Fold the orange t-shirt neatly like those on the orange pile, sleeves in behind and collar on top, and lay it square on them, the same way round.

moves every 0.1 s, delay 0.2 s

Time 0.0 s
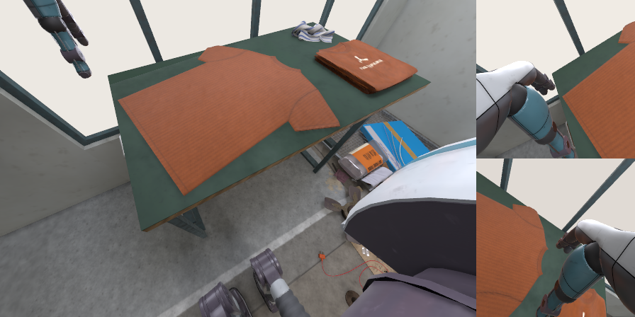C559 R570528392500600499447501585119t521486652i530630654m506630655e651476278 L413541336500600501553500415119t522514652i530370654m506370654e352521232 E469559

hold
E490499
E466497
E432494
E400491
E377489
E370488
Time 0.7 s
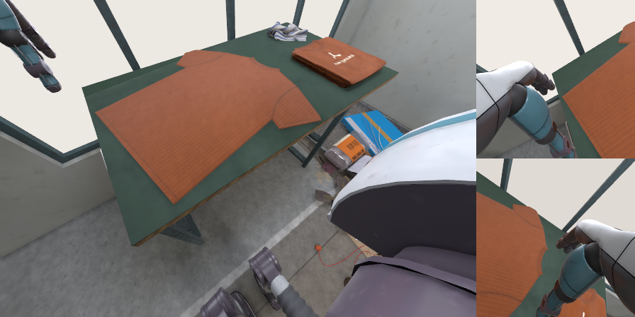C558 R542529402500600499434501575119t521486652i530630654m506630655e641476303 L397541320500600501566500425119t522514652i530370654m506370654e354522208 E459558

E380489
E405492
E441495
hold
hold
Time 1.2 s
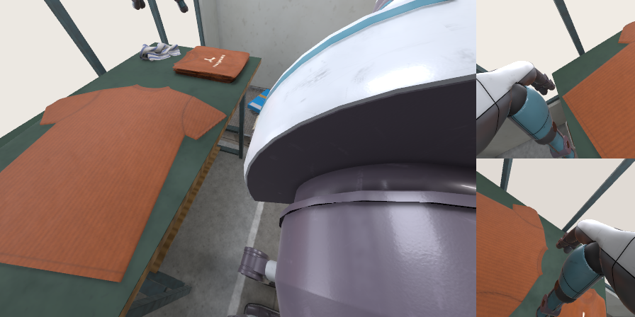C555 R434530396501600500403501524119t521486652i530630654m506630655e572477371 L363543246500600501597500477119t522514652i530370654m506370654e392523129 E424555

hold
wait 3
E502500
E517503
E545507
E579513
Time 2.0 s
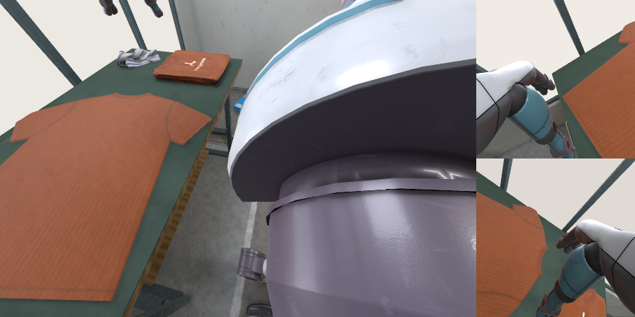C555 R424530391501600500402501517119t521486652i530630654m506630655e563477376 L362543237500600501598500483119t522514652i530370654m506370654e399523122 E420554

E610518
E630521
E636522
E627520
E603516
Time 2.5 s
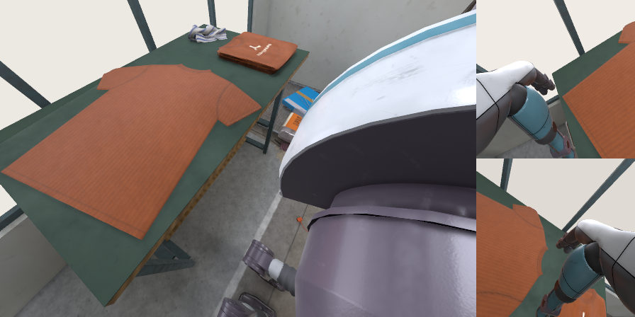C558 R495529408500600499417501555119t521486652i530630654m506630655e617476338 L377541291500600501583500445119t522514652i530370654m506370654e364522171 E444558

E568511
hold
hold
hold
hold
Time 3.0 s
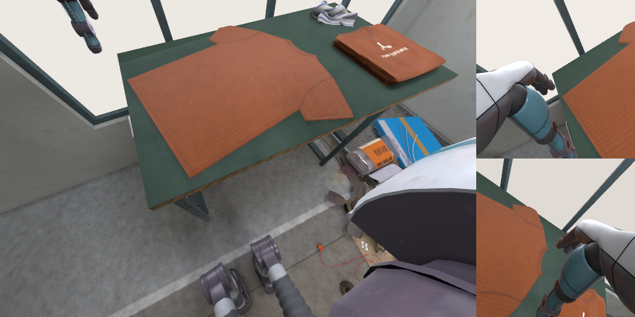C563 R582527387500600499454501589119t521486652i530630654m506630655e654474267 L422540343500600501546500411119t522514652i530370654m506370654e353520245 E473563

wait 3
L500501500
R500501500
Re501496501 Le500497498
Re502492501 Le500494497
Re502490501 L500500500e500493496
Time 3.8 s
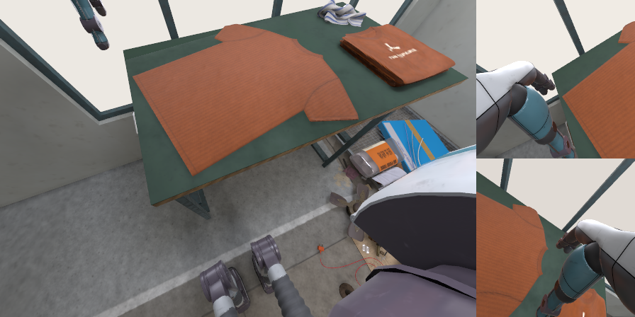C563 R585527385500600499456501590119t521486652i530630654m506630655e655474264 L424540345500600501544500410119t522514652i530370654m506370654e353520247 E474563

R500502500e502491502 Le500494496
Re502490502 Le500492496
Re502488502 Le500491496
Re503487502 Le500490495
Re503486503 Le500489495
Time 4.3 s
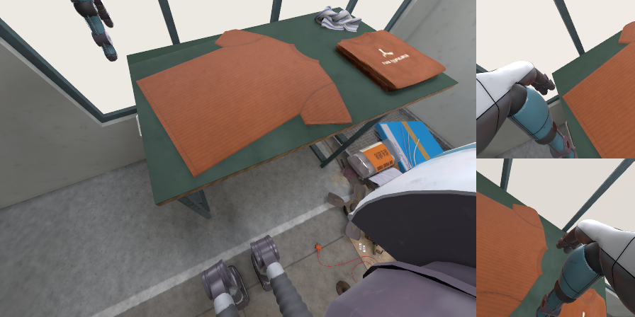C563 R584534387500600499456501590119t521486652i530630654m506630655e655477266 L423547346500600501544500410119t522514652i530370654m506370654e352523247 E474563

R500501500e503485503 Le500489495
Re502485503 Le500489495
Re502486503 L500501500e500489495
Re502487503 Le500489495
Re502487503 Le500489496
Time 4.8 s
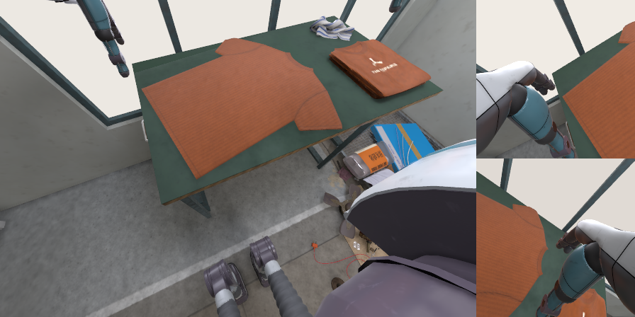C563 R583545390500600499456501590119t521486652i530630654m506630655e655480270 L422558349500600501544500410119t522514652i530370654m506370654e351529247 E474563

Re502487503 Le500489496
Re503488503 Le501489496
Re503487504 Le501488495
R500499501e502488504 Le501488496
Re502490503 L500500499e501490497
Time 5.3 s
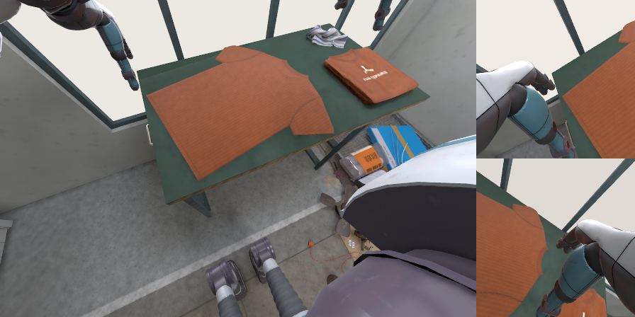C563 R582556392500600499456501590119t521486652i530630654m506630655e655484274 L421569351500600500544500410119t522514652i530370654m506370654e350533247 E474563

Re502493502 L500500499e501493497
Le500493497
L500499500
R500499500
hold
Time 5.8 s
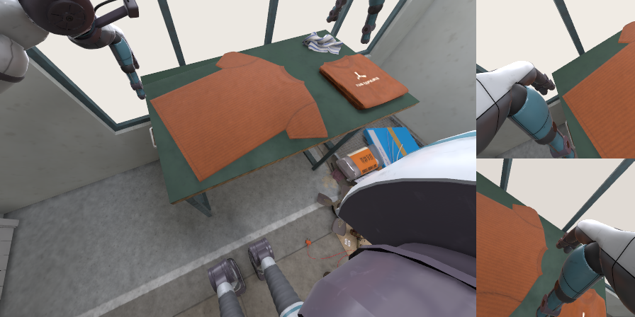C563 R581565394500600499456501590119t521486652i530630654m506630655e656488278 L420578353500600501544500410119t522514652i530370654m506370654e350537248 E474563

hold
hold
hold
R500503495t500502501i500498501m500497500 L505501495t500498501i500502501m500503500
R501508489500499500500t500506501i500494501m500494500 L510503489500499500500t500494501i500506501m500506500
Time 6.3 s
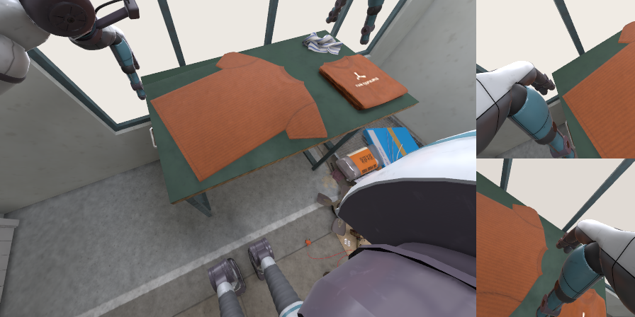C563 R581565394500600499456501590119t521486652i530630654m506630655e655488278 L420578353500600500544500410119t522514652i530370654m506370654e350537248 E474563

R501510485t500509501i500491501m500491500 L513505485t500491501i500509501m500509500
R501511485500499500500t500510501i500490500m500489500 L514505484500499500500t500490501i500510500m500511500e501500501
R501513484500498500500t500511500i500490500m500489500 L515507482500499500500t500490500i500510500m500511500e502500501
R501515483t500511500i500490500m500489500 L516508482500499500500t500489500i500510500m500511500e501502501
R500517482500499500500t500511500i500490500m500489500 L517510481500498500500t500489500i500510500m500511500
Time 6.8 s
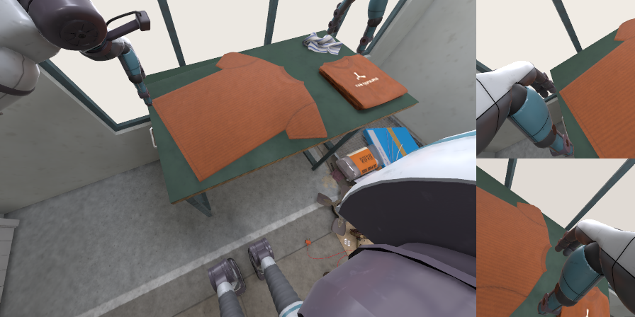C563 R581570388500600500454501589101t522497653i530618655m506619654e656487274 L425580347500600501546501411102t522503653i530382655m506381654e350538248 E474563

R500518482500498500500t500510500i500489500m500489500 L518511480t499489500i500511500m500511500
R501518481t500511500i500489500m500489500 L519511479499498500500t500489500i500511500m500511500
R501521480500498500500t500510500i500489500m500489500 L519514478t500490500i500511500m500511500
R501522481500498500500t500510500i500489500m500489500 L518515479499498500500t500490500i500511500m500512500e503506506
R501523481500498500500t500509500i500489500m500488500 L518516479500498500500t500491500i500511500m500512500e505506507
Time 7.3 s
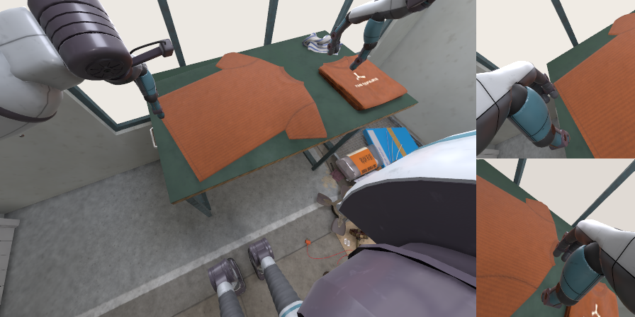C563 R582580378500600500452500588068t522513653i530602655m506602655e656484269 L435586336500600501549500413068t521487653i530398655m506398654e351542249 E474563

R501523481500498500500t500509500i500495500m500495500 L518517479500498500500t500491500i500505500m500505500e506509508
R500524481500498500500t500507500i500495500m500495500 L519519479t500493500i500505500m500504500
R500526482499498500500t500503500 L518520479499498500500t500494499i500506499m500503499
R501526483500498500500t500499500i500499500m500499500 L517520480t500501500i500502500m500501500
R500526484500498500500t500506499i500494499m500497499 L516522481499498500500t500499500m500501500
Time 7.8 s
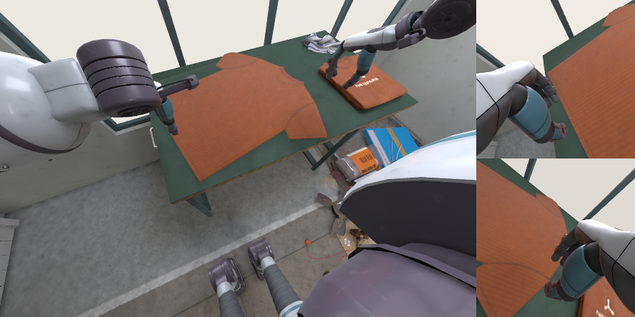C563 R582592368500600500448500586044t522526653i530590655m506590655e656481266 L445596325500600501551501414044t521474653i530410655m506410654e353547253 E474563

R500526484500498500500t500501500i500499500m500499500 L515522482500498500500t501491499i500505499m500503500e509513509
R500526485500498500500t500504499i500497499m500498499 L515522482500498500500t500499500i500499500m500501500
R500526486500497500500t500499500i500502500m500501500 L514521483499498501500i500499500
R500525488i500502500 L513522485499498500500e509507511
R500524489500498500500m500501501 L512521487500498500500e508497512
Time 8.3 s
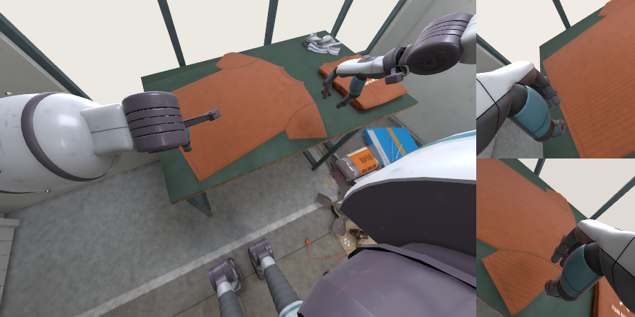C563 R582606359500600500445500584037t522529653i530586654m506587654e657485267 L453608315500600501555500416035t522469653i530414654m506413654e357555257 E474563

R500523490 L510520487e508502509
R500522491 L510519487500499500500e508510507
R499522491 L508520488
R499520493 L507519491
R500519494 L506519492
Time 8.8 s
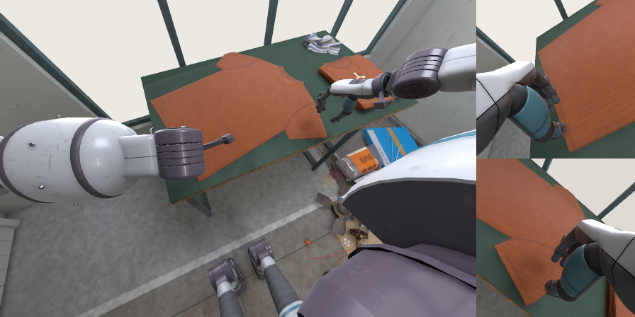C563 R582619354500600501443499582040t522528653i530588654m506589655e661494267 L459619308500600501557501418040t521472653i530412654m506412654e362559262 E474563

R500518495 L505518493
R500516496 L505517494e505509502
R499514496 L504515495
R500509498 L502508497
hold
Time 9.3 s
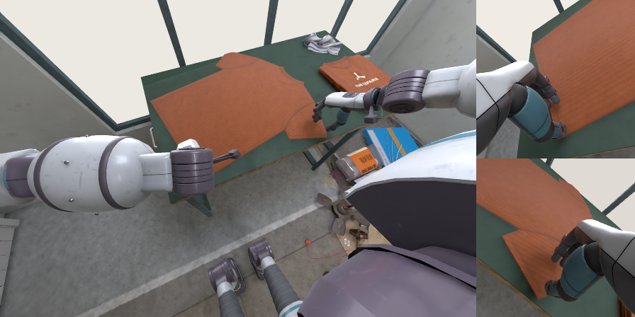C563 R582628351500600501443500582040t522528653i530588654m506589655e664503268 L462628304500600501557500418040t521472653i530412654m506412654e364566263 E474563

hold
hold
R500501499 L500502501
R500503499 L499504501500500501500
R500504500500499501500 L499505501
R501505500501499501500 L499505502501500501500
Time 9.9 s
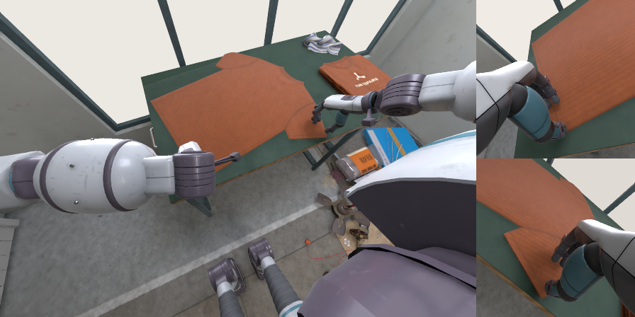C563 R582630351500600501443500582040t522528653i530588654m506588655e664505268 L462630303500600500557500418040t521472653i530412654m506412654e365568263 E474563

R501506499501500501500 L499505502
R500505499501500501500 L498505501501500501500
R500504500 L498504501
R500503500 L499504501501500500500
R500502500
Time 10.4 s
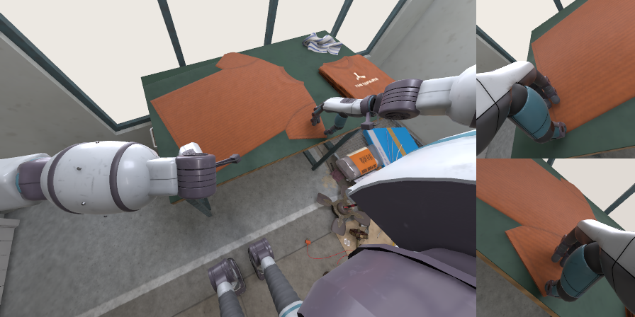C563 R582633350498600502442498582040t522528653i530588654m506588655e665507268 L461633304498600502557502418040t521472653i530412654m506412654e365569263 E474563

hold
hold
hold
R500501500 L500501501
R500502500 L500502501
R500502500 L500502500
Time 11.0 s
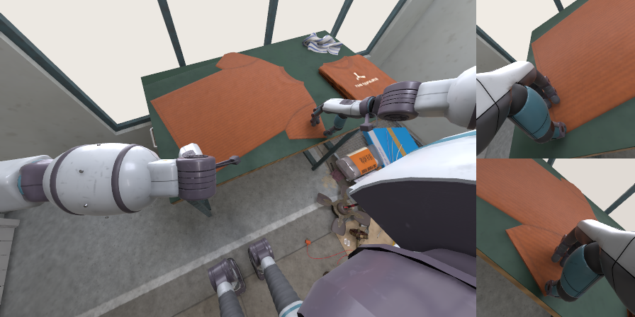C563 R582633350498600502442497582040t522528653i530588654m506588655e665508268 L461634305498600502557503418040t521472653i530412654m506412654e365569262 E474563

R500502500 L500503500
R500503500
R500503500
R500503501
R500503500 Lt501500500
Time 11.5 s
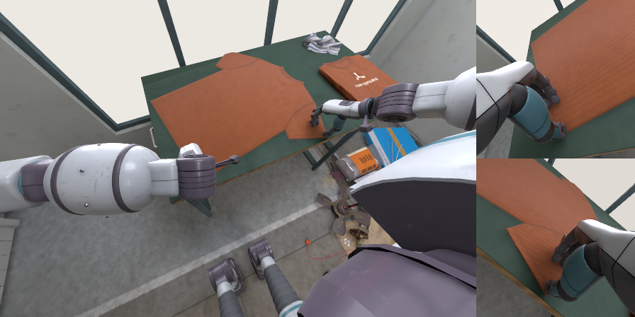C563 R582635350498600502442497582040t521528653i530588654m506588655e665509269 L461634305499600502557503418040t521472653i530412654m506412654e365570262 E474563

R500503500
hold
Rt500499501
R500503501501500501500 Lt501500501
hold
R501503500
hold
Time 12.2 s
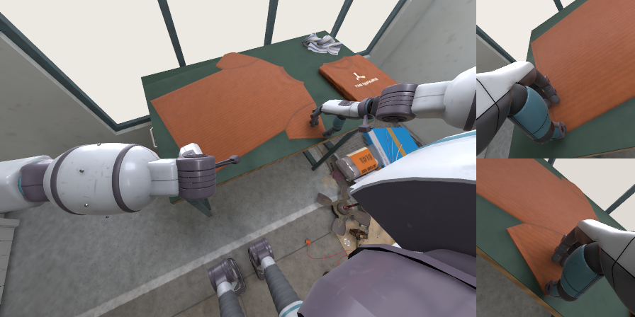C563 R582635350498600502442497582040t521528653i530588654m506588655e665510269 L461634305499600502557503418040t521472653i530412654m506412654e365570262 E474563

Rt501499500
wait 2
R500503501500500500500
hold
R500503501499500500500 L500503501499500500500
R500503501499500499500
R500502501499500499500t502498500 L499503500499499500500t501501499
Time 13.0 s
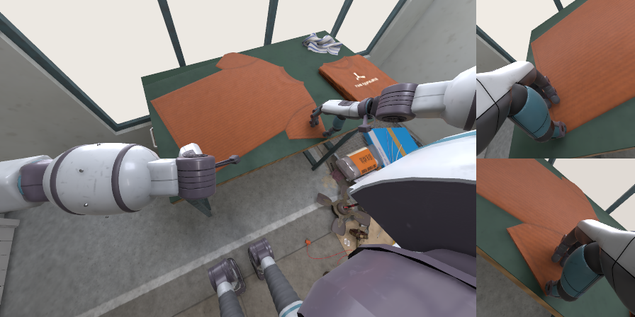C563 R582635350499600502442498582040t521528653i530588654m506588655e665510269 L461634305499600502557502418040t521472654i530412654m506412654e365570262 E474563

L499503500499499499500
R501503501499501500500
Rt501499501
R500502500500500500500
L500503500t500497500i500502500
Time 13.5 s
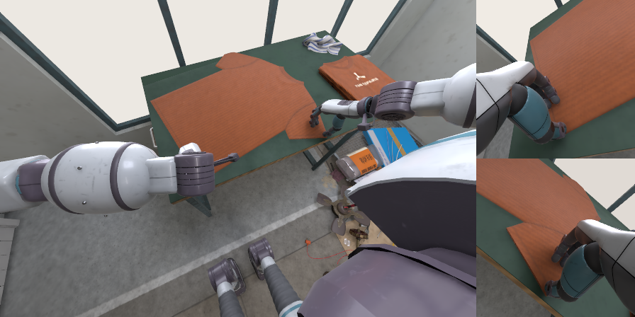C563 R582635350500600500443500582040t521528653i530588654m506588655e664509271 L461634305500600500558500418040t522473653i530412654m506412654e365570261 E474563

R500503500 Lt500492499i500505499m500502500
L500503500499500500500t501487498i500508498m500503499
Lm500504499
Rm499500500 Lt500495500i500504500m500503500
Ri500500501 Lt500501501i500500501
Lt499503501
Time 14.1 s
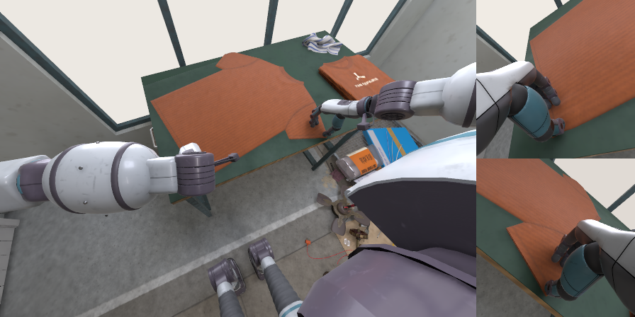C563 R582635350500600500442500582040t521528654i530588654m506588655e664509271 L461634305500600500557500418027t522463651i530418653m506415653e365570261 E474563

Rt501500500 Lt499504501
Rt500504500i500497500m500496500 Lt500501500i500501500m500503500
Rt501509498i500493498m501497499 Lm500502500
Rt502523494i500484496m501493498 L500503499t500502500
Rt503533490i500478494m501490497 Lt499502501i500500501m500501501
Rt503530490i500479494m500490497 Lt500497500i500503500m500502500
Rt502517494m500492498 Lt501490498i500507498m500505499
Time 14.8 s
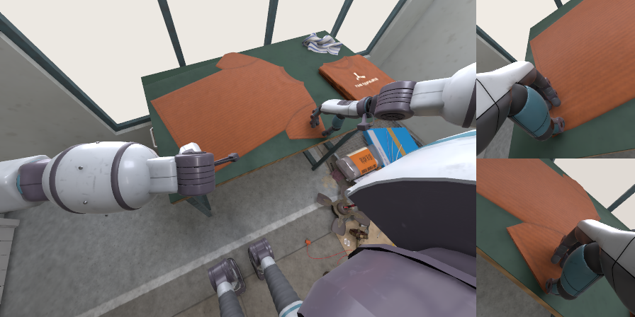C563 R582635350500600500443500582027t522536652i530582654m506585654e664509271 L461634305500600500557500418025t522463652i530419654m506417653e365570261 E474563

R500501500t500505500i500494499 Lt501486496i500510497m500507498
R500502500t500498502i499497500m500499501 Lt500492498i500506498m500504499
R500502500t499495503i500499501m500501502 L500503499t499500500i500501500m500501500
R500503500t499494503i500500501m500501502 Lt499505502i500498501m500499501
Rt499493503i500502502m500501502 Lt499506502i500497501
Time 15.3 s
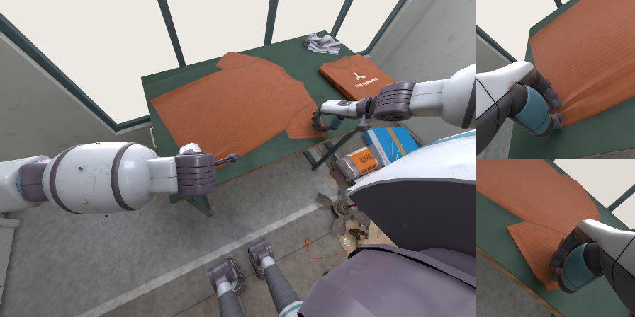C563 R582636350500600500442500582000t523555648i530569652m506574651e664509271 L461635305500600500557500418009t523453650i530426652m506423652e365570261 E474563

Rt500494503 L500503500t499506502i500497502
Rt500493502i500504502 L500504500m500499501
Rt500490502i500508501m500504501 Lt499506501i500497501m500498501
R501503500t500487503i500511502m500506502 Lt500506502i500495501m500497502
Rt500486503i500512502m500507502 L500503500t500506501
Rt499485502i500511502m500507501 Lt500507502i500494502m500497502
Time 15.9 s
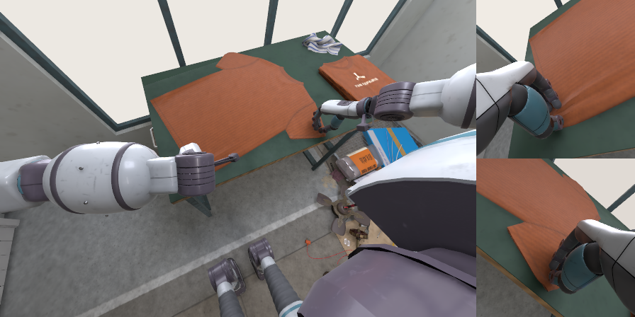C563 R582636351500600500442500582004t522548651i530570653m506574653e665509271 L461634305500600500557500418015t522459652i530425653m506422653e365570262 E474563

Rt499486502i501510502m499506502 Lt500507501i500495501m500496501
Rt499487502i501509502m499506502 Lt499507501
Rt499490502 Lt499505501i501496501m499497501
R500503500t500496502i500503501m500501501 Lt500498500i500501500m500500501
Rt500503500i500499500m500499500 Lt501489498i500507499m500503500
Rt501509498i500494499m500497499 Lt502479494i500513496m500506498
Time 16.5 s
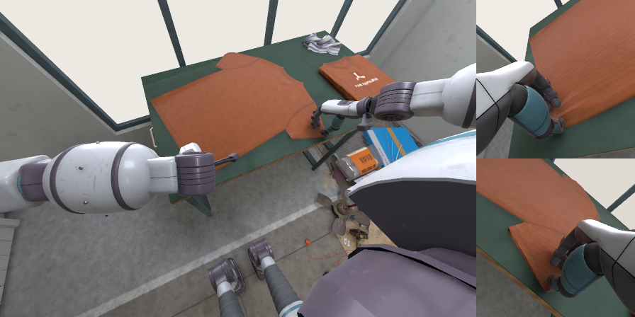C563 R582635351500600500442500582019t521539652i530578654m506580654e665509271 L461634305500600500557500418023t522464653i530421654m506420654e365570262 E474563

Rt501513497i500492498m500495499 L500503500t502477493i500514496m500507498
Rt502517495i500489497m501493498 Lt502479492i500513495m500508497
L500502499t501490496i500508497m500504499
Rt501505498i500496499 Lt500494499i500507498m500502500
Rt500498501i499500500m500499500 L500502499t500502501i499503499m500500501
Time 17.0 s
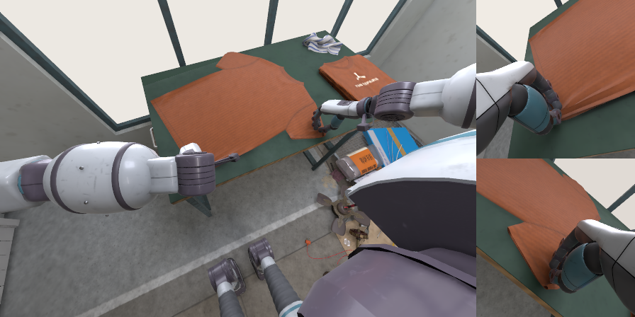C563 R582636350500600500442500582000t523554649i530569652m506575653e665509271 L461635305500600500557500418000t523445648i530430652m506428651e365570261 E474563

R500502500t500495502i500501501m499500501 L500503499t499505503i499501501m500499502
R500503500t500494502i500502501 Lt499507503i500500501
Rt500494502i500503501m500501501 Lt499508503i500499501m500498501
Rt500494502i500504501m500501501 Lt500506502m500499501
Lt500505502i500498501m500499501
Rt499492503i500506502m500503502 Lt500507503i500495502m500497502
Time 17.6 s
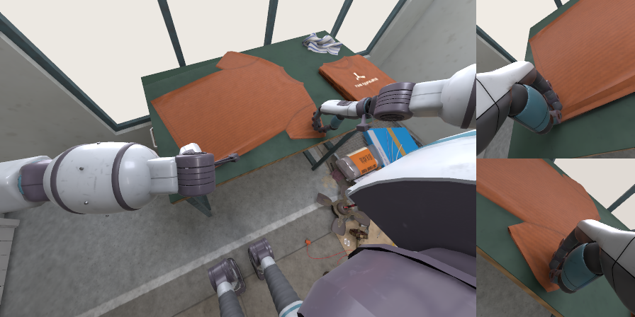C563 R582636351500600500442500582001t522550650i530569652m506573653e665510271 L461635305500600500557500418000t522449650i530431653m506428653e365570262 E474563

Rt499493502 L499503500t499508503m500498502
Rt500501500i500500501m500500501 Lt499509503m500497502
Rt501510497i500494498m500497499 Lt499508502i500495501
Rt501513496i500492498m500496499 Lt499506502
R501503500t502521492i500486495m500493497 L500503500t500501501i500499501m500499501
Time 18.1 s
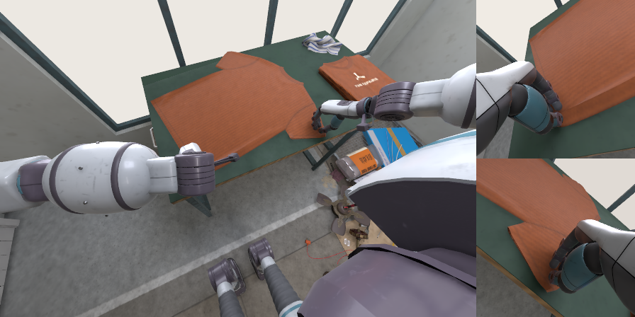C563 R582636351500600500442500582004t522548651i530572654m506573654e665509271 L461634305500600500557500418005t522454652i530429654m506428654e365570262 E474563

Rm500493497 Lt500495499i500504499m500501500
Rt502514494m500495498 Lt501489497i500508498m500503499
R500503499t502509497i499490497m500498500 Lt501489496i500509497m500504499
Rt503513494i499488495m500497499 Lt502485494i500510496m500505498
Rm500497499 Lt501487495i500509496
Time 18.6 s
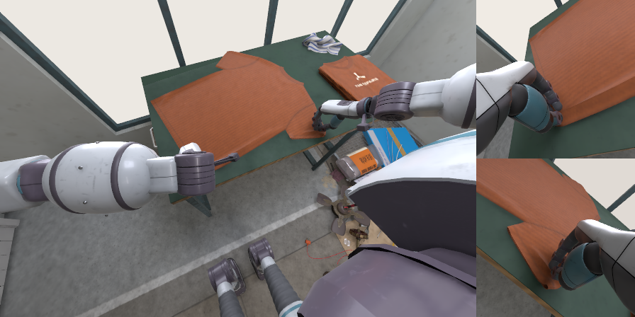C563 R582636351500600500442500582000t521557649i530569653m506568651e665509271 L461634305500600500557500418000t522449652i530431653m506429653e365570261 E474563

Rt504521490i499482493m501494498 Lt502479491i499515494m500507497
Rt504523489i499481492m501494498 Lt503475488i499518492m501508496
Rt505523489 Lt504475487i499519491m501509496
Ri499480491m500494497 L499503499t504475487i499520491
Rt505523488
hold
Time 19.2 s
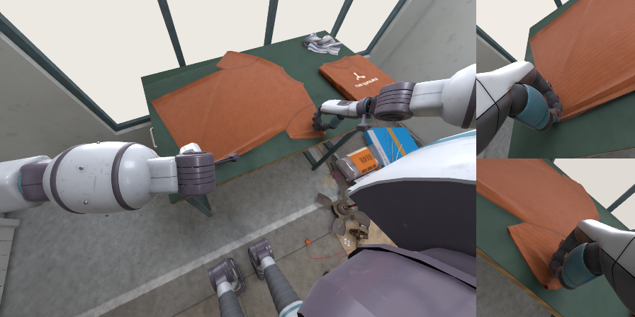C563 R582636351500600500443500582000t521559649i530569653m506565652e665509271 L461634305500600500557500418000t522444650i530432653m506432653e365570261 E474563

Lt505474487
hold
hold
Ri499479491
L499504499
R501503500
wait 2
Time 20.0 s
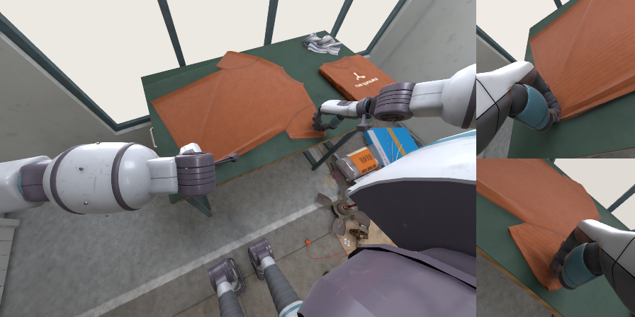C563 R582636350499600500442500582000t520559649i527569653m506565651e665509271 L461634305500600500557500418000t521444650i526432653m506432653e365570261 E474563

R501500501 L499502499
R501496501 L499501499
R500491501500501499500 L499499500
R500486501m501494498 L499497500
R499482501 L498495500
R498481502t506524488 L498494500m500509496
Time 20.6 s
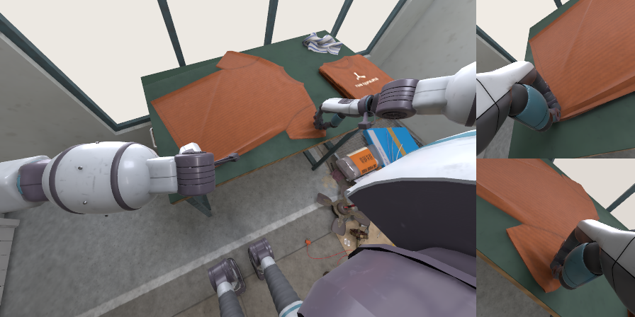C563 R582633350500600500443500582000t520559649i527569654m506565651e664508270 L461634305500600500557500418000t521444650i526432653m506432653e365570261 E474563

R497481504 L499494501
R497481506 L499494502
R495480507i502478490 L499493502i503521491
R494480507 L499494502
R497487504 L499496502
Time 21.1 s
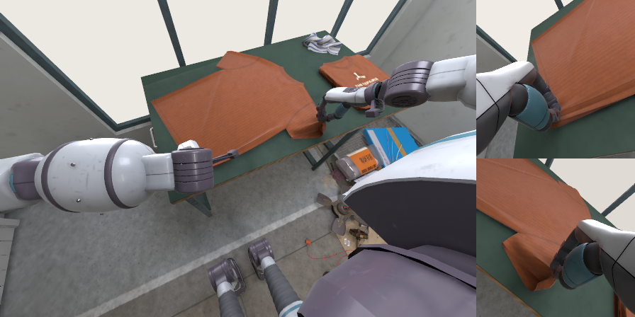C563 R581624352500600500443500582000t520558649i527569654m506564652e663500269 L460631305500600500558500418000t520444650i526432653m505433652e364569261 E474563

hold
R500501500
hold
Rt502493504i503499501m499501502
Ri503498501m499500502
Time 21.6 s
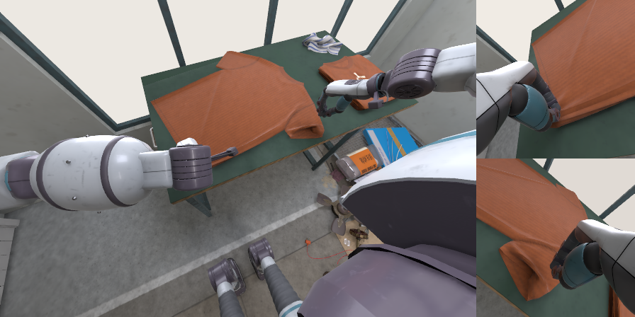C563 R579618354500600500443500582000t520558649i527569654m506564652e661496269 L460629306500600499557500418000t520444650i525432653m505433652e364568261 E474563

Ri502497501
Ri501495499m500501500
Rt502513495i500489496m501496498
Rt502512496i500493497m501498499
R498501500t501493500i500509500m500513502
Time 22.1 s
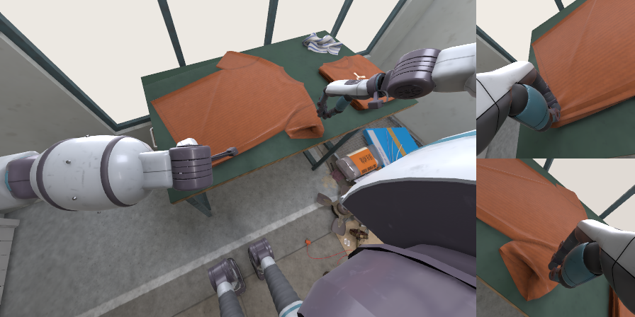C563 R579618354500600500443500582000t521552653i530566655m506565654e661497269 L460629306500600499558500418000t520444650i525432653m505433652e364568261 E474563

R496502500t501474502i501529501m499531502
R496503500t501466502i501535501m500536501
R496503500t499466501i499528500
R496503500t499479499i499513499m500513499
R495504500
R495505500
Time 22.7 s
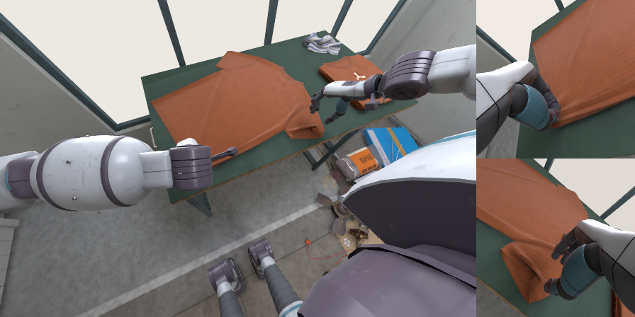C563 R578619354500600500443500582047t522528654i531596656m506595655e662499270 L460629306500600499557500418000t520444650i525432653m505433652e364568261 E474563

R495505500m500501500
R495505500
R495505500
R495506500
R496506500
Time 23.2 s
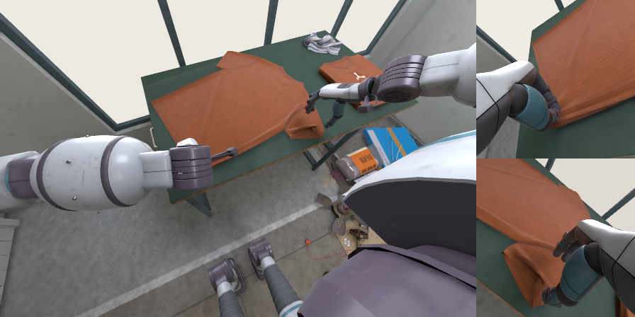C563 R575622354500600500443500582070t521513653i530603655m506603654e663503272 L460629306500600499557500418000t520444650i525432653m505433652e364568261 E474563

R497506500
R497506500
R498507500
R498507500
R499507500
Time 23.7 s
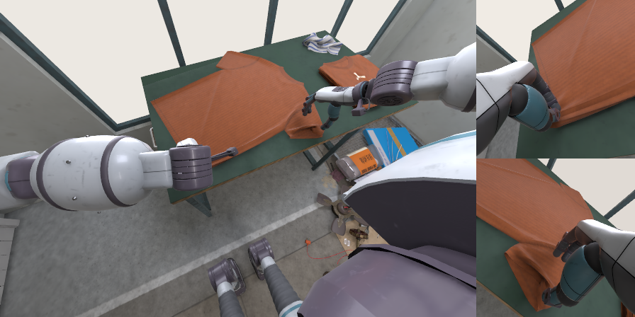C563 R573625354500600500443500582070t521512653i530603655m506603655e663507274 L460629306500600499557500418000t520444650i525432653m505433652e364568261 E474563

R499506500
R499506500
R499507500
R499507500
R499506500
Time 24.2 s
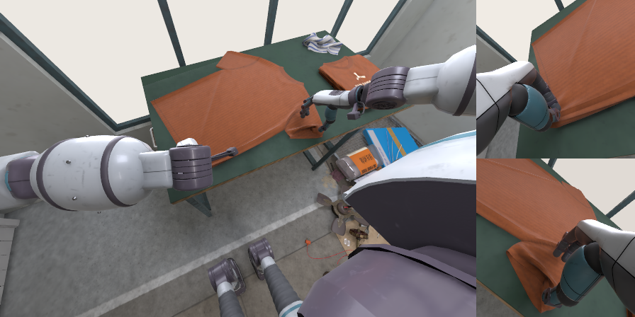C563 R572628354500600500443500582070t521512653i530603655m506603655e663509276 L460629306500600499557500418000t520444650i525432653m505433652e364568261 E474563

R499506500
R500506500
R500505500
R500504500
R500504500
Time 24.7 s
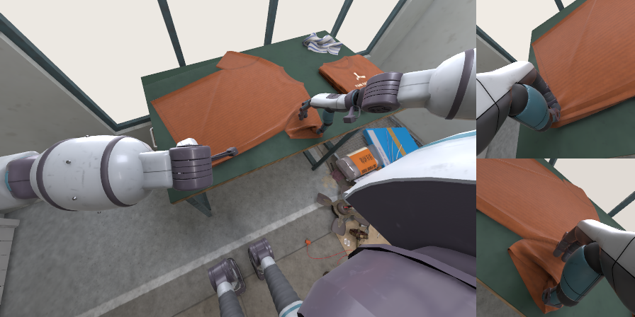C563 R572632354500600500443500582070t521512653i530603655m506603655e663512277 L460629306500600499558500418000t520444650i525432653m505433652e364568261 E474563

R500504500
hold
hold
hold
hold
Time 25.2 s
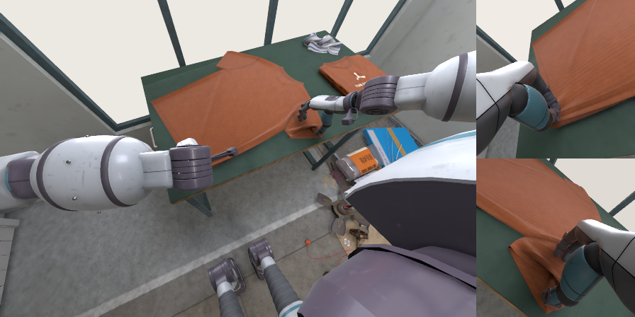C563 R572634354500600500443500582070t521512653i530603655m506603655e663513278 L460629306500600499558500418000t520444650i525432653m505433652e364568261 E474563

R500502500
R500503500
R500503500
R500503500
R500504500
R500504500
hold
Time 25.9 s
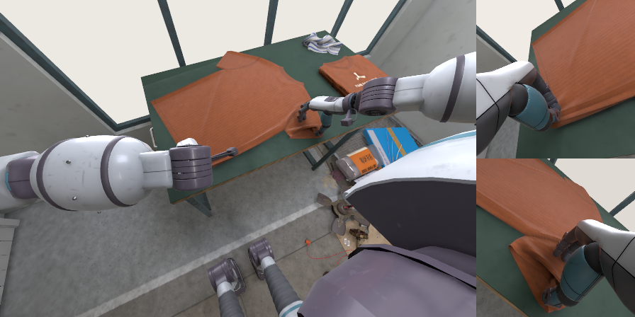C563 R572635354500600500443500582070t521512653i530603655m506603654e663514278 L460629306500600499557500418000t520444650i525432653m505433652e364568261 E474563

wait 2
Rt501501500
hold
Ri500501500
Rm501501501
Rt501501501
Rt501504500i500497500m500498500
Rt501512500i500493500m500497500
Rt502525497i500485499m500492499
R501503499t503536494i500478497m500488498
Rt503533493i500479496m500486498
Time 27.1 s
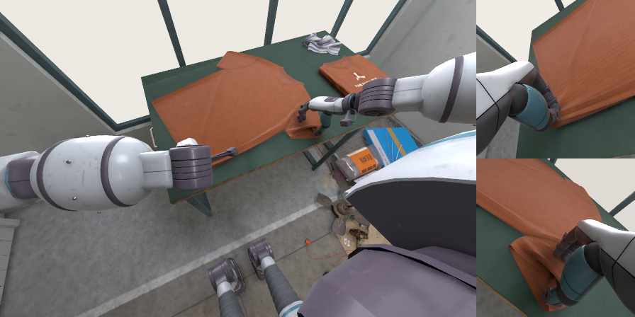C563 R572635354501600500443500582065t521516653i530600655m506602654e663514279 L460629306500600500558500418000t520444650i525432653m505433652e364568261 E474563

Rt501518495i500484497m500488498
Rt500504499i500493499m500493500
R500501500t498489504i500504502m500500501
Rt498476506i500514503m500507502
Rt498473505i500518503m500509502
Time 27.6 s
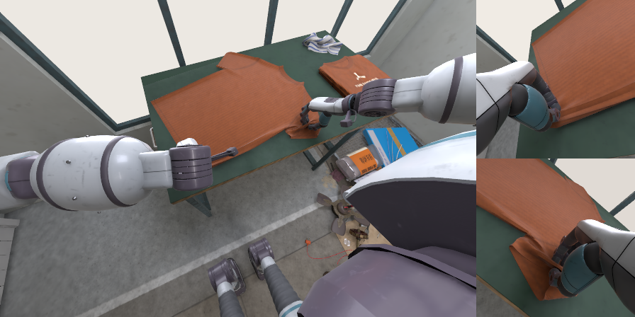C563 R572636354500600500443500582012t524549647i530577652m506586652e663514278 L460629306500600499557500418000t520444650i525432653m505433652e364568261 E474563

Rt499479503i500518502m500510502
Rt499484501i500514501m500507501
Rt500488501i500511501m500505501
Rt500490501i500507501m500504501
hold
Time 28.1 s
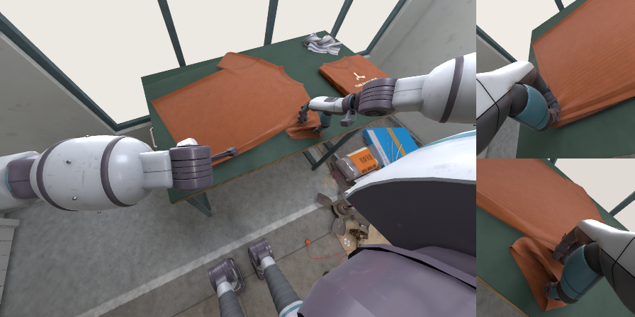C563 R572635354500600500443500582051t521523653i530595654m506595654e663514279 L460629306500600500558500418000t520444650i525432653m505433652e364568261 E474563

Rt500495500i500505500
Rt500503500i500498500m500498500
R501503500t501507499i500496499
Rt502522497i500486498m500494499
Rt503535492i500478496m500489497
Rt503537490i500476495m500486497
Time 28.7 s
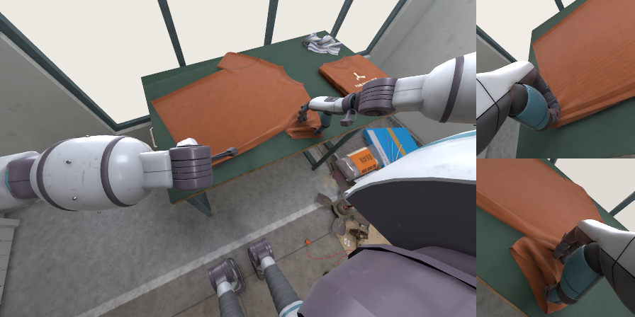C563 R572635354500600500443500582059t521518653i530598655m506596655e663514278 L460629306500600499558500418000t520444650i525432653m505433652e364568261 E474563

R500502500i500482496m500487497
Rt500508499i500492499m500491500
R500501500t499497503i500498501
R500502500t499492505i500501502m500498502
R500503500t499490504i500503502
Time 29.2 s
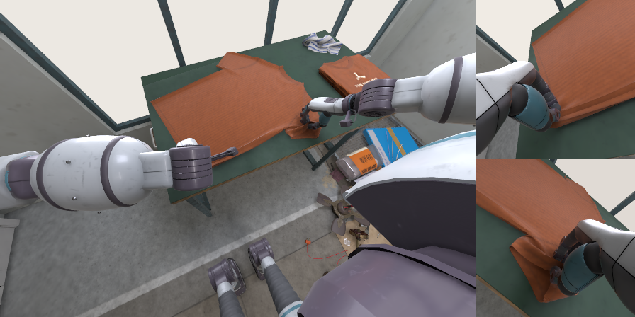C563 R572636354500600500443500582002t524554646i530574651m506580651e663514278 L460629306500600499558500418000t520444650i525432653m505433652e364568261 E474563

Rt499491503m500499501
Rt499494502i500504502m500499501
Rt499495502i500505502
Rt499491502i500508502m500503501
R500503499t499486502i500513502m500508501
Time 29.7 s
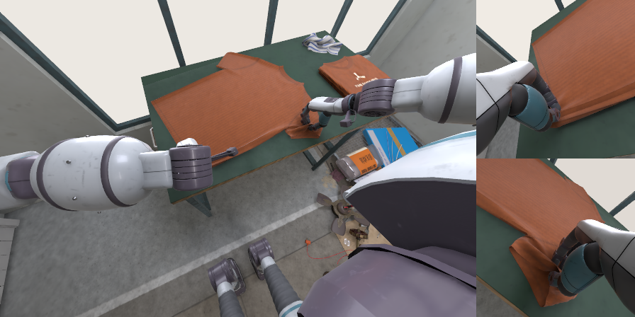C563 R572636354500600500443500582010t522546650i530573652m506579653e663515279 L460629306500600500557500418000t520444650i525432653m505433652e364568261 E474563

Rt499484502i500514502m500509501
Rt500485502i500513502m500509501
R501503500t500487502i500511502m500507501
Rt500488501i500510501
Rt500489501i501509501
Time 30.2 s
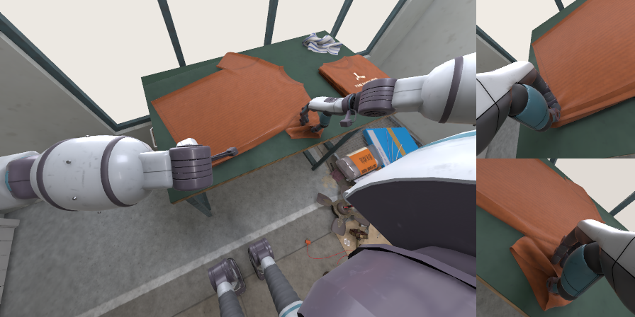C563 R572635354500600500443500582032t521533652i529584654m506587654e663514279 L460629306500600500558500418000t520444650i525432653m505433652e364568261 E474563

Rt500490501
R501503500
Rt500500501i500499500m500498500
Rt500505500i500497500
Rt502519496i499488497m500494498
Rt503533490i499478494m500489496
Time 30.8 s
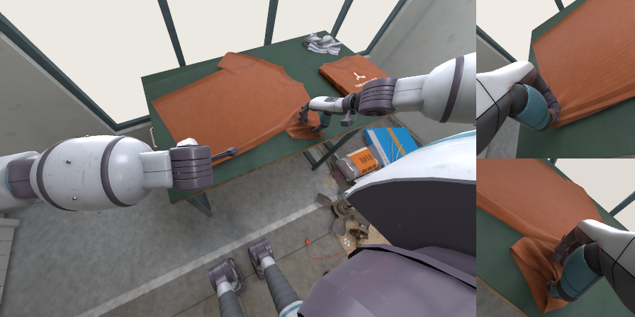C563 R572635354500600500443500582042t521527653i530590655m506589654e663514278 L460629306500600499558500418000t520444650i525432653m505433652e364568261 E474563

R500503500t504536487i499477493m500488496
Rt503524491i500484496m500490498
Rt501511496i500491498m500494499
R500501500t501505499i500494499m500498501
R500502500t500501501i500496500m500500502
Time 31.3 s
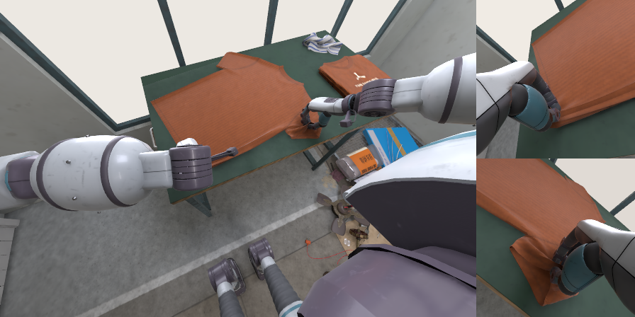C563 R572636354500600500443500582000t523554647i529573651m506576651e663514278 L460629306500600499558500418000t520444650i525432653m505433652e364568261 E474563

Rt499496503i500499501m500501502
R500503500t499494504i500500502m500501502
Rt499493503i500501501
Ri500502501
Rt500492502i501505502m500503502
R500503500t499489503i501508502m500505502
Rt499487502i501509502m500506501
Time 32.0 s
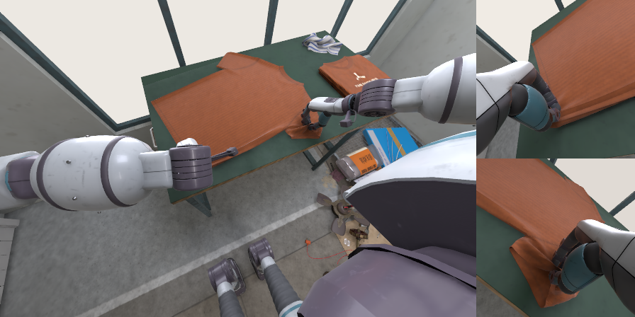C563 R572636354500600500443500582004t522548651i529571652m506574653e663515279 L460629306500600500558500418000t520444650i525432653m505433652e364568261 E474563

Rt499488502i500510502m500506501
Rt500488502i500509502m500506502
R501503500t500490502i500509502
Rt500490502
Rt500499501i500500501m500499501
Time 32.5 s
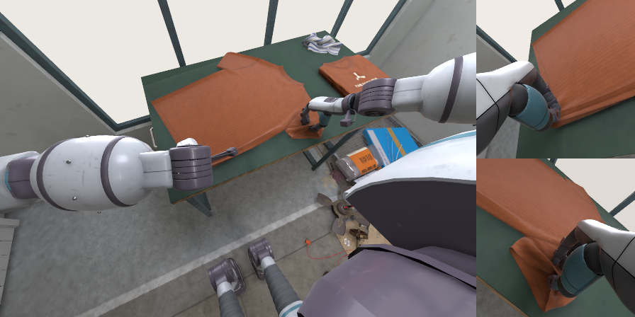C563 R572635354500600500443500582019t521539652i530577654m506579654e663514279 L460629306500600500558500418000t520444650i525432653m505433652e364568261 E474563

Rt501508498i500496499m500498499
R501503500t502517496i500490497m500495498
Rt503524493i500486495m500493497
Rt503527490i500483494m500491497
R500502500t503523490i499485494m500491497
Rt502519491i499486495
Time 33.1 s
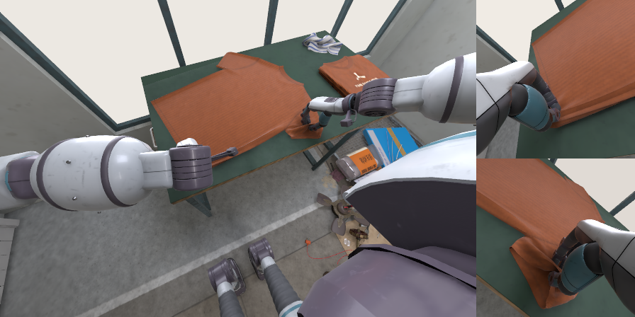C563 R572636354500600500443500582004t523550650i530572652m506576653e663514278 L460629306500600499557500418000t520444650i525432653m505433652e364568261 E474563

R500502500t502516493i499487496m500497499
Rt502513495i500488497m500500501
Rt501508498i500492498m500502502
R500503500t501511496i500489497m500500501
Rt501511496i500490497
Rt502519493i500485495m500496499
Rt503525489i500481493m500494498
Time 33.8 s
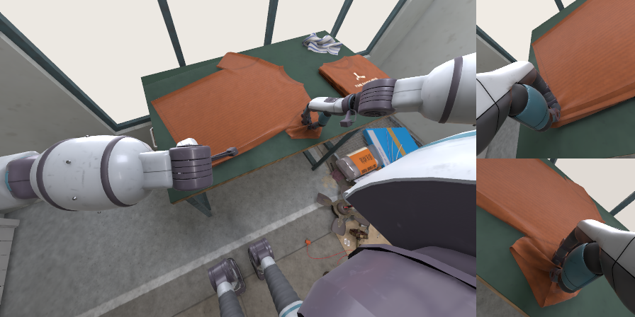C563 R572636354500600500443500582000t522552650i529571653m506569652e663514279 L460629306500600500557500418000t520444650i525432653m505433652e364568261 E474563

Rt503526488i500480492
R500503500t503527488i499479492m501495498
Rt504527487i499479491m501495498
hold
Rt504528487i500478491m500494498
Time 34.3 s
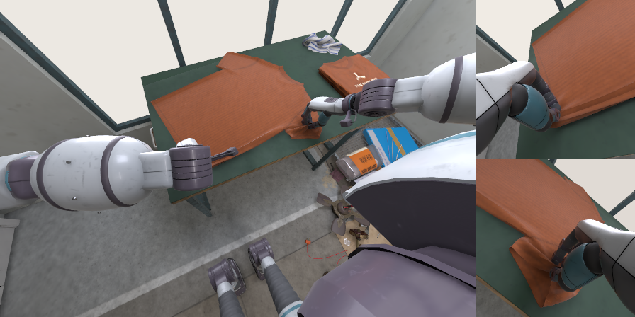C563 R572636354500600500443500582000t522553650i530571653m506566651e663514279 L460629306500600499558500418000t520444650i525432653m505433652e364568261 E474563

R500503500
hold
Ri501477490
Rt505529486m501494497
R500501500 L500499501
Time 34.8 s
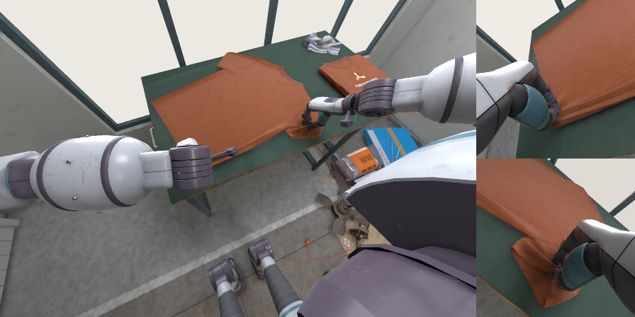C563 R572635354500600500443500582000t521553651i528571654m506565652e663514279 L460629306500600500558500418000t520444650i525432653m505433652e364568261 E474563

R498498499499499500500i495479491m501493497 L501498501
R498493498m500493497 L501497501
R498488500
R498484502i496479490
R498483502t505529486
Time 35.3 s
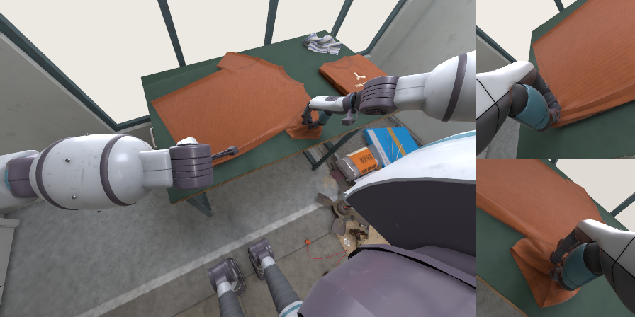C563 R571633354500600499442501582000t521554651i532568654m506565652e663513278 L460628306500600500557500418000t520444650i525432653m505433652e364567261 E474563

R498481503i497478490
R497479505
R495478506 L500499500
R495478508 L499498500
R494479509 L499497502
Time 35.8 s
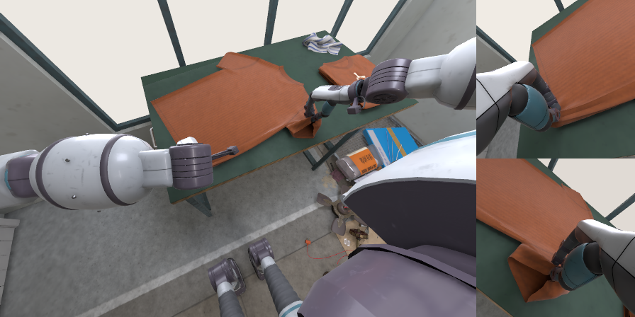C563 R570623356500600500442501582000t520554651i528569654m506566652e662508276 L460628306500600499558500418000t520444650i525432653m505433652e364567262 E474563

R493480510e500499500 L498495503
R492480511 L497494504
R492481513 L497493505
R491483513 L497493505
R491484513 L497494505
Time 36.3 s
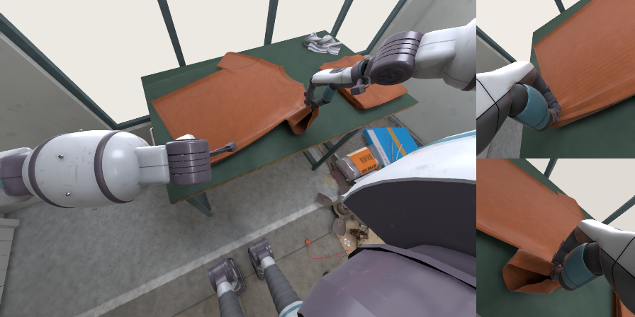C563 R566612361500600499442501582000t520554651i528569654m506566652e662505276 L459626308500600499558500418000t520444650i525432653m505433652e363566261 E474563

R490485514 L496495505
R490486515 L496495506
R490488515 L496496506501500500500
R490489515 L496496506e497493499
R492492511 L497497504
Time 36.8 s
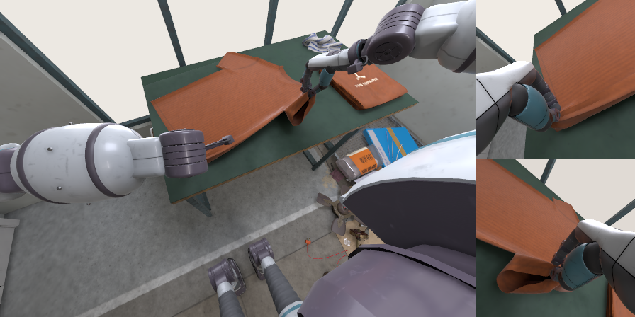C563 R561604368500600499442501582000t520554651i528569654m506566652e661509280 L458623311500600500557500418000t520444650i525432653m505433652e362564261 E474563

R496496506
hold
hold
hold
hold
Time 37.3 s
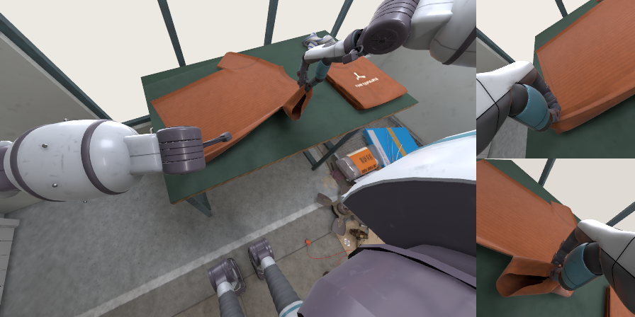C563 R558602372500600499442501582000t520554651i528569654m506566652e661513284 L457622312500600500557500418000t520444650i525432653m505433652e361562260 E474563

hold
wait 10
R495494506 L497499503
R490489513501501500500 L495497505
R486489518 L495497507
R486492519500500500500 L495498507
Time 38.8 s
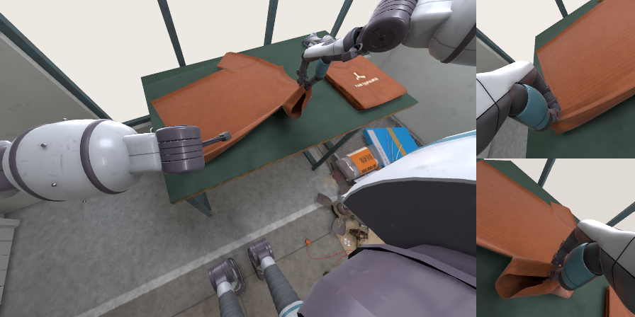C563 R557600374500600500443500582000t520554651i528569654m506566652e660514285 L456622313500600500557500418000t520444650i525432653m505433652e361562260 E474563

R487495519 L495498507
R487496519 L495498507
R487497520 L495499507
R487498520 L495499507
R486499520 L495500508e498494499
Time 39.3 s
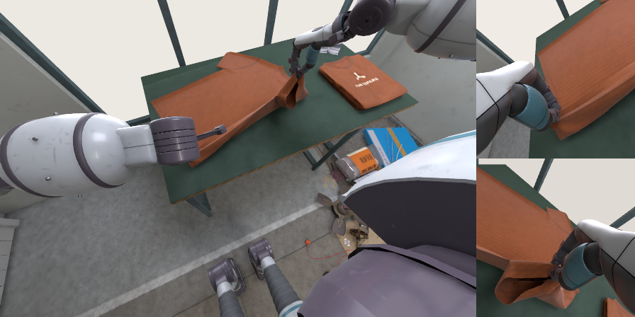C563 R550596384500600500443500582000t520554651i528569654m506566652e658526294 L453620316500600500557500418000t520444650i525432653m505433652e360560259 E474563

R486501519 L495500508
R486502519501500500500 L495501507
R487504519 L495502506
R487505519 L495502507
R487506518 L495502507
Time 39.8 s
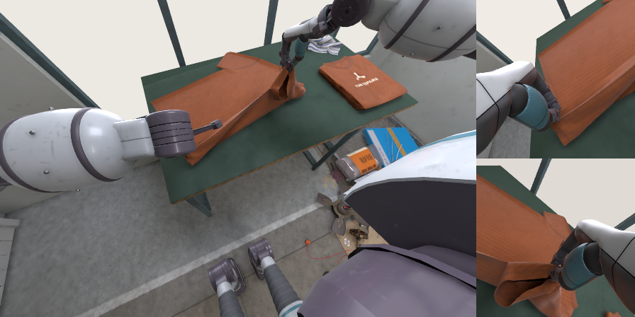C563 R542597394500600500443500582000t520554651i528569654m506566652e652541305 L450621320500600500557500418000t520444650i525432653m505433652e359558258 E474563

R487507519e486517516 L495502507
R488509518e486515515 L496503506
R488510517 L496503506
R489511516 L496504506
R490512516 L496504506
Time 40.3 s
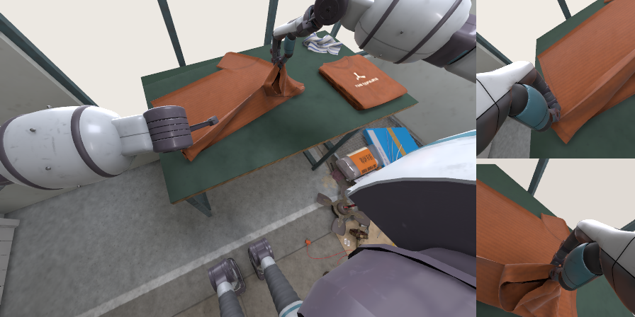C563 R536601404500600500443500582000t520554651i528569654m506566652e644552313 L448622324500600500557500418000t520444650i525432653m505433652e358558257 E474563

R490512514 L496504505
R494508509 L498503503
hold
hold
hold
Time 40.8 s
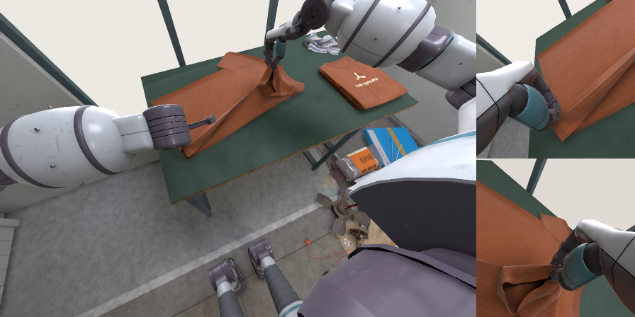C563 R531606411500600500443500582000t520554651i528569654m506566652e637559319 L446624326500600500557500418000t520444650i525432653m505433652e358559256 E474563

hold
R500501500
hold
R500501500
hold
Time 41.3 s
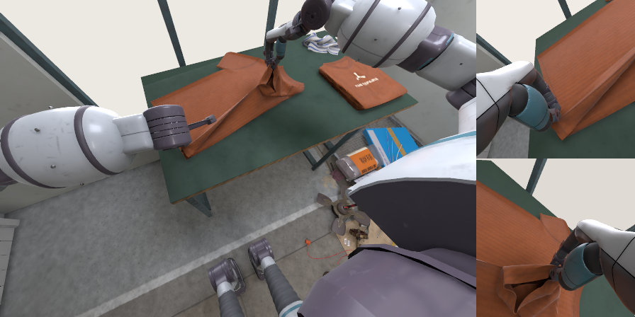C563 R531606410500600500443500582000t520554651i528569654m506566652e637559319 L446624326500600500557500418000t520444650i525432653m505433652e358559256 E474563

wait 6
R498503503499500500500 L498500502
R496506506 L496500505499501500500
R495508507 L495501508
R495508507 L494501509e499495500
R496508506 L494501509
R496508505 L493501509
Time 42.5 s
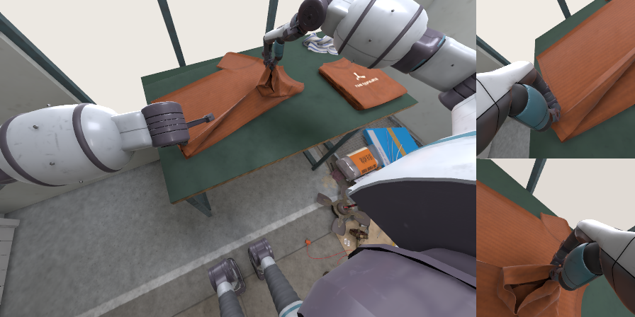C563 R530609412500600499443501582000t520554651i528569654m506566652e635561321 L445624328500600499557499418000t520444650i525432653m505433652e357559256 E474563

R496509505 L493502510
R496509506 L493502511
R497509506 L492502511
R497509505 L492503511
R497509504 L493503510e499497500
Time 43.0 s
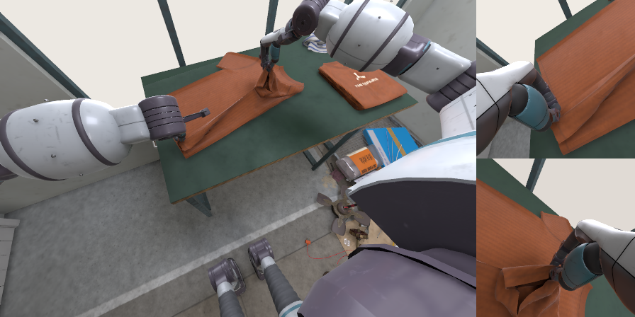C563 R528613416500600500443501582000t520554651i528569654m506566652e632565323 L442625333500600499557499418000t520444650i525432653m505433652e357558255 E474563

R497509504 L494503510
R497510504 L495503509
R497510504 L495504508
R497510503 L495504507
R498509503 L496503505
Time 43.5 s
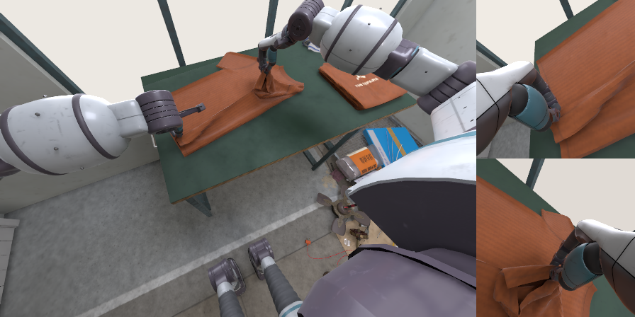C563 R526618418500600500443501582000t520554651i528569654m506566652e629568324 L438626339500600499557499418000t520444650i525432653m505433652e356557255 E474563

L498501503
R500501501
hold
R500500500
hold
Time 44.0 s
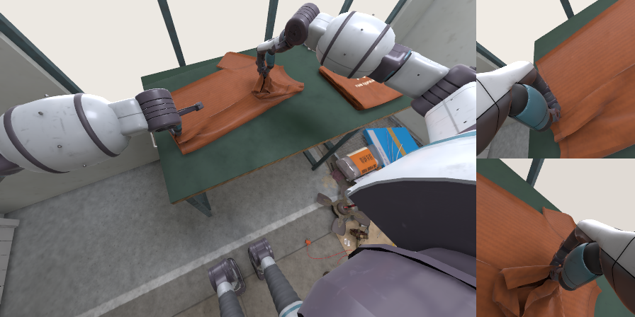C563 R525622419500600500443500582000t520554651i528569654m506566652e628570324 L436627341500600499557499418000t520444650i525432653m505433652e356557255 E474563

hold
hold
R500499500
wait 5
R502495499 L502497497
R504489498 L504494494
R506483495 L505493493
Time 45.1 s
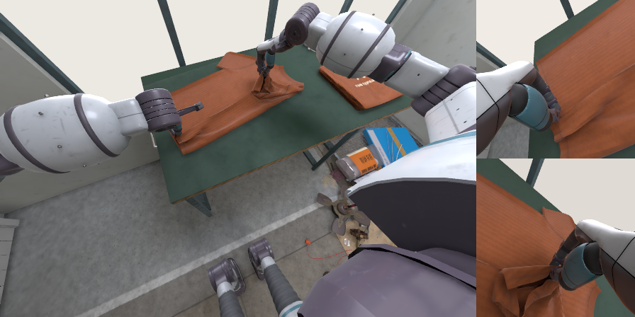C563 R525621419500600500443500582000t520554651i528569654m506566652e628570324 L436627341500600500557500418000t520444650i525432653m505433652e356557255 E474563

R506481492 L505494493
R507480490500500501500 L505494493e500495502
R507481489 L505494493
R508482488 L505494493
R509483487 L505495492
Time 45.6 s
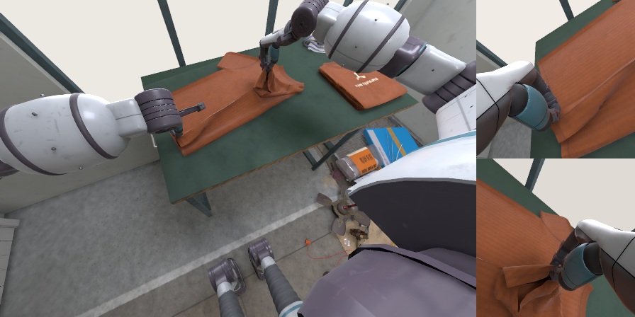C563 R527614417500600500443500582000t520554651i528569654m506566652e632565322 L438624338500600500557500418000t520444650i525432653m505433652e356556255 E474563

R510484486e514481491 L505495493500499500500
R510485486e514482490 L505496493
R510485485 L505497492
R511488484 L505498492
R512488483 L505497493
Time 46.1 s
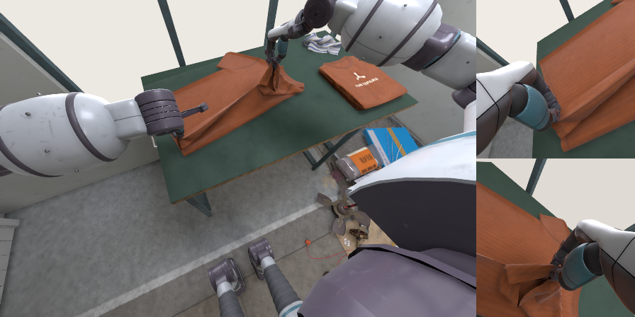C563 R532605410500600500443500582000t520554651i528569654m506566652e639557318 L441622334500600500557500418000t520444650i525432653m505433652e357556256 E474563

R512489482 L506497492
R513491482 L506497492
R513492482 L506498492
R513493482 L505498492
R513494482 L505498491e501498502
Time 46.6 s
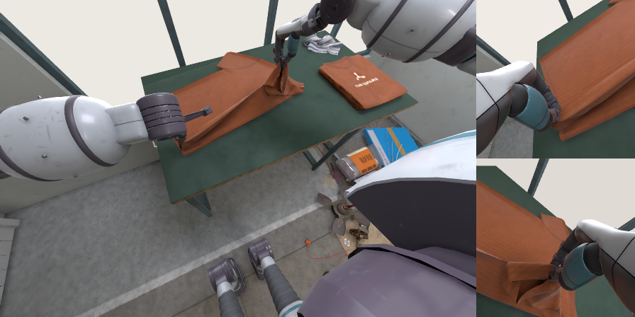C563 R539598400499600500443500582000t520554651i528569654m506566652e647548310 L444620330500600500557500418000t520444650i525432653m505433652e357556256 E474563

R513496481 L506498492e501497503
R513497480 L506498492
R514499480 L506499492
R514501480 L506499491
R513502481 L506499492
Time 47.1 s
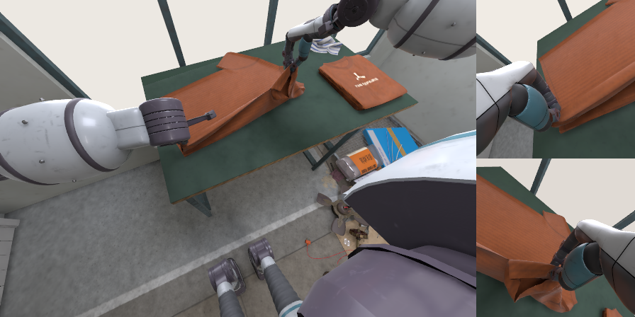C563 R546596391500600500443500582000t520554651i528569654m506566652e654535301 L447619326500600500557500418000t520444650i525432653m505433652e358556257 E474563

R513503481 L506499492
R513504481 L506500492
R514506481 L505501492
R513507482 L505502493e502500503
R513508482e504483483 L505502492
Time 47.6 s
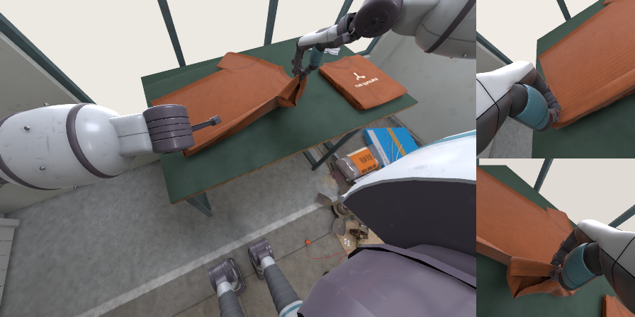C563 R553597380500600500443500582000t520554651i528569654m506566652e659520290 L450619321500600500557500418000t520444650i525432653m505433652e359558258 E474563

R512510483e503483484 L505503492
R512511483e501483486 L505504492
R511513483e501486488 L505505493
R511512485 L505504493
R511515485 L506506492
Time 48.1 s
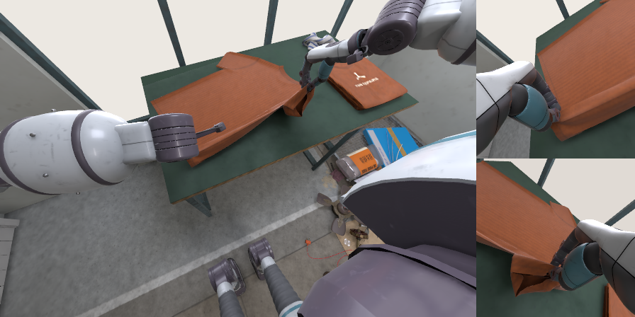C563 R560601370499600500443500582000t520554651i528569654m506566652e661509281 L453620316500600500557500418000t520444650i525432653m505433652e360559259 E474563

R510516486 L506506493
R509517486 L505506493
R508516488 L505506493
R505510493 L503504495
hold
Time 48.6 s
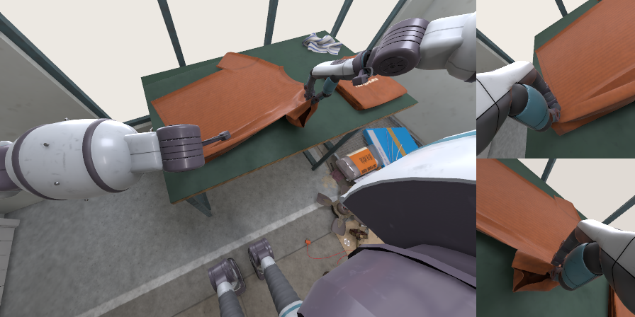C563 R566609362499600500443500582000t520554651i528569654m506566652e662504276 L456623313500600500557500418000t520444650i525432653m505433652e361562260 E474563

R500500500
hold
hold
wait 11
R502503497 L501501500
R503507494 L501502499
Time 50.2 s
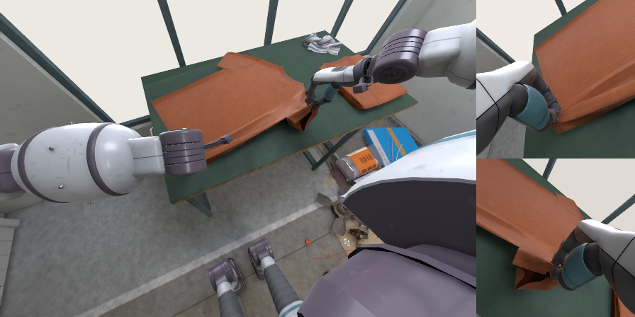C563 R567612360499600500443500582000t520554651i528569654m506566652e662504275 L457624311500600500557500418000t520444650i525432653m505433652e362563260 E474563

R505509492 L501503498
R505511492500500499500 L502503497
R505513491 L502503496
R505515491 L502504497
R505515491 L502504497e501500502
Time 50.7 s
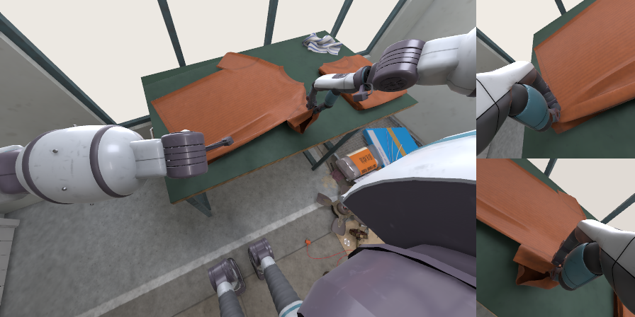C563 R569616357500600500443500582000t520554651i528569654m506566652e662503274 L458625311500600500557500418000t520444650i525432653m505433652e362564260 E474563

R504516492500499500500 L503504497
R503517493 L503503497
R502517494 L502503497
R501516495 L502503497
R501515496 L502503497
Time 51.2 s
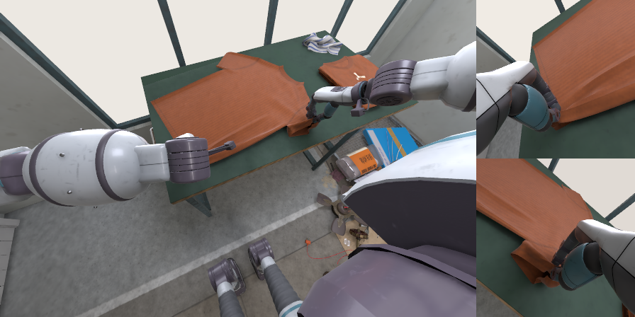C563 R571624353500600500442500582000t520554651i528569654m506566652e663506274 L459627309500600500557500418000t520444650i525432653m505433652e363565261 E474563

R501513497 L502503497
R501511498 L501503498
R500506499
L500501499
hold
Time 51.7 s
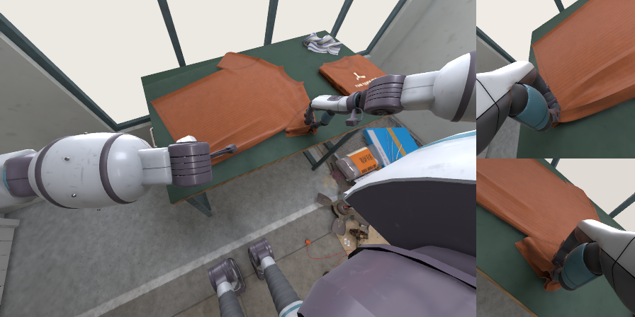C563 R572632351500600500442500582000t520554651i528569654m506566652e663510276 L460629308500600500557500418000t520444650i525432653m505433652e364567261 E474563

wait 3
Rt505521491i501483493m501496498
Rt503502498i501497497m500506500
Rt501485502i501509500m500513502
Rt501481502i501511500m500514502
Rt501479503i501512502m500511502
Rt500490501i500506501m500504501
Rt500498500i500501500
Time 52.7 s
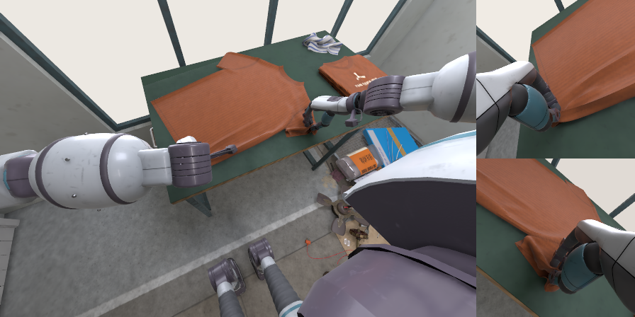C563 R572632351500600500442500582012t521544652i529576654m506577654e663510276 L460629307500600500557500418000t520444650i525432653m505433652e364567261 E474563

Rt500501500m500501500
Rt500497500i500503500m500504500
R501498500t500499501i500502501m500502500
R501496501t500496500i500505500m500504500
R502495501t500494500i500506500m500506500
R503493501t500490500i500509500m500509500
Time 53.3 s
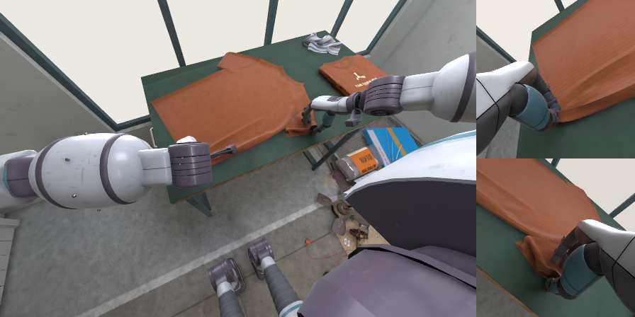C563 R572631351500600500442500582031t521532653i530583655m506584655e663510276 L460629307500600500557500418000t520444650i525432653m505433652e364567261 E474563

R503490501t500489500i500510500m500510500
R504488502
R504488502m500504500
R503489502
R503492501
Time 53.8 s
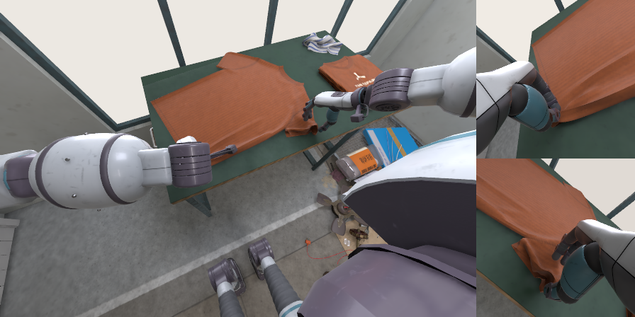C563 R573627352500600500442500582053t521521653i530595655m506595655e663506274 L460629307500600500557500418000t520444650i525432653m505433652e364567261 E474563

R502495500
hold
hold
hold
R500500501500498500500t500503500i500497500m500497500e500501500
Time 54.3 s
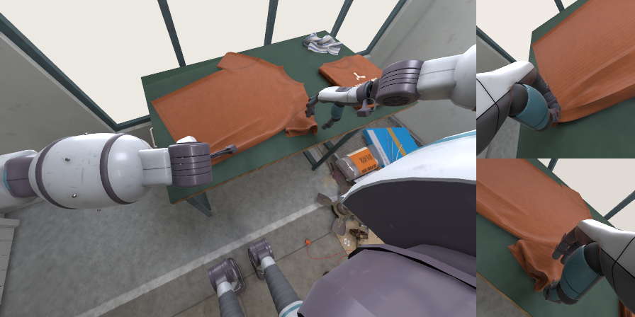C563 R575623352500600500442500582056t521520653i530596654m506596655e662502272 L460629308500600500557500418000t520444650i525432653m505433652e364567261 E474563

R500500501500495500500t500507500
R501500501500493500500t500502500i500499500m500498500
R501500501500492500500t500504500i500498500m500498500
R501501501500491500500t500498500i500499500m501500500
R501501500500490500500t500499500m501500500 L500500500
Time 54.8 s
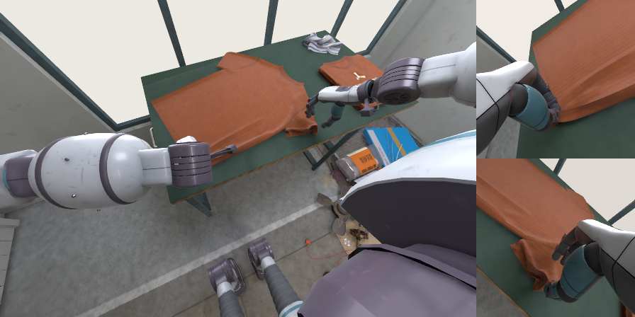C563 R575623352500600500437500578049t521524653i530593655m506593655e661500273 L460629307500600500557500418000t520444650i525432653m505433652e363567261 E474563

R500501500500491500500m500501500e486479517
R500500501500492500500i500501500e485479517
R501501501500493500500e482476520
R502501502500494499500e492491510
R501501502500493500500
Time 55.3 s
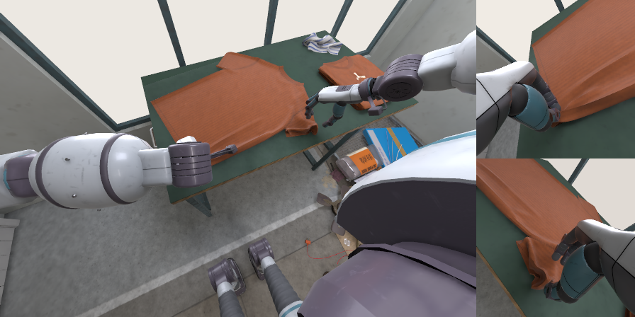C563 R575623353500600500424500565050t521523653i530593655m506594655e655489281 L460629307500600500557500418000t520444650i525432653m505433652e364567261 E474563

R500501500500492501500e517527485
R501501499500491501500
R502502500500489500500
R500503502500487500500
R500503502500487499500
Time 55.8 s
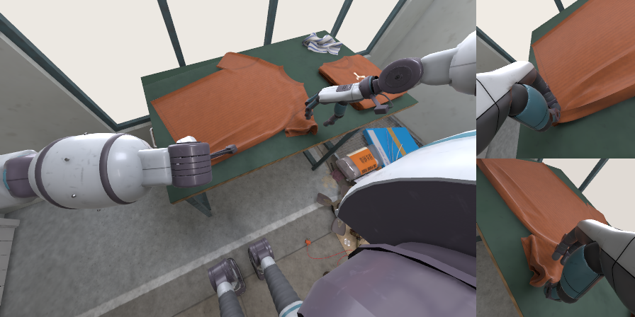C563 R576624353500600500417500556050t521523653i530593655m506594655e657495279 L460629308500600500557500418000t520444650i525432653m505433652e363567261 E474563

R501503501499487500500
R501503501499487500500
R502503501500487500500
R502504501500488500500
R501505502500489500500
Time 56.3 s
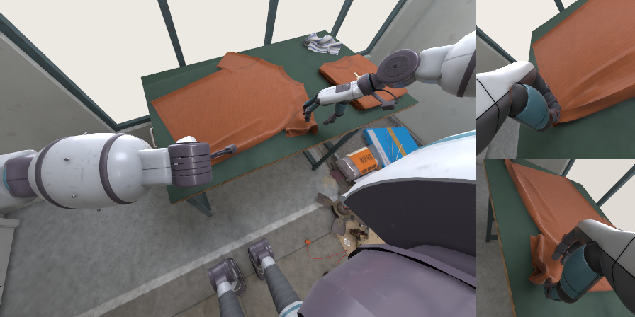C563 R576626354500600500405500532050t521523653i530593655m506594655e662508277 L460629307500600500557500418000t520444650i525432653m505433652e363567261 E474563

R501507502500489499500
R501508501500490499500
R501509500499492500500
R501511500499495500500
R500514501
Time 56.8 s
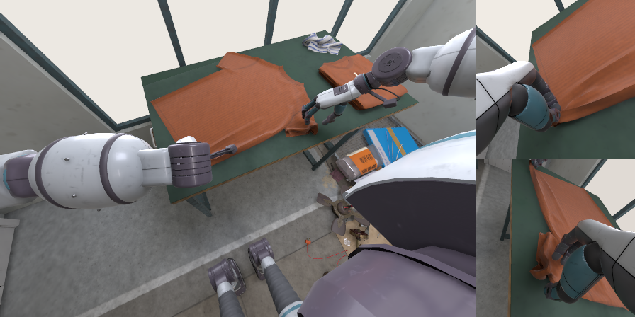C563 R577629354500600500401500512050t521523653i530593655m506594655e663515280 L460629307500600500557500418000t520444650i525432653m505433652e364567261 E474563

R500514501
R500508500
hold
hold
hold
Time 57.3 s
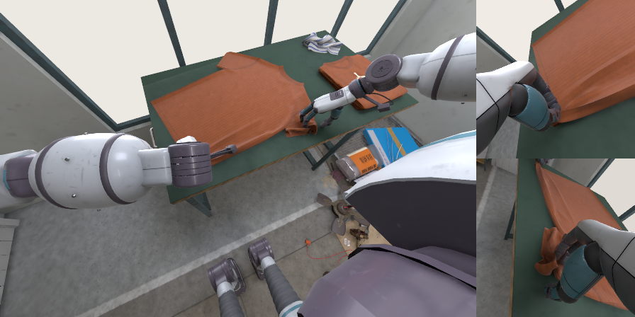C563 R577634355500600500400500509050t521523653i530593655m506594655e662518283 L460629307500600500557500418000t520444650i525432653m505433652e364567261 E474563

hold
R500501500
R500502500
R500503500
R500503500
R500503500
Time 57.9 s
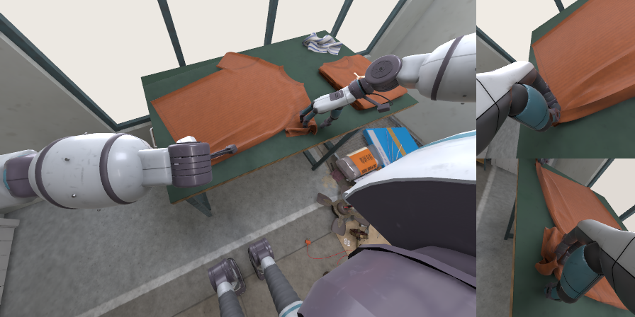C563 R577635355500600500400500509050t521523653i530593655m506594655e662518283 L460629307500600500557500418000t520444650i525432653m505433652e364567261 E474563

R501503500
R501503500
hold
hold
Rt500503500i500497500m500497500
R501503500500500500500t501508499i500495500m500498500
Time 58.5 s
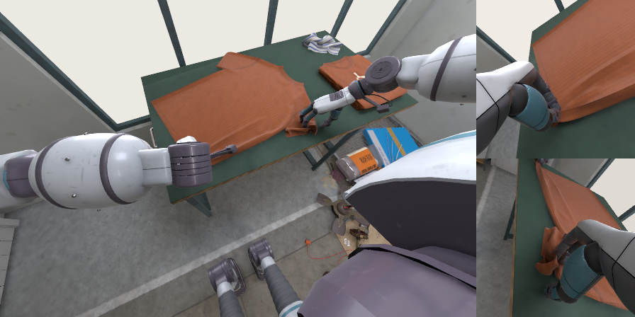C563 R577635355499600500400499509050t521523653i530593654m506593654e662519283 L460629308500600500557500418000t520444650i525432653m505433652e364567261 E474563

Rt500501500i500499500m500499500
R501503500500500500500t500503500i500497500m500497500
R501503500500500501500t500503500i500495500m500496500
Rm500496500
R501503500500500501500i500495500m500494500
R501503500t500503500i500495500
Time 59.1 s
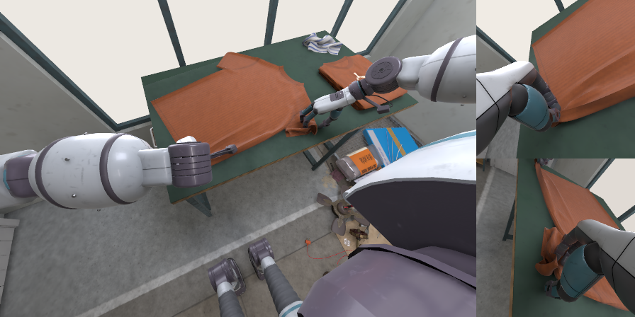C563 R577635355498600501400498509043t522527653i530590655m506591654e662519283 L460629308500600500557500418000t520444650i525432653m505433652e364567261 E474563

R501503500500500501500t500507500i500495500m500493500
Rt500510500i500495500
R500503500i500494500m500495500
R499503500t500506500i500495500m500495500
Rt500507499
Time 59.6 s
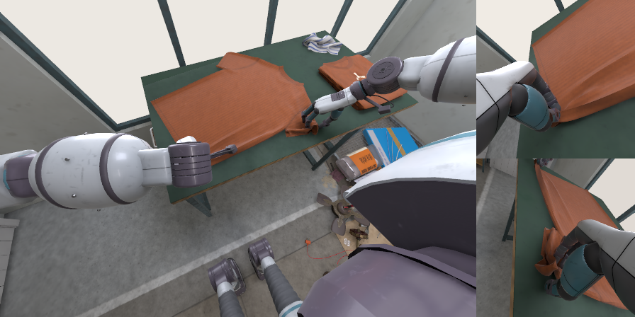C563 R577635355497600501400497509033t522530654i530583655m506583654e662518283 L460629308500600500557500418000t520444650i525432653m505433652e364567261 E474563

R498502500t500511497i500494498m500498499
Rt501522494i500488496m500495498
Rt503527491i500483494m500493497
R501501500500500501500t503524491i499484494m500492497
R501501500t502514495i499490496m500495498
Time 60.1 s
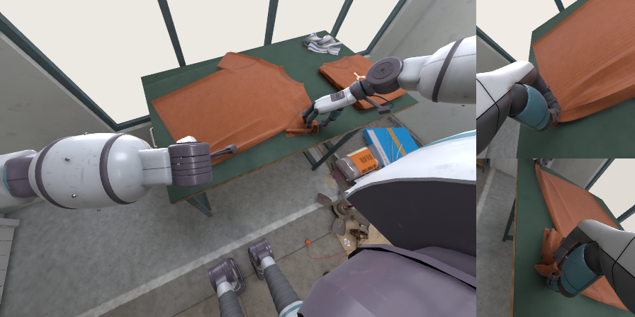C563 R577635354497600501400497509014t522542651i530575653m506577653e662518283 L460629307500600500557500418000t520444650i525432653m505433652e364567261 E474563

Rt501509497i499491497m500498500
R500502501t501504500i500494499m500501502
Rt501500501i500496500m500502502
Rt500498501i500497500
Rt500497501i500498500m500501501
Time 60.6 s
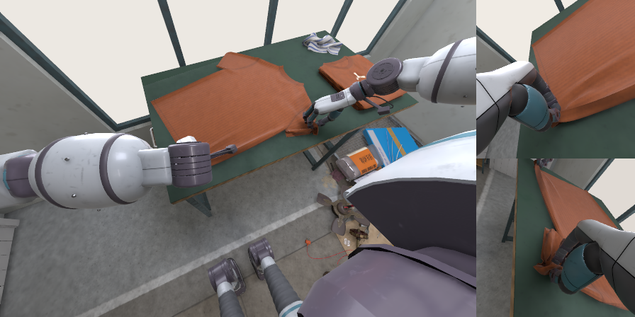C563 R577635355496600501401496509000t522551650i529570653m506571652e662519283 L460629308500600500557500418000t520444650i525432653m505433652e364567261 E474563

Rt500496501i500499500m500501501
Rt500497502i500500501
Rt500496502i500502501m500502502
Rm500500502
Rt501507498i500496499m500498500
Rt502519493i500487495m500494498
Rt503524491i500484494m500493497
Rt504527487i500481491m501492496
Rt504528487i499479491m501493497
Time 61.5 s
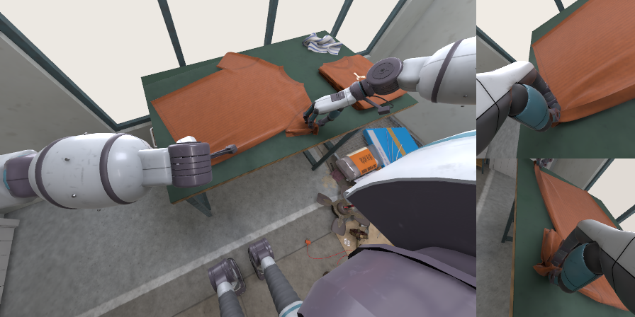C563 R577635355496600501401496509001t522549651i529569654m506571653e662519283 L460629308500600500557500418000t520444650i525432653m505433652e364567261 E474563

Rt504528487
hold
Ri499478490m500493497
Rt505528487i499477490m500492497
hold
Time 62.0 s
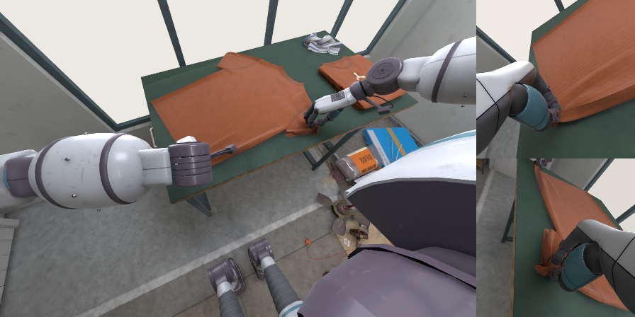C563 R577635355496600501401496509000t521552650i530569654m506567652e662519283 L460629308500600500557500418000t520444650i525432653m505433652e364567261 E474563

Ri493480491
Rt505528487i496478490m501492496
Rm501491496
hold
hold
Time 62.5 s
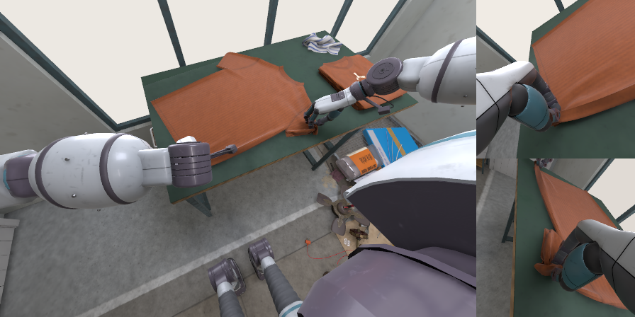C563 R577635355496600501401496509000t519553650i529567654m506567653e662519283 L460629308500600500557500418000t520444650i525432653m505433652e364567261 E474563

hold
Rt504528486
hold
hold
hold
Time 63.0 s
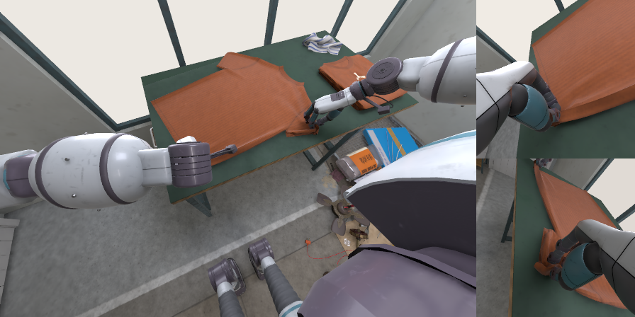C563 R577635355496600501401496509000t521554651i536565654m506567653e662519283 L460629307500600500557500418000t520444650i525432653m505433652e364567261 E474563

R500498499499501497500 L500500500501500500500
R500494499499502495500 L501500500
R499489500500504497500
R499485502500505499500m501491496
R499482503500506500500
R497481504500507500500
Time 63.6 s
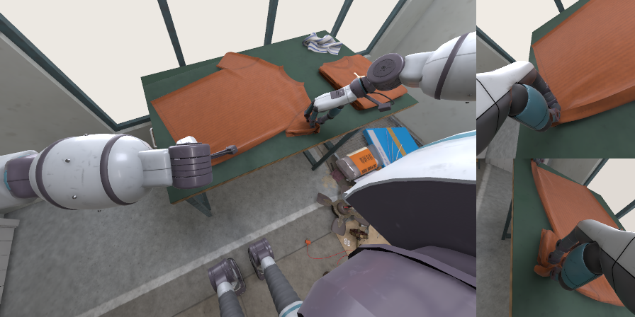C563 R576632355500600500401500514000t521554651i536565654m506567653e662517282 L460629307500600500557500418000t520444650i525432653m505433652e364567261 E474563

R496479505500508500500
R496478507500509500500
R495479508500509500500
R494480509500509500500
R494480510500508500500 L500498500
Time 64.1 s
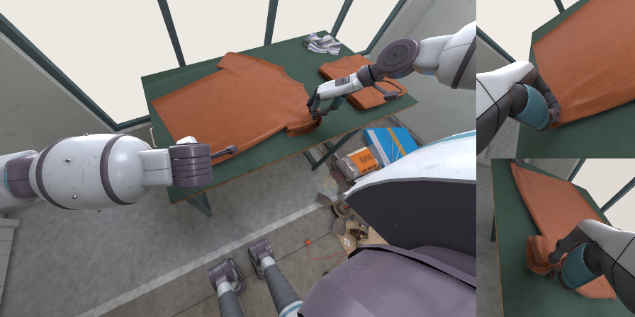C563 R575621358500600500404500528000t522554651i536565654m506567653e662511279 L460629308500600500557500418000t520444650i525432653m505433652e364567261 E474563

R493481511501508500500 L499496500
R491482512501509500500 L499495501
R491483512500509501500 L499496501
R491484514500508501500 L499496502
R491485515500508500500 L499495502
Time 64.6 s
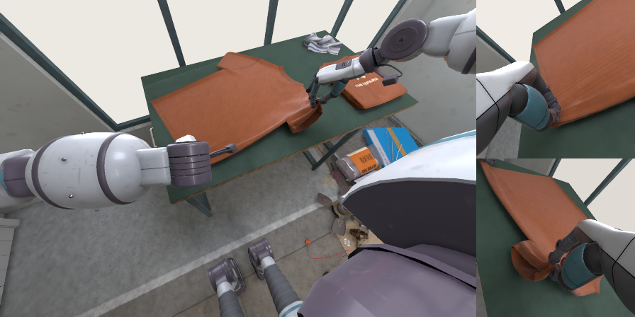C563 R571611364501600500410501543000t521554651i536565654m506567653e661506278 L459627308500600501557501418000t520444650i525432653m505433652e363567261 E474563

R490486515500509500500 L498495503
R489488515501509500500 L497496504e496494499
R489489516501509500500 L497496504e497492500
R489489517501508500500 L497496504
R489490517500508500500 L497496505
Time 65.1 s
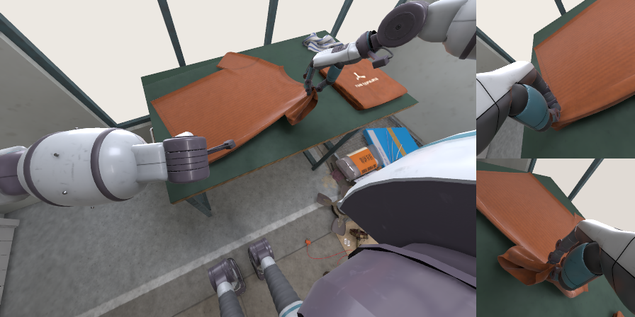C563 R566604371500600500417500555000t521554651i536565654m506566653e660506282 L459625309500600500557500418000t520444650i525432653m505433652e363565261 E474563

R489492517500509500500 L497497505
R489493517501509500500 L496497505
R488493517501509500500 L496497505
R488494518501509500500 L496497506
R488496518500508500500 L496498507
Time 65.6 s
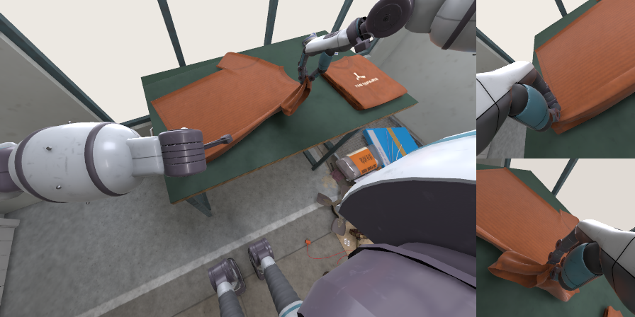C563 R559599381501600500428500569000t521554651i536565654m506566653e659511288 L457623312500600500557500418000t520444650i525432653m505433652e362563260 E474563

R488497518500508500500 L495499507
R487498519501509500500 L495499507
R487500518501509500500 L495499507
R488501518501508500500 L495499507
R488502518500508500500 L495500507e496494498
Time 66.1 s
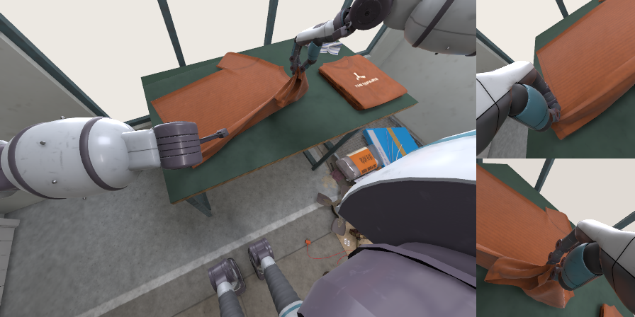C563 R553598390500600500440500580000t521554650i536565654m506566653e657526296 L454622315500600500558500418000t520444650i525432653m505433652e360561259 E474563

R487504518500509500500 L495500507
R488505518501509500500 L495501507
R488506517501509500500e485529517 L495501507
R488507516500508499500 L495502507
R489508517500508499500 L495502507
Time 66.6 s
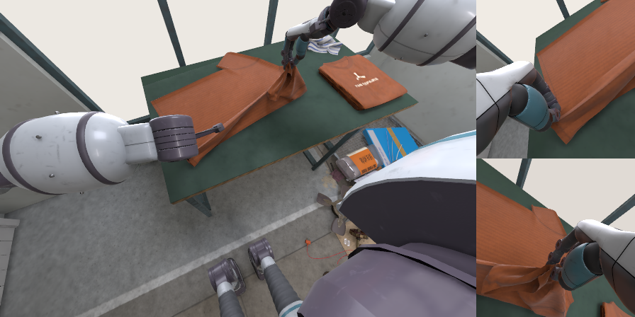C563 R547599399500600500452500588000t521554650i536565654m506566653e651546305 L452622319500600500557500418000t520444650i525432653m505433652e359559258 E474563

R489510516501509500500 L495502507
R490511515501509500500 L496503506
R492510513501507499500 L497503505
R493508510501506499500 L497502504
R496505505 L498501502
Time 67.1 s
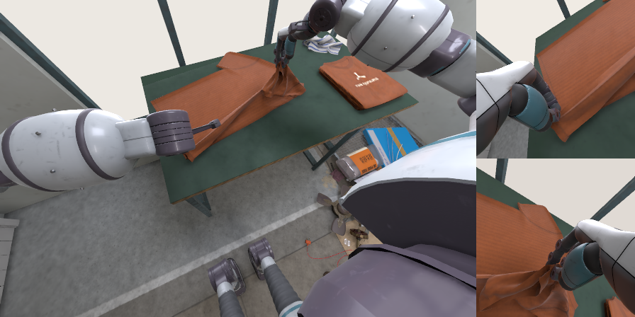C563 R540604408500600500468500595000t521554650i536565654m506566653e642560313 L449623322500600500557500418000t520444650i525432653m505433652e358559257 E474563

R499502501500501500500
R500500500
hold
hold
hold
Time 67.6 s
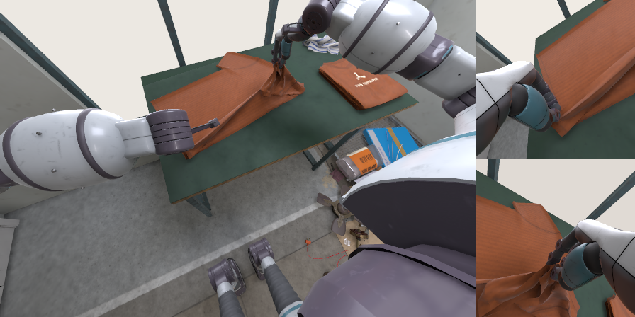C563 R539606411500600500472500596000t521554650i536565654m506566653e638564316 L449623323500600501557500418000t520444650i525432653m505433652e358559257 E474563

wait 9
R499503503500502500500 L499501502
R497506507500504500500 L498502503
R495510510500505500500 L497503504
R494511511500506500500 L496503505e497496498
R494512511500507500500 L496503505
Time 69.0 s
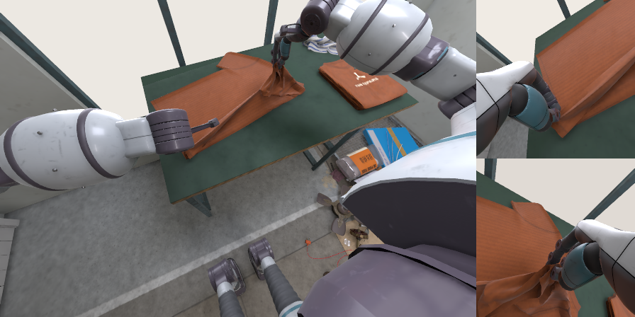C563 R538607412500600500474500597000t521554650i536565654m506566653e637566317 L448624324500600501557500418000t520444650i525432653m505433652e358560257 E474563

R494513511501507500500 L496503505500501500500
R494516510501508500500 L496505505
R494517510500508500500 L496505505
R495518509500508499500 L496505505
R496519508500508499500 L496506505
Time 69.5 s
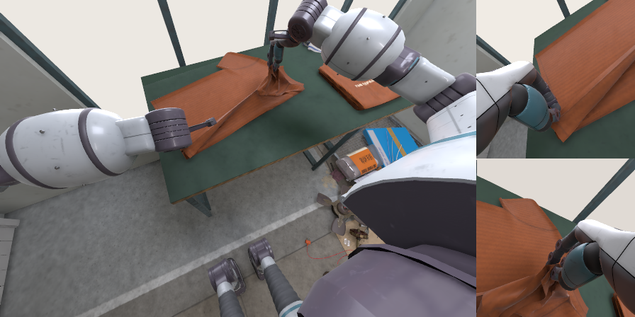C563 R535614418500600500487500599000t521555650i536565654m506566653e630574321 L446626327500600500557500418000t520444650i525432653m505433652e357559256 E474563

R496518507501508500500 L497506504
R497518507501507500500 L497506503
R498517506500507500500 L497506503
R498516504500506500500 L498506503
R498514503501505499500m500491496 L498505502
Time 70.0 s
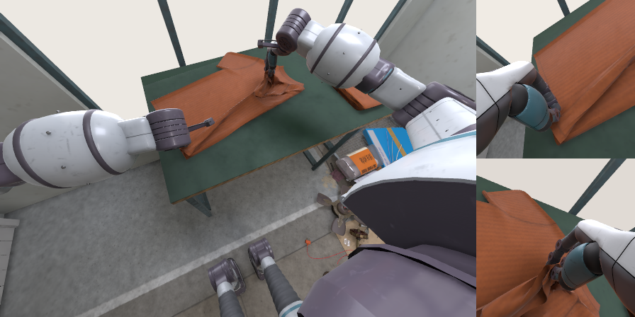C563 R533624422500600500501500600000t521555650i536565654m506566653e623581323 L444629329500600500557500418000t520444650i525432653m505433652e357560255 E474563

R499512502501504499500 L499504502
R500506501 L499502501
R500502500500501500500
R500500500
hold
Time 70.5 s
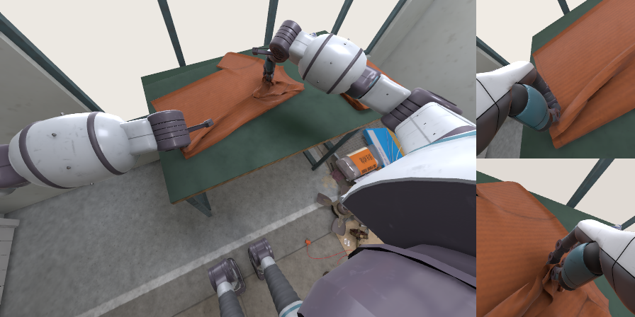C563 R532631423500600500509500600000t521555650i536565654m506566653e620585323 L443631330500600500557500418000t520444650i525432653m505433652e357562255 E474563

hold
Ri493480491
Rt504521491i493484493m501495497 Lt505480491i503517493m502505498
Rt502503498i496496497m500503499 Lt503498499i504505498m501497500
Rt503487502i499508500m500510501 Lt501514503i503494501m501491502
Rt503484503i499511500m500510501 Lt500517503i502491501m500490502
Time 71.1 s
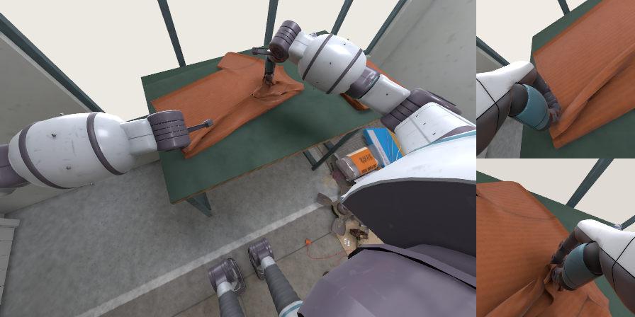C563 R532631423500600500509500600000t518555650i530567654m505567653e619585323 L443631330500600500557500418000t521445650i527432653m506433653e357562255 E474563

Rt504483504i499511501m501509502 Lt500517503m500491502
Rt501491502i500506501m500503501 Lt500508502m500497501
Rt500498500i500501500 Lt500502500
hold
Rt500498500i500503500m500503500 L499500502t500503499i500496500m500497499
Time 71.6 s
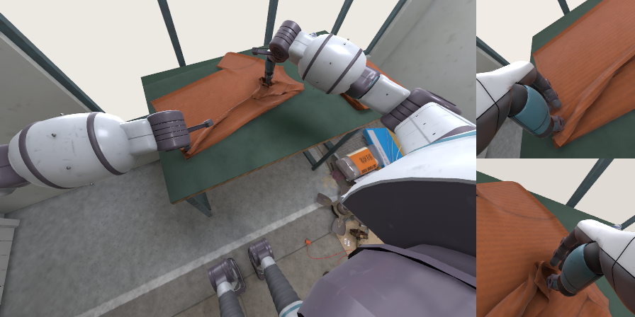C563 R532631423500600500509500600020t522537654i530578655m506578655e619585323 L443631330500600500557500418019t521462654i529423654m506422655e357562255 E474563

Rt500499500i500501500m500501499 L497500504t500501500i500499500m500499499
R500499500t500496500i500504500m500504499 L494500508t500504500i500496500m500496500e499496500
R500497500t500494500i500506500m500506500 L491500513t500506500i500494500m500494500e499494501
R500493501t500490500i500509500m500510500 L488500517t500509500i500491500m500491500e499494500
R499490502t500489500i500511500m500511500 L487500519t500511500i500489500m500489500e498495499
R498485503t500491500m500508500 L487499519t500509500i500491500m500491500e499495500
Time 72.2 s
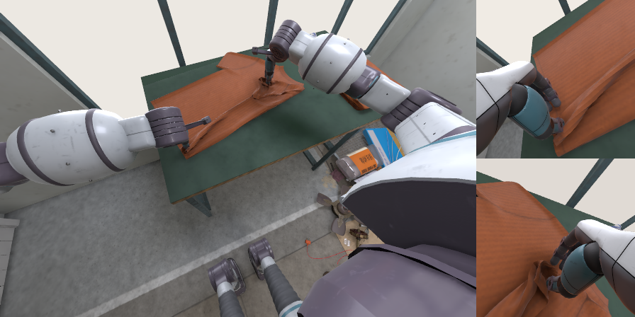C563 R532630423500600500509500600026t521535653i530582654m505582654e619585324 L441631334500600500557500418026t521465653i529419654m506419654e357560255 E474563

R498483502i500505500 L486498519
R497480504e498492506 L486492520500500500500
R496478505 L485486521
R495476508 L485478523
R494477509 L484473524e498482503
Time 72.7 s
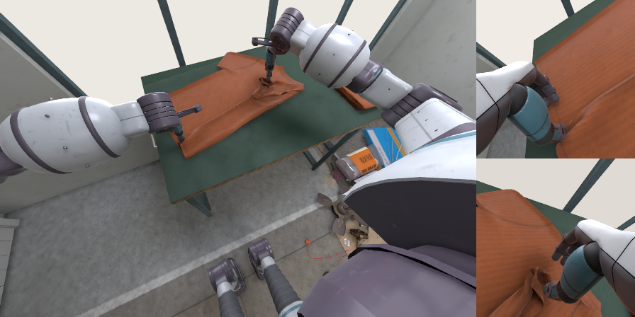C563 R531622425500600500509500600049t521523653i530593654m505592654e618583326 L434630344500600500557500418049t521477653i530407654m506407654e356557255 E474563

R494479509 L484468523e498479503
R495482508 L486466521e498481502
R496486506 L490472515e499485502
R497491504 L493480510
R498496502 L496489505
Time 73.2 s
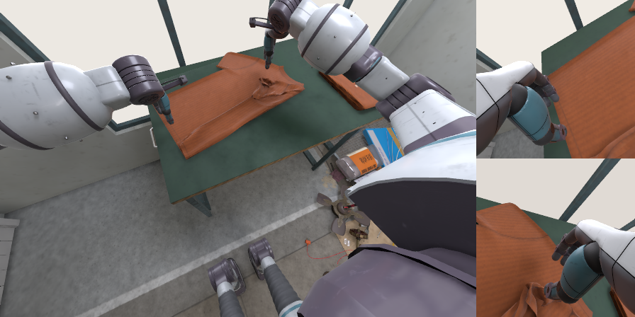C563 R529612429500600500509500600049t521523653i530593654m505593654e614580330 L426617355500600500557500418050t521477653i530407654m506407654e355548256 E474563

hold
R500500500
hold
hold
B501498500
B502495500
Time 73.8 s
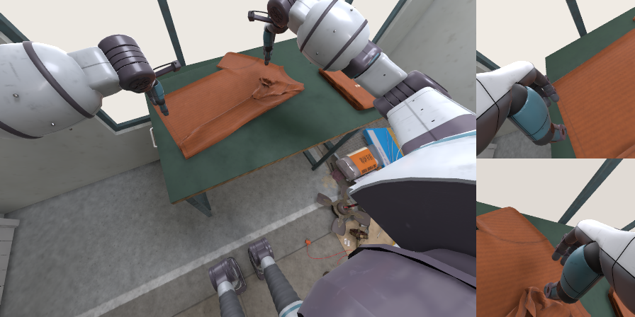C563 R528608430500600500509500600049t521523653i530593654m505593654e612580332 L423610358500600500557500418050t521477653i530407654m506407654e355545256 E474563

B503490500
B504486500
B506481500
B507477500
B508474499
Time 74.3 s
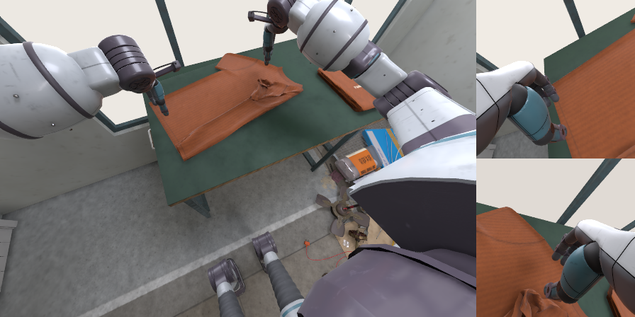C563 R528608430501600500509500600049t521523653i530593654m505593654e613580332 L424610358500600500557500418050t521477653i530407654m506407654e356546256 E474563

B509471499
B511468500
B511466500
B512464500
B512462499
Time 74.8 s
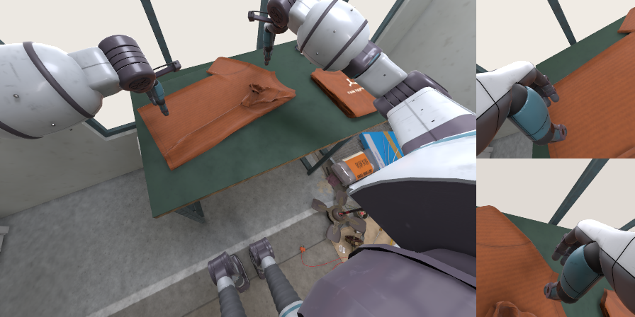C563 R528608430501600500509500600049t521523653i530593654m505593654e612580332 L423610358500600500557500418050t521477653i530407654m506407654e355546257 E474563

B512462500
B512462500
L500500500 B512462500
B512462499
B512464499
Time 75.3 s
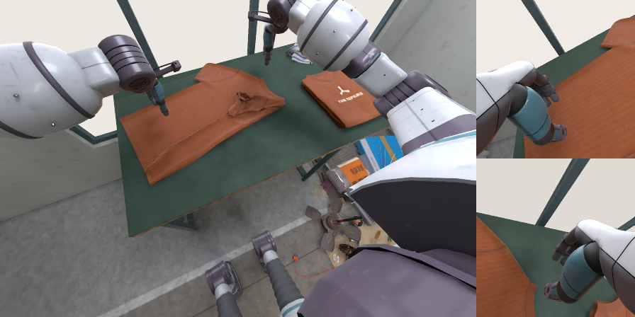C563 R527608430500600500509500600049t521523653i530593654m505593654e612580332 L423610358500600500557500418050t521477653i530407654m506407654e355546256 E474563

B511466500
B510468500
B509470500
B509474499
B508478500
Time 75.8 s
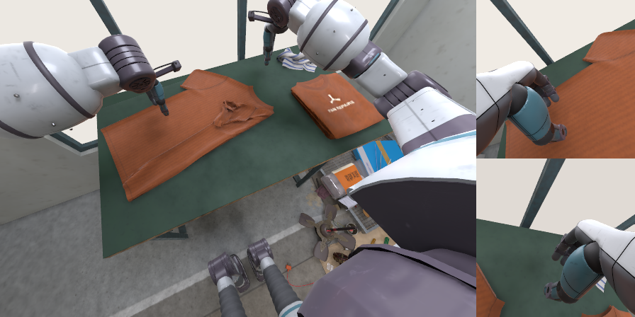C563 R527608430500600500509500600049t521523653i530593654m505593654e612580332 L423610358500600500557500418050t521477653i530407654m506407654e355545256 E474563

B506482500
B504486500
B503490500
B502494500
hold
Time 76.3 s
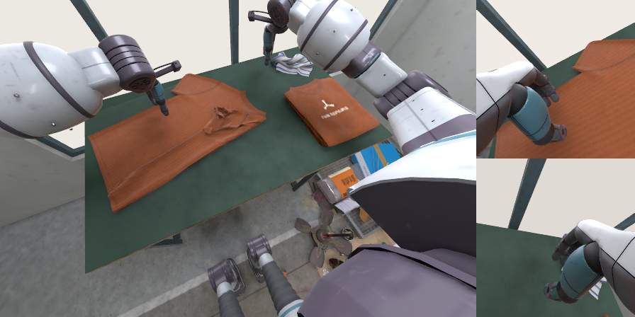C563 R527609430500600500509500600049t521523653i530593654m505593654e612579331 L423610358500600500557500418050t521477653i530407654m506407654e355545256 E474563

hold
hold
hold
hold
hold
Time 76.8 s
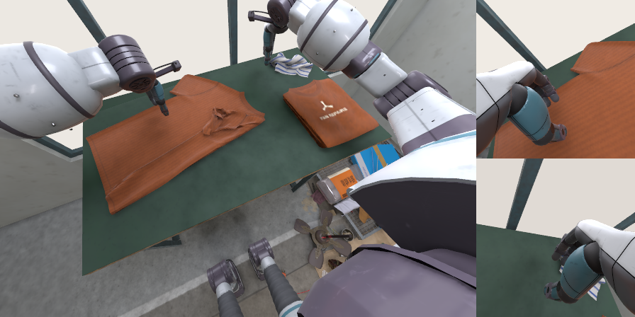C563 R528608430500600500509500600049t521523653i530593654m505593654e612580332 L423610358500600500557500418050t521477653i530407654m506407654e355546256 E474563

R492501482t500503500i500498500m500498500 L494500500
R483501464t500507499i500497500 L488500500t501494500i500504500m500502500
R478500456t500502500i500499500m500499500 L484500499t500498500i500501500m500501500
R479501457t500503500i500499500m500499500 L483500498t501495500i500503500m500501500
R479503459t500498500 L482500499t500502500i501500500m500501500
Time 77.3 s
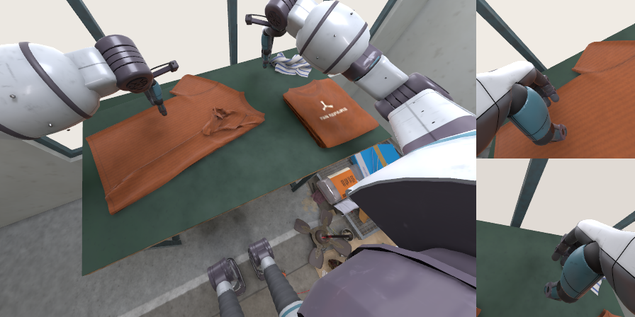C563 R525609425500600500509500600047t521524653i530592654m505592654e613581330 L422610358500600500557500418050t521477653i530407654m506407654e354546254 E474563

R480505461t500499500e499505498 L481501500
R480504463 L479501500i500499500
R480504464 L478501499e493496487
R480505464 L478501498e493495487
R481506465499500500500 L477501498
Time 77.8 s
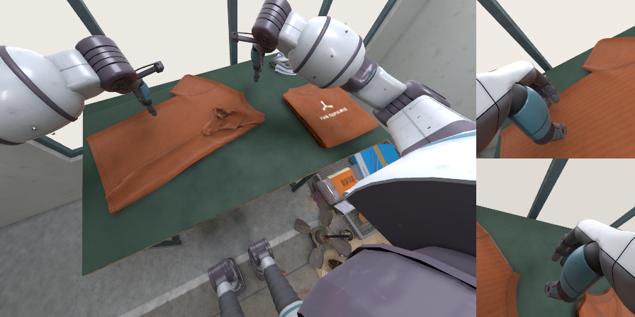C563 R514610402500600501509499600044t521526653i530590654m506590654e614584328 L411610358500600500557500418046t521475653i530409655m506409654e351546248 E474563

R481507467 L477502498
R480507468 L475502498
R481508469 L475503498
R481509470 L475503497
R482509472e486511501 L475502497500499500500e494497486
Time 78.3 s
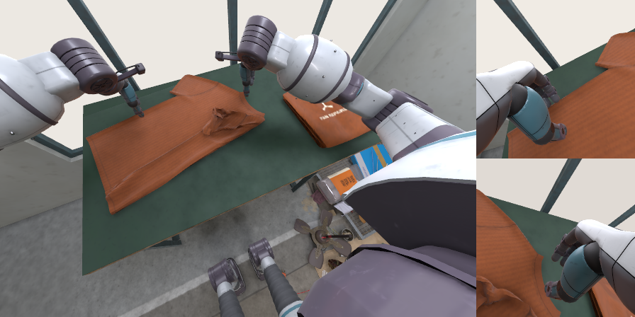C563 R504613383500600501509499600044t521526653i530590654m506590654e609590328 L399611357500600500557500418046t521476653i530409654m506409654e347545241 E474563

R481510472e485511502 L474503497e494496486
R482510473 L474503496e494498485
R481513473 L475505495e494500484
R481519474 L475504495
R481527477 L475505495
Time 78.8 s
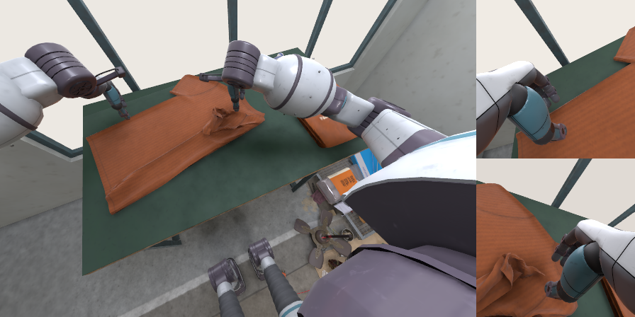C563 R494618368500600500509500600044t521526653i530590654m506590654e601597328 L385612355500600500557500418046t521476653i530409654m506409654e344544233 E474563

R483531489 L475505495
R484529502 L477505495
R486518511 L478505494
R488506514e491499505 L478505494e496498487
R489500516 L478505493e497497489
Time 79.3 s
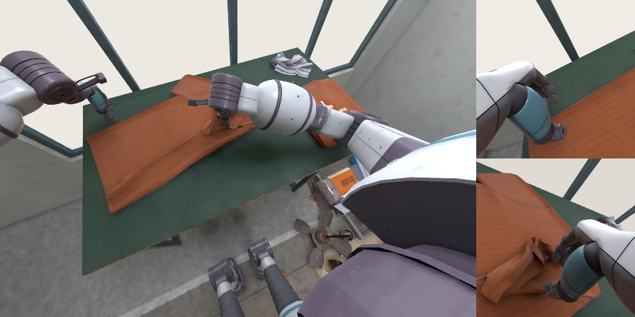C563 R484631359500600500509500600044t521526653i530590654m506590654e593606325 L372615352500600500557500418046t521476653i530409654m506409654e341545225 E474563

R489500517 L479505493
R488501518 L481507493
R487499519 L482506493
R486499519 L483507493
R487500519 L484508493
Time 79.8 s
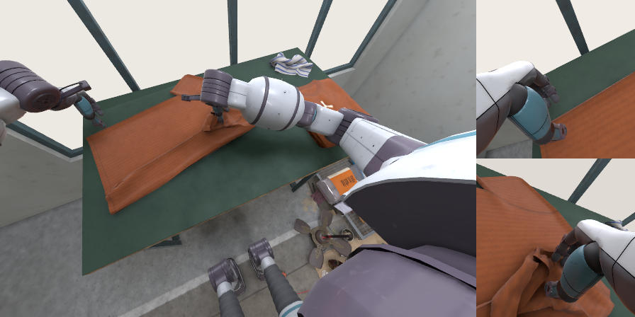C563 R478633368501600500509500600044t521526653i530590654m506590654e587606328 L361617349500600500557500418046t521476653i530409654m506409654e340545218 E474563

R487500520e488496507 L485509493
R487500519 L486511493
R487500519 L487512494
R487500519 L488513495
R486499519 L489512495
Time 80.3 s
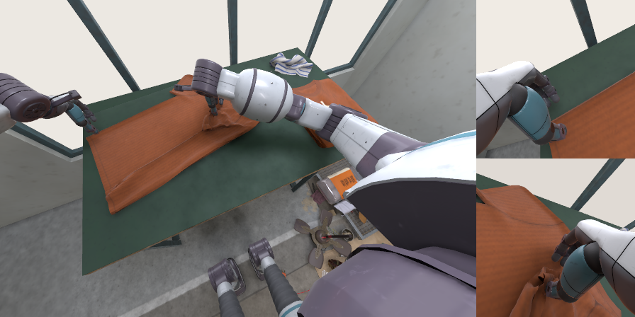C563 R471633378501600500509500600044t521526653i530590654m506590654e579605332 L353622345500600500557500418046t521476653i530409654m506409654e339546213 E474563

R487499519 L490511495e499499495
R488500518 L490510496
R490500515 L492508497
R494500509
L499501499
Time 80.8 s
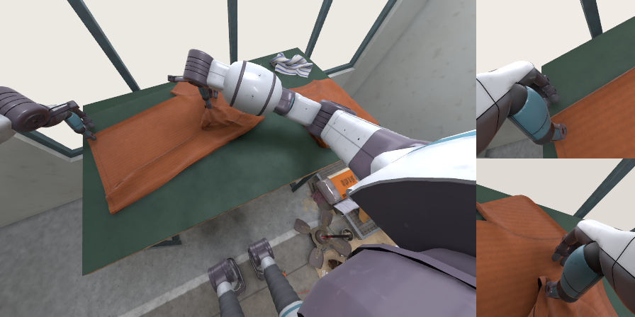C563 R464632387501600500509500600044t521526653i530590654m506590654e571604335 L347628342500600500557500418046t521476653i530409654m506409654e338547210 E474563

hold
hold
hold
R496495506500501500500t500499500i500501500m500501500e496495505
R493489513500503501500e489492508
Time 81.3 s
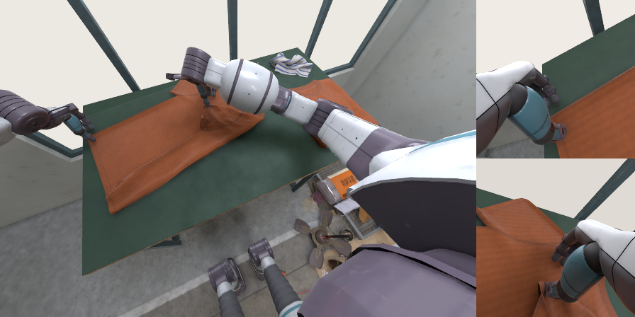C563 R462633391500600500509500600044t521526653i530590654m506590654e569604335 L346629342500600500558500418046t521476653i530409654m506409654e338548210 E474563

R490487518500504501500
R488489521500505500500
R486492525500505500500
R484496529500505500500
R483498531500506500500e472489508
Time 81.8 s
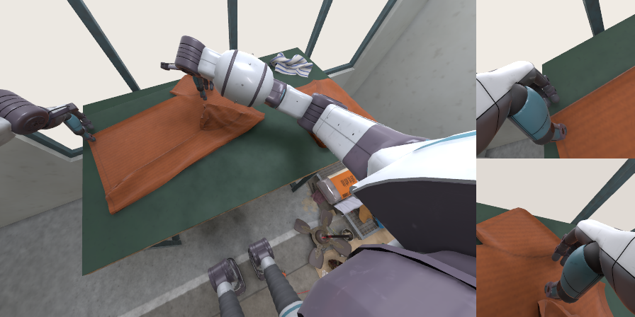C563 R459628396499600500514500599046t521525653i530591654m506591654e562601338 L346629342500600500558500418046t521476653i530409654m506409654e338548210 E474563

R481499534501506500500e470487508
R481498535501506500500e468487507
R481499534501506500500e467487506
R482499534501505501500
R483500532501505500500
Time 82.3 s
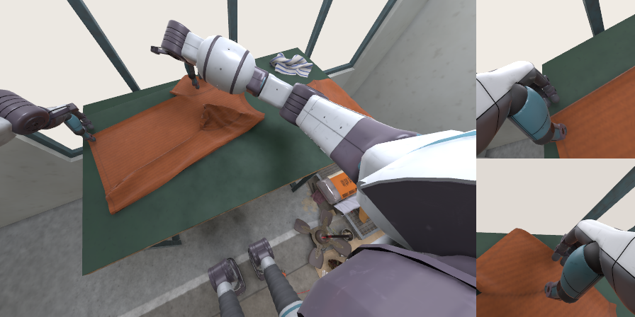C563 R450627412500600499524501597046t521525653i530591654m506591654e546595342 L346630342500600500558500418046t521476653i530409654m506409654e338548210 E474563

R485501528501504500500 L500500500
R487502525502504500500
R490506521
R492508517501502501500
R496507510
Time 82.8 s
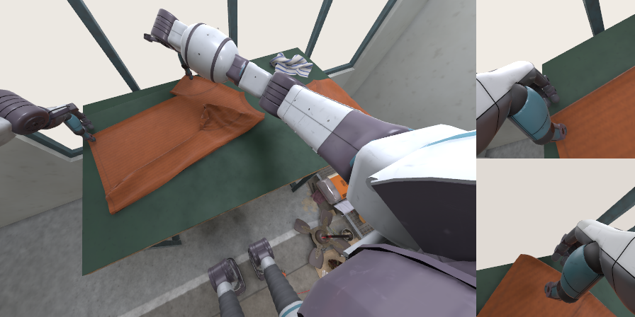C563 R440627430500600499534501594046t521525653i530591654m506591654e529587344 L346630342500600500558500418046t521476653i530409654m506409654e338548210 E474563

R498502503501500500500
R501500500
R501500500
hold
R500502500 L499502501
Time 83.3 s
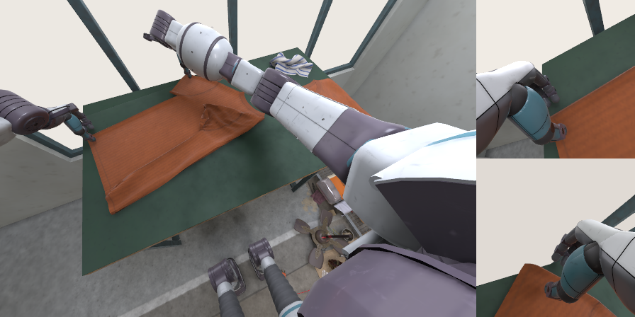C563 R438629435500600500535501594046t521525653i530591654m506591654e524585344 L346630342500600500557500418046t521476653i530409654m506409654e338548210 E474563

R500504500 L499504501
R500506501 L499505501499500500500
R500506501 L499506501
R500506500 L499506501
R500507500 L498506501
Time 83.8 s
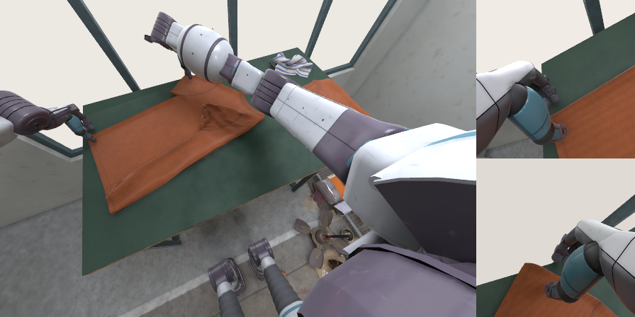C563 R438631435500600500535500594046t521525653i530591654m506591654e524586344 L345631342500600500558500418046t521476653i530409654m506409654e339548210 E474563

R500506500 L498505501
R500505500 L499504501
Re501498501
L500502500
Lt500499500
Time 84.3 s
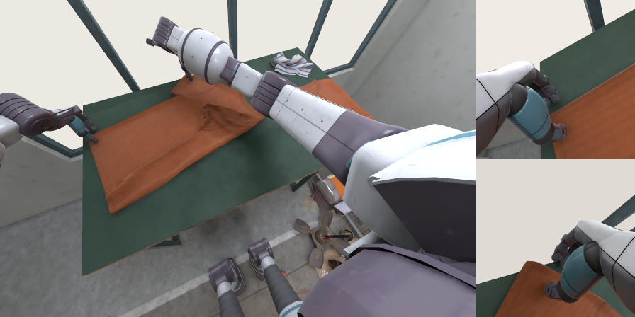C563 R438634435500600500535500594046t521525653i530591654m506591654e523587343 L345633343500600499558499418047t521476653i530409654m506409654e339549211 E474563

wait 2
R500501501
R500502501 Lt500498500
R499503500 Lt500498501
R499503500
R500503500
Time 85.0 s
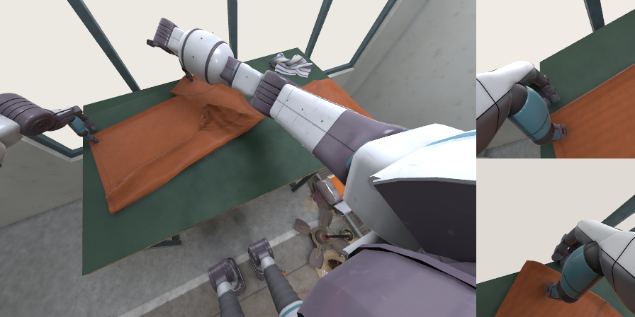C563 R438635435500600500535500594046t521525653i530591654m506591654e523587343 L345633343500600499558499418047t521476653i530409654m506409654e339549212 E474563

R500503500 L499503500
R500503500 L499503500500499500500t501498500
R499503501
L500502500500500500500
R500503500
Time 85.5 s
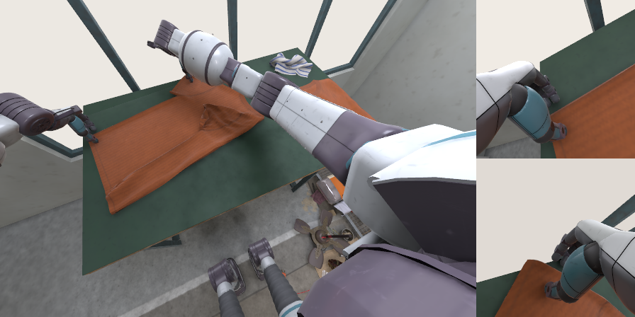C563 R438636435500600500535500594046t521525653i530591654m506591654e523587343 L344633343501600499558499419046t521475654i530409654m506409654e339549212 E474563

R500503500 L500503501t501499499
Rt501499501
hold
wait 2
Rt501502500i500499500m500499500 Lt500498500i500501500m500501500
Ri500500501m501500500 Lt500499500i501500500m500499500
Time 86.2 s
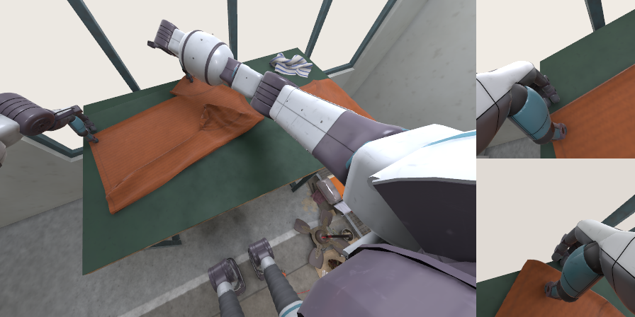C563 R438636435499600499535501594045t521526653i530591654m506591654e523587343 L344634343501600499558499419046t521475653i530409654m506409654e339549212 E474563

Rt501508499i500496500m500498500 Lt500492499i500505500m500502500
Rt500502500i500499500m500499500 Lt501481496i500512498m500506499
R500504501t500505500i500496500m500496500 Lt502476495i500515497m500508498
Rt501500500i500495500m500495500 L500503500500500501500t503471492i500520495m500511497
Ri500493500m500494500 L500501500501500501500t502479494i500515496m500510498
Rt501500500i500494500 Lt501485495i500511497m500509498
Ri500495500m500495500 L499501501t501486495i499512497m500508499
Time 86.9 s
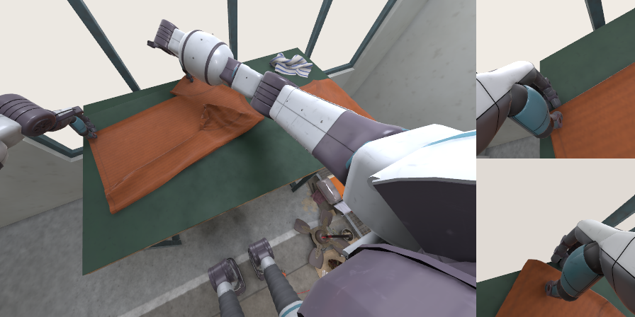C563 R438636435499600499535501594039t521527653i530586655m506586654e523587343 L345634343500600499558500419005t524448647i530427651m506419652e339550212 E474563

R500503501i500494500m500496500 L499502501t501484494i499514496m500507499
Ri500494500m500495500 L500503501t501483493i499516495m500506499
Ri500495500m500495500 Lt502481492i500518494m500506499
Rm500495500
Rt501508499i500496499m500499500 L499504500t501484494i500516495m500503501
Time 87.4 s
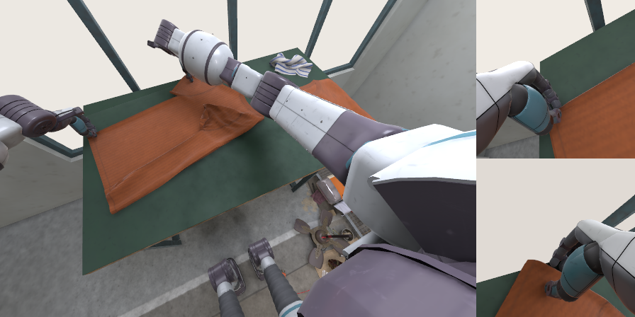C563 R438636435499600499535501594032t521526653i530578655m506580654e523587343 L345634343500600500558500419000t523446648i529427652m506430650e339550212 E474563

Rt502520496i500489496m500496498 Lt501488496i500513496m500500501
Rt500505500i500501500m500499500 L500503500t500493498i500510497m500499501
Rt500504501 Lt500497500i500507499m500498502
Rt499498501i500504502m500502501 Lt499501501i500505499m500497502
R500503500t501513496i500491497m500496498 Lt499503502i500503500m500497502
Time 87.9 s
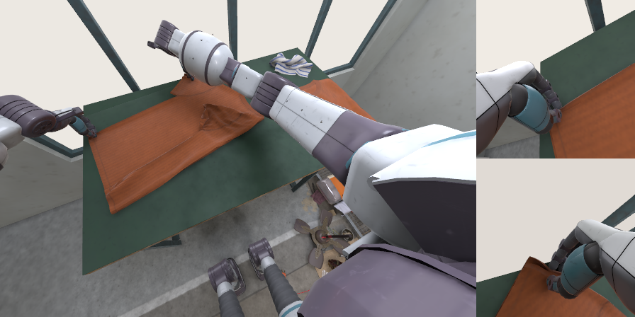C563 R438636435499600499535501594013t522538652i530568653m506574653e523587343 L344634343500600501558501419000t523446649i529428653m506432651e339550211 E474563

Rt503528490i500480492m500490496 Lt499503501i500502500
Rt504533487i499478490m501488495 Lt500502501
Rt503525490i499484493 Lt500497499i500505499m500502500
R499502500t503524490i499483493m500495498 L500503500
Ri501482493m500495499
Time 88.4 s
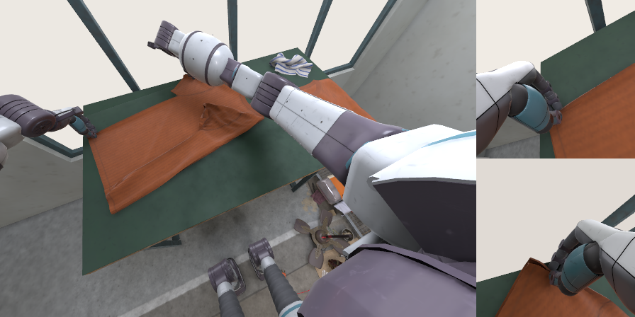C563 R438636435500600500535500594000t521548649i529566652m506566651e523587343 L344634343500600501558501419000t522449651i529430654m506429653e339550211 E474563

R500502500t505525490i501480492m500494499 Lt500498500i500503499
R500503501t504522491i501481492 Lt500500501i500502499m500499500
Rt504516494i499483494m500495499 Lt500502501i500501500
Rt503508498i499490497m500496499 Lm500499501
Ri498489496 Lt500500499i500503499m500501500
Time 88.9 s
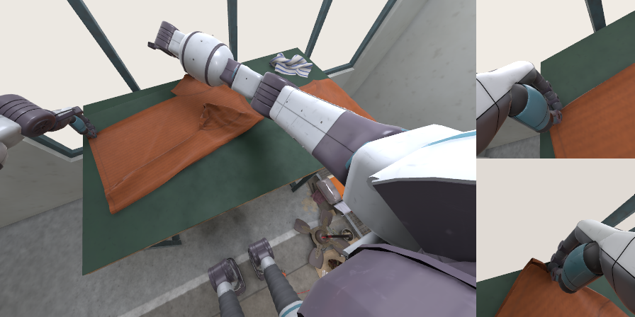C563 R438637435500600500535500594000t521554648i531563652m506566652e523588343 L344634343500600500558501419000t522449652i529430654m506431653e339550212 E474563

Rt505521491i499481491m501492497 Lt501489496i500510497m500504499
R500504500t506525488i499479490m501491496 Lt503477490i500517493m501509496
Rt506525488 Lt504470486i499522490m501510495
R500503500t506526488i499479490
L500503499
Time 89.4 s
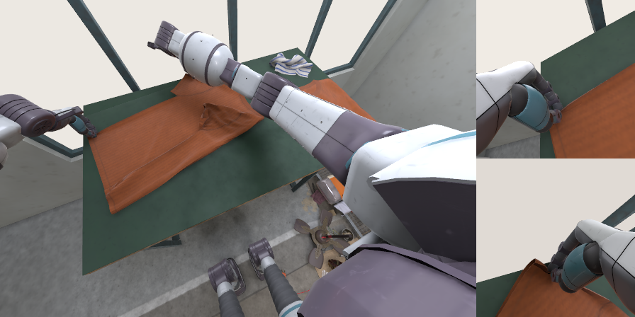C563 R438636435499600500535500594000t520553650i530562653m506564652e523588343 L344634343500600500558501419000t522447651i530431654m506433653e339550212 E474563

Ri500478489m500491496 Lt507471486m500508496
Li504522490
Rt507526488m501491496
Rt507527488
Ri499478490
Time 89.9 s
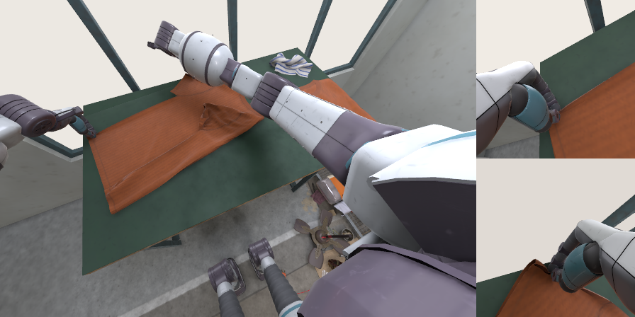C563 R438636435499600500535500594000t519553650i529562653m505563652e523588343 L345634343500600501558501419000t518447651i525431654m506434652e339550211 E474563

hold
R500501500i499477489m500490495 L500502499i504523490
R500498500500499500500t506528487 L500500500499501500500
R500495500500498500500 L500498500m501509496
R500493500500497500500i498477489 L500496499
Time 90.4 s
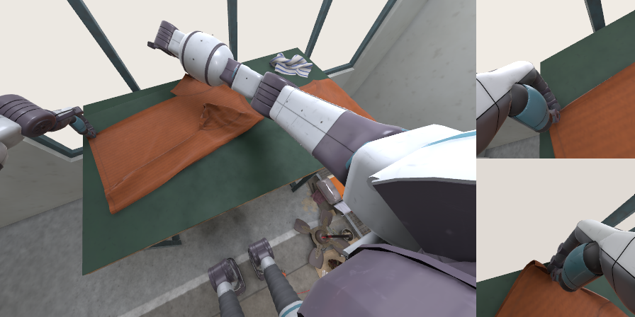C563 R438636435500600500535500594000t519553650i530561654m506563653e523588343 L345634343500600500558501419000t519447651i525431654m506434652e339550211 E474563

R500491500500497500500m502490495 L500494499
R501491499500497500500 L500494499t507470486
R501490498500496500500t507529487 L501494499
R501490498499496500500 L502494498
R501490498499496500500i497477488 L502493498
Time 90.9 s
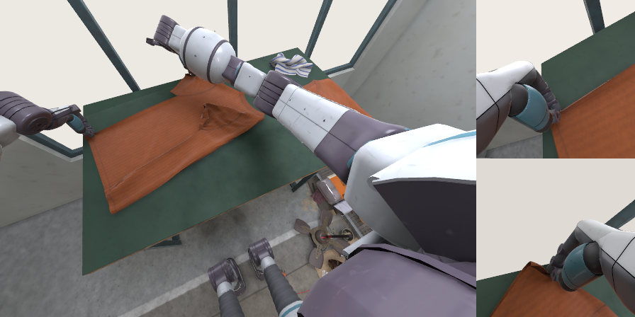C563 R438632435500600500530500595000t519553650i531560654m506562653e526587344 L345631342500600500557500418000t519447651i525431654m506434653e339549211 E474563

R502490498500496500500t507529486m501489494 L501493498
R502490498500495500500 L502494498
R502490498500496500500 L502494498
R501494499
R500498499500499500500
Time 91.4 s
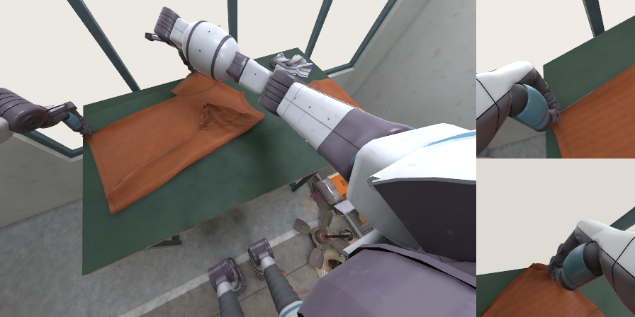C563 R439626434500600500522500598000t519553651i531560654m505562653e530586345 L346628341500600500557500418000t519446651i525431654m506434653e338548209 E474563

hold
hold
hold
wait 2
R502491498500497500500 L502495498500500499500
R504483496500493499500 L503490497
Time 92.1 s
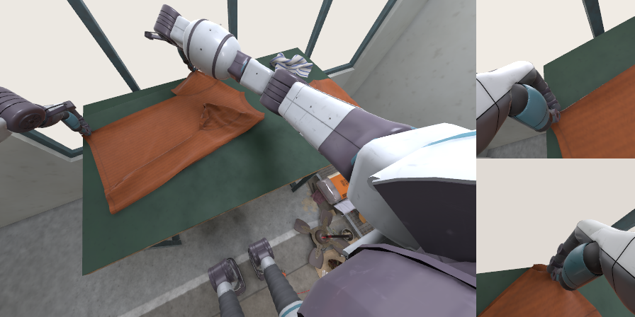C563 R439625433500600500520500598000t519553651i531560654m505562653e531586345 L346627341500600500557500418000t519446651i525431654m506434653e338548209 E474563

R506479494500492500500 L504489496
R506481492499492500500e517495505 L504491495
R507483491499492500500 L504493495500499500500
R506483491500492500500 L504493495
R507484490500492500500 L504493495
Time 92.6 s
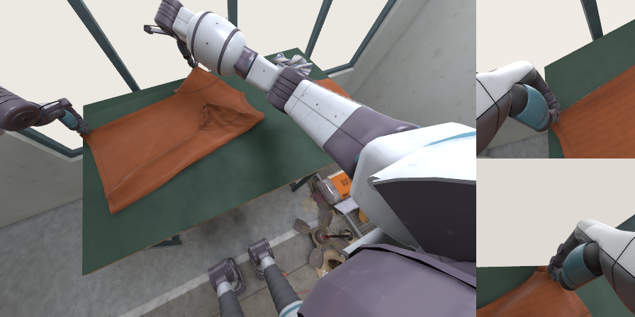C563 R441618431500600500510500600000t519553651i531560654m505562653e537585347 L347623340500600500557500418000t519446651i525431654m506434653e338546207 E474563

R507484490499492500500 L504493494
R508485489499492500500 L505494493e499494495
R508486488500492500500 L505495493
R509488488500492500500 L504495494
R510489487499492500500 L505496493
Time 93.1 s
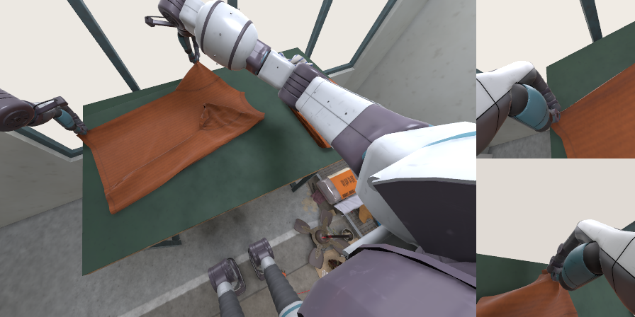C563 R445609426500600500495500600000t519553651i531560654m505562653e546584348 L350620337500600500558500419000t519446651i525431654m506434653e337545204 E474563

R510489487499492500500 L505496493
R510489486499493500500 L505496493
R510490486499493500500 L505496493
R510492486500492500500e520498500 L505497493
R511493485500492500500 L505497493
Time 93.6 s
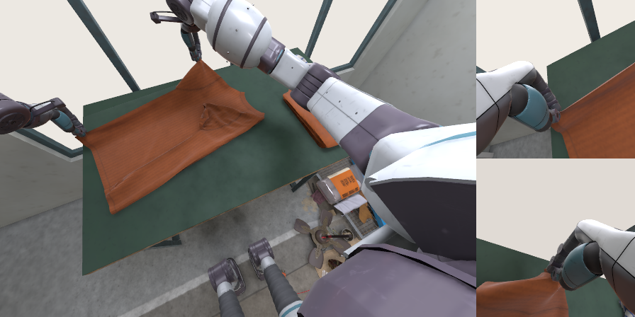C563 R450603418500600500481500598000t519553651i531560654m505562653e556584348 L353617333500600500558500419000t519446651i525431654m506434653e337544201 E474563

R511494485499492500500 L505497493
R511494485499492500500 L505497493
R511496485499492500500 L505499492
R511496485499492500500 L506499492
R511497484499492500500 L505499492
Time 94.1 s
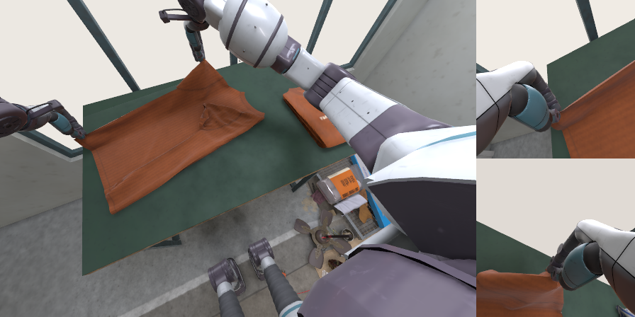C563 R455599411500600500468500595000t519553651i531560654m505562653e566584347 L355616329500600500558500419000t519446651i525431654m506434653e337543198 E474563

R512498484500493500500 L505499492
R511500484500493500500 L505500492
R511500484499492500500t507529486m502490495 L505500493
R511501484499492500500i497476488e520498495 L506501493e499496495
R512502485499492500500 L506502492
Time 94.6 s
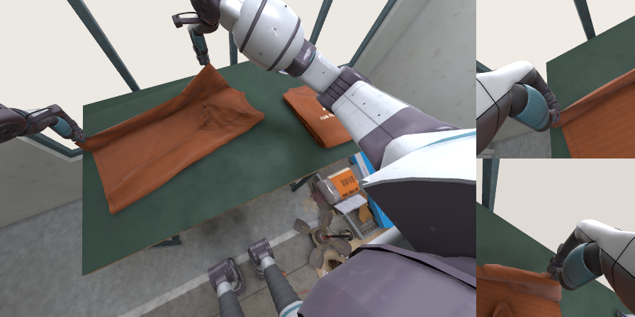C563 R461597403500600500455500589000t519554651i531560654m505561653e576585345 L358615325500600500558500419000t519446651i525431654m506434653e337543194 E474563

R511503485499492500500 L505501492
R511505485499492500500 L505503492
R511506485500492500500 L505502493
R511507485500492500500 L505503493
R510508485499493500500 L505503493
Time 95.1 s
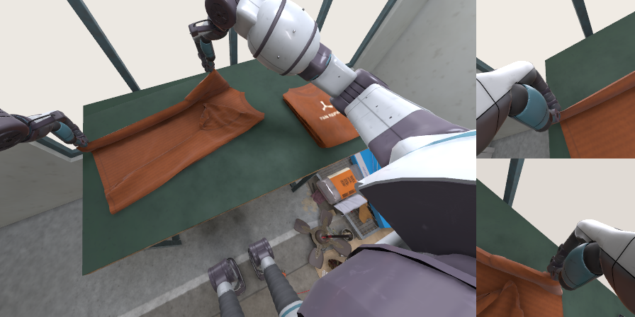C563 R468599394500600500441500581000t520554651i531561655m507561653e586585342 L361616321500600500558500419000t519446651i525431654m506434653e337543192 E474563

R510508486499493500500 L505504493
R509509487500492500500 L505505493
R510511487500492500500m500490494 L504505493
R508510488499493500500 L504504494
R505506493499496500500i498476488m500491495 L502502497
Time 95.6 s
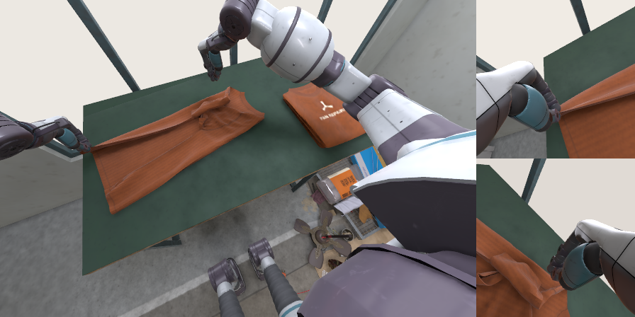C563 R473603386500600500430500571000t519554651i530561655m507561653e596586337 L364618317500600500558500419000t519446651i525431654m506434653e337543189 E474563

Ri498479488
hold
R500500500500500500500t506527487i499480489m500492495
R500500500t505520490i499484492m499495496
Rt503512494i500489495m499497498
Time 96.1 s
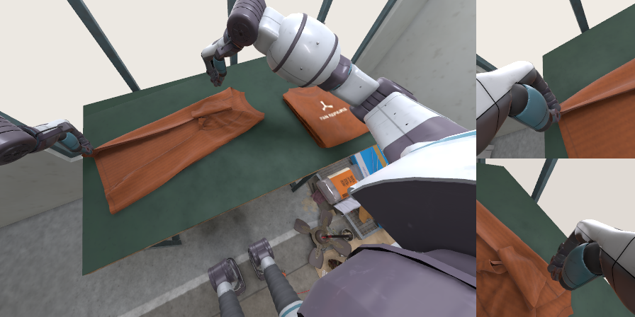C563 R476606383500600500425500567000t519554651i530562654m507561653e600587335 L365619316500600500558500419000t519446651i525431654m506434653e337544188 E474563

Rt502505497i500494497m499499499
Rt501497500i498500500m499502501
Rt500493501i499503501m499504502
Ri500502501
Rm500502501
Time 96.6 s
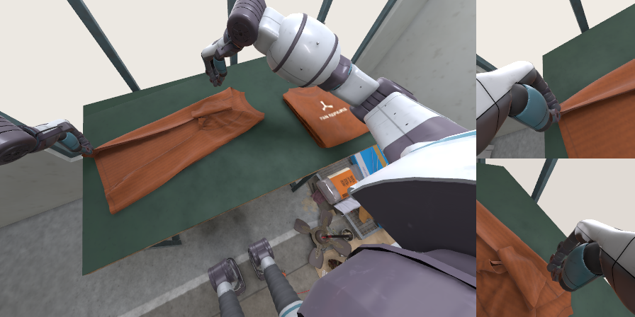C563 R476606383500600500425500567000t519554650i532563654m505562653e600587335 L365619316501600500558500419000t519446651i525431654m506434653e337544188 E474563

Rt502505499i500495498m501498499
Rt503520493i499486494m501492496
Rt505532486i498478489m501488494
Rt504527488i498481491m501491495
Rt504518492i499486493m501495497
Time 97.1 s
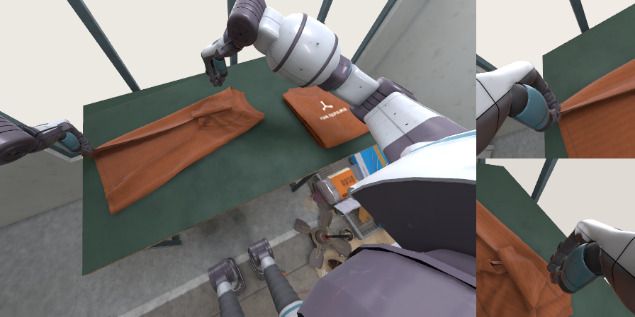C563 R476606383500600500425500567000t520550650i532563654m505564654e600587335 L365619316501600500558500419000t519446651i525431654m506434653e337544188 E474563

Rt505510495i505490496m502498499
Rt504503498i505494498m501500500
Rt501495501i498502501m500502501
Rt500491502i499504502m500503502
hold
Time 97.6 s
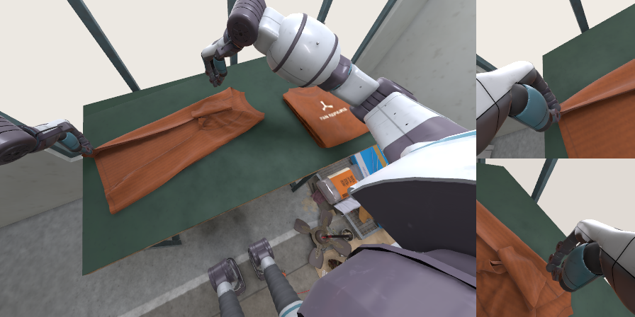C563 R476606383500600500425500567000t519555649i533561653m505562653e600587335 L365619316501600500558500419000t519446651i525431654m506434653e337544188 E474563

hold
Rt502510497i499493497m500496498
Rt504525491i498483492m501491495
Rt501491502i499502500m500501500
Rt500490503
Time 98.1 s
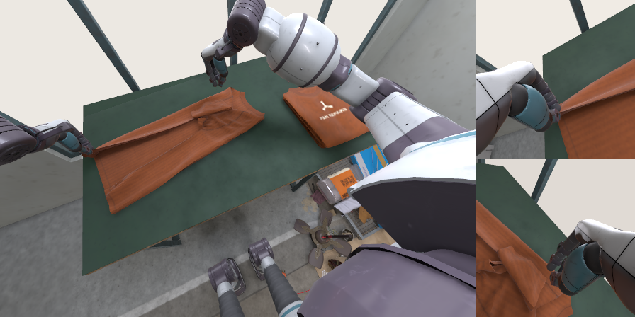C563 R476606383500600500425500567000t519547650i532565655m505565655e600587335 L365619316501600500558500419000t519446651i525431654m506434653e337544188 E474563

Rt500491503i497505502
Rt500497502m501501501
Rm501500500
Rt501501501i500499500
Rt501503501
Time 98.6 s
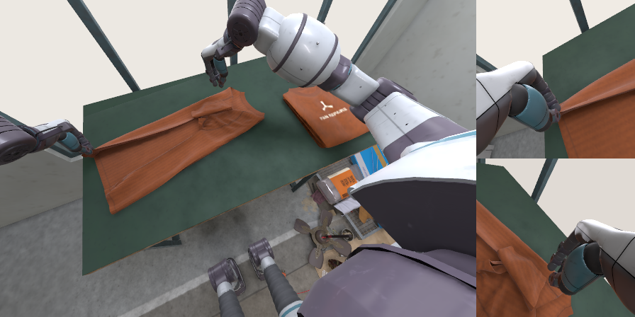C563 R476606383500600500425500567001t520544652i531566655m505565655e600587335 L365619316501600500558500419000t519446651i525431654m506434653e337544188 E474563

Rt501504500i499499499
Rt501504500
Rt500505500
Rt502510497i499492497m500496498
Rt503523491i499483493m501491496
Rt504529487i499479491m501490495
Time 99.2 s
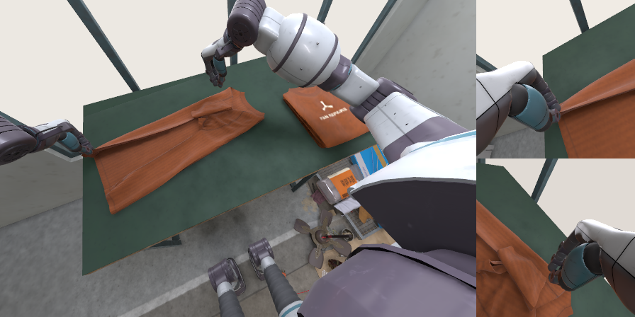C563 R476606383500600500425500567000t521548653i530565655m506565655e600587335 L365619316501600500558500419000t519446651i525431654m506434653e337544188 E474563

Rt503520491i499485494m501494497
Rt502512495i500490496m500498499
Rt502504497i502495498m500501500
Rt501497500i502500500m499503501
Rt500498500i501501500
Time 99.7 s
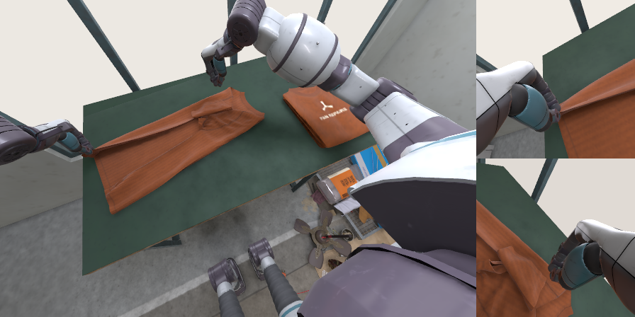C563 R476606383500600500425500567000t520552652i530563654m506561653e600587335 L365619316501600500558500419000t519446651i525431654m506434653e337544188 E474563

hold
hold
Rt502511496i499493497m501497499
Rt503524489i498484493m501492496
Rt504530486i498480491m501490495
Rt503521491i499486494m501494497
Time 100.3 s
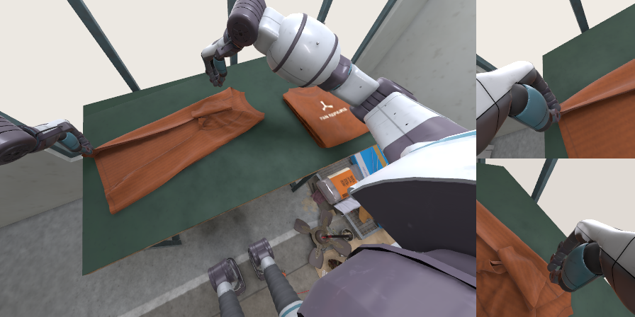C563 R476606383500600500425500567000t520551651i531563654m506562653e600587335 L365619316501600500558500419000t519446651i525431654m506434653e337544188 E474563

Rt503513495i500491496m500497499
Rt502505497i502495498m500499500
Rt500498500i499501501m499502501
Rt500494501i500503501m500503501
L502502497
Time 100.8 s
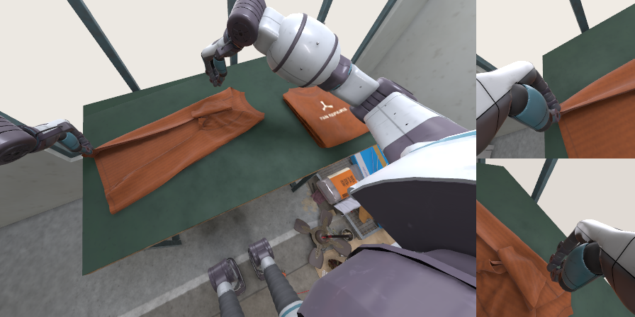C563 R476606383500600500425500567000t520552650i532563654m505561653e600587335 L365619316501600500558500419000t519446651i525431654m506434653e337544188 E474563

L504504495
Rt502510496i499493497m500496498 L505506493
Rt503525491i498483493m501492496 L505508492
Rt505532485i498478489m501489494 L505510492
Rt504524490i498484492m501493496 L505510492
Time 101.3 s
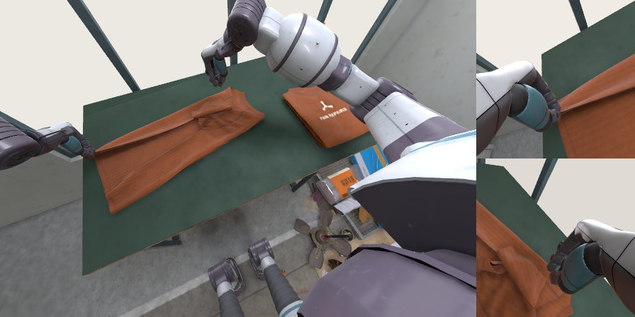C563 R476606383500600500425500567000t520551650i532563654m505562653e600587335 L366621313500600500558500419000t519446651i525431654m506434653e337544187 E474563

Rt503515494i498489495m500495498 L505511492
Rt502507497i500494497m500498499 L504512493
Rt500496501i496504502m501500500 L503512494
Rt500489503i498507503m500502501 L502511496
Rt500489503m500502501 L502510497
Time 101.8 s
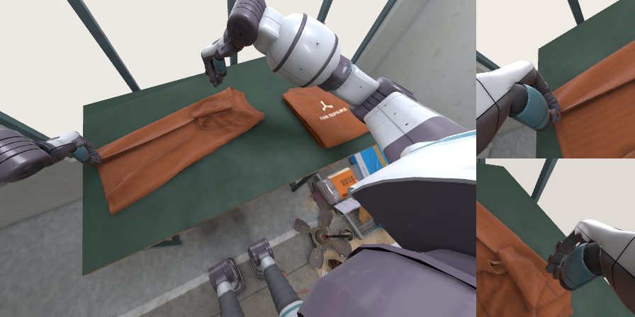C563 R476606383500600500425500567000t519559648i533560653m505562654e600587335 L369627309500600500558499419000t519446651i525431654m506434653e337546185 E474563

Ri500505502 L502509497
L501506498
Rt501509497i499493497m500497498
Rt504524490i498483492m501492496
Rt505532485i498478488m501489494
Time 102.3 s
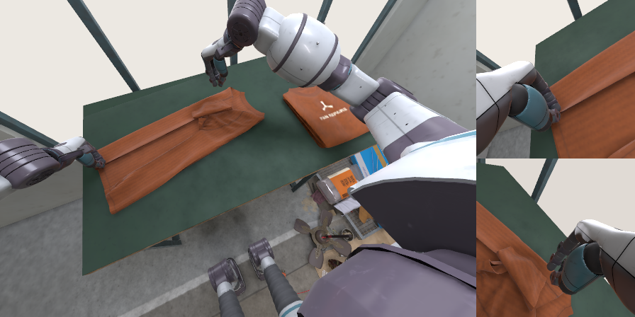C563 R476606383500600500425500567000t519548651i532566655m505564655e600587335 L370631308500600500558500419000t519446651i525431654m506434653e337548184 E474563

Rt504523490i498485492m501492496
Rt503513495i499490496m501496498
Rt503506498i501494498m502498499
Rt500494502i497505503m501500500
Rt499488503i498508503m500502501
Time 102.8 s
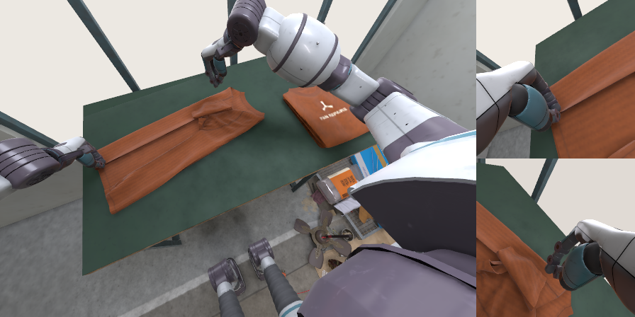C563 R476606383500600500425500567000t520560647i535557651m504562653e600587335 L370631308500600500558500419000t519446651i525431654m506434653e337548184 E474563

Rt499488503i500506503
Rt499488503i501506502m500502501
hold
Rt500498501i500499500m501500500
Rt503515496i498489496m501495498
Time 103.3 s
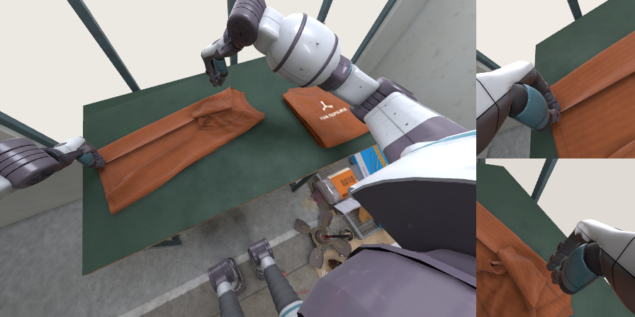C563 R476606383500600500425500567000t518549650i533565655m504565655e600587335 L370631308500600500558500419000t519446651i525431654m506434653e337548184 E474563

Rt505528489i497480491m501490495
Rt505530486i497479489m501489494
Rt504522490i496487493m501491495
Rt502509496i497497498m502494497
Rt502502499i500499500m502496498
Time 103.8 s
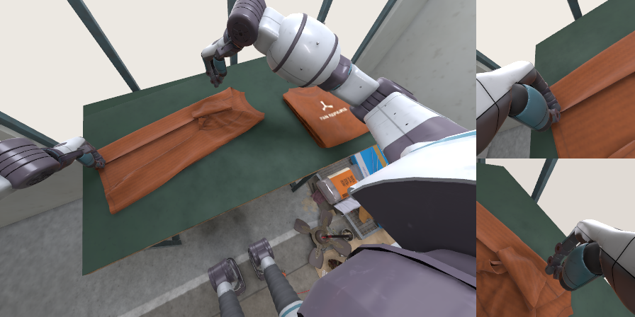C563 R476606383500600500425500567000t519561646i532556651m504563654e600587335 L370631308500600500558500419000t519446651i525431654m506434653e337548184 E474563

Rt499494502i498506503m501498500
Rt498488504i499508504m500500501
Rt498487503i501508503m500501500 Lt506475488i504521491m500507496
Rt498487503m500501500 Lt504491496i504510496m500500499
Lt502509501i503496500m500492501
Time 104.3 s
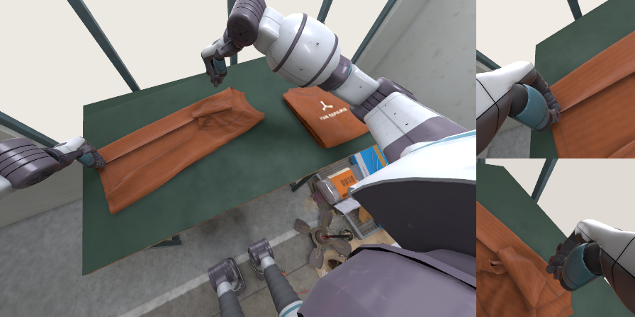C563 R476606383500600500425500567000t519560647i532559654m504564655e600587335 L370631308500600500558500419000t519446651i525431654m506434653e337548184 E474563

Rt498488503i502508502m500502501 Lt501514502i499490501m500490502
Ri503509503 Lt501516503i500489501m500490502
Lt500510502i500494501m500495501
Lt500503501m500499500
Rt502513496i499492497m500495498
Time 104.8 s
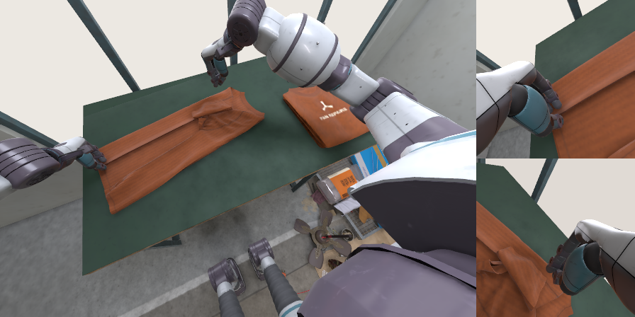C563 R476606383500600500425500567000t516550649i534562655m504565655e600587335 L370631308500600500558499419016t521460653i530424654m506424655e337548184 E474563

Rt505527490i497482492m501490495 Lt500502500i500497500m500497500
Rt506532487i496478489m502489494 L501500499m500497500
Rt504521491i497489494m502491495 L501497498
Rt502511495i499496498m502493496 L502494498
Rt503504498i503499500m501494497 L502489499t500503500i500498500m500498500
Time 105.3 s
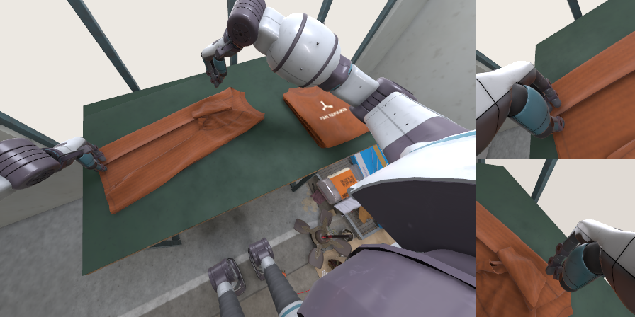C563 R476606383500600500425500567000t518560646i533554651m504564654e600587335 L370631308500600500558499419021t521462653i530421655m506421655e337548184 E474563

Rt499496501i499506503m501497499 L503484500t500502500
Rt499489503i500509504m501499500 L506480502t500503500i500498500m500497500e499492502
Rt499488503i501509503m501500500 L510478504t500505500i500495500m500495500e499492507
Rt499489503 L510482504t500508500i500492500m500492500e499495506
Lt500510500i500489500m500490500e500499504
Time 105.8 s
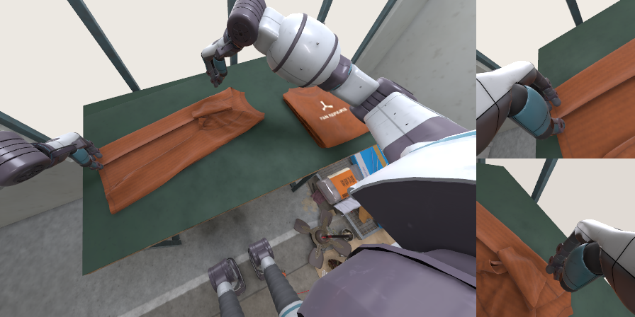C563 R476606383500600500425500567000t518558647i533559654m504565655e600587335 L372623308500600500558500419027t521466653i530418655m506418655e337546184 E474563

Rt500504499i499496499m500497499 Lt500511500i500489500m500489500
Rt503519494i497486495m501493497 Lt500510500i500491500m500490500
Rt506531486i496478489m501489494 Lm500494500
Rt505527488i497483491
Rt504517492i500489494m501492496 Li500499500
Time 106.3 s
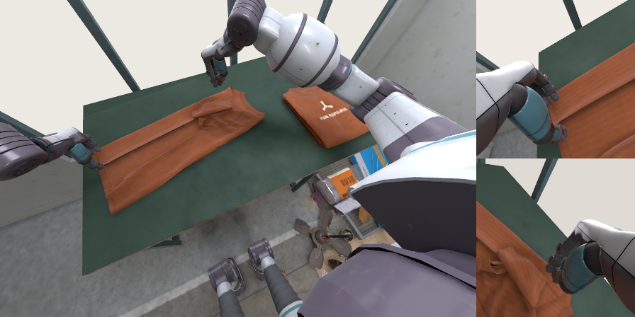C563 R476606383500600500425500567000t518553648i534560654m505563654e600587335 L374620308500600500558499419054t521479653i530405655m506404655e337544185 E474563

R500500502500498500500t507512495i506491496m502496497 L504499502500502500500
R500500505500495500500t504490501i505510503m501510501 L510497505500504500500
R501500507500493500500t499463505i501536507m499528503 L516496507500506500500
R501500509500492500500t499459505i502543506m500529502 L519496509500507500500
R501501510500490500500t501466503i501532502m501519500 L521496510500508500500
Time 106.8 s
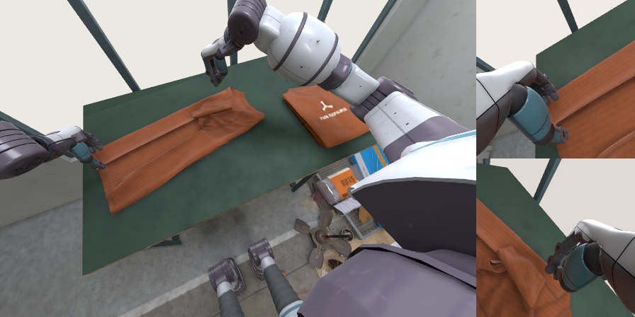C563 R476606384500600500422500563000t518557646i534560653m503568654e600586336 L377619310500600500555500416060t521482653i530402655m505402655e337544186 E474563

R501501511500489500500i499516499m502513499 L522496510500508500500e500499516
R501502511500488500500t502494501i497505498m502507499 L524496511501508500500e500498517
R502502511500487500500i496501498 L526496511501509500500
R502503512500486500500t502501501 L527496512500510500500
R502503513500486501500i498499499 L528496513500511500500
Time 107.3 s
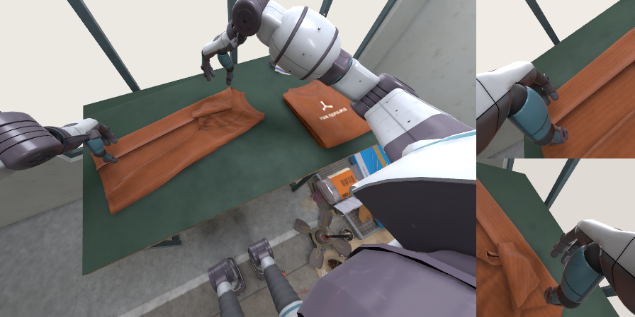C563 R476606390501600500411501546063t519516652i533600656m505598655e600585336 L388617315500600500542500409060t521482653i530402655m505402655e337545194 E474563

R502504513500485501500 L529496514500511500500
R503505513500484500500 L531497514500511500500e502500525
R503505512500484500500 L533497514500512499500e503499526
R504506512500484500500t501501501i499500500 L533497515500512499500e504500527
R504505512500484500500 L534497515500513500500e505501528
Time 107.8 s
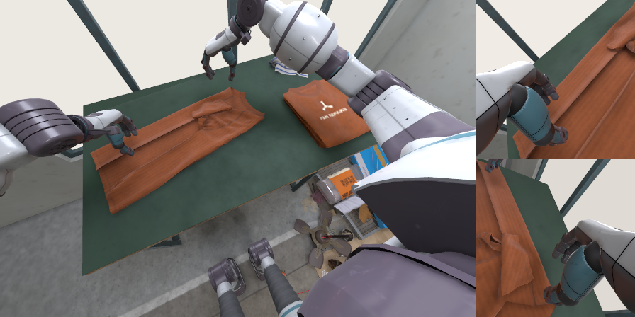C563 R477608396500600500402500520061t520517652i531599655m505599655e597583338 L404615322499600500523500403060t521482653i530402655m505402655e338546206 E474563

R504506511500484500500 L535498515500513500500e506502529
R504507511500484499500m501499499 L536498516500513500500e507501531
R505508510500484499500 L537499516500513499500e508501531
R505507510500485500500 L537499517500514499500e509501531
R505507509500485500500 L537500516500514499500e511501532
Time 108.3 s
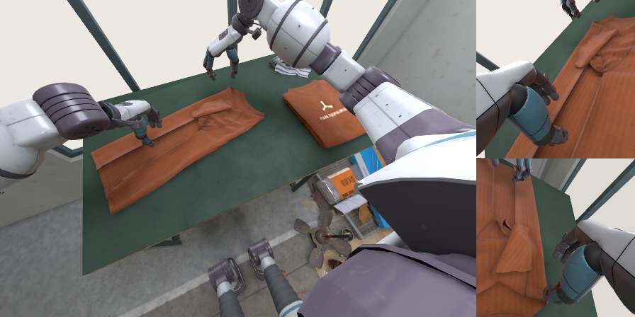C563 R480612402500600500401500490060t521518653i530599655m506598655e591583341 L423614331499600500499500400060t521482653i530402655m505402655e341546222 E474563

R505509508500485499500 L538501516501515500500e512501533
R504509507500486499500 L538501517501515500500e513500533
R505510507500487499500 L539502517500515500500e515501534
R505510506500488500500 L539502517500515499500e517500534
R504512505500489500500 L540504516500515499500e517500533
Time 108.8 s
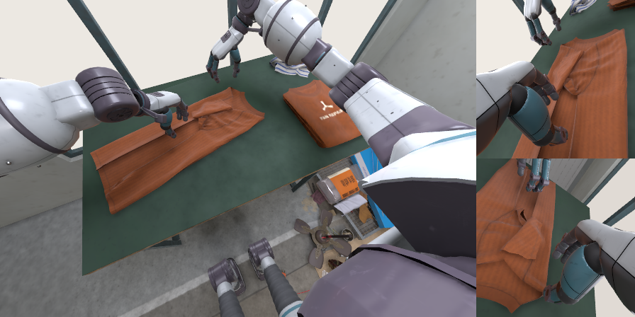C563 R482616407500600500407500463060t521518653i530599655m506598654e584582344 L443614340499600500472500404060t521482653i530402655m506402655e347546240 E474563

R504511504500490499500 L539504516500515499500
R504509504500491499500 L538504516500514500500
R503508503500492500500 L536505515500514500500
R502506502500494500500 L535505514500514499500e520500528
L533506514501513499500e521500527
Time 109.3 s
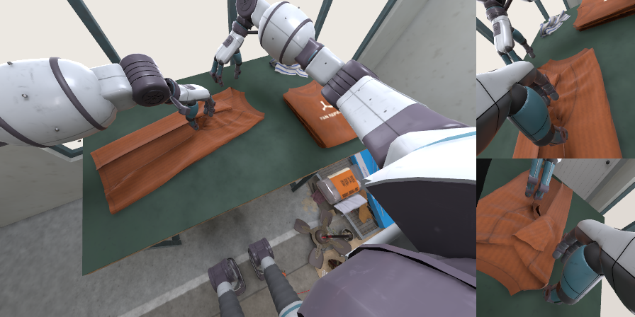C563 R484622409500600500416500446060t521518653i530599655m506598654e578582346 L464616349499600500447499415060t521482653i530402655m506402655e357546259 E474563

R501500501 L531506513501513500500
L530507512500512500500
L527507512500511499500
L525507511500511499500
L522507510500511500500
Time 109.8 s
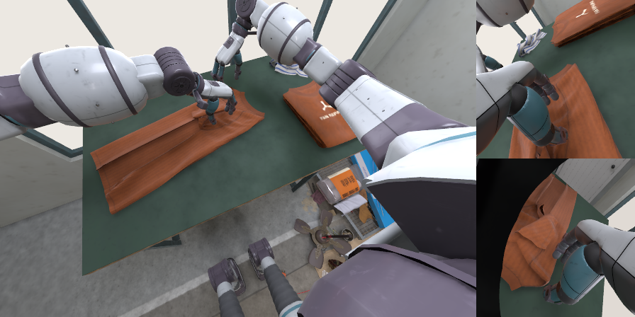C563 R485623410500600500418500442060t521518653i530599655m506598654e576581347 L481619356499600500428499430060t521482653i530402655m506402655e368547273 E474563

L521507509500509500500e518502516
L518509507500506499500e516505513
L516511506501503499500e513507510
L513515505
L512515505
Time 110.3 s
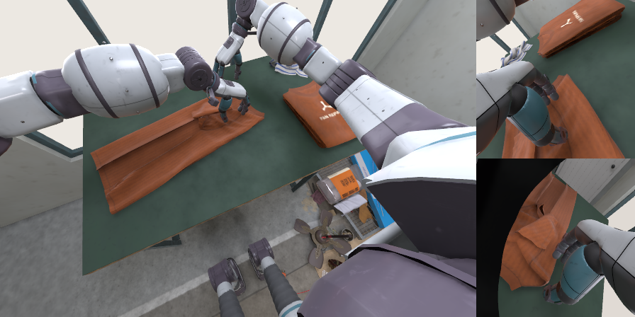C563 R485623410500600500418500443060t521518653i530599655m506598654e576581347 L492624361500600500418500442060t521482653i530402655m506402655e378550282 E474563

R500500500 L508512504500500500500
L504506502
hold
hold
hold
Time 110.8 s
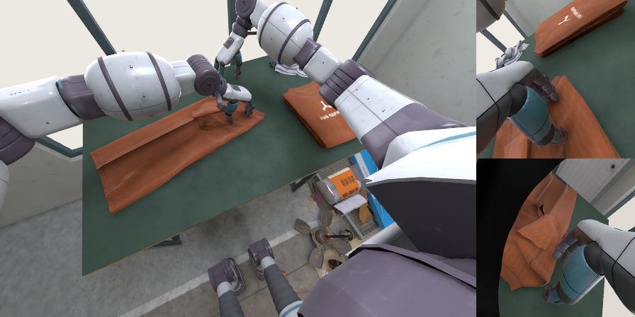C563 R485623409500600500418500443060t521518653i530599655m506598654e576581346 L496629363500600500418500443060t521482653i530402655m506402655e383554285 E474563

hold
L500502500
L500503501
L500504501
L501505501
L501505501500499500500
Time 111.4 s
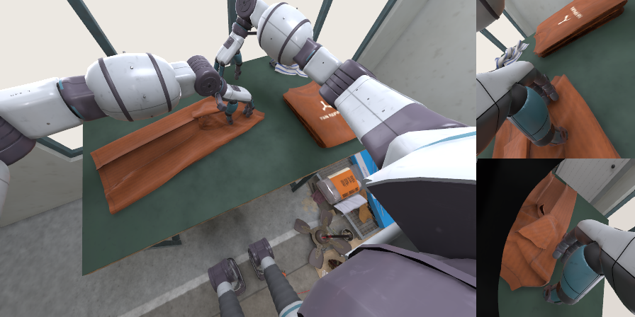C563 R485623410500600500418500443060t521518653i530599655m506598654e576581346 L496630363500600500418500443060t521482653i530402655m506402655e383554286 E474563

L500504501
hold
hold
hold
hold
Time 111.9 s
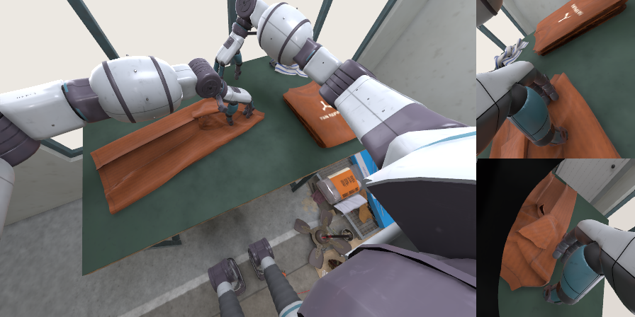C563 R485623409500600500418500443060t521518653i530599655m506598654e576581346 L496632364500600500419500442060t521482653i530402655m506402655e384555286 E474563

hold
L500501500
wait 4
L501501499
L502501497
L503501495
L503500495
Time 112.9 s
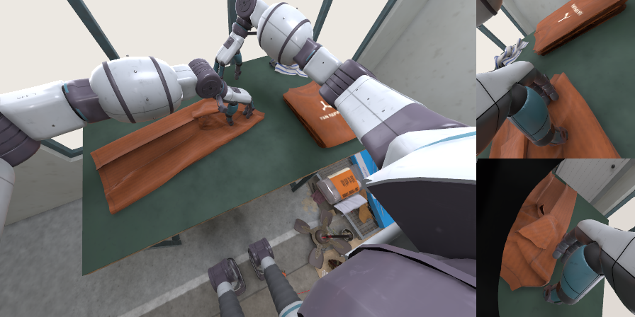C563 R485623410500600500418500443060t521518653i530599655m506598654e576581346 L497632363500600500419500442060t521482653i530402655m506402655e384556286 E474563

L504501495
L504501495
L504501495
L503500495t501500500
L503500495
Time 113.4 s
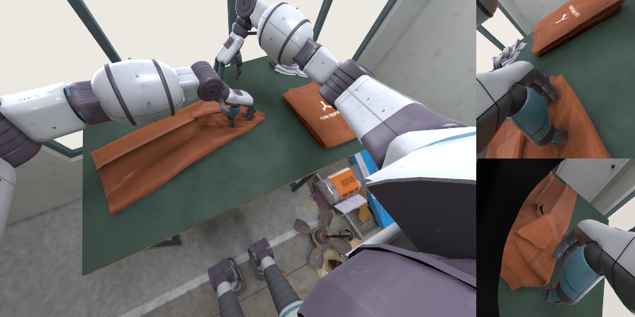C563 R485623410500600500418500443060t521518653i530599655m506598654e576581346 L498633361500600500419500442060t521482653i530402655m505402655e384556286 E474563

L503500495m501499500
L504501495i500499500
L504501495
L504500495
L504500495
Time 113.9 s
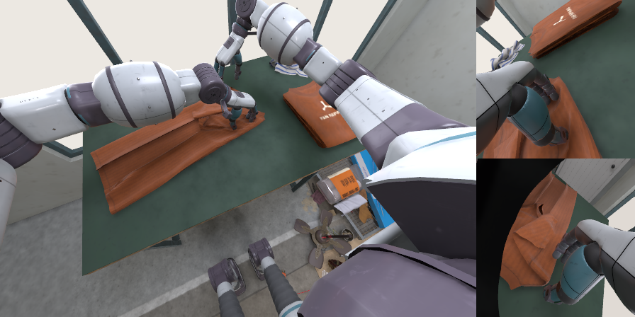C563 R485623410500600500418500443060t521518653i530599655m506598654e576581346 L500633358500600500419500442060t521482653i530402655m506401655e384557285 E474563

L504500496
L503501496
L503501495
L503500495m499501500
L503500496
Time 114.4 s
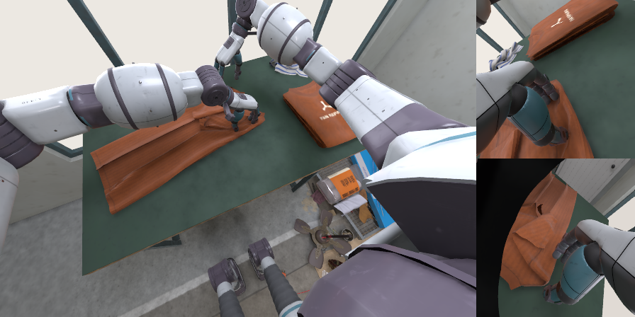C563 R485623410500600500418500443060t521518653i530599655m506598654e576581346 L502633356500600500419500442061t521482653i530402655m506401654e384557285 E474563

hold
Lt501500499
hold
hold
R500501499 L500497500
R500502498 L501493501t500500501m501500500
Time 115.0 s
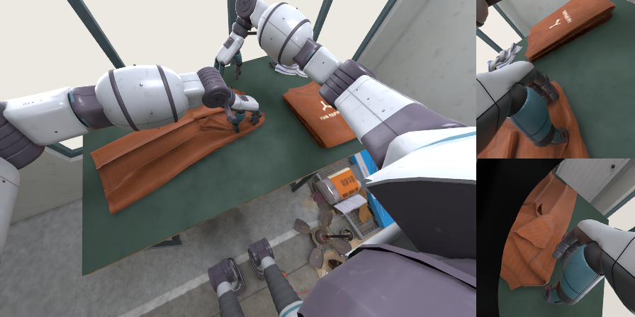C563 R485623410500600500418500443060t521518653i530599655m506598654e576581346 L503633354500600500418500442060t522482653i530402655m505402654e384558285 E474563

R499503497 L503490502
R499504496 L504489502
R499505496 L505491503499500499500
R499505496 L507495504
R499506497 L510498506
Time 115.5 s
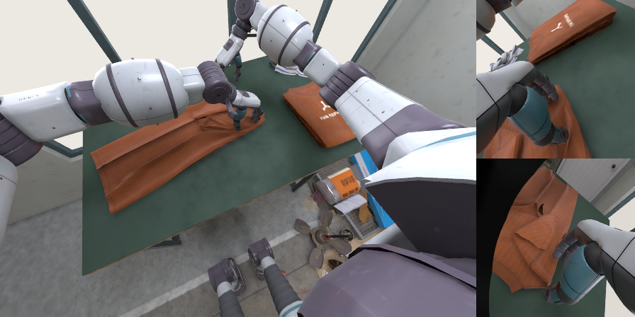C563 R485624408500600500418500442060t521518653i530599655m506598654e577582346 L504629355500600500418500442060t522482653i530401655m506402654e384556286 E474563

R499506497501499500500 L514499508e513497510
R499506498 L516499510
R500507499500500500500 L517499511
R500508499 L518500510
R499507500 L516500509
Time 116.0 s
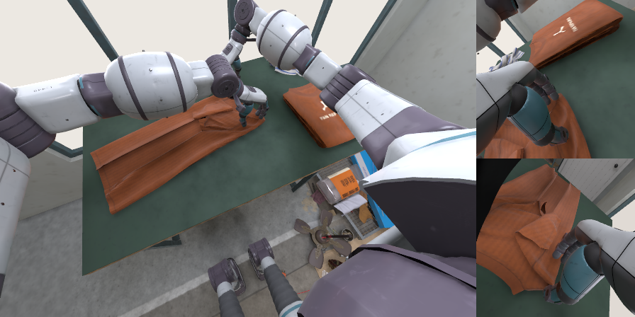C563 R484627407500600501419501442060t521518653i530599655m506598654e577584345 L511627359501600499418500442060t522482653i530401655m506402654e390555290 E474563

R499507500 L513501507
R500507500 L510501506
R500507499 L508504504
R500506500 L505508504
R500505500 L504512502
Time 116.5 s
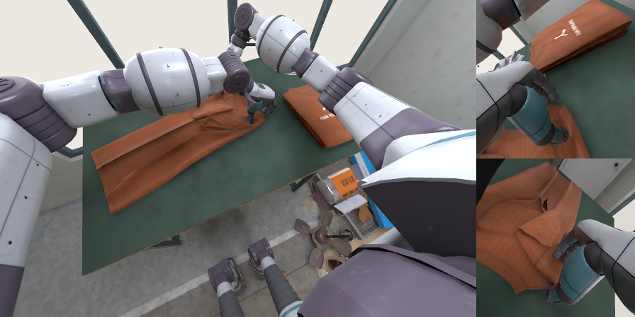C563 R484631406500600500418500442060t521518653i530599655m506598654e577585344 L518628363501600499418500442060t522482653i530401655m506402654e397556295 E474563

R499504500 L503511502e505503502
R499503500 L502508501
hold
hold
L500500500
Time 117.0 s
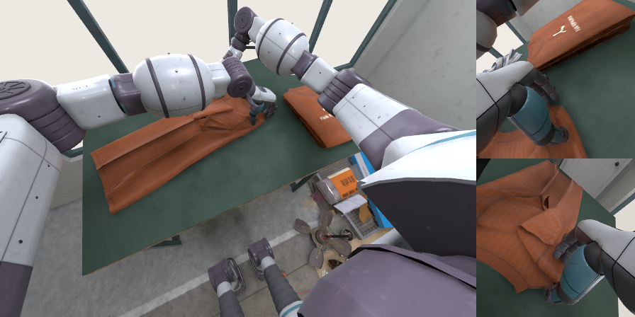C563 R484634406500600500418500442060t521518653i530599655m506598654e577586344 L520633364501600499418500442060t522482653i530401655m506402654e400558296 E474563

hold
R500501500 L500501500
R500502500 L500502500
R500503500 L500503500
R500504500 L500504500
R500504500 L500504500
R501504500 Lt499500500
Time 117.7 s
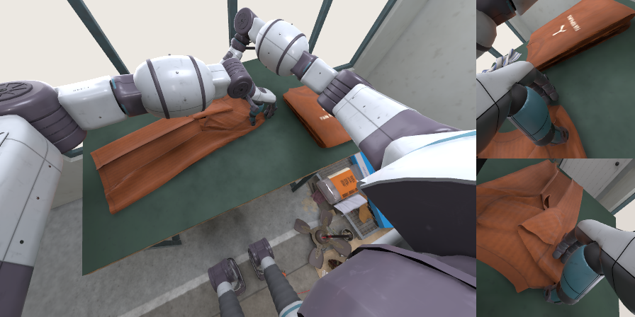C563 R484634406500600500418500442060t521518653i530599655m506598654e577587344 L520633364501600499418500442061t522483653i530401655m506402654e400559296 E474563

R501504501 L500503500
Ri500500499m499501501 Lt500499500
R500504500i500499499
hold
L500504500
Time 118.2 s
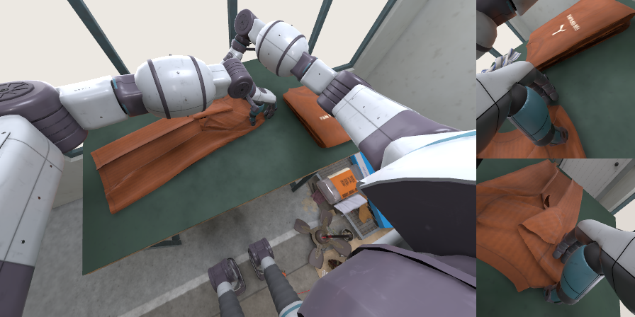C563 R484635407500600500418500442060t521518653i530599655m506598654e576587344 L520633365500600499419500442061t521483653i530401655m506402654e401559296 E474563

Lt500499499
Rm500502501
hold
Lt501499500
Ri501499501m500503501
Lt501499501
R500504501 L500503501500500500500
R501505501499500500500 L500504501499500501500
Ri500499500m500503500 L500504501499500502500
R501504500499500501500 L500504501499500502500t501499500
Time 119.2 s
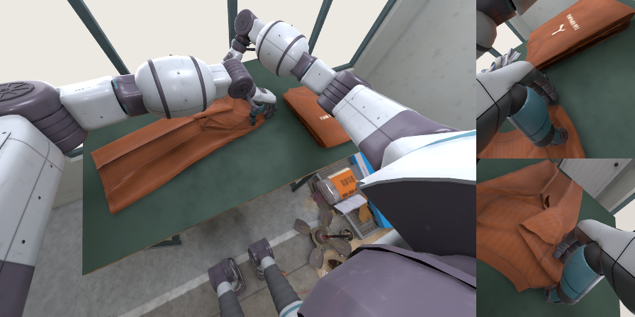C563 R484635407499600500418500442060t521518653i530598655m506598655e576587344 L520634365500600499418499442061t521483653i530401655m506402654e401559296 E474563

R500504500 L500504501499500502500m499500500
R500504500499499501500 L500505501498500502500
R500504500 Lt501499500i500501500
Ri500499500 L499504500
Rm500501501 Lm500499500
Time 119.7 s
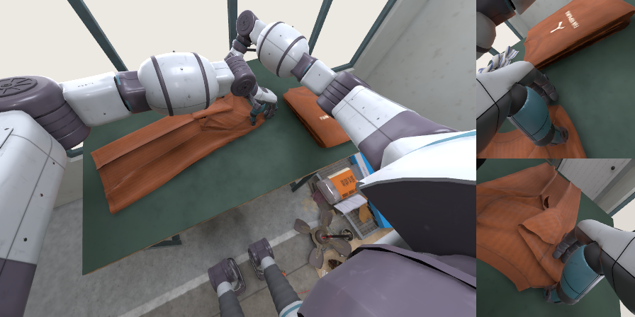C563 R484635407497600499418497442060t521518653i530598655m506599654e576588344 L520633365497600497419496442060t521482653i530402654m506402654e403558298 E474563

Rm500500501
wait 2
Rt500502500i500497500m500498500 Lt500498500i500502500m500501500
R501505501t500507499i500495499m500497499 Lt500493500i500504500m500502500
R501505501499500500500t501520497i500487498m500493498 L499504500500500500500t501480497i500513499m500506499
Rt502533493i500479496m500488497 Lt502467493i500522497m500511498
R500504500499500501500t503537490i500477495m500487497 L499504500500501500500t503465490i500526495m500514497
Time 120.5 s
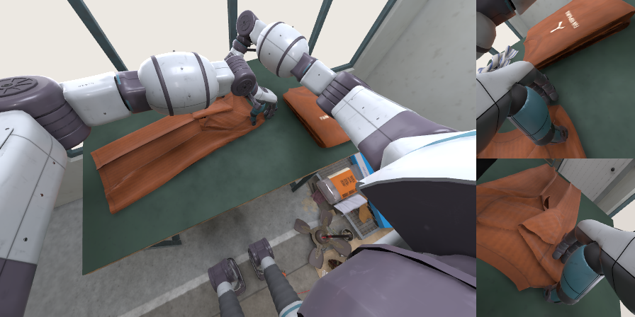C563 R484635407496600498419496442057t521519653i530596654m506598654e576588344 L520633365497600497419495442056t522479653i529402654m506403654e403558298 E474563

Rt503528491i500479495m500487497 L499503500501501500500t503472491i500522494m500513497
R501503501t502516495i499485496m500489498 L500502501501500499500i500514496m500512498
R501503501500500501500t500505500i499491499m500492500 Lt500495500i500506499m500508500
Rt500504500m500494501 L500502500t499499501i500505500m500504501
R501504501t500502501i500492499 L500503500t499501502i500504500m500503501
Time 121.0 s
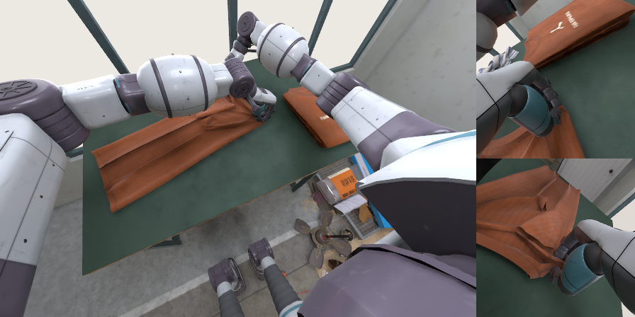C563 R484636406495600497419494442002t524555646i530575651m506580651e576588343 L520634365498600498418497442002t524446646i530426651m506420651e402559297 E474563

Rt499498502i500494499m500497501 L500504500t499504503i500503501m500502501
Rt499495503i500496500m500499501 L499504500500500500500t499506503i500500501m500501501
Rt499494503i500498500 Lt499507503i500499501m500501501
Rt499493503i500499501 L499505500t498508503m500501501
R501505501i500500501m500500501 Li500498501m500501501
R501504501t499494502i500502501m500501501 L499505501t499509503i500497501m500499501
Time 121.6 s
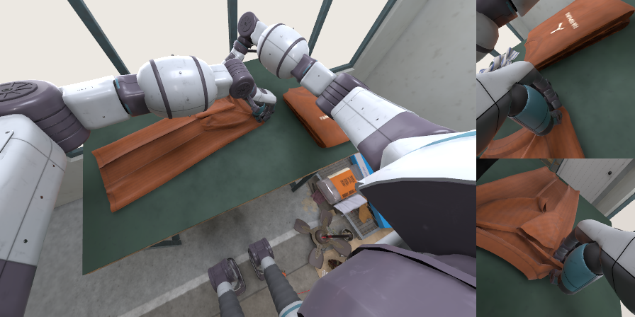C563 R484636407494600497419493442005t523549650i529574653m506577653e576589344 L520634365499600499418498442004t523449649i530427653m506422653e402559297 E474563

Rt499492501i500504501m500502501 Lt499512503i500495501m500498501
Rt500491501i500506501m500503501 L499504500t499513503i500494501m500496501
Ri501506501m500503501 Lt498514503
Rt500492501i501507501 Lt498514503i500496501m500497501
Rt500498501i500502501m500499500 Lt499508503i500500501m500502501
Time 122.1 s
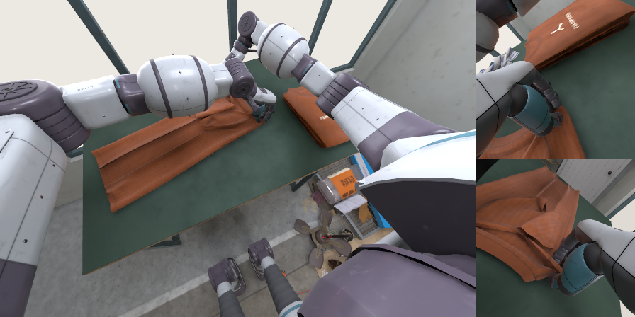C563 R484636407494600497419493442015t521541652i529575654m506578654e576589343 L520634365498600499418498442011t522454651i530423654m506422654e402559297 E474563

R500504500t500503500i500499500 Lt500501501i500502500m500501500
Rt501515496i500491497m500495498 L498504501t501491498i500508498m500505498
Rt503527491i500484495m501491497 Lt502482494i500515495m500508497
Rt503529488i499481493m501490496 Lt502480493i500514495m500508497
Rt503522491i499483494m500491497 Lt503475489i500516493m501509496
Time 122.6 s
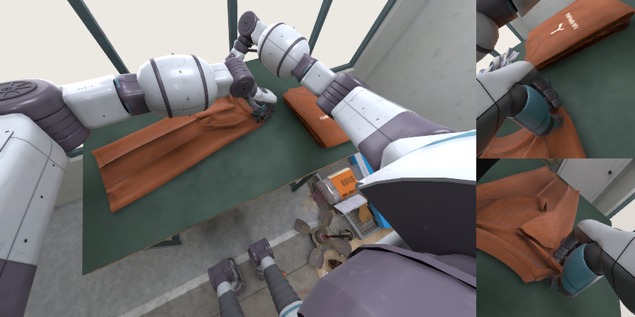C563 R484635407494600497419494442018t521540652i530577654m506578654e576589343 L520634365498600498418498442015t522456652i530422655m506421655e402559297 E474563

Rt503522490i499482493m500492497 L500503500t503476490i499516494m501508497
R501504502t503522490m500492497 Lt502476489
Rt503523489i500480492m501491497 Lt502476489i499517493m500506498
L500504501t503475488i500519492m500507497
Rt503524489i500479492 Li500520492
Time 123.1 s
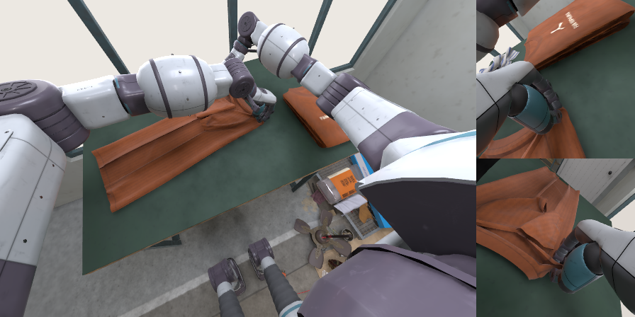C563 R484636407494600497419493442000t522552649i529573653m506573652e576589343 L520634365498600498418498442000t523447650i529429653m506429652e402559297 E474563

Rm500490496 L500504501
R501505501
Rt503525489i500478492 Lt503474488m500507498
Rm501490496
R501504502t503526488
Rt503527488i498478491m501489496 Lt503473488i499521492m501507497
hold
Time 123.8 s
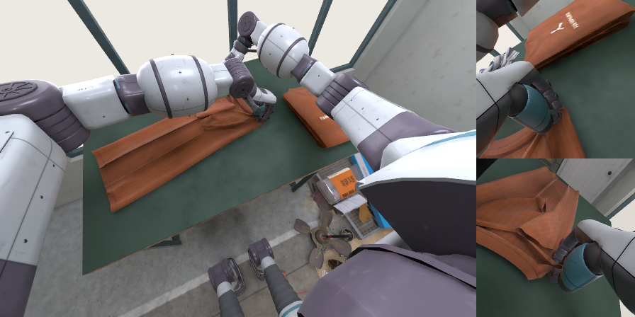C563 R484635407494600497419493442000t523552650i531571654m506571653e576589343 L520634365498600499418498442000t523447650i530428653m505431652e402559297 E474563

Li500522491m501508496
R501505501t503528487i500477490m500489495 L499505501t504472487
Li501523491
hold
hold
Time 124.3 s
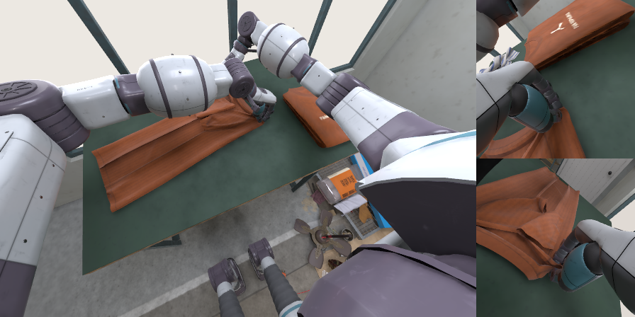C563 R484635407494600497419493442000t522552651i529572654m506571654e576589344 L520634365498600499418498442000t523447651i530428654m506431652e402559297 E474563

R500504501501501496500 L500504500501500499500m500509496
R499502500503501494500 L499502500501500498500
R499500500503501495500 L498499500t503472486
R499497500m501489495 L498497500i498523490m501508497
R499493499 L498494499t503472486
R498490499 L498491498
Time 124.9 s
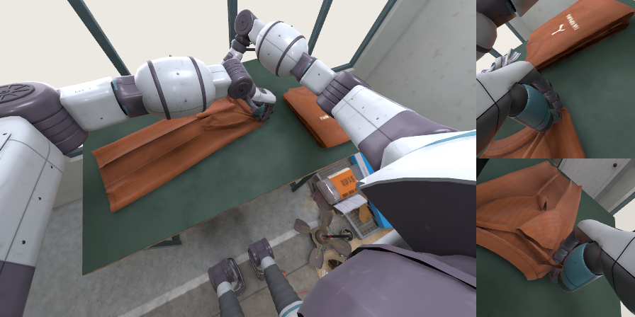C563 R484635406500600499418499443000t523552651i530572654m506571654e576588344 L520633364500600500418500442000t523447651i531429654m505432652e400560296 E474563

R497488499i499476490 L497488498t505471486
R497486498 L497486498i502524490
R497484498 L497484498
R497483498t505529486m500489495 L497483498m501507497e494488499
R496482497 L496482498e494486499
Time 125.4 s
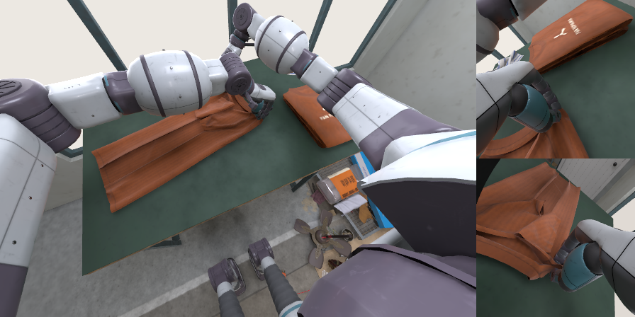C563 R482630405500600500418500443000t521551651i525572654m506570653e576586344 L518628363500600500418500442000t521446651i526428654m506434652e398557295 E474563

R496481497 L496481497e494487499
R496480497 L496480497e493488498
R496480497 L496480498e494489498
R495480497 L496480498e494489498
R496482497 L496482497e494489498
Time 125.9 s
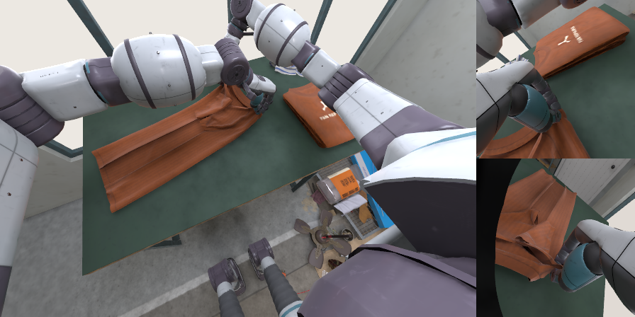C563 R480620404500600500418500443000t521551651i524572654m505569653e576583346 L516618362500600500418500442000t520447651i526428654m506434652e395551294 E474563

R496483497 L496483497e494489498
R497484498 L497484498
R498491499 L498490499
hold
R500500500
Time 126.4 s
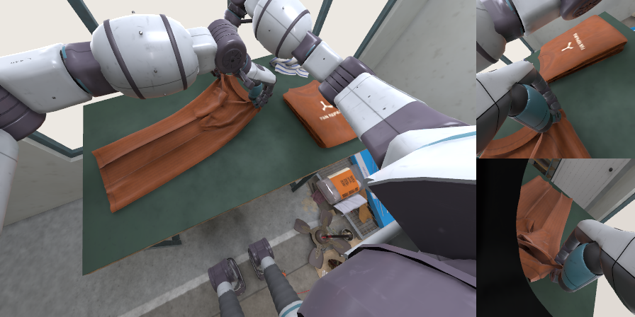C563 R478611403500600500418500443000t521551651i524572654m505569653e575580347 L514609361500600500418500442000t520447651i526428654m506434652e392545293 E474563

hold
hold
hold
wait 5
R500496500 L500496500e500507498
R500489501e494496498 L500489500501500500500e501514495
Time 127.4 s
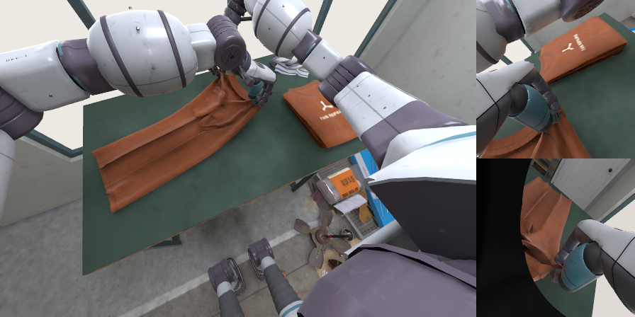C563 R478609403500600500418500443000t521551651i525572654m505569653e575580348 L514608361500600499418500442000t520447651i526428654m506434652e392545293 E474563

R500480501501500500500e490492496 L500482501e502513493
R499474500e490486495 L500476500e505506492
R500468501501500500500e490480496 L500470500501500500500e506499492
R500469500e491478496 L501470500e506495492
R500474500e493478495 L500475500e507492493
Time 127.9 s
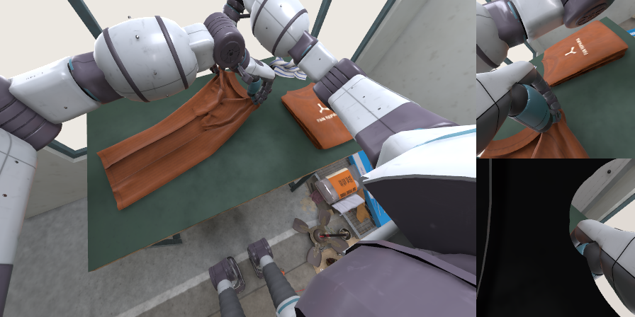C563 R477608405500600501418500443000t521551651i525572654m505569653e571582348 L513607363500600500418500442000t520447651i526428654m506434652e392555293 E474563

R500476501e494477495 L500478500500500501500e507489493
R500480500501500500500e494478494 L500480501e507487492
R500478500e494476493 L500478500e507485491
R500477500e493474493 L500478500501499500500e507484490
R500478500e492474492 L500480499e508485489
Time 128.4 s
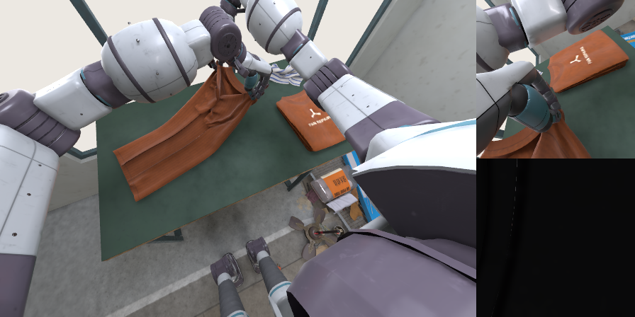C563 R474607410499600501418500443000t521551651i525572654m505569653e565584351 L510606368499600501418500443000t520447651i526428654m506434652e393564294 E474563

R500480499e491475491 L500481499e509487488
R500480500e491474490 L500480500e511487487
R500484500e489474489 L500483500e513489486
R501492499499500499500e487476487 L501490499499500500500e515494484
R501500498e487482487 L501498499498500499500e515501484
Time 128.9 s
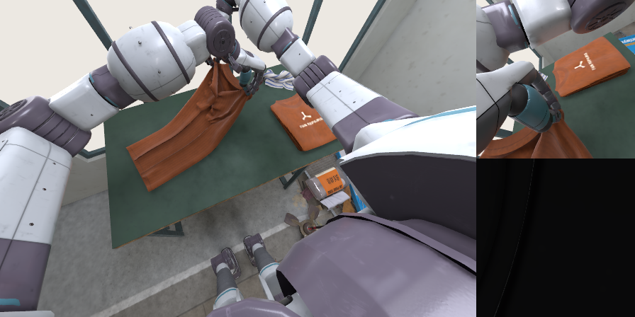C563 R470609419499600502418500443000t521551651i525572654m505569653e556584355 L506609377499600502419501442000t520447651i526428654m506434652e393570297 E474563

R500507498499500499500e490495491 L501505498e511510489
R500509499499500499500 L500506499e505511496
hold
R500493503
hold
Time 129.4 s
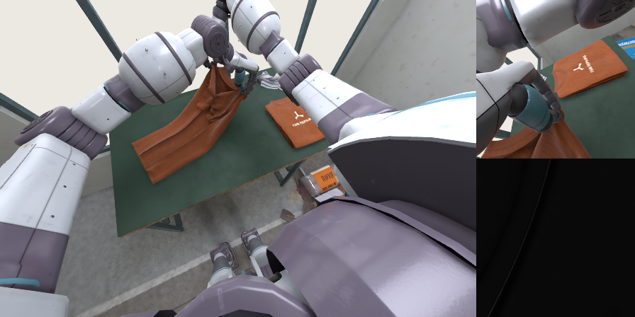C563 R466618427501600499418500443000t521551651i525572654m505569653e546586359 L502616385501600499419500442000t520447651i526428654m506434652e395580299 E474563

hold
hold
hold
hold
hold
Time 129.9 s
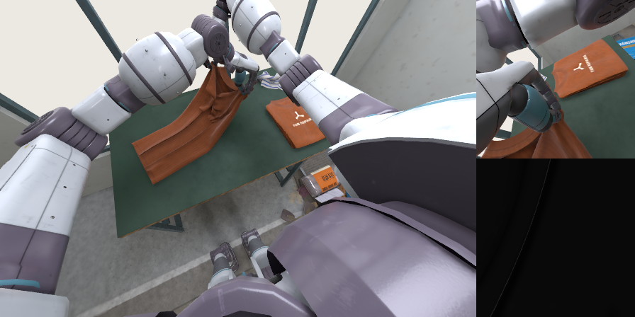C563 R466617427501600500418500443000t521551651i525572654m505569653e547585359 L502615385500600500419500442000t520447651i526428654m506434652e395579299 E474563

hold
hold
hold
hold
hold
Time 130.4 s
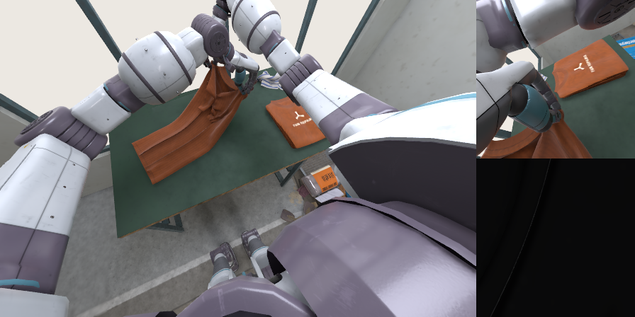C563 R466616427501600500418500443000t521551651i525572654m505569653e547585358 L502615385500600500419500442000t520447651i526428654m506434652e395579299 E474563

hold
hold
hold
hold
hold
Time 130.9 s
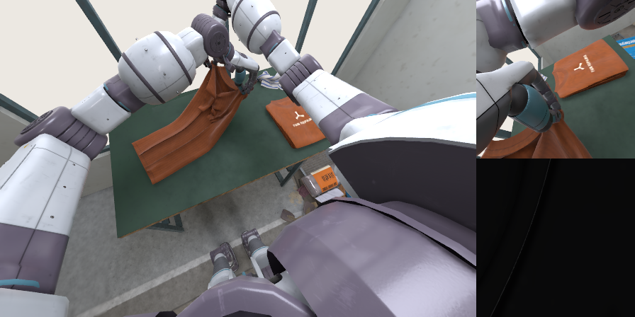C563 R466616427501600500418500443000t521551651i525572654m505569653e547585358 L502615385500600500419500442000t520447651i526428654m506434652e395579299 E474563

hold
E501498
E511483
E529456
E549426
E560410
E557415
E539441
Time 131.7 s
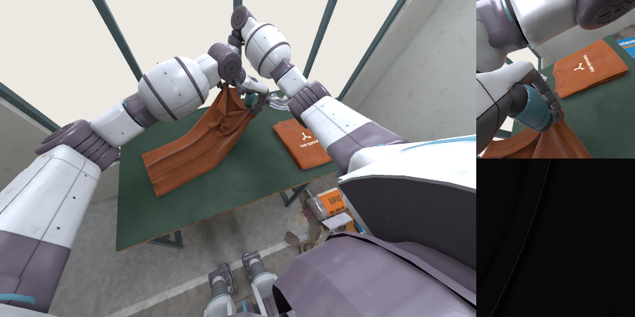C558 R479618427501600500414500448000t521551651i525572654m505569653e555587353 L512617382500600500415500447000t520447651i526428654m506434652e400581304 E478557

hold
hold
hold
hold
hold
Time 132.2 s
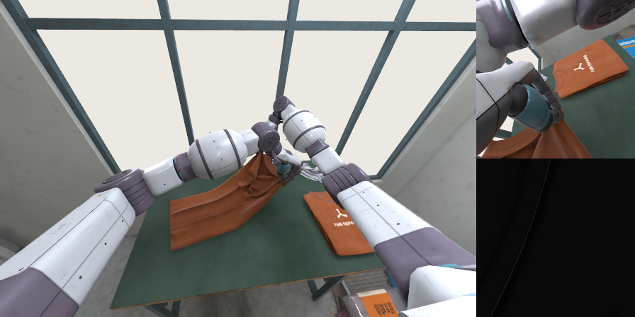C538 R525626422501600500405500470000t521551651i525572654m505569653e582595333 L547625371500600500405500469000t520447651i526428654m506434652e420589320 E491537

hold
R499497500500500501500 L499497500499501500500
R498494499500499502500 L499494499
R498490498500499502500 L498491499
R498488498499500502500 L498489499
R498486498499500502500 L497486498
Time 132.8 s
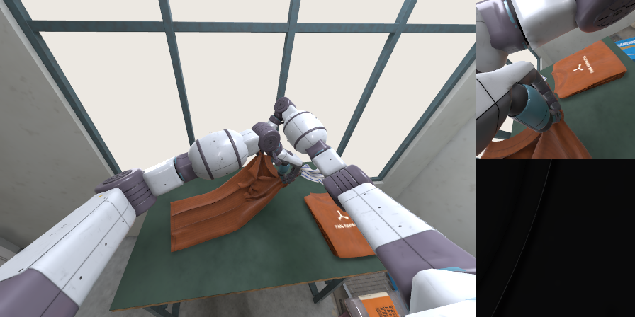C537 R525625421499600500405499469000t521551651i525572654m505569653e582595332 L547623370500600499405500470000t520447651i526428654m506434652e420589321 E491537

R497485498499500502500 L497484498
R497485498499500502500 L497484498
R497484498499500503500 L497484497
R498482498 L497483497
R498481498499500502500 L497481498
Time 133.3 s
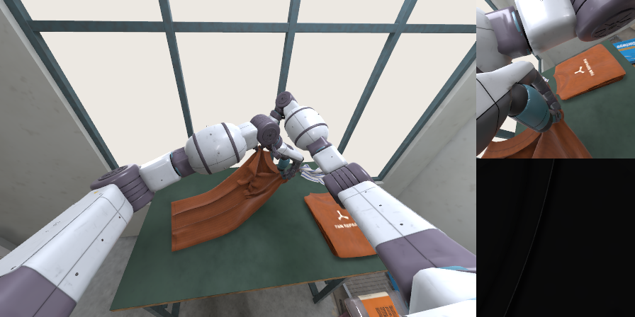C537 R524617420495600498405495469000t521551651i525572654m505569653e582594333 L546616369500600500405500470000t520447651i526428654m506434652e418585322 E491537

R497479497499500503500 L497479497
R496480497499500503500e506491502 L496480497
R496479497499500503500e510487502 L496480497
R497478497499500503500e507489502 L496478497
R497477497499500504500e501492502 L497476497
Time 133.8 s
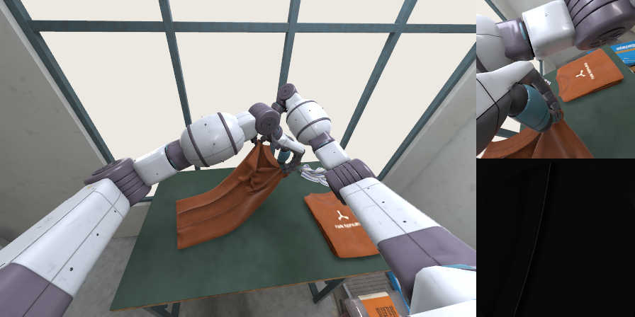C537 R522608419491600497405490469000t521551651i525572654m505569653e583591334 L544606368500600500405500470000t520447651i526428654m506434652e417581323 E491537

R497478497499500504500e500493502 L496478497
R496477497499500503500e504490502 L495477497
R496477497499500503500e507486503 L495476497
R496476497499500503500e505487503 L495476497
R497475497499500504500 L496475497
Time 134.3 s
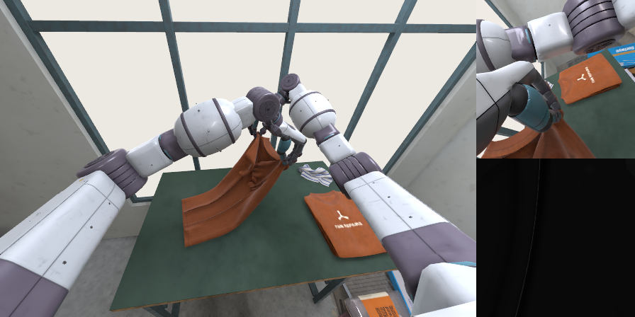C537 R520595417485599495406484469000t521551651i525572654m505569653e585585335 L542593366501600500405500470000t520447651i526428654m506434652e415575324 E491537

R496475496499500504500 L496475496e497483502
R496475496498500504500 L495475496
R495475497498500503500 L495475497
R496477497499500503500 L495476497
R496476497499500504500 L496476497
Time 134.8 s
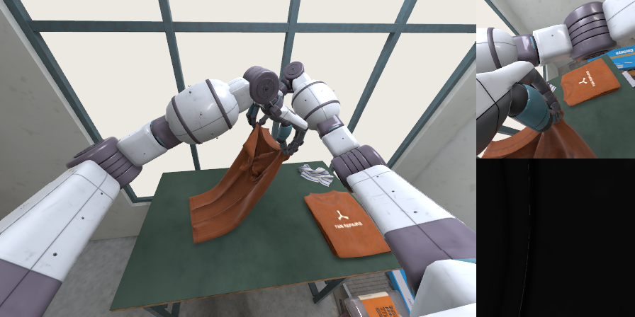C537 R518583415479597493407478470000t521551651i525572654m505569653e586580337 L539581364501600500405500470000t520447651i526428654m506434652e414567325 E491537

R497475497499500504500 L496475497
R497476496499500503500 L496476496
R496476496499500503500e504487502 L496476496
R495476497499500503500e508483502 L495476497
R497477497499500504500e505486502 L496477497
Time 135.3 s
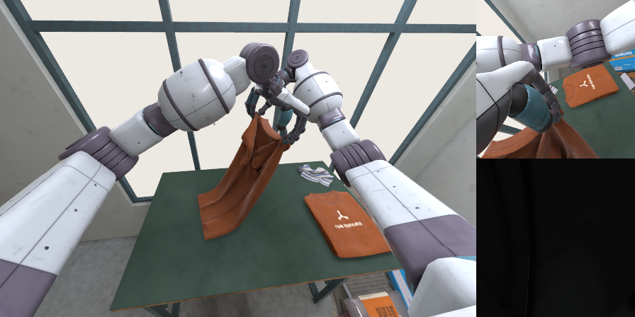C537 R515569413473596491409471470000t521551651i525572654m505569653e584576339 L537567362501600499405500470000t520447651i526428654m506434652e413560326 E491537

R497478497499500504500 L496478497
R496478497499500503500 L496477497
R496479497499500503500 L496479497
R496480497499500503500 L496480497
R497480497499500503500 L496480497
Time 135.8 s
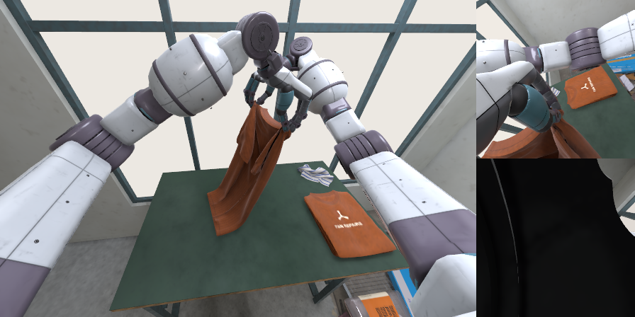C537 R513556412467594489411466471000t521551651i525572654m505569653e585569340 L535555361501600499405500470000t520447651i526428654m506434652e413553326 E491537

R498481497499500503500 L497481497
R498483498499500503500 L497482498e499485500
R497483498499500502500 L497483498
R497483498499500502500 L496484498
R497485498499500502500 L497485498
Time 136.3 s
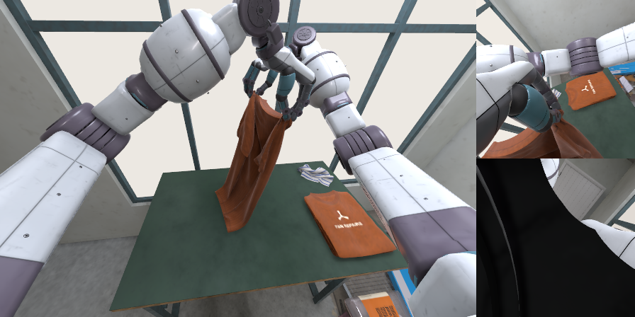C537 R511546410462592488413460472000t521551651i525572654m505569653e583566341 L533545359500600499405500470000t520447651i526428654m506434652e413547326 E491537

R497486498499500502500 L497486498
R498487498500500502500 L498486498
R499488498500500502500 L498487498
R499489498 L499489498
R499493499500500501500 L499494499
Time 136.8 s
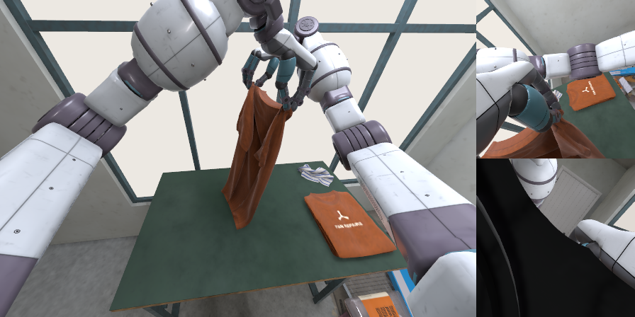C537 R510539409459590487414457472000t521551651i525572654m505569653e582563342 L531537358501600499405500470000t520447651i526428654m506434652e413542326 E491537

hold
hold
hold
hold
hold
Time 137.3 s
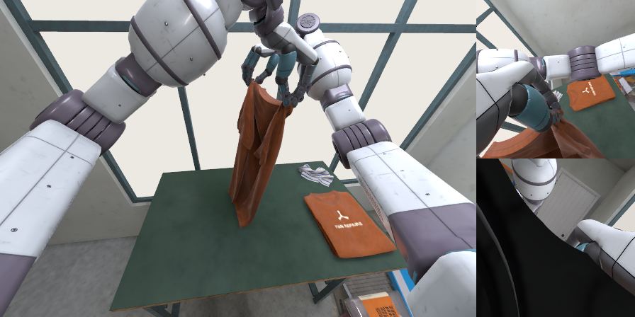C537 R509536409458590487415456472000t521551651i525572654m505569653e581562342 L531535358501600499405500470000t520447651i526428654m506434652e413540326 E491537

hold
hold
hold
hold
hold
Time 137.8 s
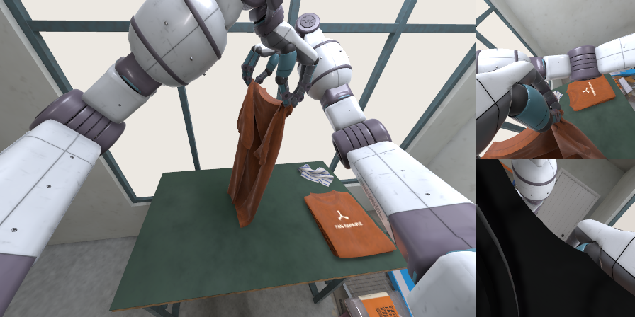C537 R509536409458590487415456472000t521551651i525572654m505569653e581562342 L531535358500600499405500470000t520447651i526428654m506434652e413540326 E491537

hold
hold
hold
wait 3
R500497500 L500496500
R500494500 L500492500
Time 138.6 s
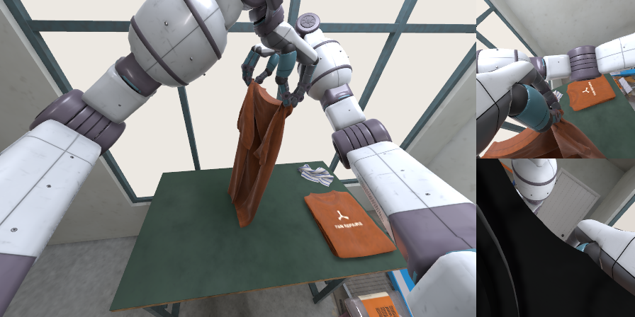C537 R509536409458590487415456472000t521551651i525572654m505569653e581562342 L531535358500600499405500470000t520447651i526428654m506434652e413540326 E491537

R500491499 L500488500
R500491499 L500487500
R500490500e501490500 L500486500
R500488500 L500484500
R500487499 L500482500
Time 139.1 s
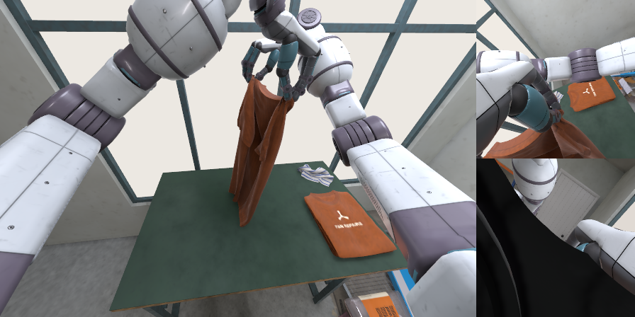C537 R509533409458590487415456472000t521551651i525572654m505569653e581560342 L531531358500600499405500470000t520447651i526428654m506434652e414537326 E491537

R500488499 L500483500
R500487500 L500483500
R500485500 L500481500
R500486500 L501481500
R500487499 L500482500
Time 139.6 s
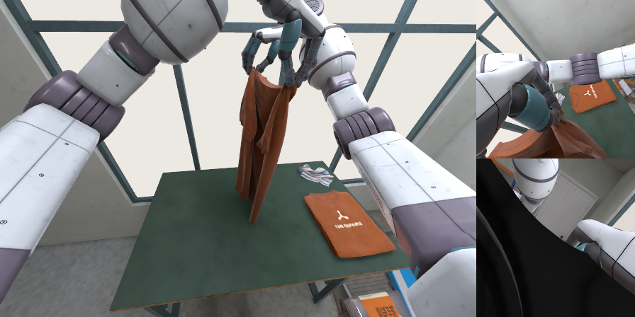C537 R509526409458590487415456472000t521551651i525572654m505569653e580554343 L531521358501600499405500470000t520447651i526428654m506434652e416532326 E491537

R500487499 L500482500
R500488500 L500484500
R500489500 L500486500
R500490500 L500487500
R500491500 L500488500
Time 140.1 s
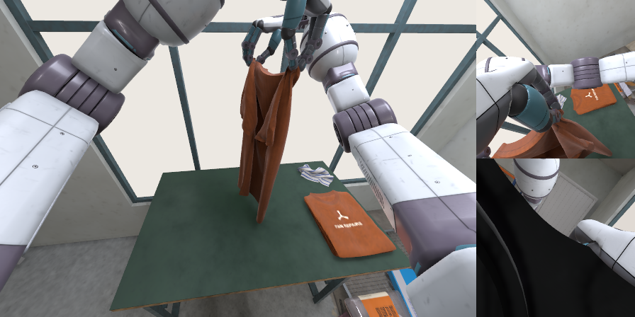C537 R509520409458590487415456472000t521551651i525572654m505569653e578549344 L531512358501600499405500470000t520447651i526428654m506434652e419526326 E491537

R500493499 L500490500
L500494500
R500498500
hold
hold
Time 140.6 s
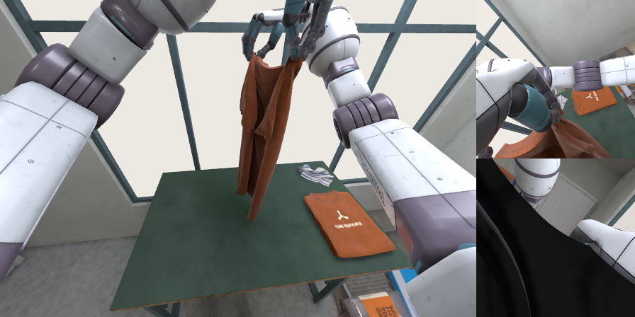C537 R509516409458590487415456472000t521551651i525572654m505569653e577546344 L531507358501600499405500470000t520447651i526428654m506434652e421522326 E491537

hold
hold
hold
hold
hold
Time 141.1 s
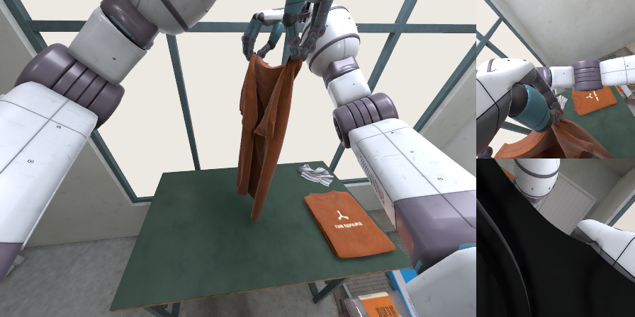C537 R509516409458590487415456472000t521551651i525572654m505569653e577546344 L531507358501600499405500470000t520447651i526428654m506434652e421522325 E491537

hold
hold
hold
hold
hold
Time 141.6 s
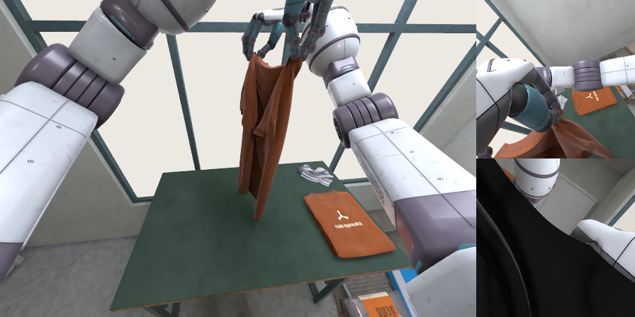C537 R509516409458590487415456472000t521551651i525572654m505569653e577546344 L531507358501600499405500470000t520447651i526428654m506434652e421522325 E491537

hold
hold
hold
hold
hold
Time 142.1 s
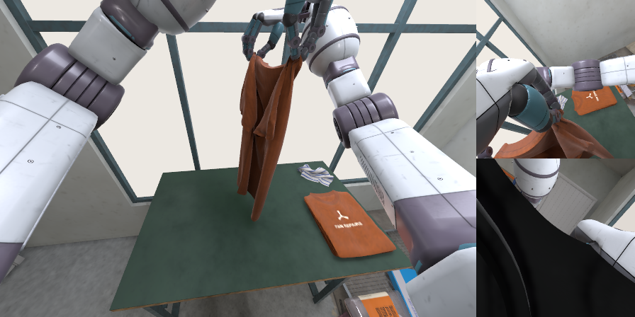C537 R509516409458590487415456472000t521551651i525572654m505569653e577546344 L531507358501600499405500470000t520447651i526428654m506434652e421522326 E491537

hold
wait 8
B501499496
B502498487
B504496475
L503500501500500501500 B505494463
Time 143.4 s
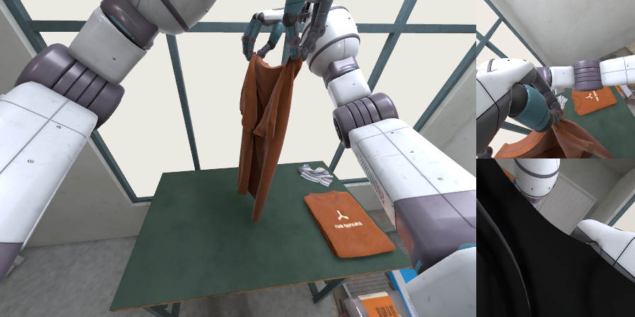C537 R509516409458590487414456472000t521551651i525572654m505569653e577546344 L531507358501600499405500470000t520447651i526428654m506434652e421522326 E491537

R505501501 B507491452
B508489442
B509488434
B510487428
B511487424
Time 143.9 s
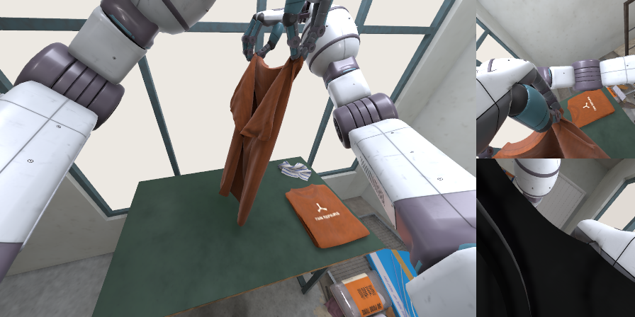C537 R509516409459590487414457472000t521551651i525572654m505569653e581546343 L531507358500600499405500470000t520447651i526429654m506434652e425522328 E491537

B511486422
B511486421
B511486422
B510487426
B509488431
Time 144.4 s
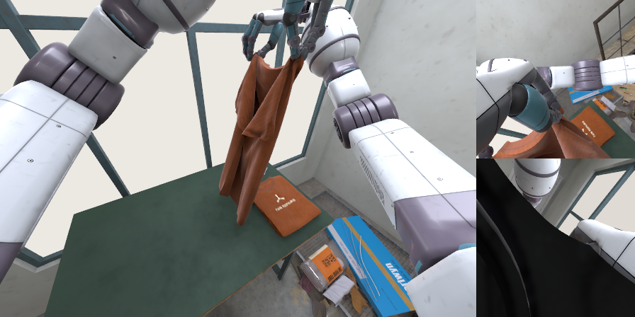C537 R509516409458590487415456472000t521551651i525572654m505569653e577546344 L531507358500600499405500470000t520447651i526429654m506434652e421522325 E491537

B509489438
B508491447
B506493457
B504494468
B503496480
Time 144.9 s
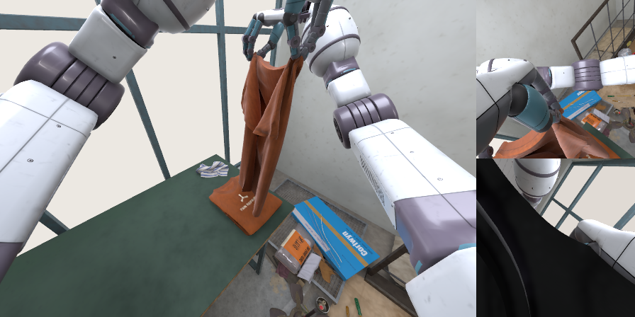C537 R509516409458590487415456472000t520551651i525572654m505569653e576546344 L531507358500600499405499470000t520447651i526429654m506433653e420521325 E491537

hold
hold
hold
hold
hold
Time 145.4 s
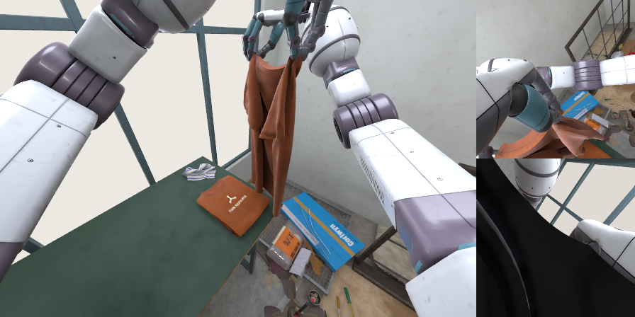C537 R509516409458590487415456472000t520551651i525572654m505569653e576546344 L531507358499600499405499470000t520447651i526429654m506433653e420522325 E491537

hold
hold
hold
hold
hold
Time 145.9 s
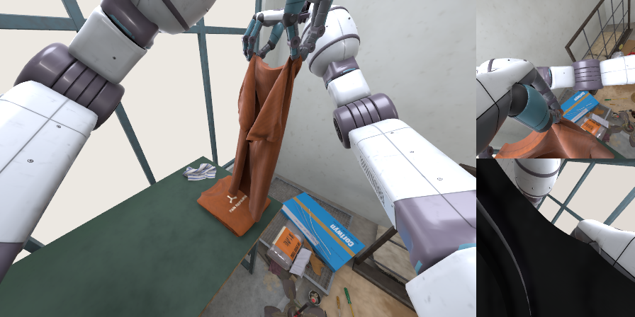C537 R509516409458590487415456472000t520551651i525572654m505569653e576546344 L531507358500600499405500470000t520447651i526429654m506433653e421522325 E491537

hold
R500500500
hold
hold
hold
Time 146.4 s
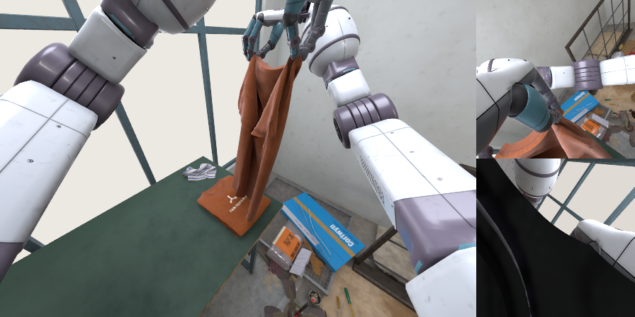C537 R509516409458590487415456472000t520551651i525572654m505569653e577546344 L531507358500600499405500470000t520447651i526429654m506433653e421522326 E491537

hold
hold
hold
hold
hold
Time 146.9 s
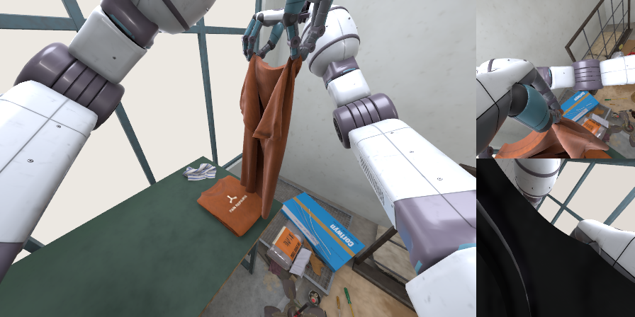C537 R509516409458590487415456472000t520551651i525572654m505569653e577546344 L531507358500600499405500470000t520447651i526429654m506433653e421522325 E491537

hold
hold
hold
hold
hold
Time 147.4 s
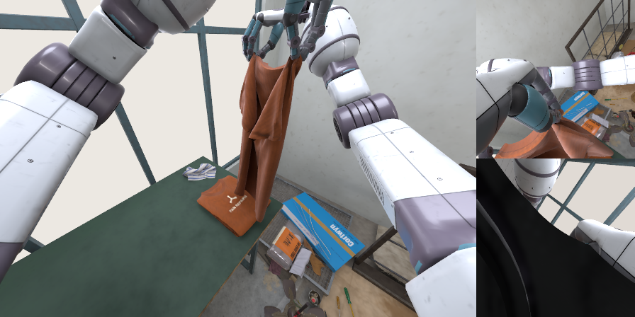C537 R509516409458590487415456472000t520551651i525572654m505569653e577546344 L531507358500600499405500470000t520447651i526429654m506433653e421522325 E491537

hold
hold
hold
hold
hold
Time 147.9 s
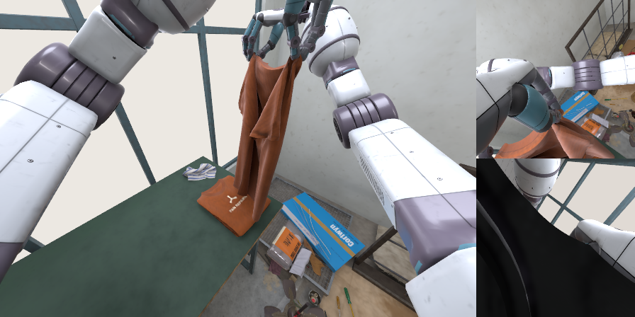C537 R509516409458590487415456472000t520551651i525572654m505569653e577546344 L531507358500600499405500470000t520447651i526429654m506433653e421522325 E491537

hold
hold
hold
hold
hold
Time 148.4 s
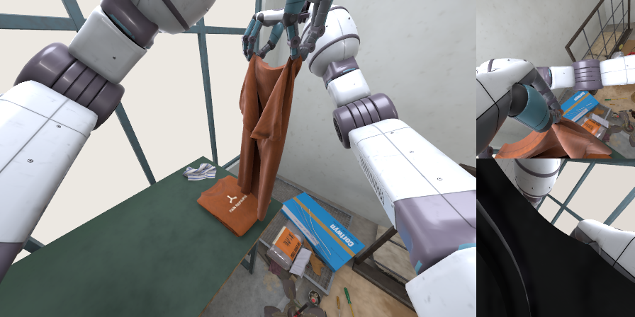C537 R509516409458590487415456472000t520551651i525572654m505569653e577546344 L531507358500600499405500470000t520447651i526429654m506433653e421522325 E491537

hold
hold
hold
hold
hold
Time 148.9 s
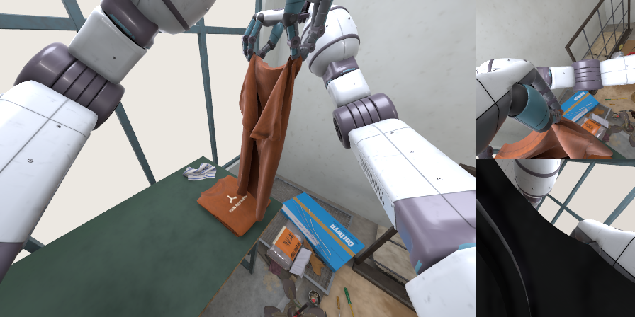C537 R509516409458590487415456472000t520551651i525572654m505569653e577546344 L531507358500600499405500470000t520447651i526429654m506433653e421522325 E491537

hold
hold
hold
hold
hold
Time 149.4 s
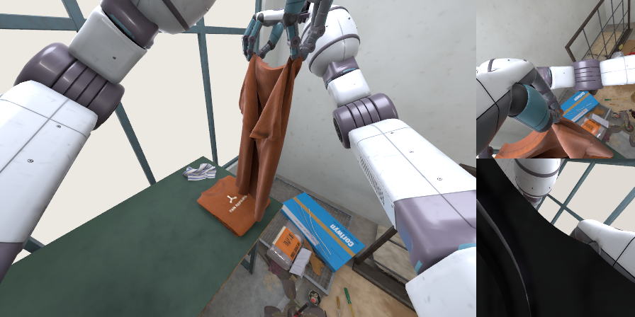C537 R509516409458590487415456472000t520551651i525572654m505569653e577546344 L531507358500600499405500470000t520447651i526429654m506433653e421522325 E491537

hold
hold
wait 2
L499500500
L498500500
R499499501500501500500 L497500501500501501500
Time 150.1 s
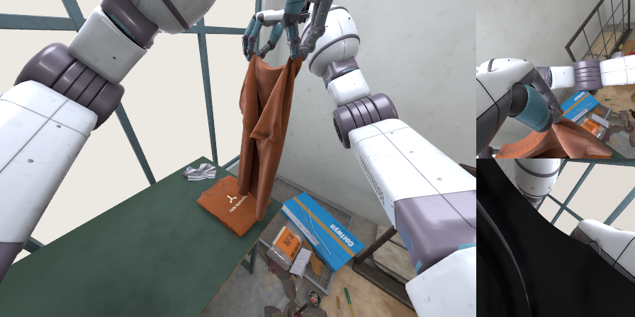C537 R509516409458590487415456472000t520551651i525572654m505569653e577546344 L531507358500600499405500470000t520447651i526429654m506433653e421522325 E491537

R498499503500502500500 L495500501500502501500
R497500503500502499500 L494500501500502501500
R497500503500503499500 L492500502500502501500
R496500504500504500500 L490499502500503501500
R496499505500504500500 L488499502500504501500
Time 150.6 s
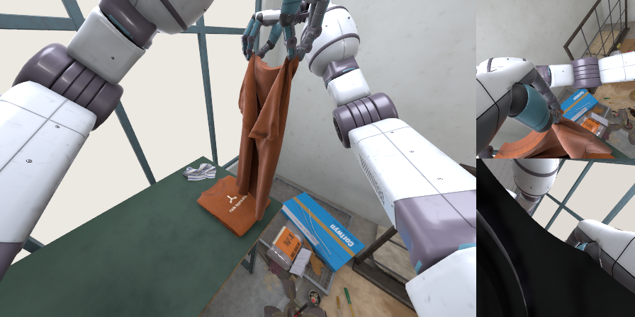C537 R509516410459590487414457474000t520551651i525572654m505569653e576545344 L529507359499600500404499472000t520447651i526429654m506433653e420522325 E491537

R495500506500504500500 L487500503499504501500e490494496
R494499506501505499500 L486500504499504502500e486487494
R494500506501506499500 L484499504500504502500e488490495
R494500506500506499500 L483501504500505502500e492498497
R494499507500506500500 L482499504499506502500e490494495
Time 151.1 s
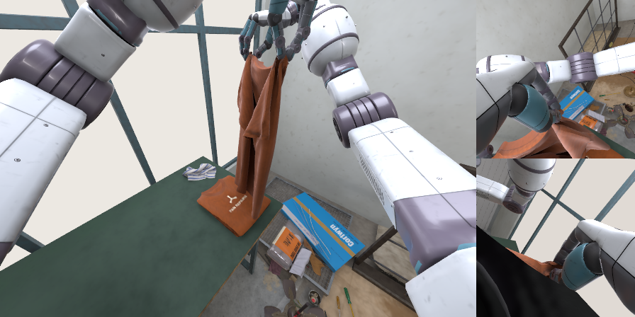C537 R506516413459591491412458480000t520551651i525572654m505569653e576545344 L522507360497600499403496478000t520447651i526429654m506433653e416520324 E491537

R493499508500507500500t505530486 L481499505499506502500e487488493
R493502508500507499500 L479501506499506503500e489492495
R492500508501507499500 L478500506500506503500e493498497
R492498508501508499500 L477499507500507503500e494500498
R492499508500508499500 L477500507500507503500e495500498
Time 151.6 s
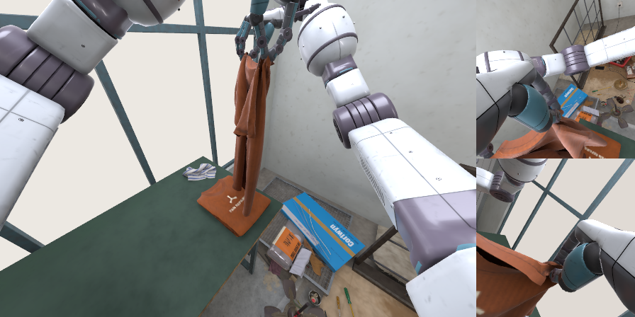C537 R503516416459591495409459490000t520551651i525572654m505569653e576546344 L513507362493600499401493487000t520447651i526429654m506433653e410516321 E491537

R492501508500508499500 L476502508499507503500
R491498508501509499500 L475498508500507503500
R491500508500509499500 L475500508500507503500
R491501508500509499500 L474501509500508504500
R491499508500509499500 L474500509500508504500e493491495
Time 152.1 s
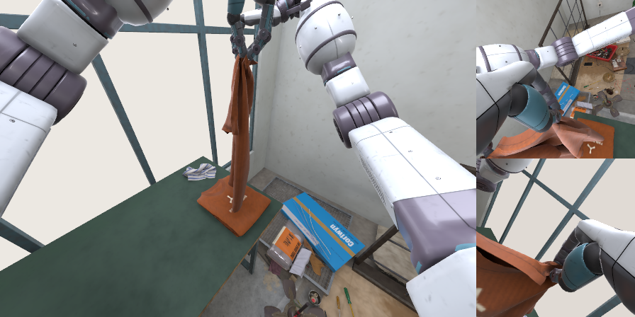C537 R498516421462592502408461504000t520551651i525572654m505569653e577545344 L499507367488599500401488501000t520447651i526428654m506433653e407517320 E491537

R491499508500509499500 L474499509500508504500e489483491
R490500507500509499500 L473499509500508503500e489482490
R490500506501509499500 L473500510500507503500e491484490
R490499506501509499500 L474499510501507503500e492483490
R491500506500509499500 L475500510501508503500e494483491
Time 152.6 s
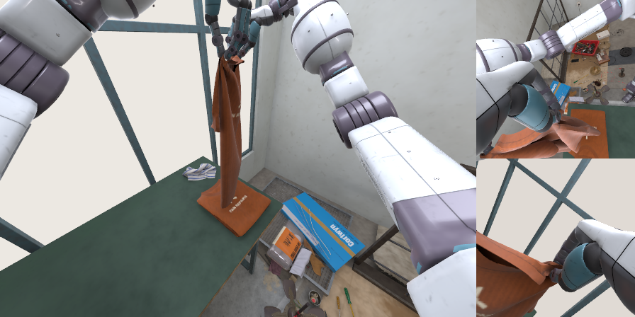C537 R493516426465593507409464520000t520551651i525572654m505569653e576545344 L485507372482598502403482515000t520447651i525428654m506433653e403512317 E491537

R491501506499509499500 L475501511501508503500e495484492
R491499506500509500500 L475499511501507504500e496483492
R491499505500508500500 L476499511501507504500e498483492
R491501505500508499500 L477501511501507503500e498486493
R491498504500508499500 L478499510501507502500e500489495
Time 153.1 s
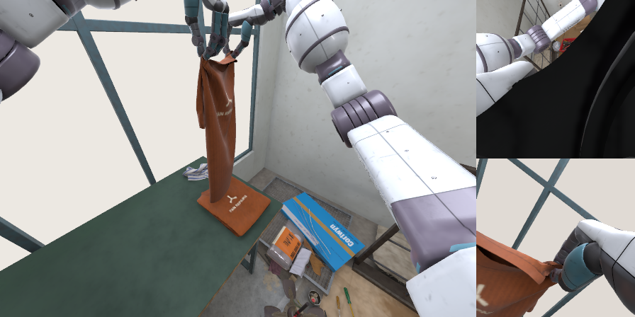C537 R488516430468594512413466534000t520551651i525572654m505569653e576544344 L471507378478597507407477528000t520447651i525428654m506433653e399504312 E491537

R491499503500508499500 L478499509501506503500e501490495
R491500503500507499500 L479501509501506503500e501490495
R492500503500507499500 L480500509501506503500e501491496
R492499503500506499500 L482499509501506502500e502491496
R493501503500506500500 L484500509501505502500e503490496
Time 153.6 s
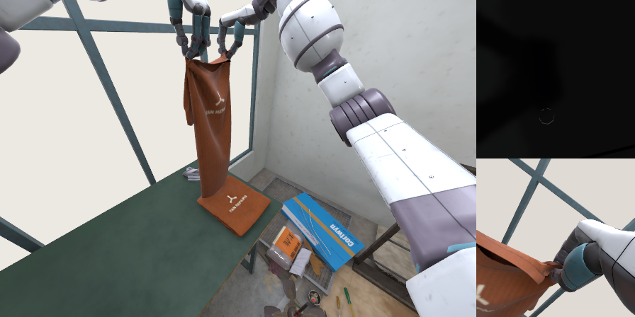C537 R484516432472595515417468546000t520551651i525572654m505569653e575544344 L460508383474596511412472538000t520447651i525428654m506433653e399498310 E491537

R493499503500506500500i504476490 L485499508501505502500e503491497
R494499502500505499500 L486499507501504502500
R494500501500504499500 L487501507501504502500
R495499501500504500500 L488499506501504502500e503494498
R496500501500504500500 L491500505501503501500e502492496
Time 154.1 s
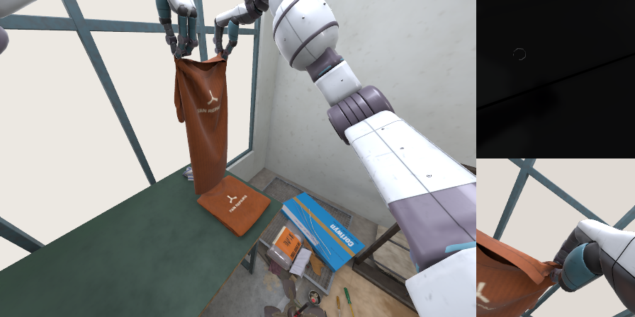C537 R480516434475595518423469556000t520551651i525571654m505569653e573542345 L449508388473595515417469547000t520447651i525428654m506433653e400494308 E491537

R497500501499503500500 L493500504501502501500e502493497
R498500501499502500500 L494499503501502501500
R498500501500502500500 L495500503500502501500
L496500503500501501500
R499500501500501499500
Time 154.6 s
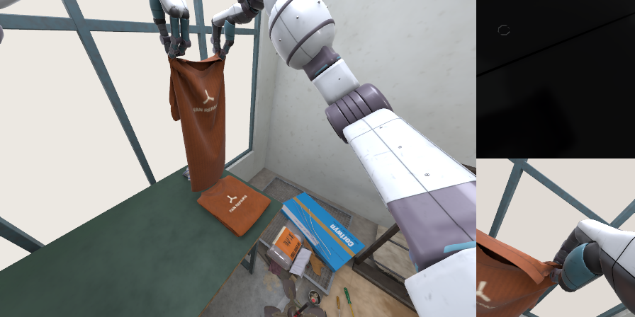C537 R478516434476595518426470560000t520551651i525571654m505568653e572541345 L445507391472594518420466550000t520447651i525428654m506433653e401492307 E491537

hold
hold
hold
hold
hold
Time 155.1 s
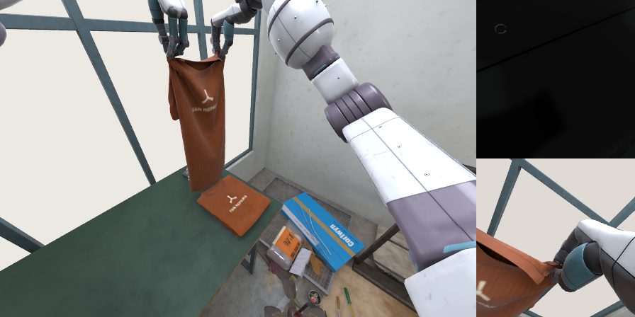C537 R477517435478596519427471562000t520551651i525571654m505568653e571541345 L443507391471594518421466551000t520447651i525428654m506433653e402492308 E491537

R499500499
hold
hold
R500499500
hold
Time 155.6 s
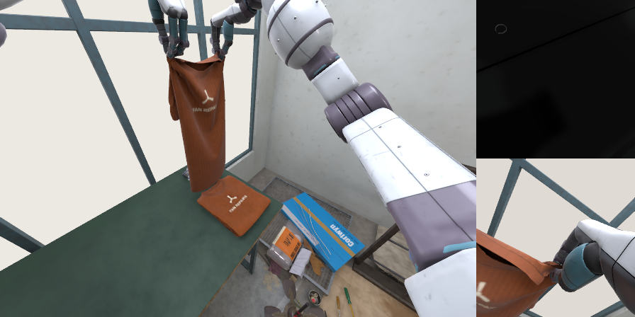C537 R477517434478596519427471562000t520551651i525571654m505568653e571541345 L443507391471594518421466551000t520447651i525428654m506433653e402492308 E491537

hold
hold
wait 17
R500501500 L499501500
R499503500 L499503500
R499504500 L499504500
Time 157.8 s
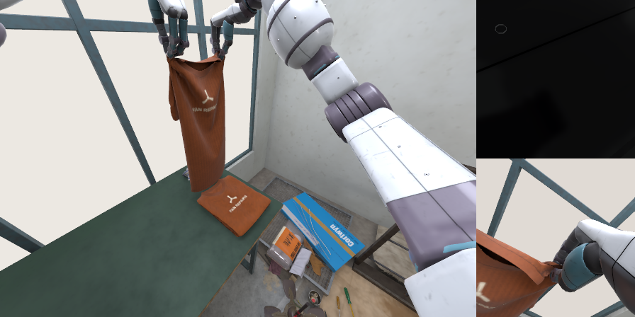C537 R477516434478596519427471562000t520551651i525571654m505568653e571541345 L443507391471594518421466551000t520447651i525428654m506433653e402492308 E491537

R498505501 L498505501
R498505501 L498505501
R498506501 L498506501
R498507501 L498506500
R498507501 L498506500
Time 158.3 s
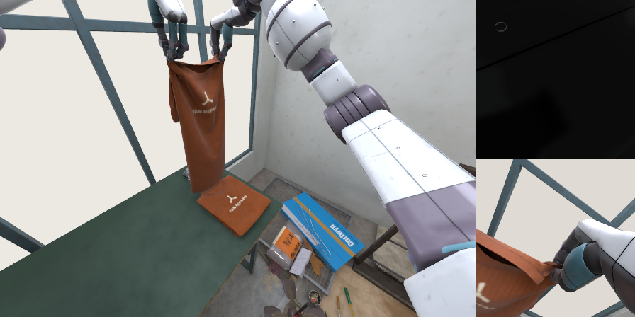C537 R477518435478596519427471562000t520551651i525571654m505568653e571542345 L443509392471594518421466551000t520447651i525428654m506433653e400493308 E491537

R498507500 L498507500
R498506500 L497507501
R498506501 L497507501
R498506501 L498506501
R498506500 L499506500
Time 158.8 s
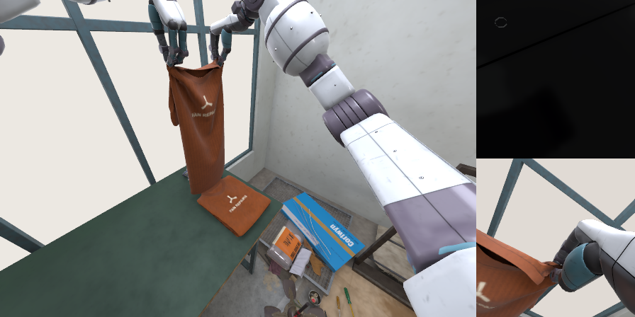C537 R475522435478596519427471562000t520551651i525571654m505568653e571545345 L441513392471594518421465551000t520447651i525428654m506433653e398495308 E491537

R498506500 L499505500
R499505500e503501499 L499504500e498499498
R499503500 L499503500
R500500500
hold
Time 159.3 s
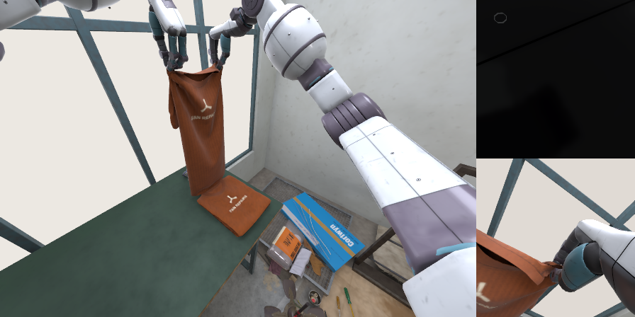C537 R474526435478596519427471562000t520551651i525571654m505568653e572546345 L441517392471594518421466551000t520447651i525428654m506433653e396496308 E491537

hold
hold
hold
hold
hold
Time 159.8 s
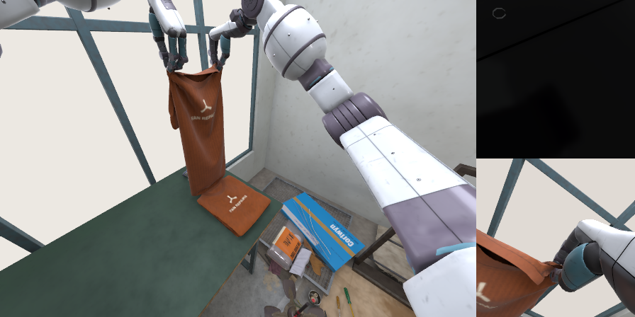C537 R474526435478596519427471562000t520551651i525571654m505568653e572546345 L440517393471594518421466551000t520447651i525428654m506433653e396496307 E491537

L499499499
hold
hold
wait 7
R502500499 L502500499
R504501497 L504501497
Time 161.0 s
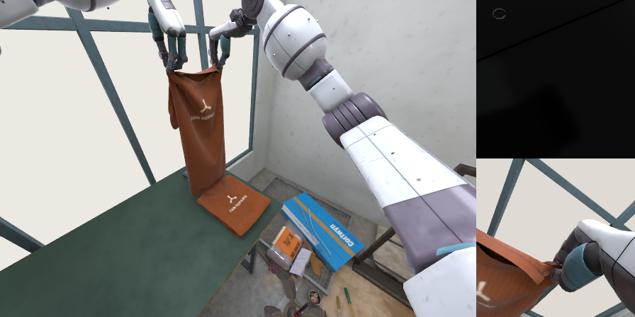C537 R474526435478596519427471562000t520551651i525571654m505568653e572546345 L440517392471594518421466551000t520447651i525428654m506433653e396496307 E491537

R507502495 L507502494
R509503493 L509503492
R510504491 L511504491
R512505490 L512505491
R512507490 L512507490
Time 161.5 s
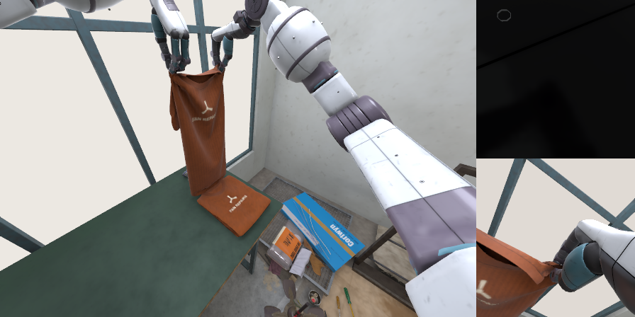C537 R477527433478596519427471562000t520551651i525571654m505568653e575548344 L443518390471594518421465551000t520447651i525428654m506433653e394497307 E491537

R512509489 L512508489
R513511489 L512509489e492501496
R513512490 L512510489e493501497
R513512490 L513512489e493504497
R512511489 L513513490e494504498
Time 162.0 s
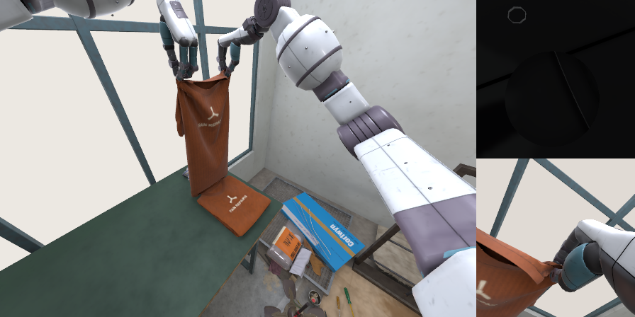C537 R484532427478596519427470562000t520551651i525571654m505568653e583553342 L450522384470594519421465551000t520447651i525428654m506433653e391498305 E491537

R512514489 L512514489e494504498
R512517489 L512516489
R513515490 L512515489
R512516490 L512516490
R512517490 L513517490
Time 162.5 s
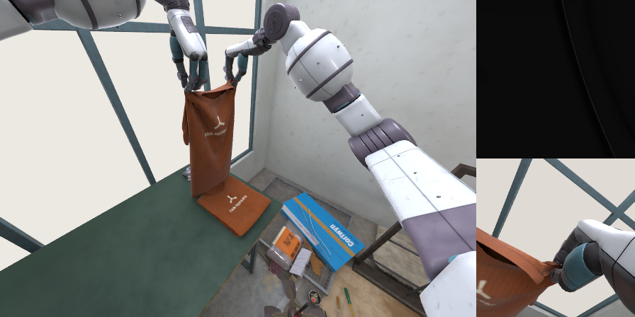C537 R490539422478596519427470562000t520551651i525571654m505568653e592560339 L456530379470594519421465551000t520447651i525428654m506433653e388500305 E491537

R512516490 L513516490500501499500
R512515491 L512514490e496502499
R511514490e516508491 L510513490
R509512491e515506491 L508511491
R508508494 L507509493
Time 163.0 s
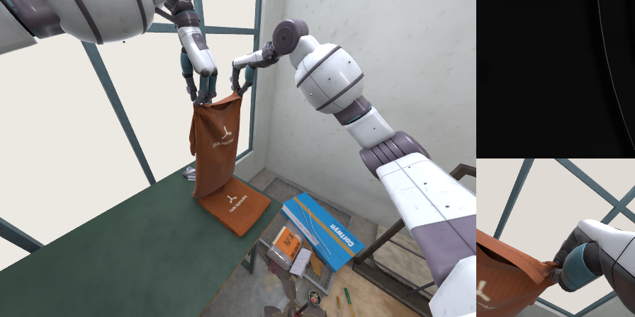C537 R497548416477596519427470562000t520551651i525571654m505568653e601567334 L463538373471594519422465551000t520447651i525428654m506433653e386503304 E491537

R504506497 L504506496
hold
hold
hold
hold
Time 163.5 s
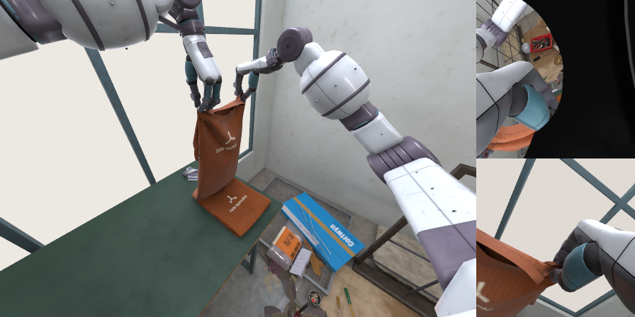C537 R499551414477596519427470562000t520551651i525571654m505568653e606569331 L466542371471594519421466551000t520447651i525428654m506433653e385504305 E491537

hold
hold
hold
hold
hold
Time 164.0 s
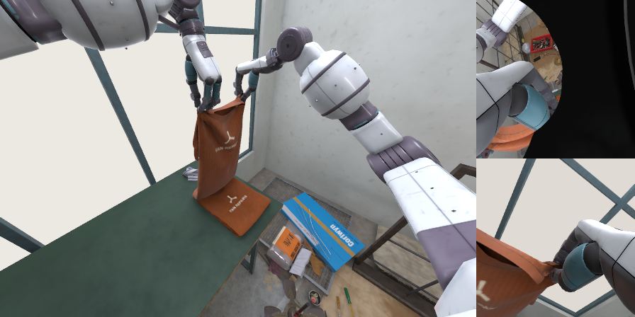C537 R499551414477596519427471562000t520551651i525571654m505568653e606569331 L465542371471594519421466551000t520447651i525428654m506433653e385504305 E491537

hold
hold
hold
hold
hold
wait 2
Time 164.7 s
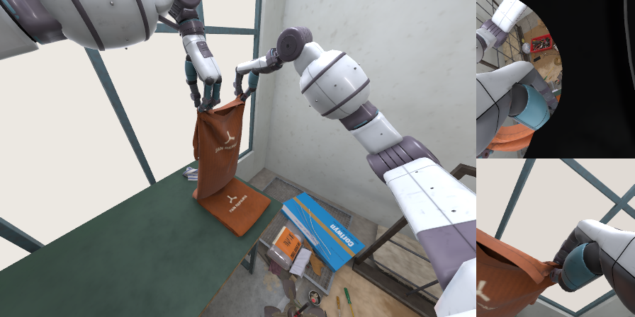C537 R499551414478596519427471562000t520551651i525571654m505568653e606569331 L466542371471594519421466552000t520447651i525428654m506433653e385504305 E491537

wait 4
R502500498 L502500499
R504501497 L504501497
R507502495 L507502494
R509502493 L509502493
R511502491 L511502491
R512502490 L512503490
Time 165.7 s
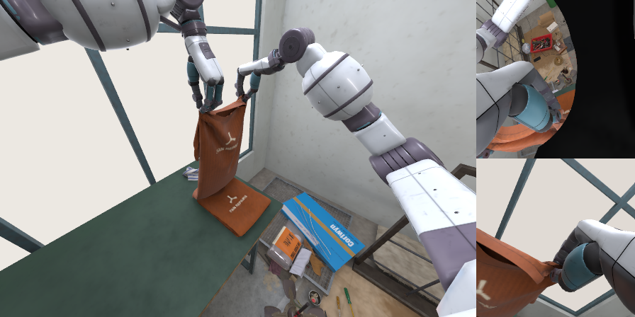C537 R501552413478596519427471562000t520551651i525571654m505568653e608570330 L468542369471594519421466551000t520447651i525428654m506433653e385504305 E491537

R512503489 L512503490
R512504490 L512503490
R512504490 L512504489
R513504490 L512505489e502497500
R513505490 L512504490
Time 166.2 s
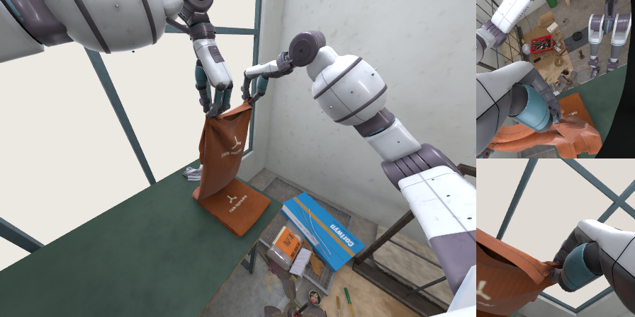C537 R508553407477596519427470561000t520551651i525571654m505568653e614572326 L474544364471594519421466551000t520447651i525428654m506433653e386504305 E491537

R513505489 L513503490
R513504490 L513504490
R511504491 L511505491
R509504493 L509504492
R507503494 L507504494
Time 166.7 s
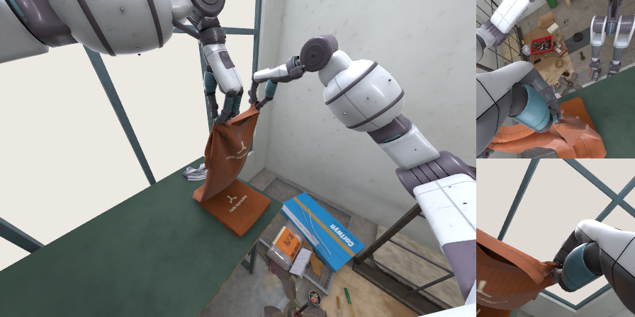C537 R514556402477596519427470562000t520551651i525571654m505568653e621573320 L480546359471594519421466551000t520447651i525428654m506433653e387503306 E491537

R504502497 L504502497
hold
hold
hold
hold
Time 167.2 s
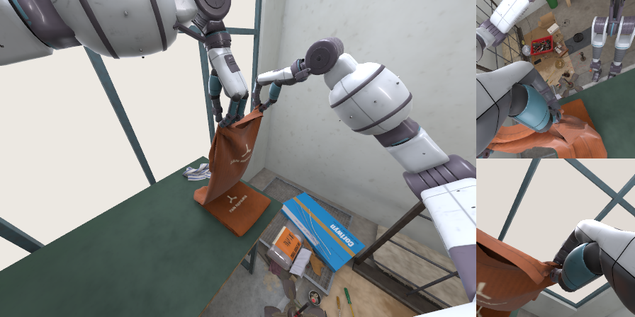C537 R517557400477596519427471562000t520551651i525571654m505568653e625574317 L483548357471594519421466551000t520447651i525428654m506433653e388503306 E491537

hold
hold
hold
hold
hold
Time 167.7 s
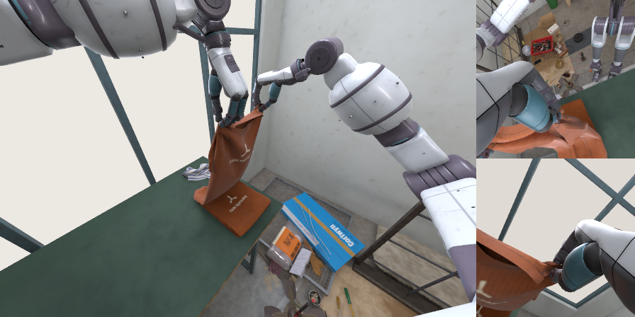C537 R517557400477596519427471562000t520551651i525571654m505568653e625574317 L483548357471594518421466552000t520447651i525428654m506433653e388503306 E491537

hold
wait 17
R502500498 L502499498
R503500497 L503500497
R505500495 L506500495
R507500493 L507501493
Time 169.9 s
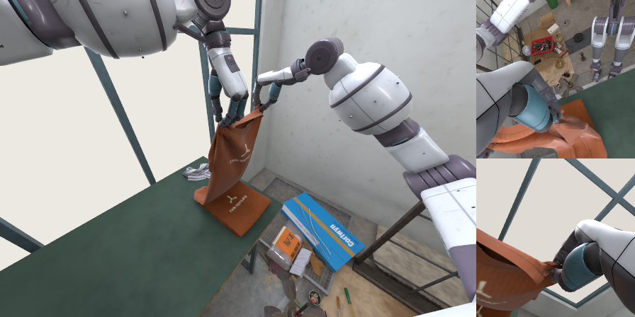C537 R517557400478596519427471562000t520551651i525571654m505568653e625574317 L483548357471594518421466552000t520447651i525428654m506433653e388503306 E491537

R509501491 L509501491e503495499
R510502490 L509502490
R511502489 L510501489
R510503489 L511503489
R511502489 L511502489
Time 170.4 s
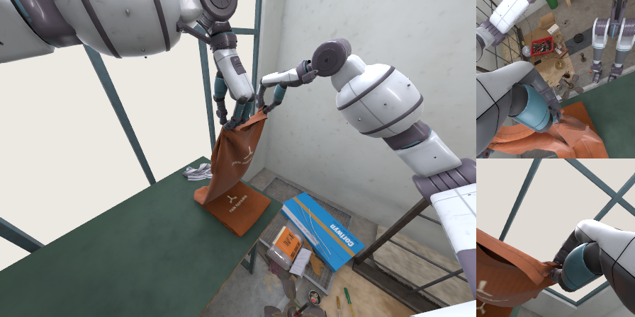C537 R520558397478596519427471562000t520551651i525571654m505568653e629574313 L487548354471594519421466552000t520447651i525428654m506433653e389502306 E491537

R510502489 L511502490
R510503490 L510502490
R509502491 L509502490
R508501492 L507501492e503495499
R506501494 L505501494e503495499
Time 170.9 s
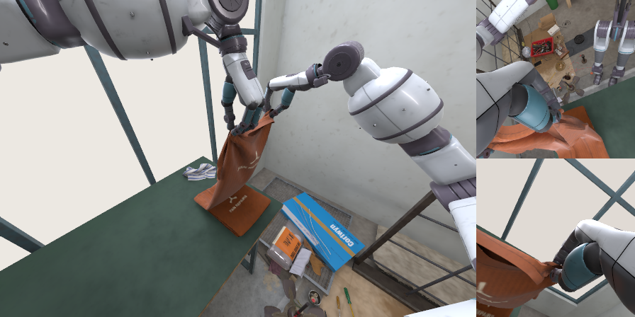C537 R527559391477596519427471562000t520551651i525571654m505568653e635575307 L493550348471594519421466552000t520447651i525428654m506433653e391502308 E491537

L503500497
hold
hold
hold
hold
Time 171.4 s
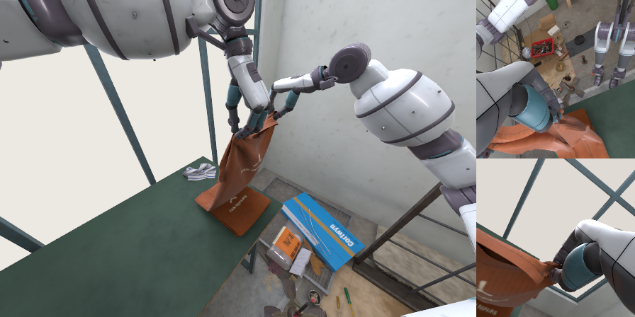C537 R529560388477596519427471562000t520551651i525571654m505568653e638574304 L495550345471594519421466552000t520447651i525428654m506433653e392501308 E491537

hold
hold
hold
R500500500
hold
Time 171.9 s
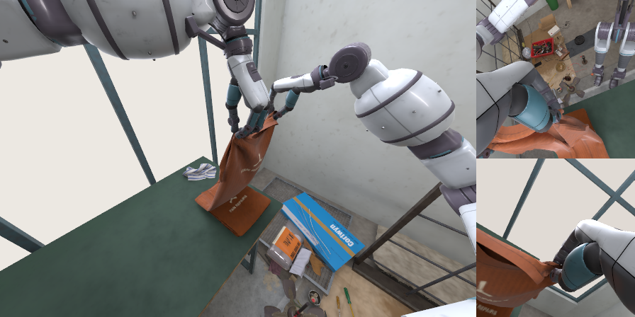C537 R529560388477596519427471562000t520551651i525571654m505568653e638574304 L495550345471594518421466552000t520447651i525428654m506433653e392501308 E491537

hold
hold
hold
R500503500 L500502500e499509505
R500512502499500500500e499512503 L500511502499500500500e497539520
R499524504498500500500e498525508 L500522504498500500500e497569534
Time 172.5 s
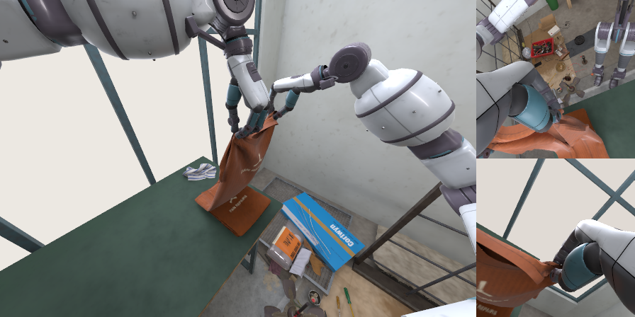C537 R529560388477596519427471562000t520551651i525571654m505568653e638574304 L495550345471594519421466551000t520447651i525428654m506433653e392501308 E491537

R499531505498500500500e498534510 L499529506e499582538
R499530503e499535509 L499529504e502579534
R500522500e500531508 L500523500e505564527
R501517496e500528508 L501519496e507554522
R501515495e500527508 L501516495e507546519
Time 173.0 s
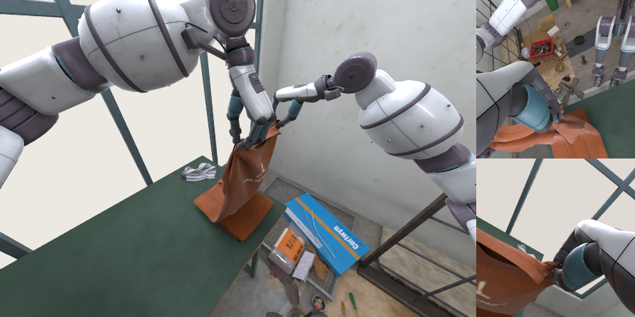C537 R530565378478596516427472562000t520551651i525571654m505568653e639578295 L496555336472595516421468552000t520447651i525428654m506433653e393524311 E491537

R500516498e499527508 L501517497e508544517
R500516500e499525508 L501517500e508541515
R500516501501500500500e499524507 L500517501500500500500e509540514
R500515500e499525507 L500516499501500501500e510540513
R500512498501500500500e498524508 L501513497e513538513
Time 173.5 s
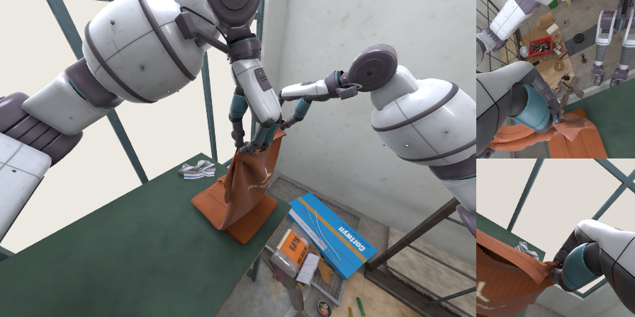C537 R532561370477596517427472562000t520551651i525571654m505568653e640580292 L498551327472594517421467552000t520447651i525428654m506433653e397538314 E491537

R500505497e497519509 L501506497501500500500e514532512
R500500498501500500500e498510506 L500501498e511520507
Le506507503
R500499500 L500500500500500501500
L500502500
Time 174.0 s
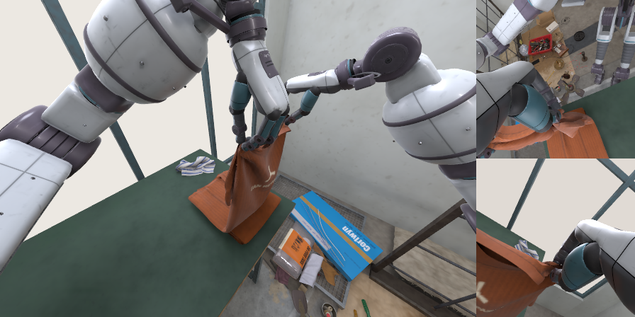C537 R533553364477595519427470562000t520551651i525571654m505568653e640579291 L499544321472594519421466552000t520447651i525428654m506433653e404544314 E491537

hold
L500501500
hold
R500502499 L500502499
R502504498499500500500 L502504499500500499500e495498498
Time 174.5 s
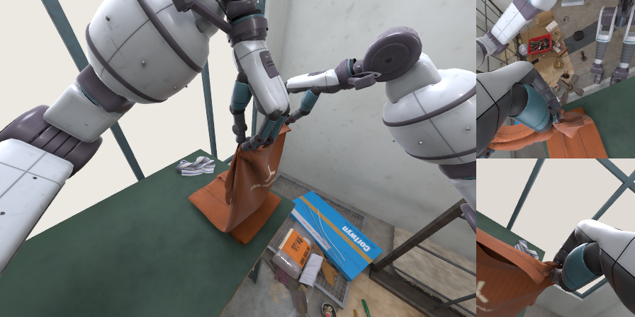C537 R533554364477596519427470562000t520551651i525571654m505568653e640579291 L499544321471594518422466552000t520447651i525428654m506433653e404544315 E491537

R503507498499500499500 L503506498e492494497
R504508497499500498500 L504508497499500498500e492496497
R505510496498500498500 L505510496498501498500e494500498
R506511496498500498500 L506511496498501497500e492499497
R506512496498500498500 L506512495498501497500e490497496
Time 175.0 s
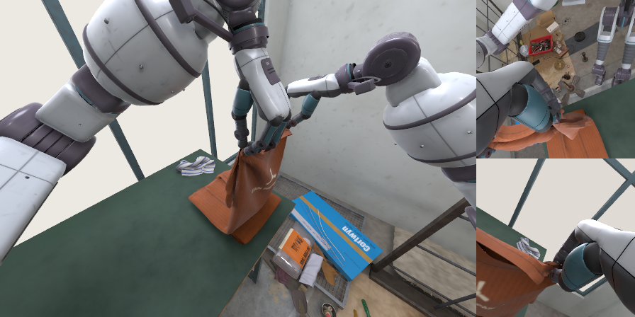C537 R534557363479596518426473562000t520551651i525571654m505568653e641579290 L500547320473595518421468552000t520447651i525428654m506433653e402543314 E491537

R506513495498500498500 L506513495498501497500e492500497
R507513495498500497500 L506513495498500497500e495505498
R507514495497500497500 L507514495498500497500e500512500
R507513496497500497500 L507513495498501497500e500514500
R506514496498500497500 L507513495498501497500
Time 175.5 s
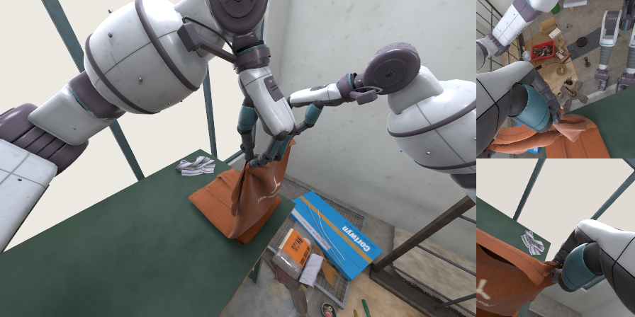C537 R537562361483597514425477563000t520551651i525571654m505568653e644579285 L504553318477596515420473554000t520447651i525428654m506433653e399542312 E491537

R506511496498500498500 L506511496499501497500
R505510496498500498500 L505510496499501497500
R505508497 L504509496499500498500
R504507498499500499500 L503507497499500499500
R503505498499500499500 L502505499499500499500
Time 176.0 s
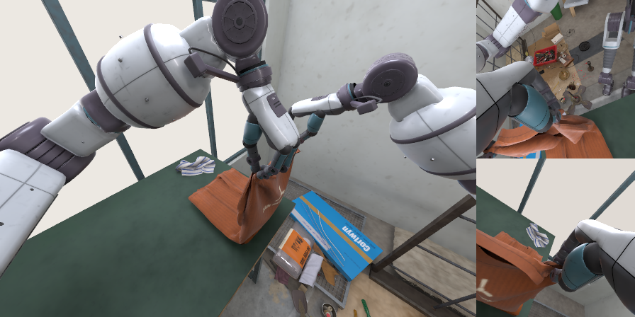C537 R541569358487599510424484563000t520551651i525571654m505568653e647579282 L507560315483598513420479556000t520447651i525428654m506433653e399549312 E491537

R501503499
L500501500
hold
hold
hold
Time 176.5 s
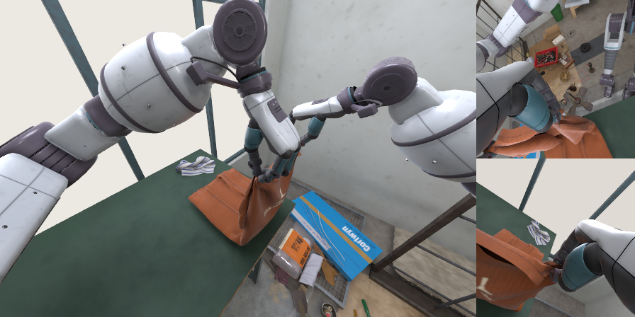C537 R542571357488599509424485564000t520551651i525571654m505568653e648579280 L508562315484598512419480556000t520447651i525428654m506433653e399551312 E491537

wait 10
R496501503 L496501503
R492502507499500499500 L492503507499501499500
R489503510 L489504509
R488504511499501498500 L487505510499500499500
R487505510 L487505510499500499500
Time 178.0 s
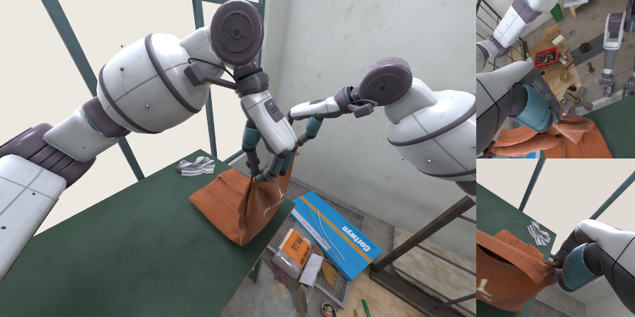C537 R540572359489599509424486564000t520551651i525571654m505568653e646580283 L507563316484598511420481556000t520447651i525428654m506433653e398552312 E491537

R488506510500500499500 L488506510499500499500
R488507511500500499500 L488507510499500499500
R487509512499500498500 L487509511499500499500
R486511512 L486512512499500499500
R485514512499500499500 L485514513499500499500
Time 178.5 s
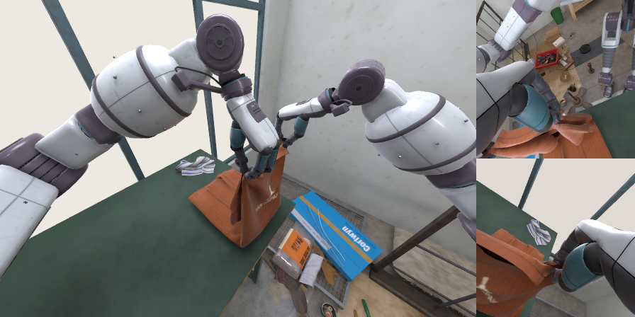C537 R534575364491599508424488564000t520551651i525571654m505568653e639583290 L500566321486599509419484556000t520447651i525428654m506433653e393557309 E491537

R486515512499500498500 L485515512499500498500
R486516512499500498500 L486515512499500498500e487510491
R485516513499500498500 L486517512499500498500e488509491
R484517513 L485517513
R485517513499500499500 L485518513499500499500
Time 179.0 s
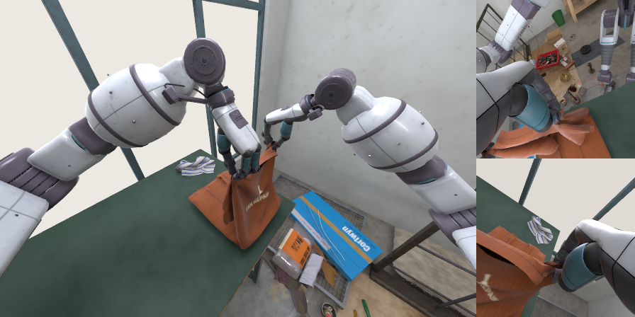C537 R527582371494600505424492564000t520551651i525571654m505568653e631586297 L493573327490599507419487557000t520447651i525428654m506433653e387563305 E491537

R485519513499500498500 L485519513498500498500
R485519514499501498500 L485519513
R485519513499501498500 L484519513499500498500
R486518512499500498500 L484519513499500498500
R486519512499500498500 L484519513499500498500
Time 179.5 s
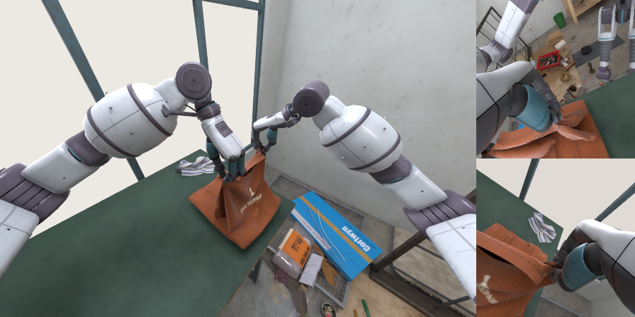C537 R519592378497600502424496565000t520551651i525571654m505568653e623591303 L485583334493600505418491557000t520447651i525428654m506433653e381569300 E491537

R486519512499500499500 L484519514499500498500
R486519512499500498500 L483519515499500498500
R486517512499500498500 L484519514499500499500
R487517512499500498500 L484518513499500499500
R488517511499500499500 L485518512499500498500e494505494
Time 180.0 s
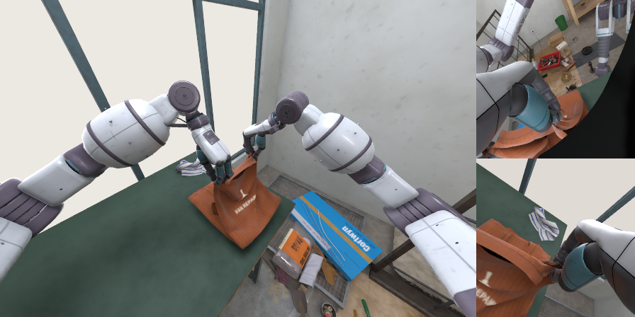C537 R511602384501600500424501565000t520551651i525571654m505568653e614594307 L476593342497600502418496557000t520447651i525428654m506433653e377576295 E491537

R488517510499500499500 L486518512499500498500
R488517510499500498500 L486517512499500499500
R489516510499500498500 L486517512499500499500
R489515509499500499500 L487516511499500499500
R490514509499500499500 L489515510499500499500
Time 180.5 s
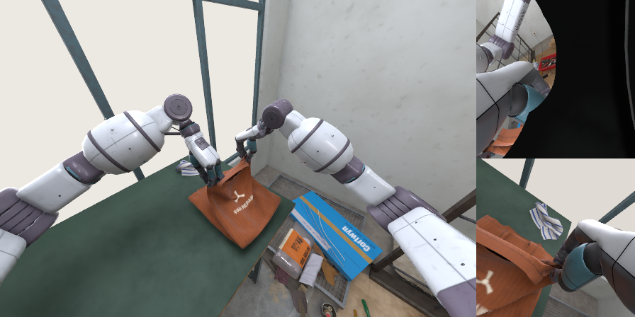C537 R505611390504600497424505564000t520551651i525571654m505568653e606597311 L468603348500600500418500557000t520447651i525428654m506433653e375579292 E491537

R491513508 L490514509500500499500
R492512507499500499500 L490514509500500499500
R493512507499500498500 L491513508499500499500
R492511507 L492512507499500499500
R493510506 L492511506500500499500
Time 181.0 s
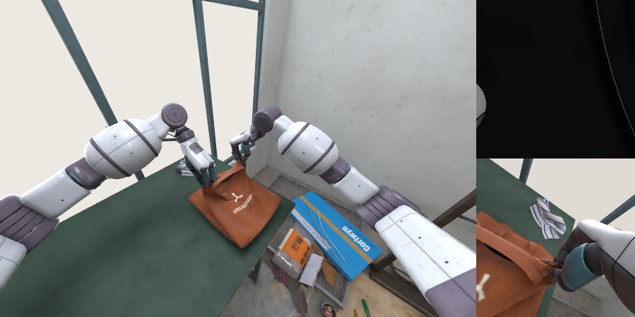C537 R499619394506600494424508564000t520551651i525571654m505568653e600599314 L462611354502600498418503557000t520447651i525428654m506433653e375582290 E491537

R495508504500501499500 L493509505500500499500
R497504503 L496505503
R498501501500500500500
R500500500
hold
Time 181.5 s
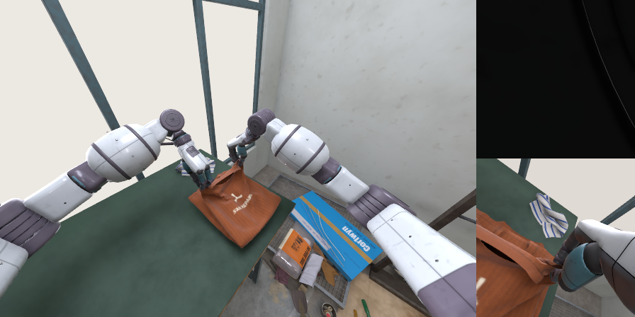C537 R496623397508599494424510565000t520551651i525571654m505568653e595600315 L458616357504600497418505557000t520447651i525428654m506433653e375585289 E491537

hold
hold
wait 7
R498502501 L497503502
R496505503 L495506504499500499500
R494508504499500499500 L493509505
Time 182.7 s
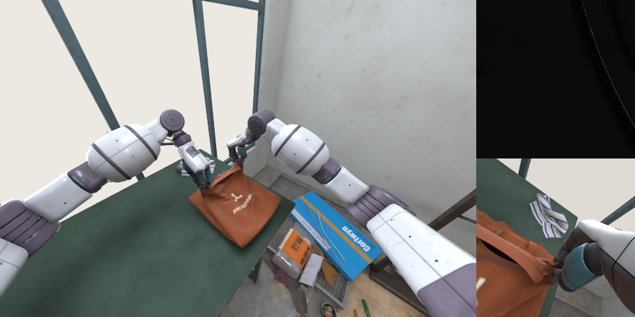C537 R496623397508600494424510564000t520551651i525571654m505568653e595600315 L458616357504600497418505557000t520447651i525428654m506433653e375585289 E491537

R494508505 L492511506499501499500e499501499
R494509506 L490513506499501499500e499501499
R493510505 L490513506499500499500e500503498
R492511505499500499500 L490514507499500498500e500504498
R493512506 L489515507e501505498
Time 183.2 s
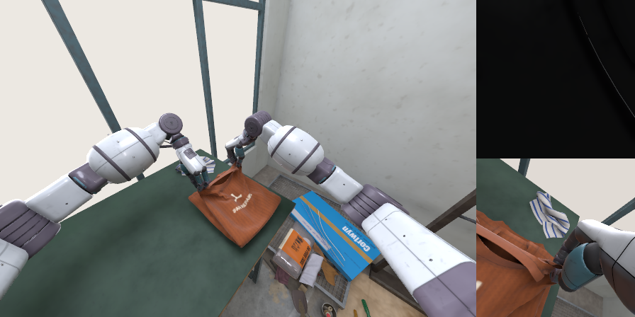C537 R494627399509599493424511564000t521551651i525571654m505568653e592600316 L455621359506600495419507557000t520447651i525428654m506433653e375585289 E491537

R493512506 L489517507499500499500e502506498
R493511506500499499500 L490515507499500498500e502504499
R493512505 L490516506
R494512505500500499500 L491515506499500499500
R494511505 L492514505499500499500
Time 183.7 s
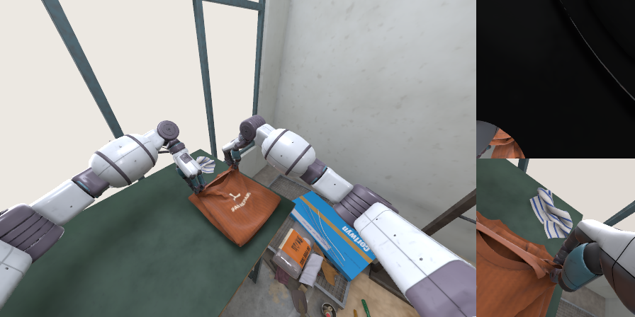C537 R490633402510599491424513564000t521551651i525571654m505568653e587602318 L449629363509599493419511557000t520447651i525428654m506433653e376588288 E491537

R495510504 L493513504499500499500
R496508503499500500500 L493511504500500499500
R497506503 L495509503500500499500
R498503502 L497505502
hold
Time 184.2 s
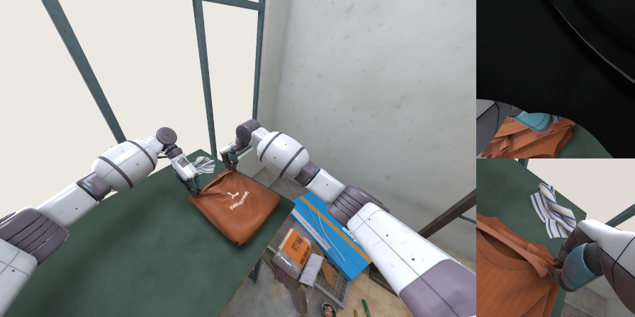C537 R487639404511599490424515563000t521551651i525571654m505568653e583603318 L445636365512599492419514557000t520447651i525428654m506433653e377591288 E491537

hold
hold
hold
hold
hold
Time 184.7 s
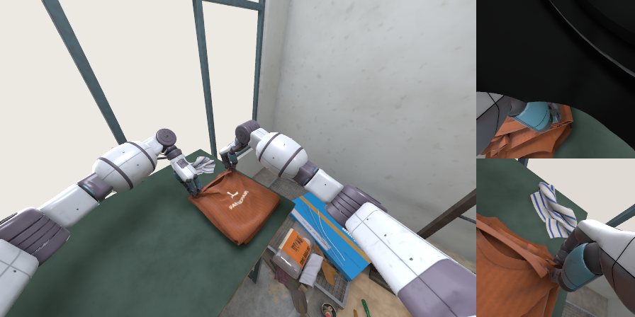C537 R486640404511599490424515563000t521551651i525571654m505568653e582603319 L444637366512599492419515557000t520447651i525428654m506433653e377591288 E491537

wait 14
R500501501502500501500t505529487m501491496 L500501500501500502500t505472487
R499501501503500503500t503519493i503483494m501495498 L499501500502499504500t504482493i503517494m500504498
R499501501504500505500t502500500i504497499m501504501 L499501500504499505500t502502500i504504499m500496501
R498501502505500506500t501493502i503500500m501504501e510506493 L498500501505500506500t501508502i503500500
R497502503505500505500t500488502i503505500m500508501 L498501502504500506500t500513502i503496500m500491502
R496502504504500505500t499485501i502509500m500511500 L497501503503500505500t499517502i502491500m500488501
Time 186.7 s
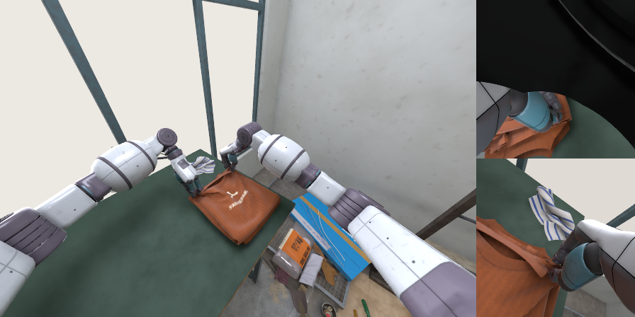C537 R486640405507600494424509564000t522551652i528571654m506569654e584605317 L444638366507600495418509557000t522447651i528428655m506432653e376591288 E491537

R493501506503500503500t499482500i501512500m500511500 L495501503502500503500t500514501i501488500m500488501
R490501508t500489500i500509500m500508500 L492501505t500510500i500490500m500490500
R488500510t500496500 L490501506m500492500
R487501511 L490500506t500502500
R488500511t500502500 L490500506
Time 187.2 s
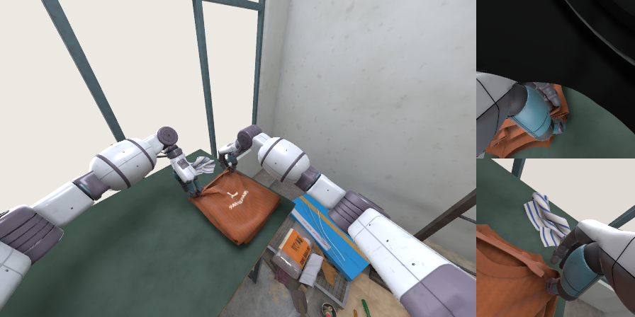C537 R482640408500600500423500564033t521530653i530583654m506583654e584606316 L441638368500600500418500557030t521467653i530417654m506416654e375589288 E491537

R488500510 L490500506
R488500511 L490500506m500502500
R487499511 L490500506m500503500
R488499510 L491499506
R489498509 L491498506
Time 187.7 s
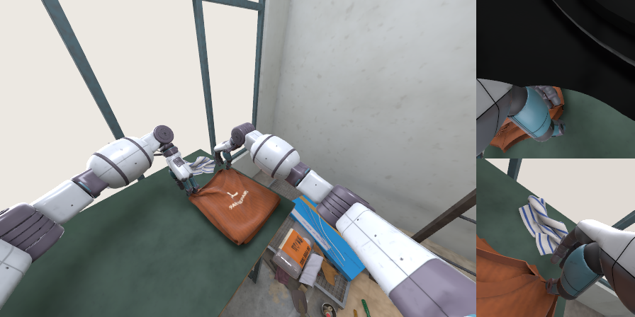C537 R475640414500600500423500564032t522532653i530584654m506584654e575605319 L435638371500600500418500557034t521468653i530415654m506414654e375588289 E491537

R491494508 L492494505e499492503
R492490508 L493490504
R492484506 L494485504
R494481505 L495482503
R496477504 L497477503
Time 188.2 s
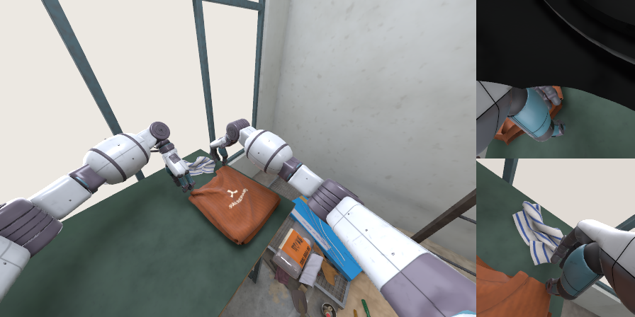C537 R470637419500600500423500564032t522531653i530584654m506584654e568601323 L431635374500600500418500557033t521468653i530415654m506416654e375585290 E491537

R498477502 L498476501
R499485500 L500485500
hold
hold
hold
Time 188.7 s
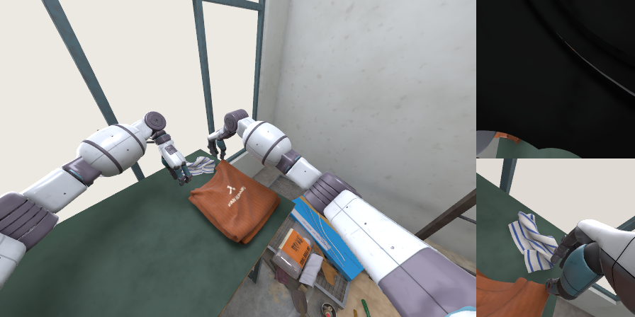C537 R468628420501600500423500564032t522531653i530584654m506584654e566597326 L430626375500600500418500557033t521468653i530415654m506416654e375581291 E491537

hold
hold
Rt499501500
hold
hold
hold
Rt500501500
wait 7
Rt501501499
hold
hold
hold
hold
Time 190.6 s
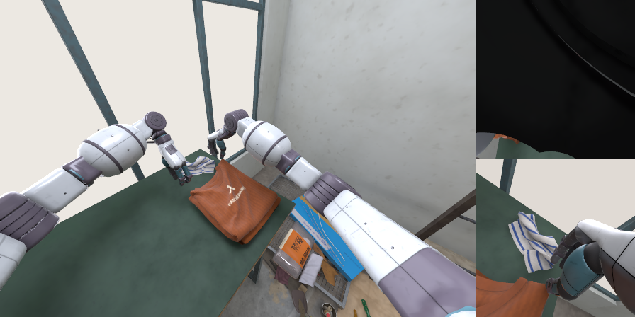C537 R468628420501600500423500564031t522532653i530584654m506584654e566597325 L430626375500600500418500557033t521468653i530415654m506416654e375581291 E491537

hold
Rt499500500
Rt499500501
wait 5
R501502500t500497499i500503500m500503500
R502504499t500493499i500507500m500507500
R503506499t500488499i500510500m500510500
R503506499t500488500i500511500m500511500
R503507498m500508500
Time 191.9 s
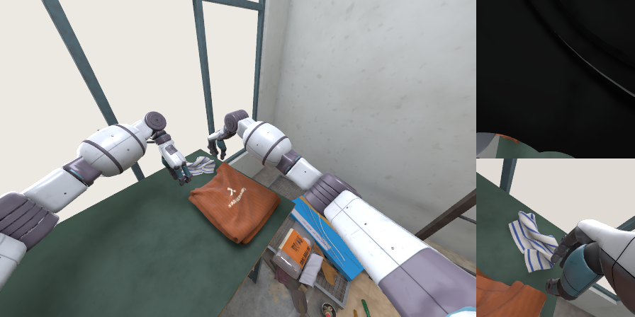C537 R469629420501600500423500564037t521529653i530587654m506587654e566597325 L430626375500600500418500557033t521468653i530415654m506416654e375581291 E491537

R503508498
R504510499
R504510499499501501500
R504510499
R503509499500500500500
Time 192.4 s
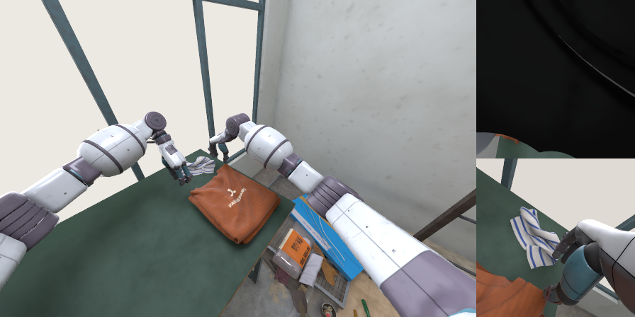C537 R470633419500600500423500564060t521518653i530598654m506598654e568599324 L430626375500600500418500557033t521468653i530415654m506416654e375581291 E491537

R503509499
R502509499
R502508499e504501499
R502507500
R502506500
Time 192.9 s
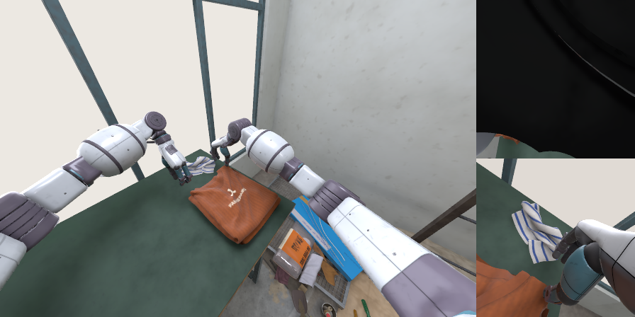C537 R472638419500600500424500565060t521517653i530598654m506598654e569602322 L430626375500600500418500557033t521468653i530415654m506416654e375581291 E491537

R501506500
hold
hold
hold
R501498500
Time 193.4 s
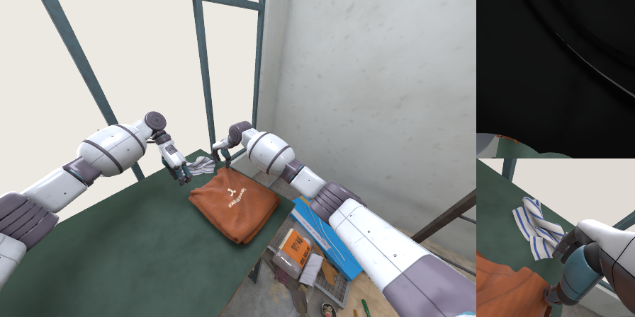C537 R473641419500600500424500565060t521517653i530598654m506598654e570602322 L430626375500600500418500557033t521468653i530415654m506416654e375581291 E491537

R503497500
R504496500
R505495500
R505494501
R504493501
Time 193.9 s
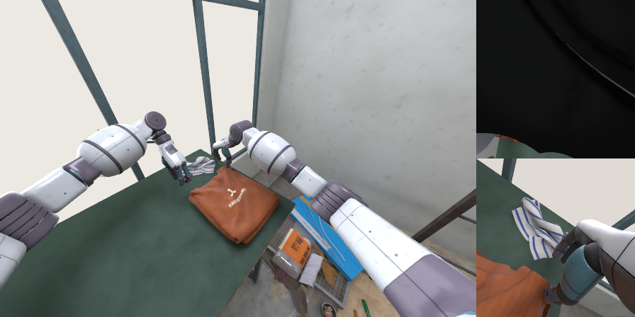C537 R474639419500600500424500565060t521517653i530598654m506598654e571602322 L430626375500600500418500557033t521468653i530415654m506416654e375581291 E491537

R503493500
R503493500
R502493500
R501493500
R501494500
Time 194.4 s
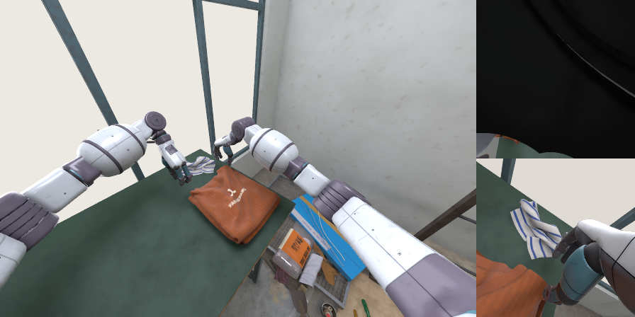C537 R476636419500600500424500565060t521517653i530598654m506598654e572601322 L430626375500600500418500557033t521468653i530415654m506416654e375581291 E491537

R501495501
hold
hold
hold
R503494497 L499496497500496500500t500504500i500496500m500496500
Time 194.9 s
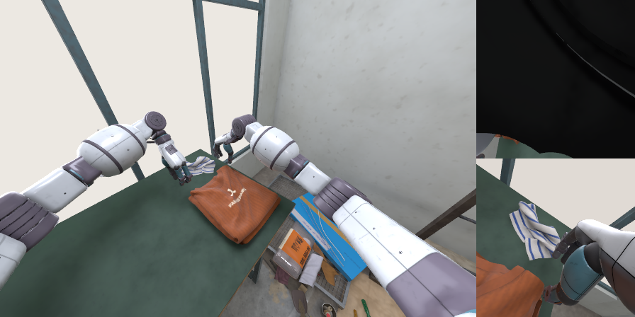C537 R476633419500600500424500565060t521517653i530598654m506598654e573600323 L430626375500600500418500557033t521468653i530415654m506416654e375581291 E491537

R506488495 L499492494500493500500t500508500i500493500m500493500
R508483493 L498489492500491500500t500511500i500490500m500490500e485497489
R509482491 L498489491500489500500t500511500i500490500m500489500e484497487
R511482491 L499489490500488500500e483499485
R511481490 L499488489500488499500m500496500e482499483
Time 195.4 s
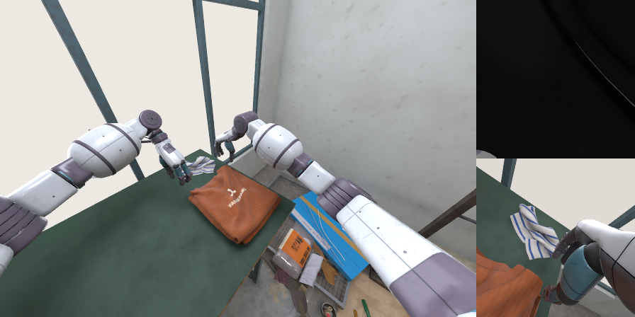C537 R479628417500600500424500565060t521517653i530598654m506598654e576599322 L429622372500600500412500548049t521477653i530407654m506407654e371580288 E491537

R512481488 L499489488500487499500
R514479488500499500500 L499487488500485500500
R515481486 L499489487500484500500
R517483485 L499490486500484499500
R517483484 L500492485500483499500
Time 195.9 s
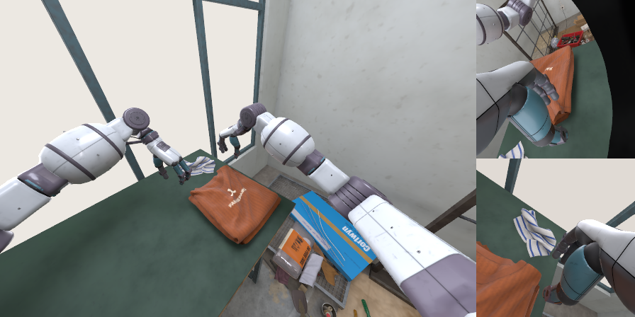C537 R486617411500600501423500564060t521517653i530598654m506598654e584597321 L429616366499600500403499524060t521482653i530402654m506402654e362580279 E491537

R518484483 L501493485500483500500
R519484481 L501494484500483500500
R520484480e524494492 L501494484500482499500
R520485479 L501495484500482499500
R520485478 L502494484500482500500
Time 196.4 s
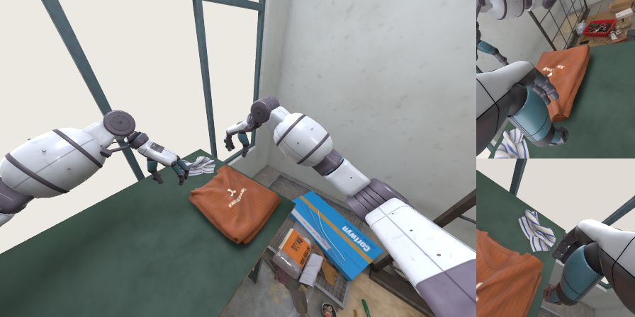C537 R495608402500600501423499564060t521517653i530598654m506598654e594596318 L429612358499600500400499493060t521482653i530402654m506402654e352579267 E491537

R520487477 L502495484500482500500e484492476
R521486478 L502495484500483499500e484491476
R521488478 L503496484500483499500
R520490477 L503497485500484500500
R519491478 L503497486501485500500
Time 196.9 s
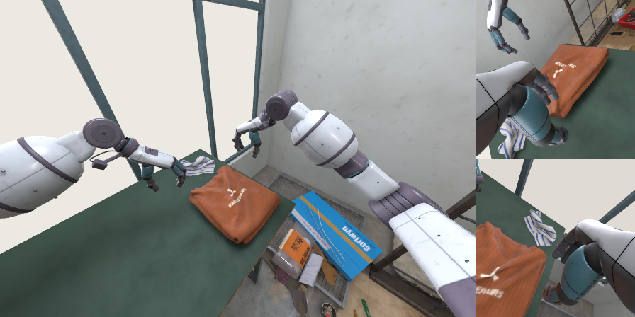C537 R506601390500600501423499564060t521517653i530598654m506598654e607594312 L430609350500600499408500460060t521482653i530402654m506402654e343576254 E491537

R519492478 L503497486501485500500
R518494479 L503498486500486500500
R517495480 L503499488500487500500
R515497481 L503500489500488500500
R515497483 L504499490500489500500
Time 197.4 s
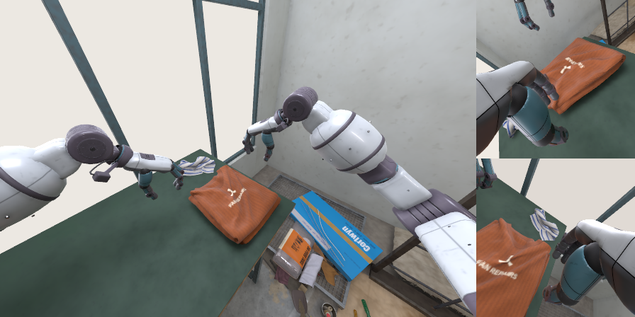C537 R516596378500600501423499564060t521517653i530598654m506598654e619592305 L432607342500600500423500437060t521482653i530402654m506402654e338573245 E491537

R513498485 L503499491500490500500
R511498487 L502500492500492500500
R506499492 L501500495500495500500
hold
R500501501
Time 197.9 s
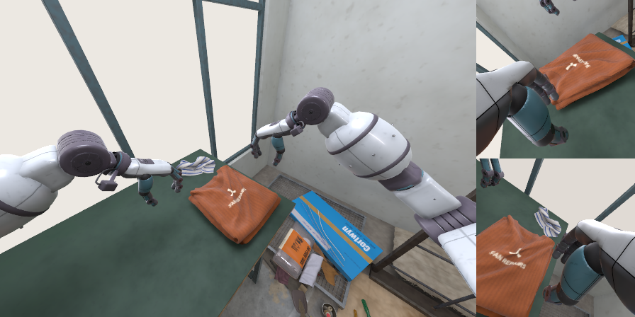C537 R523595370500600501423499564060t521517653i530598654m506598654e628591298 L434607337500600500436500424060t521482653i530402654m506402654e336572240 E491537

hold
hold
hold
R497502502t500497500i500503500m500503500 L503500502500504500500t500503500i500497500m500497500
R493505504t500494500i500507500m500507500 L505500503500507500500t500506500i500493500m500494500
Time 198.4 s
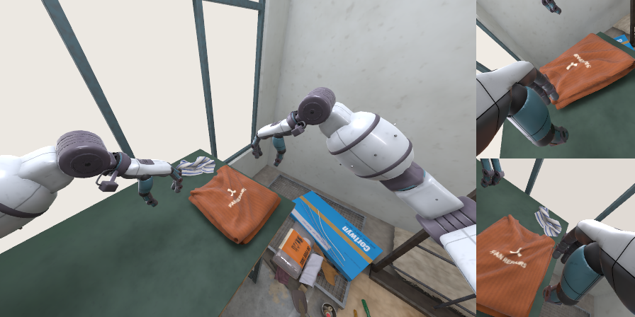C537 R524595370500600500423500564060t521517653i530598654m506598654e628591297 L434607337500600500436500423060t521482653i530402654m506402654e336572239 E491537

R491508506t500491500i500510500m500510500 L506501505500509500500t500509500i500490500m500491500
R491508507t500489500i500511500m500511500 L506501505500509500500t500511500i500489500m500489500e504500510
R490508507t500488500i499511500m500511500 L507501505499510500500t500512500i500489500m500489500e505500512
R489509507t500489500i499511500m500510500 L509501505500512500500t500512500i500489500m500489500
R489511508m500507500 L510503506500513500500
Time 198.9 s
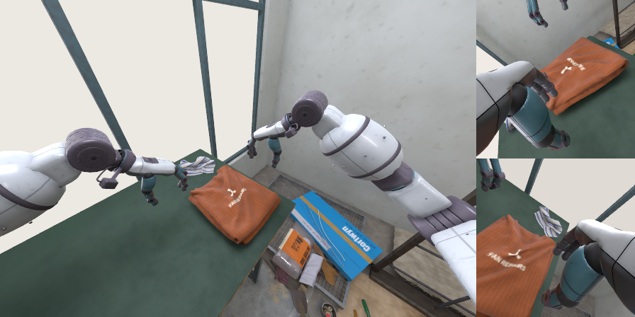C537 R520598372500600500423500564078t521509653i530608654m506608654e626593299 L436608339500600500427500431078t521491653i530392654m506393654e338573243 E491537

R488512508 L510504506500513500500
R488512508 L511503506500514499500
R488513508 L512504506500515499500
R488514508 L513505507500515500500
R488515509 L514506507500516500500
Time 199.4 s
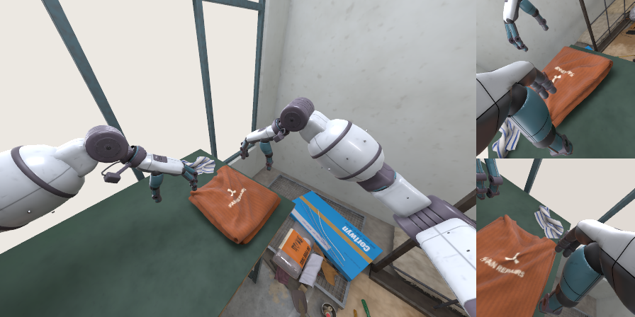C537 R514604376500600500423500564100t521498653i529618654m506618654e620596302 L441609342500600500413500451101t521503653i530382654m506382654e342576251 E491537

R489515509 L514506507500516500500
R488516507 L515507507499516500500
R490516507 L516508507499517500500
R491517507500501500500 L516509506500517500500
R491517507 L516510506500517500500e517505522
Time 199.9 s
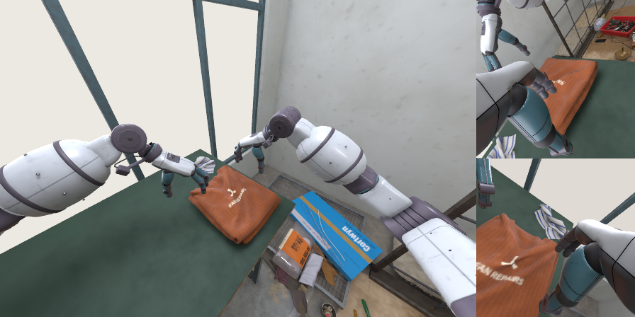C537 R508612380500600500423500564100t521498653i529618654m506618654e614600304 L449612346500600500402500478101t521503653i530382654m506382654e349581262 E491537

R491518506 L516511506500517500500
R492517506501500500500 L516511507500516500500
R493517505 L516511506500516500500
R494517505e497504500 L515511505500515500500
R495516504 L515511505500515501500
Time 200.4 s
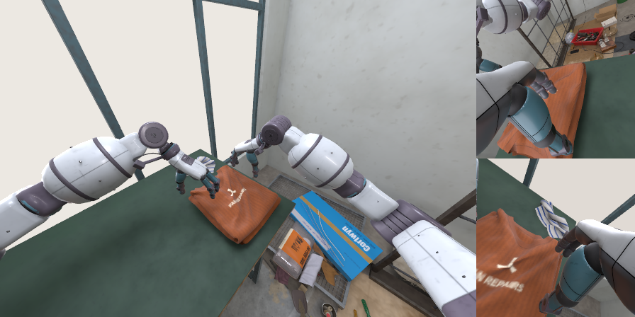C537 R503622384500600500424500565100t521498653i529618654m506618654e610604305 L458618349501600500401501513101t521503653i530382654m506382654e359584274 E491537

R496515504 L514511506500514501500
R496516503 L514511505500514500500
R496516503 L514515504500513500500
R497514503 L513518504500512500500e518504513
R497513502 L512520503500511500500e517504511
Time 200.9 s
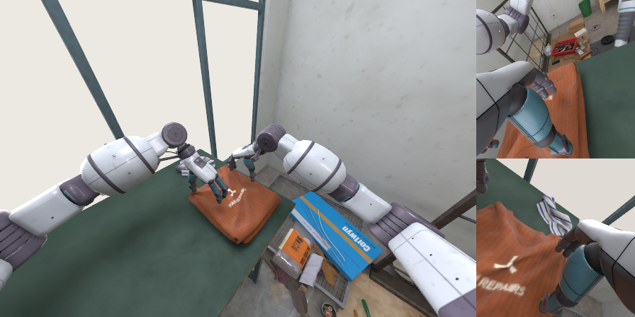C537 R500630386500600500424500565100t521498653i529618654m506618654e607606304 L466624352500600500408500539101t521503653i530382654m506382654e370587284 E491537

R498513501 L511520503500510500500e516506510
R498512500 L511520502500508500500e515507509
R499510501 L509518502500507501500
L506510501
R500502500 L502503500500502500500
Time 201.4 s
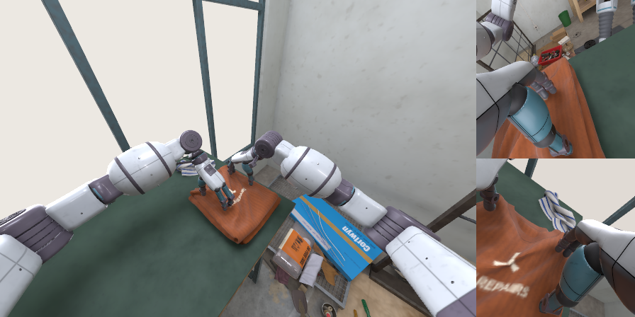C537 R499637387500600500424500565100t521498653i529618654m506618654e606609303 L472635354500600499417501555101t521503653i530382654m506382654e379591290 E491537

L500499500
hold
hold
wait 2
L500500501
hold
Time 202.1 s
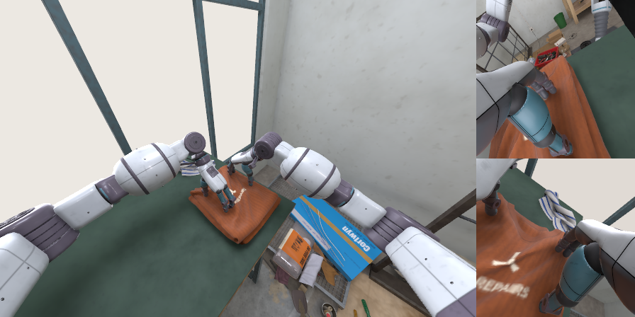C537 R499638387500600500424500565100t521498653i529618654m506618654e606610303 L473637354500600499418500558101t521503653i530382654m506382654e381591291 E491537

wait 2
L500501500
R500501500
R500502500 L500501500
R500502500 L500501500
R500502500 L500502500
hold
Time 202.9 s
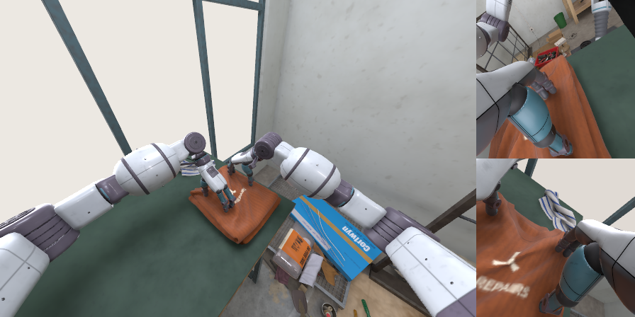C537 R499638387500600500424500565100t521498653i529618654m506618654e606610303 L473637354500600499418500558101t521503653i530382654m506382654e381592291 E491537

R500502500 L500501500
L500501500
R500502500 L500502500
hold
R500502500 L500501500
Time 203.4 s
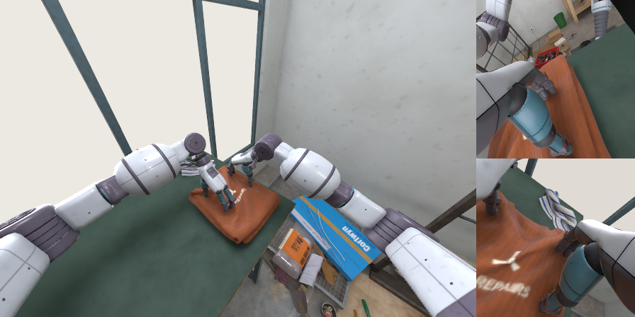C537 R499639387500600500424500565100t521498653i529618654m506618654e606610303 L473638354500600499418500558101t521503653i530382654m506382654e382592291 E491537

L500501500
R500502500 L500502500
hold
R500501500 L500501500
R500501500 L500501500
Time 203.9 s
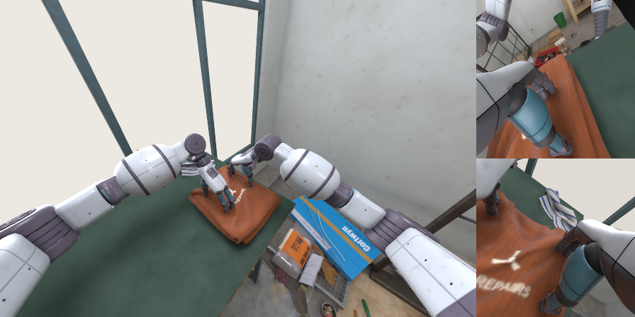C537 R499640387500600500424500565100t521498653i529618654m506618654e606610302 L473638354500600499418500558101t521503653i530382654m506382654e382592291 E491537

hold
R500501500 L500501500
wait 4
Lm500499500
R500501500 L500501500
R500502500 L500502500
R500503500 L500503500
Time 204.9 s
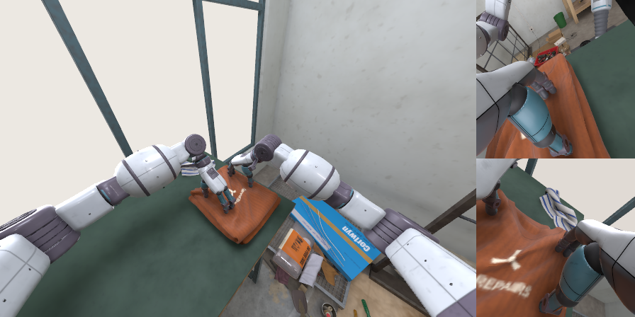C537 R499640387500600500424500565100t521498653i529618654m506618654e606611302 L473639354500600499418500558101t521503653i530382654m506382654e382593291 E491537

R500503500 L500503500
R500503500 L500503500
R500503500 L500504500
R500503500
Rt501500500 L500501500t501499500
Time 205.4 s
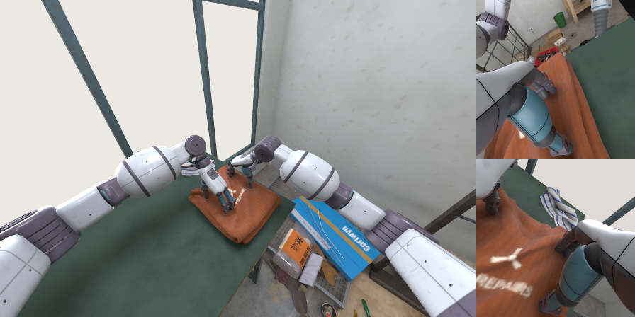C537 R499642387500600500424500565100t521498653i529618654m506618654e606611302 L473640354500600499418500558101t521503653i530382654m506382654e382593291 E491537

R500502500
Ri501500500
R500501501
R500500501i501499500
Rt500499500
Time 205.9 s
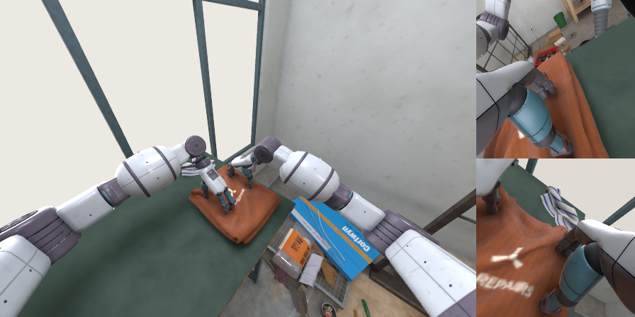C537 R499643387500600500424500565100t521498653i530619654m506618654e606611302 L473640354500600499418501558100t521502653i530382654m506382654e382593291 E491537

R501501501 L500500499
R502501502 L499501498
R503500503 L499501498
R503500503i499500500 L499501498m500500501
R503501504 L499500498
R503501503 L498501498
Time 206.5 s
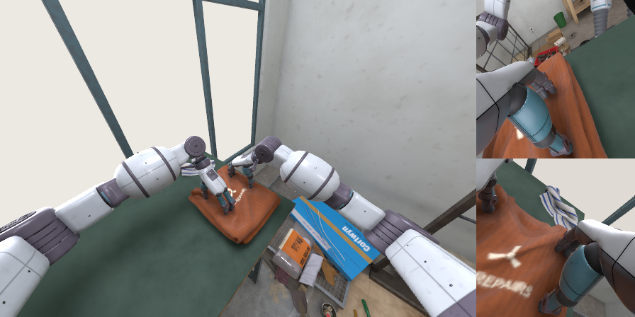C537 R499642388500600500424500565100t522497653i531618654m506618654e606611302 L472640354500600499418501558100t521502653i530382654m506382654e381593290 E491537

R503501503 L498501498
R502501503t500501501i500500501
R502501503 L499500499
R502500503 L498501499
R502501502i500501500 L498501499m500500499
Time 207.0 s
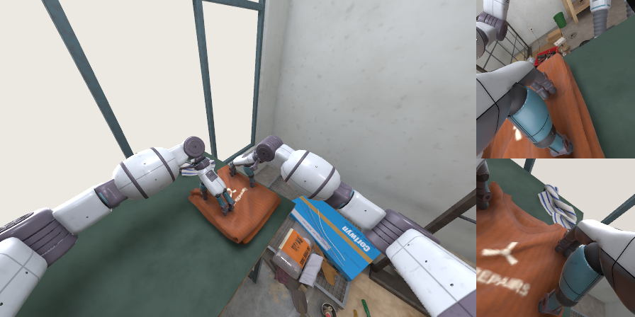C537 R501643390500600500424500565101t522497653i530618655m506618654e606611302 L472640353500600499418501558100t521502653i530382654m506382655e380594290 E491537

Rt499507501i500496500m500497500 L499501499
Rt500516501i500490501m500494500
Rt500525501i500484501m500491500
Rt500519500i500488501
Rt500508499i500495500
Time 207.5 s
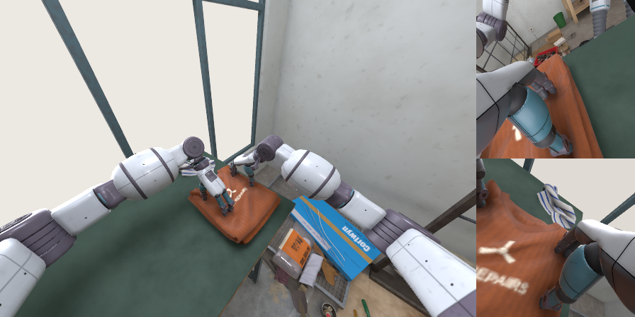C537 R501643390500600500424500565092t522503655i530615655m506616654e606611302 L471640352500600499418500558100t521502653i530382654m505382654e380594289 E491537

Rt500499499i500499499m500497500
Rt500497499m500497500 Lm501500500
Ri500498499m500495500
Rt500500499i500497499m500495500
Rt500500499m500495500
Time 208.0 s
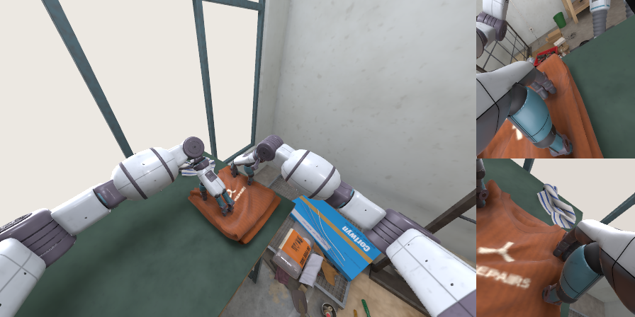C537 R501643390500600500424500565070t522516654i530605655m506608654e606611302 L471640352500600499418500558100t521502653i530382654m505381654e380594289 E491537

Lm500501501
Ri500498500m500497500
Rm500497500
hold
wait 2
Rm500499500
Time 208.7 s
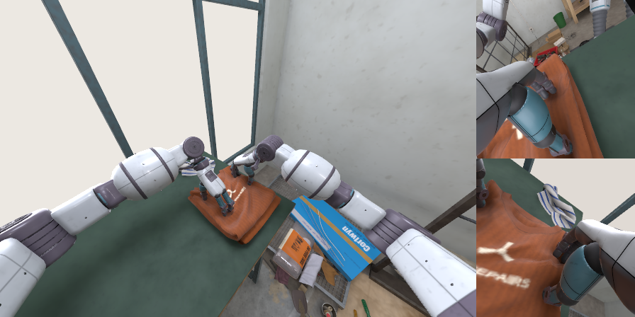C537 R501643390500600500424500565065t522515653i530602655m506600655e606611302 L471640352500600499418501558100t521502653i530382654m506382655e380594289 E491537

Lt500500499
hold
hold
Lt500501500
Lm500500499
hold
Lt501500501
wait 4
Lm500501501
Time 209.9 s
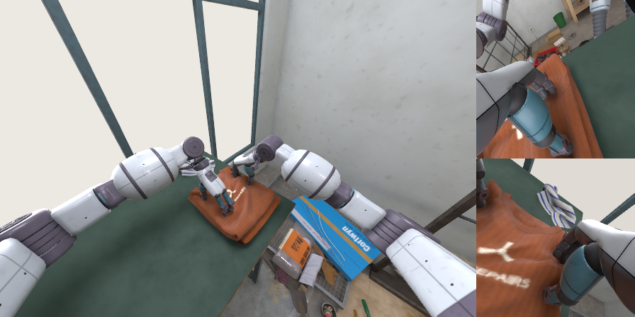C537 R501643390500600500424500565065t522515653i530602655m506600655e606611302 L471640352500600499418500558100t521502653i530382654m506382655e380594289 E491537

Lt501500500
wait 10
Lt500500499
hold
hold
hold
Lm500500499
hold
Lt501500501
hold
hold
hold
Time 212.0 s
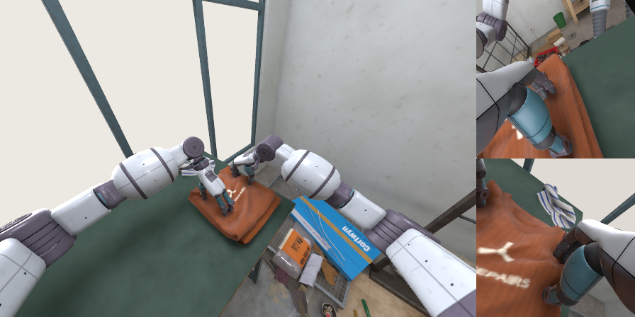C537 R501643390500600500424500565065t522515653i530602655m506600655e606611302 L471640352500600499418501558100t521502653i530382654m506382654e380594289 E491537

Rt499493501i500506501m500507500 Lm501500501
R501501500t499482501i500515501m500518500
Rt500479500i500521500m500523500 Lm501501501
Rt500481499i500518499m500518500
Rt501486498i500513498
Rt500491498i500508498
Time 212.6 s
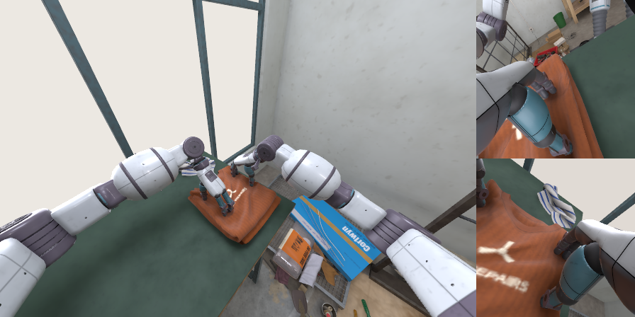C537 R501643390500600500424500565086t521505654i530611656m506611655e606611302 L471640352500600499418500558100t521502653i530382654m506381654e380594289 E491537

Rt500495499m500502500
Ri500502499m500502499 Lm499500500
R500500500t500499500i500499500
Rt501505502i500493502m500498500
R501500499t501522505i500482504m500492501
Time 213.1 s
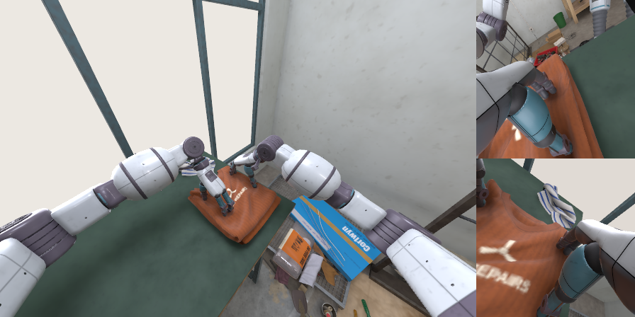C537 R501643390500600500424500565119t521486652i530629653m506624654e606611302 L471640352500600499418501558100t521502653i530382654m506382655e380594289 E491537

Rt501537505i499473504m500486501
R501501499i500478502m500488500
Rt500514501i500491499m500494499
R501502500t500497499i500502498m500500499
Rt500490498i500506498 Lm501500500
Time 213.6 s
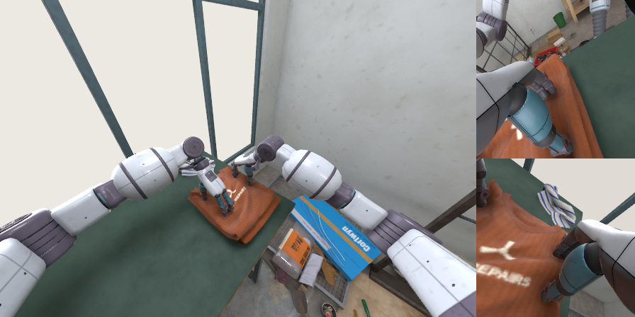C537 R502642390500600500424500565070t522517657i529604657m506611655e607611302 L471640352500600499418500558100t521502653i530382654m505382655e380594289 E491537

R500502500t500489498i500505499m500501500
Rt500489498i500504499
hold
Rt500494499 Lm500501500
Rt500496499i500502500m500499500 Lt500500499
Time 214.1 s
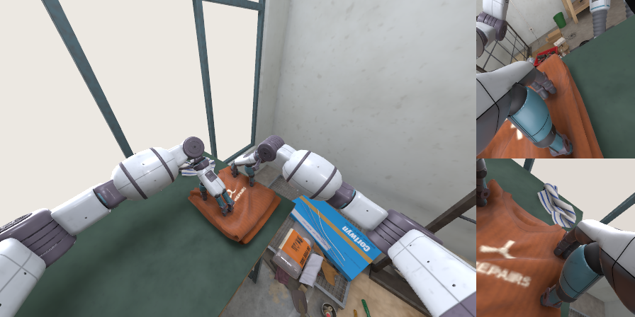C537 R502643390500600500424500565084t522506655i529609655m506612654e607611301 L471640352500600499418501558100t521502653i530382654m506382655e380594289 E491537

hold
Rt500497499
hold
hold
Lt501500501
hold
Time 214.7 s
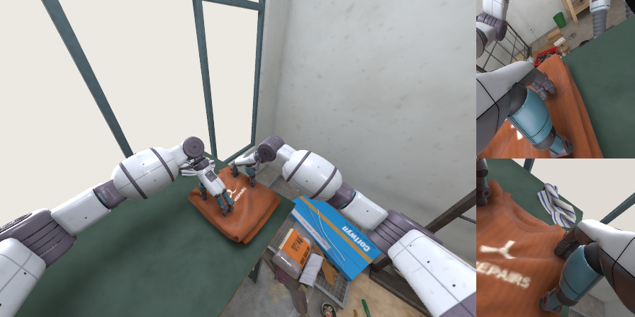C537 R502643390500600500424500565090t521501653i529611655m506611654e607611301 L471640352500600499418501558100t521502652i530382654m506382654e380594289 E491537

hold
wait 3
R500497500 L500498500
R500494500 L500495500
R500491500 L500491500
R500490500 L500489500
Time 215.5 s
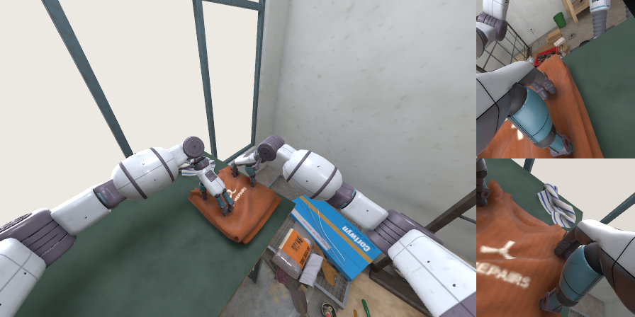C537 R502642390500600500424500565090t521501653i529611655m506611654e607611301 L471640352500600499418500558100t521502653i530382654m506382655e380593289 E491537

R500488500i500504500m500504501 L500488500
R500487500t500496500i500508500m500508501 L500488500t499500500m500499500
R500487500t500493500i500510500m500511500 L500488500
R500489500t500492500i500509500m500509500 L500488500
R500491500 L500490500
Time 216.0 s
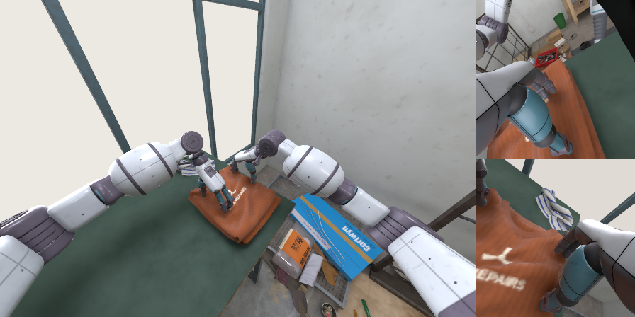C537 R502637390500600500424500565095t521500653i529615655m506615655e607609303 L471634352500600499418500558100t522502653i530382654m506382655e379591290 E491537

R500493500m500503500 L500493500
R500496500 L500497500
hold
hold
R504500497 L504500497
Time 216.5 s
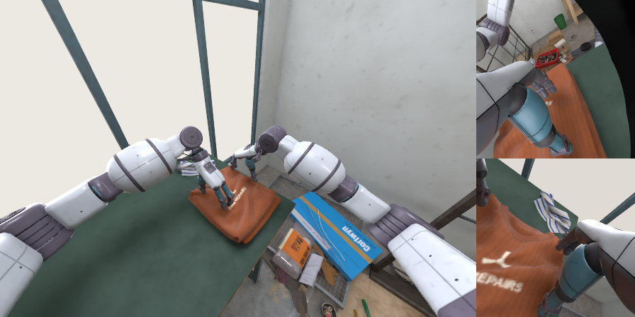C537 R502632390500600500424500565112t521492653i530624655m506624655e607607304 L471630352500600499418500558101t521502653i530382654m506381655e379590291 E491537

R508500493 L509500494
R511500490 L512500491
R513500489 L513500490501499500500
R514500488 L514500489e500500500
R514501486 L515500488
R515501485 L517500487
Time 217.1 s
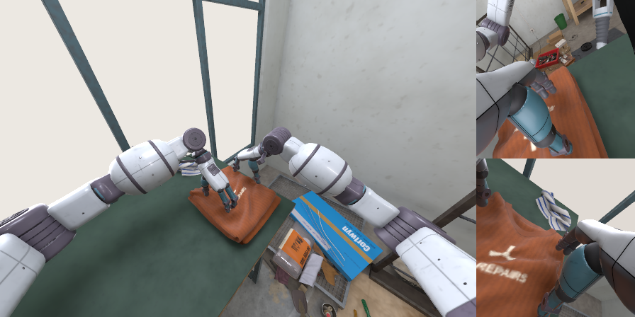C537 R506632386500600500424500565112t521492653i529624655m506624655e612607301 L476630349500600500418500557101t521502653i530382654m506381655e380591290 E491537

R517500485 L518501486
R518500485 L519500486
R518501484 L520500486
R518501483 L520501486
R519501483 L520502486
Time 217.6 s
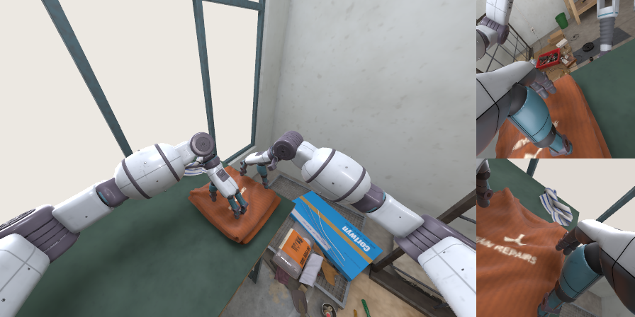C537 R515632378500600500424500565112t521492653i529624655m506624655e622606294 L485630342500600500418500557100t521502653i530382654m506381655e382592291 E491537

R518501483 L520502485
R518502483 L520502485
R518502484 L520502486e507502503
R518502484 L519502486
R518504484 L519503487
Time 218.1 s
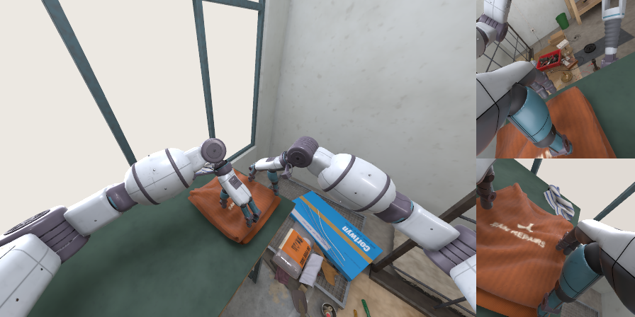C537 R525633369500600501424500565112t521492653i529624655m506624655e632603284 L496631334500600500418500557100t521502653i530382654m506381655e386595292 E491537

R517507484 L520507487
R515509486 L517509489
R512510489 L513510491
R508512493 L509511494
R505513496 L506512496
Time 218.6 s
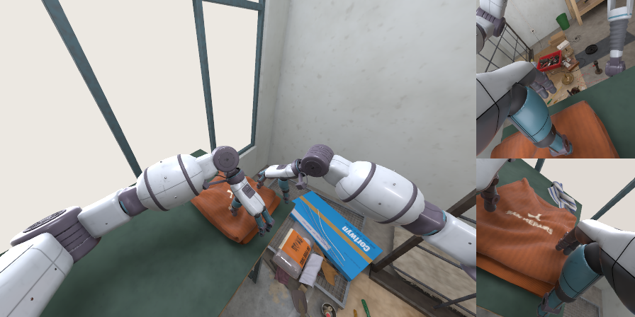C537 R533635361500600500424500565112t521492653i529624655m506624655e642599275 L505633328500600500418500557100t521502653i530382654m506381655e391598294 E491537

R502513498 L503513497
R502513499 L501512498
R502509499 L501508499
R502503499 L503503499
R504500498m500499500 L504500498
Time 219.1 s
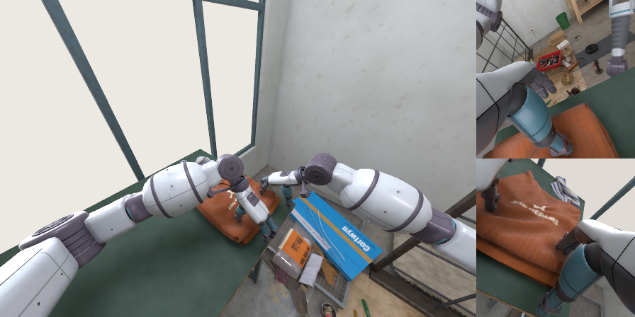C537 R536642358500600500424500565112t521492653i529624655m506624655e644599270 L509640325500600500418500557100t521502653i530382654m506381655e393602293 E491537

R506501497i500499500 L505500498
R507501497 L506500498t500499500
R507501496 L507500497
R507500496i501499500 L507500497t501499500
R507500497m500498500 L507500497
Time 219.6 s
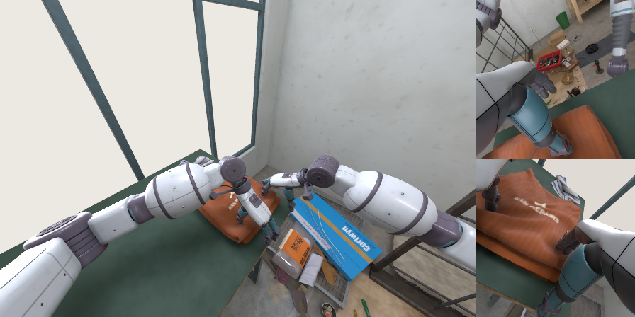C537 R539643357500600500424500565113t521492653i530625655m506625655e646598269 L511641324500600500418500557101t521503653i530382654m506381655e394603293 E491537

R506501498 L506500497
R505501498i500499500e504493499 L504500498
R503500498 L503500499t500499500
R502500499
Rm499498500
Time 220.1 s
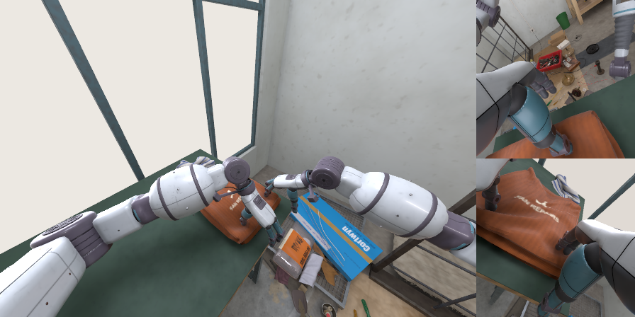C537 R542643356500600500424500565113t521492653i530625654m506625654e649595266 L514641323500600500418500557101t522502653i530382654m506381655e396603294 E491537

hold
hold
hold
Rm500499500
Lt499500500
Ri499499500
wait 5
Ri500500501 Lt499499500
hold
hold
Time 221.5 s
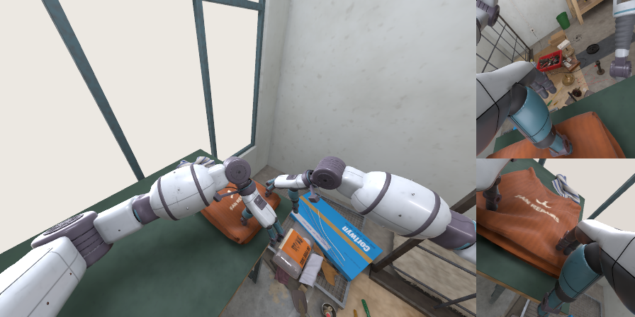C537 R542643355500600500424500565112t521492653i529624654m506624654e650594266 L514641323500600500418500557101t521502653i530382654m506381655e397603294 E491537

Ri501499500m500500501 Lt500499500
hold
hold
hold
hold
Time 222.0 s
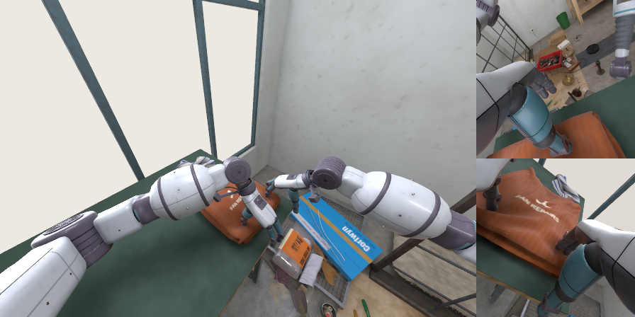C537 R542643355500600500424500565112t521492653i530624655m506624655e650594266 L514641323500600500418500557100t521502653i530382654m506381655e397603294 E491537

hold
Rm500499500 Lt500500501
hold
Rm500500499
Rm500500499
R501499500t500497499i500504499m500504499 L500497500t501504499i500496500m500496500
R500496500t500495499i500507499m500507500 L500489500t501509499i500494501m500493500e498493503
R500493500t500495499i500507498m500507500 L500482500t501513497i499494500m500490500e497489505
R500491500 L500478500t500509498i500494499m500492500
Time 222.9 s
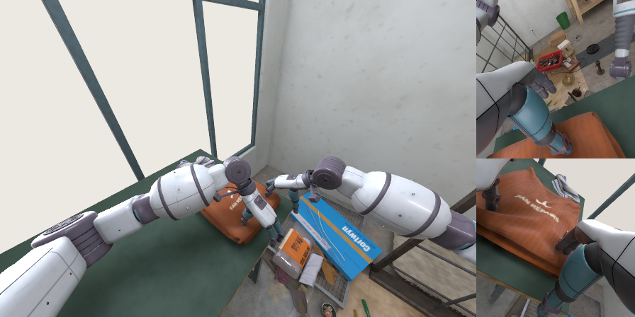C537 R543643355500600500424500565113t521491653i530625655m506625654e650594266 L514640323500600500418500557102t521503654i530381654m506381655e397603294 E491537

R500490500i499500500m500501500 L499479500500499500500t500503499i500496499
R500489500499499500500i500501500m500499501 L499481501500496500500
R500489500m500499500 L497484501500494500500
R499488500m500499500 L495485501500492500500
R499486500 L492486500500489500500
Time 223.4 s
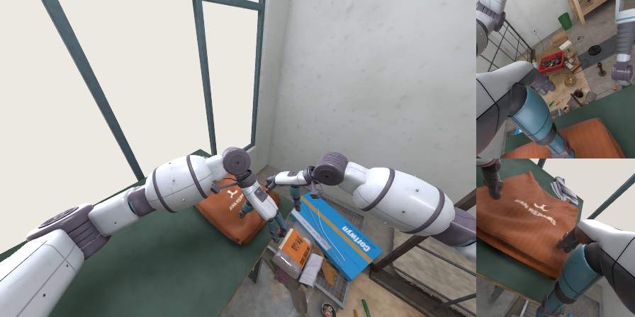C537 R542638355500600500423500564119t521487652i530629654m506631654e650592267 L514630323500600500417500555119t522514652i530372654m506370655e395598297 E491537

R499485500 L488487500500488500500
R499486500 L483488500500487500500
R499486501500500499500 L480489500500486499500
R499485502 L477490499500486499500
R498484502 L473490499500486500500e470492482
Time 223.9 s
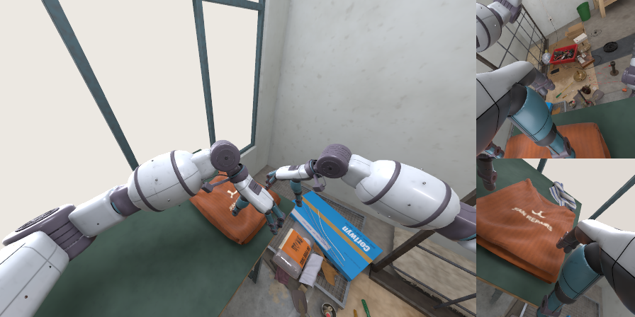C537 R542631355500600500423500564119t521487652i530630654m506630654e650590269 L509623323500600501407500538119t522514652i530371654m506370655e387595293 E491537

R498484501 L470490500500486500500e468490480
R498483502 L469491500499485500500
R498484503 L469492500499485500500
R497484504 L469491501500485500500
R496483504 L469491502500485500500
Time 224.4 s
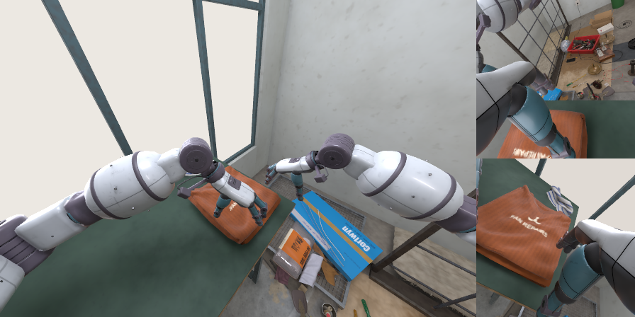C537 R541622356501600500423501564119t521487652i530630654m506630654e649589272 L495617323500600500401500511119t522514652i530371654m506370655e371592283 E491537

R496483504 L470491502500484500500
R496483505 L471491502500484500500
R496484505 L470491503500485500500
R496484506 L470492504500485501500
R495485506 L469492505500485501500e478486476
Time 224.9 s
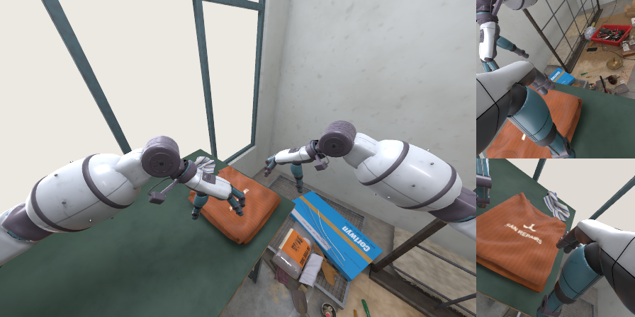C537 R540614358501600500423501564119t521487652i530630654m506630654e647588276 L480613323501600500401501485119t522514652i530371654m506370655e357588269 E491537

R494485506 L469492505500486500500e479485476
R495486506 L469493505500486500500
R495486506 L470494504500486500500
R495486506 L471493505500487500500
R495487506 L471494505500488500500
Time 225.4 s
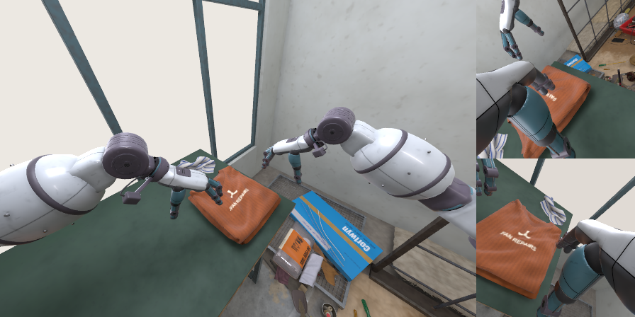C537 R537606361501600500423501564119t521487652i530630654m506630654e643588282 L463608325500600500409500459119t522514652i530371654m506370655e346581256 E491537

R495488506 L472495506500488500500
R495488506 L473496505500488501500
R495489506 L474496505500489501500
R496490506 L476496505500490500500
R496491505 L477496505500491500500
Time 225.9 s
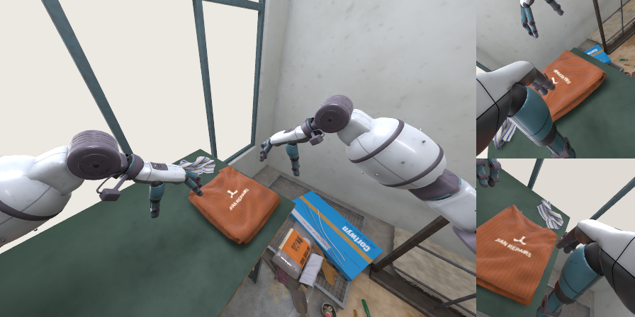C537 R534598365501600499423501564119t521487652i530630654m506630654e639587288 L447605328500600500423500437119t522514652i530371654m506370655e339576244 E491537

R496491505 L479497504500492500500
R496493504 L481497504500493500500
R497495503 L485498503500494501500
R498497502 L492499502
hold
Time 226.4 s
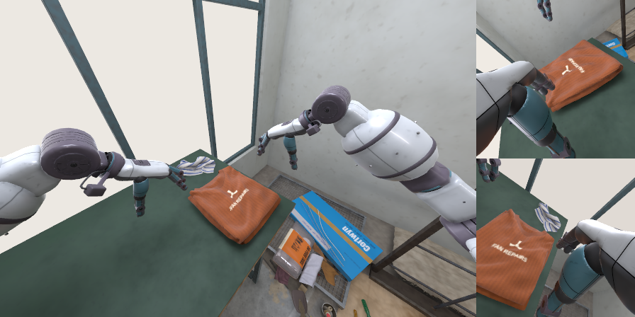C537 R532593368501600499423501564119t521487652i530630654m506630654e636586292 L435603331501600500434500425119t522514652i530371654m506370655e335572236 E491537

hold
hold
hold
hold
hold
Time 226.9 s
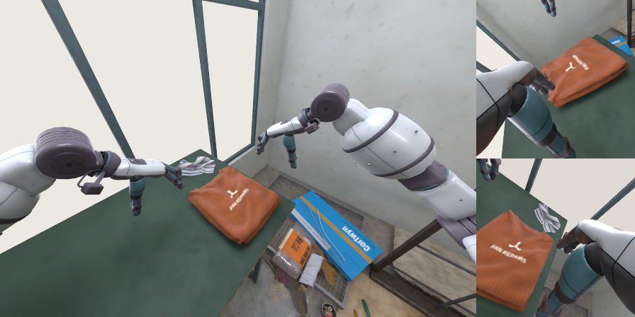C537 R532593368501600500423501564119t521487652i530630654m506630654e635586293 L433603331500600500436500423119t522514652i530371654m506370655e334571235 E491537

hold
hold
hold
hold
hold
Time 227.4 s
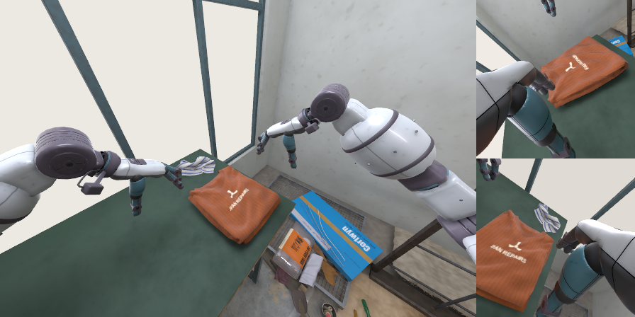C537 R532593368501600500423501564119t521487652i530630654m506630654e635586293 L433603331500600500436500423119t522514652i530371654m506370655e334571235 E491537

hold
hold
hold
hold
hold
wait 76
done
